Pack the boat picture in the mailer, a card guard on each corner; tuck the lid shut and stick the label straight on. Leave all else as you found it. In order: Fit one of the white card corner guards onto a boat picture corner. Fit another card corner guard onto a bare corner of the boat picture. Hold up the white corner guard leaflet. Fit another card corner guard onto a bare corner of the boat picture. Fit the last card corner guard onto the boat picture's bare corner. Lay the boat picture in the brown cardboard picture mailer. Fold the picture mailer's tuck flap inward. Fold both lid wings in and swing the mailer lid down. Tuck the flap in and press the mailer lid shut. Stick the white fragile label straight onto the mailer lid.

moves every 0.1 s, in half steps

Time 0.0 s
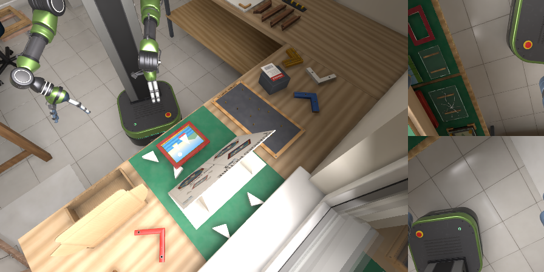C561 R348713397509597479403503475126t500425646i512574647m488574647e343631484 L441713434494599489470509595126t500575645i512426647m488426647e448629505

R500498502t500501500i500499500m500499500 L500498502t500499500i500501500m500501500
R509490497t500509500i500491500m500491500 L502492500498496502500t500491500i500509500m500509500
R520478489498500500500t500512500i500488500m500488500 L507482497493488503500t500488500i500512500m500512500
R545454472494498499500t500511499i500489499m500489499 L513464492489472504500t500489500i500511500m500511500
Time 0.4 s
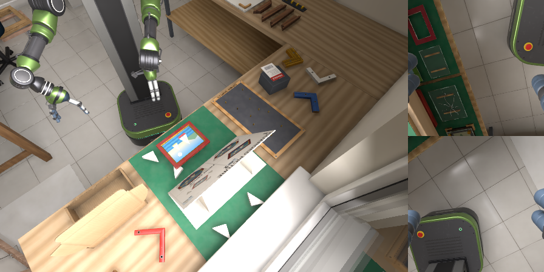C561 R350711396509597479403503475111t500435646i512563647m488563647e343631484 L442711433494599487466510594112t500565646i512436647m488436647e448630506

R567430458490496497500t500510499i500490499m500490499 L520444487483456507500t500489500i500511500m500511500
R587408444488496496500t500503500i500500499m500500499 L527426484478442511500t500497500i500500499m500500499
R598398438486496496500t500509501i500493501m500493501 L531412480476436513500t500492501i500506501m500506501
R603392435486496496500t500505500i500495500m500495500 L536404479476434514500t500497500i500503500m500503500
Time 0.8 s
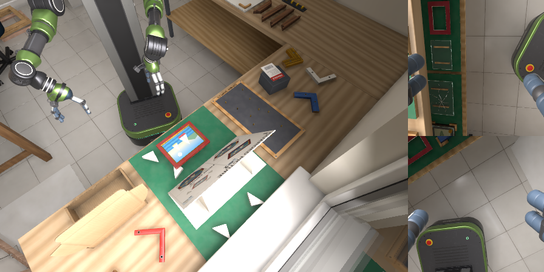C561 R364696386510596473404503473095t500444646i512556647m488556647e343631483 L446699430494596473438517576097t500557646i512443647m488443647e449631515

R605390433486496496500t500508501i500493501m500493501 L536398477476432514500t500497500i500505500m500505500
R605390433486496496500t500518499i500485500m500485500 L536396477478432515500t500498499i500503499m500503499
R605390435484498496500t500505500i500496500m500496500 L536394477477432517500t500494500i500504500m500504500
R603390437485498494500t500495499i500503499m500503499 L538392477477432517500t500482499i500513500m500513500
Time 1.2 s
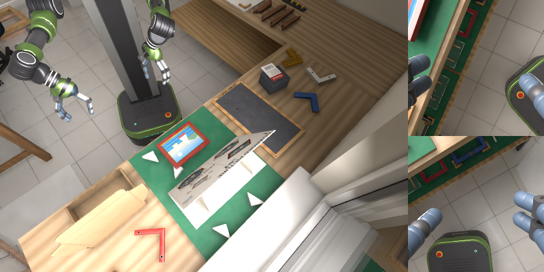C561 R382678375512593465404502471074t500455646i512546647m488546647e345630475 L453681425500592460412519543086t500552646i512448647m488448647e447631523

R603390437485498494500 L538390479477432517500t500496500i500505500m500505500
R605388437486496496500 L539388480477430519500t500505500i500497500m500497500
R605388437486498496500i500502500m500502500 L538390479477432519500t500510500
R604388439484498496500 L538392477477432519500
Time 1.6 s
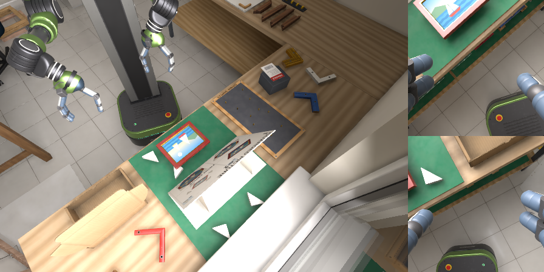C561 R400659363515590458405502469088t500447645i512552646m488552646e349628464 L459663421509586450401511503087t500552646i512449647m488449647e445630528

R604388439484498496500 L538394479477436519500
R604388441484498496500 L531408482481446515500
R604388439484498498500 L524430489486458512500
R602390441484500496500 L515458494491474507500
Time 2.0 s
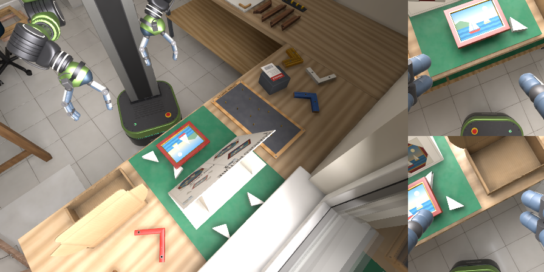C561 R417641353517585451405501469089t500447645i512553646m488553646e358623451 L465648418517582446404501472089t500553646i512448647m488448647e444630530

R600392442484500496500
R586406454486500496500
R564428465490498498500
R539454480
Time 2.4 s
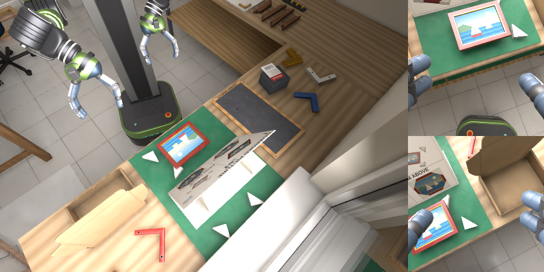C561 R431626344518582445405500468089t500447645i512553646m488553646e367616440 L466647418518581445405500469089t500553646i512448647m488448647e444630531

R518476491496500499500
R504490499
L498498502
hold
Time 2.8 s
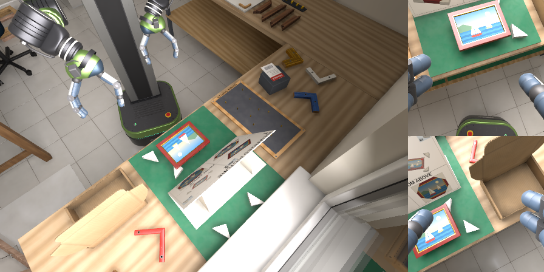C561 R433624344518581444405500469089t500447645i512553646m488553646e368615439 L466647418518581445405500469089t500553646i512448647m488448647e444630531

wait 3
R497498504
L497498504
hold
R497498504
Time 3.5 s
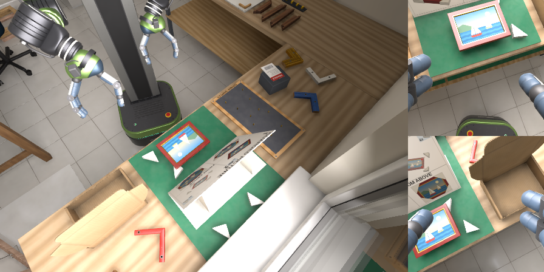C561 R433624344518581444405500468089t500447645i512553646m488553646e368615439 L465647418518581445405500469089t500553646i512448647m488448647e444630531

hold
hold
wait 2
B505498505
B514496513
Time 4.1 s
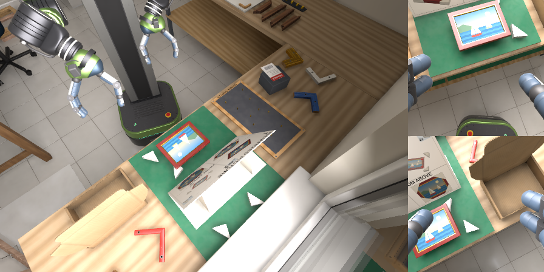C561 R433624344519581444405500468089t500447645i512553646m488553646e369615438 L466647418519581445405500469089t500553646i512448647m488448647e444630531

B525493522
B533491529
B541490535
B548488541
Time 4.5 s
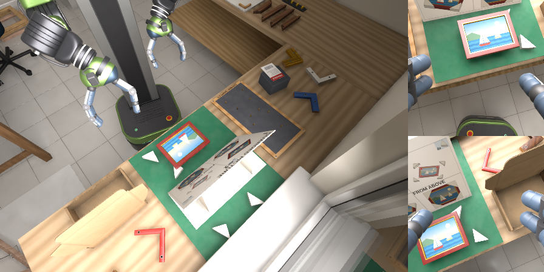C561 R448624335523581446408500461089t500447645i512553646m488553646e376615424 L475646411523581446408500461089t500553646i512448647m488448647e444630521

B552487546
B554487549
B555487549
B555487548
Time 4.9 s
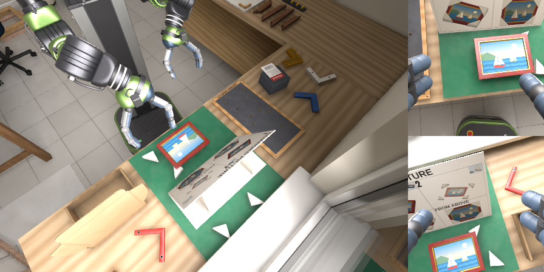C561 R472624322529581449413500450089t500447645i512553646m488553646e393615400 L489647401529581450413500450089t500553646i512448647m488448647e446630506

B552487546
B548488542
B542489537
R497496506 B534491530
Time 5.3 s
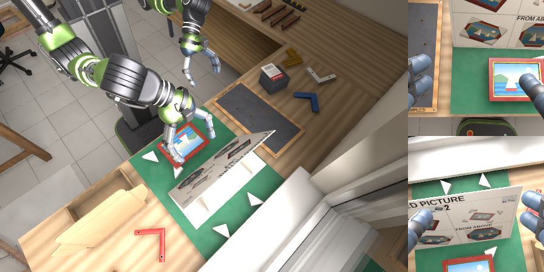C561 R500625313535581453421500439089t500447645i512553646m488553646e410615380 L507647394535582454420500440089t500553646i512448647m488448647e450630493

B525493522
B515496514
hold
hold
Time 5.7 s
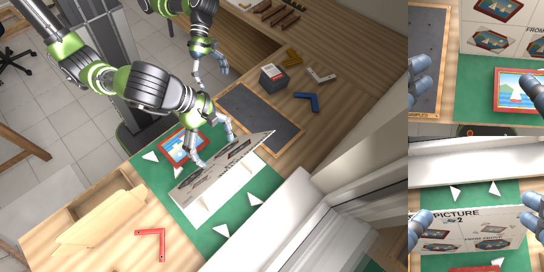C561 R513625310538581455424500435089t500447645i512553646m488553646e416615374 L515647391538582456424500435089t500553646i512448647m488448647e451630488

hold
hold
hold
hold
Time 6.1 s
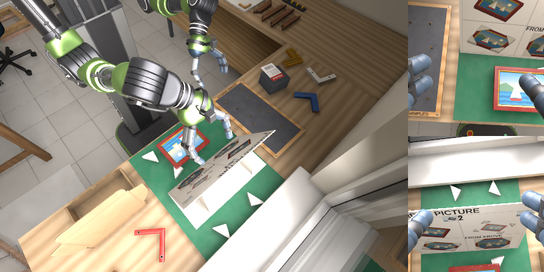C561 R512624311538581455424500435089t500447645i512553646m488553646e416615374 L514646392538581456424500435089t500553646i512448647m488448647e452630488

hold
hold
hold
hold
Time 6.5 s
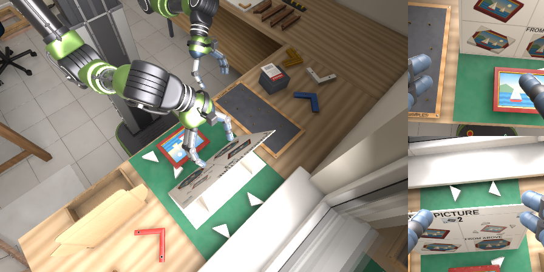C561 R512624311538581455424500435089t500447645i512553646m488553646e416615374 L514647391538581456424500435089t500553646i512448647m488448647e452630488

hold
hold
R498502502
R489514506502504500500
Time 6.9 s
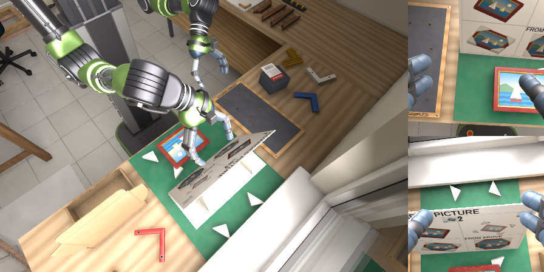C561 R512624311538581455424500435089t500447645i512553646m488553646e416615374 L514647392538581456424500435089t500553646i512448647m488448647e452630488

R474532514506512501500
R454562525510522502500
R434590536516530502500
R420610545518536503500
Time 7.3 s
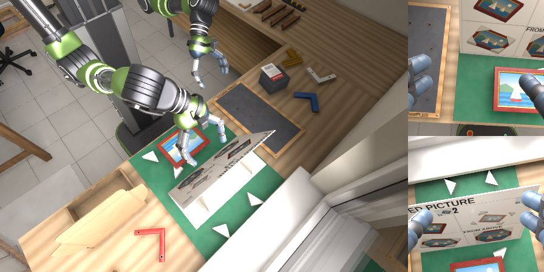C561 R506633314533584456418502443089t500447645i512553646m488553646e411619379 L514647392538581456424500435089t500553646i512448647m488448647e452630488

R414620548520540503500
R412624547520542503500
R410626549520542503500
R410624549520542503500
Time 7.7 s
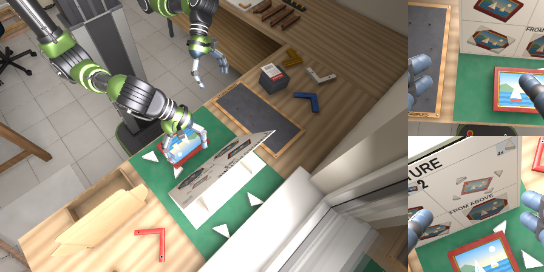C561 R491654322521589460407506464089t500447645i512553646m488553646e397627390 L514647392538581456424500435089t500553646i512448647m488448647e452630488

R409624551520540503500
R410624549520540503500
R410624549518540503500
R410622549518542503500
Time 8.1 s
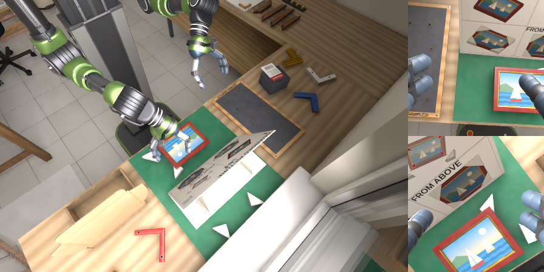C561 R476675330511594467401507488089t500447645i512553646m488553646e385630400 L514647392538581456424500435089t500553646i512448647m488448647e452630488

R409622551518540503500
R409624551518540503500
R409624551518540503500
R413624552518538503500
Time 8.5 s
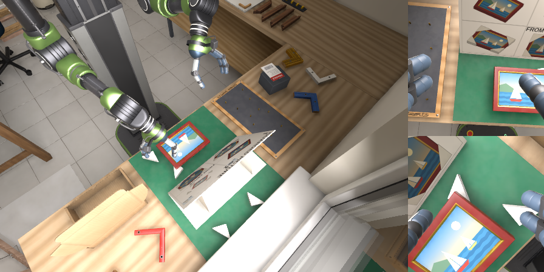C561 R461696338503597475401506513089t500447645i512553646m488553646e375631408 L514647392538581456424500435089t500553646i512448647m488448647e452630488

R415622552518536503500
R426612549516534502500
R437598543514530502500
R452574533510522502500
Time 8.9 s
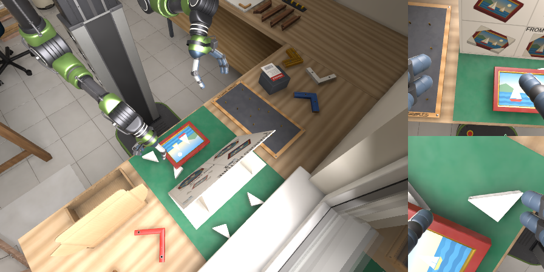C561 R448716347497599485406502533089t500447645i512553646m488553646e370630412 L514647392538581456424500435089t500553646i512448647m488448647e452630488

R468550521506514501500
R484526512
R493510507
R497502504
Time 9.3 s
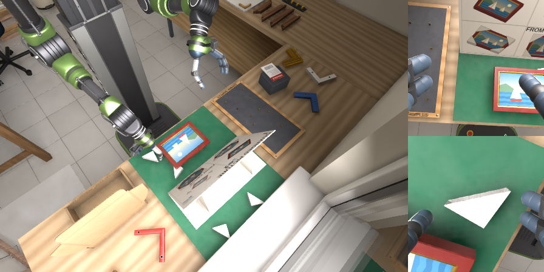C561 R444723349496599488408501539089t500447645i512553646m488553646e370630412 L514647391538581456424500435089t500553646i512448647m488448647e452630488

hold
hold
R498512500
R498524498
R498534498
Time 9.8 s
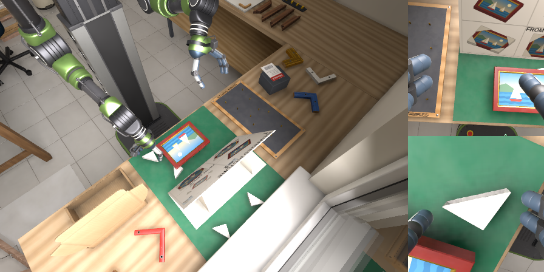C561 R444724349496599488408501539089t500447645i512553646m488553646e370630412 L514647392538581456424500435089t500553646i512448647m488448647e452630488

R498534498
R498524500
R498512500500498500500
hold
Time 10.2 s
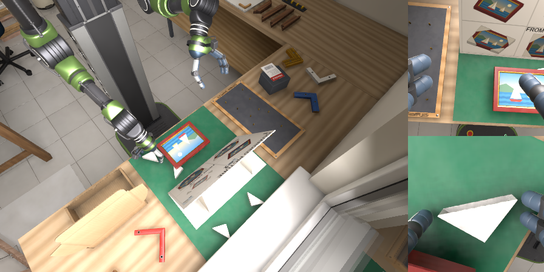C561 R444729349496599488408501538089t500447645i512553646m488553646e372631410 L514647391538581456424500435089t500553646i512448647m488448647e452630488

hold
hold
R500498502
R500500502500502500500
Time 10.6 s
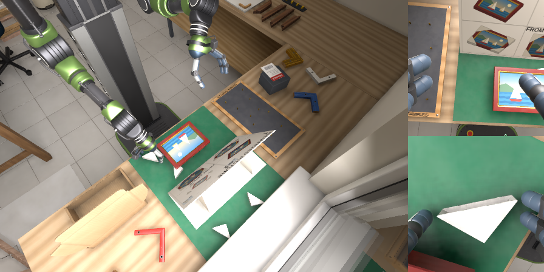C561 R444729349496599488407501538089t500447645i512553646m488553646e373631410 L514647392538581456424500435089t500553646i512448647m488448647e452630488

R500504502
R500506502
hold
R500502500
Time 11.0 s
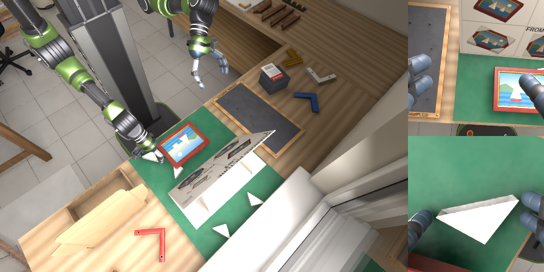C561 R444730349496599488408500539089t500447645i512553646m488553646e373631410 L514647392538581456424500435089t500553646i512448647m488448647e452630488

hold
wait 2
Rt500505500i500495500m500495500
Rt500506500i500494500m500494500
R498498502
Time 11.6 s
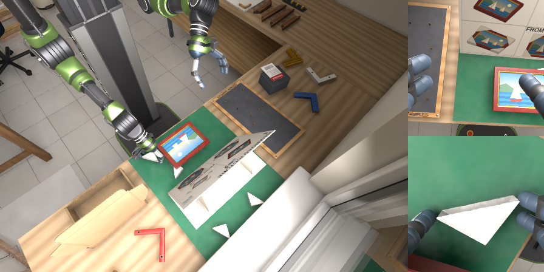C561 R444730349496599488408500539080t500451645i512548646m488548646e373631410 L514647392538581456424500435089t500553646i512448647m488448647e452630488

Rt500505500i500494500m500494500
Rt500503500i500498500m500498500
Rt500504500i500497500m500497500
hold
Rt500504500i500495500m500497500
Rt500504500
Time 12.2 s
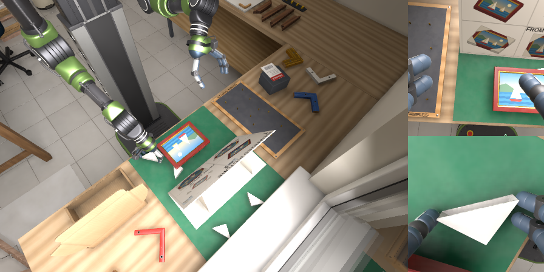C561 R444730349496599488408500539074t500454645i512547646m488543646e373631410 L514647392538581456424500435089t500553646i512448647m488448647e452630488

hold
Rt500504500i500494500
hold
R498494500
R498486500
R498470502
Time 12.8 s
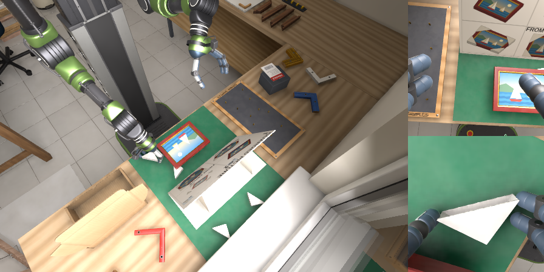C561 R444730349496599488408500539073t500455645i512547646m488543646e373631410 L514647392538581456424500435089t500553646i512448647m488448647e452630488

R500450502
R499436504502498500500
R499426504500490500500
R499434508500476502500
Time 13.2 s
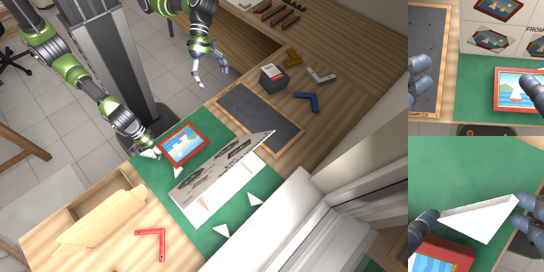C561 R444720349496599489407500537073t500455645i512547646m488542646e369630413 L514647392538581456424500435089t500553646i512448647m488448647e452630488

R498454514497456504500
R499472518496440501500
R499486520494430501500
R499492520494428499500
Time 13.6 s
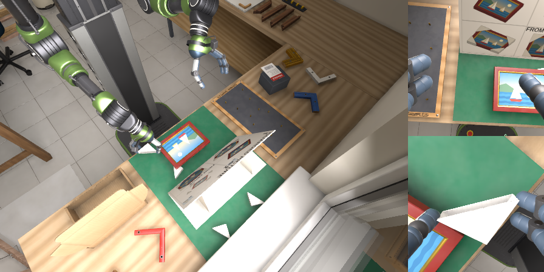C561 R444714351498599485400499508073t500455645i512547646m488542646e367630416 L514647392538581456424500435089t500553646i512448647m488448647e452630488

R499494520494426497500
R497494520495426495500
R497496520495426495500
R497498518495426495500
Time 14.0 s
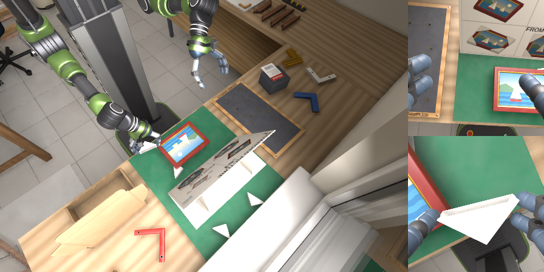C561 R444713355507598483406501466073t500455645i512547646m488542646e367630417 L514647392538581456424500435089t500553646i512448647m488448647e452630488

R497500518497426493500
R496500516497426493500
R495502517497426493500
R495504517495426493500
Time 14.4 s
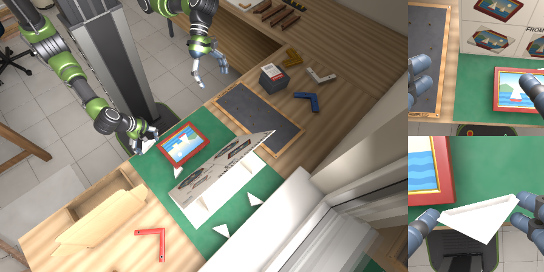C561 R443713357517597486429502429073t500455645i512547646m488542646e369630415 L514647391538581456424500435089t500553646i512448647m488448647e452630488

R495506517497426491500
R498508516497428491500
R498512516497432491500
R500522512498446490500
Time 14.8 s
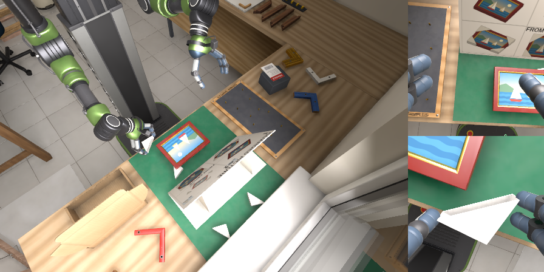C561 R443715360526596492460503408073t500455645i512547646m488542646e373631411 L514647392538581456424500435089t500553646i512448647m488448647e452630488

R503538509498464488500
R505546505498480488500
R504542503498492490500
R502530500
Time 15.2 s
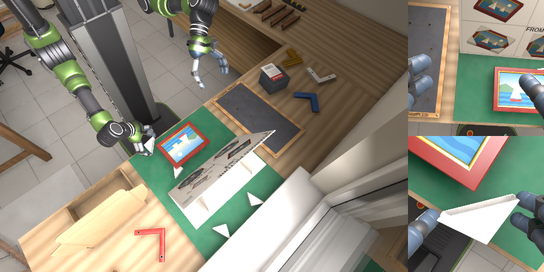C561 R444721361534594497481504402073t500455645i512547646m488542646e376631408 L514647391538581456424500435089t500553646i512448647m488448647e452630488

hold
hold
R500500502
hold
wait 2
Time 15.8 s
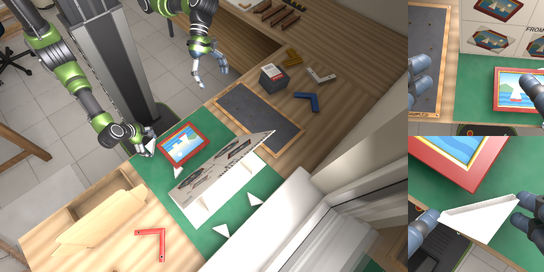C561 R444724361535593496481503402073t500455645i512547646m488542646e376631407 L514647392538581456424500435089t500553646i512448647m488448647e452630488

R508498501502504498500
R516498502504508499500
R520498501
R516498500
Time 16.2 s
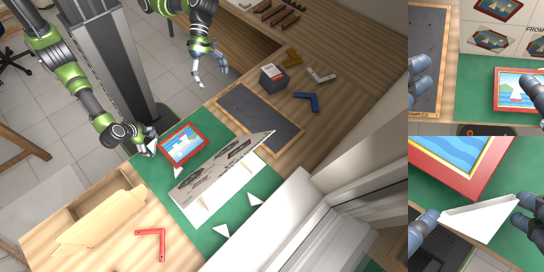C561 R447724361536593497478505403073t500455645i512547646m488542646e377631406 L514647392538581456424500435089t500553646i512448647m488448647e452630488

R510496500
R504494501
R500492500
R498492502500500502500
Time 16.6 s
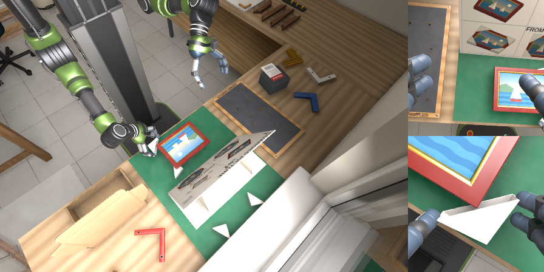C561 R448723361536593497478505403073t500455645i512547646m488542646e377631406 L514647391538581456424500435089t500553646i512448647m488448647e452630488

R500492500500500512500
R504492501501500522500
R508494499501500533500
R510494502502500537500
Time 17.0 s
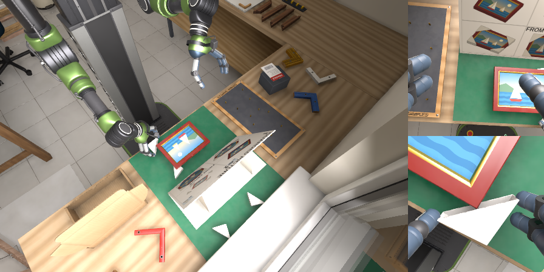C561 R448722361523597497477503403073t500455645i512547646m488542646e379631404 L514647392538581456424500435089t500553646i512448647m488448647e452630488

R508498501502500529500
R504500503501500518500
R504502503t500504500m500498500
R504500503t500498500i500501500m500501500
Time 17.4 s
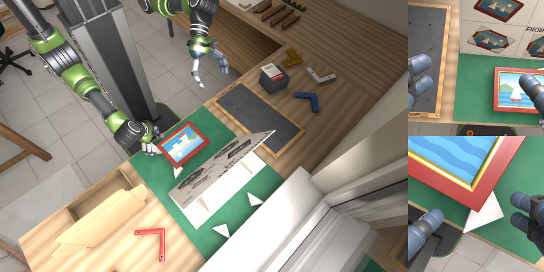C561 R449722361512599498477501403066t500458645i512542646m488542646e383630400 L514647392538581456424500435089t500553646i512448647m488448647e452630488

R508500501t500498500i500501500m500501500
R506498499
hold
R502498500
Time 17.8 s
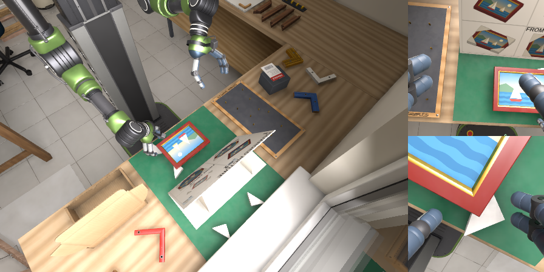C561 R450722361512599498477501403069t500456645i512542646m488543646e384630400 L514647392538581456424500435089t500553646i512448647m488448647e452630488

hold
Rt500494500i500506500m500505500
R498498502t500490500i500510500m500510500
hold
hold
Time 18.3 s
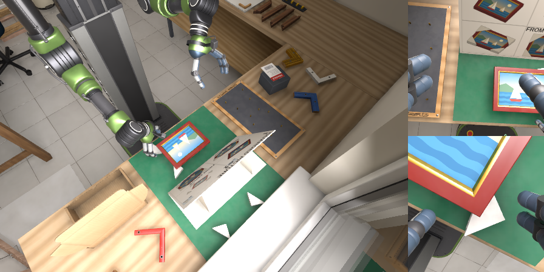C561 R450722361512599498477501403085t500448645i512550646m488551647e384630400 L514647392538581456424500435089t500553646i512448647m488448647e452630488

hold
hold
R498496500
R498486502
R496470501
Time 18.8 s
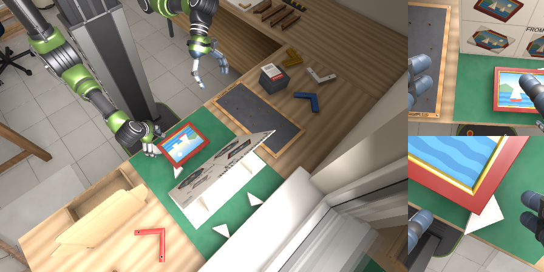C561 R450721361512599498477501403089t500447645i512552646m488552646e383630400 L514647392538581456424500435089t500553646i512448647m488448647e452630488

R496450501
R496438501
R495442503
R496456501
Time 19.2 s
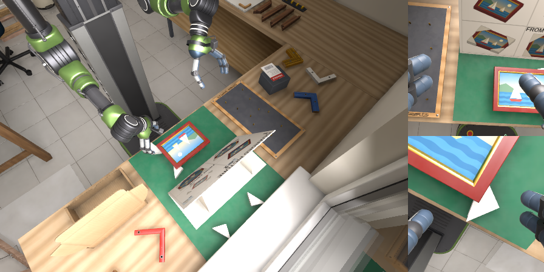C561 R450712361512599498477501403089t500447645i512552646m488552646e380630403 L514647392538581456424500435089t500553646i512448647m488448647e452630488

R496476501
hold
hold
R500498502
hold
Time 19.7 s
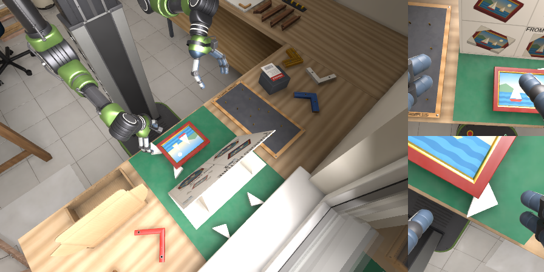C561 R449710361512599498477501403089t500447645i512552646m488552646e380631404 L514647391538581456424500435089t500553646i512448647m488448647e452630488

Rt500502500i500498500m500498500
R496504501498504498500t500511500i500489500m500489500
R494512501499512496500t500513500i500487500m500487500
R488526502495526491500t500512500i500487500m500488500
R481540503494540487500t500512500i500488500m500488500
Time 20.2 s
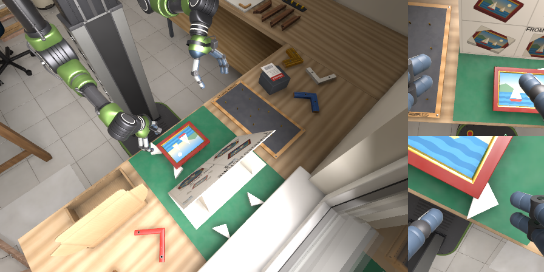C561 R449711361514599496471501404065t500459645i512540646m488541646e378631405 L514647392538581456424500435089t500553646i512448647m488448647e452630488

R478550501490548484500t500504500i500497500m500497500
R480552497491552482500i500499500m500499500
R485544494490546486500t500502500i500499500m500499500
R490534497494534489500t500513498i500490499m500490499
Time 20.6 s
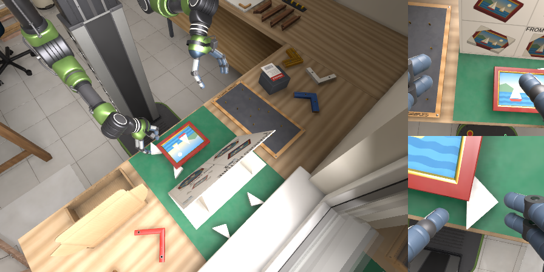C561 R446720360520597487445500416055t500464645i512536646m488536646e372631411 L514647392538581456424500435089t500553646i512448647m488448647e452630488

R494518497495520493500t500504500i500495500m500495500
Rt500505500i500495500m500495500
R498502500t500497501i500501501m500501501
hold
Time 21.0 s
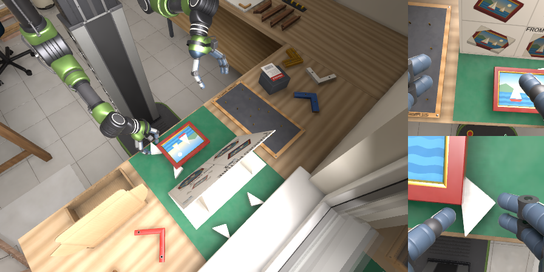C561 R445722360522596483438500421043t500470645i512530647m488531647e371630413 L514647391538581456424500435089t500553646i512448647m488448647e452630488

Rm500501500
hold
R500504502498500498500
R500516502495500493500
R500530502492500489500
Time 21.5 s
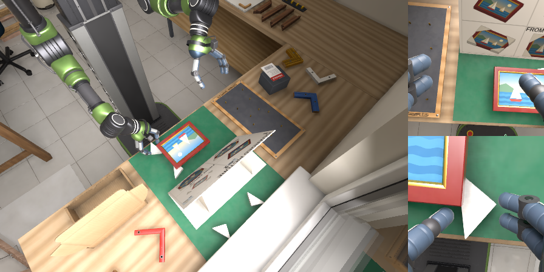C561 R446724360524595482438500421045t500468646i512531647m488531646e371630413 L514647391538581456424500435089t500553646i512448647m488448647e452630488

R500536502
R502534500
R502522500
hold
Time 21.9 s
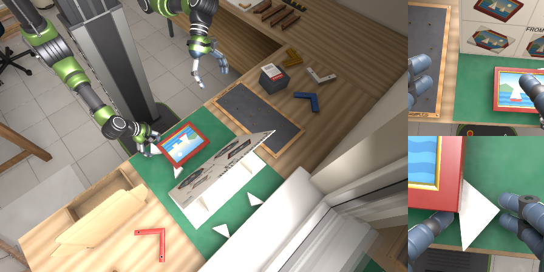C561 R446729359527594479438500421045t500468646i512531647m488531646e372630412 L514647391538581456424500435089t500553646i512448647m488448647e452630488

hold
hold
Rt500502500i500498500m500499500
Rt500510500i500489500m500490500
Rt500503500i500499500m500498500
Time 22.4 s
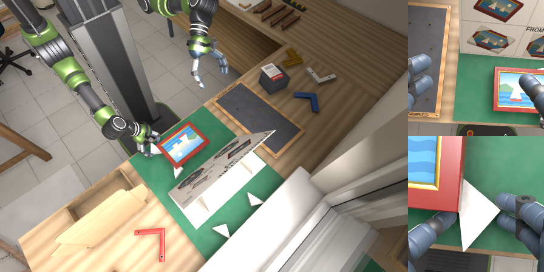C561 R446729359527594479438500421035t500474646i512525647m488527647e372630412 L514647392538581456424500435089t500553646i512448647m488448647e452630488

Rt500504499i500496499m500496499
Rt500505500i500494500m500496500
Rt500505500i500495500
Rt500504500i500495500
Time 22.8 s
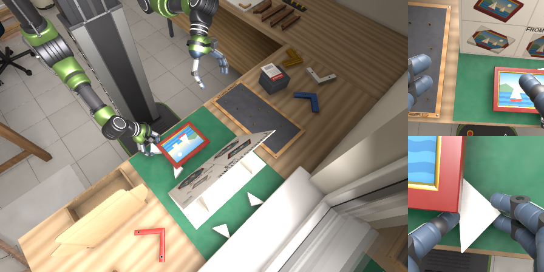C561 R446729359527594479438500421030t500477646i512523647m488524647e372630412 L514647391538581456424500435089t500553646i512448647m488448647e452630488

Rt500501499i500498499m500499500
Rt500504498i500495498m500497499
Rt500508498i500493498m500495499
Ri500494498m500495498
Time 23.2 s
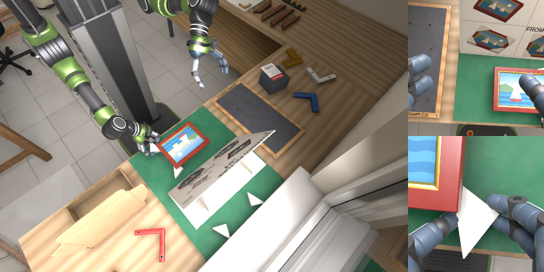C561 R446729359527594479438500421024t500480644i512520646m488522646e372630412 L514647392538581456424500435089t500553646i512448647m488448647e452630488

Ri500495499m500495499
Rt500506499
R494498497t500506498i500495499m500495499
R487496490
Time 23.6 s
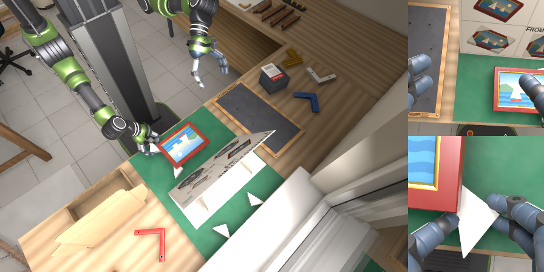C561 R446729359527594479438500421023t500480645i512519646m488522646e372630412 L514647391538581456424500435089t500553646i512448647m488448647e452630488

R480488485i500495499m500494499
R478476483498500500500
R482454485
R489434492498502500500
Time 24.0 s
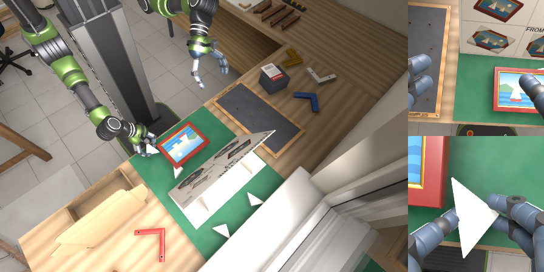C561 R443725356527594479438500421023t500480645i512519646m488521646e371630413 L514647391538581456424500435089t500553646i512448647m488448647e452630488

R494432489500510500500
R497446481500524500500
R499476465500542500500
R501508454500556500500
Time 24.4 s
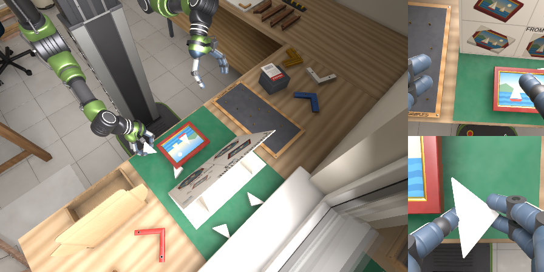C561 R442717352523594475427500432023t500480645i512519646m488521646e368630417 L514647392538581456424500435089t500553646i512448647m488448647e452630488

R506532446500568500500
R508546445500572500500
R509550453498566500500
R510548463498554500500
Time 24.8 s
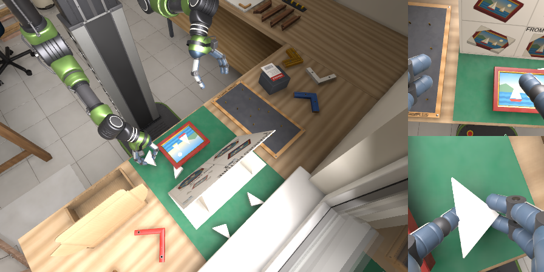C561 R443724343511594469406500465023t500480645i512519646m488521646e371630413 L514647391538581456424500435089t500553646i512448647m488448647e452630488

R505540479498536500500
R504528488498520498500
R500516498
hold
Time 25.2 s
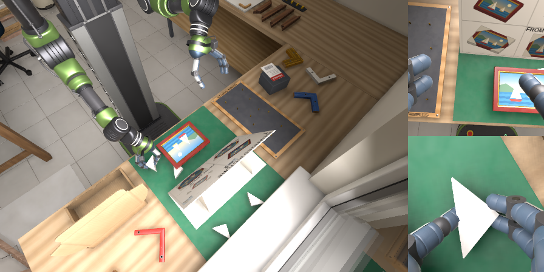C561 R444729341508594467403500477023t500480645i512519646m488521646e374631410 L514647392538581456424500435089t500553646i512448647m488448647e452630488

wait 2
Rt500504499i500497499m500497499
Rt500501500i500499500m500499500
Rt500499500i500501500m500501500
Rt500497500i500503500m500503500
Rt500496500i500504500m500504500
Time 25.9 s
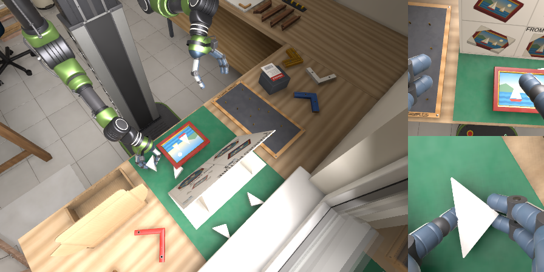C561 R444729341508594467403500477026t500479645i512520646m488522647e374631410 L514647392538581456424500435089t500553646i512448647m488448647e452630488

Rt500494500i500507500m500506500
Rt500486500i500514500m500513500
Rt500480500i500521500m500520500
Rt500475500i500525500m500525500
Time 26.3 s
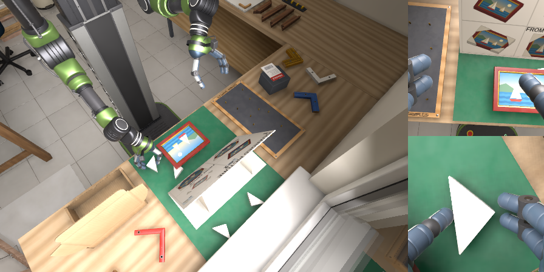C561 R444729341508594467403500477052t500465645i512533647m488535647e374631410 L514647392538581456424500435089t500553646i512448647m488448647e452630488

Ri500519500m500517500
hold
Rt500496500
hold
hold
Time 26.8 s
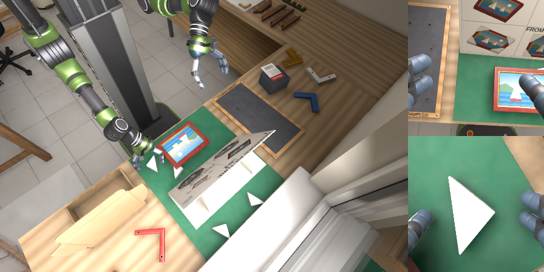C561 R444729341508594467403500477088t500447645i512552647m488552647e374631410 L514647392538581456424500435089t500553646i512448647m488448647e452630488

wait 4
R498496502
R498488502
R497478504500498502500
R495464503502490502500
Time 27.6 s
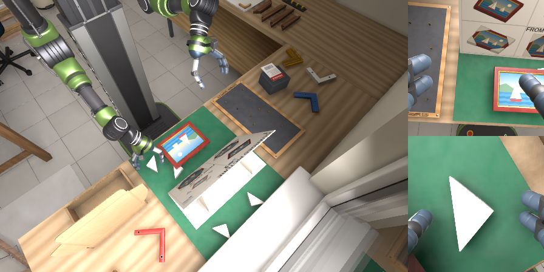C561 R444727341508594467403500476088t500447645i512552647m488552647e373631410 L514647391538581456424500435089t500553646i512448647m488448647e452630488

R492460501503478505500
R489464492505462507500
R488476486507448509500
R489484482506440511500
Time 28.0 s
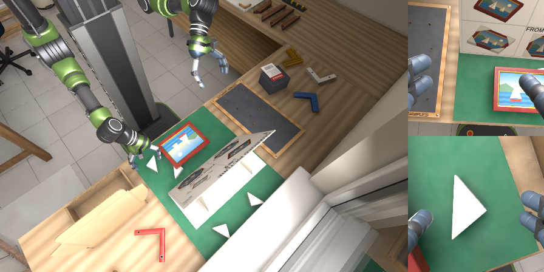C561 R442722340511595471411497455089t500447645i512552647m488552647e373631411 L514647392538581456424500435089t500553646i512448647m488448647e452630488

R490490484508434511500
R494492489508434511500
R497492491509432509500
R500496498509432509500
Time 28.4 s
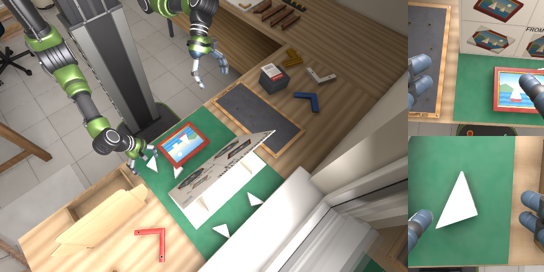C561 R442721338515597481435495424089t500447645i512552647m488552647e379631403 L514647391538581456424500435089t500553646i512448647m488448647e452630488

R504498501509432509500
R505500505507434509500
R509502507507434509500
R512504512507432509500
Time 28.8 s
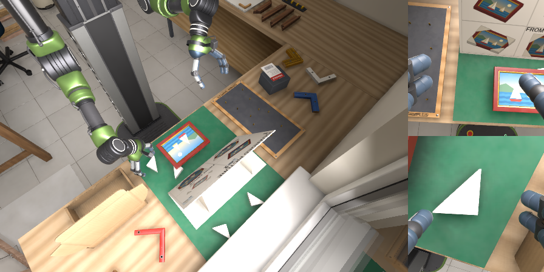C561 R443721339516598489464495407089t500447645i512552647m488552647e385629394 L514647391538581456424500435089t500553646i512448647m488448647e452630488

R514506512507432509500
R516506515507436507500
R516506515507442507500
R512504514505454505500
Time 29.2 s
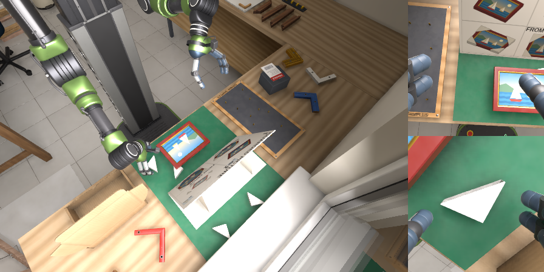C561 R445722341514599499502498400089t500447645i512552647m488552647e392627385 L514647391538581456424500435089t500553646i512448647m488448647e452630488

R509502509503468505500
hold
hold
hold
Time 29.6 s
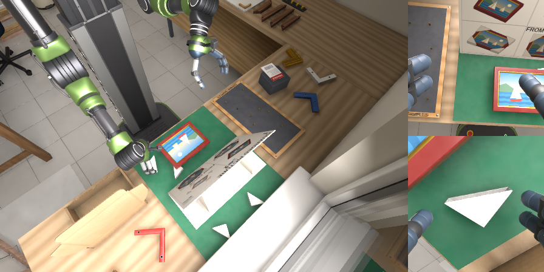C561 R446723342512599502516500401089t500447645i512552647m488552647e396625382 L514647392538581456424500435089t500553646i512448647m488448647e452630488

R502512500
R504524501
R506532499
R504530499
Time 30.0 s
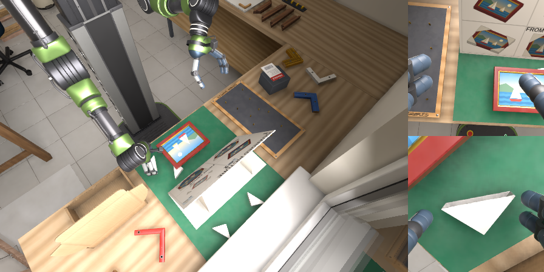C561 R447727342512599502516500401089t500447645i512552647m488552647e398624380 L514647392538581456424500435089t500553646i512448647m488448647e452630488

R502520498
R500510500
hold
hold
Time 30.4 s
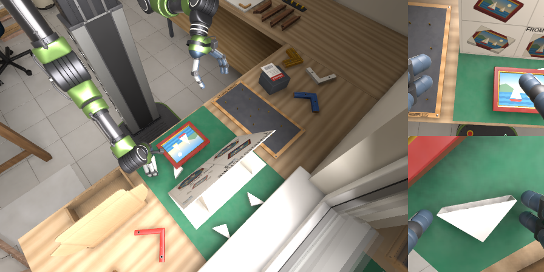C561 R447729341512599502516500401089t500447645i512552647m488552647e400622377 L514647391538581456424500435089t500553646i512448647m488448647e452630488

hold
hold
R500504502
R502508502
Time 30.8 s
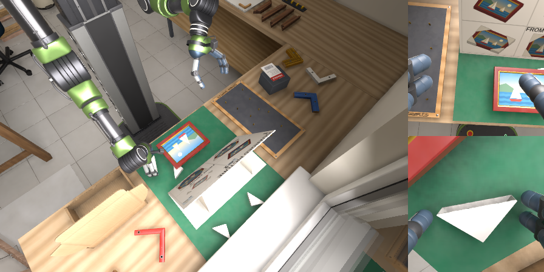C561 R448729341512599502516500401089t500447645i512552647m488552647e400622377 L514647392538581456424500435089t500553646i512448647m488448647e452630488

R502508502
hold
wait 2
R498498502t500504500i500496500m500497500
Rt500505500i500495500m500496500
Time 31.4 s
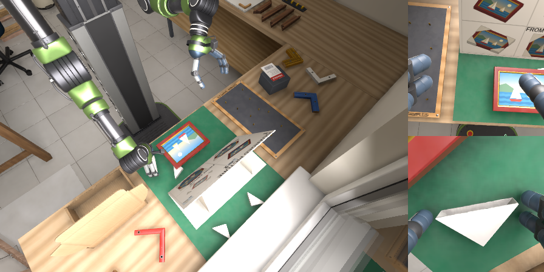C561 R448730342512599502516500401087t500447645i512552647m488551647e401622376 L514647392538581456424500435089t500553646i512448647m488448647e452630488

Rt500505500m500496500
Rt500505500i500495500m500496500
Rt500505500i500495500m500496500
Rm500496500
Ri500498500m500499500
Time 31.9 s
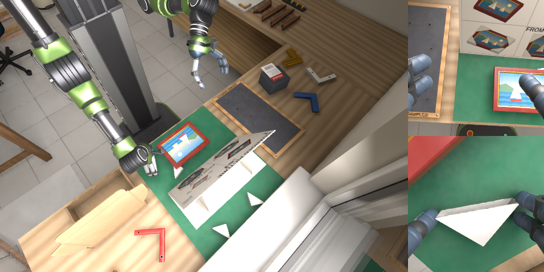C561 R448730341512599502516500401076t500453645i512547647m488545647e401622376 L514647392538581456424500435089t500553646i512448647m488448647e452630488

Rt500503500i500497500m500499500
Rt500504500i500496500m500499500
hold
Rt500504500i500495500m500498500
hold
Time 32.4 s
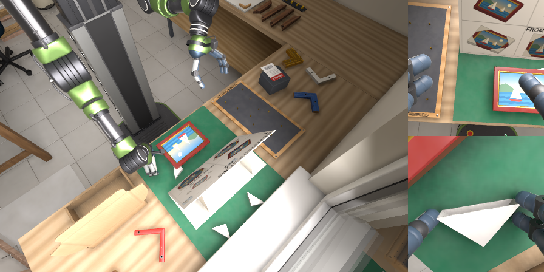C561 R448730341512599502516500401074t500454645i512547647m488544647e401622376 L514647392538581456424500435089t500553646i512448647m488448647e452630488

Rt500502500i500497500m500499500
Rt500499500i500501500m500501500
Rt500498500i500502500m500503500
Rt500497500i500503500m500504500
Rt500496500i500504500m500505500
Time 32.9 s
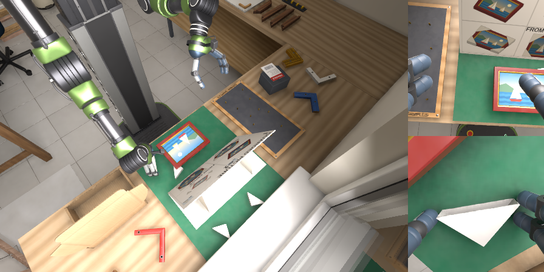C561 R448730341512599502516500401079t500452645i512549647m488546647e401622376 L514647392538581456424500435089t500553646i512448647m488448647e452630488

Rt500494500i500505500m500507500
Ri500503500
Ri500501500
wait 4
R496500499500504498500
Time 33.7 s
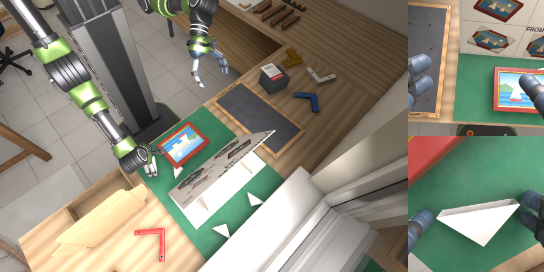C561 R448730341512599502516500401089t500447645i512553647m488552647e401622376 L514647392538581456424500435089t500553646i512448647m488448647e452630488

R496500499500508498500
R496500499
hold
hold
Rt500504500i500496500m500496500
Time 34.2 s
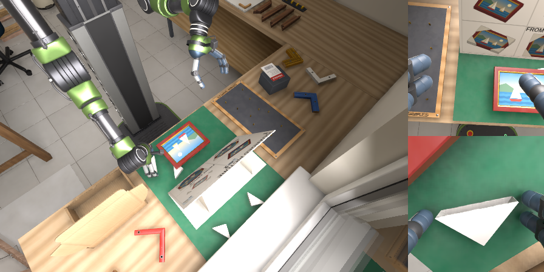C561 R447730341513599502512500401089t500447645i512552647m488552647e400622376 L514647392538581456424500435089t500553646i512448647m488448647e452630488

Rt500505500i500495500m500490500
R498498500502500500500t500505500m500495500
Rt500505500i500495500m500495500
Rt500505500i500495500m500495500
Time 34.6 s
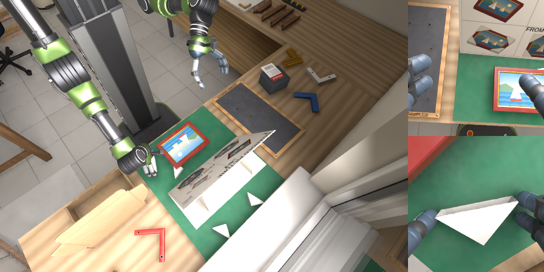C561 R447730341513599502513501401078t500453645i512547647m488547647e400622376 L514647391538581456424500435089t500553646i512448647m488448647e452630488

Rt500501500i500499500m500499500
Rt500503500i500497500m500498500
Rm500499500
Rt500504500i500496500m500498500
Rt500504500
Ri500495500m500498500
Rt500504500m500498500
R500496502
R498488502
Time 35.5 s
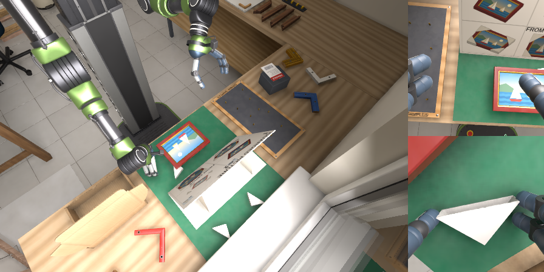C561 R447730341512599502512501401074t500455645i512547647m488544646e400622376 L514647392538581456424500435089t500553646i512448647m488448647e452630488

R495476507500502500500
R490462515501506496500
R482452540500516490500
R473446569501530482500
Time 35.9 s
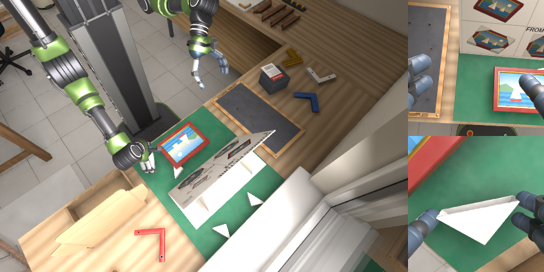C561 R446724344516599502507501400074t500455645i512547647m488544646e394626383 L514647391538581456424500435089t500553646i512448647m488448647e452630488

R472448593501538478500
R480456602502542474500
R495480586502534474500
R504512555501524478500
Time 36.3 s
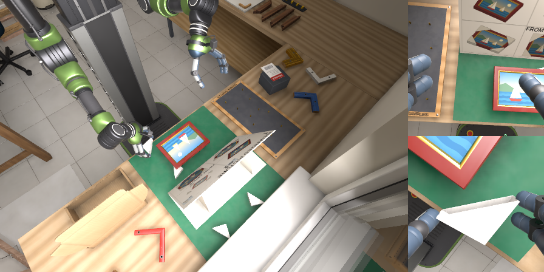C561 R443718359529596498486502401074t500455645i512547647m488544646e378631405 L514646392538581456424500435089t500553646i512448647m488448647e452630488

R508532526501512482500
R507536509500504488500
R504526503
R502512502499500496500
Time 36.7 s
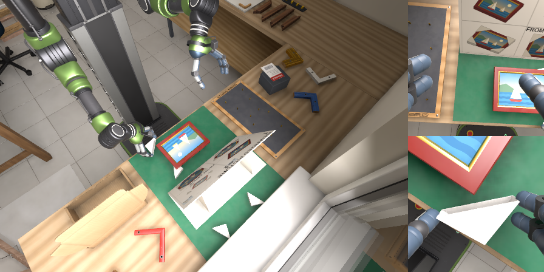C561 R445723361535594497483503402074t500455645i512547647m488544646e376631407 L514647391538582456424500435089t500553646i512448647m488448647e452630488

hold
hold
hold
hold
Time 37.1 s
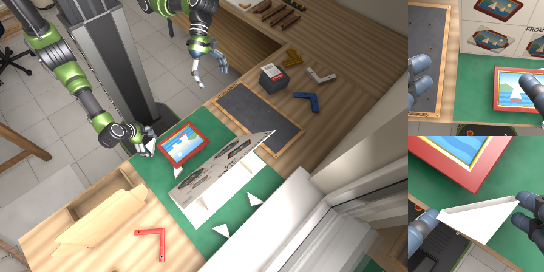C561 R445723361536593496483503402074t500455645i512547647m488544646e376631407 L514647392538581456424500435089t500553646i512448647m488448647e452630488

R506500499500500498500
R512500500
R516498500
R514498500500502498500
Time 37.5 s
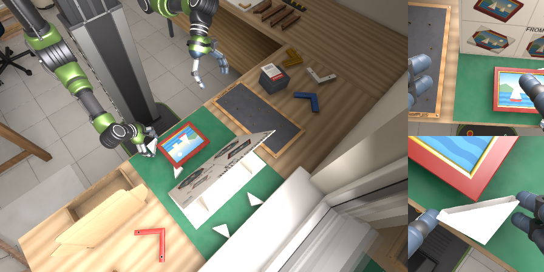C561 R447724361536593496483503402074t500455645i512547647m488544646e377631406 L514647391538581456424500435089t500553646i512448647m488448647e452630488

R510496502
R504494501
R500492502
R500492500500500502500
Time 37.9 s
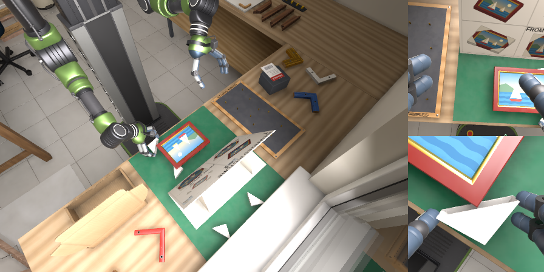C561 R448723361537593496482503402074t500455645i512547647m488544646e377631406 L514647392538581456424500435089t500553646i512448647m488448647e452630488

R502492500500500512500
R504492501501498522500
R506492501501500533500
R508494501501500536500
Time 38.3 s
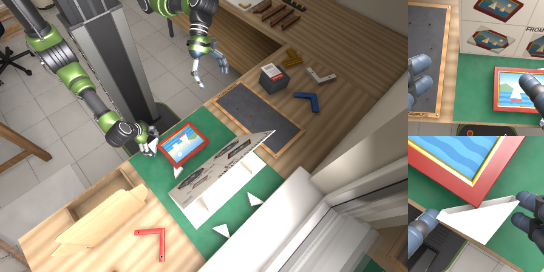C561 R448722361524597497482501402074t500455645i512547647m488544646e379631404 L514647392538581456424500435089t500553646i512448647m488448647e452630488

R506498501502500529500
R504500501501500518500
R504502501
R506500501
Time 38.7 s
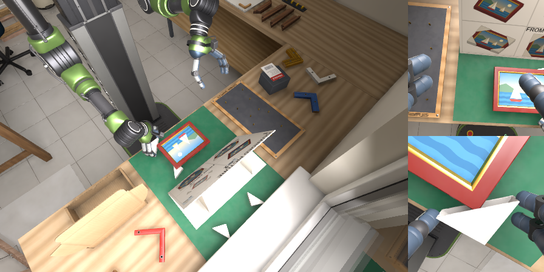C561 R449722361514599497481500402074t500455645i512547647m488544646e383630401 L514647391538581456424500435089t500553646i512448647m488448647e452630488

R510500502
R512498502
hold
hold
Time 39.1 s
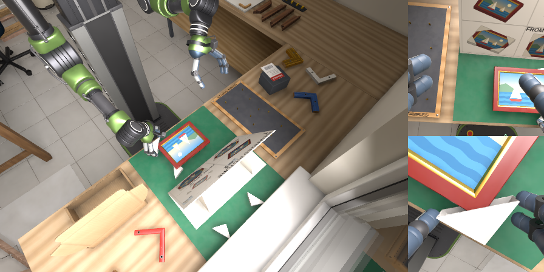C561 R451722361514599497481500402074t500455645i512547647m488544646e384630400 L514647392538581456424500435089t500553646i512448647m488448647e452630488

R502500500
R500500500
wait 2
Rt500502500i500497500
Rt500501500i500500501
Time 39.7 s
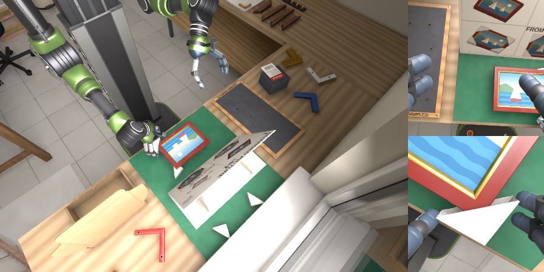C561 R451722361514599497481500402074t500454645i512548647m488544646e384630399 L514647392538581456424500435089t500553646i512448647m488448647e452630488

Rt500498500i500502500m500502500
Rt500497500i500503500m500503500
Rt500495500i500504500m500505500
Ri500502500m500505500
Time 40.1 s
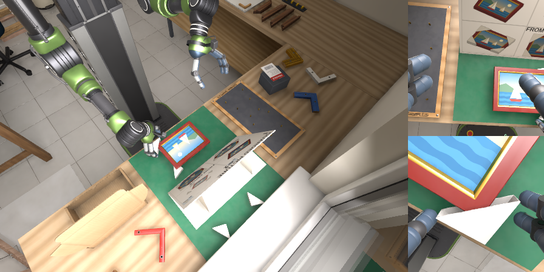C561 R451722361514599497481500402081t500451645i512551647m488547647e384630399 L514647392538581456424500435089t500553646i512448647m488448647e452630488

Ri500499500
hold
R494498501
R486498502502500502500
R478498501
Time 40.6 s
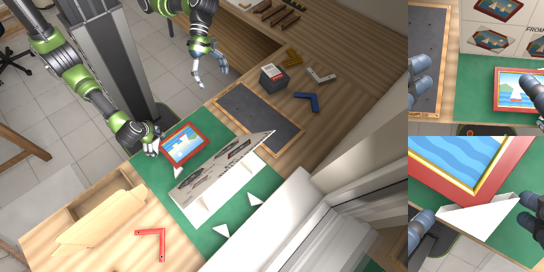C561 R450722361513599498481500402083t500449645i512550647m488549647e384630400 L514647392538581456424500435089t500553646i512448647m488448647e452630488

R476498500
R478498501500500502500
hold
hold
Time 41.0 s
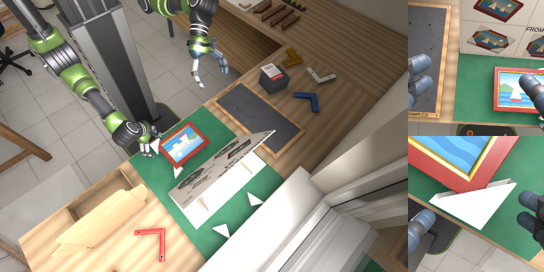C561 R447722361512599498481500402083t500449645i512550647m488549647e382630401 L514647392538581456424500435089t500553646i512448647m488448647e452630488

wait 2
Rt500509500i500492500m500491500
R502500500t500502500i500499500m500499500
R510500500t500506500i500496500m500495500
R518498501t500505500i500496500m500495500
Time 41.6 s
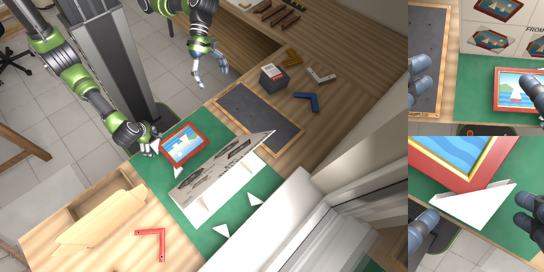C561 R447722361512599498481500402075t500454645i512546647m488546647e382630401 L514647392538581456424500435089t500553646i512448647m488448647e452630488

R524498500m500495500
R528498500t500504500i500495500m500495500
R529498498i500495500
R526498500t500505500m500496500
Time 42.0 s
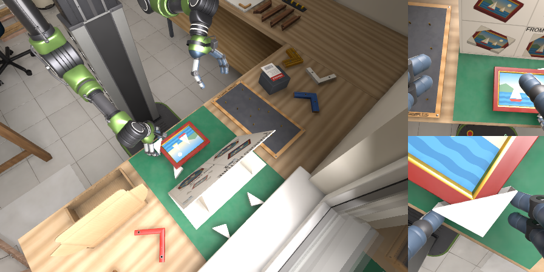C561 R452722360512599498481500402064t500459645i512541647m488540647e385630398 L514647392538581456424500435089t500553646i512448647m488448647e452630488

R520500501t500501500m500499500
R516498500t500504500i500497500m500496500
Rt500507499i500494499m500494499
Rt500499500i500500499m500501500
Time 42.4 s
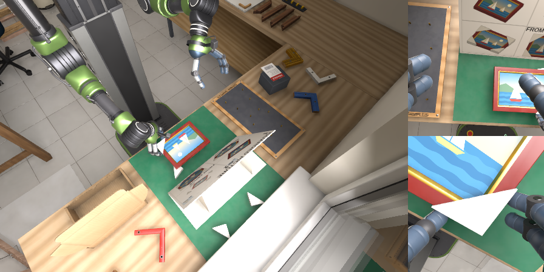C561 R455722360512599498481500402056t500464645i512538647m488536646e387629397 L514647392538581456424500435089t500553646i512448647m488448647e452630488

Rt500496500m500503500
Rt500495500i500501500
hold
Rt500499500
hold
Rt500501500i500499500
R498500500
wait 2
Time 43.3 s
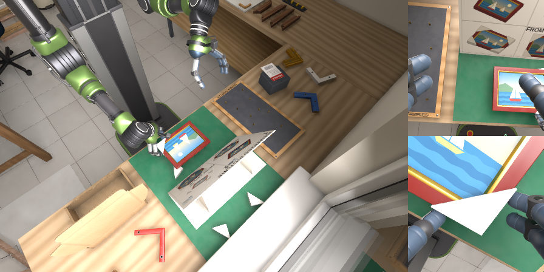C561 R455722360512599498481500402061t500460645i512539646m488538646e387629397 L514647392538581456424500435089t500553646i512448647m488448647e452630488

hold
Rt500497500i500502500m500503500 L505486507497498506500
L514468514492496511500
R496494501t500498500 L530438527485490522500
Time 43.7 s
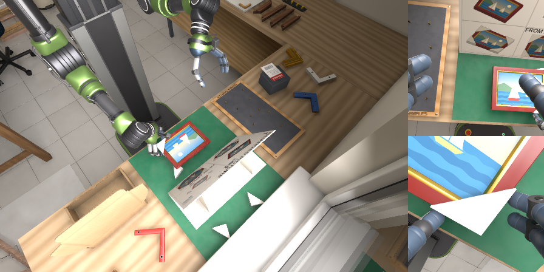C561 R455722360512599498481500402064t500459645i512540646m488540646e387629397 L515645392536582455425497434089t500553646i512448647m488448647e452630487

R492486501 L543414537479486531500
R488466500500502500500 L556394545476484541500
R485442494498506498500 L559386549473484544500
R485412479496516497500 L561386552473484544500
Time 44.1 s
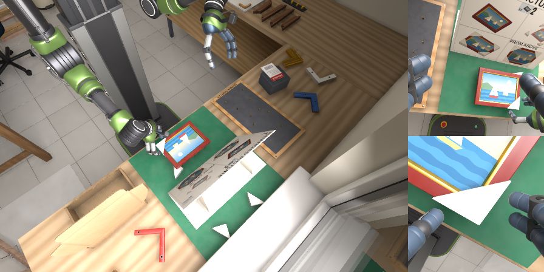C561 R453717360512599498480500402066t500458645i512540646m488541646e385630399 L523629399523581447433473430089t500553646i512448647m488448647e458631480

R485390463495528495500 L555396549474484540500
R485372449491540495500 L543418539479488531500
R483364439491548493500 L526444526487492520500
R481360436489550492500 L512470514492496511500
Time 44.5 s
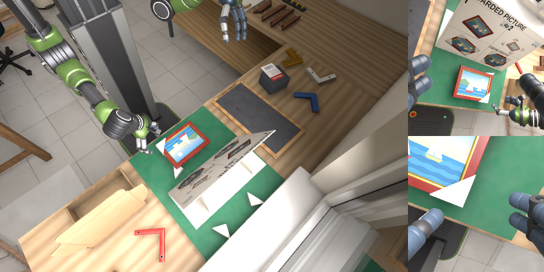C561 R451698352514599491462497408066t500458645i512540646m488541646e379631404 L531614405511577437446452431089t500553646i512448647m488448647e468630476

R482358433489552490500 L503486507
R482358433489552490500
R482358433489552490500
R482358433487552490500
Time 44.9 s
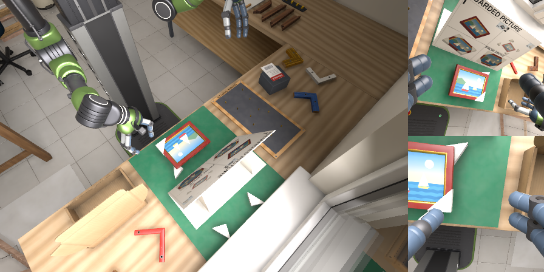C561 R448674340516597480436495423066t500458645i512540646m488541646e377631406 L532613406510576436448449431089t500553646i512448647m488448647e470630476

R482358434487552490500
R482356434487552490500
R480356434488552488500
R480358434488552488500
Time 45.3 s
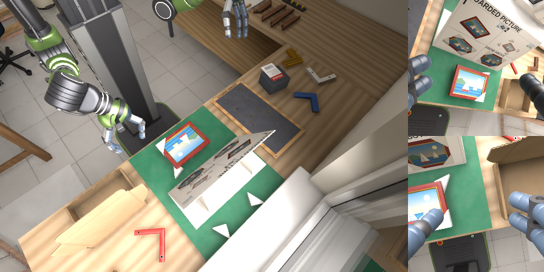C561 R445650329514594469416495446066t500458645i512540646m488541646e379630403 L532613406510576436448450431089t500553646i512448647m488448647e470630476

R479358436488552488500
R481364438488550488500
R480374444490546488500
R484400457491536491500
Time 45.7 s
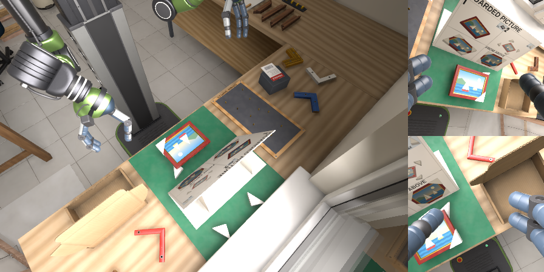C561 R442627318510591460404499473066t500458645i512540646m488541646e384629394 L532613406510576436448450431089t500553646i512448647m488448647e469630476

R488430470493526493500
R492460485
hold
R498494500
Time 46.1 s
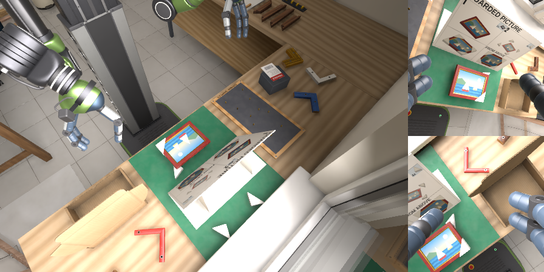C561 R441618314508590456401501485066t500458645i512540646m488541646e387628389 L532613406510576436448450431089t500553646i512448647m488448647e469630476

hold
hold
hold
B500501500
B502509500
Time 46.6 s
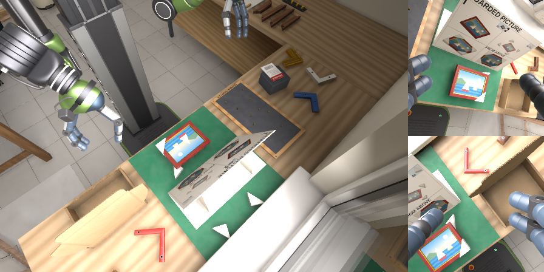C561 R441618314508590456401501485066t500458645i512540646m488541646e387628389 L532613406510577436448450431089t500553646i512448647m488448647e470630476

B505523501
B508537501
B510545501
B511545501
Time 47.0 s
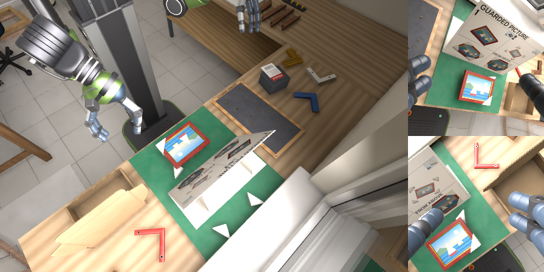C561 R455618321508590456401501484066t500458645i512540646m488541646e399628395 L546613414511577436448450431089t500553646i512448647m488448647e482630483

B509537501
R490500498500502500500 B505523501
hold
hold
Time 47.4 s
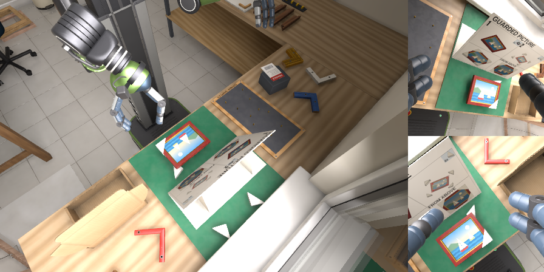C561 R465618326507589456401500485066t500458645i512540646m488541646e409628400 L555613419510576436448449431089t500553646i512448647m488448647e491630488

hold
hold
hold
hold
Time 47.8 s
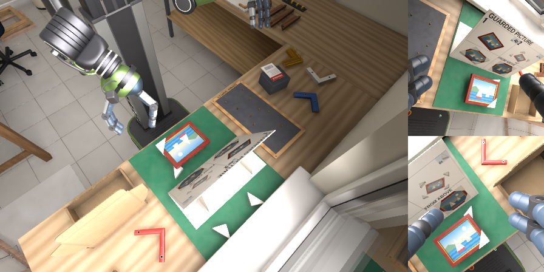C561 R462618325508590456401501485066t500458645i512540646m488541646e408628400 L552612417511577437448450431089t500553646i512448647m488448647e490630488

hold
hold
hold
hold
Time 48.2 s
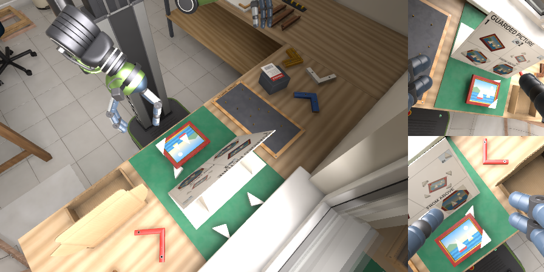C561 R463618326507589456401501485066t500458645i512540646m488541646e409628400 L554613418510576436448450431089t500553646i512448647m488448647e491630488

hold
hold
hold
R501502504 L501502504
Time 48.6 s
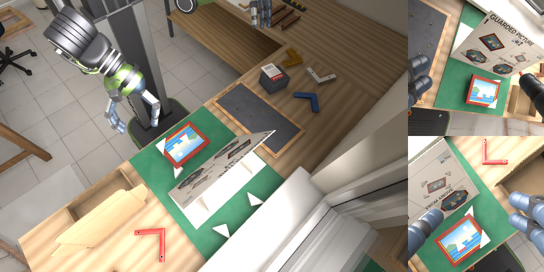C561 R463618325508589456401501485066t500458645i512540646m488541646e409628400 L553613418510577436448450431089t500553646i512448647m488448647e491630488

R499508504e500510500 L499508504e500510500
R496516501e500518498 L496516501e500518500
R496526501e503530496 L496526501e502530498
R496534499e503536496 L496534499e502538498
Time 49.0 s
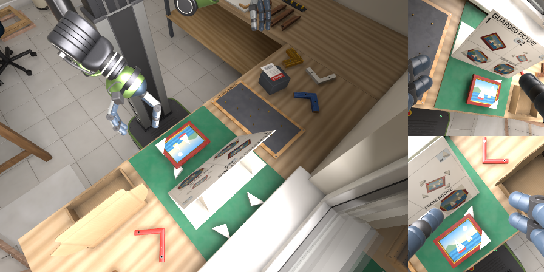C561 R463620326508589456401501485066t500458645i512540646m488541646e409631400 L553615418511576436448450431089t500553646i512448647m488448647e491632488

R498544502e502546498 L498544502e502546498
R500552502e500552500 L500552502e500552500
R500560502e497556504 L500560502e498554502
R500564502e497556506 L500564502e494554501
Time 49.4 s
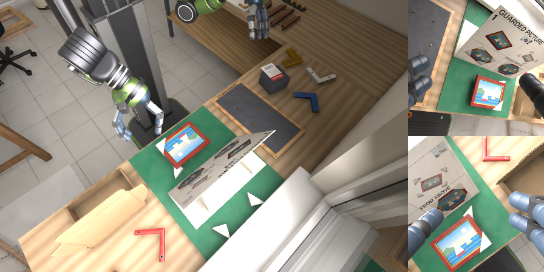C561 R463630325508589456401501485066t500458645i512540646m488541646e409639401 L553625418510576436448450431089t500553646i512448647m488448647e490641488

R498562502e497554506 L498562502e494554501
R498556502e498554502 L498556502e498554502
R498552502e500554500 L498552502e500554500
R498552502e500554498 L498552502e502554500
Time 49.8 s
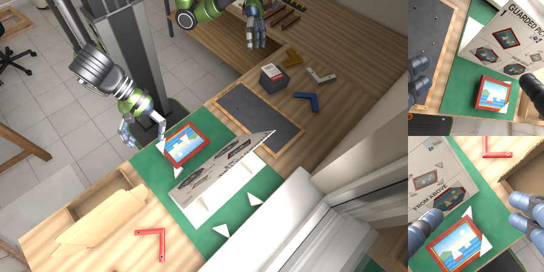C561 R463640325508589456401501485066t500458645i512540646m488541646e408648401 L553635418511576436448450431089t500553646i512448647m488448647e490650488

R498554502e500554498 L498552502e502554500
R498554502e500554500 L498554502e500554500
R498552502e500554498 L498552502e502554500
R498552502e500554498 L498554502e500554500
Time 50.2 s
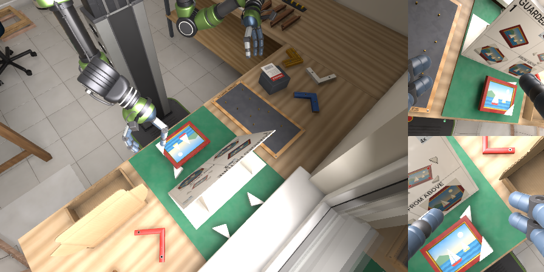C561 R463650325508589456401501485066t500458645i512540646m488541646e408657401 L553644418510576436448450431089t500553646i512448647m488448647e489659488

R498552502e502554498 L498552502e502554498
R498554502e500554500 L500554502e502554500
R500552502e500554498 L500552502e502554498
R500552502e502554498 L500550502e502554498
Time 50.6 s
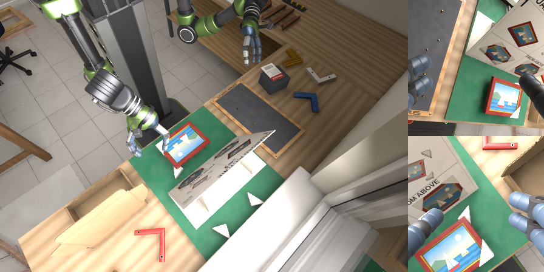C561 R463659326508589456401501485066t500458645i512540646m488541646e408666401 L553653418510576436448450431089t500553646i512448647m488448647e489668488

R500554500e500554498 L498552502e500554500
R498552500e500554498 L498552502e500554500
R498552502e500554498 L498552502e500554500
R498552502e500554500 L498554500e500554500
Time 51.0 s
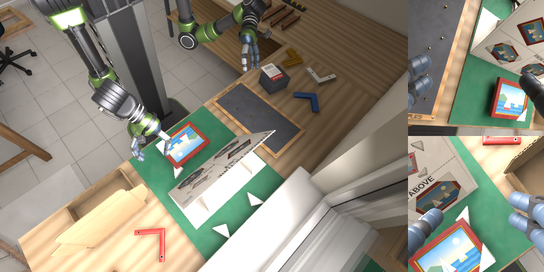C561 R463667325508589456401501485066t500458645i512540646m488541646e408675401 L553661418511576436448450431089t500553646i512448647m488448647e489677488

R498552502e500554500 L498552500e502554498
R498550502e502554498 L498550502e502554498
R498552502e502554498 L498550502e502554498
R498552502e500554498 L500552502e502554500
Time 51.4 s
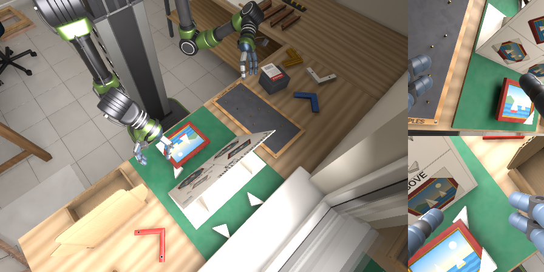C561 R463677325508589456401501485066t500458645i512540646m488541646e408685401 L553671418510576436448450431089t500553646i512448647m488448647e490686488

R500554502e500554500 L500554502e500554500
R500554502e500554500 L500554502e500554500
R500552502e500554498 L498552502e500554500
R498554502e500554500 L498554502e500554500
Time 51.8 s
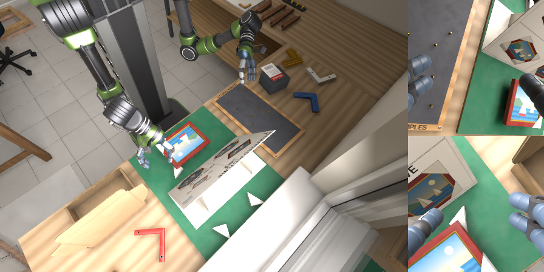C561 R463686326508589456401501485066t500458645i512540646m488541646e408694401 L553681418511576436448450431089t500553646i512448647m488448647e490695488

R498550500e500554498 L498552502e502554498
R498552500e500554498 L498554502e500554500
R498550500e502554498 L498550502e502554498
R498554502e500554500 L498552500e502554498
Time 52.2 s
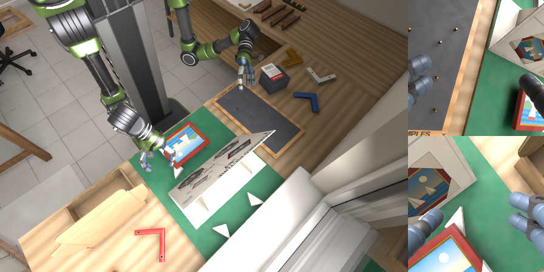C561 R463695325508589456401501485066t500458645i512540646m488541646e408703401 L553690418510576436448450431089t500553646i512448647m488448647e490705488

R498554502e500554500 L500552500e502554498
R500552502e500554498 L500552500e502554498
R500544502e503552494 L500546502e506554499
R500536502e505548491 L498536502e509550497
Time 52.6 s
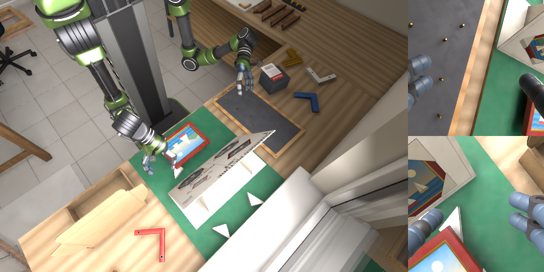C561 R463703325508589456401501485066t500458645i512540646m488541646e408712401 L553698418510576436448450431089t500553646i512448647m488448647e490714488

R498528502e505538493 L498526502e507538497
R498518502e503524496 L498518502e504524499
hold
hold
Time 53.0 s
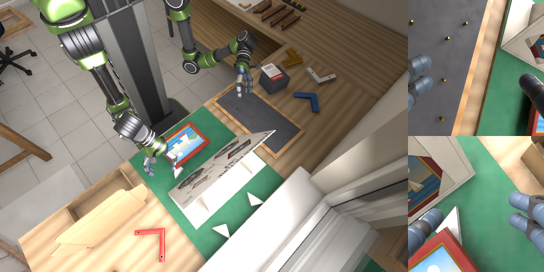C561 R463706326508589456401501485066t500458645i512540646m488541646e409717400 L553701418511576436448450431089t500553646i512448647m488448647e491719488

hold
R512516502505500505500t500504500i500496500m500496500
R528536502513500510500t500512500i500488500m500488500
R550564504523498520500t500512500i500488500m500488500
R564582508530498527500t500512500i500488500m500488500
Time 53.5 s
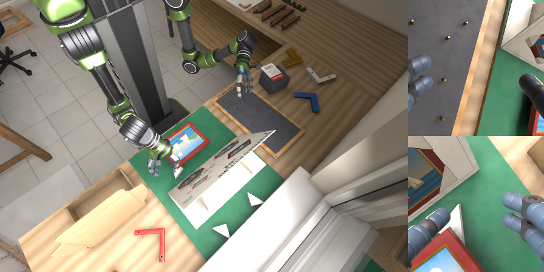C561 R467711326503592461401497485048t500467645i512532647m488532646e411716398 L553701418511576436448450431089t500553646i512448647m488448647e491719488

R559578509529498525500t500501500i500499500m500499500
R545558509521498519500t500507498i500494499m500495499
R523532508t500503500i500497500m500497500
R509514505t500504500i500495500m500496500
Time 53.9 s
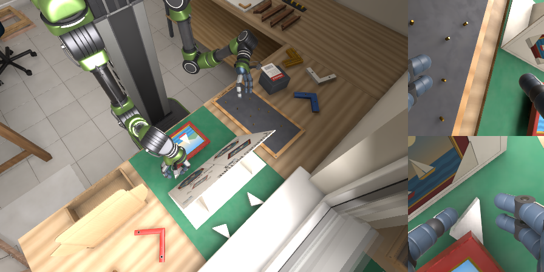C561 R475723327491596475403486482035t500474644i512525646m488526646e417714394 L553701418510577436448450431089t500553646i512448647m488448647e491719488

R502502502502500500500t500503501m500496501
Rt500505499i500496499m500496499
Rt500514495i500489497m500489497
Rt500503499i500498499m500497499
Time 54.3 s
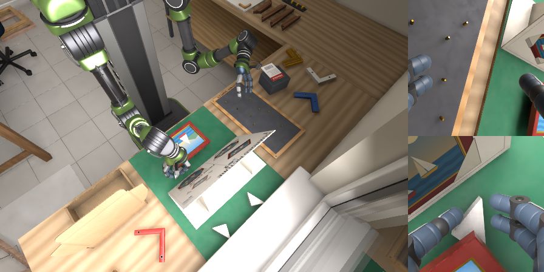C561 R475723327491597476403486482022t500481644i512520645m488521645e417714394 L553701418510576436448450431089t500553646i512448647m488448647e491719488

R498508500t500496502i500502501m500501501
R498522498m500504502
R496536497
R497542495500498500500
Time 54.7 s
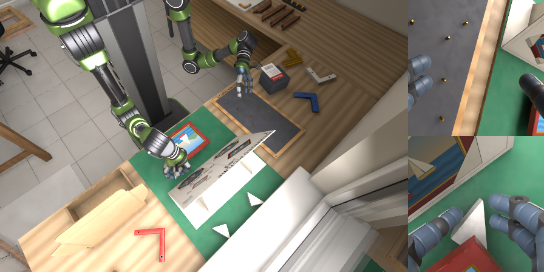C561 R475726327491597476403486482027t500478645i512521646m488521646e417714395 L553701418510576436448450431089t500553646i512448647m488448647e491719488

R496534497
R496520497
R498508500
hold
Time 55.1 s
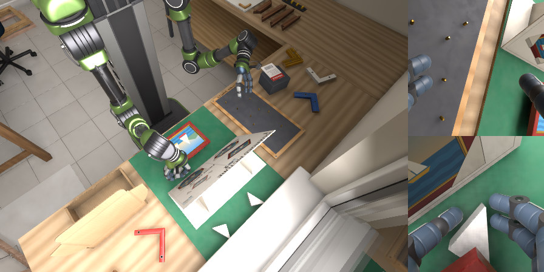C561 R475730327491597475403486481027t500478645i512521646m488521647e415715396 L553701418511576436448450431089t500553646i512448647m488448647e491719488

hold
R496502499t500503500i500497500m500496500
R496500499t500504500i500496500m500495500
Ri500496500m500495500
Rt500504500i500496500m500495500
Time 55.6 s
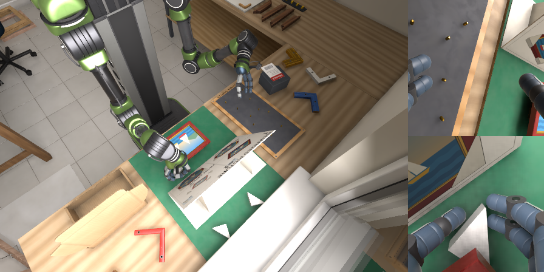C561 R475730326491597476403486481019t500481645i512518646m488517647e415715396 L553701418510577436448450431089t500553646i512448647m488448647e491719488

Rt500504500i500496500m500495500
Ri500496500m500495500
Rt500504500i500496500m500495500
Rt500504501i500496500m500495500
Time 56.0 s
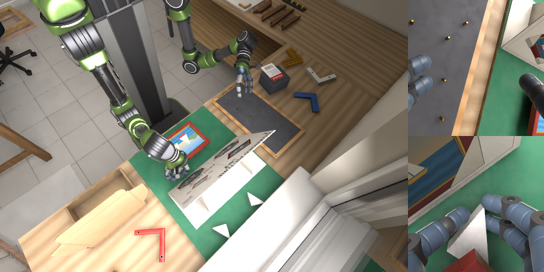C561 R475730326491597476403486481010t500486645i512514646m488512647e415715396 L553701418510576436448450431089t500553646i512448647m488448647e491719488

R492498497i500496500m500495500
R485498490t500504500i500496500m500495500
R473496478t500505500i500496500m500495500
R464492470t500505500i500495500
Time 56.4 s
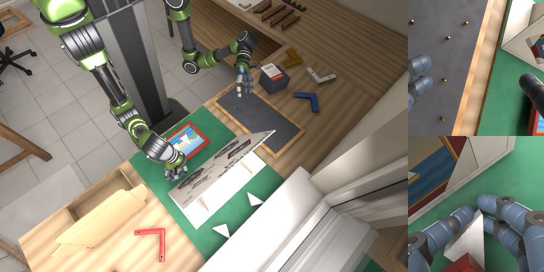C561 R473730325491597476403486481000t500490645i512509646m488506647e415715396 L553701418510576436448450431089t500553646i512448647m488448647e491719488

R466482471t500504500i500495500
R471468477t500502499i500499500m500498499
R484448487t500503498i500499499m500496498
R494430497
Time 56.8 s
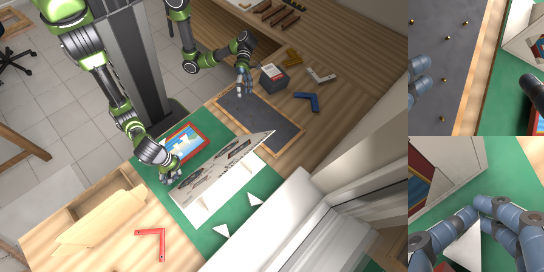C561 R468726321491597476403486481000t500493645i512506646m488505647e415714392 L553701418510576436448450431089t500553646i512448647m488448647e491719488

R518424515t500504499i500498499m500495498
R543430535t500503499
R574446560502502500500
R597462578
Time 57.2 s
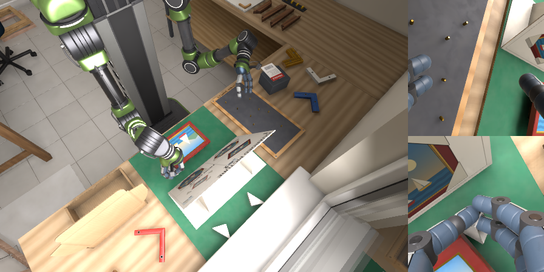C561 R474714325491597476403486482000t500495645i512505646m488504646e421711389 L553701418511577436448450431089t500553646i512448647m488448647e491719488

R614476590502502500500
R619484595
R620492599500502500500
R618498603
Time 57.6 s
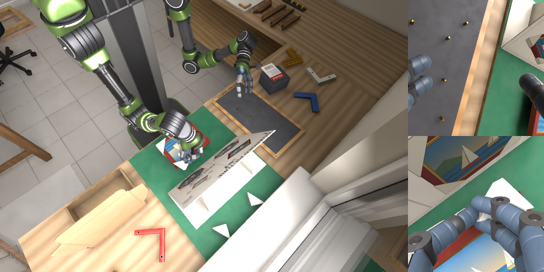C561 R493711340490597476403485483000t500494645i512505645m488504647e430709392 L553701418511577436448450431089t500553646i512448647m488448647e491719488

R614506604
R608516603
R598528604500502498500
R586540602
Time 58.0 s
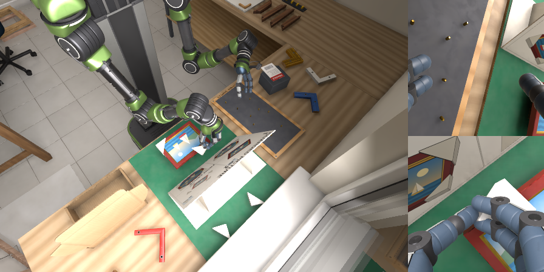C561 R512713358489597476402485484000t500494645i512504645m488504647e439708399 L553701418511577436448450431089t500553646i512448647m488448647e491719488

R571556602498502498500
R558568598498502498500
R541570579i500502501
R524564558
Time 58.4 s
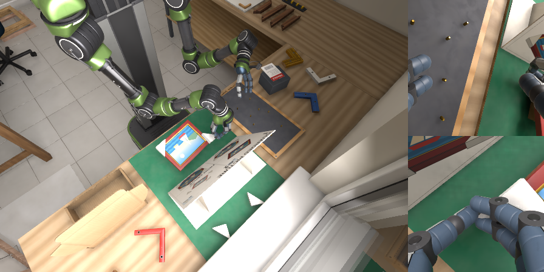C561 R524723374489596476402485485000t500494645i512504645m488504646e440708406 L553701418510576436448450431089t500553646i512448647m488448647e491719488

R512546530t500503499i500500501m500497499
R502530514i500499500
hold
hold
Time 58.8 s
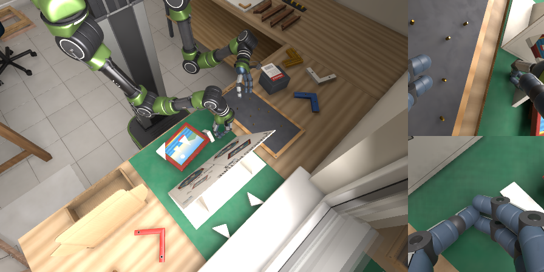C561 R525730378490596476402486485000t500495645i512505646m488504647e438710408 L553701418510576436448450431089t500553646i512448647m488448647e491719488

hold
hold
Rt500502499m500498499
hold
R498498498
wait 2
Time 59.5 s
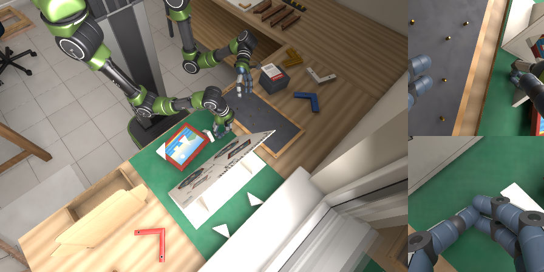C561 R525730378490596476402486485000t500495645i512505646m488504647e438710408 L553701418510576436448450431089t500553646i512448647m488448647e491719488

hold
R498486502
R498470502t500497500i500504500m500503500
R500448502t500488501i500512501m500512501
R497434504498496498500t500483501i500517501m500517500
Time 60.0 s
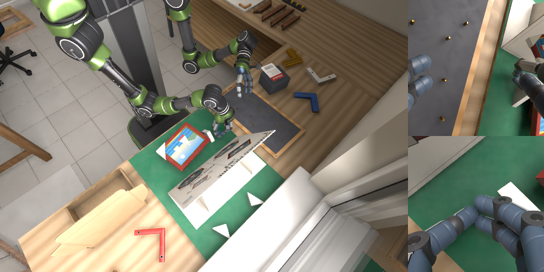C561 R525726378490596476402486485000t500491645i512509646m488507647e439709408 L553701418510576436448450431089t500553646i512448647m488448647e491719488

R485440504492484497500t500485500m500516500
R471454506484470496500t500491500
R456474508477456494500
R450486509473448494500
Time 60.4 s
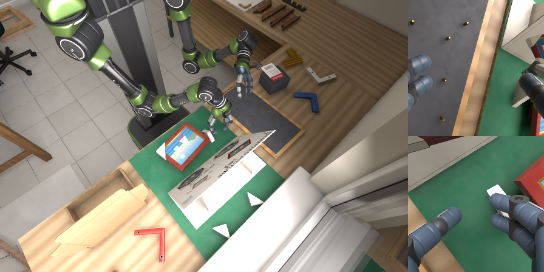C561 R522718378496595468405487472029t500476645i512522647m488522647e437710409 L553701418510576436448450431089t500553646i512448647m488448647e491719488

R454494507477454494500
R465498505483464495500
R480498501490480497500
hold
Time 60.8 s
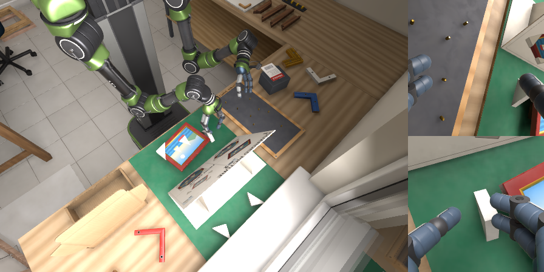C561 R516717379508590457413485453030t500476645i512522647m488523647e428714411 L553701418510576436448450431089t500553646i512448647m488448647e491719488

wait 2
R498500502500500500500
hold
R496504501
R496510499
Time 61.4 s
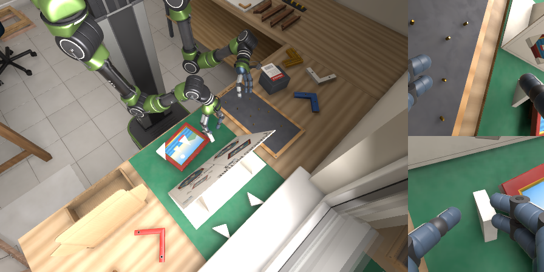C561 R516717379509590457414485452030t500476645i512522647m488523647e427714411 L553701418510576436448450431089t500553646i512448647m488448647e491719488

R494516499
R496520499
R496516499
hold
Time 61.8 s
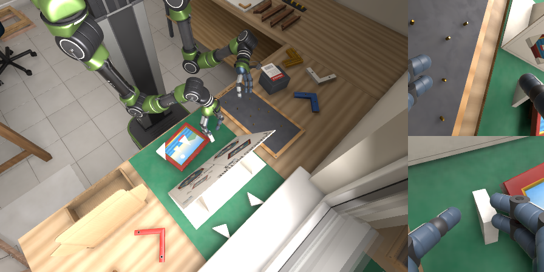C561 R516720379509590457414485452030t500476645i512522647m488523647e426715412 L553701418510576436448450431089t500553646i512448647m488448647e491719488

hold
hold
R500500502
R503498505
R509496507
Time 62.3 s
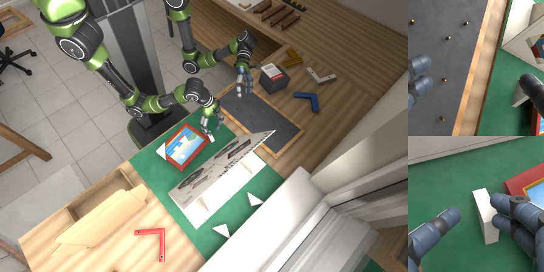C561 R516720379508590457414485452030t500476645i512522647m488523647e426715412 L553701418510576436448450431089t500553646i512448647m488448647e491719488

R514494512
R518494515
R520496517
R520498517
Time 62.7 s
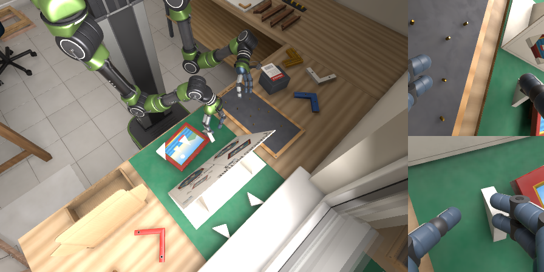C561 R519720381509590457414485452030t500476645i512522647m488523647e428714412 L553701418510576436448450431089t500553646i512448647m488448647e491719488

R518500517
R518502517
R516504515
R514500512
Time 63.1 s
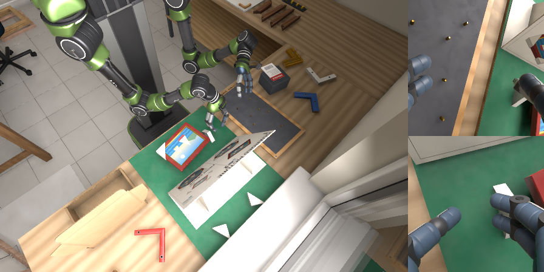C561 R522720384508590457414485452030t500476645i512522647m488523647e430713413 L553701418510576436448450431089t500553646i512448647m488448647e491719488

R511492510
R505474507
R500458502
R491436495
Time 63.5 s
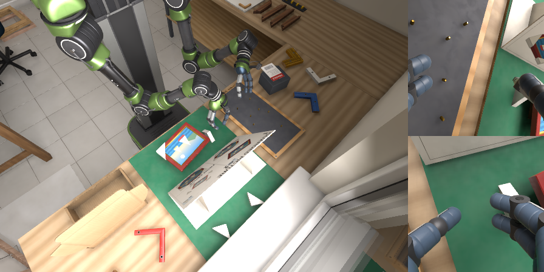C561 R524717385509590457414485452030t500476645i512522647m488523647e433712413 L553701418510576436448450431089t500553646i512448647m488448647e491719488

R483428489
R483442489
hold
R494488497
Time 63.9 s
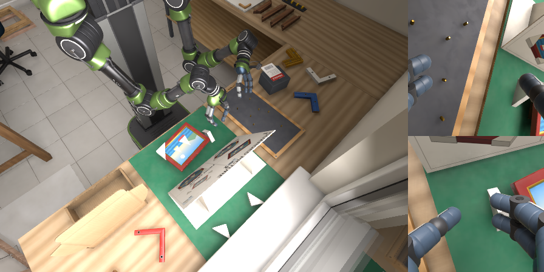C561 R522708384509590457414485452030t500476645i512522647m488523647e437711411 L553701418510576436448450431089t500553646i512448647m488448647e491719488

hold
R498498500
hold
R494504497497498504500
R485514492493494509500
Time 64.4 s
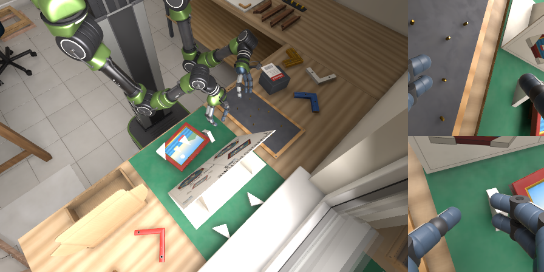C561 R522707383508590457414485452030t500476645i512522647m488523647e437710411 L553701418510576436448450431089t500553646i512448647m488448647e491719488

R474530484487490520500
R461544476481484530500
R459552476479484531500
R465552478482486526500
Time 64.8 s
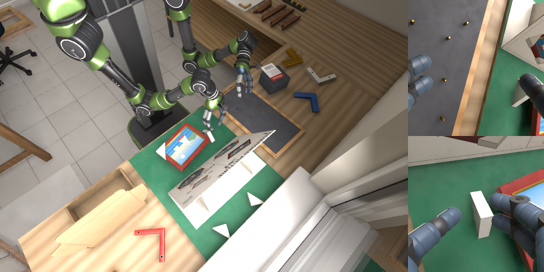C561 R517714380500586449421469448030t500476645i512522647m488523647e434712412 L553701418510576436448450431089t500553646i512448647m488448647e491719488

R476546486487492516500
R487534492
R492524499497498504500
R496518499
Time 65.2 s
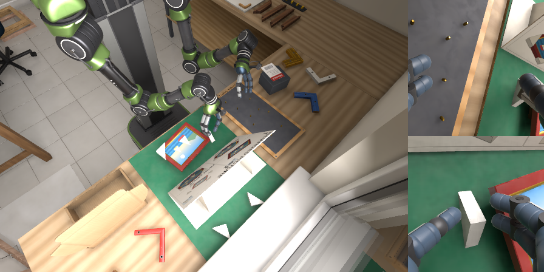C561 R514721378495583444425460447030t500476645i512522647m488523647e431713413 L553701418510576436448450431089t500553646i512448647m488448647e491719488

R498514502
hold
R503502505
R509498509
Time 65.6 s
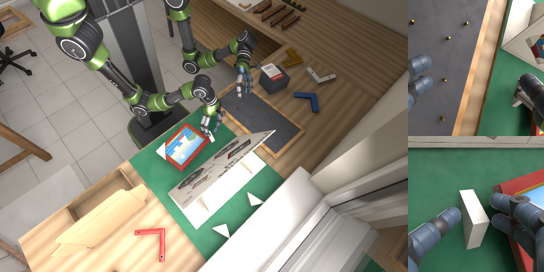C561 R514722378495583444426460447030t500476645i512522647m488523647e430713413 L553701418510576436448450431089t500553646i512448647m488448647e491719488

R516496515
R521496519
R525498522
R525500522
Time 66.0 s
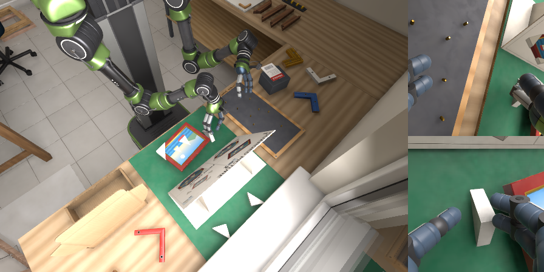C561 R517722380495583444426460447030t500476645i512522647m488524647e433712414 L553701418510576436448450431089t500553646i512448647m488448647e491719488

R523500520
R521500519
R516492515m500496499
R509474507m500495499
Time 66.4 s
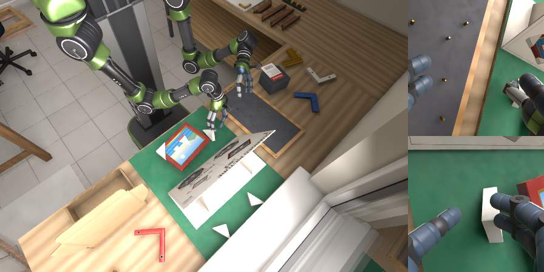C561 R521722384495583444426459447030t500476645i512522647m488524647e436711414 L553701418510576436448450431089t500553646i512448647m488448647e491719488

R500450502m500497500
R491428495m500499500
R489432494m500501500
R491454495
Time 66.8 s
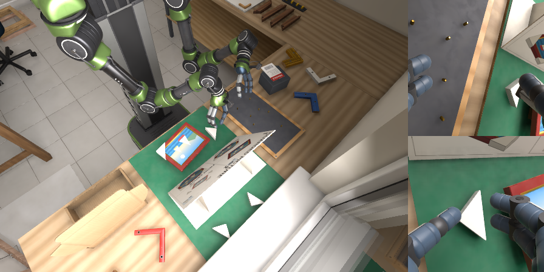C561 R521712384495583444426460447029t500476645i512522647m488522646e440709414 L553701418510576436448450431089t500553646i512448647m488448647e491719488

hold
hold
hold
hold
R500500498494488501500t500492500i500509499m500508500
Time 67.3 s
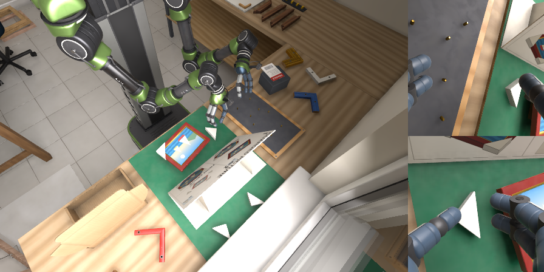C561 R521710384495583444426460447030t500476645i512522647m488523646e441708413 L553701418510576436448450431089t500553646i512448647m488448647e491719488

R503500496487474504500t500483500i500517499m500517500
R505502493476448509500t500477500i500524500m500524500
R510502489466428513500t500478500i500523500m500523500
R512504488459412516500
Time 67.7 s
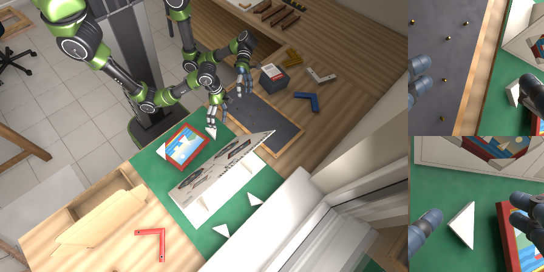C561 R522710382507576435442450436074t500454646i512545647m488545647e439710414 L553701418510576436448450431089t500553646i512448647m488448647e491719488

R514504488455404517500
R516504488453402519500
R518504489452402521500
R520502491452402523500
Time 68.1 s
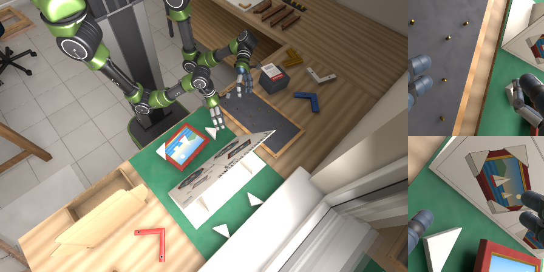C561 R526711380538560429487428432088t500447646i512552647m488552647e431713415 L553701418510576436448450431089t500553646i512448647m488448647e491719488

R519502493452402523500
R517502496450402523500
R516504498450404525500
R514504500449404527500
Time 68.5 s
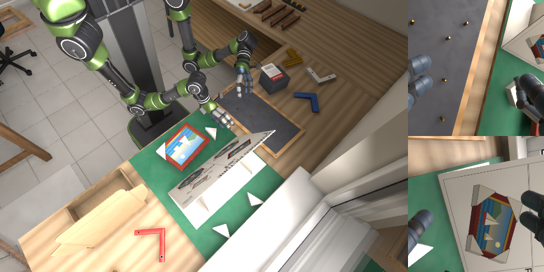C561 R530711379568549445530413461088t500447646i512552647m488552647e426715414 L553701418510576436448450431089t500553646i512448647m488448647e491719488

R512502500451404527500
R508504503451404529500
R502506502451404529500
R497508506451406531500
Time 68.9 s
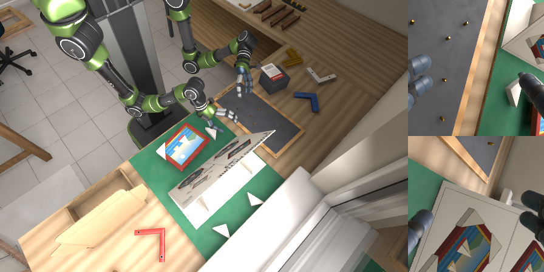C561 R532712380583549474553416511088t500447646i512552647m488552647e424715413 L553701418510576436448450431089t500553646i512448647m488448647e491719488

R491508505450406533500
R485510504450406533500
R479510503450406535500
R474514500450406535500
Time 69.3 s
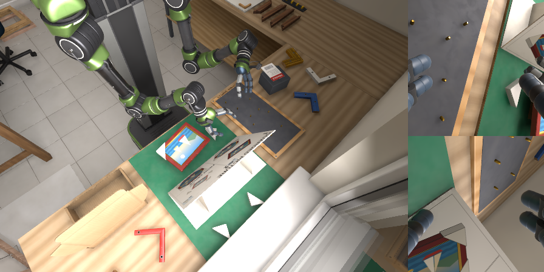C561 R531714381579562504547437561088t500447646i512552647m488552647e425715410 L553701418510576436448450431089t500553646i512448647m488448647e491719488

R470516499450406537500
R464520499452406537500
R460520498452408537500
R456520497452408537500
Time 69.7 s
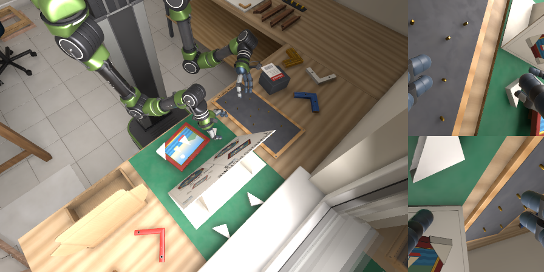C561 R525717381556580521514466593088t500447646i512552647m488552647e428714409 L553701418510576436448450431089t500553646i512448647m488448647e491719488

R454520497452408537500
R454518497454410537500
R456518497456414536500
R464514497465432529500
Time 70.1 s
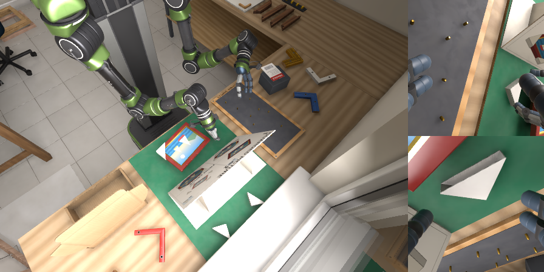C561 R517721381526595519468490594088t500447646i512552647m488552647e428714409 L553701418510576436448450431089t500553646i512448647m488448647e491719488

R474510498475452520500
R484504500486474512500
R492502501493488505500
hold
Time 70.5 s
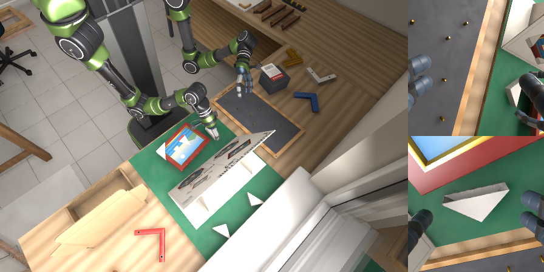C561 R513723380513598512449496586088t500447646i512552647m488552647e428714410 L553701418510576436448450431089t500553646i512448647m488448647e491719488

hold
hold
R500510500
R502524500
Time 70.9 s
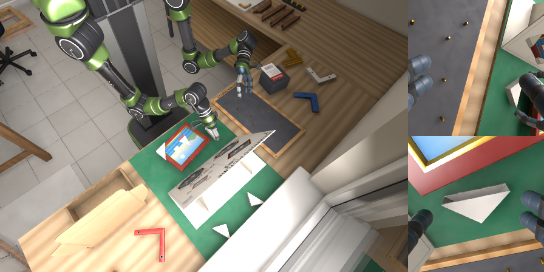C561 R514724380513598512449497586088t500447646i512552647m488552647e427714410 L553701418510576436448450431089t500553646i512448647m488448647e491719488

R502534502
R502532502
R500522502
hold
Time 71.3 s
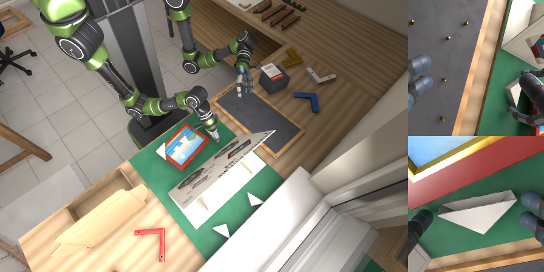C561 R514728381513598512449497586088t500447646i512552647m488552647e425715410 L553701418510576436448450431089t500553646i512448647m488448647e491719488

hold
R498500500
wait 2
R498504500
R498508500
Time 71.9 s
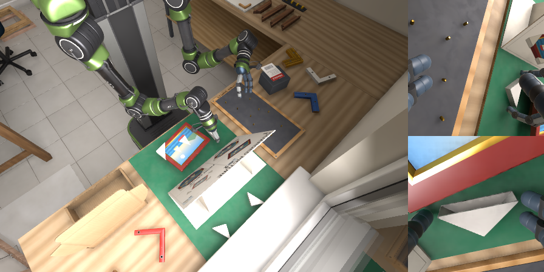C561 R514729380513598512449497586088t500447646i512552647m488552647e425715411 L553701418510576436448450431089t500553646i512448647m488448647e491719488

R498508500
hold
hold
hold
R498500502500498500500t500503500i500496500m500496500
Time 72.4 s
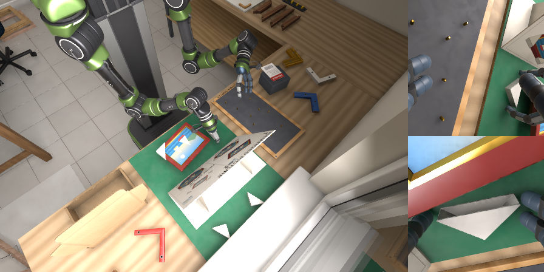C561 R514730380513598512449497586088t500447646i512552647m488552647e425715411 L553701418510576436448450431089t500553646i512448647m488448647e491719488

Rt500504500i500495500m500495500
Rt500504500i500495500m500495500
Rt500504500i500495500m500495500
Rt500505500i500495500m500495500
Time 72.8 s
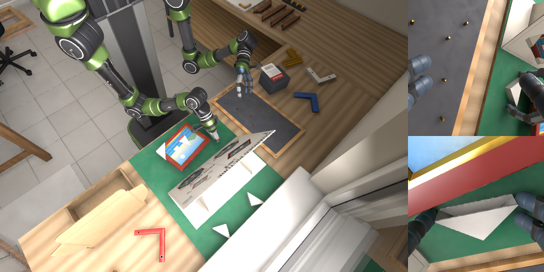C561 R514730380513598512448497585078t500451646i512546647m488546646e424715411 L553701418510576436448450431089t500553646i512448647m488448647e491719488

hold
Rt500501500i500498500m500499500
Rt500503500i500497500m500499500
hold
R500498500t500504500i500496500m500498500
Ri500495500
Rm500498500
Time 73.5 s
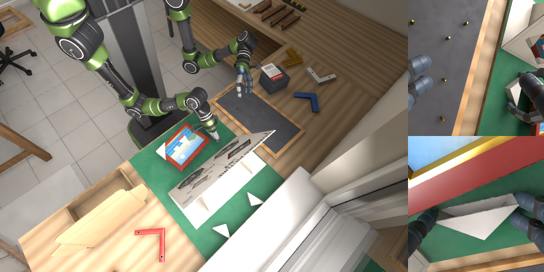C561 R514730380513598512448497585074t500453646i512546646m488543646e425715411 L553701418510576436448450431089t500553646i512448647m488448647e491719488

R498494502m500498500
R498488502
R498476498500504500500
R501464494498508502500
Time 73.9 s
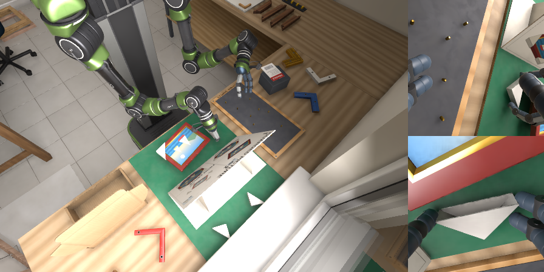C561 R514728380513598512449497586074t500453646i512546646m488541646e425715410 L553701418510576436448450431089t500553646i512448647m488448647e491719488

R504456484497522506500
R510454473497536510500
R514456464494552515500
R515458456493560517500
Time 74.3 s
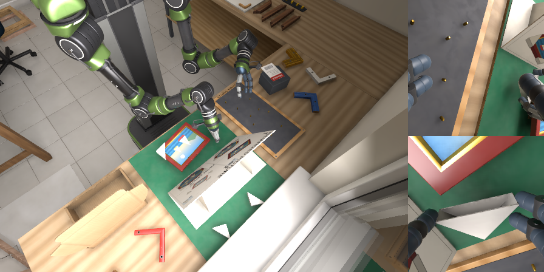C561 R516722377510599508464496593074t500453646i512546647m488541646e434712409 L553701418510576436448450431089t500553646i512448647m488448647e491719488

R513462457493560519500
R510472461493556519500
R503492470493544517500
R497518479493528517500
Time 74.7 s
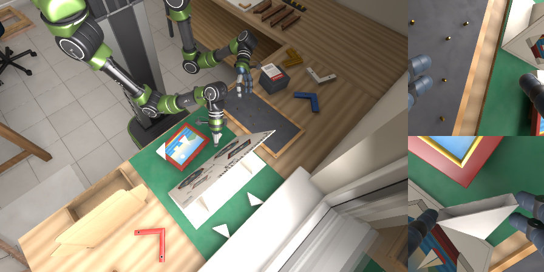C561 R518717370501600502497498600073t500453646i512546647m488541646e445705406 L553701418510576436448450431089t500553646i512448647m488448647e491719488

R494534489496514514500
R492536497498504512500
R494526499
hold
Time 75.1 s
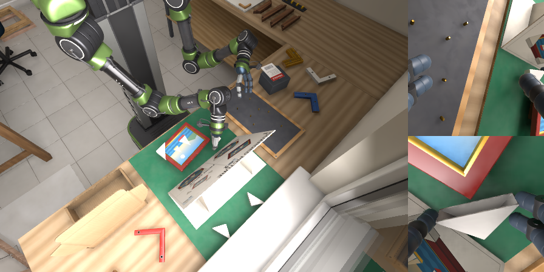C561 R517723368493600501503499600073t500453646i512546647m488541646e446705406 L553701418510576436448450431089t500553646i512448647m488448647e491719488

hold
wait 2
R490500498498504498500
R482500497499506496500
R478498497499506496500
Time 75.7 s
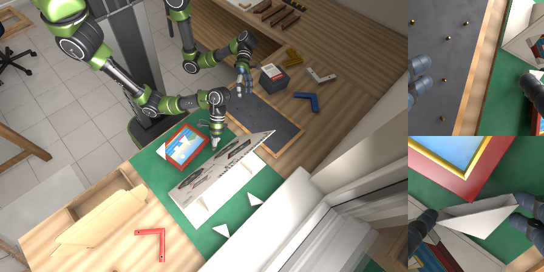C561 R516723368494600500504500600073t500453646i512546647m488541646e445706406 L553701418510576436448450431089t500553646i512448647m488448647e491719488

R482498499
R488496500
R494496499
R498492500
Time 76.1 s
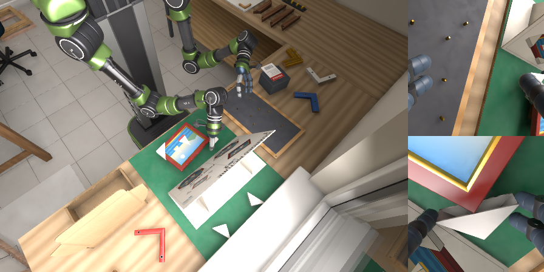C561 R514723368495600500506500600073t500453646i512546647m488541646e443707406 L553701418510576436448450431089t500553646i512448647m488448647e491719488

R498492500500500498500
R496492501500500488500
R492494501502500476500
R488496498503500466500
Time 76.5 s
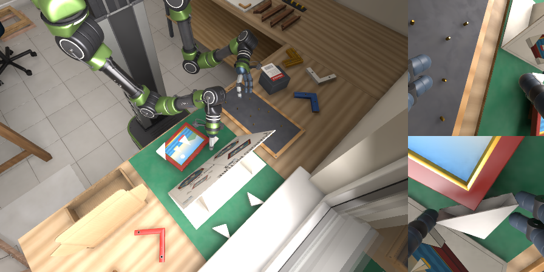C561 R514722368501600500506500600073t500453646i512546647m488541646e441708406 L553701418510576436448450431089t500553646i512448647m488448647e491719488

R488496498504500462500
R490498498503500470500
R492500501501500482500
R492502501501500492500
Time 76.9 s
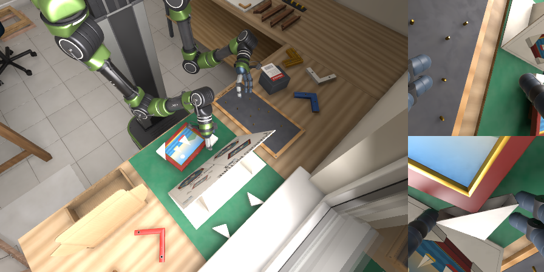C561 R513722368518598502505497600073t500453646i512546647m488541646e433712407 L553701418510576436448450431089t500553646i512448647m488448647e491719488

R492502501
R488500500
R486498500
R488498500
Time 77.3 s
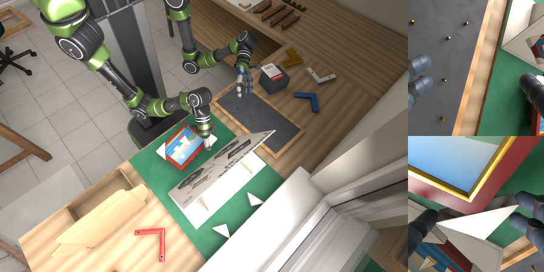C561 R511722368519598502505497600073t500453646i512546647m488541646e432712407 L553701418510576436448450431089t500553646i512448647m488448647e491719488

R492498499
hold
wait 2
Rt500502500i500497500
Rt500499500i500500501
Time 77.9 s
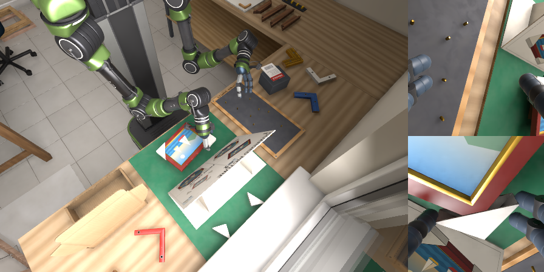C561 R511722367519598502505497600073t500453646i512546647m488541646e431712407 L553701418510576436448450431089t500553646i512448647m488448647e491719488

Rt500498500i500502500m500502500
Rt500497500i500503500m500503500
Rt500496500i500504500m500505500
Rt500498500i500502500m500508500
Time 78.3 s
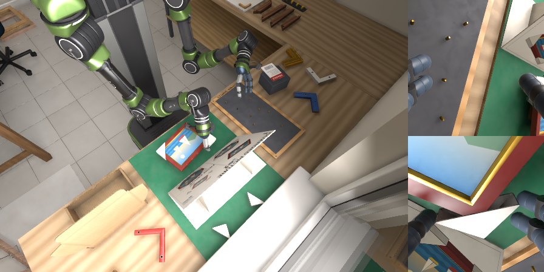C561 R511722367519598502505497600079t500450646i512549647m488544647e431712407 L553701418510576436448450431089t500553646i512448647m488448647e491719488

Rt500499500
Rm500504500
R502498500
R512498502500498502500
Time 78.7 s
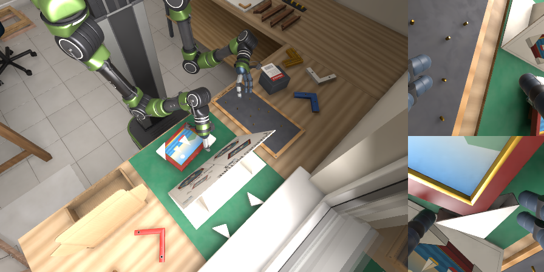C561 R511722367519598502505497600084t500449646i512550647m488550647e431712407 L553701418510576436448450431089t500553646i512448647m488448647e491719488

R520496501500494502500
R524496500499494504500
R520496499500494502500
R512498500
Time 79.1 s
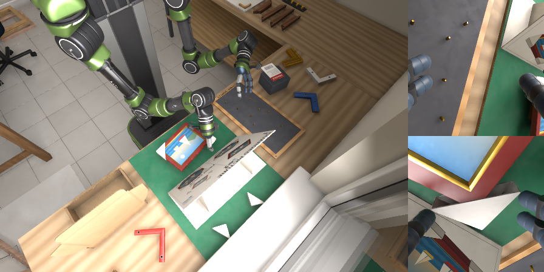C561 R514722367517598503502497600084t500449646i512550647m488550647e435711406 L553701418510576436448450431089t500553646i512448647m488448647e491719488

hold
hold
hold
R496498501t500504500i500496500m500496500
R494498501t500511500i500489500m500489500
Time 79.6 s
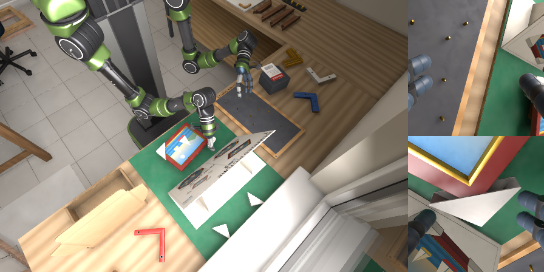C561 R515722367517598503502497600080t500451646i512548647m488548647e435711406 L553701418510576436448450431089t500553646i512448647m488448647e491719488

R488498500t500503500i500498500m500497500
R482500499t500502500i500498500m500498500
R474500498t500501500i500499500m500499500
R470500497t500507500i500494500m500494500
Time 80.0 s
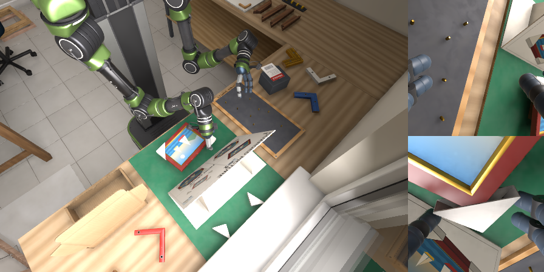C561 R512722367518598503502497600070t500456646i512544647m488543647e434711407 L553701418510576436448450431089t500553646i512448647m488448647e491719488

R468498497t500503500i500497500m500497500
R470498497
R474498498t500507499i500495499m500494499
R480500499t500501500i500498500m500498500
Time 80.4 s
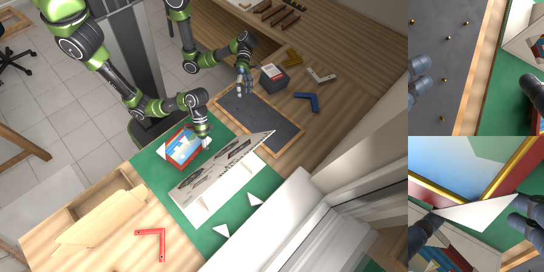C561 R508722367518598503502497600059t500462645i512539646m488538646e430713407 L553701418510576436448450431089t500553646i512448647m488448647e491719488

Rt500505500i500496500m500496500
Rt500509499i500492500m500493500
Rt500498500i500499500m500501500
Ri500501500
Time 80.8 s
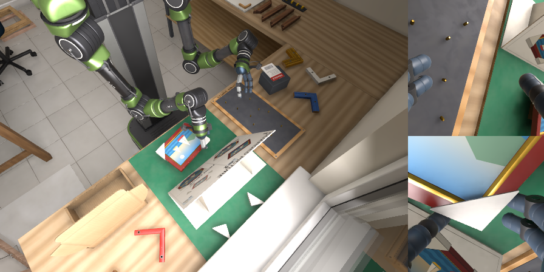C561 R507722367518598503502497600055t500464645i512537647m488535646e429713407 L553701418510576436448450431089t500553646i512448647m488448647e491719488

Rt500493500
Rt500497500
Rt500497500i500503500m500504500 L498498498499502494500t500492500i500508500m500508500
L499498492496508483500t500489500i500511500m500511500
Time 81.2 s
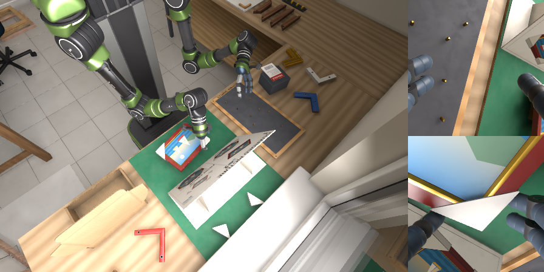C561 R507722367517598503502497600063t500459645i512540647m488539646e429713407 L553701418511576436447450431081t500550646i512451647m488451647e491719488

R500496500 L501498482491516464500t500489500i500511500m500511500
R502490502 L503500470487528441500t500489500i500512500m500512500
R502476500500502498500 L504500458483536423500t500488500i500512500m500512500
R502460498505506493500 L507498453481542410500t500498500i500502500m500502500
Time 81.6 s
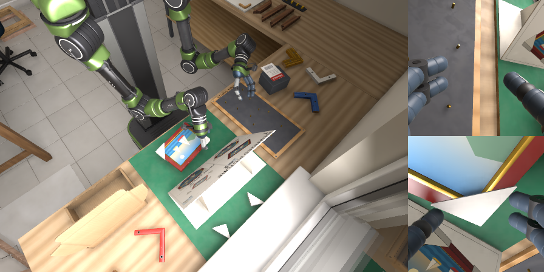C561 R507720367518598503502497600066t500458645i512541647m488541646e430713407 L555701412525565428423468445053t500536646i512465647m488465647e488719488

R502450488513518482500 L508496451480544406500t500489498i500508499m500508499
R500454476525534467500 L508498451478544406500t500497499i500502499m500502499
R499462464535550453500 L508498451478544406500t500488497i500510498m500510498
R496474457545562444500 L509498451478546404500t500500501i500502500m500502500
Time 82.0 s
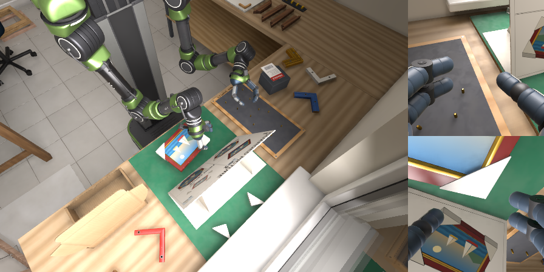C561 R509712363538592511520480596066t500458645i512541647m488541646e431712403 L557701404533538414406511469039t500528644i512471646m488471646e486719489

R494478457549570441500 L510498449478546404500t500494500i500505500m500505500
R494480459553574441500 L510498449478546404500t500504501i500498501m500498501
R492482462555574444500 L511496451478544404500
R489480466559576446500 L513496451480544404500t500504501
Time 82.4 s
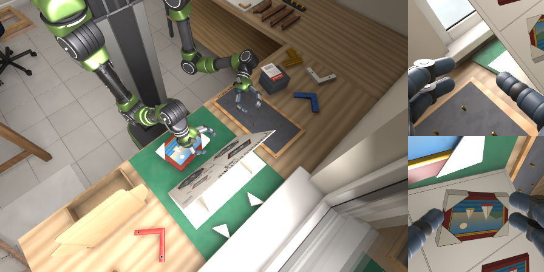C561 R509709356572569513543442570066t500458645i512541647m488541646e423714401 L559700395523510403420559488042t500530645i512471646m488471646e489719487

R484480469562576451500 L513496453480546404500
R482478473563576455500 L511496451480546404500
R479478477567574460500 L513496453480546404500
R475480480569574462500 L513494451480544404500
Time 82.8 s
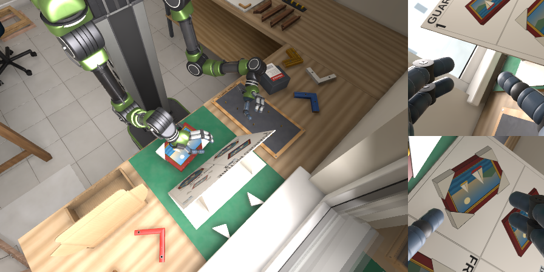C561 R506705351589545498544413522066t500458645i512541647m488541646e415716403 L561699386496493400462592495044t500531646i512470646m488470646e497717482

R470482483572574466500 L513494453480546404500
R466484485574574469500 L513494451482546404500
R464484486577572473500 L513494453482546404500
R462484486579570476500 L513492451482544404500
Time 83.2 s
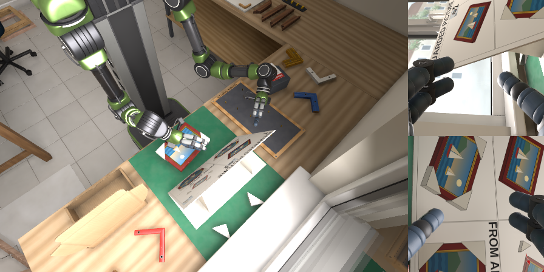C561 R501702348591535475525409466066t500458645i512541647m488541646e409718406 L563698378465493407514598487044t500531646i512470646m488470646e508714475

R457482487582570478500 L513490451482544404500
R453482487584568480500 L513490451482544404500
R451480489586566483500 L513490453482544406500
R451478487585566485500 L511490455484544408500
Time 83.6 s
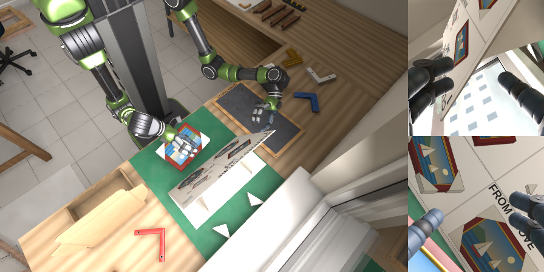C561 R493699345581541459494436423066t500458645i512541647m488541646e406718408 L565697370442509419557575467044t500531646i512470646m488470646e518708467

R451476487587564487500 L510490461486538421500
R451474487587564487500 L506492471489530438500
R449474486585562487500 L503494482492518460500
R451476487583560486500
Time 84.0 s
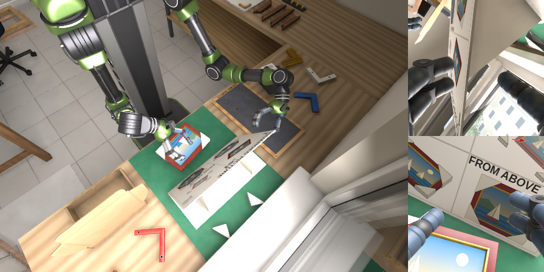C561 R485695342569558456459481411066t500458645i512541647m488541646e406718405 L566697365435526429572550452044t500531646i512470646m488470646e523703461

R457478489573550489500
R469484491556538492500
R481490495535524495500
R490496498 L498500502500500500500
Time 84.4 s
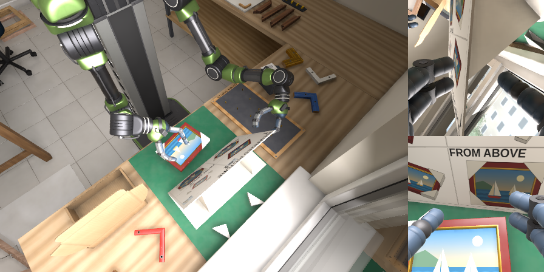C561 R480693341562568462440510421066t500458645i512541647m488541646e406718402 L566697365435527429573549452044t500531646i512470646m488470646e523703461

hold
hold
hold
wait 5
L491498495
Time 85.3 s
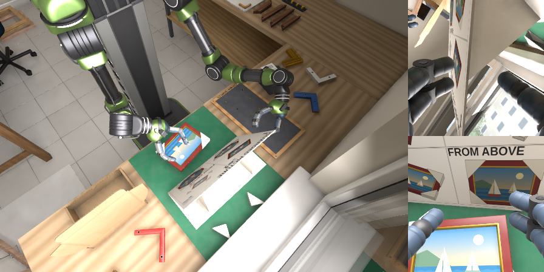C561 R480693341562568462439511421066t500458645i512541647m488541646e406718402 L566697365435527429573549452044t500531646i512470646m488470646e523703461

L480498487
L467498475
L458498469
L460498470500502500500
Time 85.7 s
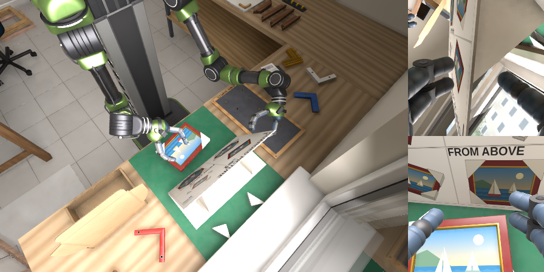C561 R480693341562568462439511421066t500458645i512541647m488541646e406718402 L561697361435527429573549452044t500531646i512470646m488470646e521704460

L465498476
L480498487
L489498494
hold
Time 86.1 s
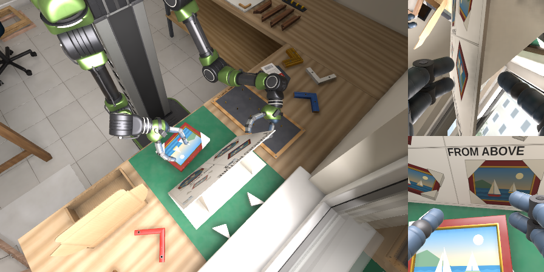C561 R480693341562568462439511421066t500458645i512541647m488541646e406718402 L557696358435527429572549451044t500531646i512470646m488470646e520704459

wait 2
Lt500494500i500505500m500505500
hold
Lt500494500i500505500m500505500
Lt500494500i500505500m500505500
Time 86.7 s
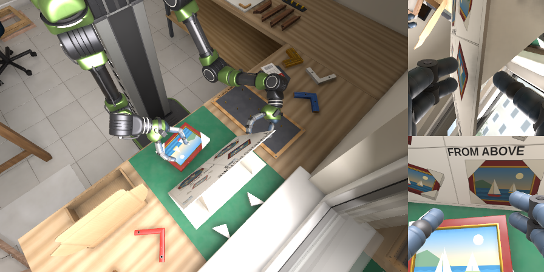C561 R480693341562568462439511421066t500458645i512541647m488541646e406718402 L557696358435527429572549451035t500526646i512474646m488474646e519704459

Lt500494500i500505500m500505500
Lt500494500i500505500m500505500
Lt500494500i500505500m500505500
Lt500494500i500505500m500505500
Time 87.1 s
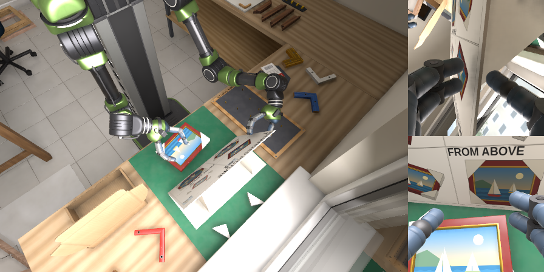C561 R480693341562568462439511421066t500458645i512541647m488541646e406718402 L557696358435527429572549451021t500518646i512480646m488480646e519704459

Lt500494500i500505500m500505500
Lt500494500i500505500m500505500
Lt500494500i500505500m500505500
Lt500494500i500505500m500505500
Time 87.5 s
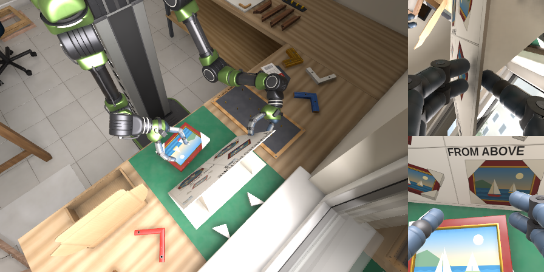C561 R480693341562568462439511421066t500458645i512541647m488541646e406718402 L557696358435527429572549451008t500511646i512486647m488486647e519704459

Lt500494500i500505500m500505500
Lt500498500i500505500m500505500
Lt500500499i500505500m500501500
Lt500495498i500502499m500502499
Lt500489495i500505497m500506497
R500500502 Lt500484492i500509495m500510495
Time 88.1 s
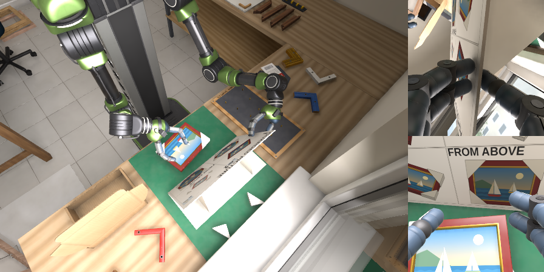C561 R480693341562568462439511421066t500458645i512541647m488541646e406718402 L557696359435527429572549451001t500508646i512491647m488490647e519704459

Lt500484492i500511495m500512495
hold
L500496502
R498498502 L501494504500500498500
L503486505503500496500
L505478507503498494500
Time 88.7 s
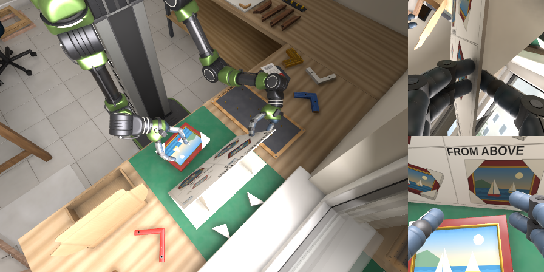C561 R480693341562568462439511421066t500458645i512541647m488541646e406718403 L558696359435527430573548451000t500506645i512491646m488490646e520704458

L509470509505498495500
L512466514505500493500
L517462519507500493500
L523460524507500491500
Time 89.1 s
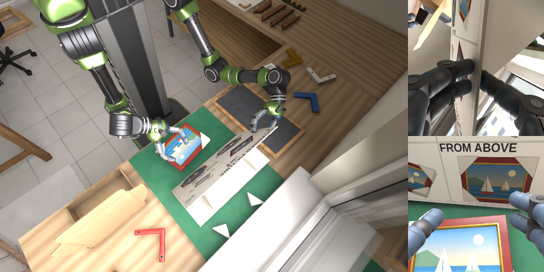C561 R480693341562568462439511421066t500458645i512541647m488541646e406718403 L560691360436532430575547453000t500506645i512491646m488490646e522703457

L532462529507500493500
L541466537505500493500
L550472544505500495500
L557480551
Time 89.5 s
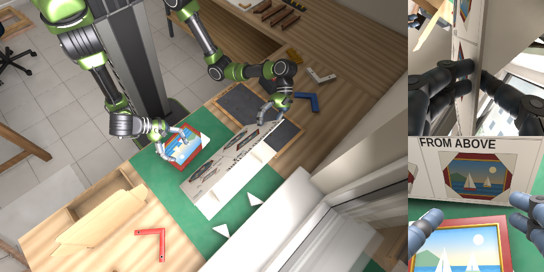C561 R480693341562568462439511421066t500458645i512541647m488541646e406718403 L565686365437536431576546455000t500506645i512491646m488490646e527700457

L564486556503500496500
L570492561
L571496563
L573498566
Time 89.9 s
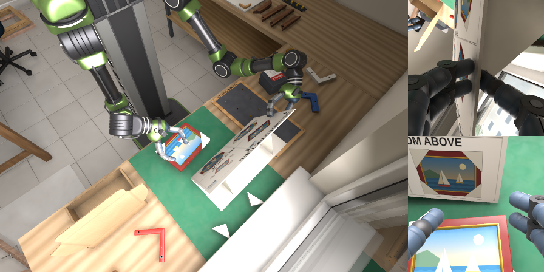C561 R480693341562568462439511421066t500458645i512541647m488541646e406718403 L578684375438539432577545455000t500506645i512491646m488490646e533697460

L573498566
L573496564
L573498564
L573498564
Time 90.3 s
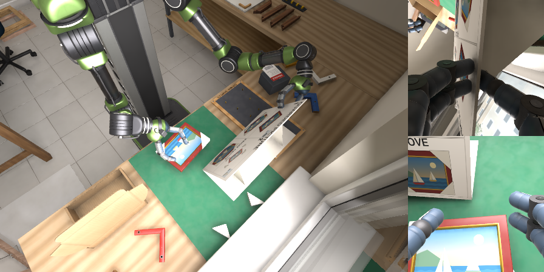C561 R480693341562568462439511421066t500458645i512541647m488541646e406718403 L589684385438538432577545455000t500506645i512491646m488490646e540693464

L573498566
L573496564
L573496564
L571498563
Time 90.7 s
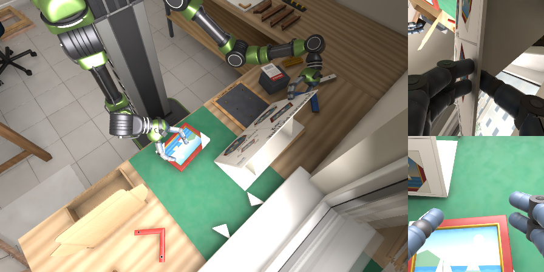C561 R480693341562568462439511421066t500458645i512541647m488541646e406718403 L603684397438538432577545455000t500506645i512491646m488490646e548687469

L570498561
L562498556
L552496546
L535496534
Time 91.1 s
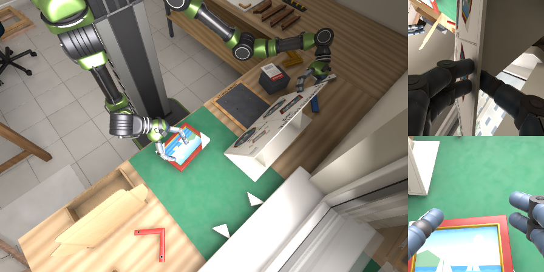C561 R480693341562568462439511421066t500458645i512541647m488541646e406718403 L614685406438538432577545455000t500506645i512491646m488490646e555680473

L521496521
hold
hold
Lt500486493i500511495
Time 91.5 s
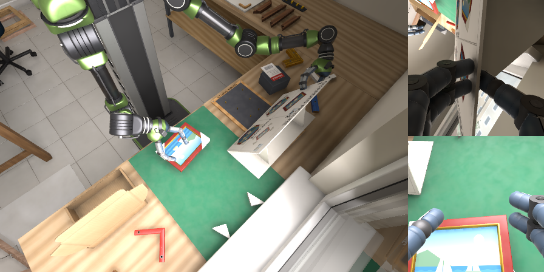C561 R480693341562568462439511421066t500458645i512541647m488541646e406718403 L617685409438538432577545455000t500506645i512491646m488490646e557678474

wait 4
L496496499
hold
hold
R511504492t500505500i500495500m500495500
R531512482502498502500
R562524463503496507500t500505500i500495500m500495500
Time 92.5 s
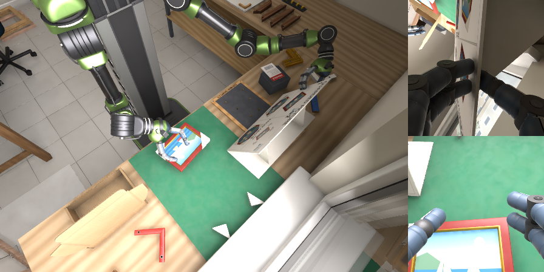C561 R481693341562568462439511421062t500460645i512539647m488539646e407717402 L617684409438538432577545455000t500506645i512491646m488490646e557678474

R589536447503494509500t500505500i500495500m500495500
R611544436502494510500t500505500i500495500m500495500
R622546430502494512500t500501500i500499500m500499500
R626546428504496513500t500507499i500494499m500495499
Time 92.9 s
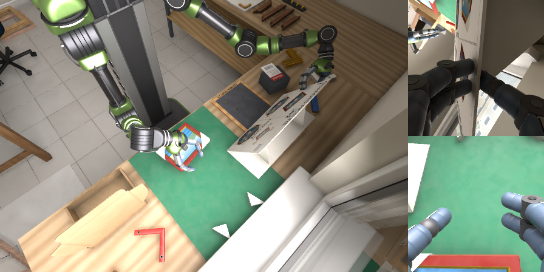C561 R499701330559573465442509419050t500466645i512533647m488533646e416714392 L617684409438539432577545455000t500506645i512491646m488490646e557678474

R626546428504496513500t500502500i500498500m500498500
R626548428502496512500t500507499i500495499m500495500
R628548430502496512500t500499500i500501500m500500501
R628548428502496512500i500501500
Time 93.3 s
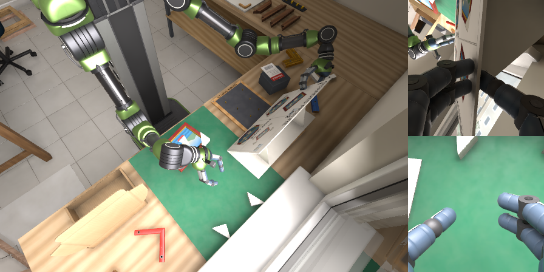C561 R521709318554578469443506418042t500471645i512530646m488530646e430705380 L617684409438539432577545455000t500506645i512491646m488490646e557678474

R628546430502496514500m500501500
R621544435500498512500
R612540440500498512500
R592534451499500508500
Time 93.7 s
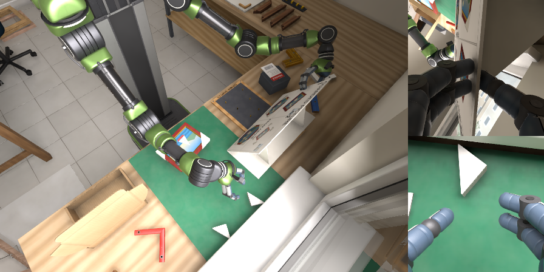C561 R542718307547583471444503417045t500469645i512531646m488531647e446689369 L617685409438539432577545455000t500506645i512491646m488490646e557678474

R573524460499500508500
R550516475
R531508482
R513504492
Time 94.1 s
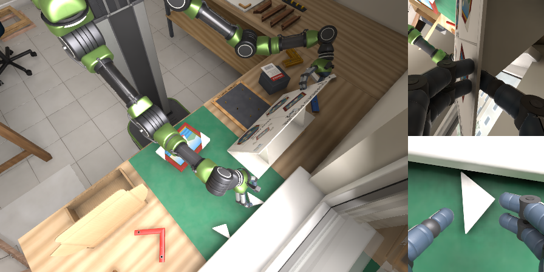C561 R553722301544585471444501417045t500469645i512531646m488531646e455675363 L617684409438538432577545455000t500506645i512491646m488490646e557678474

R503500496498500500500
hold
R498498502
Lt500487494i500512494
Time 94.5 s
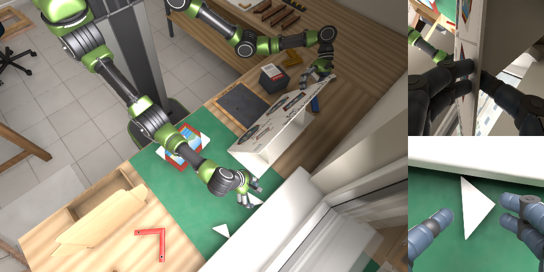C561 R554722301544585470444500417045t500469645i512531646m488531646e456673363 L617684409438538432577545455000t500506645i512491646m488490646e557678474

hold
R498502500
R500512498
R503522494
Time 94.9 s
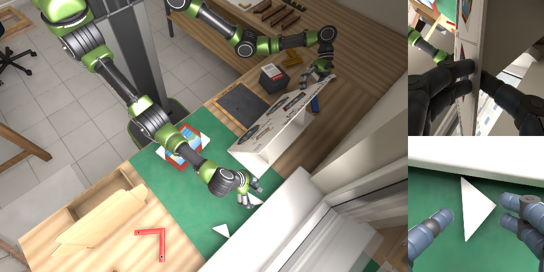C561 R554723300544585470444500417045t500469645i512531646m488531646e456673362 L617684409438538432577545455000t500506645i512491646m488491646e557678474

R505532493
R505530493
R503524496
R498514500500500500500
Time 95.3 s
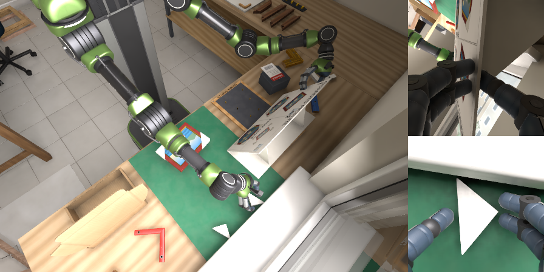C561 R556728299544585470444500417045t500469645i512531646m488531646e459667360 L617684409438538432577545455000t500506645i512491646m488491646e557678474

R496506501
hold
hold
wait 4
Rt500507500i500492500m500492500
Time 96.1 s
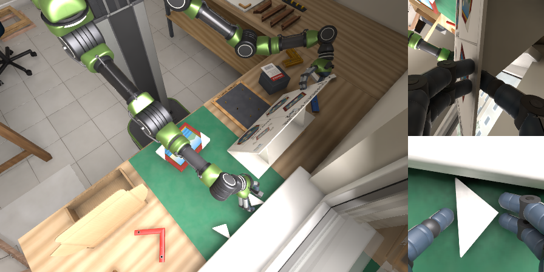C561 R556729299544585470444500417045t500469645i512531646m488531646e459664360 L617684409438538432577545455000t500506645i512491646m488491646e557678474

Rt500511500i500488500m500488500
Rt500502500i500499500m500499500
Rt500504499i500497499m500497499
Rt500506498i500496498m500495498
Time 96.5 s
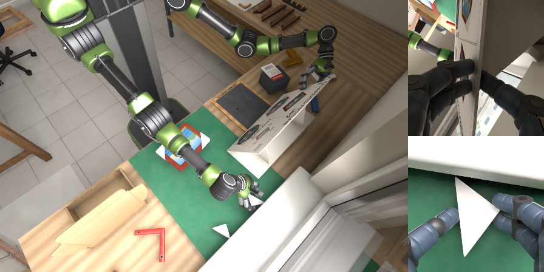C561 R556729299544585470444500417033t500475645i512525646m488525646e459664360 L617684409438538432577545455000t500506645i512491646m488491646e557678474

Rt500508499i500494499
Rt500505499m500495499
Rt500504499i500496500m500496500
R493494507
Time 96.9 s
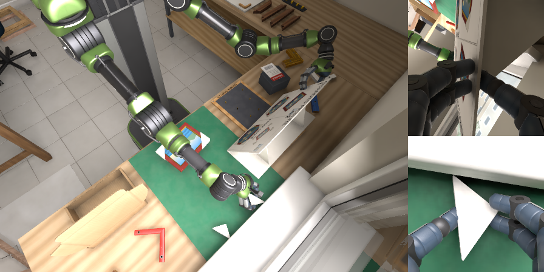C561 R556729299544585470444500417025t500479644i512521646m488521646e459664360 L617684409438538432577545455000t500506645i512491646m488491646e557678474

R488490510t500503500i500497500m500498500
R481482515m500497500
R478470515500498500500
R457466518500494500500t500504499i500497499
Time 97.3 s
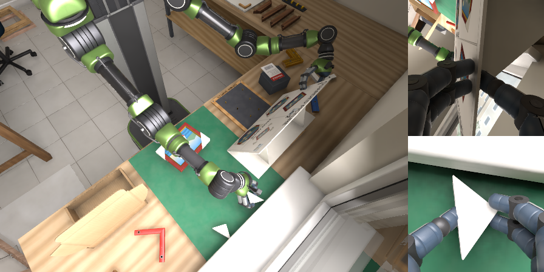C561 R554727301544585470444500417025t500479645i512521646m488520646e457672362 L617684409438538432577545455000t500506645i512491646m488491646e557678474

R429470517500490500500
R391486524500484500500t500505498i500496499m500496499
R360498527500480500500t500506498
R354510530502480500500t500507498i500495499m500495499
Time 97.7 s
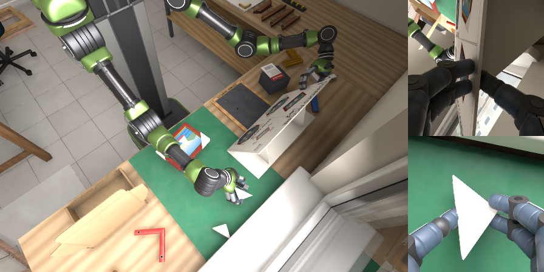C561 R539723304546585474451500413024t500479645i512521646m488520646e446687367 L617684409438538432577545455000t500506645i512491646m488491646e557678474

R364522528500482500500
R400528521500486500500
R439528513
R475520504
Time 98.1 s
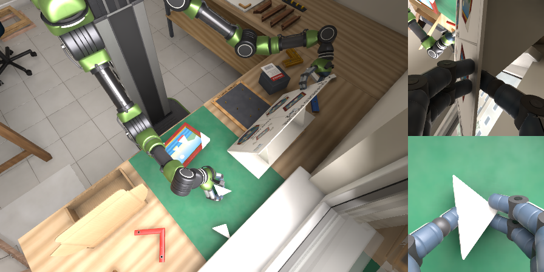C561 R521727308549584477459499409024t500480645i512521646m488520647e434698372 L617684409438538432577545455000t500506645i512491646m488491646e557678474

R492510501502498500500
hold
hold
R496498501
hold
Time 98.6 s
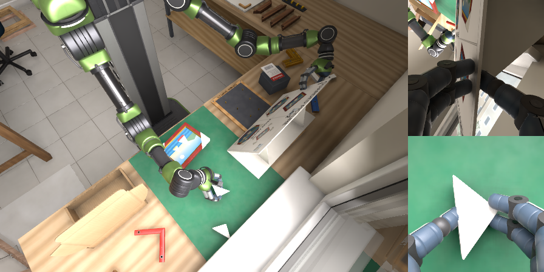C561 R520729308549585479460500409024t500480645i512520646m488520647e434698372 L617684409438538432577545455000t500506645i512491646m488491646e557678474

Rt500505499i500496499m500496499
Rt500502500i500499500m500499500
Rt500499500i500501500m500501500
Rt500498500i500502500m500502500
Rt500496500i500504500m500504500
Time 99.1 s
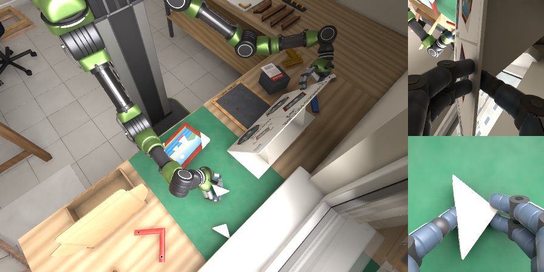C561 R520729308549585479460500409026t500478645i512521646m488521647e434698372 L617684409438538432577545455000t500506645i512491646m488491646e557678474

Rt500495500i500505500m500505500
Rt500488500i500512500m500512500
Rt500481500i500519500m500519500
Rt500475500i500524500m500525500
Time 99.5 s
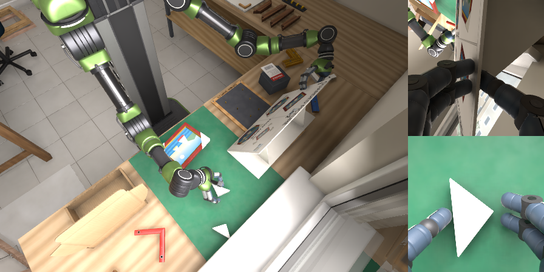C561 R520729309549585479460500409057t500462646i512537647m488536647e434698372 L617684409438538432577545455000t500506645i512491646m488491646e557678474

Rt500480500i500519500m500520500
hold
hold
Ri500502500
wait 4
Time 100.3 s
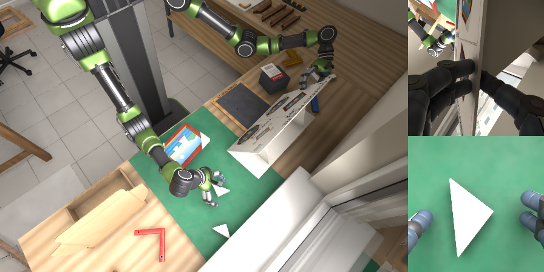C561 R520729308549585479460500409089t500447646i512552647m488552647e434698372 L617684409438538432577545455000t500506645i512491646m488491646e557678474

R496488501
R491478503500502500500
R491466507500512502500
R491462509500526502500
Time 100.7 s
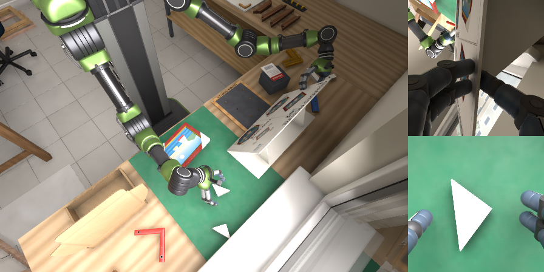C561 R519725309547585477456500410089t500447646i512552647m488552647e433699372 L617684409438538432577545455000t500506645i512491646m488491646e557678474

R498468510499544504500
R503482509501558506500
R507490509501568506500
R509496509501572506500
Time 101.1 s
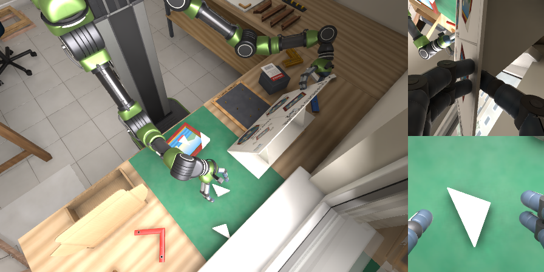C561 R520722310534587464429498429089t500446646i512552647m488552647e433702378 L617684409438538432577545455000t500506645i512491646m488491646e557678474

R509496509499574506500
R509496509499576506500
R509496509497576504500
R511498510497574504500
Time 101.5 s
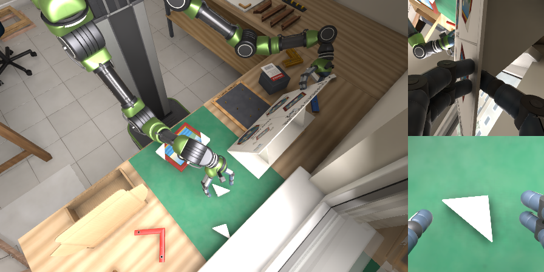C561 R521722311512588453406495466089t500446646i512552647m488552647e436704384 L617684409438538432577545455000t500506645i512491646m488491646e557678474

R511498508498574502500
R511500508498574502500
R509500507498572502500
R509502507498568502500
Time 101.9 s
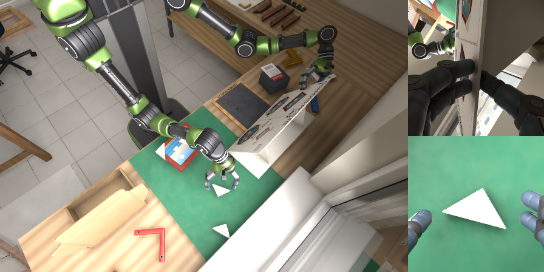C561 R523722312490587452401493508089t500446646i512552647m488552647e442702387 L617684409438538432577545455000t500506645i512491646m488491646e557678474

R507500505498556502500
R505502505498540500500
R502500502498524500500
hold
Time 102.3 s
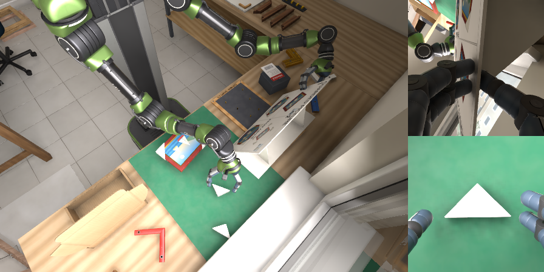C561 R524723313479587455405493531089t500446646i512552647m488552647e448699387 L617684409438538432577545455000t500506645i512491646m488491646e557678474

hold
hold
hold
R495508503500494500500
R495518505500492500500
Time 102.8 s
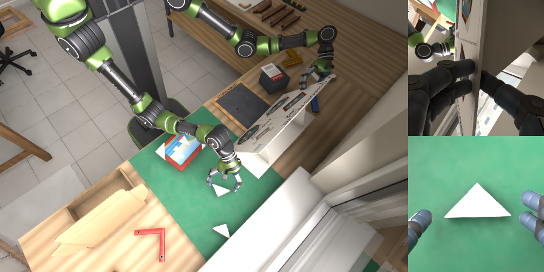C561 R523724313479587455405493530089t500446646i512552647m488552647e448699388 L617684409438538432577545455000t500506645i512491646m488491646e557678474

R493528503500492500500
R494528499500494500500
R494522499
hold
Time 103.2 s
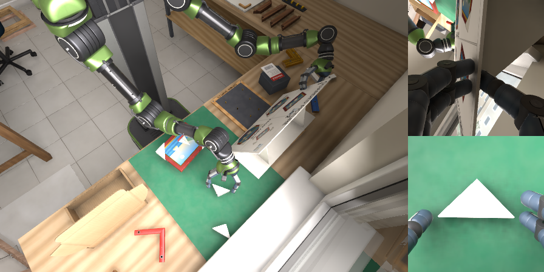C561 R523728313481587454404493527089t500446646i512552647m488552647e446700388 L617684409438538432577545455000t500506645i512491646m488491646e557678474

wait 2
R498498500
hold
R498500498
R496506497
R497508495
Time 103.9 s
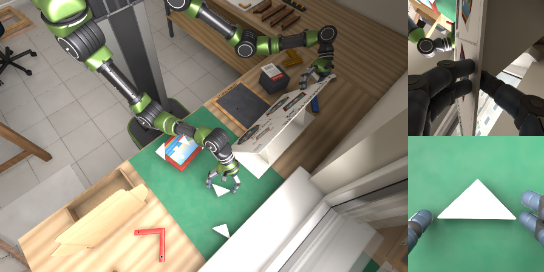C561 R523729313481587454404493527089t500446646i512552647m488552647e446700388 L617684409438538432577545455000t500506645i512491646m488491646e557678474

hold
hold
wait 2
Rt500505500i500496500m500493500
Rm500491500
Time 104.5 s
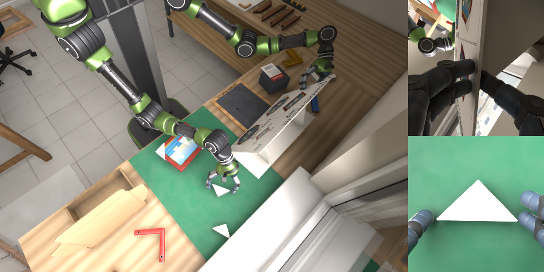C561 R523730313481587454404493527084t500449646i512550647m488549647e445700388 L617684409438538432577545455000t500506645i512491646m488491646e557678474

Rt500505500i500495500m500496500
Rt500505500i500495500m500496500
Rt500505500i500495500
Rt500501500i500499500m500499500
Rt500503500i500499500m500497500 Lm500512495
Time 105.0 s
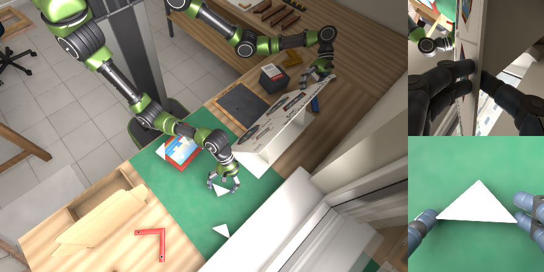C561 R523730313481587454404493527076t500453645i512545647m488546647e445700388 L617684409438538432577545455000t500506645i512491646m488491646e557678474

Rt500502500
Rt500504500i500498500m500495500
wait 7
Rt500502500m500497500
Rt500499500m500500501
Rt500498500i500502500m500502500
Rt500497500i500503500m500503500
Rt500496500i500505500m500504500
Rt500495500i500508500m500505500
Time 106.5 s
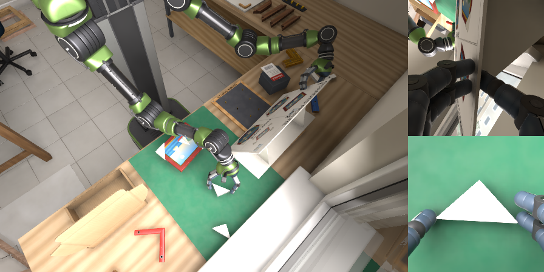C561 R523730313481587454404493527082t500450645i512547647m488550647e445700388 L617684409438538432577545455000t500506645i512491646m488491646e557678474

hold
Rm500502499
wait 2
R496500501498504498500
R498500502498508498500
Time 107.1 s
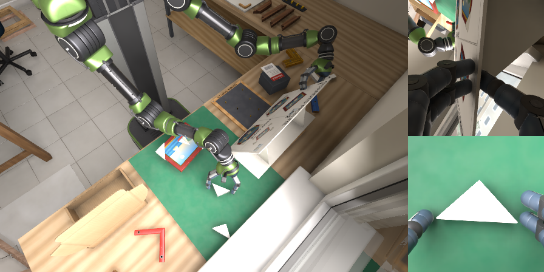C561 R523730313481587454404493527088t500447645i512552647m488552646e445700388 L617684409438538432577545455000t500506645i512491646m488491646e557678474

hold
R498498502
R496498501500502500500
hold
hold
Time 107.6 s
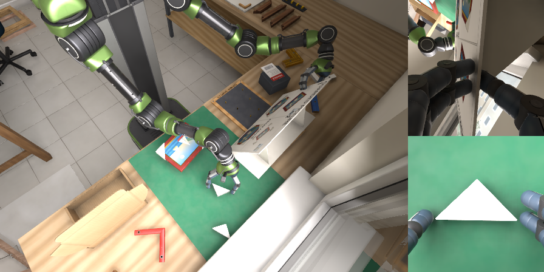C561 R523730313480586454405494531088t500447645i512552647m488552646e446700389 L617684409438538432577545455000t500506645i512491646m488491646e557678474

hold
Rt500505500i500496500m500495500
R498498500
Rt500505500i500496500m500494500
Rt500505500i500495500m500494500
Rt500504500
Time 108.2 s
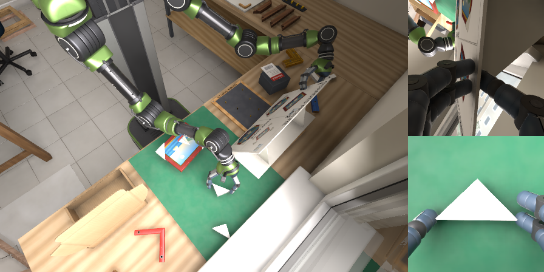C561 R523730313480586454405494531078t500452645i512548647m488547646e446700389 L617684409438538432577545455000t500506645i512491646m488491646e557678474

Rt500501500i500495500m500499500
Rt500503500i500499500m500497500
Rt500504500m500496500
Rt500505500i500499500m500495500
hold
Rm500494500
hold
R498494500
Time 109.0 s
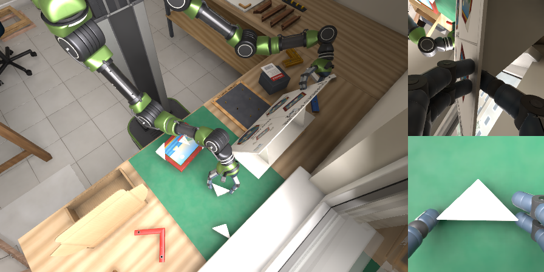C561 R523730313480586454405494531074t500454645i512544647m488547646e446700389 L617684409438538432577545455000t500506645i512491646m488491646e557678474

R498486500
R490474502502498500500
R472462508504492499500
R439456515508482499500
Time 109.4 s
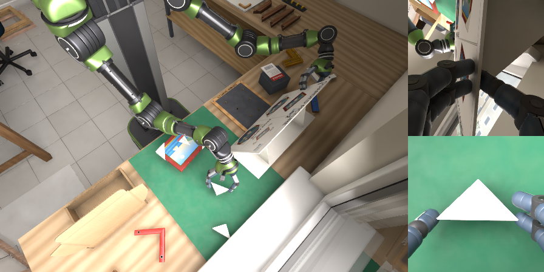C561 R522726313480587455405494529074t500454645i512544647m488547646e445700388 L617685409438538432577545455000t500506645i512491646m488491646e557678474

R399456523512468498500
R368460532516458498500
R349462536518450499500
R347464537518448499500
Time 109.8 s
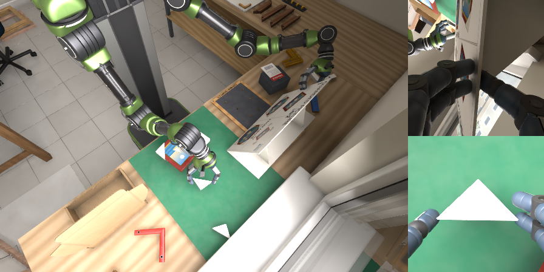C561 R500719319493591459400494504074t500454645i512543647m488547646e431708391 L617684409438538432577545455000t500506645i512491646m488491646e557678474

R353470536518450499500
R379488534518460499500
R417514528518472501500
R453534519516484500500
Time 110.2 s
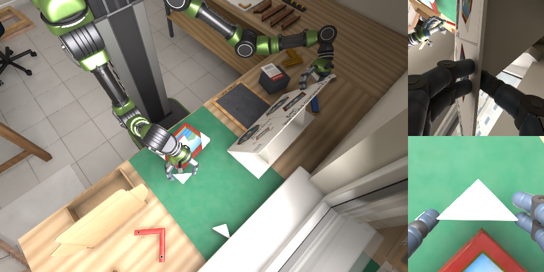C561 R482718324502595467402495481074t500454645i512543647m488547646e419713393 L617684409438538432577545455000t500506645i512491646m488491646e557678474

R478538511514492502500
R491530507510498502500
R495516503
hold
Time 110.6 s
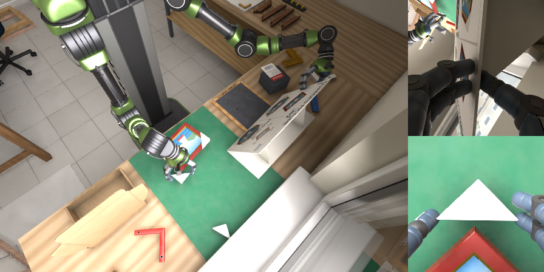C561 R480722325502596472402496479074t500454645i512543647m488547646e417714394 L617684409438538432577545455000t500506645i512491646m488491646e557678474

hold
hold
R499498506
R500498510500500498500
R502498514
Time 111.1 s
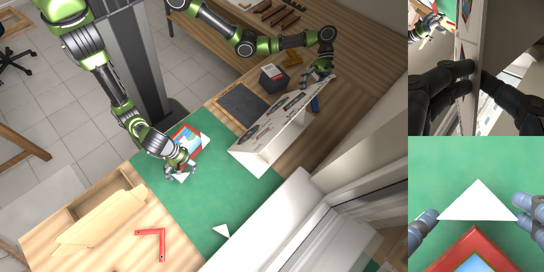C561 R480722326502596473402496479074t500454645i512543647m488547646e416714395 L617684409438538432577545455000t500506645i512491646m488491646e557678474

R500498514
R498498510
R497496506
R498494502
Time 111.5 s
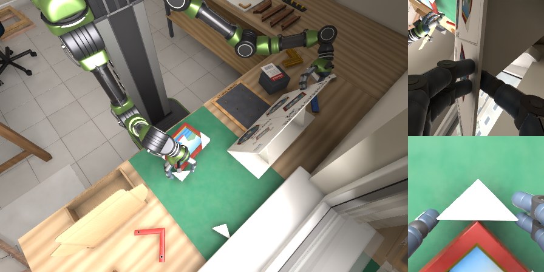C561 R481722328502596473402496479074t500454645i512543647m488547646e416715396 L617684409438538432577545455000t500506645i512491646m488491646e557678474

R498492502498500500500
R497492504488500498500
R497494506476500496500
R497498510466500497500
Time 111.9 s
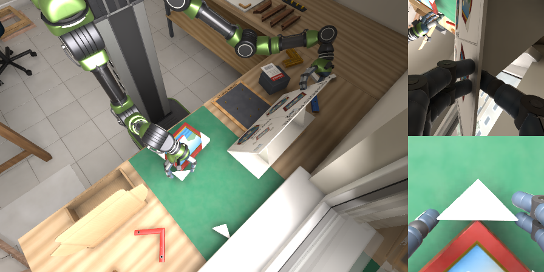C561 R481721328503594465402496479074t500454645i512543647m488547646e415715398 L617684409438538432577545455000t500506645i512491646m488491646e557678474

R497498510462500496500
R497500508470500497500
R495502505480500497500
R495500505
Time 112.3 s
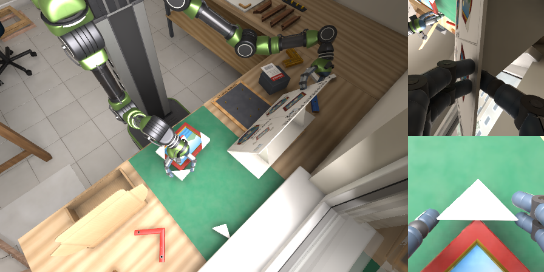C561 R480721329504587450402494480074t500454645i512543647m488547646e410718405 L617684409438538432577545455000t500506645i512491646m488491646e557678474

R497502508
R497500510
R496500512
R497498510
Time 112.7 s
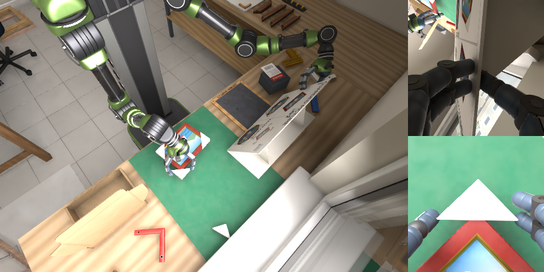C561 R480721331505586450402494480074t500454645i512543647m488547646e409718407 L617684409438538432577545455000t500506645i512491646m488491646e557678474

hold
hold
hold
Rt500503500m500496500
Rt500501500m500499500
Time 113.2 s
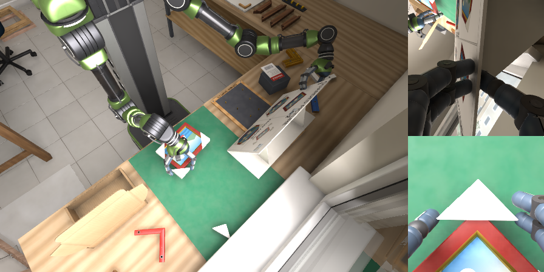C561 R480721331505586450402494480074t500454645i512543647m488547646e409718407 L617684409438538432577545455000t500506645i512491646m488491646e557678474

Rt500499500i500501500m500501500
Rt500498500i500503500m500502500 Lt500488495
Rt500496500i500504500m500503500
Rt500496500i500504500m500504500
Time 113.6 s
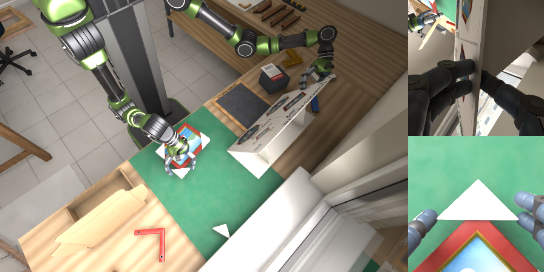C561 R480721331505586450402494480080t500451645i512546647m488550646e409718407 L617684409438538432577545455000t500507646i512492646m488491646e557678474

Ri500504500m500502500
Rm500500501
R498498500504500501500m500499500
R498498490518500503500
R499498478536502503500
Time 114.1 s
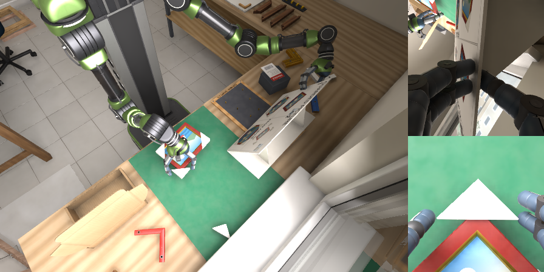C561 R480721331504588452402494480084t500449645i512549647m488550647e410718406 L617684409438538432577545455000t500507646i512492646m488491646e557678474

R499498467548502505500
R499498467550502506500
R497496477536500503500
hold
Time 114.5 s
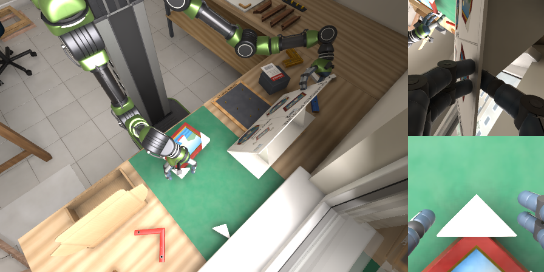C561 R481722326501597476402496480084t500449645i512549647m488550646e418714393 L617685409438539432577545455000t500507646i512492646m488491646e557678474

hold
hold
hold
hold
Rt500508500i500492500m500491500
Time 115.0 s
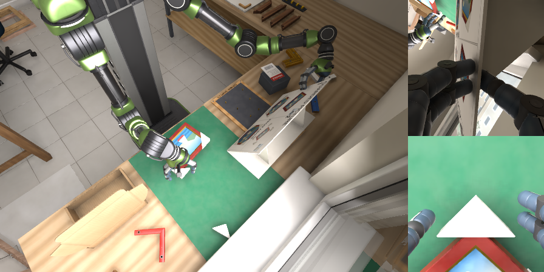C561 R480721326501598479402497480084t500449645i512549647m488550646e418713392 L617684409438538432577545455000t500507646i512492646m488491646e557678474

R497500504t500502500i500499500m500498500
R496500512t500507500i500496500m500495500
R495500519t500505500i500495500m500495500
R494498525i500496500 Lt500487494
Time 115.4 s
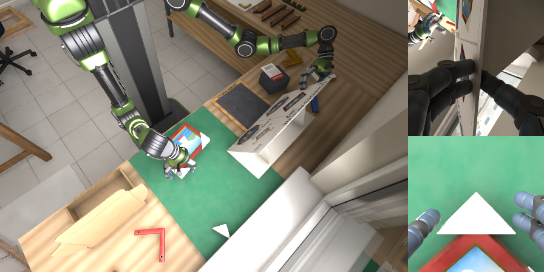C561 R480721328501598479402497479071t500456646i512544647m488544646e418713393 L617684409438538432577545455000t500507646i512492646m488491646e557678474

R494498529t500504500i500495500m500495500
R493498531i500498500m500498500
R495500530t500508499i500494499m500494500
R496500524t500502500i500498500m500498500
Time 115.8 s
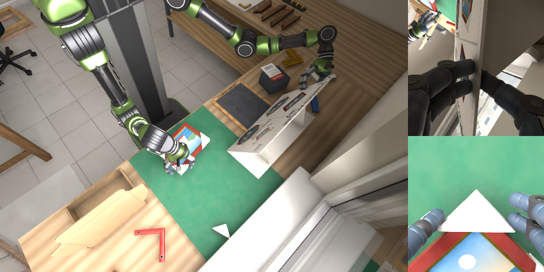C561 R480721332501598479402497480064t500460645i512541647m488540646e416715396 L617684409438538432577545455000t500507646i512492646m488491646e557678474

R497500518t500507499i500494499m500494499
Rt500507499i500493499m500493499
R497498506i500495499
Rt500504500i500497500m500494500
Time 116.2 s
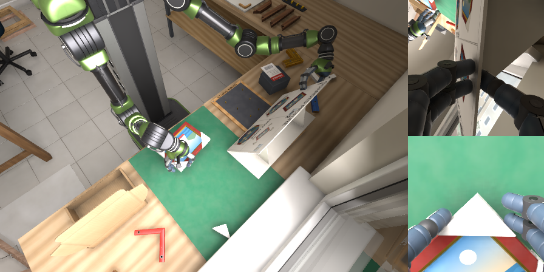C561 R480721335501598479402497479051t500466645i512534646m488536646e416715397 L617684409438538432577545455000t500507646i512492646m488491646e557678474

hold
Rt500501501
Rt500500501m500497500
Rt500501500m500499500
Rt500500499m500500499
Rt500499499i500502500m500501500 Lt500486494i500510496
Rt500497500i500504500m500503500
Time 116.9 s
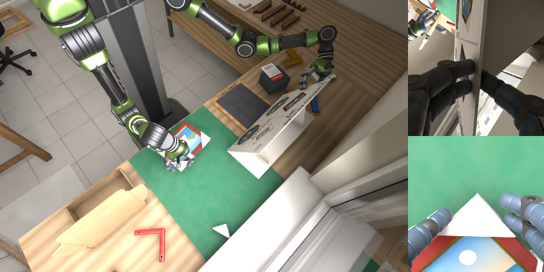C561 R480721335501598479402497479050t500467645i512532646m488535646e416715397 L617684409438538432577545455000t500507646i512492646m488491646e557678474

Rt500496500i500505500m500504500
Rt500493500i500507500m500506500
Rt500494500m500504500
Rm500502500
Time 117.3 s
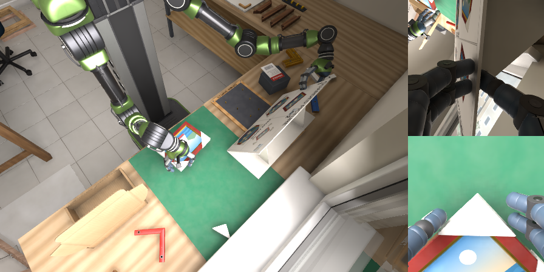C561 R480721335501598479402497479062t500460645i512539646m488541646e416715397 L617684409438538432577545455000t500506646i512491646m488491646e557678474

hold
Rt500499500
Ri500501501
hold
R498498498
R497496493
R497486491
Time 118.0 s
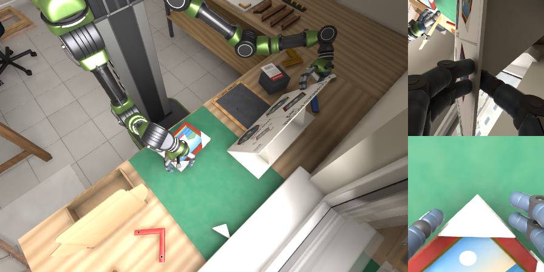C561 R480721334501598479402497479065t500459645i512541647m488541646e416715397 L617684409438538432577545455000t500506646i512491646m488491646e557678474

R497470491
R499458496
R498456500
R498466502
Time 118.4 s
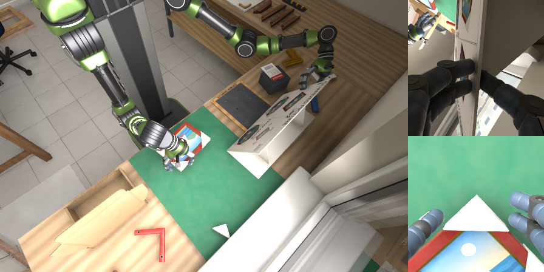C561 R480715333501598479402497480065t500459645i512541647m488541646e418714394 L617684409438538432577545455000t500506646i512491646m488491646e557678474

hold
hold
hold
hold
R505500493493490503500t500505500i500495500m500495500
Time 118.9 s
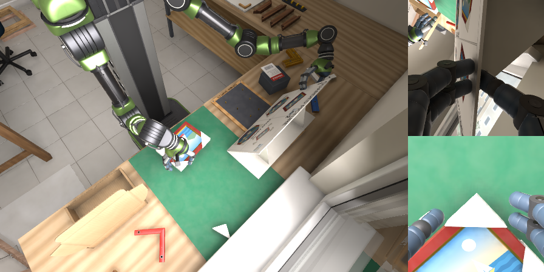C561 R480713334501598479402497479065t500459645i512541647m488541646e419713393 L617684409438539432577545455000t500506646i512491646m488491646e557678474

R513504482485476508500
R525508465471454518500t500505500i500495500m500495500
R536512451460436524500t500505500i500495500m500495500
R546512440453422529500t500505500i500495500m500495500
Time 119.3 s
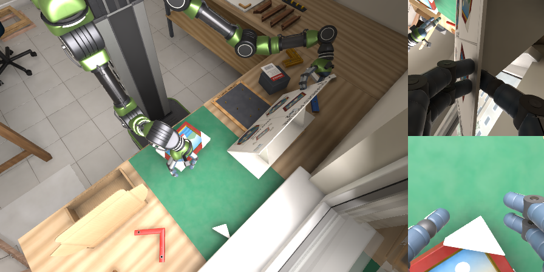C561 R484715327499593463412481456053t500465645i512535647m488535646e422712391 L617684409438539432577545455000t500506646i512491646m488491646e557678474

R550512435449416531500t500500501i500499500m500499500
R551512433449412533500t500506499i500494499m500495499
R549512433448410535500t500501500i500498500m500498500
R547510432450410535500t500507499i500495499m500495500
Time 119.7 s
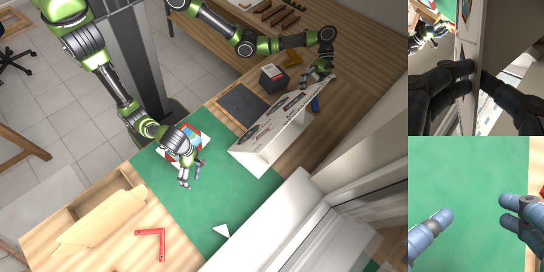C561 R493717315508578438449450430045t500469645i512531646m488531646e427710389 L617684409438539432577545455000t500506646i512491646m488491646e557678474

R545508432452408535500t500499501i500500501m500500501
R542504434456408538500i500501500
R538502435457408540500
R536498439461408543500
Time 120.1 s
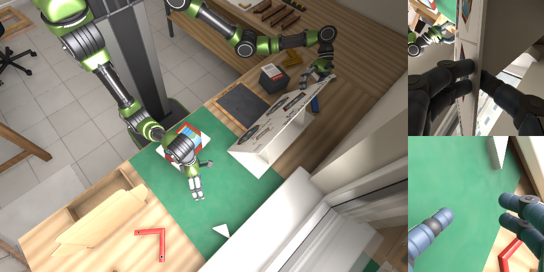C561 R501718303528565429502426433046t500468646i512531647m488531647e430707386 L617684409438539432577545455000t500506646i512491646m488491646e557678474

R533498440465408545500
R531498442468406550500
R528500446472408552500
R526500447474408553500
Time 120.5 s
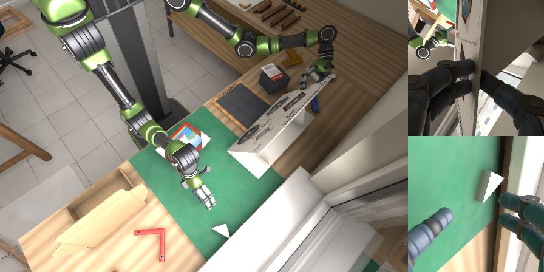C561 R507718294547563438553424463046t500468646i512531646m488531647e435703380 L617684409438539432577545455000t500506646i512491646m488491646e557678474

R524500449476408553500
R524500449475408555500
R524500451475410555500
R525500453475410555500
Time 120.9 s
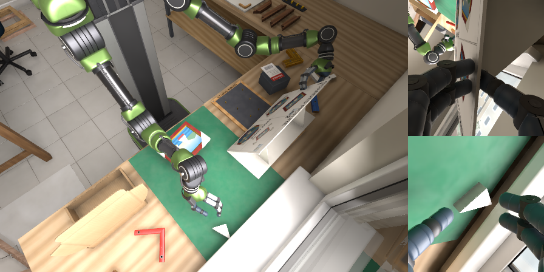C561 R512718286554570454580441503046t500468646i512531646m488531647e440696373 L617684409438539432577545455000t500506646i512491646m488491646e557678474

R525502453475410555500
R525504455475410555500
R527506458475410555500
R526508461475412555500
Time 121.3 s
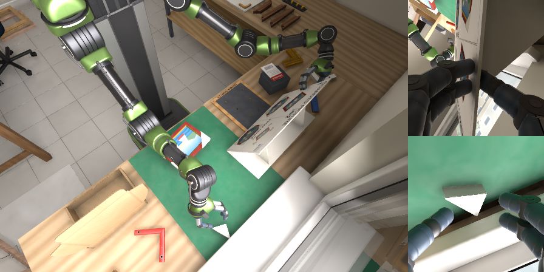C561 R517720278547584473577475559046t500468646i512531646m488531647e445687366 L617684409438539432577545455000t500506646i512491646m488491646e557678474

R527510466476416551500
R522508475480432539500
R517506482486452528500
R507502491492474515500
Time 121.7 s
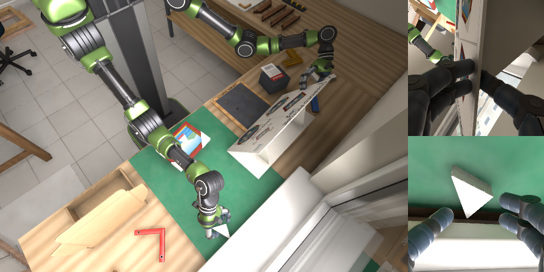C561 R521721273536591480552498585046t500468646i512531646m488531647e450680363 L617684409438539432577545455000t500506646i512491646m488491646e557678474

hold
hold
R498498502
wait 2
R500508500502500500500
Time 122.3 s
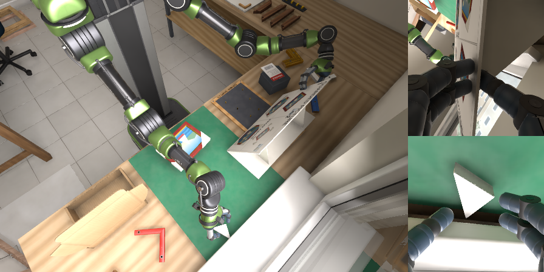C561 R521722273535591479550500587046t500468646i512531646m488531647e450679363 L617684409438538432577545455000t500506646i512491646m488491646e557678474

R501520496502500502500
R503530494503500505500
R503536494
R503530496
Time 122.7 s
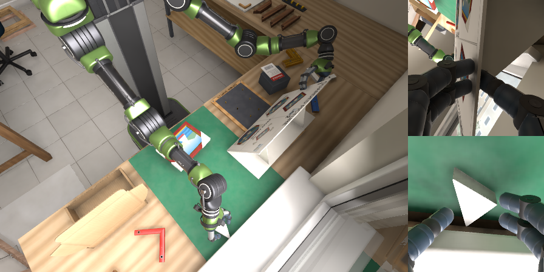C561 R522725272534592481550500587046t500468646i512531646m488531647e452676361 L617684409438539432577545455000t500506646i512491646m488491646e557678474

R501520496
R498510500
R498504500500500500500
hold
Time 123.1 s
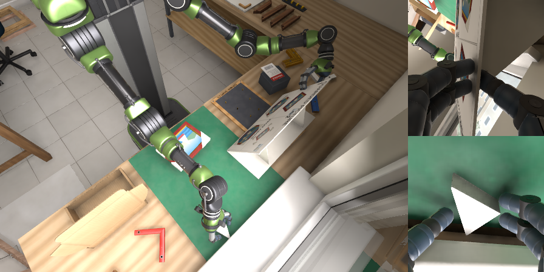C561 R522729272533592481550500587046t500468646i512531646m488531647e453675361 L617684409438539432577545455000t500506646i512491646m488491646e557678474

R498498502
hold
hold
Rt500509500i500492500m500491500
Rt500512500i500488500m500488500
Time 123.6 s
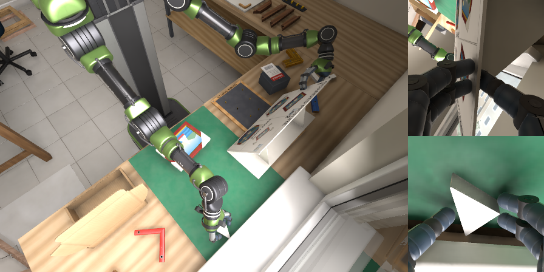C561 R522729272533593481550500587038t500472646i512528647m488527647e453674360 L617684409438539432577545455000t500506646i512491646m488491646e557678474

Rt500502499i500499500m500498499
Rt500505498i500496499m500496498
Rt500508497i500495498m500494498
hold
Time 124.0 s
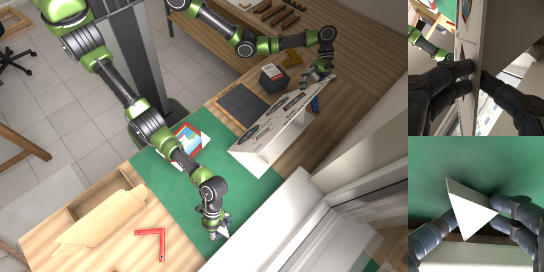C561 R522729272533593481550500587025t500480644i512522646m488521646e453674360 L617684409438539432577545455000t500506646i512491646m488491646e557678474

hold
Ri500496499
R493496503m500496499
R491494509t500505499
R486486514i500496500
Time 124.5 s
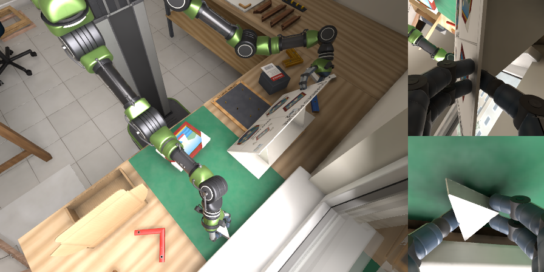C561 R522729272533593481550500587024t500480644i512521645m488520646e452675361 L617684409438539432577545455000t500506646i512491646m488491646e557678474

R483476522500498500500 Lt500486493
R484464536500496500500
R491460559500494502500
R496460590500490502500
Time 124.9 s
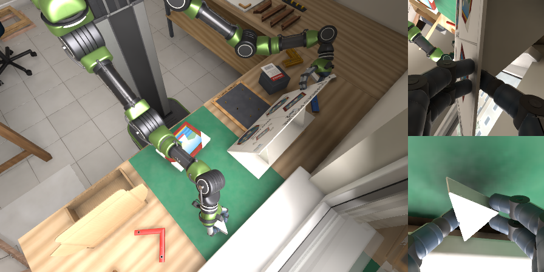C561 R520724277533593481549500587024t500480644i512521646m488520646e450682365 L617684409438539432577545455000t500506646i512491646m488491646e557678474

R498462621502484502500
R498464645502480502500
R496466657502478502500
R495466663502478502500
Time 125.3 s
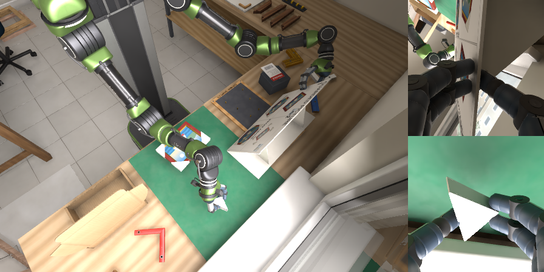C561 R520718299533593485540501592024t500480644i512521646m488520646e446695377 L617684409438538432577545455000t500506646i512491646m488491646e557678474

R495468665502478502500
R493468665502478502500
R493470667502478500500
R491470667502476500500
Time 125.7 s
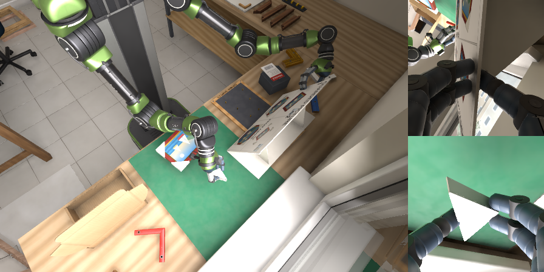C561 R519713327534593489528501596024t500480644i512521646m488520646e441704391 L617684409438538432577545455000t500506646i512491646m488491646e557678474

R489472666502476500500
R487476666500476500500
R485482668500476500500
R481494667502474500500
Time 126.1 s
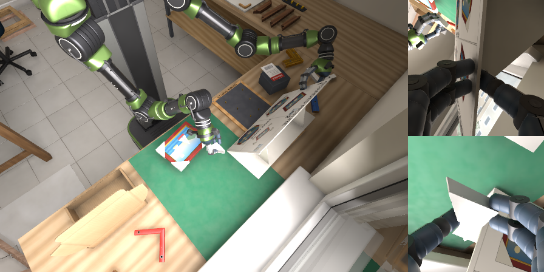C561 R518708355536593493515502599024t500480644i512521646m488520646e437709403 L617684409438538432577545455000t500506646i512491646m488491646e557678474

R477508664502474500500
R469526661502474500500
R462544654502474498500
R458560641502474498500
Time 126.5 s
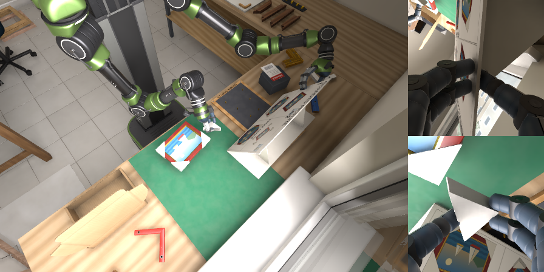C561 R513712382537593499500502600024t500480644i512521646m488520646e427715413 L617684409438538432577545455000t500506646i512491646m488491646e557678474

R457574621502476498500
R464576592502482498500
R475570557502488498500
R486554528
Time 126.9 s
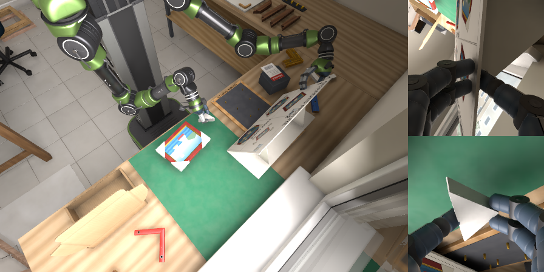C561 R507724400537593503489501599024t500480644i512521646m488520646e411718418 L617684409438538432577545455000t500506646i512491646m488491646e557678474

R494536511
R497520504
R498508500502500500500
hold
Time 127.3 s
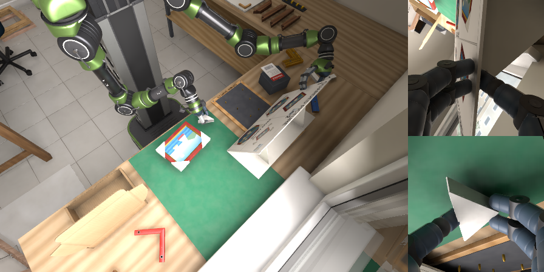C561 R507729401537593504488500599024t500480644i512521646m488520646e408719418 L617684409438538432577545455000t500506646i512491646m488491646e557678474

hold
hold
Rt500504499m500497500
Rt500501500i500499500m500499500
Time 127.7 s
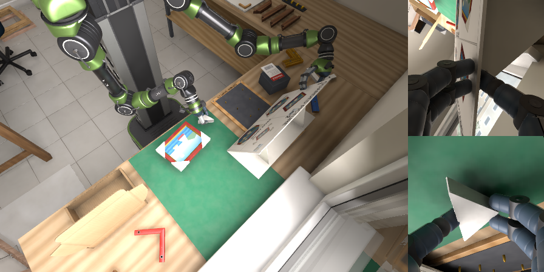C561 R507729401537593505488500599024t500480645i512521646m488520646e408719418 L617684409438538432577545455000t500506646i512491646m488491646e557678474

Rt500499500i500501500m500501500
Rt500498500i500502500m500502500
Rt500497500i500504500m500504500
Rt500495500i500505500m500505500
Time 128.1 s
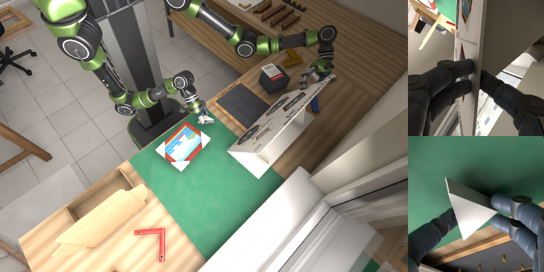C561 R507729401537593505488500599030t500477645i512524646m488523646e408719418 L617684409438538432577545455000t500506646i512491646m488491646e557678474

Rt500487500i500512500m500512500
Rt500479500i500519500m500520500
Rt500474500i500525500m500525500
Rt500481500m500519500
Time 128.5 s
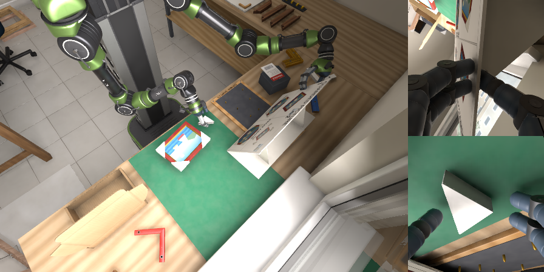C561 R507729401537593505488500599075t500453645i512546647m488545647e408719418 L617684409438538432577545455000t500506646i512491646m488491646e557678474

Rt500489500
Ri500504500
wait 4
R498496502
R496488501
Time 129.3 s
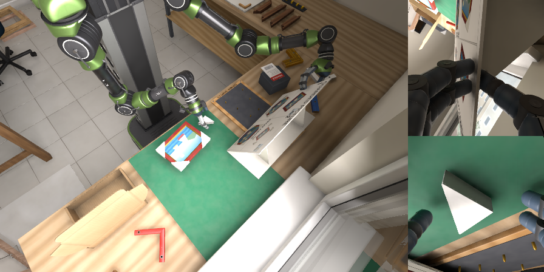C561 R507729401537593505488500599089t500447645i512553647m488552646e408719418 L617684409438538432577545455000t500506646i512491646m488491646e557678474

R494476501500502498500
R492464497507512491500
R494454497515526480500
R499456496527546466500
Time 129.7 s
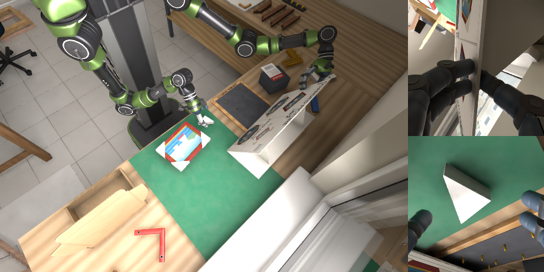C561 R506724401542591506493497600089t500447645i512553647m488552646e409719418 L617684409438538432577545455000t500506646i512491646m488491646e557678474

R505462497537562455500
R509470495544574448500
R511472496549578447500
R511474496549580445500
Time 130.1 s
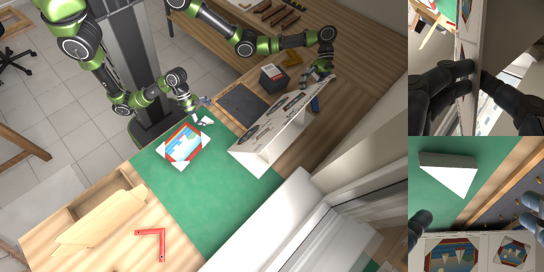C561 R509718400567574504527471592089t500446645i512553647m488552646e404719418 L617684409438538432577545455000t500506646i512491646m488491646e557678474

R509474495551580445500
R507476495551580445500
R507476497551580445500
R505478497551580445500
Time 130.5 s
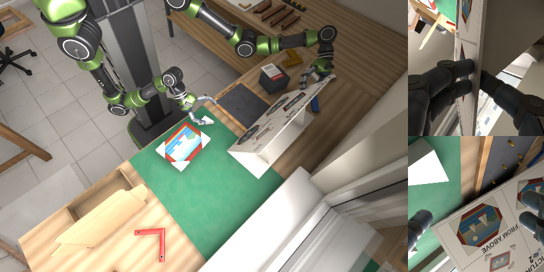C561 R511713399585551486548435559089t500446645i512553647m488552646e399719419 L617684409438538432577545455000t500506646i512491646m488491646e557678474

R505480497553580447500
R503484496554578448500
R503486496554578448500
R500488498554578448500
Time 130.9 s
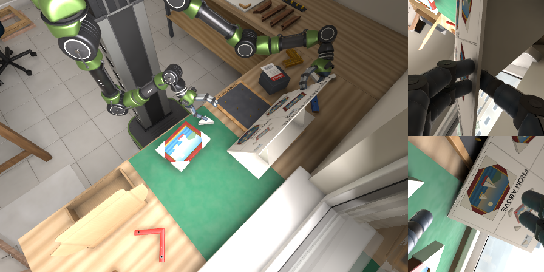C561 R512710398585533459541410513089t500446645i512553647m488552646e398719419 L617684409438538432577545455000t500506646i512491646m488491646e557678474

R500492500556580450500
R500498502558580450500
R500502502558580450500
R497508504558578450500
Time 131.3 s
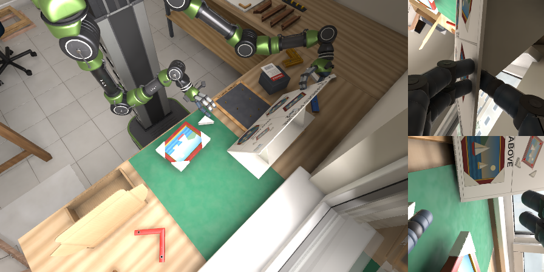C561 R512709397568528432509405469089t500446645i512553647m488552646e402719419 L617684409438539432577545455000t500506646i512491646m488491646e557678474

R495512505558578450500
R493518505558578450500
R493522505558578450500
R493524505560578452500
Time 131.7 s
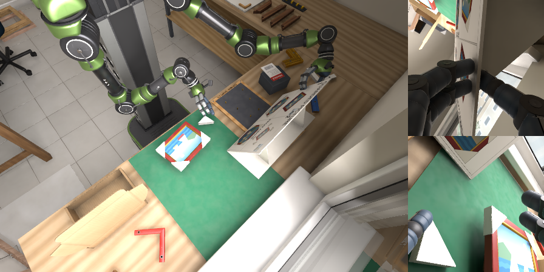C561 R511712398542538417463424446089t500446645i512553647m488552646e407719420 L617684409438539432577545455000t500506646i512491646m488491646e557678474

R491528507560576452500
R489528504560576452500
R489530504560576452500
R489528504560576452500
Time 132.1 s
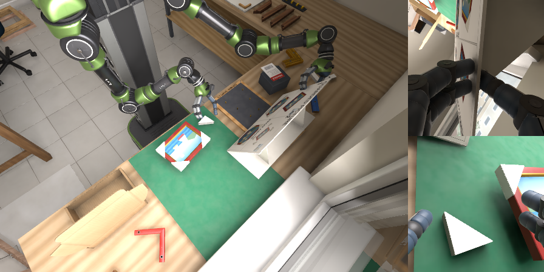C561 R510717399518559421423459452089t500446645i512553647m488552646e411718421 L617684409438538432577545455000t500506646i512491646m488491646e557678474

R489526504557570456500
R491520503546556464500
R491514503532540475500
R493508503519524485500
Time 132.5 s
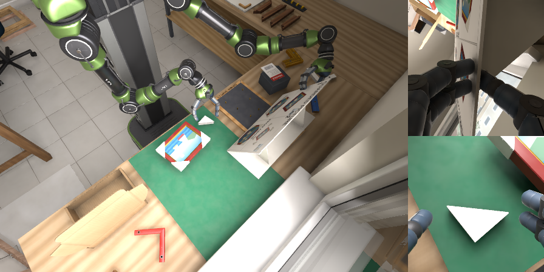C561 R508722399507577436404489475089t500446645i512553647m488552646e412718421 L617684409438539432577545455000t500506646i512491646m488491646e557678474

R496504501
hold
hold
hold
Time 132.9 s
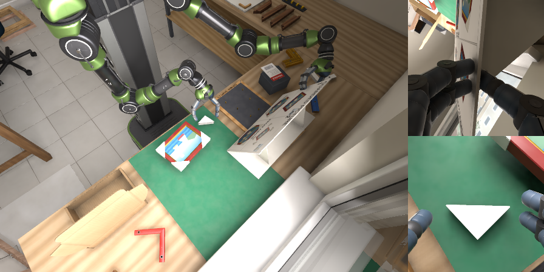C561 R508722400507579439402493480089t500446645i512553647m488552646e412718421 L617684409438538432577545455000t500506646i512491646m488491646e557678474

R497508491
R496518483500502500500
R497528479
R498530484500502500500
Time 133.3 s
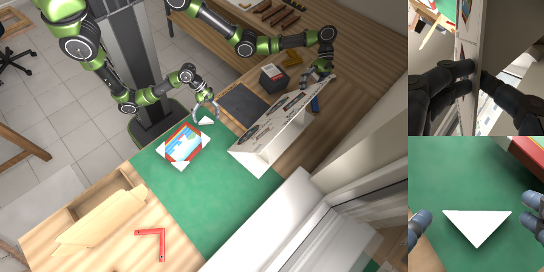C561 R508725397506579439402492481089t500446645i512553647m488552646e411718420 L617684409438539432577545455000t500506646i512491646m488491646e557678474

R498522490
hold
hold
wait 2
R498506498
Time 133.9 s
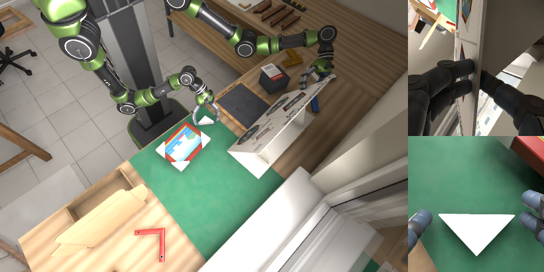C561 R508728396506579439402492481089t500446645i512553647m488552646e409719420 L617684409438538432577545455000t500506646i512491646m488491646e557678474

R497512495
hold
hold
R498500500
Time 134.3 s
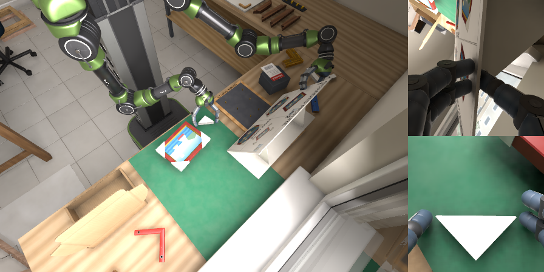C561 R508729396505579439402492481089t500446645i512553647m488552646e409719420 L617684409438538432577545455000t500506646i512491646m488491646e557678474

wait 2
Rt500506500i500492500m500494500
Ri500490500
Rt500506500i500495500
Rt500501500i500500499m500499500
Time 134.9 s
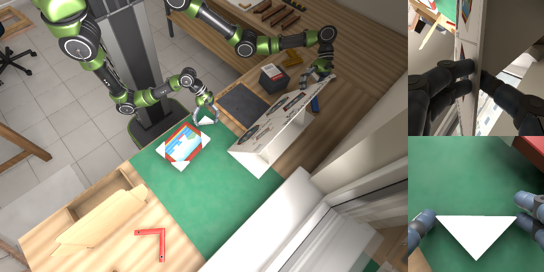C561 R508730396506579439402492481077t500452645i512545647m488547646e408719420 L617684409438538432577545455000t500506646i512491646m488491646e557678474

Rt500505500i500498500m500496500
hold
Ri500497500
Rt500504500i500497500m500495500
Rm500494500
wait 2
R498490502
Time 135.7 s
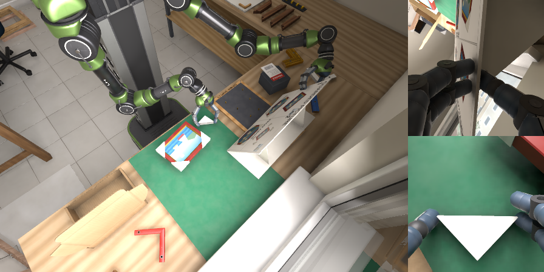C561 R508729396506579439402492481073t500454645i512542647m488547646e408719420 L617684409438538432577545455000t500506646i512491646m488491646e557678474

R496480501498500500500
R485462506496502499500
R470450514492502499500
R436442521488504500500
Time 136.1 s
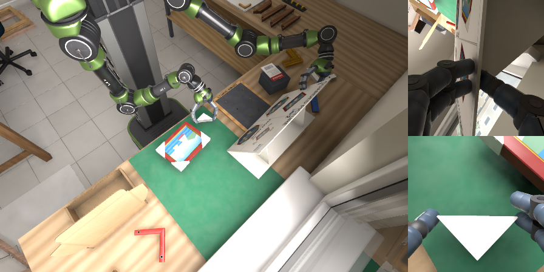C561 R505723397506577437402492482073t500454645i512542647m488547646e409719420 L617684409438538432577545455000t500506646i512491646m488491646e557678474

R407442524482504499500 Lt500485492i500510496
R386452515478504499500
R384470505476502498500
R408500492476502498500
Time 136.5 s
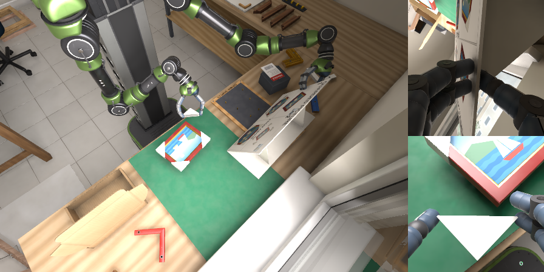C561 R488716399505569428402491484073t500454645i512542647m488547646e397719419 L617684409438538432577545455000t500506646i512491646m488490646e557678474

R441528489480502499500
R473540490484502498500
R489536494488500498500
R496522497
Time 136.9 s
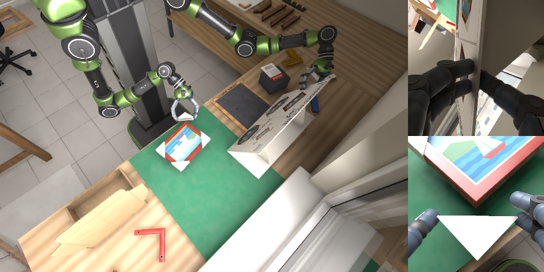C561 R483721397506562422401491486073t500454645i512542647m488547646e386719415 L617684409438538432577545455000t500506646i512491646m488490646e557678474

hold
R498502500
hold
hold
R499498492502502500500
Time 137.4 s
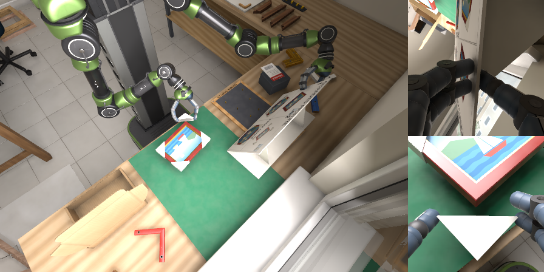C561 R483722397506561421401491486073t500454645i512542647m488547646e385719415 L617684409438538432577545455000t500506646i512491646m488490646e557678474

R503498482
R503498480
R500498484
R499498492
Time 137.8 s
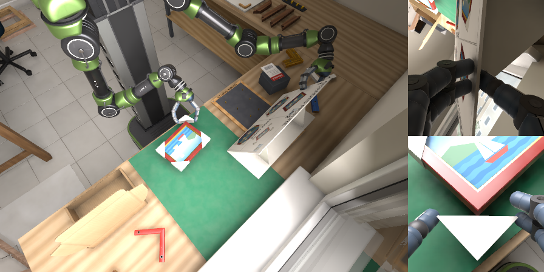C561 R484722394505562422401491486073t500454645i512542647m488547646e386719416 L617684409438538432577545455000t500506646i512491646m488490646e557678474

R497496495
R498494498
R498492500502500500500
R498492498512500502500
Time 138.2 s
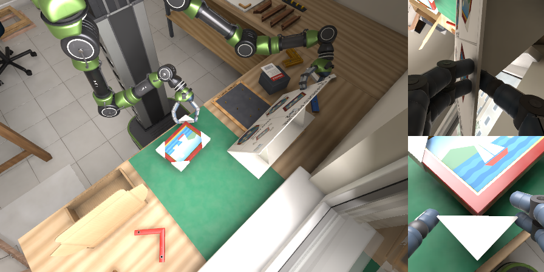C561 R484721394505563422401491486073t500454645i512542647m488547646e386719416 L617684409438538432577545455000t500506646i512491646m488490646e557678474

R497492495522500501500
R497494491534500503500
R497496491536500501500
R499498494530500503500
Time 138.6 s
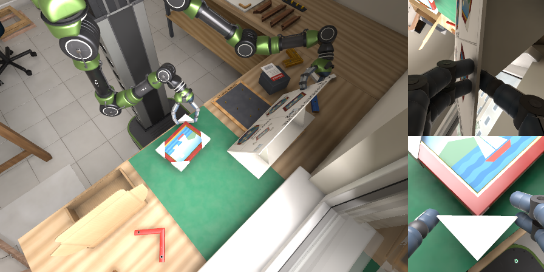C561 R484721393504576435402492485073t500454645i512542647m488547646e389719417 L617684409438538432577545455000t500506646i512491646m488490646e557678474

R499500496518500501500
R499500496
R497500493
R498500490
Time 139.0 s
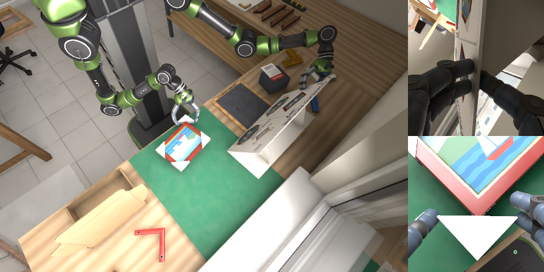C561 R484721392503579439402492484073t500454645i512542647m488547646e390719418 L617684409438538432577545455000t500506646i512491646m488490646e557678474

R498500488
R498500490
hold
R498498498
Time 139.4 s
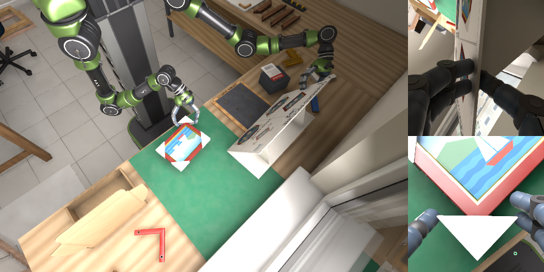C561 R484721390503579439402492484073t500454645i512542647m488547646e390719418 L617684409438538432577545455000t500506646i512491646m488490646e557678474

hold
hold
Rt500502500m500497500
Rt500501500m500500501
Rt500498500i500502500m500502500
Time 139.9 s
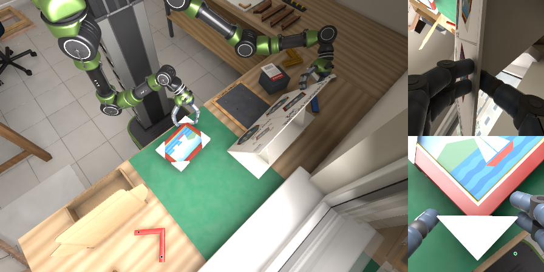C561 R484721390503579439402492484074t500454645i512542647m488547647e390719418 L617684409438538432577545455000t500506646i512491646m488490646e557678474

Rt500497500i500503500m500502500
Rt500495500i500505500m500503500
Ri500507500m500503500
Rm500501500
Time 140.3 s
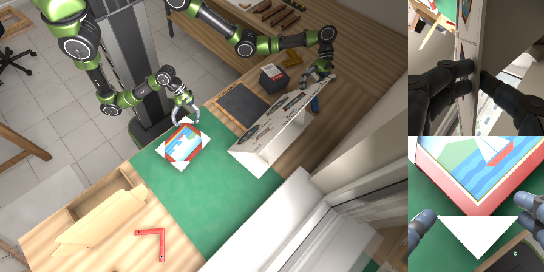C561 R484721390503579439402492484082t500450645i512546647m488550647e390719418 L617684409438538432577545455000t500506646i512491646m488490646e557678474

hold
R497498506
R496498516
R494498523
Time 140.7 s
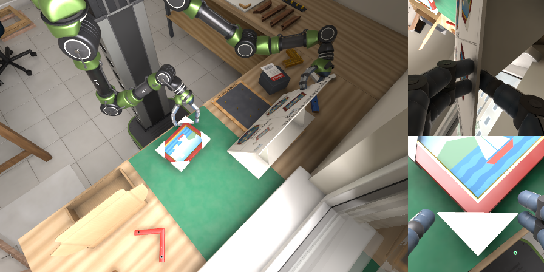C561 R484721392504579439402492484084t500449645i512550647m488551647e390719418 L617684409438538432577545455000t500506646i512491646m488490646e557678474

R494496527
R492496523498498500500
hold
hold
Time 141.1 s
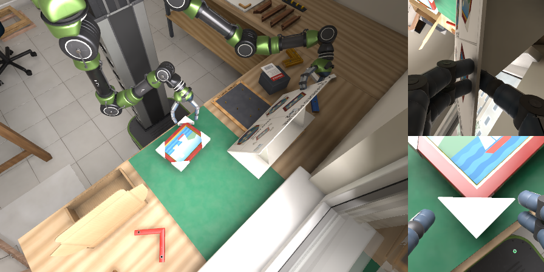C561 R483721395504578438402492483084t500449645i512550647m488551647e389719418 L617684409438538432577545455000t500506646i512491646m488490646e557678474

R498500502
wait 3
R498500498t500505500i500496500m500496500
R499500496t500512500i500489500m500488500
R498500490t500503500i500498500m500499500
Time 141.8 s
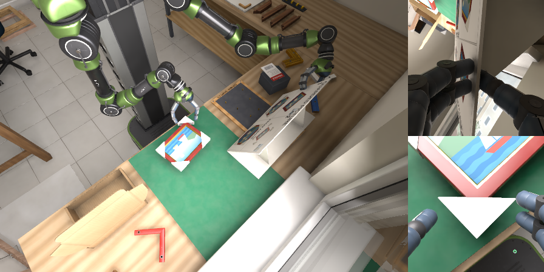C561 R483721395504578438402492483075t500454645i512546647m488546647e389719418 L617684409438538432577545455000t500506646i512491646m488490646e557678474

R499498482t500507500i500495500m500495500
R500498476i500495500m500495500
R501498470i500495500m500495500
R501498470t500501500i500499500m500499500
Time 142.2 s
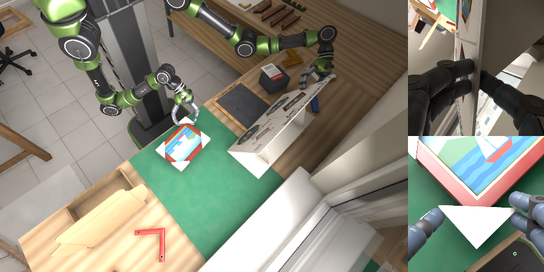C561 R484721391504579438402492483063t500460645i512540647m488541647e389719418 L617684409438538432577545455000t500506646i512491646m488490646e557678474

R499498469t500507500i500496500m500496500
R500500476t500511498i500492499m500492499
R498500484t500499500i500499500m500498500
hold
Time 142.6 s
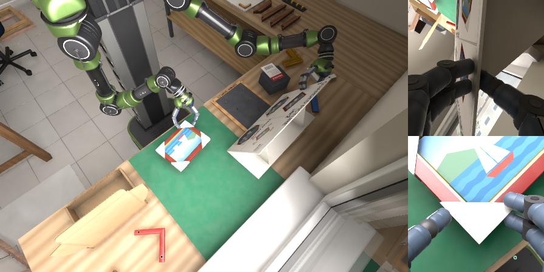C561 R484721387504579438402492483053t500466645i512535646m488536646e390719419 L617684409438538432577545455000t500506646i512491646m488490646e557678474

R497500495t500493501m500503500
Ri500503500
Rt500499500i500503500m500501500
hold
Rt500501500
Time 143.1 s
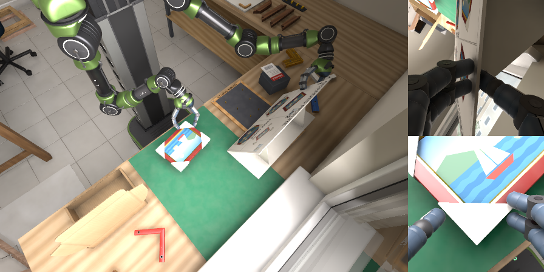C561 R484721386504578438402492483062t500460645i512539646m488539647e389719419 L617684409438538432577545455000t500506646i512491646m488490646e557678474

R498498498
hold
Ri500501501
Ri500499500
Lt500486493
hold
Rt500498500i500501500m500502500
Rt500490500i500510500m500510500
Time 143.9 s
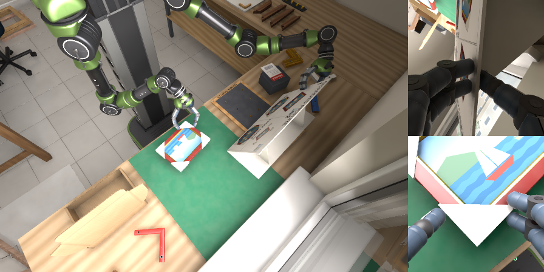C561 R484721386504578438402492483062t500460645i512539646m488539647e390719419 L617684409438538432577545455000t500506646i512491646m488490646e557678474

Rt500489500i500511500m500511500
hold
hold
hold
hold
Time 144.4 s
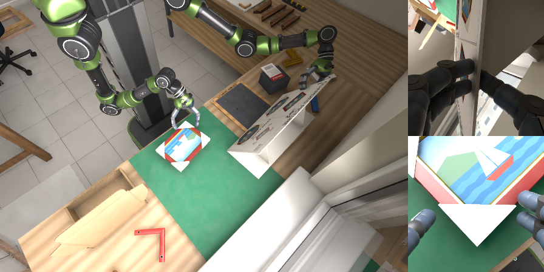C561 R484721386504578438402492483083t500449645i512549646m488550647e390719419 L617684409438538432577545455000t500506646i512491646m488490646e557678474

R497496506
R497492510
R498476512502498500500 L497496493
R501458508504498503500 L498496484500502500500
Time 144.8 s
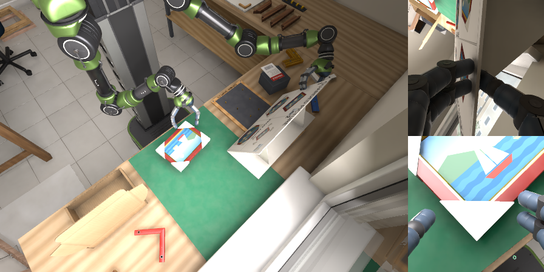C561 R484719387504579439402492483083t500449645i512550646m488550647e390719419 L617684409438538432577545455000t500506646i512491646m488490646e557678474

R513444482510492503500 L501498466500504500500
R523438443515484506500 L502498446500508500500
R523444402524472504500 L498498431500508500500
R511450372528462500500 L489498424500508498500
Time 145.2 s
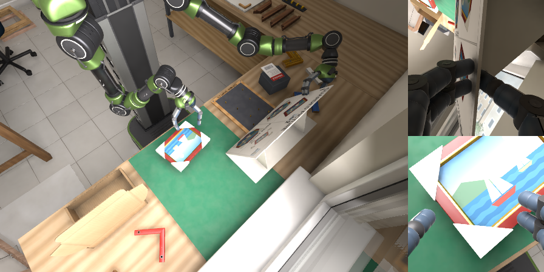C561 R488710378508585447404491472083t500449645i512550646m488550647e403719418 L618685400435538435575545452000t500506646i512491646m488490646e559672469

R487456360530454488500 L473498427500506498500
R462460363530450478500 L455496435
R440462374529448470500 L440496442
R426464386525450465500 L431496447500500500500
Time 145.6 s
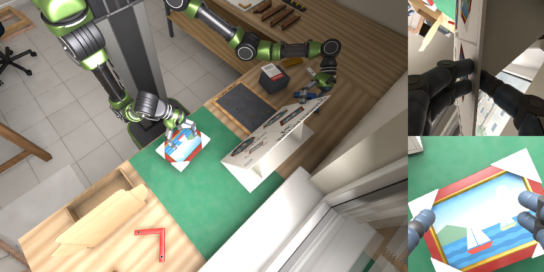C561 R483703356530590468417509445083t500449645i512550646m488550647e410718408 L611685389434539436574545450000t500506646i512491646m488490646e557673464

R429468406519458467500 L425496448
R442476430514468472500 L425498448
R462484458509480481500 L425498448
L425498448
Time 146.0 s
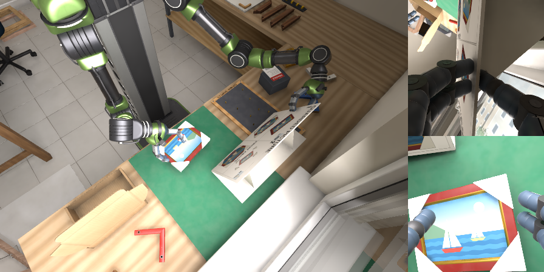C561 R474700344549586483431526433083t500449645i512550646m488550647e408717398 L599685380434539436574545450000t500506646i512491646m488490646e549681460

R493496493 L425496450
L425498450
L427498450
L431498451
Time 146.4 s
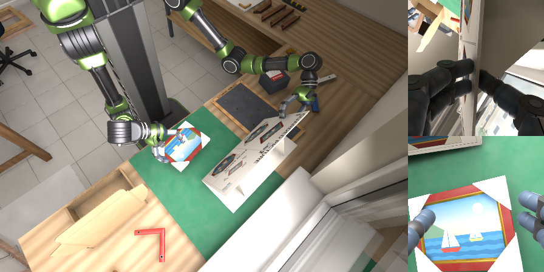C561 R474699344549586483431526433083t500449645i512550646m488550647e408716397 L587684371433539436574545450000t500506646i512491646m488491646e542687456

R498498502 L441498461
L456496471
L474498484
L487498492
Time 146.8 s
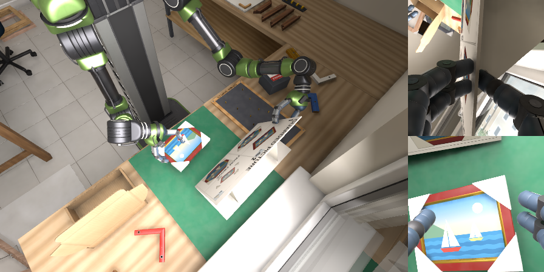C561 R474699344549586483431526433083t500449645i512550646m488550647e408716397 L580684366433538436574545450000t500506646i512491646m488491646e538690454

hold
hold
hold
Lt500487493i500512495
R498500502
hold
R500500502
R500500502
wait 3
L496498499499506504500t500484492i500513494m500514494
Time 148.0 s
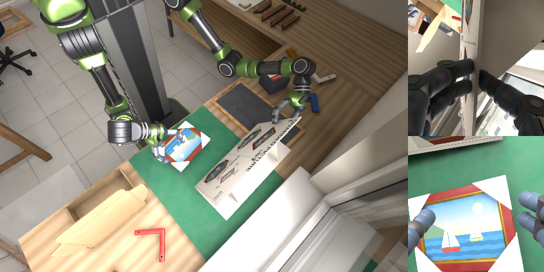C561 R474700344549586483431526433083t500449645i512550646m488550647e408716397 L580684366433538436574545450000t500506645i512491646m488491646e538690454

L497500495497514508500t500481489i500516492m500516492
L495500491491528517500t500480489i500517492m500517492
L496502487488538525500
L492502485486542528500
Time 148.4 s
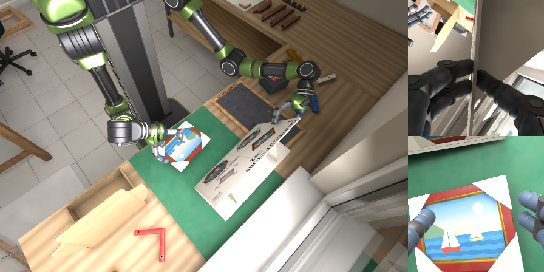C561 R474700344549586483431526433083t500449645i512550646m488550647e408716397 L579685365423530444563549439000t500505645i512491646m488491646e542685452

L486504484486542526500
L474506482489532521500
L465506480492520513500
L455506479495510507500
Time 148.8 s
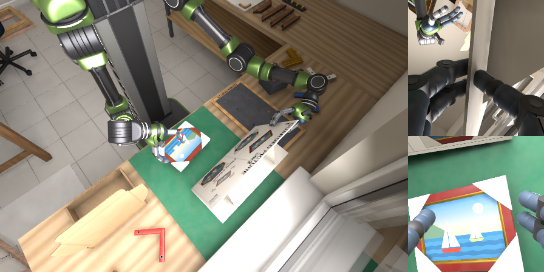C561 R474700344549586483431526433083t500449645i512550646m488550647e408716397 L576686362410516460542551425000t500505645i512490647m488491646e547674446

L450508480t500482490i500519490m500517491
L450512482495500503500
L449518486495500505500
L453522493495500507500
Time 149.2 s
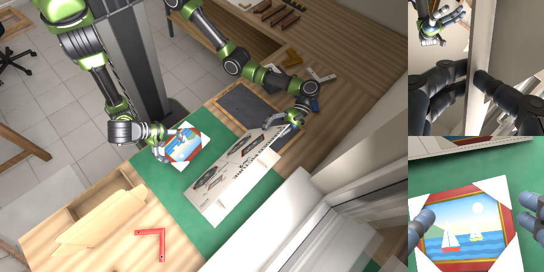C561 R474700344549586483431526433083t500449645i512550646m488550647e408716397 L568688358409513461540550423000t500504644i512490647m488491646e542679445

L454526499495500507500
L457530504493500507500
L457532506493500507500
L465530507495498505500
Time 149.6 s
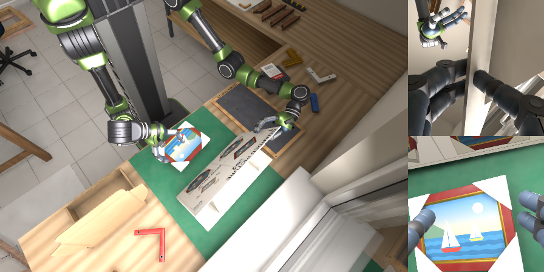C561 R474700344549586483431526433083t500449645i512550646m488550647e408716397 L561693358408508461538549422000t500504644i512490647m488491646e537686447

L471524508495496505500t500483491
L481518507
L487512506498498502500
hold
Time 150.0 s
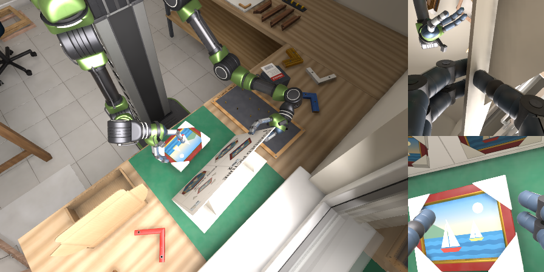C561 R474700344549586483431526433083t500449645i512550646m488550647e408716397 L557697359409505459538549422000t500504644i512490647m488491646e533691450

L496502501
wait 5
L500500502t500484492i500520489
hold
hold
hold
L498500502500498500500t500492496i500511495m500509496
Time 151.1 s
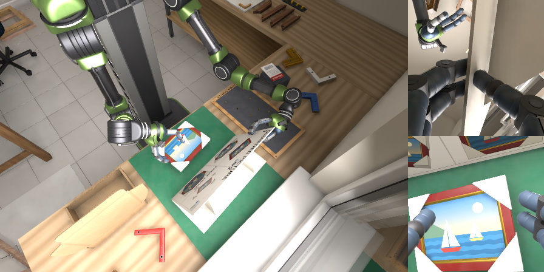C561 R474700344549586483431526433083t500449645i512550646m488550647e408716397 L557697359409505458538549422000t500504644i512490647m488491646e533692450

Lt500501500i500501500m500501500
Lt500502500i500499500m500499500
Lt500503500i500498500m500498500
L498498502t500503500i500497499m500497499
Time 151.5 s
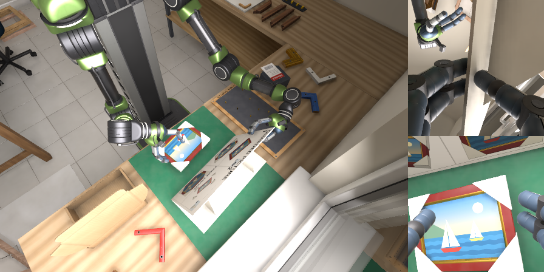C561 R474700344549586483431526433083t500449645i512550646m488550647e408716397 L557697359410505458539549422002t500507645i512488647m488489647e532692450

Lt500510500i500493499m500492499
Lt500518501i500485500m500484500
Lt500524501i500478500m500478501
Lt500527500i500474500m500474500
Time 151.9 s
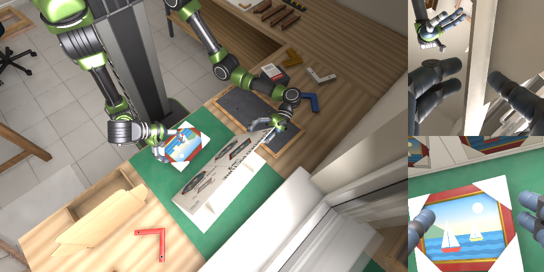C561 R474700344549586483431526433083t500449645i512550646m488550647e408716397 L557697359410505458539549422025t500520645i512478647m488478646e532692450

Lt500527500i500474500m500474500
Li500484500m500483500
hold
hold
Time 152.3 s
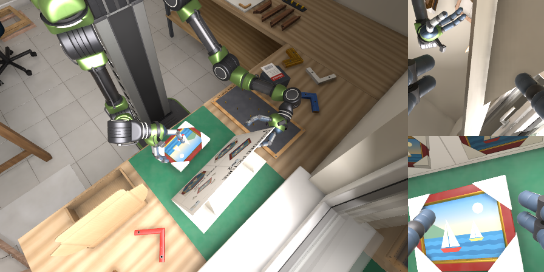C561 R474700344549586483431526433083t500449645i512550646m488550647e408716397 L557697359410505458539549422082t500550646i512451647m488451647e533692450

hold
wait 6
L501498504
L508498511
L521498523
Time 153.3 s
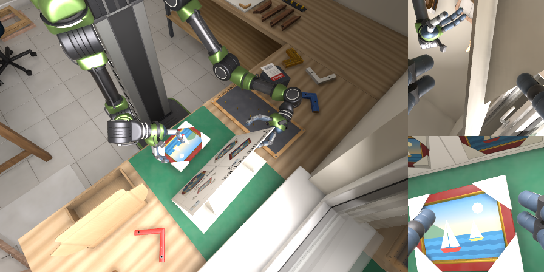C561 R474700344549586483431526433083t500449645i512550646m488550647e408716397 L557697360410505458539549422084t500551646i512450647m488450647e533692450

L533498537
L537500546505498507500
L535504548511490518500
L526508542523480536500
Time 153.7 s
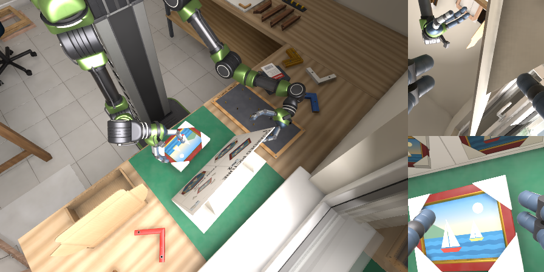C561 R474700344549586483431526433083t500449645i512550646m488550647e408716397 L564697367411501455539554425084t500551646i512450647m488450647e535692453

L513514534536470556500
L504516529545462574500
L498518526550456582500
L496518524552454585500
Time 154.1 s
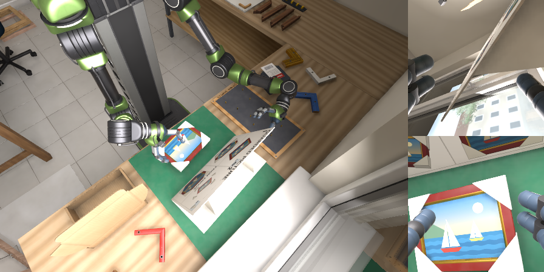C561 R474700344549586483431526433083t500449645i512550646m488550647e408716397 L565700371427482434524584451084t500551646i512450647m488450647e530700461

L494518523552454585500
L495518521552454585500
L495516521552454587500
L495514521552452587500
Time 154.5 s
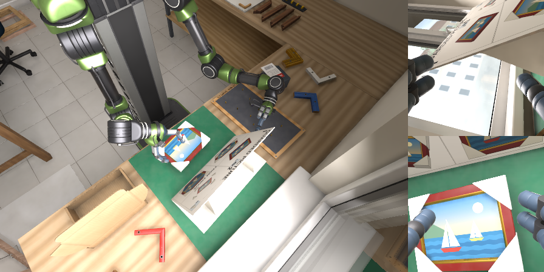C561 R474700344549586483431526433083t500449645i512550646m488550647e408716397 L565702374455476414492597477084t500551646i512450647m488450647e518709470

L495514521552452587500
L493514521552452587500
L493512521552452587500
L493512519552452585500
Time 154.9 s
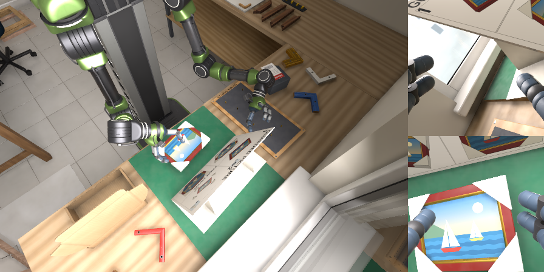C561 R474700344549586483431526433083t500449645i512550646m488550647e408716397 L565705377495495400443582498084t500551646i512450647m488450647e507714476

L495512519552452585500
L495512519552450585500
L495510519552450585500
L493510519552448585500
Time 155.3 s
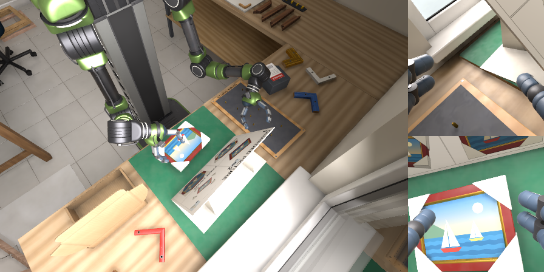C561 R474700344549586483431526433083t500449645i512550646m488550647e408716397 L565708381518529406411545496084t500551646i512450647m488450647e503716477

L493510519552448583500
L493510519552448583500
L493510519552448583500
L493508519552448583500
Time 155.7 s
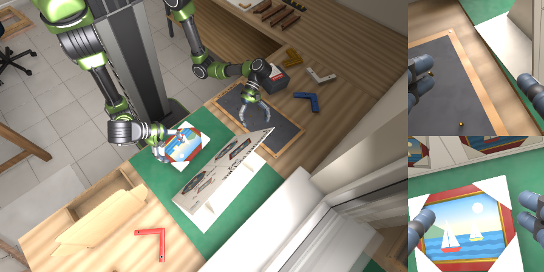C561 R474700344549586483431526433083t500449645i512550646m488550647e408716397 L564711383522560424403508478084t500551646i512450647m488450647e506714474

L495510519554446583500
L495508519552446581500
L495508517551448579500
L496506516544456567500
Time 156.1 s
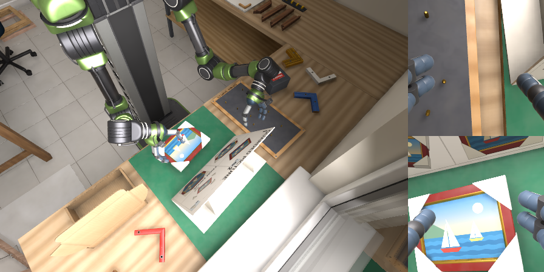C561 R474700344549586483431526433083t500449645i512550646m488550647e408716397 L563713387503589455422474443084t500551646i512450647m488450647e513710468

L496504512533466551500
L497502510521478532500
hold
hold
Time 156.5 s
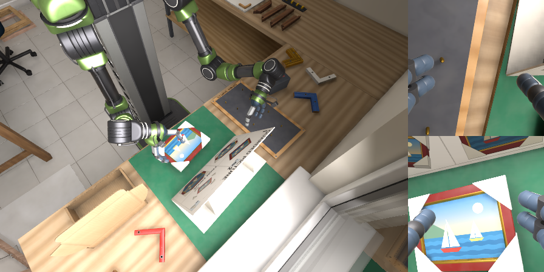C561 R474700344549586483431526433083t500449645i512550646m488550647e408716397 L563714389491593466435468431084t500551646i512450647m488450647e517708465

hold
hold
R498496500 L498496500
R498490500e500490498 L498490500e502488498
R498478502e500478498 L498478502e502476498
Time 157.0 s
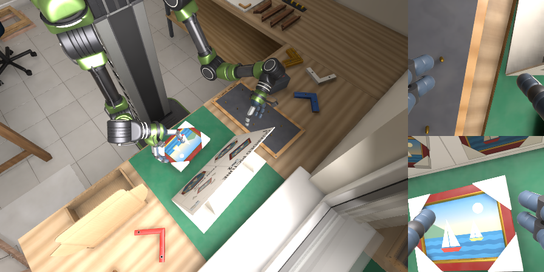C561 R474699344549586483431526433083t500449645i512550646m488550647e408716397 L563713389491594466435468431084t500551646i512450647m488450647e517708465

R500464502e500464500 L500464502e502462500
R500452502e502454498 L500452502e502452498
R500440502e503446492 L500440502e505446497
R498436502e503444490 L498436502e505444497
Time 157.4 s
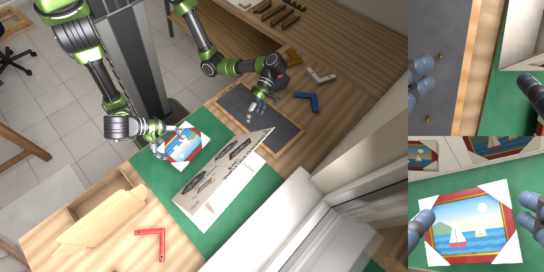C561 R474690344549586483431526433083t500449645i512550646m488550647e408709397 L563705389491593466435468431084t500551646i512450647m488450647e517701465

R498436502e503444490 L498436502e505444497
R498444502e503446496 L498444502e502446498
R500446502e500446498 L498446502e502446498
R500446502e500446498 L500446502e502446498
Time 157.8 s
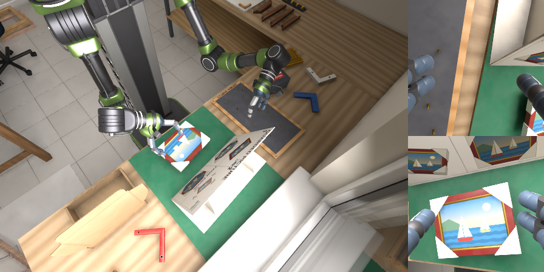C561 R474681344549586483431526433083t500449645i512550646m488550647e408700396 L563695389491593466435468431084t500551646i512450647m488450647e518692465

R500448500e500446500 L500448502e502446498
R498446500e500446498 L500446502e502446498
R498446502e500446498 L498444502e502446498
R498446502e500446498 L498446502e502446498
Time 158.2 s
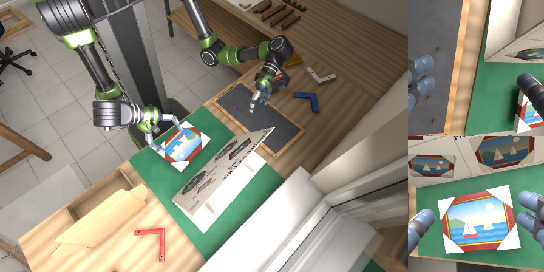C561 R474672344549586483431526433083t500449645i512550646m488550647e408691396 L563686389491593466435468431084t500551646i512450647m488450647e518683465

R498446502e500446498 L498446500e502446498
R498446502e500446498 L498446500e502446498
R498448502e500446500 L498448502e502446498
R500446502e500446498 L498446502e502446498
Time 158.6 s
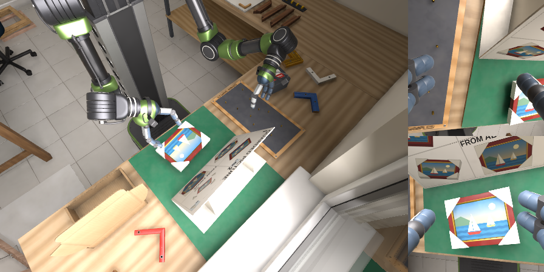C561 R474663344549586483431526433083t500449645i512550646m488550647e408682396 L563678389491593466435468431084t500551646i512450647m488450647e518674465

R500448502e500446500 L498448502e502446498
R500446502e500446498 L500446502e502446498
R498446502e500446498 L500446502e502446498
R498446502e500446498 L500446502e502446498
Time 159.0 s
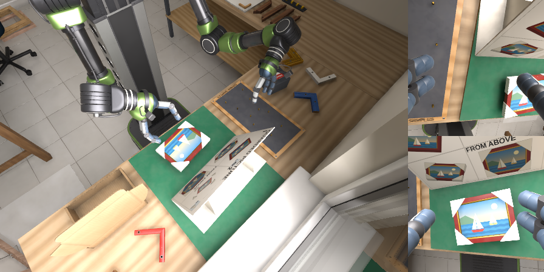C561 R474654344549586483431526433083t500449645i512550646m488550647e408673396 L563669389491593466435468431084t500551646i512450647m488450647e518665465

R498448502e500448500 L498448502e500446500
R498456502e497448506 L498456502e498448500
R498468502e497458508 L498466502e498456502
R498480502e497472506 Le498472500
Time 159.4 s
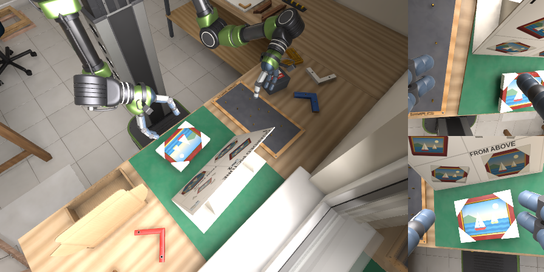C561 R474647344549586483431526433083t500449645i512550646m488550647e408665397 L563662389491594466435468431084t500551646i512450647m488450647e517656465

hold
hold
hold
B499499500
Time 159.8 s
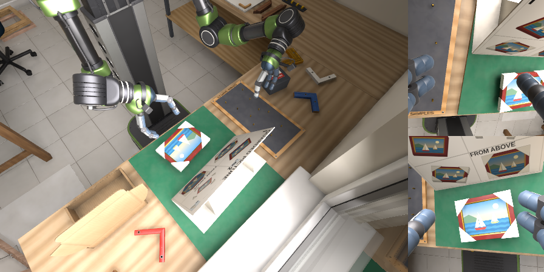C561 R474647344549586483431526433083t500449645i512550646m488550647e407663397 L563662389491594466435468431084t500551646i512450647m488450647e517655465

B497494500
R498498502 B493484500
L494494501500500500500 B488474500
B483464501
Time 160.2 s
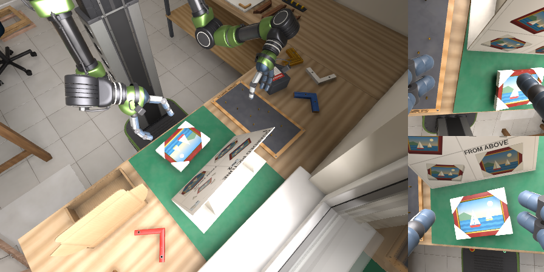C561 R467647342549586483431526433083t500449645i512550646m488550647e401663396 L556662387490593466436468431084t500551646i512450647m488450647e511655463

B479456501
L492496499 B476449501
B473444500
B472439500
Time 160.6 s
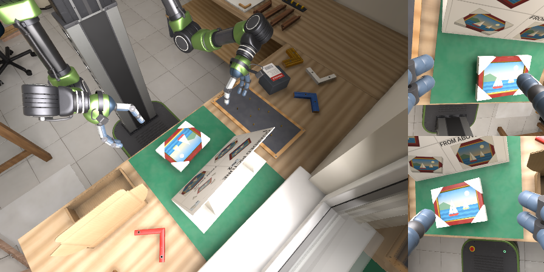C561 R443647335549586483431526432083t500449645i512550646m488550647e380663390 L531661380490593466436468431084t500551646i512450647m488450647e489655457

B471437501
B470437501
B470438500
B472441500
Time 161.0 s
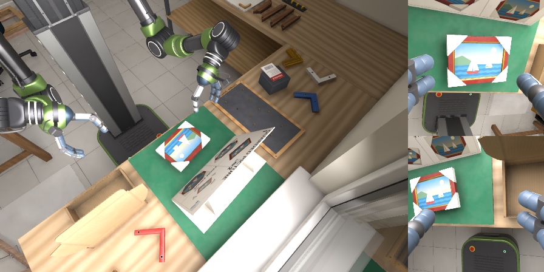C561 R415647327549586484431526432083t500449645i512550646m488550647e352663381 L503661372491593466436468430084t500551646i512450647m488450647e461655449

B475446501
B478452501
B481459500
B485468500
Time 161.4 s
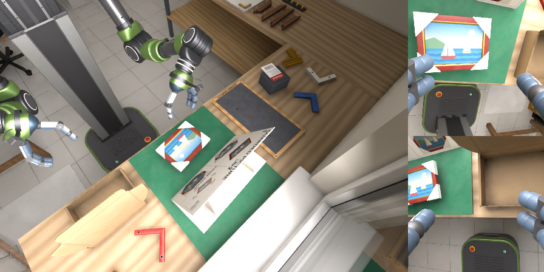C561 R395647321549586484431527432083t500449645i512550646m488550647e330663375 L483661366491594466436468430084t500551646i512450647m488450647e440655443

B489478500
B494488500
hold
hold
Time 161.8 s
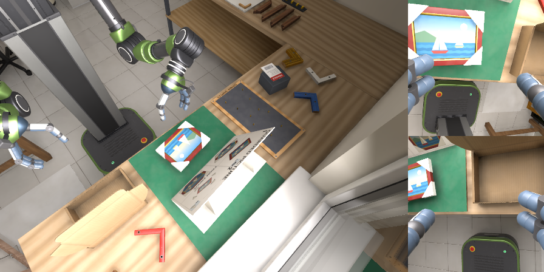C561 R390647320549586484431526432083t500449645i512550646m488550647e324663373 L478661365491594466436468430084t500551646i512450647m488450647e433655441

hold
hold
hold
hold
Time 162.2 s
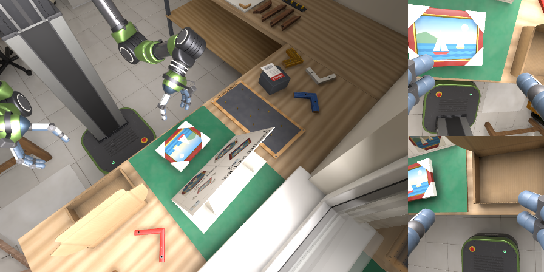C561 R391647320549586484431526432083t500449645i512550646m488550647e324663373 L479661365491593466436468430084t500551646i512450647m488450647e433655441

hold
hold
hold
hold
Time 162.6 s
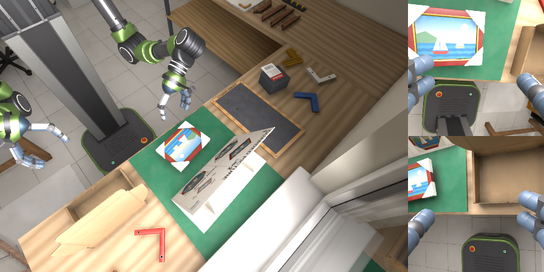C561 R390647320549586484431526432083t500449645i512550646m488550647e324663373 L479661365491593466436468430084t500551646i512450647m488450647e433655441

hold
hold
Lt500490500i500490500m500490500
Lt500479500i500492500m500492500
Lt500480501i500492500m500492500
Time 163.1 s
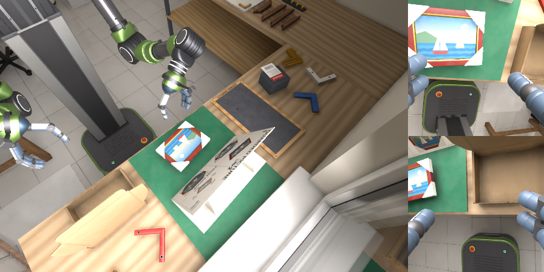C561 R390647320549586484431526432083t500449645i512550646m488550647e324663373 L479661365491593466436468430077t500537646i512443647m488443647e433655441

Lt500475496i500493500m500493500
Lt500475493i500494500m500493500
Lt500476491i500494500m500494500
Lt500478489i500494500m500494500
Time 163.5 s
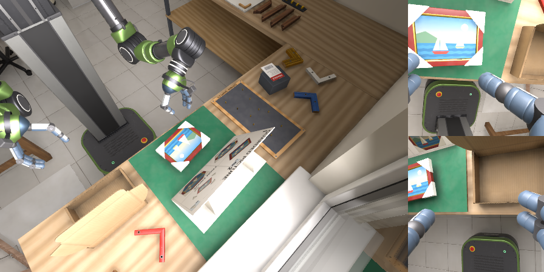C561 R390647320549586484431526432083t500449645i512550646m488550647e324663373 L479661365491593466436468430056t500508639i512435647m488435647e433655441

Lt500480488i500494499m500493499
Lt500482489i500494499m500493499
Lt500485491i500494499m500493499
Lt500487491i500495499m500493498
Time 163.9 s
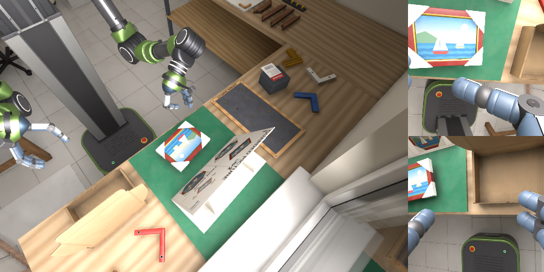C561 R390647320549586484431526432083t500449645i512550646m488550647e324663373 L479661365491593466436468430043t500486626i512427646m488425646e433655441

Lt500487491i500495499m500494498
Lt500489491i500495498
Li500495499
Rt500515500i500505500m500505500
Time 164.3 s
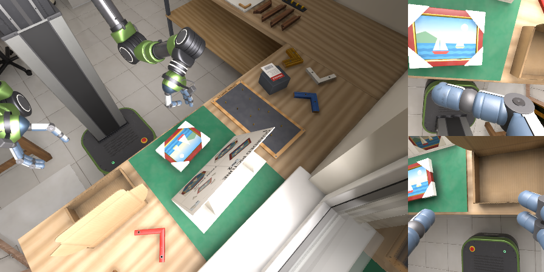C561 R390647320549586484431526432083t500450646i512550646m488550647e324663373 L479661365491593466436468430036t500474616i512421644m488421644e433655441

Rt500511501i500506500m500506500
Rt500516499m500506500
Rt500516498i500504500m500505500
Rt500516497i500504500m500504500
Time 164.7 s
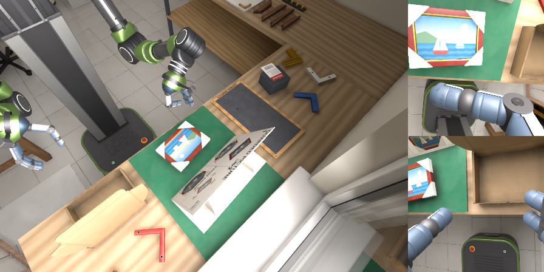C561 R390647320549586484431526432069t500470645i512556647m488557647e324663373 L479661365491593466436468430036t500473616i512421645m488421644e433655441

Rt500515496m500504500
Rt500515495i500503500m500504500
Rt500514494i500503500
Rt500514494m500503501
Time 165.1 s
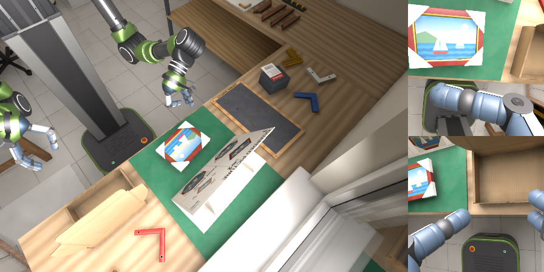C561 R390647320549586484431526432055t500488639i512560647m488561647e324663373 L479661365491593466436468430036t500473616i512421645m488421644e433655441

Rt500513493i500503500m500503500
Rt500512493m500503500
Rt500511494i500503500m500504499
Rt500509496m500504500
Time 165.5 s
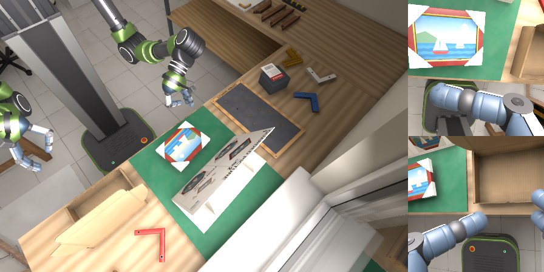C561 R390647320549586484431526432044t500503631i512563647m488565647e324663373 L479661365491593466436468430036t500473616i512421645m488421644e433655441

Rt500508496i500503500
R502500502t500508496i500503500m500503500 L500502502
R515510506502498500500t500508495i500503500m500504499 L501518504
R534526513504496503500t500508495i500503500m500504499 L507540507
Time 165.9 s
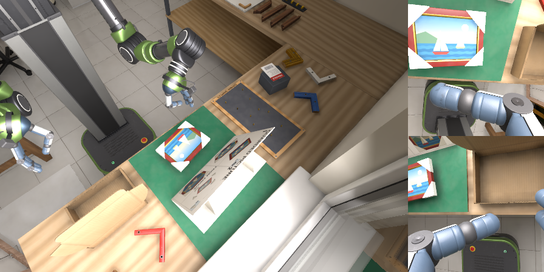C561 R392648320549586484432527432038t500513626i512566647m488570647e324663373 L479663365491593466436468430036t500473616i512421645m488421644e433655441

R565550526508494503500t500508495i500503500m500504499 L515578510
R594570536509490505500t500507495i500503500 L522612515500502500500
R615586544511488508500t500507495i500503500m500503500 L528640518
R626592548511488508500t500507495i500503500m500503500 L529650521
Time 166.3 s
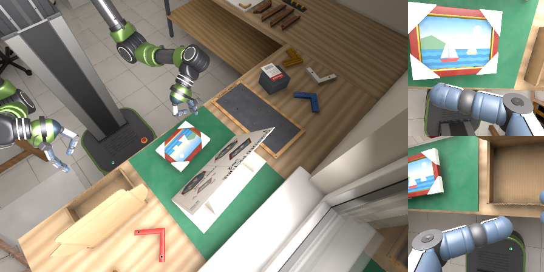C561 R407660326546588492434528430034t500522620i512571647m488574646e327664375 L483682368490593466435468431036t500473616i512421645m488421644e430657445

R630596550511488508500t500506495i500504499m500503499 L529652521
R630596550511488506500i500504499m500504499 L525644522
R628596550511488506500t500502498i500504499m500504499 L519614519
R628596550511490506500i500504499m500503499 L512580514
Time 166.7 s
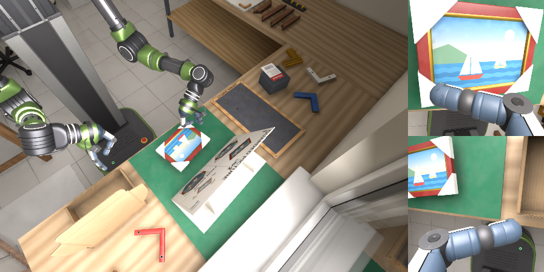C561 R429676334542591501438530427034t500527616i512576645m488579645e334662375 L487705371490593466435468431036t500473616i512421645m488421644e430658447

R628596552511490508500i500504499 L507542507
R628594552509490507500i500503499 L501518504
R627594554509490505500 L500504502
R625594553509492505500
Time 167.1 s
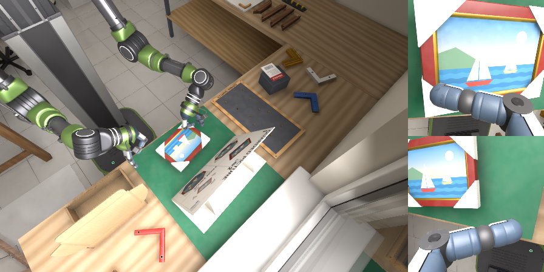C561 R451693343537592509441531426035t500527615i512579644m488579644e346658372 L488709371490593466435468431036t500473616i512421645m488421644e431657447

R623592555509492505500
R616584552507494507500
R593566542505496505500
R564544532504498503500
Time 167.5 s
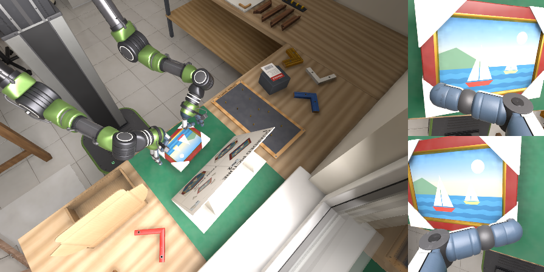C561 R470707351532593515442532425035t500527615i512579644m488579644e363648369 L488709371490593466435468431036t500473616i512421645m488421644e431658447

R534522517
hold
hold
hold
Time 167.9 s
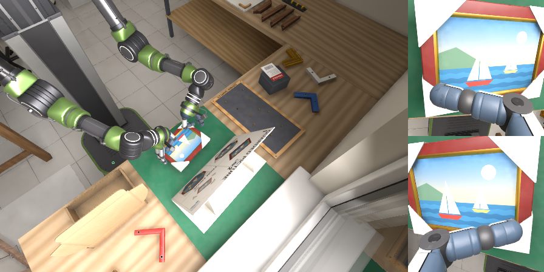C561 R473709353532593515442532425035t500527615i512579644m488579644e368645368 L488709371490593466435468431036t500473616i512421645m488421644e430658447

hold
hold
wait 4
R498506502 L496506497
R500516502 L495516495
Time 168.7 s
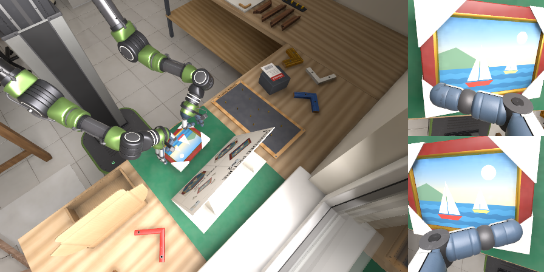C561 R473709353533593515442532425035t500527615i512579644m488579644e368645368 L488709371490593466435468431036t500473616i512421645m488421644e431657447

R503528505500498500500 L493528493
R505536507 L491536493
R507532509 L489532490
R506522511 L488524488
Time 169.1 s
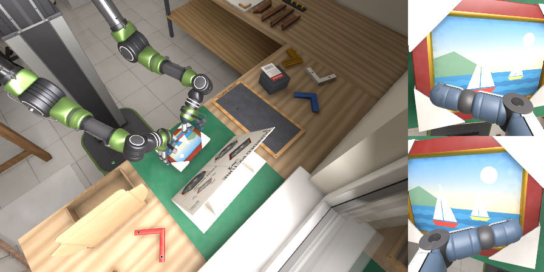C561 R474715354532593516443532424035t500527615i512579644m488579644e371642367 L487715370490593466435468431036t500473616i512421645m488421644e431657446

R508510513 L486512488
R508502513 L484504487
R506498513 L486500488
R504498511 L489498490
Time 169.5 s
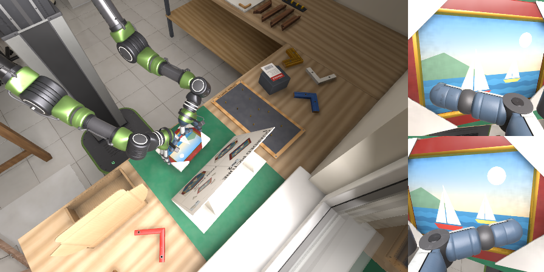C561 R476716356532593515443532424038t500527615i512582643m488582643e373640367 L485716368490594466435468431038t500473616i512418643m488418643e430657446

Ri500497502m500496502 Li500503501m500503502
Ri500493503m500493503 Li500505502m500506503
Ri500491505m500490505 Li500507503m500511505
Ri500489505m500489505 Li500509504m500514506
Ri500489505m500489505 Li500512505m500515506
Li500514505m500516506
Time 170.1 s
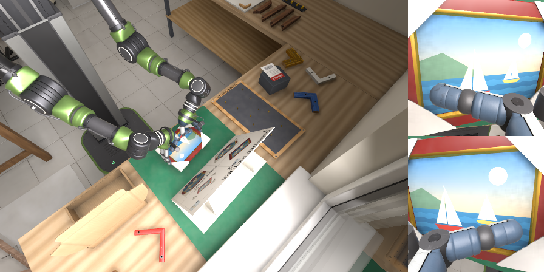C561 R476716356532594515443531424038t500527615i512582643m488582643e373640368 L485716367491594466435469431038t500473616i512418643m488418643e430657445

R499496506 L494496497
R499492506 L493492495
R497486506 L489486494i500501501m500501501
R491478505 L484480496i500502502
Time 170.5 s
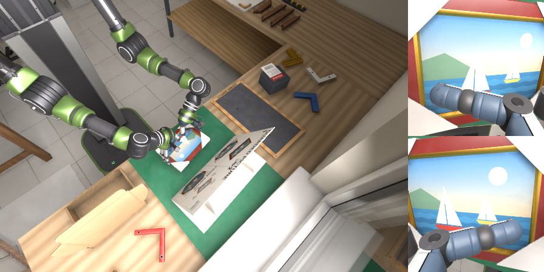C561 R476716356532594515443531424038t500527615i512582643m488582643e373640368 L485716367491594466435469430037t500473616i512419643m488419644e430658446

R481470505 L475472494i500505504
R467464501 L462466494i500509505m500509504
R450464494 L446466486i500513507m500512506
R436466482500500498500 L431470475i500513506
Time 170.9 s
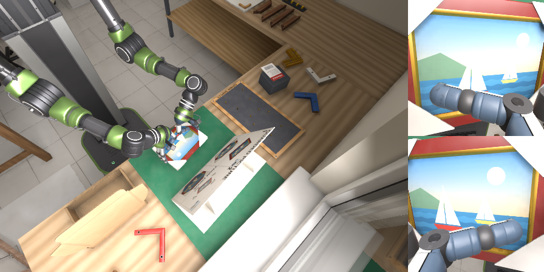C561 R472711355532594515443532424037t500527615i512580644m488580644e366646370 L481711367491594466435469431040t500473616i512416643m488416642e426659447

R426474469500502498500 L419474459498504500500
R418482453500504498500 L412482442
R414488440502504500500 L410490430498506502500
R411494432502504500500 L407494421498506502500
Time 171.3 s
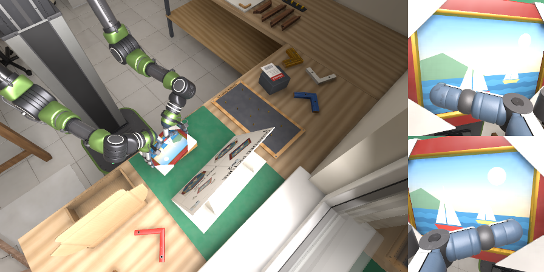C561 R458708348533594514441531425037t500527615i512581644m488581644e355653370 L468708359491594466434469431038t500473616i512418644m488418643e420661447

R412496428502504500500 L405496417498508502500
R412496428502506498500 L405496417
R412496428500506498500 L405496417498506502500
R410496428 L405496417498506502500
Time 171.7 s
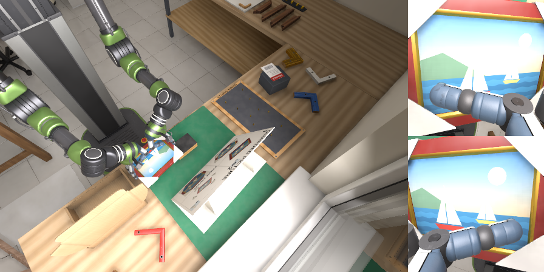C561 R443708335533593513439532428037t500527615i512581644m488581643e346657369 L454708346489594467432469434038t500473616i512418644m488418644e416661443

R410496428500504500500 L404496415498508502500
R410498428502504500500 L404496415
R412498426502506500500 L406496415498506502500
R412498426 L406496415498506502500
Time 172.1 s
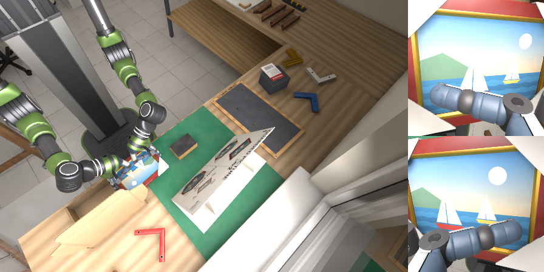C561 R428708322533594512436532430038t500527615i512581644m488581643e340658366 L439708332488594468430469436038t500473616i512418644m488418643e414659437

R412496428500506500500 L405496417498508502500
R410498428 L405494417
R412498428500506498500 L405494417498506500500
R416498429 L409496419498506500500
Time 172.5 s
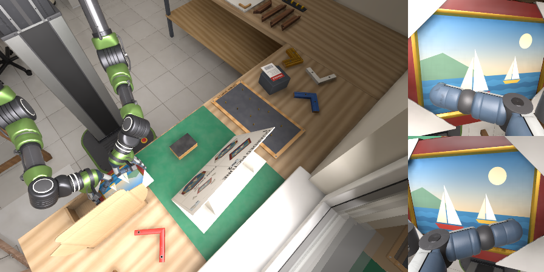C561 R413708308534594511434532432038t500527615i512581644m488581643e335658363 L424709319487594468428469438038t500473616i512418644m488418644e412656428

R425502434502504498500 L417500423498506502500
R437506438 L430504429
R452508446500502500500 L445506437496504501500
R468510457 L459508449
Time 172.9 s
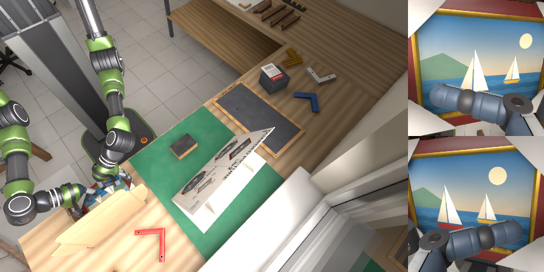C561 R401709296534593511433532433038t500527615i512581643m488581643e332657357 L412710307486594468426469440038t500473616i512418644m488418644e410651418

R482510471 L473506462
R491508482 L482504475
R497504493 L488500484
hold
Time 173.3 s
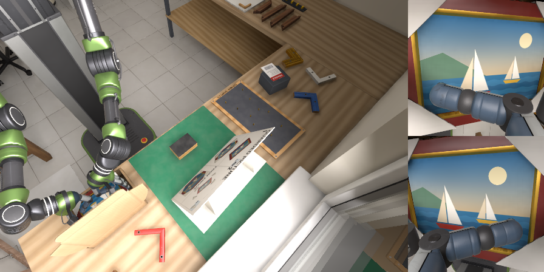C561 R398711291534593510432532433038t500527615i512581643m488581643e332655353 L409712301486594468426469441038t500473616i512418644m488418644e410648413

hold
R503498507
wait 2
R505500505 L498496498
R508504503 L501500496
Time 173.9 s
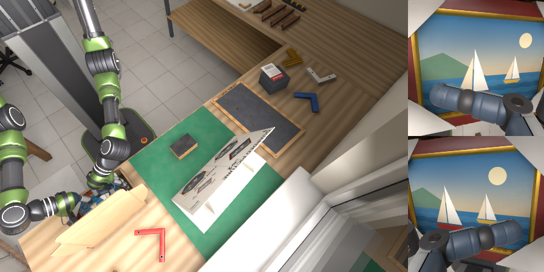C561 R398711291534594510432532433038t500527615i512581644m488581643e332655353 L409712301486594468426469441038t500473616i512418644m488418644e410647412

R510514503 L501512496
R507526505 L501524496
R505540507 L498536498
R505548507 L496544497
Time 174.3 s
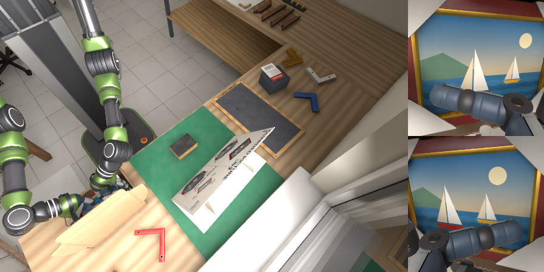C561 R399715291534594510432532433038t500527615i512581643m488581643e333654351 L410716301486594468426469441038t500473616i512418644m488418644e411646410

R505550507 L496548499
R505548507 L496544499
R503540509 L496536499
R503530509 L496526499
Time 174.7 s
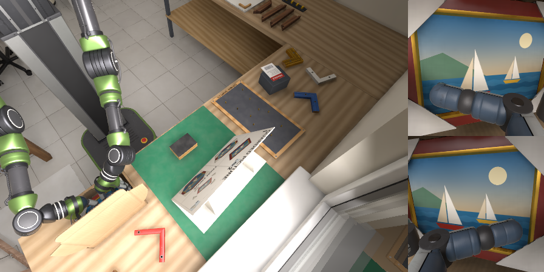C561 R399725290534594510432532433038t500527615i512581643m488581643e334652349 L410725300486594468426469441038t500473616i512418644m488418644e412642406

R503518509 L496514499
R503510507 L496504499
hold
L494498501
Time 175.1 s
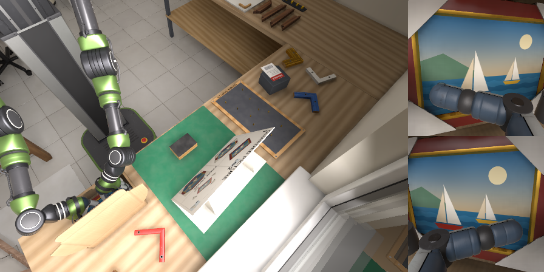C561 R399727291534594510432532433038t500527615i512581643m488581643e334652348 L410727300487594468426469441038t500473616i512418644m488418644e412639403

hold
R505498507
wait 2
R496498501 L503496509
R490496497 L508496513
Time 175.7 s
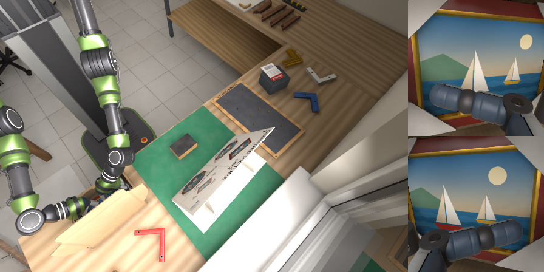C561 R399727290534594510432531433037t500527615i512581644m488581643e334652348 L410727300487594468426470441038t500473616i512419644m488418644e412639403

R491496495 L508496515
R494496499i500501500m500501500 L504496511m500507503
Ri500504498m500504498
Ri500506496m500507496 L499496504500500502500i500505502
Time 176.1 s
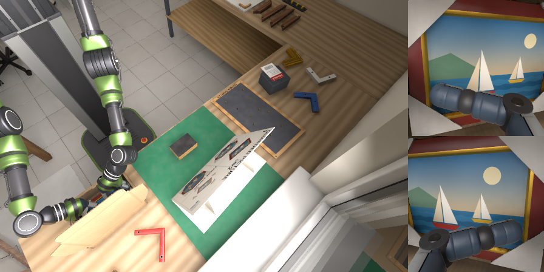C561 R398727289534593510433532433035t500527615i512579645m488579645e334651347 L412727302486594467426469441031t500473616i512425647m488425647e413641405

Ri500502498m500502498
Ri500499500m500500499
Ri500498501m500498501 L499498504m500502501
Ri500496503m500496503
L499496504500500500500
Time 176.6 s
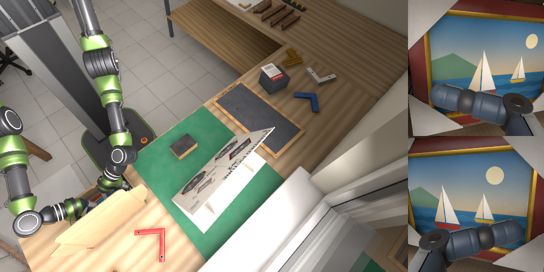C561 R398727289534593510433532433036t500527615i512580644m488580644e334651347 L412727302486594468426468441030t500473616i512427648m488426648e413641405

R501498504i500496503
R503500507 L499496506m500501500
Ri500497501 L501496506498500502500
Ri500502498m500498500
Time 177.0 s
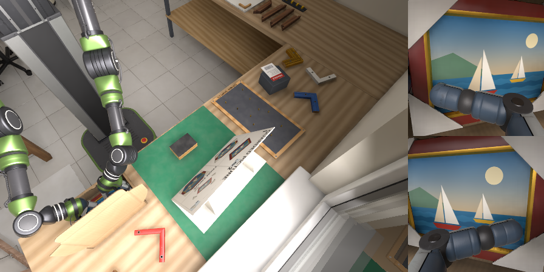C561 R398727289534593510433532433035t500527615i512579645m488579645e334651347 L412727302486594468426469441029t500473616i512427648m488427647e413641405

Ri500504497m500500499
Rm500501498
Ri500501499m500500499
Ri500498501m500499501
Rm500496503
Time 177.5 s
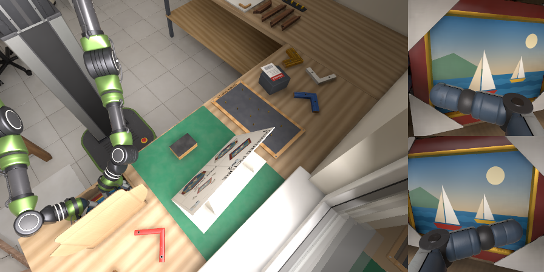C561 R398727290534593510433532433037t500527615i512582643m488581643e334651347 L412727302485593467426468441029t500473616i512427648m488427647e413641406

hold
Rm500496503
Ri500499501m500496503
Rm500495502
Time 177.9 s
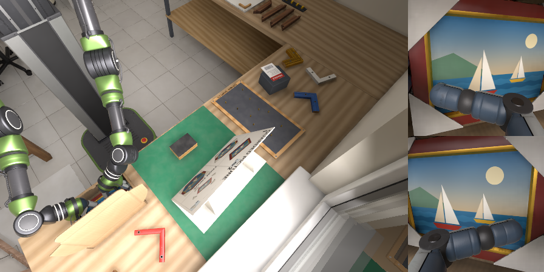C561 R398727290534593510433532433037t500527615i512580644m488580645e334651347 L412727302485593467426468441029t500473616i512427648m488427647e413641406

Rm500497501
Rm500502498
Rm500503498
Ri500499500m500503497
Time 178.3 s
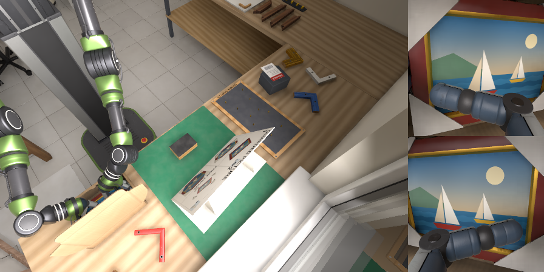C561 R398727290534593510433532433037t500527615i512581644m488581643e334651347 L412727302485593467426468441029t500473616i512427648m488427647e413641406

Ri500498500m500500499
Rm500498501
Ri500497501
Ri500496502
Ri500496503 L499496504
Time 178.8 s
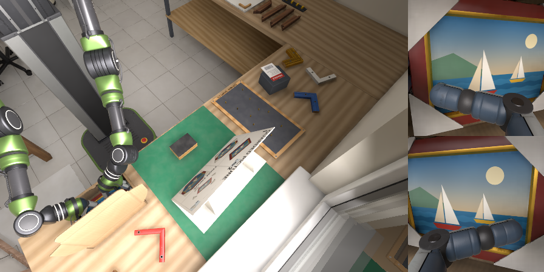C561 R398727290534593510433532433036t500527615i512580644m488580644e334651347 L412727302485593467426468441029t500473616i512427648m488427647e413641406

R503496505m500499501 L499494506
hold
Ri500496502 L501496506
Ri500495502m500498501
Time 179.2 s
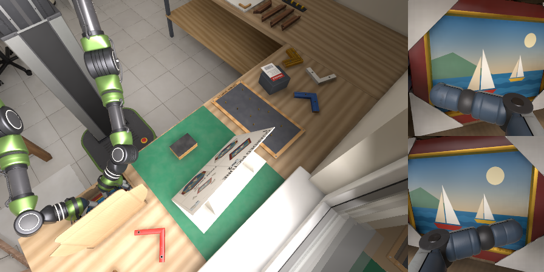C561 R398727290534593510433532433037t500527615i512580645m488581644e334651348 L412726302485593467426468441029t500473616i512427648m488427647e413642406

Ri500498501m500496502
Ri500500499m500495502
Ri500502498
R499494504i500502498 L499492504
R499486504i500500499 L499484504
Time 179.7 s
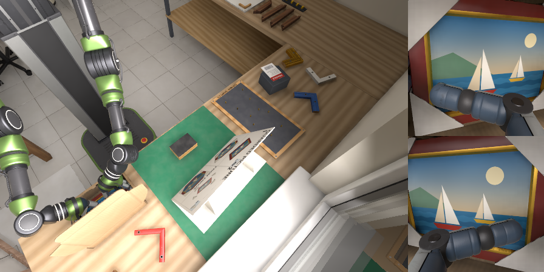C561 R398727290534593510433532433037t500527615i512581643m488579644e334651348 L412726302485593467426468441029t500473616i512427648m488427647e413642407

R499468506498500498500i500499501 L497466504498500498500
R499454506496500497500 L497454504497500495500
R499462506i500499501m500497501 L497462504
R499478504m500499500
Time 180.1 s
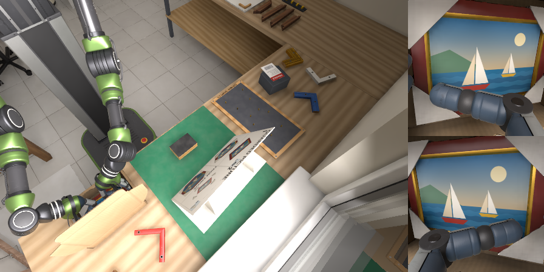C561 R398721290535593509433532433035t500527615i512580644m488576645e333654351 L412721302487593466425468441028t500473616i512429649m488427647e411646411

Rm500502499 L499494504
Rm500503499
hold
hold
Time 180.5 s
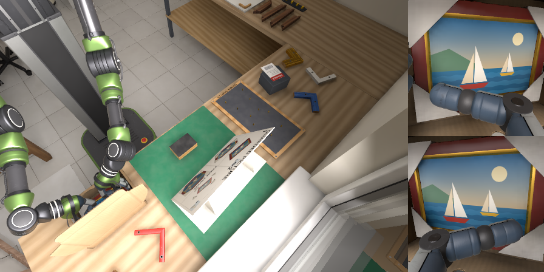C561 R398720290535593509433532433036t500527615i512580644m488579644e333654351 L412720302487593466425468441028t500473616i512429649m488427647e411647411

hold
R497492504 L499492504
R498484502498500498500 L498486502498500500500
R494464501495500495500 L499466506494500497500
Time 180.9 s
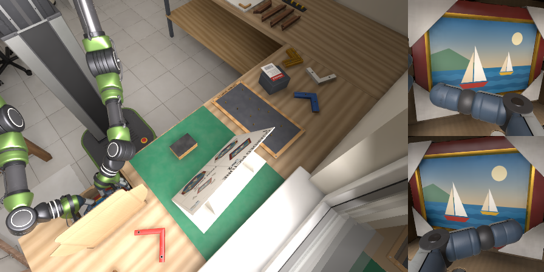C561 R398720290536593509433532433036t500527615i512580644m488579644e332654351 L412719302487593466425468441028t500473616i512429649m488427647e411647412

R484444502491500493500 L500446516489500492500
R459434502480500483500 L506432543480500483500
R435434502473500476500 L508432568473500476500
R427444503471500475500 L511444576471500475500
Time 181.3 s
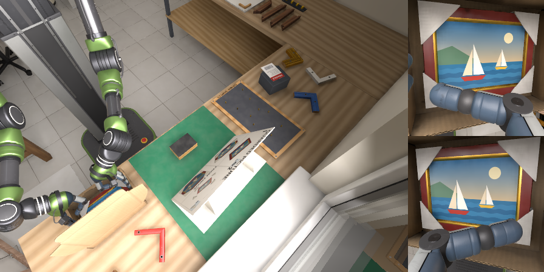C561 R393710290543590500436531430036t500527615i512580644m488579644e327658358 L412710307494590458423469444028t500473616i512429649m488427648e407655424

R435456502475500478500 L510456568475500478500
R460474500 L508474542484500485500
R482488499493500493500 L505488519
hold
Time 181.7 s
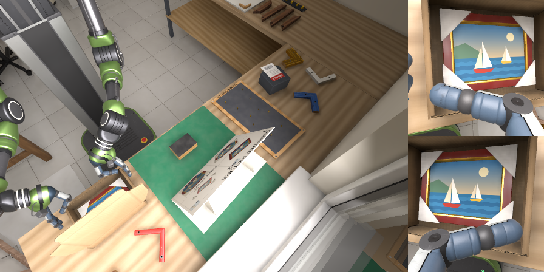C561 R384704289552585491439529427036t500527615i512580644m488579644e322661365 L414704315503585448420471448028t500473616i512429649m488427648e404661437

hold
hold
hold
R506498511506506501500t500469523i500465504m500466503 L503492507499504494500t500531523i500505498m500507499
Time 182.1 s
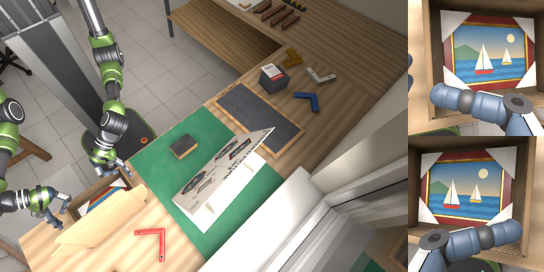C561 R385704289552585491439529427036t500527615i512580644m488579644e322661365 L414704315503585448420471448028t500473616i512429649m488427648e404661438

R516498517514512502500t500437530 L511486508500510484500t500558530i500509498m500511499
R534496531528526502500t500442524 L521474511503518468500m500509499
R546494541538536504500t500463509i500488498m500488498 L528464514507526456500i500508499m500510499
R557492553546544503500t500480501m500494499 L534454517508532445500i500510500m500511500
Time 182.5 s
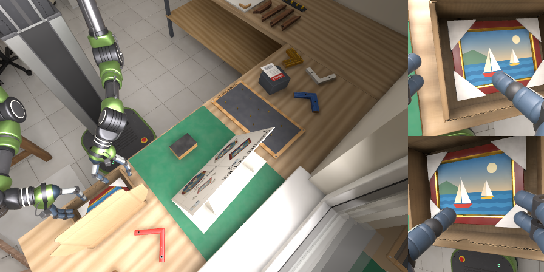C561 R389704293550587496430537439061t500468645i512545648m488545647e322662367 L417701317511585448412484455071t500528645i512439647m488440647e404661437

R560492556550548504500 L537448520509534441500i500511500m500511500
R562492558552548504500 L539446520510536437500i500511500m500512500
R562494558554550504500 L541446522510534437500i500511500m500511500
R564494558554550502500 L541448520512534437500i500511500m500512500
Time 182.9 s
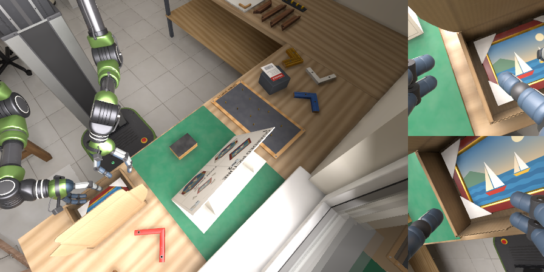C561 R399703302548588508416548474068t500457645i512542646m488542647e323663372 L424692320531580448405519474061t500531645i512453647m488454647e404661436

R564496558554550502500 L541448522512534437500i500511500m500512500
R562496558552548502500 L541446522512534437500i500512500m500512500
R562498560552548502500 L541446522512534435500i500511500m500505500
R560500560553548500500 L541446522512534435500i500505500m500505500
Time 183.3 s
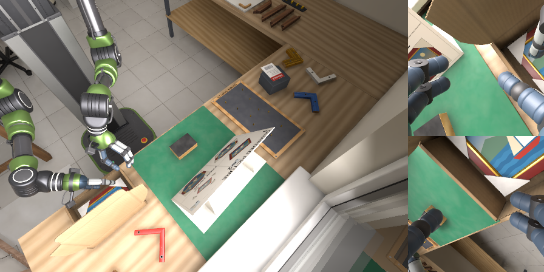C561 R410703312550584522413548514068t500457645i512542646m488542647e323664378 L431684323547568444416554495048t500531645i512466647m488467647e403661436

R560500558553550498500 L539446522512534435500t500499500i500501500m500502500
R558502557553548498500 L539446522512534437500t500495499i500502499m500505499
R555502553549546497500 L539446522514534437500t500501500m500502500
R544502543539536498500 L539448522513532439500t500501500i500502500
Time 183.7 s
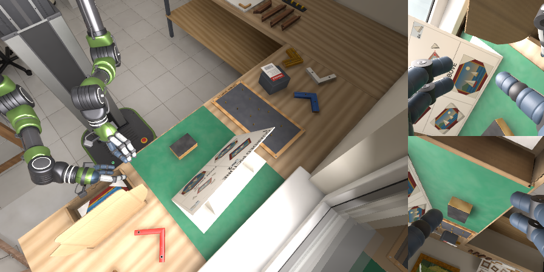C561 R420703322558575531423538551068t500457645i512542646m488542647e322665383 L438674326558553438442580514042t500529645i512469646m488470646e402661438

R530502531529526498500 L537452522513530441500
R517500519 L530460517509524453500
L521470511507518465500
R501498504502502500500 L511482508
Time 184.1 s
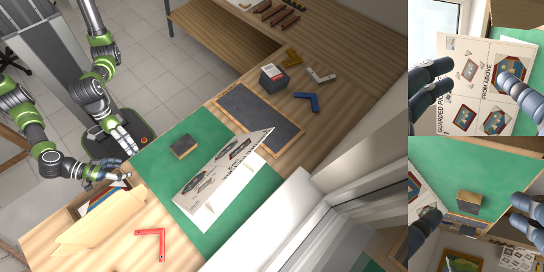C561 R424703326562571534430531564068t500457645i512542646m488542647e322666384 L444667329561539431471592527043t500531645i512470647m488470647e401662441

L503492505502504490500
hold
hold
hold
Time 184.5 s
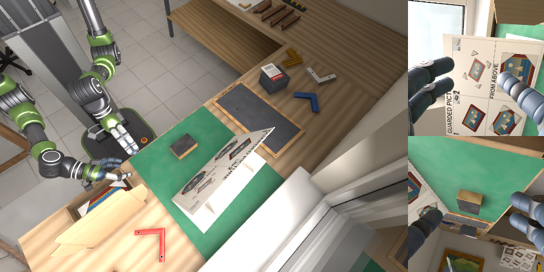C561 R424703326562571534430531564068t500457645i512542646m488542647e322666384 L445666329561537430476593528043t500531645i512470647m488470647e401663441

hold
hold
L500500502
hold
hold
L500500502
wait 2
B500497500
B501488500
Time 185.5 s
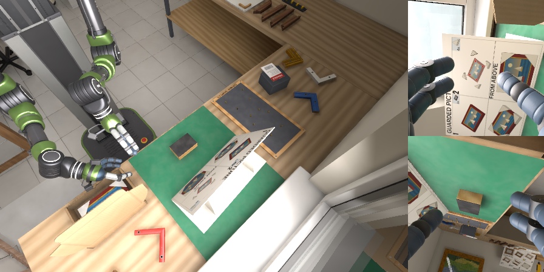C561 R424703326562571534430531564068t500457645i512542646m488542647e321666384 L445666329561537430475593528043t500531645i512470647m488470647e400663441

B502474500
B502461499
B502451499
B503444499
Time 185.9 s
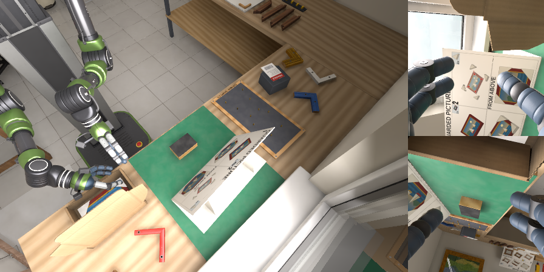C561 R416703318562571533430531564068t500457645i512542646m488542647e311666374 L437666321561537430475593528043t500531645i512470647m488470647e390663431

B504440499
B503441499
B503446499
B502453499
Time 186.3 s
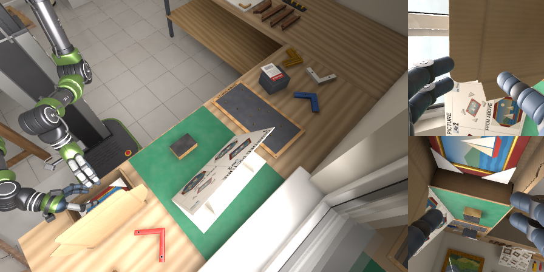C561 R395703297562571534430531565068t500457645i512542646m488542647e293666357 L416666300561537430476593528043t500531645i512470647m488470647e373663414

B502463499
B501476500
hold
hold
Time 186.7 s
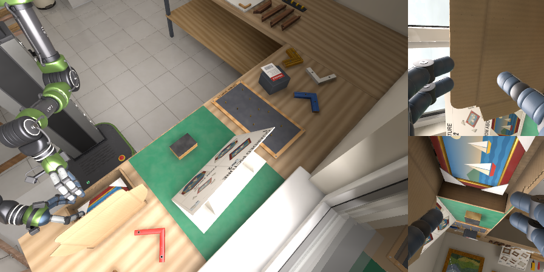C561 R387703289563570534430531565068t500457645i512542646m488542647e285666349 L407666292561537430476593528043t500531645i512470647m488470647e365663406

R505498507
hold
hold
hold
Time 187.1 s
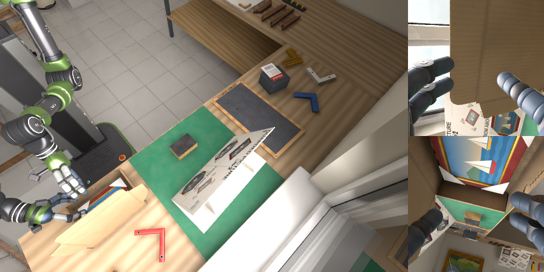C561 R388703291562571533430531565068t500457645i512542646m488542647e286666350 L409666294561537430475593528043t500531645i512470647m488470647e365663406

hold
hold
hold
hold
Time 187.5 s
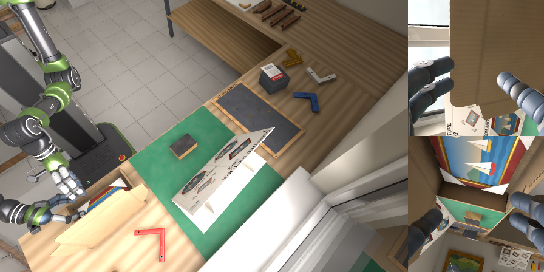C561 R388703290562571533430531565068t500457645i512542646m488542647e286666350 L408666293561537430476593528043t500531645i512470647m488470647e365663406

hold
hold
hold
R504512499 L498498500
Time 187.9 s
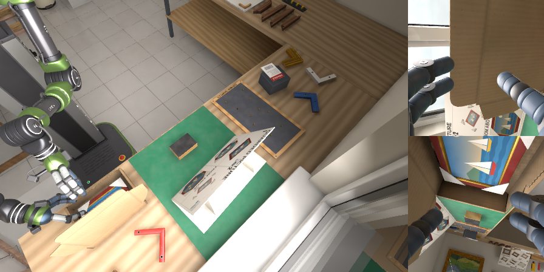C561 R388703290562571533430531565068t500457645i512542646m488542647e286666350 L408666293561537430476593528043t500531645i512470647m488470647e365663406

R510528498 L496498497
R516548500 L497498495
R518562503 L497498495
R517564507
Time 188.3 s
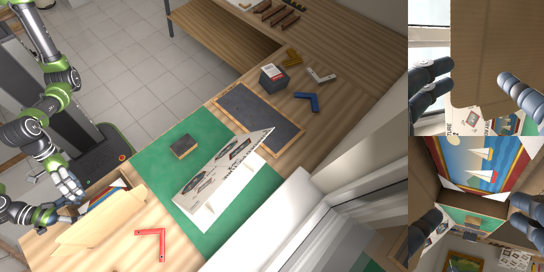C561 R390710290562571534430531564068t500457645i512542646m488542647e287665348 L408666292561537430476593528043t500531645i512470647m488470647e365662405

R514560512
R510550516
R506538517
R500524514
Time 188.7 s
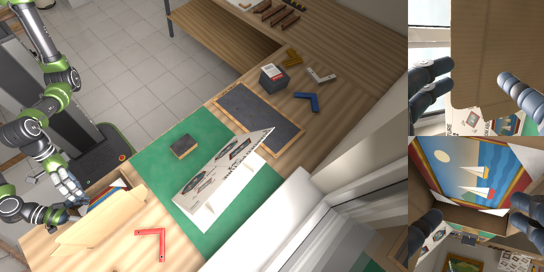C561 R392719292562571534430531565068t500457645i512542646m488542647e289665347 L408666292561537430476593528043t500531645i512470647m488470647e365662405

hold
hold
R497500504
hold
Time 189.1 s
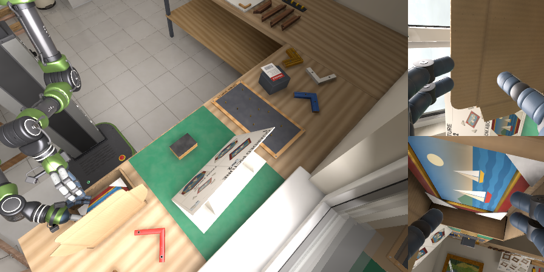C561 R392721293562571533430531565068t500457645i512542646m488542647e289665347 L408666292561537430476593528043t500531645i512470647m488470647e365662405

hold
R500498502
hold
L505500497
L514500486
L527500470
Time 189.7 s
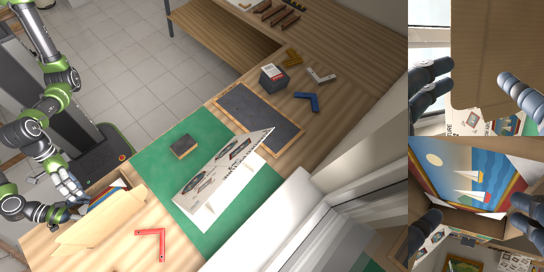C561 R392721293562571533430531565068t500457645i512542646m488542647e288665348 L409666291561537430476593528043t500531645i512470647m488470647e365662404

L539500453
L549502447
L551504445
R500498502 L541512456496500497500
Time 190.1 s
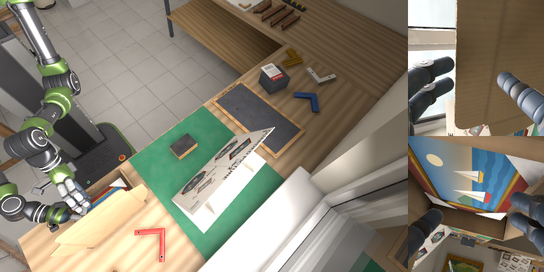C561 R392721293562571533430531565068t500457645i512542646m488542647e289665348 L415667284561537430476593528043t500531645i512470647m488470647e369659396

L526522474491500493500
L509530491480500483500
L499532504470500473500
L492528511463500466500
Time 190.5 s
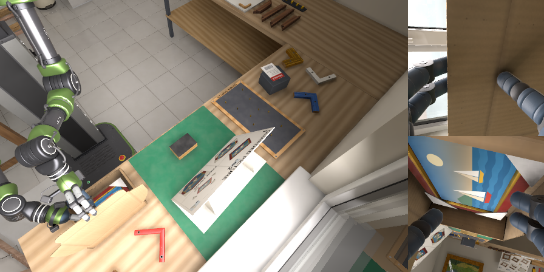C561 R392721293562571533430531565068t500457645i512542646m488542647e288665348 L420671279564526427483597519045t500530645i512469647m488469647e368660398

L490526515457500463500
L490526515455500461500t500502501i500504499m500504499
L489528517453500461500t500501501i500503499m500503499
L485532518459500463500t500498500i500506499m500506499
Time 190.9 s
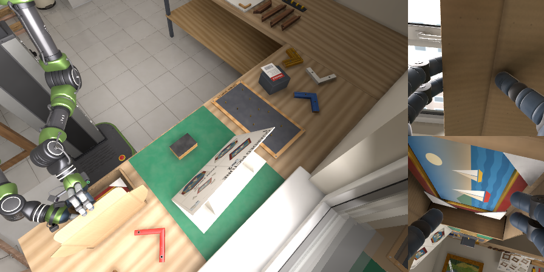C561 R392721293562571533430531565068t500457645i512542646m488542647e289665347 L418673281566493426505600495046t500527645i512465647m488465648e365663408

L483538522466502471500t500495499i500509498m500509498
L478544523479502481500t500495499i500511498m500511498
L478550525495502495500t500497499i500511498
L483554522511500508500t500497499i500512498m500513498
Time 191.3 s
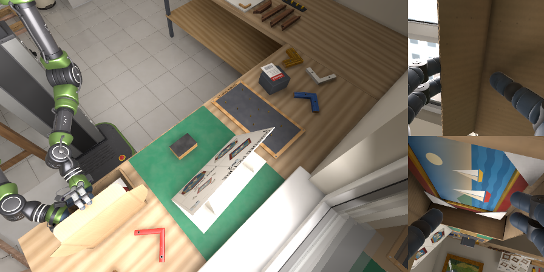C561 R392721293562571533430531565068t500457645i512542646m488542647e289665347 L415678284564474428517596480040t500522644i512465647m488465647e364664412

L487548516522500517500t500509502i500506500m500506500
L490530515523500520500i500504500m500504500
L487506516521500519500i500506500m500506500
L485474522522500517500i500509499m500509499
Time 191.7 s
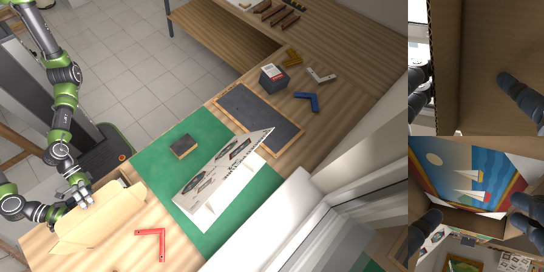C561 R392721293562571533430531565068t500457645i512542646m488542647e289665347 L413683286565488425508599491049t500530645i512464647m488464648e363665415

L477448529523500520500i500510499m500510498
L468440540521500519500i500510498m500510498
L456448550516500515500
L453462554511500510500i500501500
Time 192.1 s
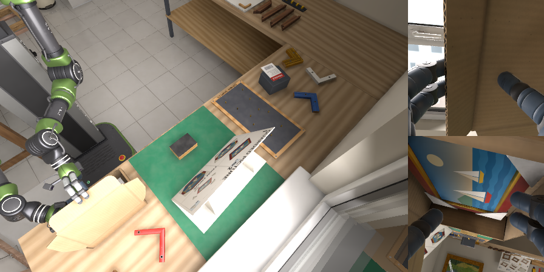C561 R392721293562571533430531565068t500457645i512542646m488542647e289665347 L408676292566504425497600503040t500531646i512474646m488474646e362665419

L460476549
L473488534i500498501m500501500
L485494518i500497500m500496501
Lm500495501
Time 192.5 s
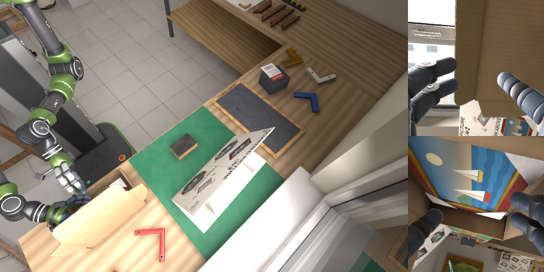C561 R392721293562571533430531565068t500457645i512542646m488542647e289665348 L403673298566507425495600506041t500531646i512472647m488474646e361666424

Li500498500
hold
hold
Rt500504500i500496500m500496500 L505500505497500508500
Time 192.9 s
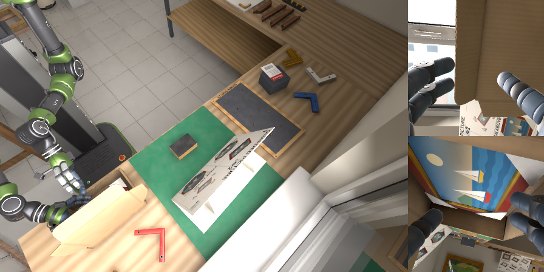C561 R392721293562571533430531565068t500457645i512542646m488542647e289665348 L403673298566507425495600505043t500531646i512470647m488471647e361666424

Rt500512500i500488500m500488500 L515504508493502517500
Rt500507500i500495500m500495500 L532512517487502534500
R500498502t500502500i500498500m500498500 L543518523481504548500
R500494498t500502500i500498500m500498500 L553522526475504557500
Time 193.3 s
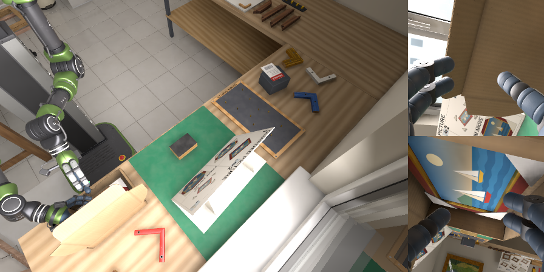C561 R392721293562571533430531565054t500465645i512535647m488535647e289665348 L408675300562514423475597498043t500531646i512470647m488470647e362666426

R501486494t500512498i500490499m500490499 L556522529472504563500
R498470488t500503500i500497500m500497500 L558522529472504565500
R494454483498500500500t500505499i500495499m500495499 L558522531472504565500
R487440480492496499500t500497501i500501500m500501500 L558524531470504564500
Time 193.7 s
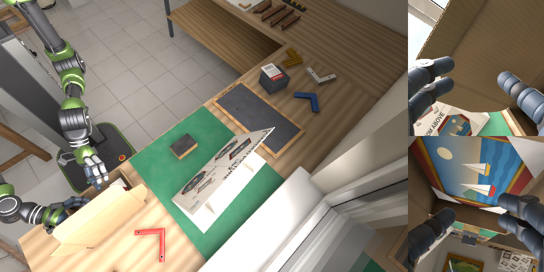C561 R392716291562571533430531564041t500471645i512529646m488529646e289665347 L418680305554524419442580485043t500531646i512470647m488470647e362666430

R483436477482492497500 L558524531470504564500
R480442475462484496500i500501501m500501501 L558524531468504564500
R480452473442476493500 L558524531468504564500
R482462471426470493500 L558526533468504564500
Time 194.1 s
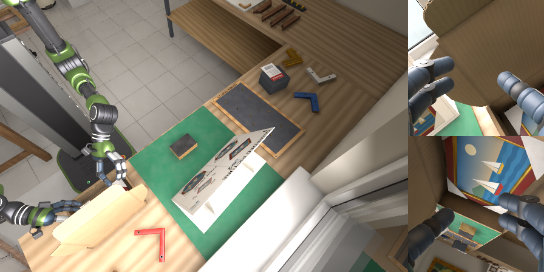C561 R389708287562575524427543552044t500469645i512530647m488530647e287665348 L426684309544527414419553476043t500531646i512470647m488470647e363666429

R482468469418466492500 L558526533466502564500
R483472467414466491500 L554524532466502562500
R483474467415464489500 L550522530469502556500
R481474467415466489500 L539518524475502545500
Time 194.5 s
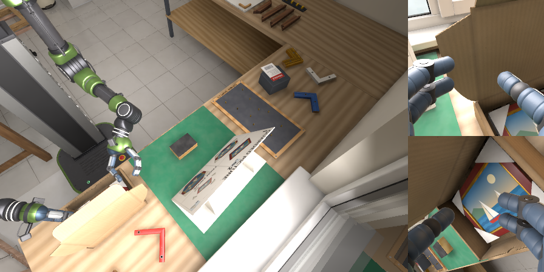C561 R386702280564577496423564505044t500469645i512530647m488530647e284666351 L436689315532523408405512470043t500531646i512470647m488470647e368666426

R481472467413466489500 L528510516483502532500
R481474467412466491500 L515506510
R480474469412466491500
R481474467413468489500
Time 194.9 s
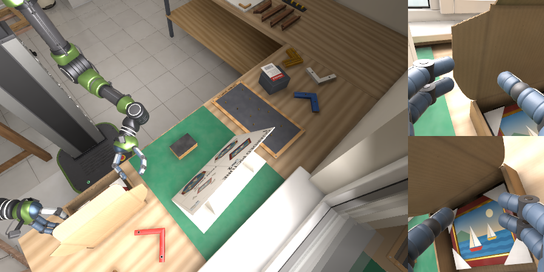C561 R383698273571565473430558458044t500469645i512530647m488530647e283666352 L439690316529521407404500471043t500531646i512470647m488470647e371666425

R480476469413468489500
R481476467411468488500
R481476467411468488500
R480476469415468489500
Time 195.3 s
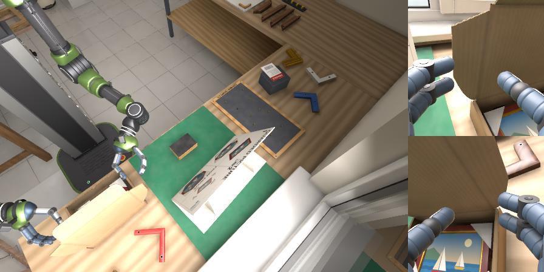C561 R380694267581542459445531422044t500469645i512530647m488530647e282666351 L439690316529521407404500471043t500531646i512470647m488470647e371666425

R482478471421470490500
R485482478435476490500
R491486482453484493500
R493492491472492496500
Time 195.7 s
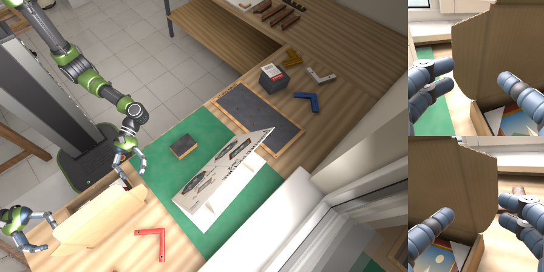C561 R378691264588523459456505410044t500469645i512530647m488530647e283665348 L439690316529521407404500471043t500531646i512470647m488470647e371666425

L498498502498500500500
hold
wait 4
R498500500
hold
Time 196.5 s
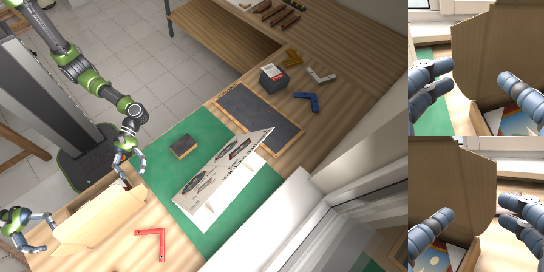C561 R378690263589521459458500409044t500469645i512530647m488530647e284665347 L439690316529521406404500471043t500531646i512470647m488470647e371666425

hold
hold
R509498493 L508498489
R523498481 L518498476
R539498468 L531500458
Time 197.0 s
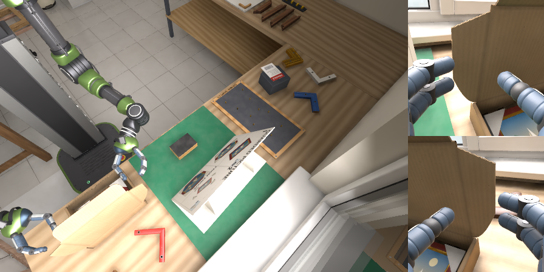C561 R379690262589520458458500409044t500469645i512530647m488530647e285665345 L440690315529521406404500471043t500531646i512470647m488470647e372665423

R551502459 L538500447
R557500460 L535500441500498500500
R555500470500502500500 L525498443500496500500
R548498491500508500500 L503498452500492500500
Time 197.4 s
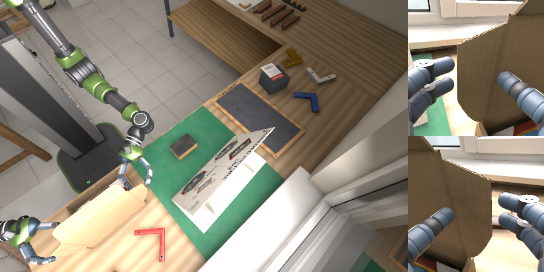C561 R388691255589520458458500409044t500469645i512530647m488530647e290663337 L446690305529520407405500470043t500531646i512470647m488470647e380663416

R541498512500514500500 L483498463500486500500
R528498527500524500500 L471498475500476500500
R518498529500534500500 L468498487500464500500
R510498530500544500500 L470498495500454500500
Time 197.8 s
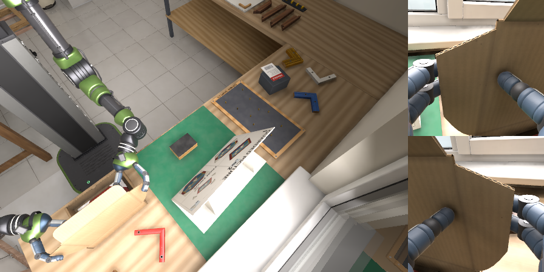C561 R394691256584521451449500414045t500469645i512530647m488532647e290664341 L444690300538521410408500461045t500531646i512470647m488468647e376664417

R506498529500552500500m500497499 L470498499500448500500
R505498531500556500500m500494498 L468500499500444500500m500506499
R509498534500556500500t500501500m500497499 L464500497500444500500m500508499
R514498539500550500500t500505499i500494499m500494499 L459500492500452500500i500503500m500509499
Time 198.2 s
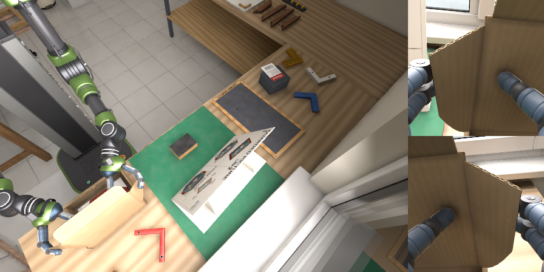C561 R395691260563521426424500435048t500470645i512533647m488536647e286666351 L440691300566521428426501433048t500531646i512468647m488465647e367666422

R520498541500538500500t500509498i500491498m500490499 L457498487498464500500i500504500m500510499
R519498537498518498500t500511497i500489497m500488498 L462496486498482500500m500510499
R516498531498500498500t500495501i500499500m500495500 L469496489498498500500m500510499
Rt500491502m500496500 L479498495500506500500i500504499m500510498
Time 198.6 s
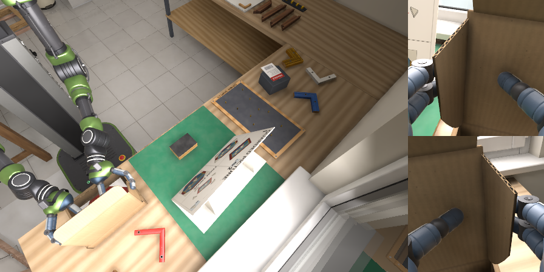C561 R397691266552521417415500447036t500478643i512530646m488531646e285666354 L434690298576521438437500423046t500531646i512469647m488468647e365666423

L488498498
Lm500509498
R501498504m500494500
Ri500497500 Li500503499
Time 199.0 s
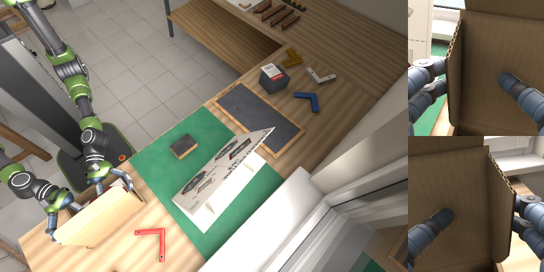C561 R398691267553520418416500446047t500469645i512532647m488533647e285666354 L433690298574521436435500424043t500531646i512470647m488471646e365666424

R501498504m500493499
Ri500496499
Ri500495499m500492499 Lm500506499
Rm500492499
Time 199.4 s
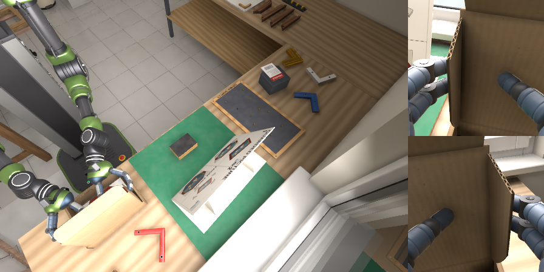C561 R398691267553520418416500446046t500469645i512531647m488532647e285666354 L433690298574521436435500424043t500531646i512471646m488471646e365666424

hold
Ri500496499m500492498 Lt500497500i500501500m500504499
R499498504500498500500i500496499 L496498501t500495500i500500501m500501500
R497500508500496500500 L493500503498502500500t500495500m500500501
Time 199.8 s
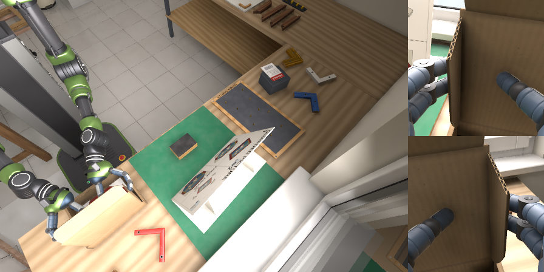C561 R398691267553520418416500446044t500469645i512530646m488530647e284666354 L433690298574521436435500424041t500529646i512470647m488471646e365666424

R494500511500494500500 L491502509498506500500t500495500m500501500
R490502515498492498500 L488502514498508498500t500495500m500501500
R487504518496492497500m500494499 L485504518498510498500t500495500i500501499
R485506520496492497500 L485506518498508498500t500495500
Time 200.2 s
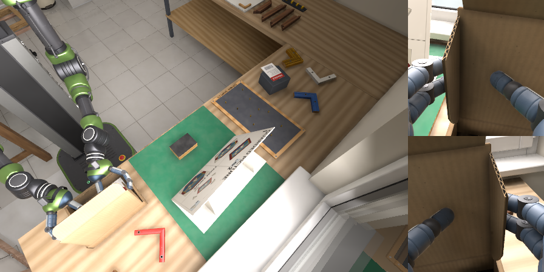C561 R396691269556520420418500443043t500469645i512529646m488529646e283666355 L431691300572520434432500426037t500522646i512468647m488468647e364666426

R485506520496492497500 L485506518496508497500t500495500m500502499
R485506520498492498500 L483506518496508497500t500495500i500501500m500502499
R483508522498492498500i500498500m500495499 L481508521t500495500i500501500m500502499
R480512525496494497500 L478512525496506497500t500495500i500501500m500501500
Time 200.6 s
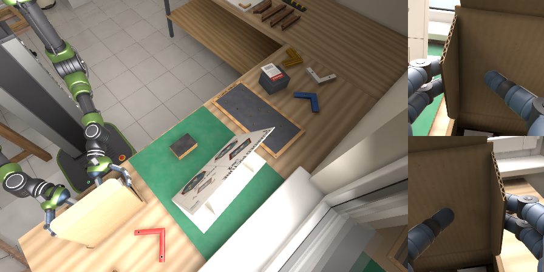C561 R394692271560518422420500439043t500469645i512529646m488529646e280666358 L429692302570518430429500429033t500516646i512467647m488467647e362666429

R475520531494494497500 L475520531497506495500t500495500i500501500
R470524536495494495500i500498500 L471524534495506495500t500495500
R468530538495494495500m500496499 L468530538495506495500t500495500m500501499
R468534538495494495500i500498500 L468534538493506495500t500495500
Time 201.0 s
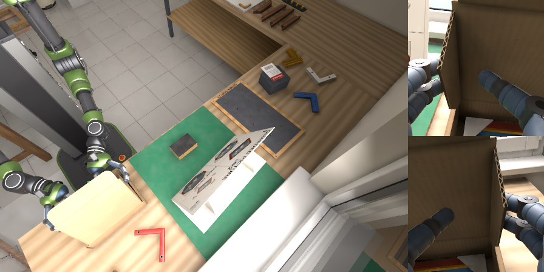C561 R389696276563514423422500437043t500469645i512529647m488529647e276666361 L424696307568514428427500431027t500510646i512466647m488466647e360666434

R468538536493494495500 L470538536493506495500i500501499
R471542534493496493500 L471540534493504495500t500497498i500505499m500505499
R473544532493496493500 L473544530495504495500t500493495i500509498m500510498
R473548530i500499500 L475546529495502493500t500488493i500514497m500515497
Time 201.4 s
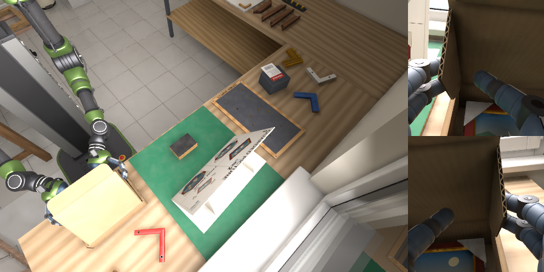C561 R385702282565509424424500435043t500469645i512530647m488529647e273666364 L420702313566509426425500434021t500505644i512467646m488467646e358666437

R476548527495498495500 L480546527495502493500t500489494i500514497m500514497
R477548521495500495500m500497499 L482546524493500495500t500492496i500513498m500512498
R481540515495500495500 L487540518t500495498i500511498m500509498
R486530510 L490530513496500497500t500496500i500510498
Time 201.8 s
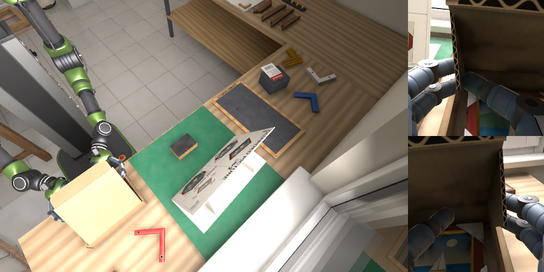C561 R381710285565505425425500434044t500469645i512530647m488529646e272666364 L417710317566505425425500434000t500495638i512476645m488478645e358666438

R493518507496500497500 L493516507498500498500t500495499m500506499
Rm500497500 L495508503t500495498i500509498m500507499
Lt500494497i500510497m500508498
Li500511497
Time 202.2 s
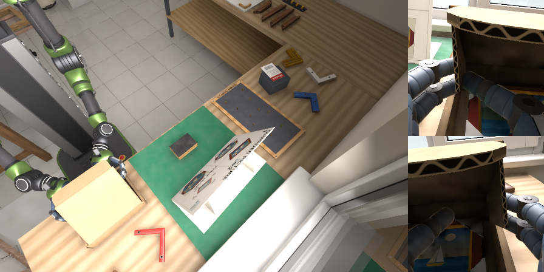C561 R380713286566503425424499434044t500469645i512530647m488530647e273666363 L416712318566503425425500434000t500494639i512476645m488479645e358666437

Lm500509497
Lt500494497
R496498499t500505500m500498500 L498498500
R489500492m500499500 L500498500
R478500487t500505500 L502498502
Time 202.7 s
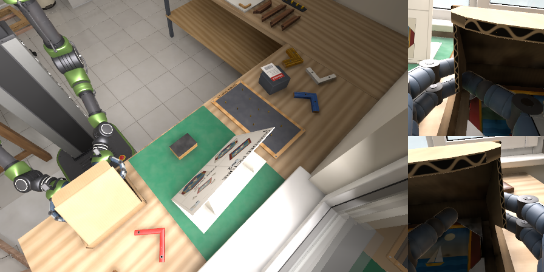C561 R380713286566503425425500434040t500473645i512529647m488530647e273666363 L416712318566504425425500434000t500493640i512477645m488478645e358666437

R464500484t500501500i500498500m500498500 L504498503t500493497i500511498
R452498495t500506498i500493498m500493498 L503500505t500493496m500510497
R440496523t500501500i500498500m500498500 Li500509498m500511497
R429494552502498500500t500502500i500499500m500498500 Lt500492496
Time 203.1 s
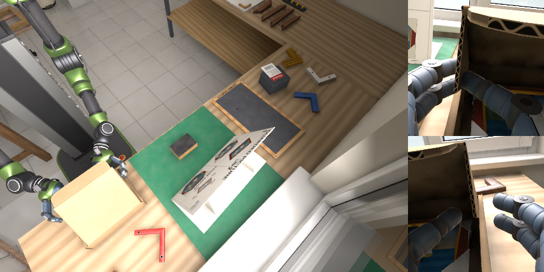C561 R371713286566503425425500434032t500477645i512525646m488526646e270666367 L417712319566503425425500434000t500493640i512478646m488478646e358666437

R418492573505492505500t500507498i500495499m500494499
R415486582508484511500t500499500i500500501m500499500
R416478586511476520500t500505499i500495499m500495499
R435466581505472533500t500496502i500500501m500500501 Lt500492495i500510497m500513496
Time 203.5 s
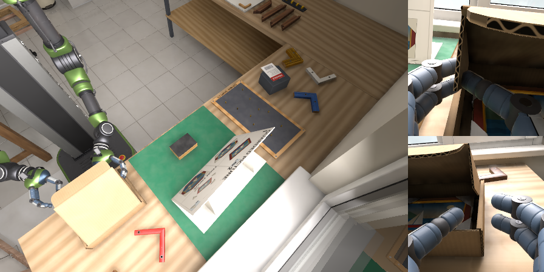C561 R357710300572512432432498427026t500480644i512523646m488522646e259662382 L417712319566503425425500434000t500493640i512478646m488477646e358666437

R468448566488470551500
R500432551472470565500t500496501
R523418538461470573500
R531412533454470574500
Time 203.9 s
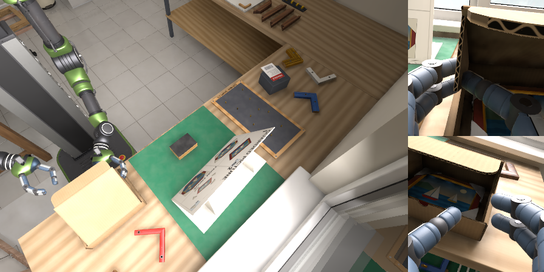C561 R357699309576530442453465419030t500476645i512523647m488523647e252657390 L417712319566503425425500434000t500493640i512478646m488478646e358666437

R538412528452472576500
R547420521452472576500
R568434506452472578500
R588450493452472578500
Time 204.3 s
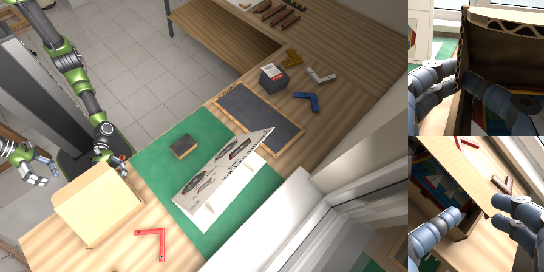C561 R366687313569547444490430429030t500476645i512523647m488523647e250661377 L417712319566504425425500434000t500493640i512478646m488478646e358666437

R606460484452472578500 Lt500491494
R606466482455474572500
R593470486462478561500
R568478492473484546500
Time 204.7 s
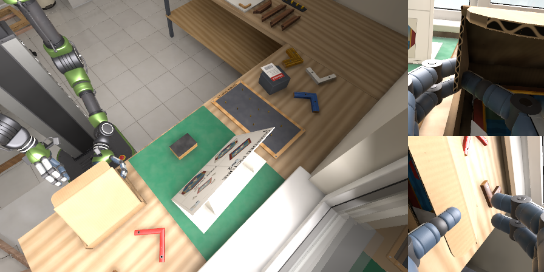C561 R381683310558556441527418449030t500476645i512523647m488523647e277666360 L417712319566504425425500434000t500493640i512478646m488478646e358666438

R539486498484490528500
hold
hold
Li500509498
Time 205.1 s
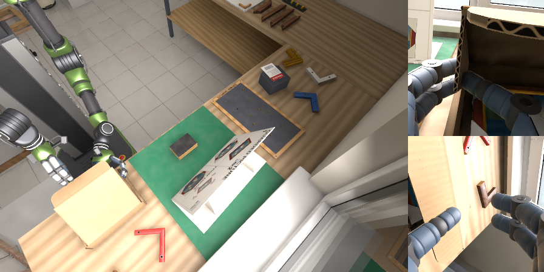C561 R386681309554559439539419456030t500476645i512523647m488523647e286666357 L417712319566504425425500434000t500493640i512478646m488478646e358666438

hold
hold
hold
R498500500
R498502500
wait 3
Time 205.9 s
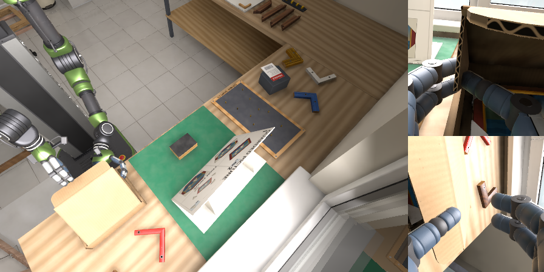C561 R386681309554559439539419456030t500476645i512523647m488523647e286666357 L417712319566504425425500434000t500493640i512478646m488478646e358666437

R500512502
R500524502
R498540502 Lt500490494
R498544502
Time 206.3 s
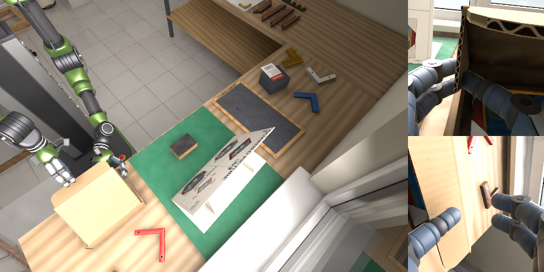C561 R386686309554559439539419456030t500476645i512523647m488523647e285666357 L417712319566504425425500434000t500493640i512478646m488478646e358666437

R495540503
R495530503
R497516504500500500500
R498508502 L500498500
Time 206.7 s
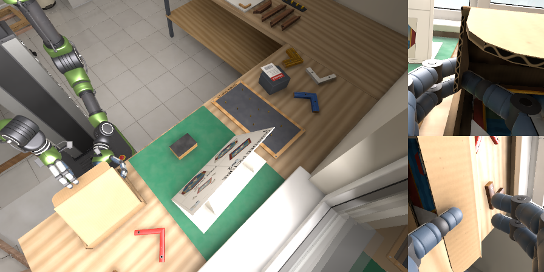C561 R386691310554559439539419456028t500478645i512523647m488523647e283666358 L417713319566504425425500434000t500493640i512478646m488478646e358666437

hold
Rt500497501
Lt500494496i500504499m500508498
hold
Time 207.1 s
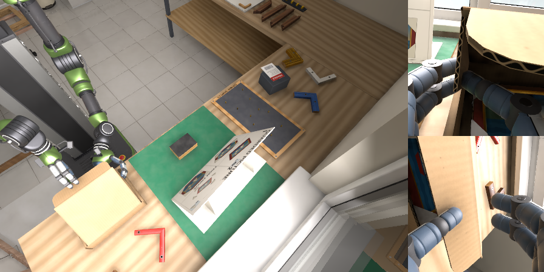C561 R386691309553559439539419456029t500477645i512523647m488523647e283666358 L417713319566504425425500434000t500493640i512478646m488477646e358666437

Rt500497501
Rt500496501 L500498502t500497498i500502499m500504499
L503498505t500500501i500501500m500500499
L507500509t500501500i500499500m500499500
L510502514t500502500i500497500m500497500
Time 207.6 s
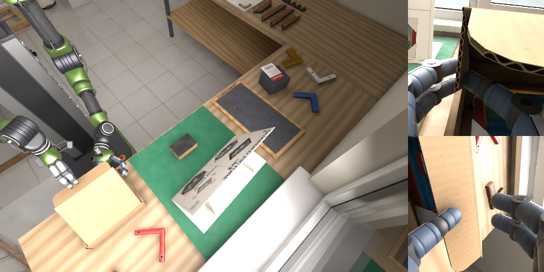C561 R386691310554559439539419456030t500477645i512523647m488523647e283666358 L418713319566504425425500434001t500495642i512478646m488477646e358666438

Rt500496501 L510502516t500503499i500496500m500496500
L506504517500502500500t500513501i500494500m500494500
L501506518496512497500t500520501i500497500m500497500
L494510523493528495500t500525502i500501500m500500501
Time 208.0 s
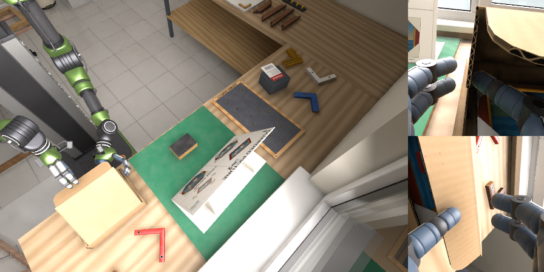C561 R386691310553559439539419456031t500476646i512523647m488523647e283666358 L419713322565503424424500435019t500508643i512472646m488472646e357666438

L487512530491540495500t500514502i500504500m500504500
L480512539493542495500t500505501i500506500m500506500
L480510552495534495500t500499501i500506500m500507500
L487506561496520497500
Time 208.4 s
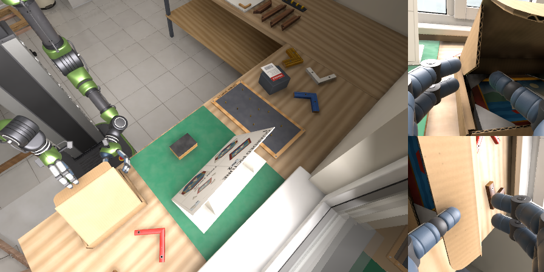C561 R386691310553559439539419456031t500475646i512523647m488523647e283666358 L416715327546498411411500454028t500522645i512478646m488477646e357666436

L510502570
Rt500498500 L537496574
L554492569
L554492557
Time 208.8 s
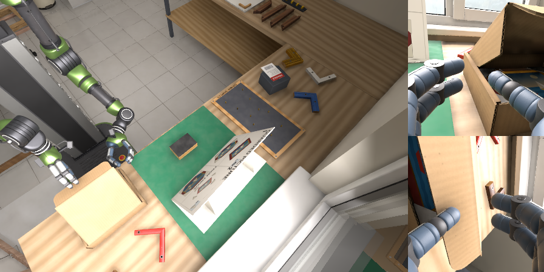C561 R386691310553559439539419456031t500475646i512523647m488523647e283666358 L420715339543497410410500457024t500521645i512480646m488480646e354666436

L539494538500500500500
L521496521
Rt500499501
hold
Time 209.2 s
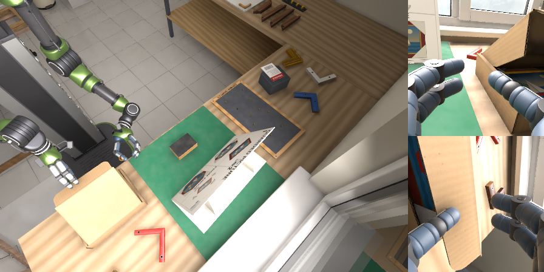C561 R386691310553559439539419456031t500475646i512523647m488523647e283666358 L425714344542497409409500458024t500521645i512480646m488480646e355666435

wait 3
Rt500499500
Rt500500499 L498498500
L498498498
hold
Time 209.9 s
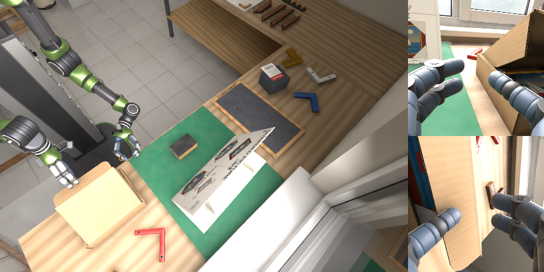C561 R386691310553559439539419456030t500476645i512523647m488523647e283666358 L425714344543497410410500457024t500521645i512480646m488480646e355666435

hold
Rt500499501
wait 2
L517490480509500505500t500506500i500494500m500495500
L537480457520502513500t500508500i500492500m500492500
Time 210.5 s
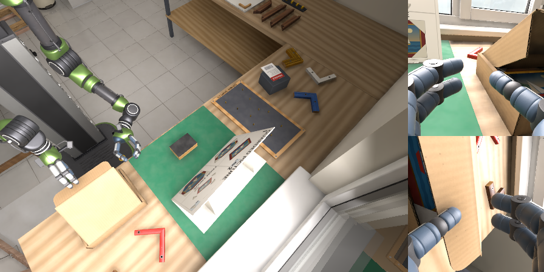C561 R386691310553559439539419456030t500476645i512523647m488523647e283666358 L427714342543500410410500457030t500524645i512477646m488478646e355666435

L564464425537504524500m500493500
L577458405548504532500
L577454390554502532500
L566460387556498531500
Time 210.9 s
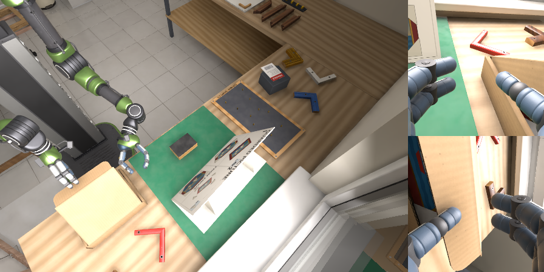C561 R386691310553559439539419456030t500476645i512523647m488523647e283666358 L439708326538530413409495459040t500529645i512472646m488472646e364666430

L542470383554496528500
L518480381553494524500
L492496379551492522500
L472508376552490518500
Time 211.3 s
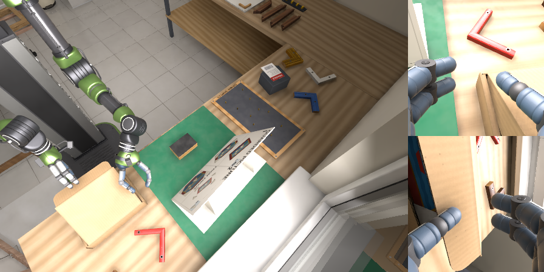C561 R386691310553559439539419456030t500476645i512523647m488523647e283666358 L442707306534560428411496454040t500529645i512472646m488472646e377664417

L455520372552488516500
L443528370553488512500
L436534377551488510500
L440538392545488509500
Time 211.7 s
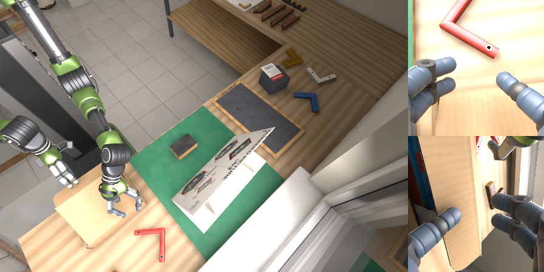C561 R386691310553559439539419456030t500476645i512523647m488523647e283666358 L433713285533581452415505448040t500529645i512472646m488472646e384656397

L457542421532492505500
L479546450518496503500
Rt500498501 L495546477508498501500
R500500502 L501538492
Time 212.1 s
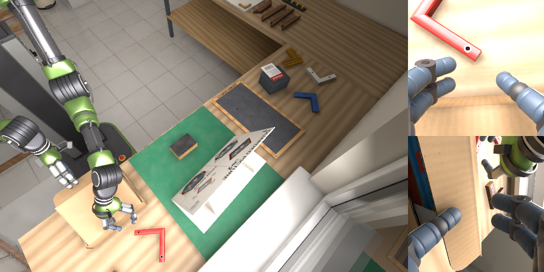C561 R386691309553559439539419456030t500476646i512523647m488523647e282666358 L430721276533587463416509446040t500529645i512472646m488472646e387647381

L495524505
Rt500498500 L490510513
L488502514
L490500513
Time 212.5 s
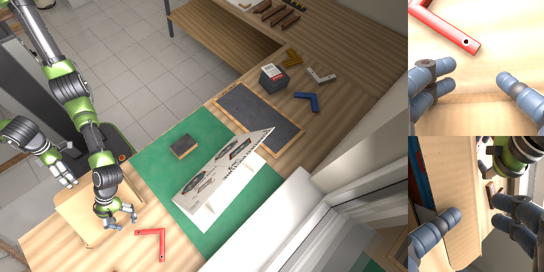C561 R386691309553559439539419456030t500476645i512523647m488523647e282666358 L428723278533587463416509446040t500529645i512472646m488472646e387647381

hold
Rt500497500
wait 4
Rt500499501
R500504500
R502510498502500502500
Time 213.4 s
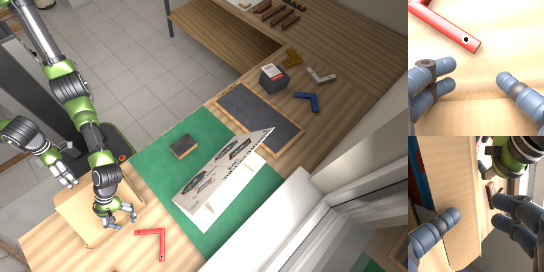C561 R386691309553559439539419456031t500476645i512523647m488523647e282666358 L428723278533587463416509446040t500529645i512472646m488472646e386648382

R505518495504500503500
R510522489505500505500
R515524484509500507500
R517524480514500512500
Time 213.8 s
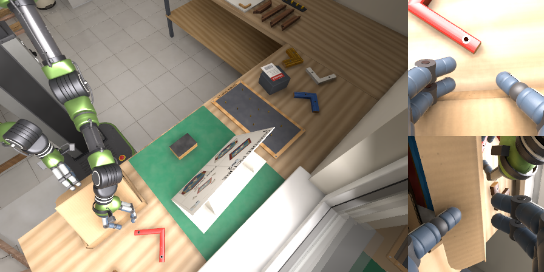C561 R387694309552561441540421454030t500476645i512523647m488523647e285666357 L428723278533587463416509446040t500529645i512472646m488472646e386648382

R520522477516500515500
R522520475514500512500
R522520475511500510500 Lt500500501
R517518480
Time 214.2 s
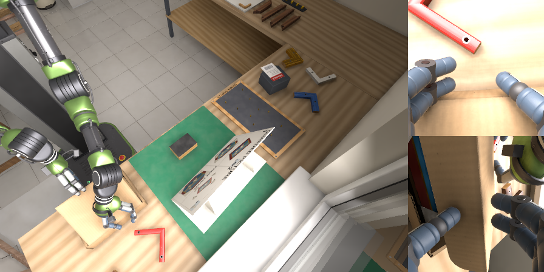C561 R390698305547571447547429447031t500475646i512523647m488523647e293665354 L428723278533587463416509446040t500529645i512472646m488472646e386648382

R512514486
L497500504
hold
Rt500500501
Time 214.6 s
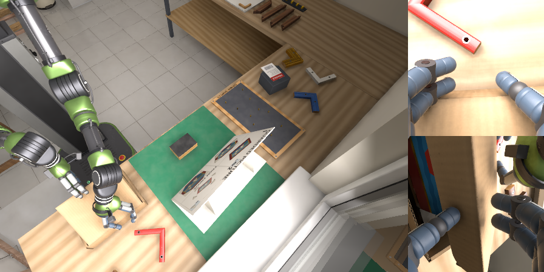C561 R391699303546572448548431446031t500475646i512523647m488523647e295665353 L428723278533587463416509446040t500529646i512472646m488472646e386648382

Lt500500499
hold
hold
hold
R500508500498500498500
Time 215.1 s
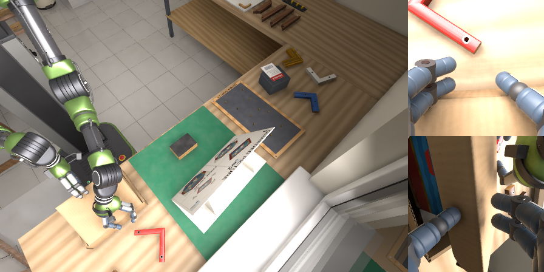C561 R391699303546572448548431446031t500475646i512523647m488523647e295665353 L428723278533587463416509446040t500529645i512472646m488472646e386648382

R498516502496500497500
R495528505495500495500t500501500 Lt500501500
R493534507493500493500
R493536509493500493500
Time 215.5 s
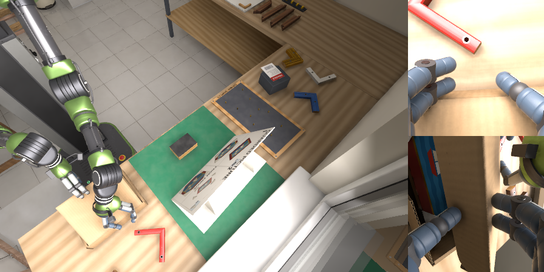C561 R391703304547570446546429447030t500476646i512523647m488523647e293665354 L428723278533587463416509446040t500529645i512472646m488472646e386648382

R491536509493500493500
R493538507t500499500
R495538505496500497500
R495538503i500499500
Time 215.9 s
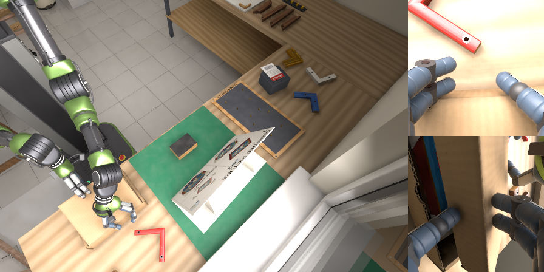C561 R390709305549567444544426449031t500475646i512523647m488523647e289666356 L428723278533587463416509446040t500529645i512472646m488472646e386648382

R497538504
R498532502t500501500
R500526502
R500516500m500500499
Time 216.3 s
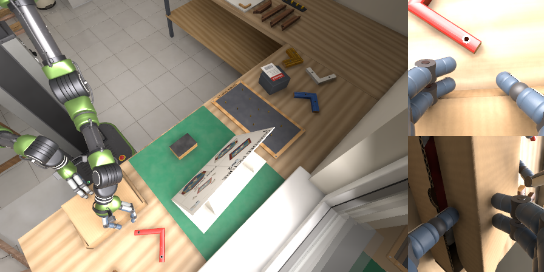C561 R389714306549567444544426450032t500474646i512523647m488523647e288666356 L428723278533587463416509446040t500529645i512472646m488472646e386648382

Rt500503499 Lt500501501
Ri500499499
hold
Ri500497499m500499500
Rt500506498i500495499m500496499
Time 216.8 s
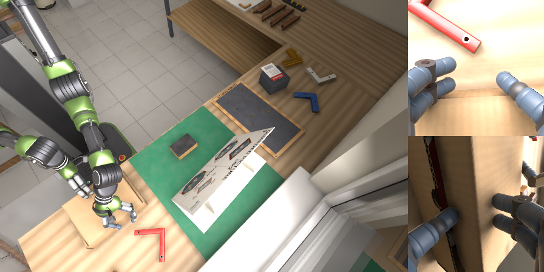C561 R389715306549567444544426450033t500474645i512524646m488524646e288666356 L428723279533587463416509446040t500529646i512472646m488472646e386648383

R500500500504500503500
R497498504509500507500t500506499
R493498509518500515500t500505499
R488498514525500522500 Lt500500499
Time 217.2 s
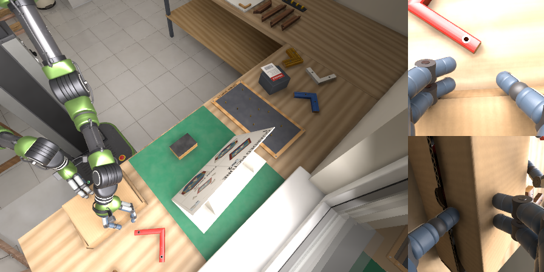C561 R388715307545573449548431445033t500475645i512525647m488524646e289666355 L428723278533587463416509446040t500529646i512472646m488472646e386648383

R483502518527500524500i500494499
R481506521525500522500
R481514521518500517500
R487522516513500510500t500497501i500499500m500500501
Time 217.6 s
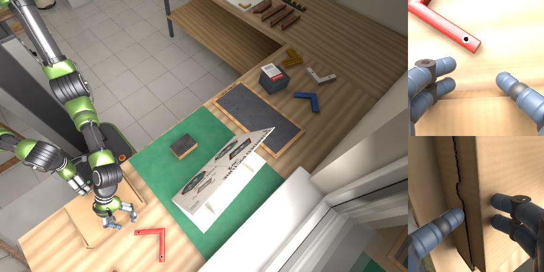C561 R385716310536584459555445437026t500479644i512523647m488522645e294665353 L428723278533587463416509446040t500529645i512472646m488472646e386648383

R493530509507500507500
R495524503i500499500m500501501
R498514502 Lt500501501
Rm500500501
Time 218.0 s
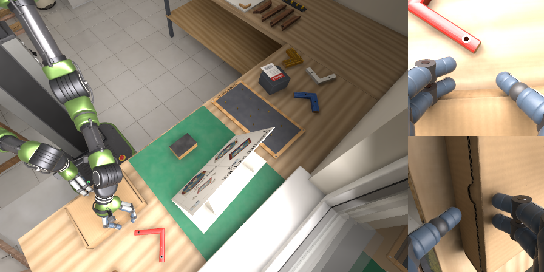C561 R385720311534585461556448436030t500476645i512524647m488523647e295665353 L428723278533587463416509446040t500529645i512472646m488472646e386648383

hold
R500498502 L498498502
R500498500
Rm500499500
Ri500498500
Ri500498499
hold
R498506502m500500499
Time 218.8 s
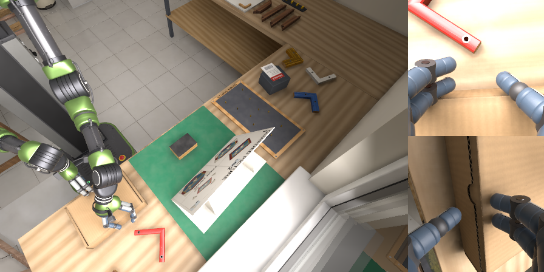C561 R385720311534585461556448436029t500476645i512522646m488523647e295665353 L428723279533587463416509446040t500529646i512472646m488472646e386648383

R500514502
R499522504i500500501
R500522502 Lt500500499
R500518502 Lt500500499
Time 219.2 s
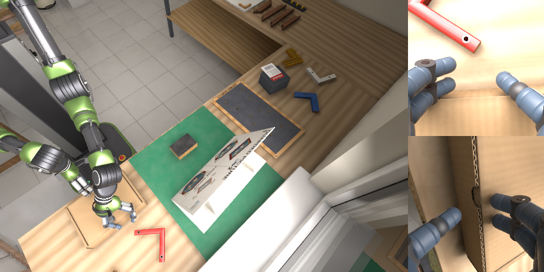C561 R385722311534585461556448436030t500476645i512523646m488523646e295665353 L428723279533587463416509446040t500529646i512472646m488472646e386648383

Lt500501500
Lt500500501
R498504502502500502500
hold
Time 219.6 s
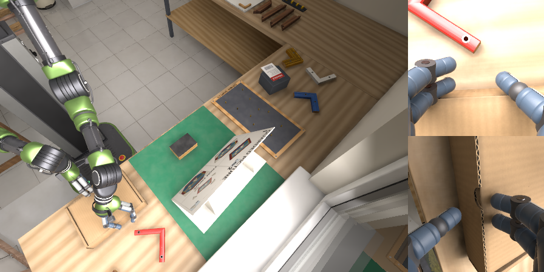C561 R385723311535585461556447436030t500476645i512523647m488523646e295665353 L428723279533587463416509446040t500529646i512472646m488472646e386648383

Lt500501500
R500504500i500499500
R500502500 L502496500
R500494500 L505488497
R500482500 L505472497
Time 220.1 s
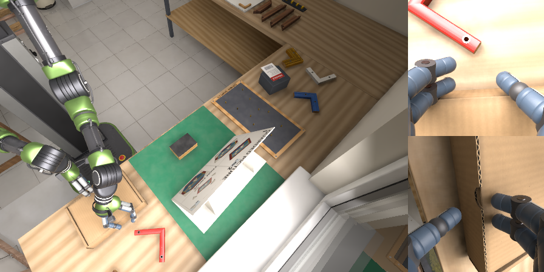C561 R385723311534586461556448436030t500476645i512523647m488523646e295665353 L428722278533587463416509446040t500529646i512472646m488472646e386648383

R500466500500500500500 L500448500
R500454502 L493432509
R497458504 L488430512
R497468504i500501500 L488444512
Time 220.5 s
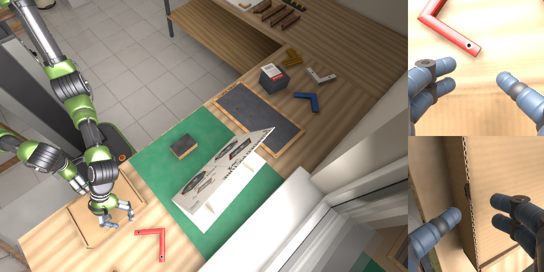C561 R385718311534586461556448436030t500476645i512522647m488523646e295665353 L428715279533587463416509446040t500530646i512472646m488472646e385651386

L493468509
R500492500 L497486504
hold
hold
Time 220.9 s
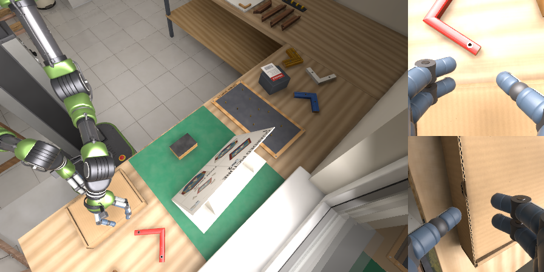C561 R385715311534586461556448436030t500476645i512523647m488523646e295665353 L427709280533587463416509446040t500530646i512472646m488472646e384651387

L498498502
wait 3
L498498502
hold
hold
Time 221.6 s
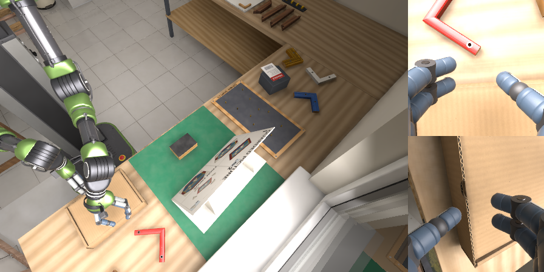C561 R385715311534586461556448436030t500476645i512523647m488523646e295665353 L427709280533587463416509446040t500530646i512472646m488472646e384652387

R502492502505506497500t500500501i500499500m500499501 L505498521501504496500t500498500i500501500m500501500
R506486503509516493500t500502500i500498500m500499500 L512498542501510492500t500495500i500505500m500505500
R512474502518530489500t500506499i500494499m500496499 L526498579500520484500t500495500
R518464501525542484500t500501500i500499500m500499500 L538498607501528478500t500496500i500505500m500505500
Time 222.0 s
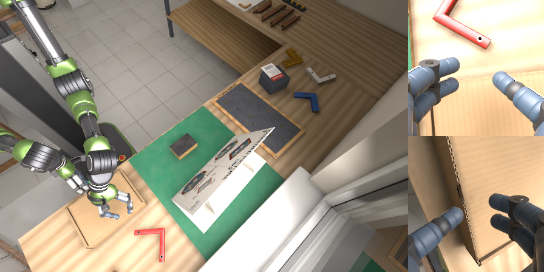C561 R386713311534587463547451427024t500479645i512520646m488521646e296664352 L430709287535585461413514452032t500525646i512476646m488476646e383654392

R524456502532550479500t500499500i500501500 L549498633502534472500t500494498i500504499m500504499
R526454502534556477500 L553496644503536468500t500498500i500501500m500501500
R526452502536558477500 L554496650505536468500
R526450500536558477500 L552496652505536468500
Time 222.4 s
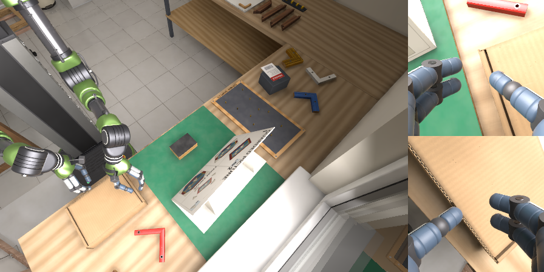C561 R391705312534589469514463408027t500477645i512522647m488522647e298664350 L439708311541579454409530471028t500522645i512478646m488478646e379661408

R526450500536558477500 L552494652505536466500t500501500
R526450500538558477500 L552494652505536466500
R526450500538558475500 L552494652507536467500
R526450500538556475500 L552492652507536467500
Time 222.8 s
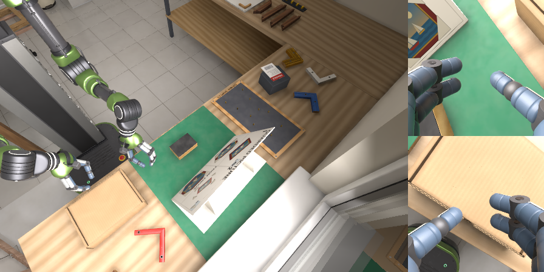C561 R396697312536590477478484404028t500477645i512522647m488522647e298664348 L447707336544572446412548492028t500523645i512478646m488478646e373665422

R524450500536556475500 L550492651507536467500
R524452500538556477500 L550492653507536467500
R522452499536554477500 L548492653507534467500
R522456499536552479500 L548490653509534467500
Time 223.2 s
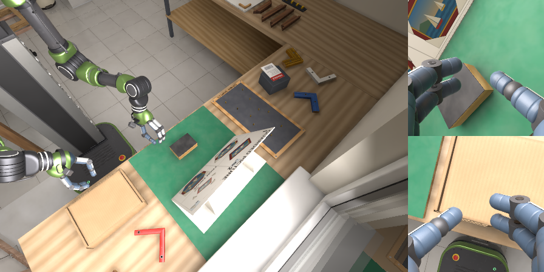C561 R400689312542590484448509415028t500477645i512522647m488522647e297664348 L456706362545565439423563511028t500523645i512478646m488478646e367666429

R516464500527540484500 L548488653509532467500
R512476502520528489500 L548488653509532467500
R504486501509516493500 L548488653509532467500
L548488653509532467500
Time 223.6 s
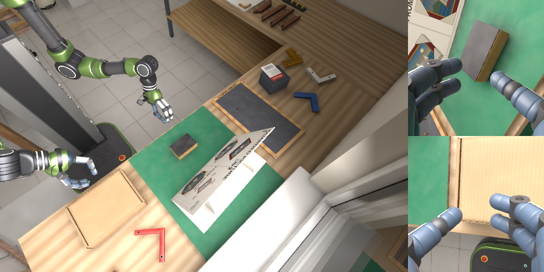C561 R402685312545588487435522427028t500477645i512522647m488522647e295664349 L464704387544559433440575527028t500523645i512478646m488478646e364666432

R498496502500502498500 L548486653511532465500
L546486653511532465500
L544486650511532467500
R498500500 L541486640511530469500
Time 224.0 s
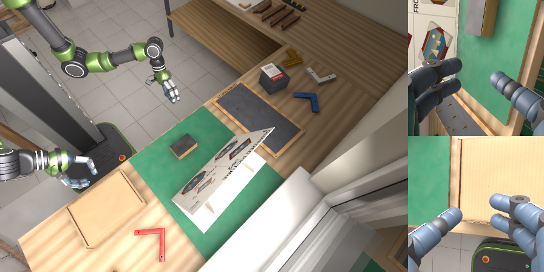C561 R402684312545588487435522427028t500477645i512522647m488522647e295664349 L471701412542555427462583541028t500523645i512478646m488478646e369666433

L532488610508522477500
L522492578507516483500
L512494542
hold
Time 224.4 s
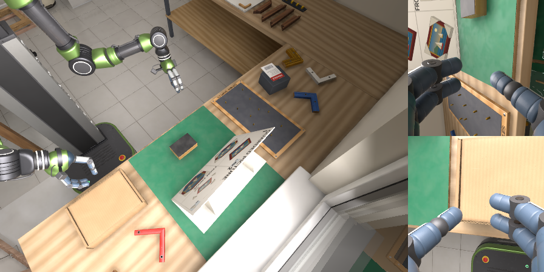C561 R403685312545588487435522427028t500477645i512522647m488522647e295664349 L475700424540553425474585546028t500523645i512478646m488478646e374665436

hold
hold
L498498502
hold
B500502500
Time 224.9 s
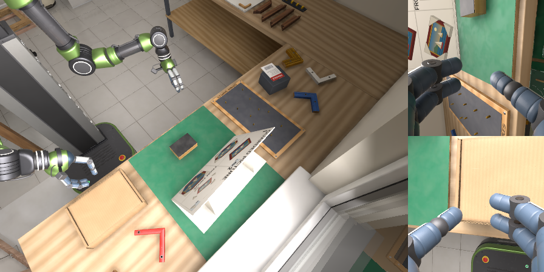C561 R402685312545588487435522427028t500477645i512522647m488522647e295664349 L475700425540553426474585547028t500523645i512478646m488478646e374665436

B501506500
B502513500
B503521500
B504528500
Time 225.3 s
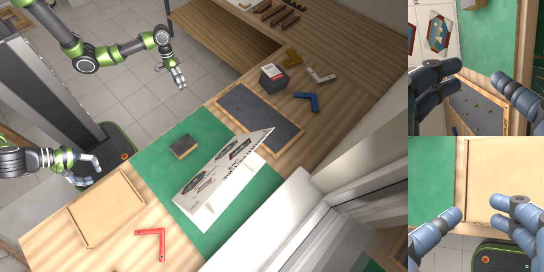C561 R407685315545588487435522427028t500477645i512522647m488522647e299664352 L480700428540553426474585547028t500523645i512478646m488478646e378665439

B505534501
B506540501
B507546500
B508552500
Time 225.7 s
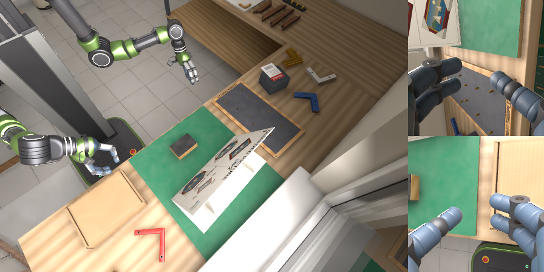C561 R423685325545588487435522427028t500477645i512522647m488522647e313664360 L495700438540553426474585547028t500523645i512478646m488478646e392665448

B508556501
B509560501
B510563501
B510565500
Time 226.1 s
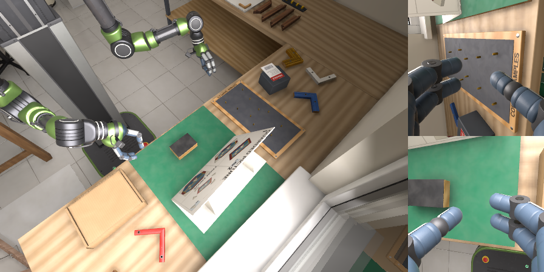C561 R445685339545588487436522427028t500477645i512522647m488522647e334664374 L517700452541553426474585547028t500523645i512478646m488478646e413665461

B510567500
B510568501
B510568501
B510567501
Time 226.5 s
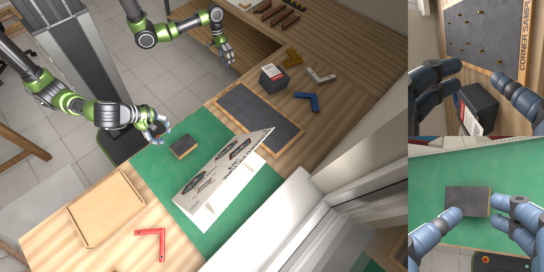C561 R469685355545588487436522427028t500477645i512522647m488522647e358664389 L541700468541553426474585547028t500523645i512478646m488478646e437665477

B510566501
B509563501
B509560500
B508557500
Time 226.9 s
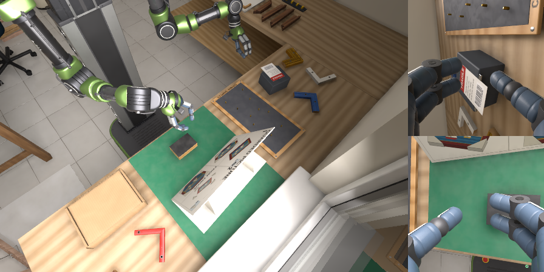C561 R491685369545588487436522426028t500477645i512522647m488522647e381664404 L563700483541553426474585547028t500523645i512478646m488478646e459665492

B508553501
B507547501
B506541501
B505535500
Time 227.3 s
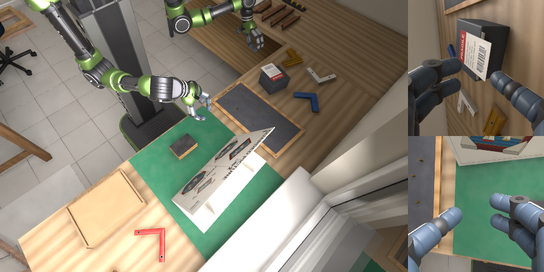C561 R508685380545588487436522426028t500477645i512522647m488522647e398664415 L579701494541553426474585546028t500523645i512478646m488478646e476665503

B505529500
B504522500
B502515500
B501508500
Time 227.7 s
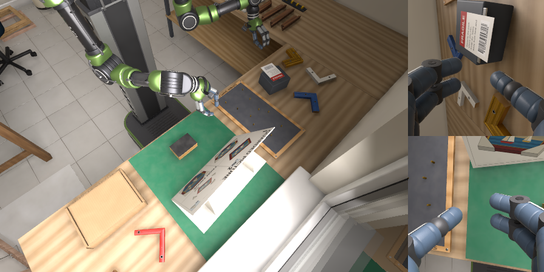C561 R515685385545588487436522426028t500477645i512522647m488522647e406664421 L587701499541553426474585546028t500523645i512478646m488478646e485665508

hold
hold
hold
hold
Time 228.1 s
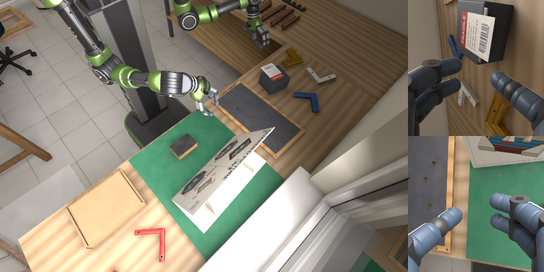C561 R515685385545588487436522426028t500477645i512522647m488522647e407664421 L586700499541553426474585547028t500523645i512478646m488478646e485665509

hold
L499516492493500495500
L499534480483500491500
L499562464470502483500
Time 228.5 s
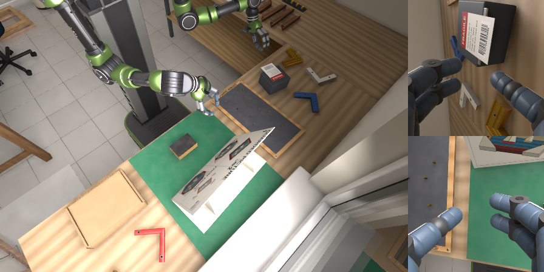C561 R515685385545588487436522426028t500477645i512522647m488522647e407664421 L587704497542548423476588542028t500523645i512478646m488478646e485666509

L503580452461502478500
L508580447461502478500
L512566445470500483500
L518544448483500489500
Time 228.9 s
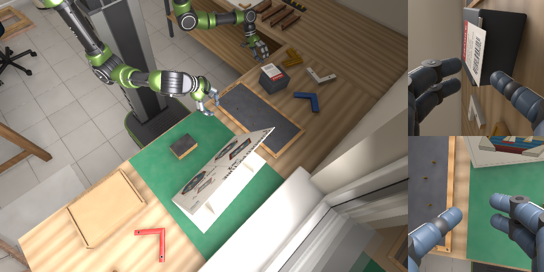C561 R515685385545588487436522426028t500477645i512522647m488522647e407664421 L589716488545526415487596523029t500523645i512478646m488478646e484666509

L518526450
L516512460
L512506472
L507502483
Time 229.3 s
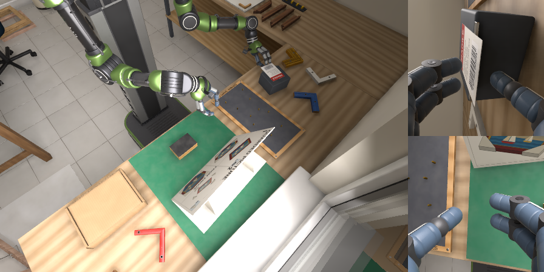C561 R515685385545588487436522426028t500477645i512522647m488522647e407664421 L592719481545524414489597522029t500523645i512478646m488478646e487665508

hold
L498498498
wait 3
Lt500496500i500504500m500504500
hold
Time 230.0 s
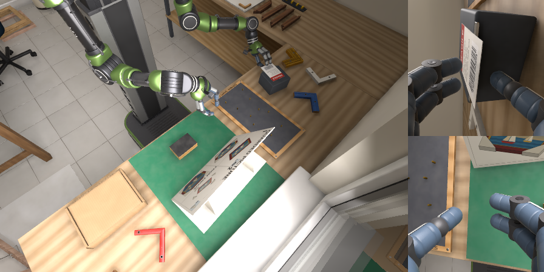C561 R515685385545588487436522426028t500477645i512522647m488522647e407664421 L592719481546525414489597522027t500522645i512478646m488478646e487665508

Lt500495500i500504500m500505500
Lt500495500i500504500m500505500
Lt500495500i500504500m500505500
Lt500495500i500504500m500505500
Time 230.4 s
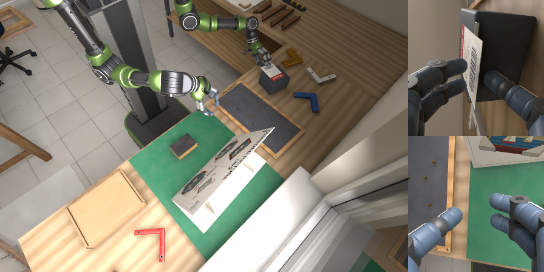C561 R515685385545588487436522426028t500477645i512522647m488522647e407664421 L592719481546525414489597522015t500516645i512484646m488484646e487665508

Lt500495500i500504500m500505500
Lt500495500i500504500m500505500
Lt500495500i500504500m500505500
Lt500495500i500504500m500505500
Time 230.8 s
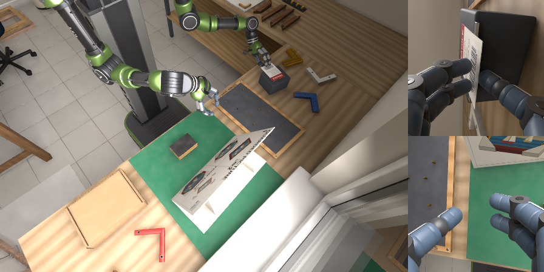C561 R515685385545588487436522426028t500477645i512522647m488522647e407664421 L592719481546525414489597522004t500510645i512488646m488490647e487665508

Lt500495500i500505500m500505500
Li500505500m500505500
Li500505500m500500499
Lt500497498i500501499m500503498
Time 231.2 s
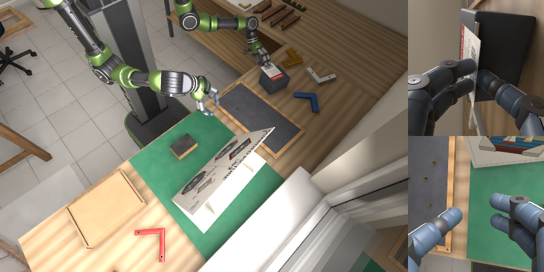C561 R515685385545588487436522426028t500477645i512522647m488522647e407664421 L592719481546524414489597522000t500508646i512492647m488492648e487665508

L498498500t500495498i500501499m500504498
L495496503t500496498
L493494509i500502499
L489490517
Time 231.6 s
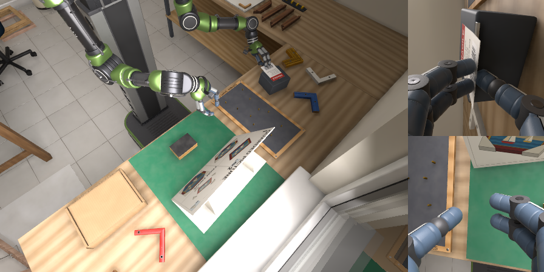C561 R515685385545588487436522426028t500477645i512522647m488522647e407664421 L592718481546524414489597522000t500507646i512491647m488492647e487665508

L484488528
R496498501 L478484537
L475480543
L473474546502500502500i500503499
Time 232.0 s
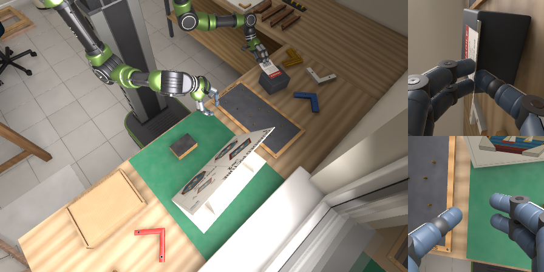C561 R515685385545588487436522426028t500477645i512522647m488522647e407664421 L589716486546524414489597522000t500507645i512491647m488493647e485666508

L470470554506500503500
L464462563509500505500
L460454567511500506500
L454450552511500508500
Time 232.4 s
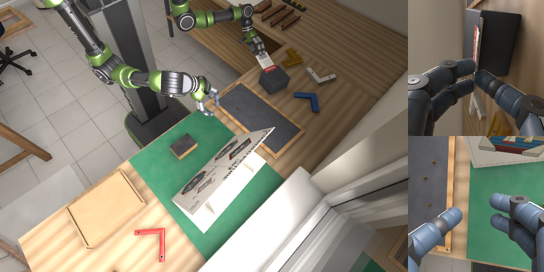C561 R515685385545588487436522426028t500477645i512522647m488522647e407664421 L584711496545529416486596526000t500507645i512492646m488493647e481666508

L450450525513500508500
L444456471515500510500
L439462420516498513500
L435468381516498515500
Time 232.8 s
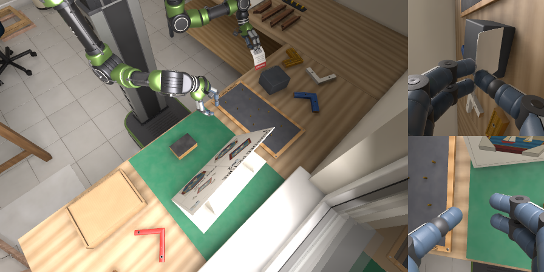C561 R515685385545588487436522426028t500477645i512522647m488522647e407664421 L575704495544539419480592534000t500507645i512492646m488493647e473666505

L434470364516498517500
L430472360516498515500
L428472360514498514500
L424472361514496512500
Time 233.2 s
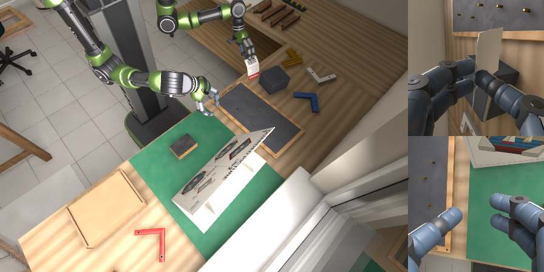C561 R515685385545588487436522426028t500477645i512522647m488522647e407664421 L564699471541551424471586542000t500507645i512492646m488493647e461666505

L422472363512496512500
L415474366511496508500
L409476369507496505500
L402478374504494503500
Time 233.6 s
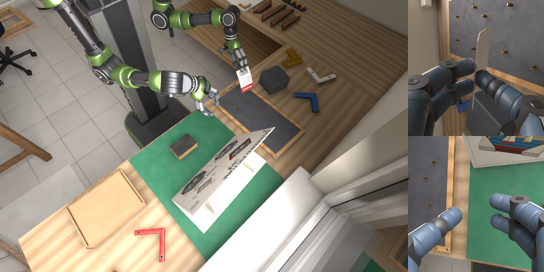C561 R515685385545588487436522426028t500477645i512522647m488522647e407664421 L553696451540558430466581547000t500507645i512492646m488493647e456665512

L393480381502492500500
L386480386499492496500
L381482391495492493500
L378482395491492491500
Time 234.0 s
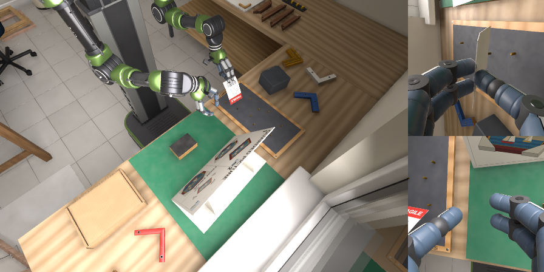C561 R515685385545588487436522426028t500477645i512522647m488522647e407664421 L533692429545559433464581547000t500507645i512492646m488493647e458664521

L376482396489490490500
L376480396489490490500
L378476395488490488500
L385472393488490488500
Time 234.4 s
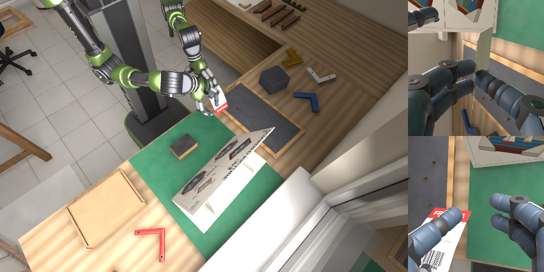C561 R515685385545588487436522426028t500477645i512522647m488522647e407664421 L513689412554552434467585540000t500507645i512492646m488493647e467665523

L394472399488492488500
L417476419489494490500
L442480443493496493500
L468488469
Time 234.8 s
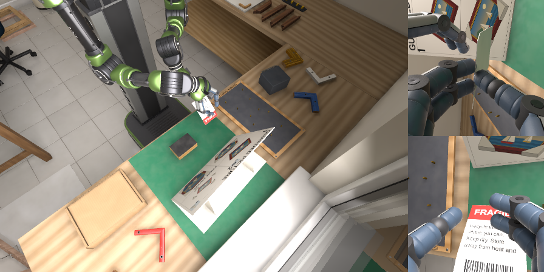C561 R515685385545588487436522426028t500477645i512522647m488522647e407664421 L498684397560544434471590533000t500507645i512492646m488493647e472666511

L486494488498500500500
hold
hold
hold
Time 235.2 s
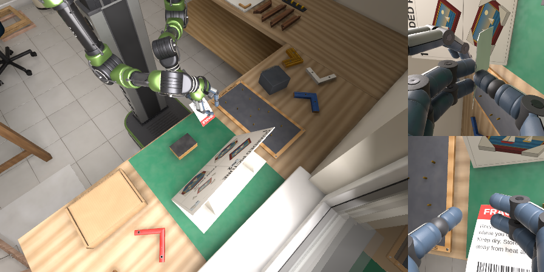C561 R515685385545588487436522426028t500477645i512522647m488522647e407664421 L496684395560544433471590532000t500507645i512492646m488493647e472666510

hold
hold
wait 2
B500498500
B500493500
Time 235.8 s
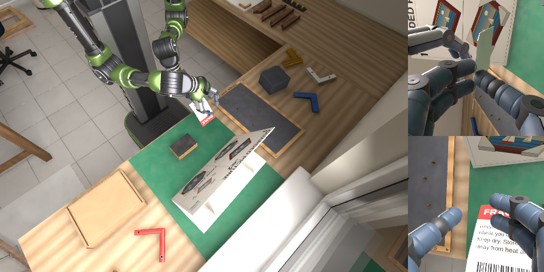C561 R515685385545588487436522426028t500477645i512522647m488522647e407664421 L496684395560544433470590532000t500507645i512492646m488493647e472666509

L500500500 B500486500
B500478500
B501470500
B501462500
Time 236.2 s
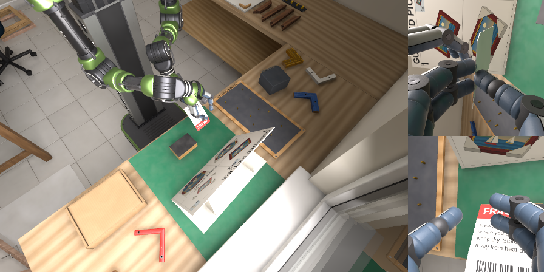C561 R507685378545588487436522426028t500477645i512522647m488522647e401664415 L489684388560544433470590532000t500507645i512492646m488493647e466666504

L494498497 B501455500
B500449499
B500444499
B501440500
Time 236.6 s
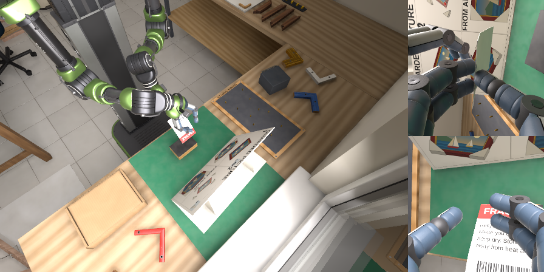C561 R491685363545588487436522426028t500477645i512522647m488522647e385664402 L473684373560544433471590532000t500507645i512492646m488493647e451666490

B501436500
B501433500
B501430499
B501428500
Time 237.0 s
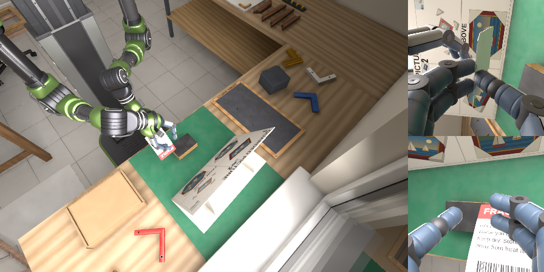C561 R470685343545588487436522426028t500477645i512522647m488522647e365664383 L452684354560544433471590533000t500507645i512492646m488493647e430666471

B501427500
B501428500
B501429499
B501431499
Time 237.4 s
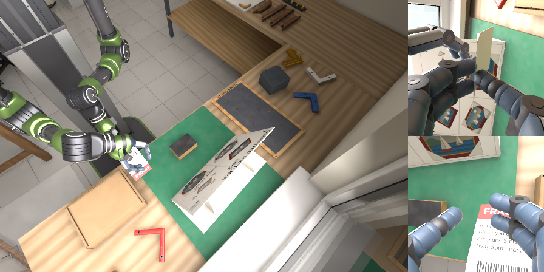C561 R450685325545588487436522427028t500477645i512522647m488522647e342664362 L432684336560544433471590533000t500507645i512492646m488493647e408666450

B501434500
B501438500
B501443500
B501448499
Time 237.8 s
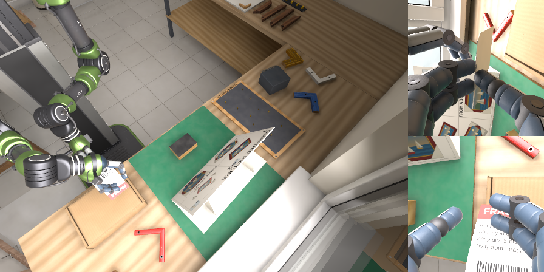C561 R428685305545588487436522427028t500477645i512522647m488522647e323664345 L410684316560544433471590533000t500507645i512492646m488493647e389666433

B500454499
B500460500
B500467500
B501474500
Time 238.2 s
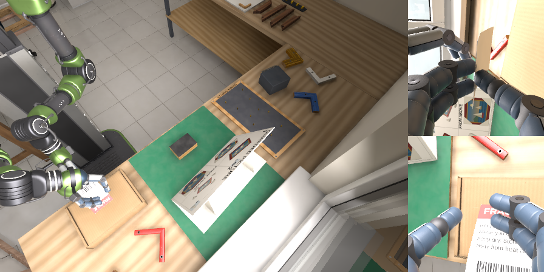C561 R416685295545588487436522427028t500477645i512522647m488522647e310664333 L398684305560544433471590533000t500507645i512492646m488493647e376666421

B500482500
B500490500
hold
hold
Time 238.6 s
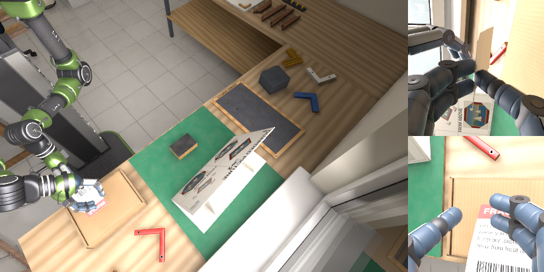C561 R414685292545588487436522427028t500477645i512522647m488522647e306664330 L395684302560544433471590533000t500507645i512492646m488493647e372666418

hold
hold
hold
Lt500498499i500504498m500502499
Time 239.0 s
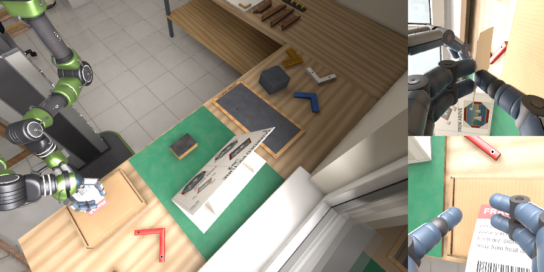C561 R414685293545588487436522427028t500477645i512522647m488522647e306664330 L396684303560544433471590533000t500507645i512492646m488493647e372666418

hold
hold
hold
R500510502500500502500 L502510500
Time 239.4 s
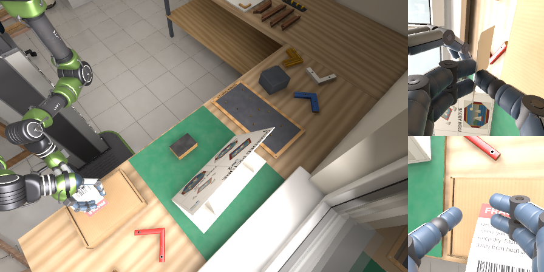C561 R414685293545588487436522427028t500477645i512522647m488522647e306664330 L396684303560544433471590533000t500507645i512492646m488492647e372666418

R498524502501500504500 L505524497
R498548502502502510500 L511550492
R496568501504502513500 L514568490500502500500
R496578501504502515500 L516582490
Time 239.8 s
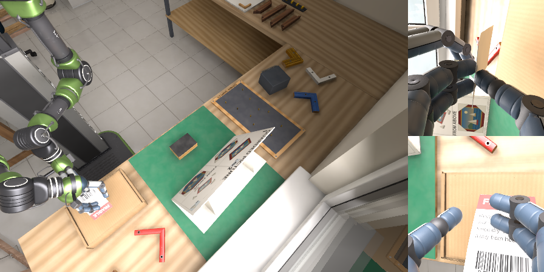C561 R414693293540591488434519428028t500477645i512522647m488522647e307664330 L398692301560544433471590533000t500507645i512492646m488492647e372666418

R496576501504502511500 L513582494
R496562501 L506572501
R495550503501500504500 L497560506
R495534503500500502500 L490550513
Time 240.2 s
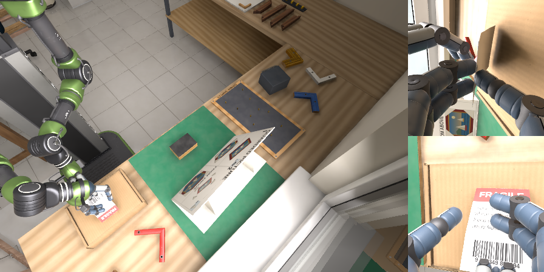C561 R413704293536593489433518428028t500477645i512522647m488522647e307664330 L399704301559544433471590533000t500507645i512492646m488492647e372666419

R497524504 L486544514
L486542514
L488538514
L490530511
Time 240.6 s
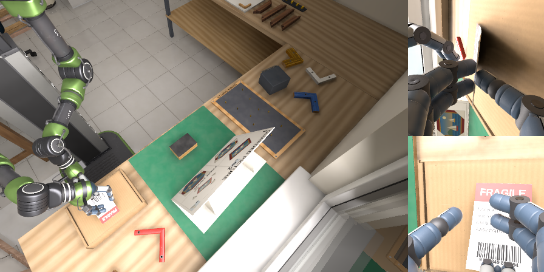C561 R413706293536593489433517428028t500477645i512522647m488522647e307664330 L397712303559544433471590533000t500507645i512492646m488492647e372666421

L495520509
L495510505
hold
hold
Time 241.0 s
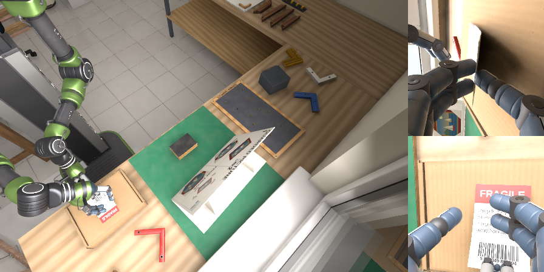C561 R413706293536593489433517428028t500477645i512522647m488522647e307664330 L396714304559544432471590533000t500507645i512492646m488492647e372666422

hold
R503508496
R505520491
R511534483
R513542480
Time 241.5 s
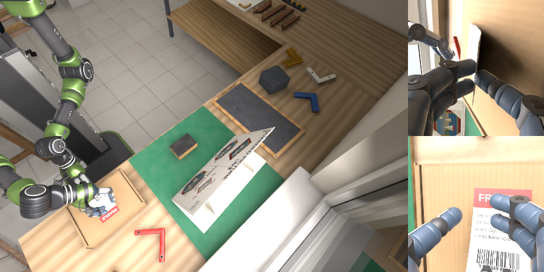C561 R414709292536593489433517428028t500477645i512522647m488522647e308664329 L396714304559544432471590533000t500507645i512492646m488492647e372666422

R515544480
R512538486
R505532493
R500526498
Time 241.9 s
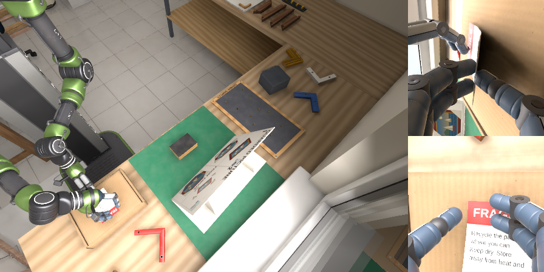C561 R416716289536593489433517428028t500477645i512522647m488522647e311663327 L396714304559544433471590533000t500507645i512492646m488492647e372666422

R498518500
R498516502 Li500502499m500503499
Rm500503501
Rm500504502
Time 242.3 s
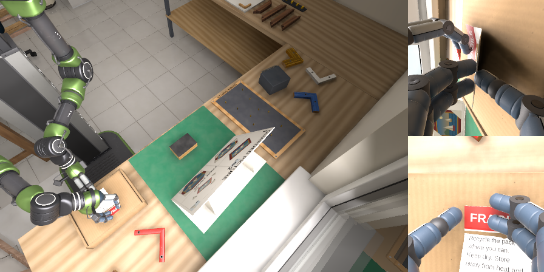C561 R416718288536593489433517428026t500477645i512522647m488519644e311663327 L396714304559544432471590533000t500507645i512492646m488492647e372666422

R499512504m500505503
Rm500506503
Rm500507504
hold
R499512504m500508505 Lt500499500i500501500m500502500
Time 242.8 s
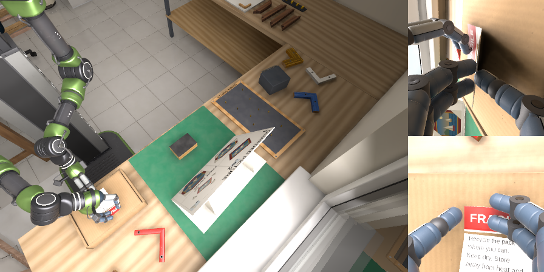C561 R416718288535593489433517428026t500477645i512522647m488519644e311663327 L396714304559544432471590533000t500507645i512492646m488492647e372666421

R499514504m500509505 Lt500499500i500500501m500501500
R499516504 Lt500502500i500498500m500498500
Rm500510505 Lt500503500i500497500m500497500
Rm500511505 Lt500504500i500496500m500495500
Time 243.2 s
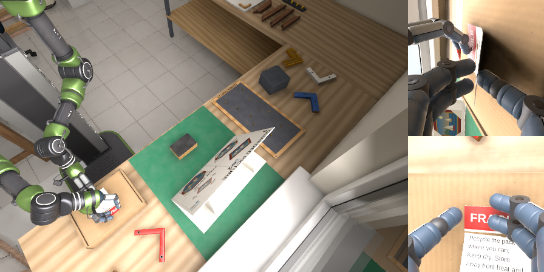C561 R416717288535593488432517428026t500477645i512522647m488519645e311663327 L396714304559544432471590533002t500510646i512490646m488490647e372666422

Lt500508500i500493500m500493500
Rm500512505 Lt500509499i500495500
Rm500513505 Lt500508499
Rm500513506
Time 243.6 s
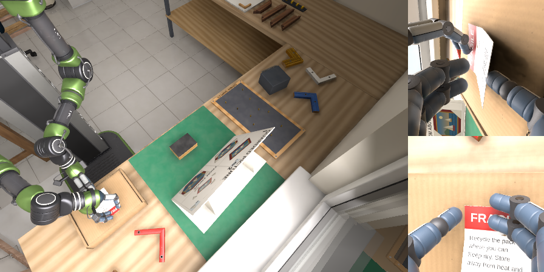C561 R416717288535593488432517428026t500477645i512522647m488519645e311663327 L396714304559544432471590533017t500519645i512485646m488485647e372666422

Rm500514506
Li500499500
Rm500515505 Lt500499500
Rm500516505 L500500502t500498500
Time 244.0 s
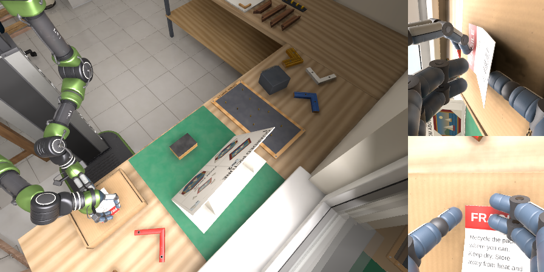C561 R416717288535593488432517428026t500477645i512522647m488519646e311663327 L396714304559544432471590533019t500521645i512484646m488484647e372666421

L497500504t500497500
Rm500517505 L495500507t500497500
L495500509t500497500
Rm500518505 L493498509t500497500
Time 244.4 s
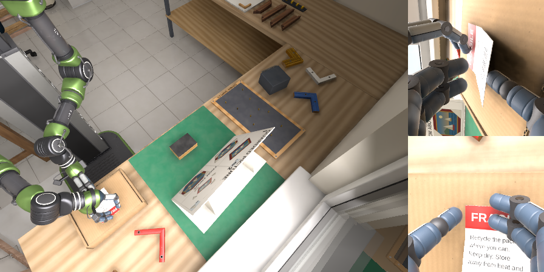C561 R416717288535593489432517428026t500477645i512522647m488520646e311663327 L396714305559544432471590533018t500519646i512484646m488484647e372666422

L492498511
Rm500519505 L490498511t500496499
L490498513
Rm500520505 L490498513t500496498
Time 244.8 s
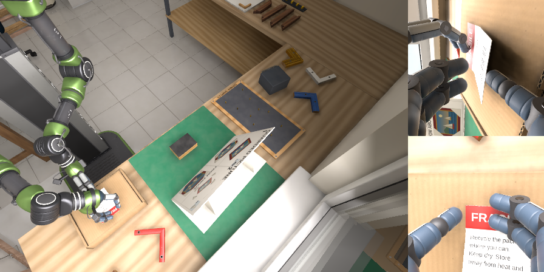C561 R416717288535593489432517428027t500477645i512522647m488520646e311663327 L395714305560543432471590533017t500518647i512484646m488484647e372666423

L488498514
Rm500521505 L490498511t500500499
L495500507
L497502504
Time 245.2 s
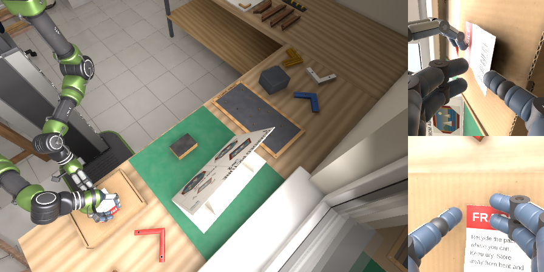C561 R416717289535593488432517428027t500477645i512522647m488521646e311663327 L393713308559544432471590533015t500516645i512484646m488484647e373666425

Rm500521504 L498502502
hold
L500500500
Rm500522504
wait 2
Rm500522505
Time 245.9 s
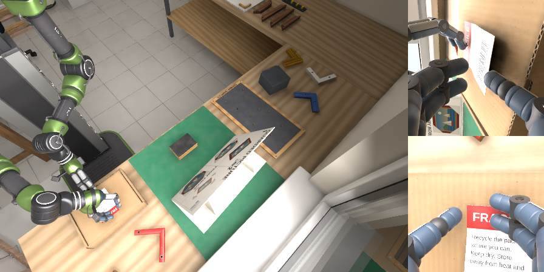C561 R417717289536593488432517428027t500477645i512522647m488521646e311663327 L393714308559544432471590533015t500517645i512484646m488484647e373666425

hold
L501500496
hold
Rm500523505
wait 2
L495500507t500509500i500491500m500491499
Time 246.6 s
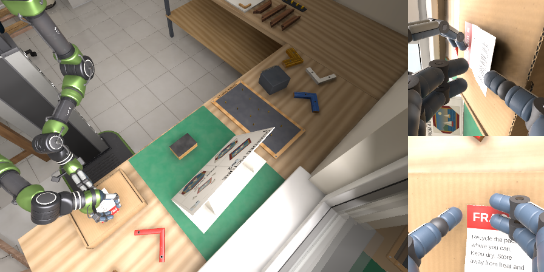C561 R417717289536593488432517428027t500477645i512522647m488521646e311663327 L393713308559544432471590533015t500517645i512484646m488484647e373666425

L487500516t500517500i500483500m500483499
L473498532
Rm500524505 L467492546t500510500m500490500
L472482563
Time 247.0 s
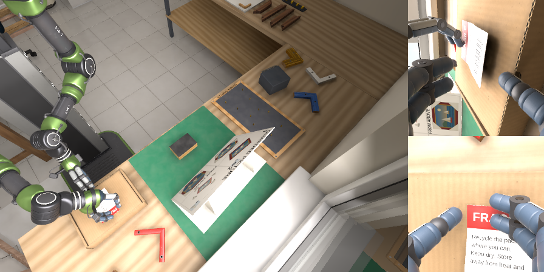C561 R417717289536593489432517428027t500477645i512522647m488521646e311663327 L389713312559544432471590533047t500533645i512468646m488469646e374665429

R496518499 L484472577
R496508499 L503464587
R493498503502500502500 L514458591
R481494515m500524504 L519462576
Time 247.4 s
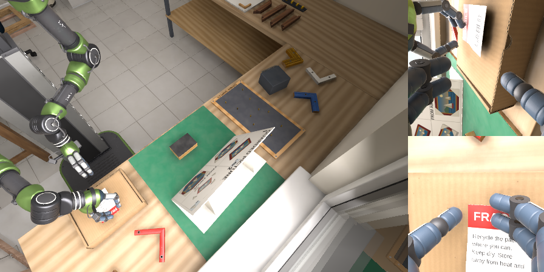C561 R417716289535593489432517428029t500477645i512522647m488524648e311663327 L388708326559544432471590533050t500534645i512467646m488467646e378662442

R469498530 L516470557
R469508530m500515501 L507482531
R479516519m500507500
R489524508m500502499
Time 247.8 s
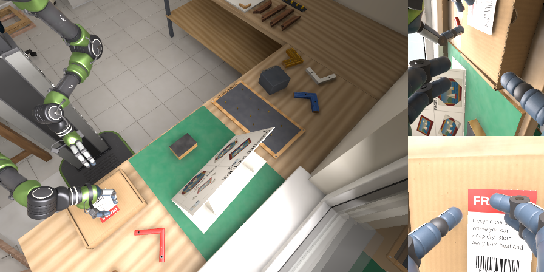C561 R413715292535593488432516428035t500477645i512522647m488537650e307664329 L391704333559544432471590533050t500534645i512467646m488467646e379659450

R491528505m500499499
R493528507m500497500
Rm500495500
R495524509m500493501
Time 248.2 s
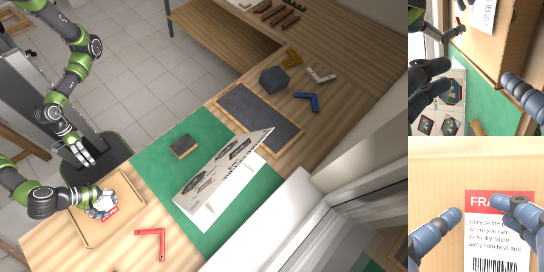C561 R413716292534593487432515428034t500477645i512522647m488534648e308664329 L390704333559544432471590533050t500534645i512467646m488467646e379659450

R495522509506500501500m500491501
R495512509m500489501
R494502513508500503500m500487500
R484498526m500485499
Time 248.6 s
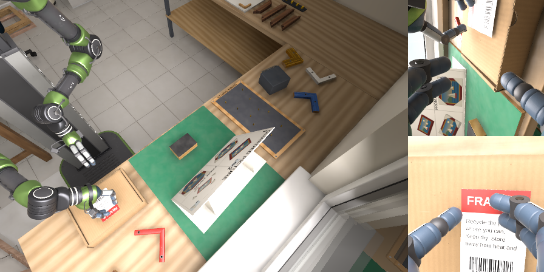C561 R412717292533594488432515428030t500477645i512522647m488527648e308664329 L390704333559544432471590533050t500534645i512467646m488467646e379659450

R475496535m500490499
R473500530m500497499
R481508517m500502499
R493514507m500503500
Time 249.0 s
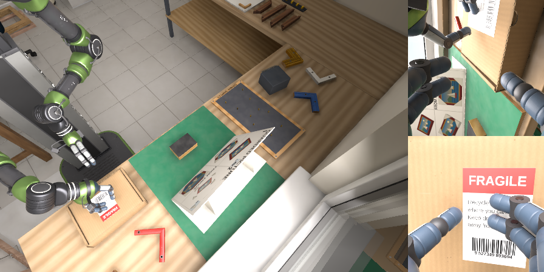C561 R409717297532594490432516428026t500477645i512522647m488519646e304665332 L391704333559544432471590533050t500534645i512467646m488467646e379659450

R498518502m500503500
hold
hold
R500512502m500504502
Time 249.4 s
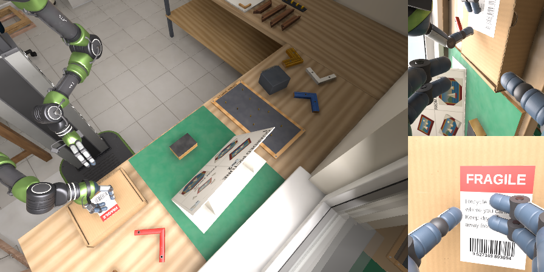C561 R409718297533594490432516428026t500477645i512522647m488519644e304665332 L390704333559544432471590533050t500534645i512467646m488467646e379659450

R500508502m500505503
R500500502502500502500m500506504
R497490504
R487488518502500502500m500507504
R475490531
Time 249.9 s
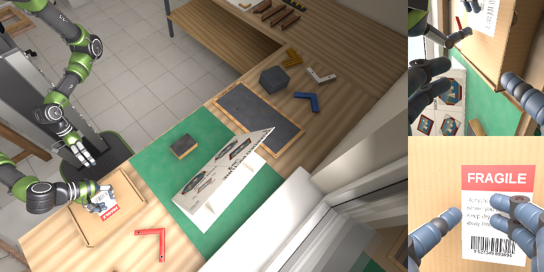C561 R409717297531594490432515428028t500477645i512522647m488522648e304665332 L391704333559544432471590533050t500534645i512467646m488467646e379659450

R475500529m500504501
R483508518m500499499
R493514507m500497498
R498518502m500497498
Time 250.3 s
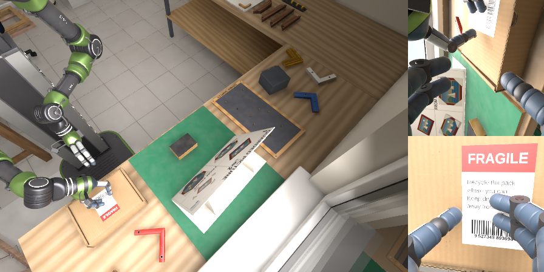C561 R406717301531594490432515428028t500477645i512522647m488524647e300666334 L390704333559544432471590533050t500534645i512467646m488467646e379659450

R498518502m500498499
hold
hold
R499510504m500500502
R499500504502500502500
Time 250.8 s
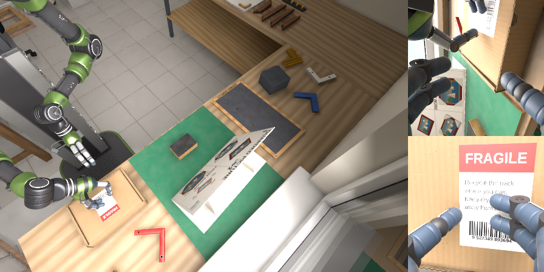C561 R405718301531595490432515428027t500477645i512522647m488521645e300666334 L390704333559544432471590533050t500534645i512467646m488467646e379659450

R497490506m500501503
R485488518502500502500
R473490530m500501502
R473498528m500500499
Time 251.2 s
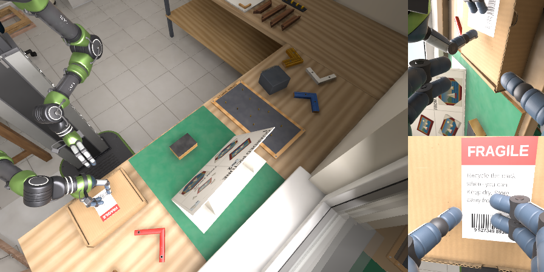C561 R404717303529595491432514428028t500477645i512522647m488522648e298666335 L391704333559544433471590533050t500534645i512467646m488467646e379659450

R483508518m500500499
R495516507m500500499
R500518502
hold
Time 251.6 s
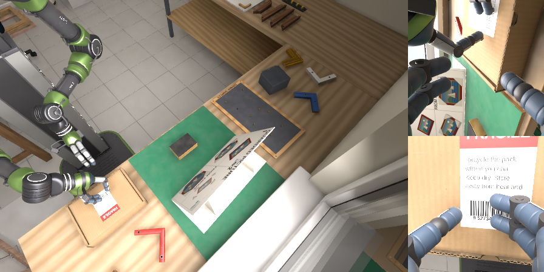C561 R402718305530595491432514428027t500477645i512522647m488522646e296666336 L390704333559544432471590533050t500534645i512467646m488467646e379659450

hold
Rm500501502
R500510502m500502502
hold
Rm500502503
Rm500503503
hold
Rm500503503
Rm500504503
hold
Rm500504503
Rm500505504
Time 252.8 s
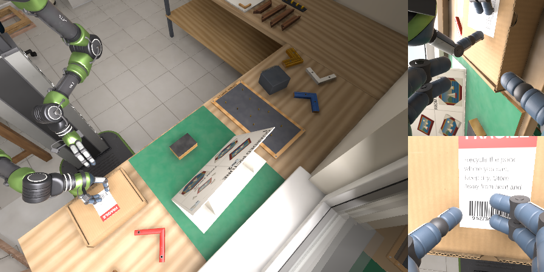C561 R402718305529595490432514428027t500477645i512522647m488521646e296666336 L390704333559544432471590533050t500534645i512467646m488467646e379659450

L500500502
hold
Rm500506503
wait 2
R500506502t500491500i500508500m500516502
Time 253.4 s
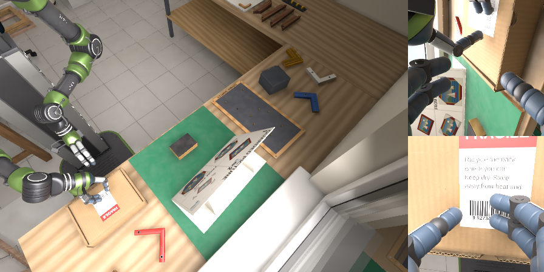C561 R402718305529595490432514428027t500477645i512522647m488521647e296666336 L390704334559544432471590533050t500534645i512467646m488467646e379659450

R500496500t500483500i500517500m500527501
R501478496t500480500i500519500m500533500
R500454490i500514500m500535498
R501430480t500493500m500525497
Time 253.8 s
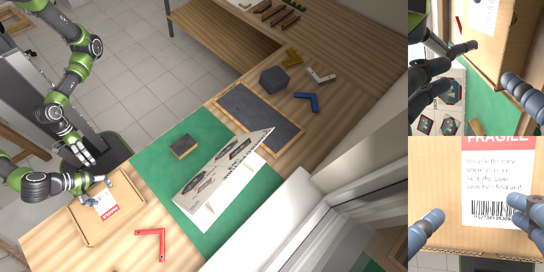C561 R402715305529595491432514428070t500458645i512540647m488550647e297666336 L391704334559544432471590533050t500534645i512467646m488467646e379659450

R503410470m500499499
R504402460m500488501
R505398456m500486501
R505400454
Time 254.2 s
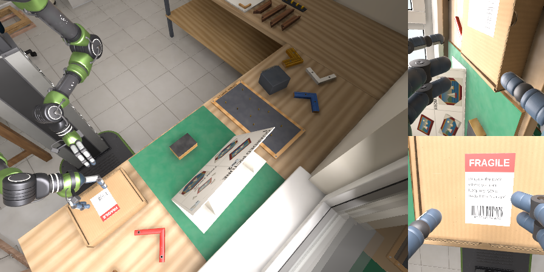C561 R403699299530595491432515428072t500456645i512543647m488547647e301665333 L390704333559544432471590533050t500534645i512467646m488467646e379659450

R504406458m500496500
R503426466
R501448478
R498472488
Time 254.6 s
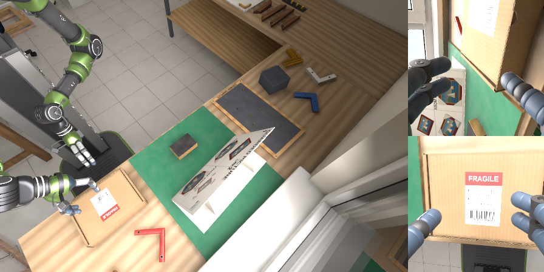C561 R404686292530595491432515428070t500456645i512543647m488544647e306664329 L391704333559544432471590533050t500534645i512467646m488467646e379659450

hold
R498496500
hold
hold
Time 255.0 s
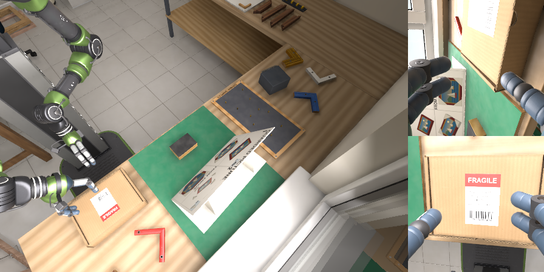C561 R404685292530595491432514428070t500456645i512543647m488544647e307664328 L390704333559544432471590533050t500534645i512467646m488467646e379659450

hold
hold
hold
hold
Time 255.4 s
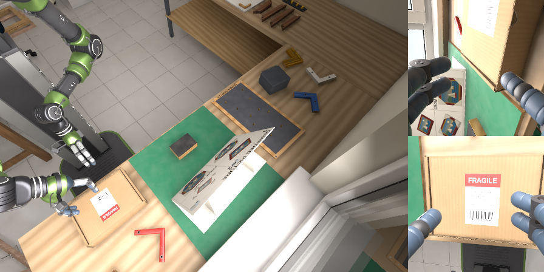C561 R404685292530595491432514428070t500456645i512543647m488544647e307664328 L391704333559544432471590533050t500534645i512467646m488467646e379659450

hold
hold
hold
hold
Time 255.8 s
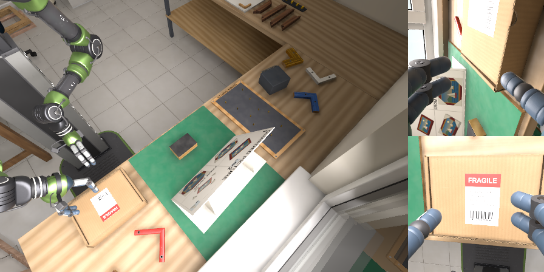C561 R404685292530595491432514428070t500456645i512543647m488544647e307664328 L391704333559544432471590533050t500534645i512467646m488467646e379659450

done
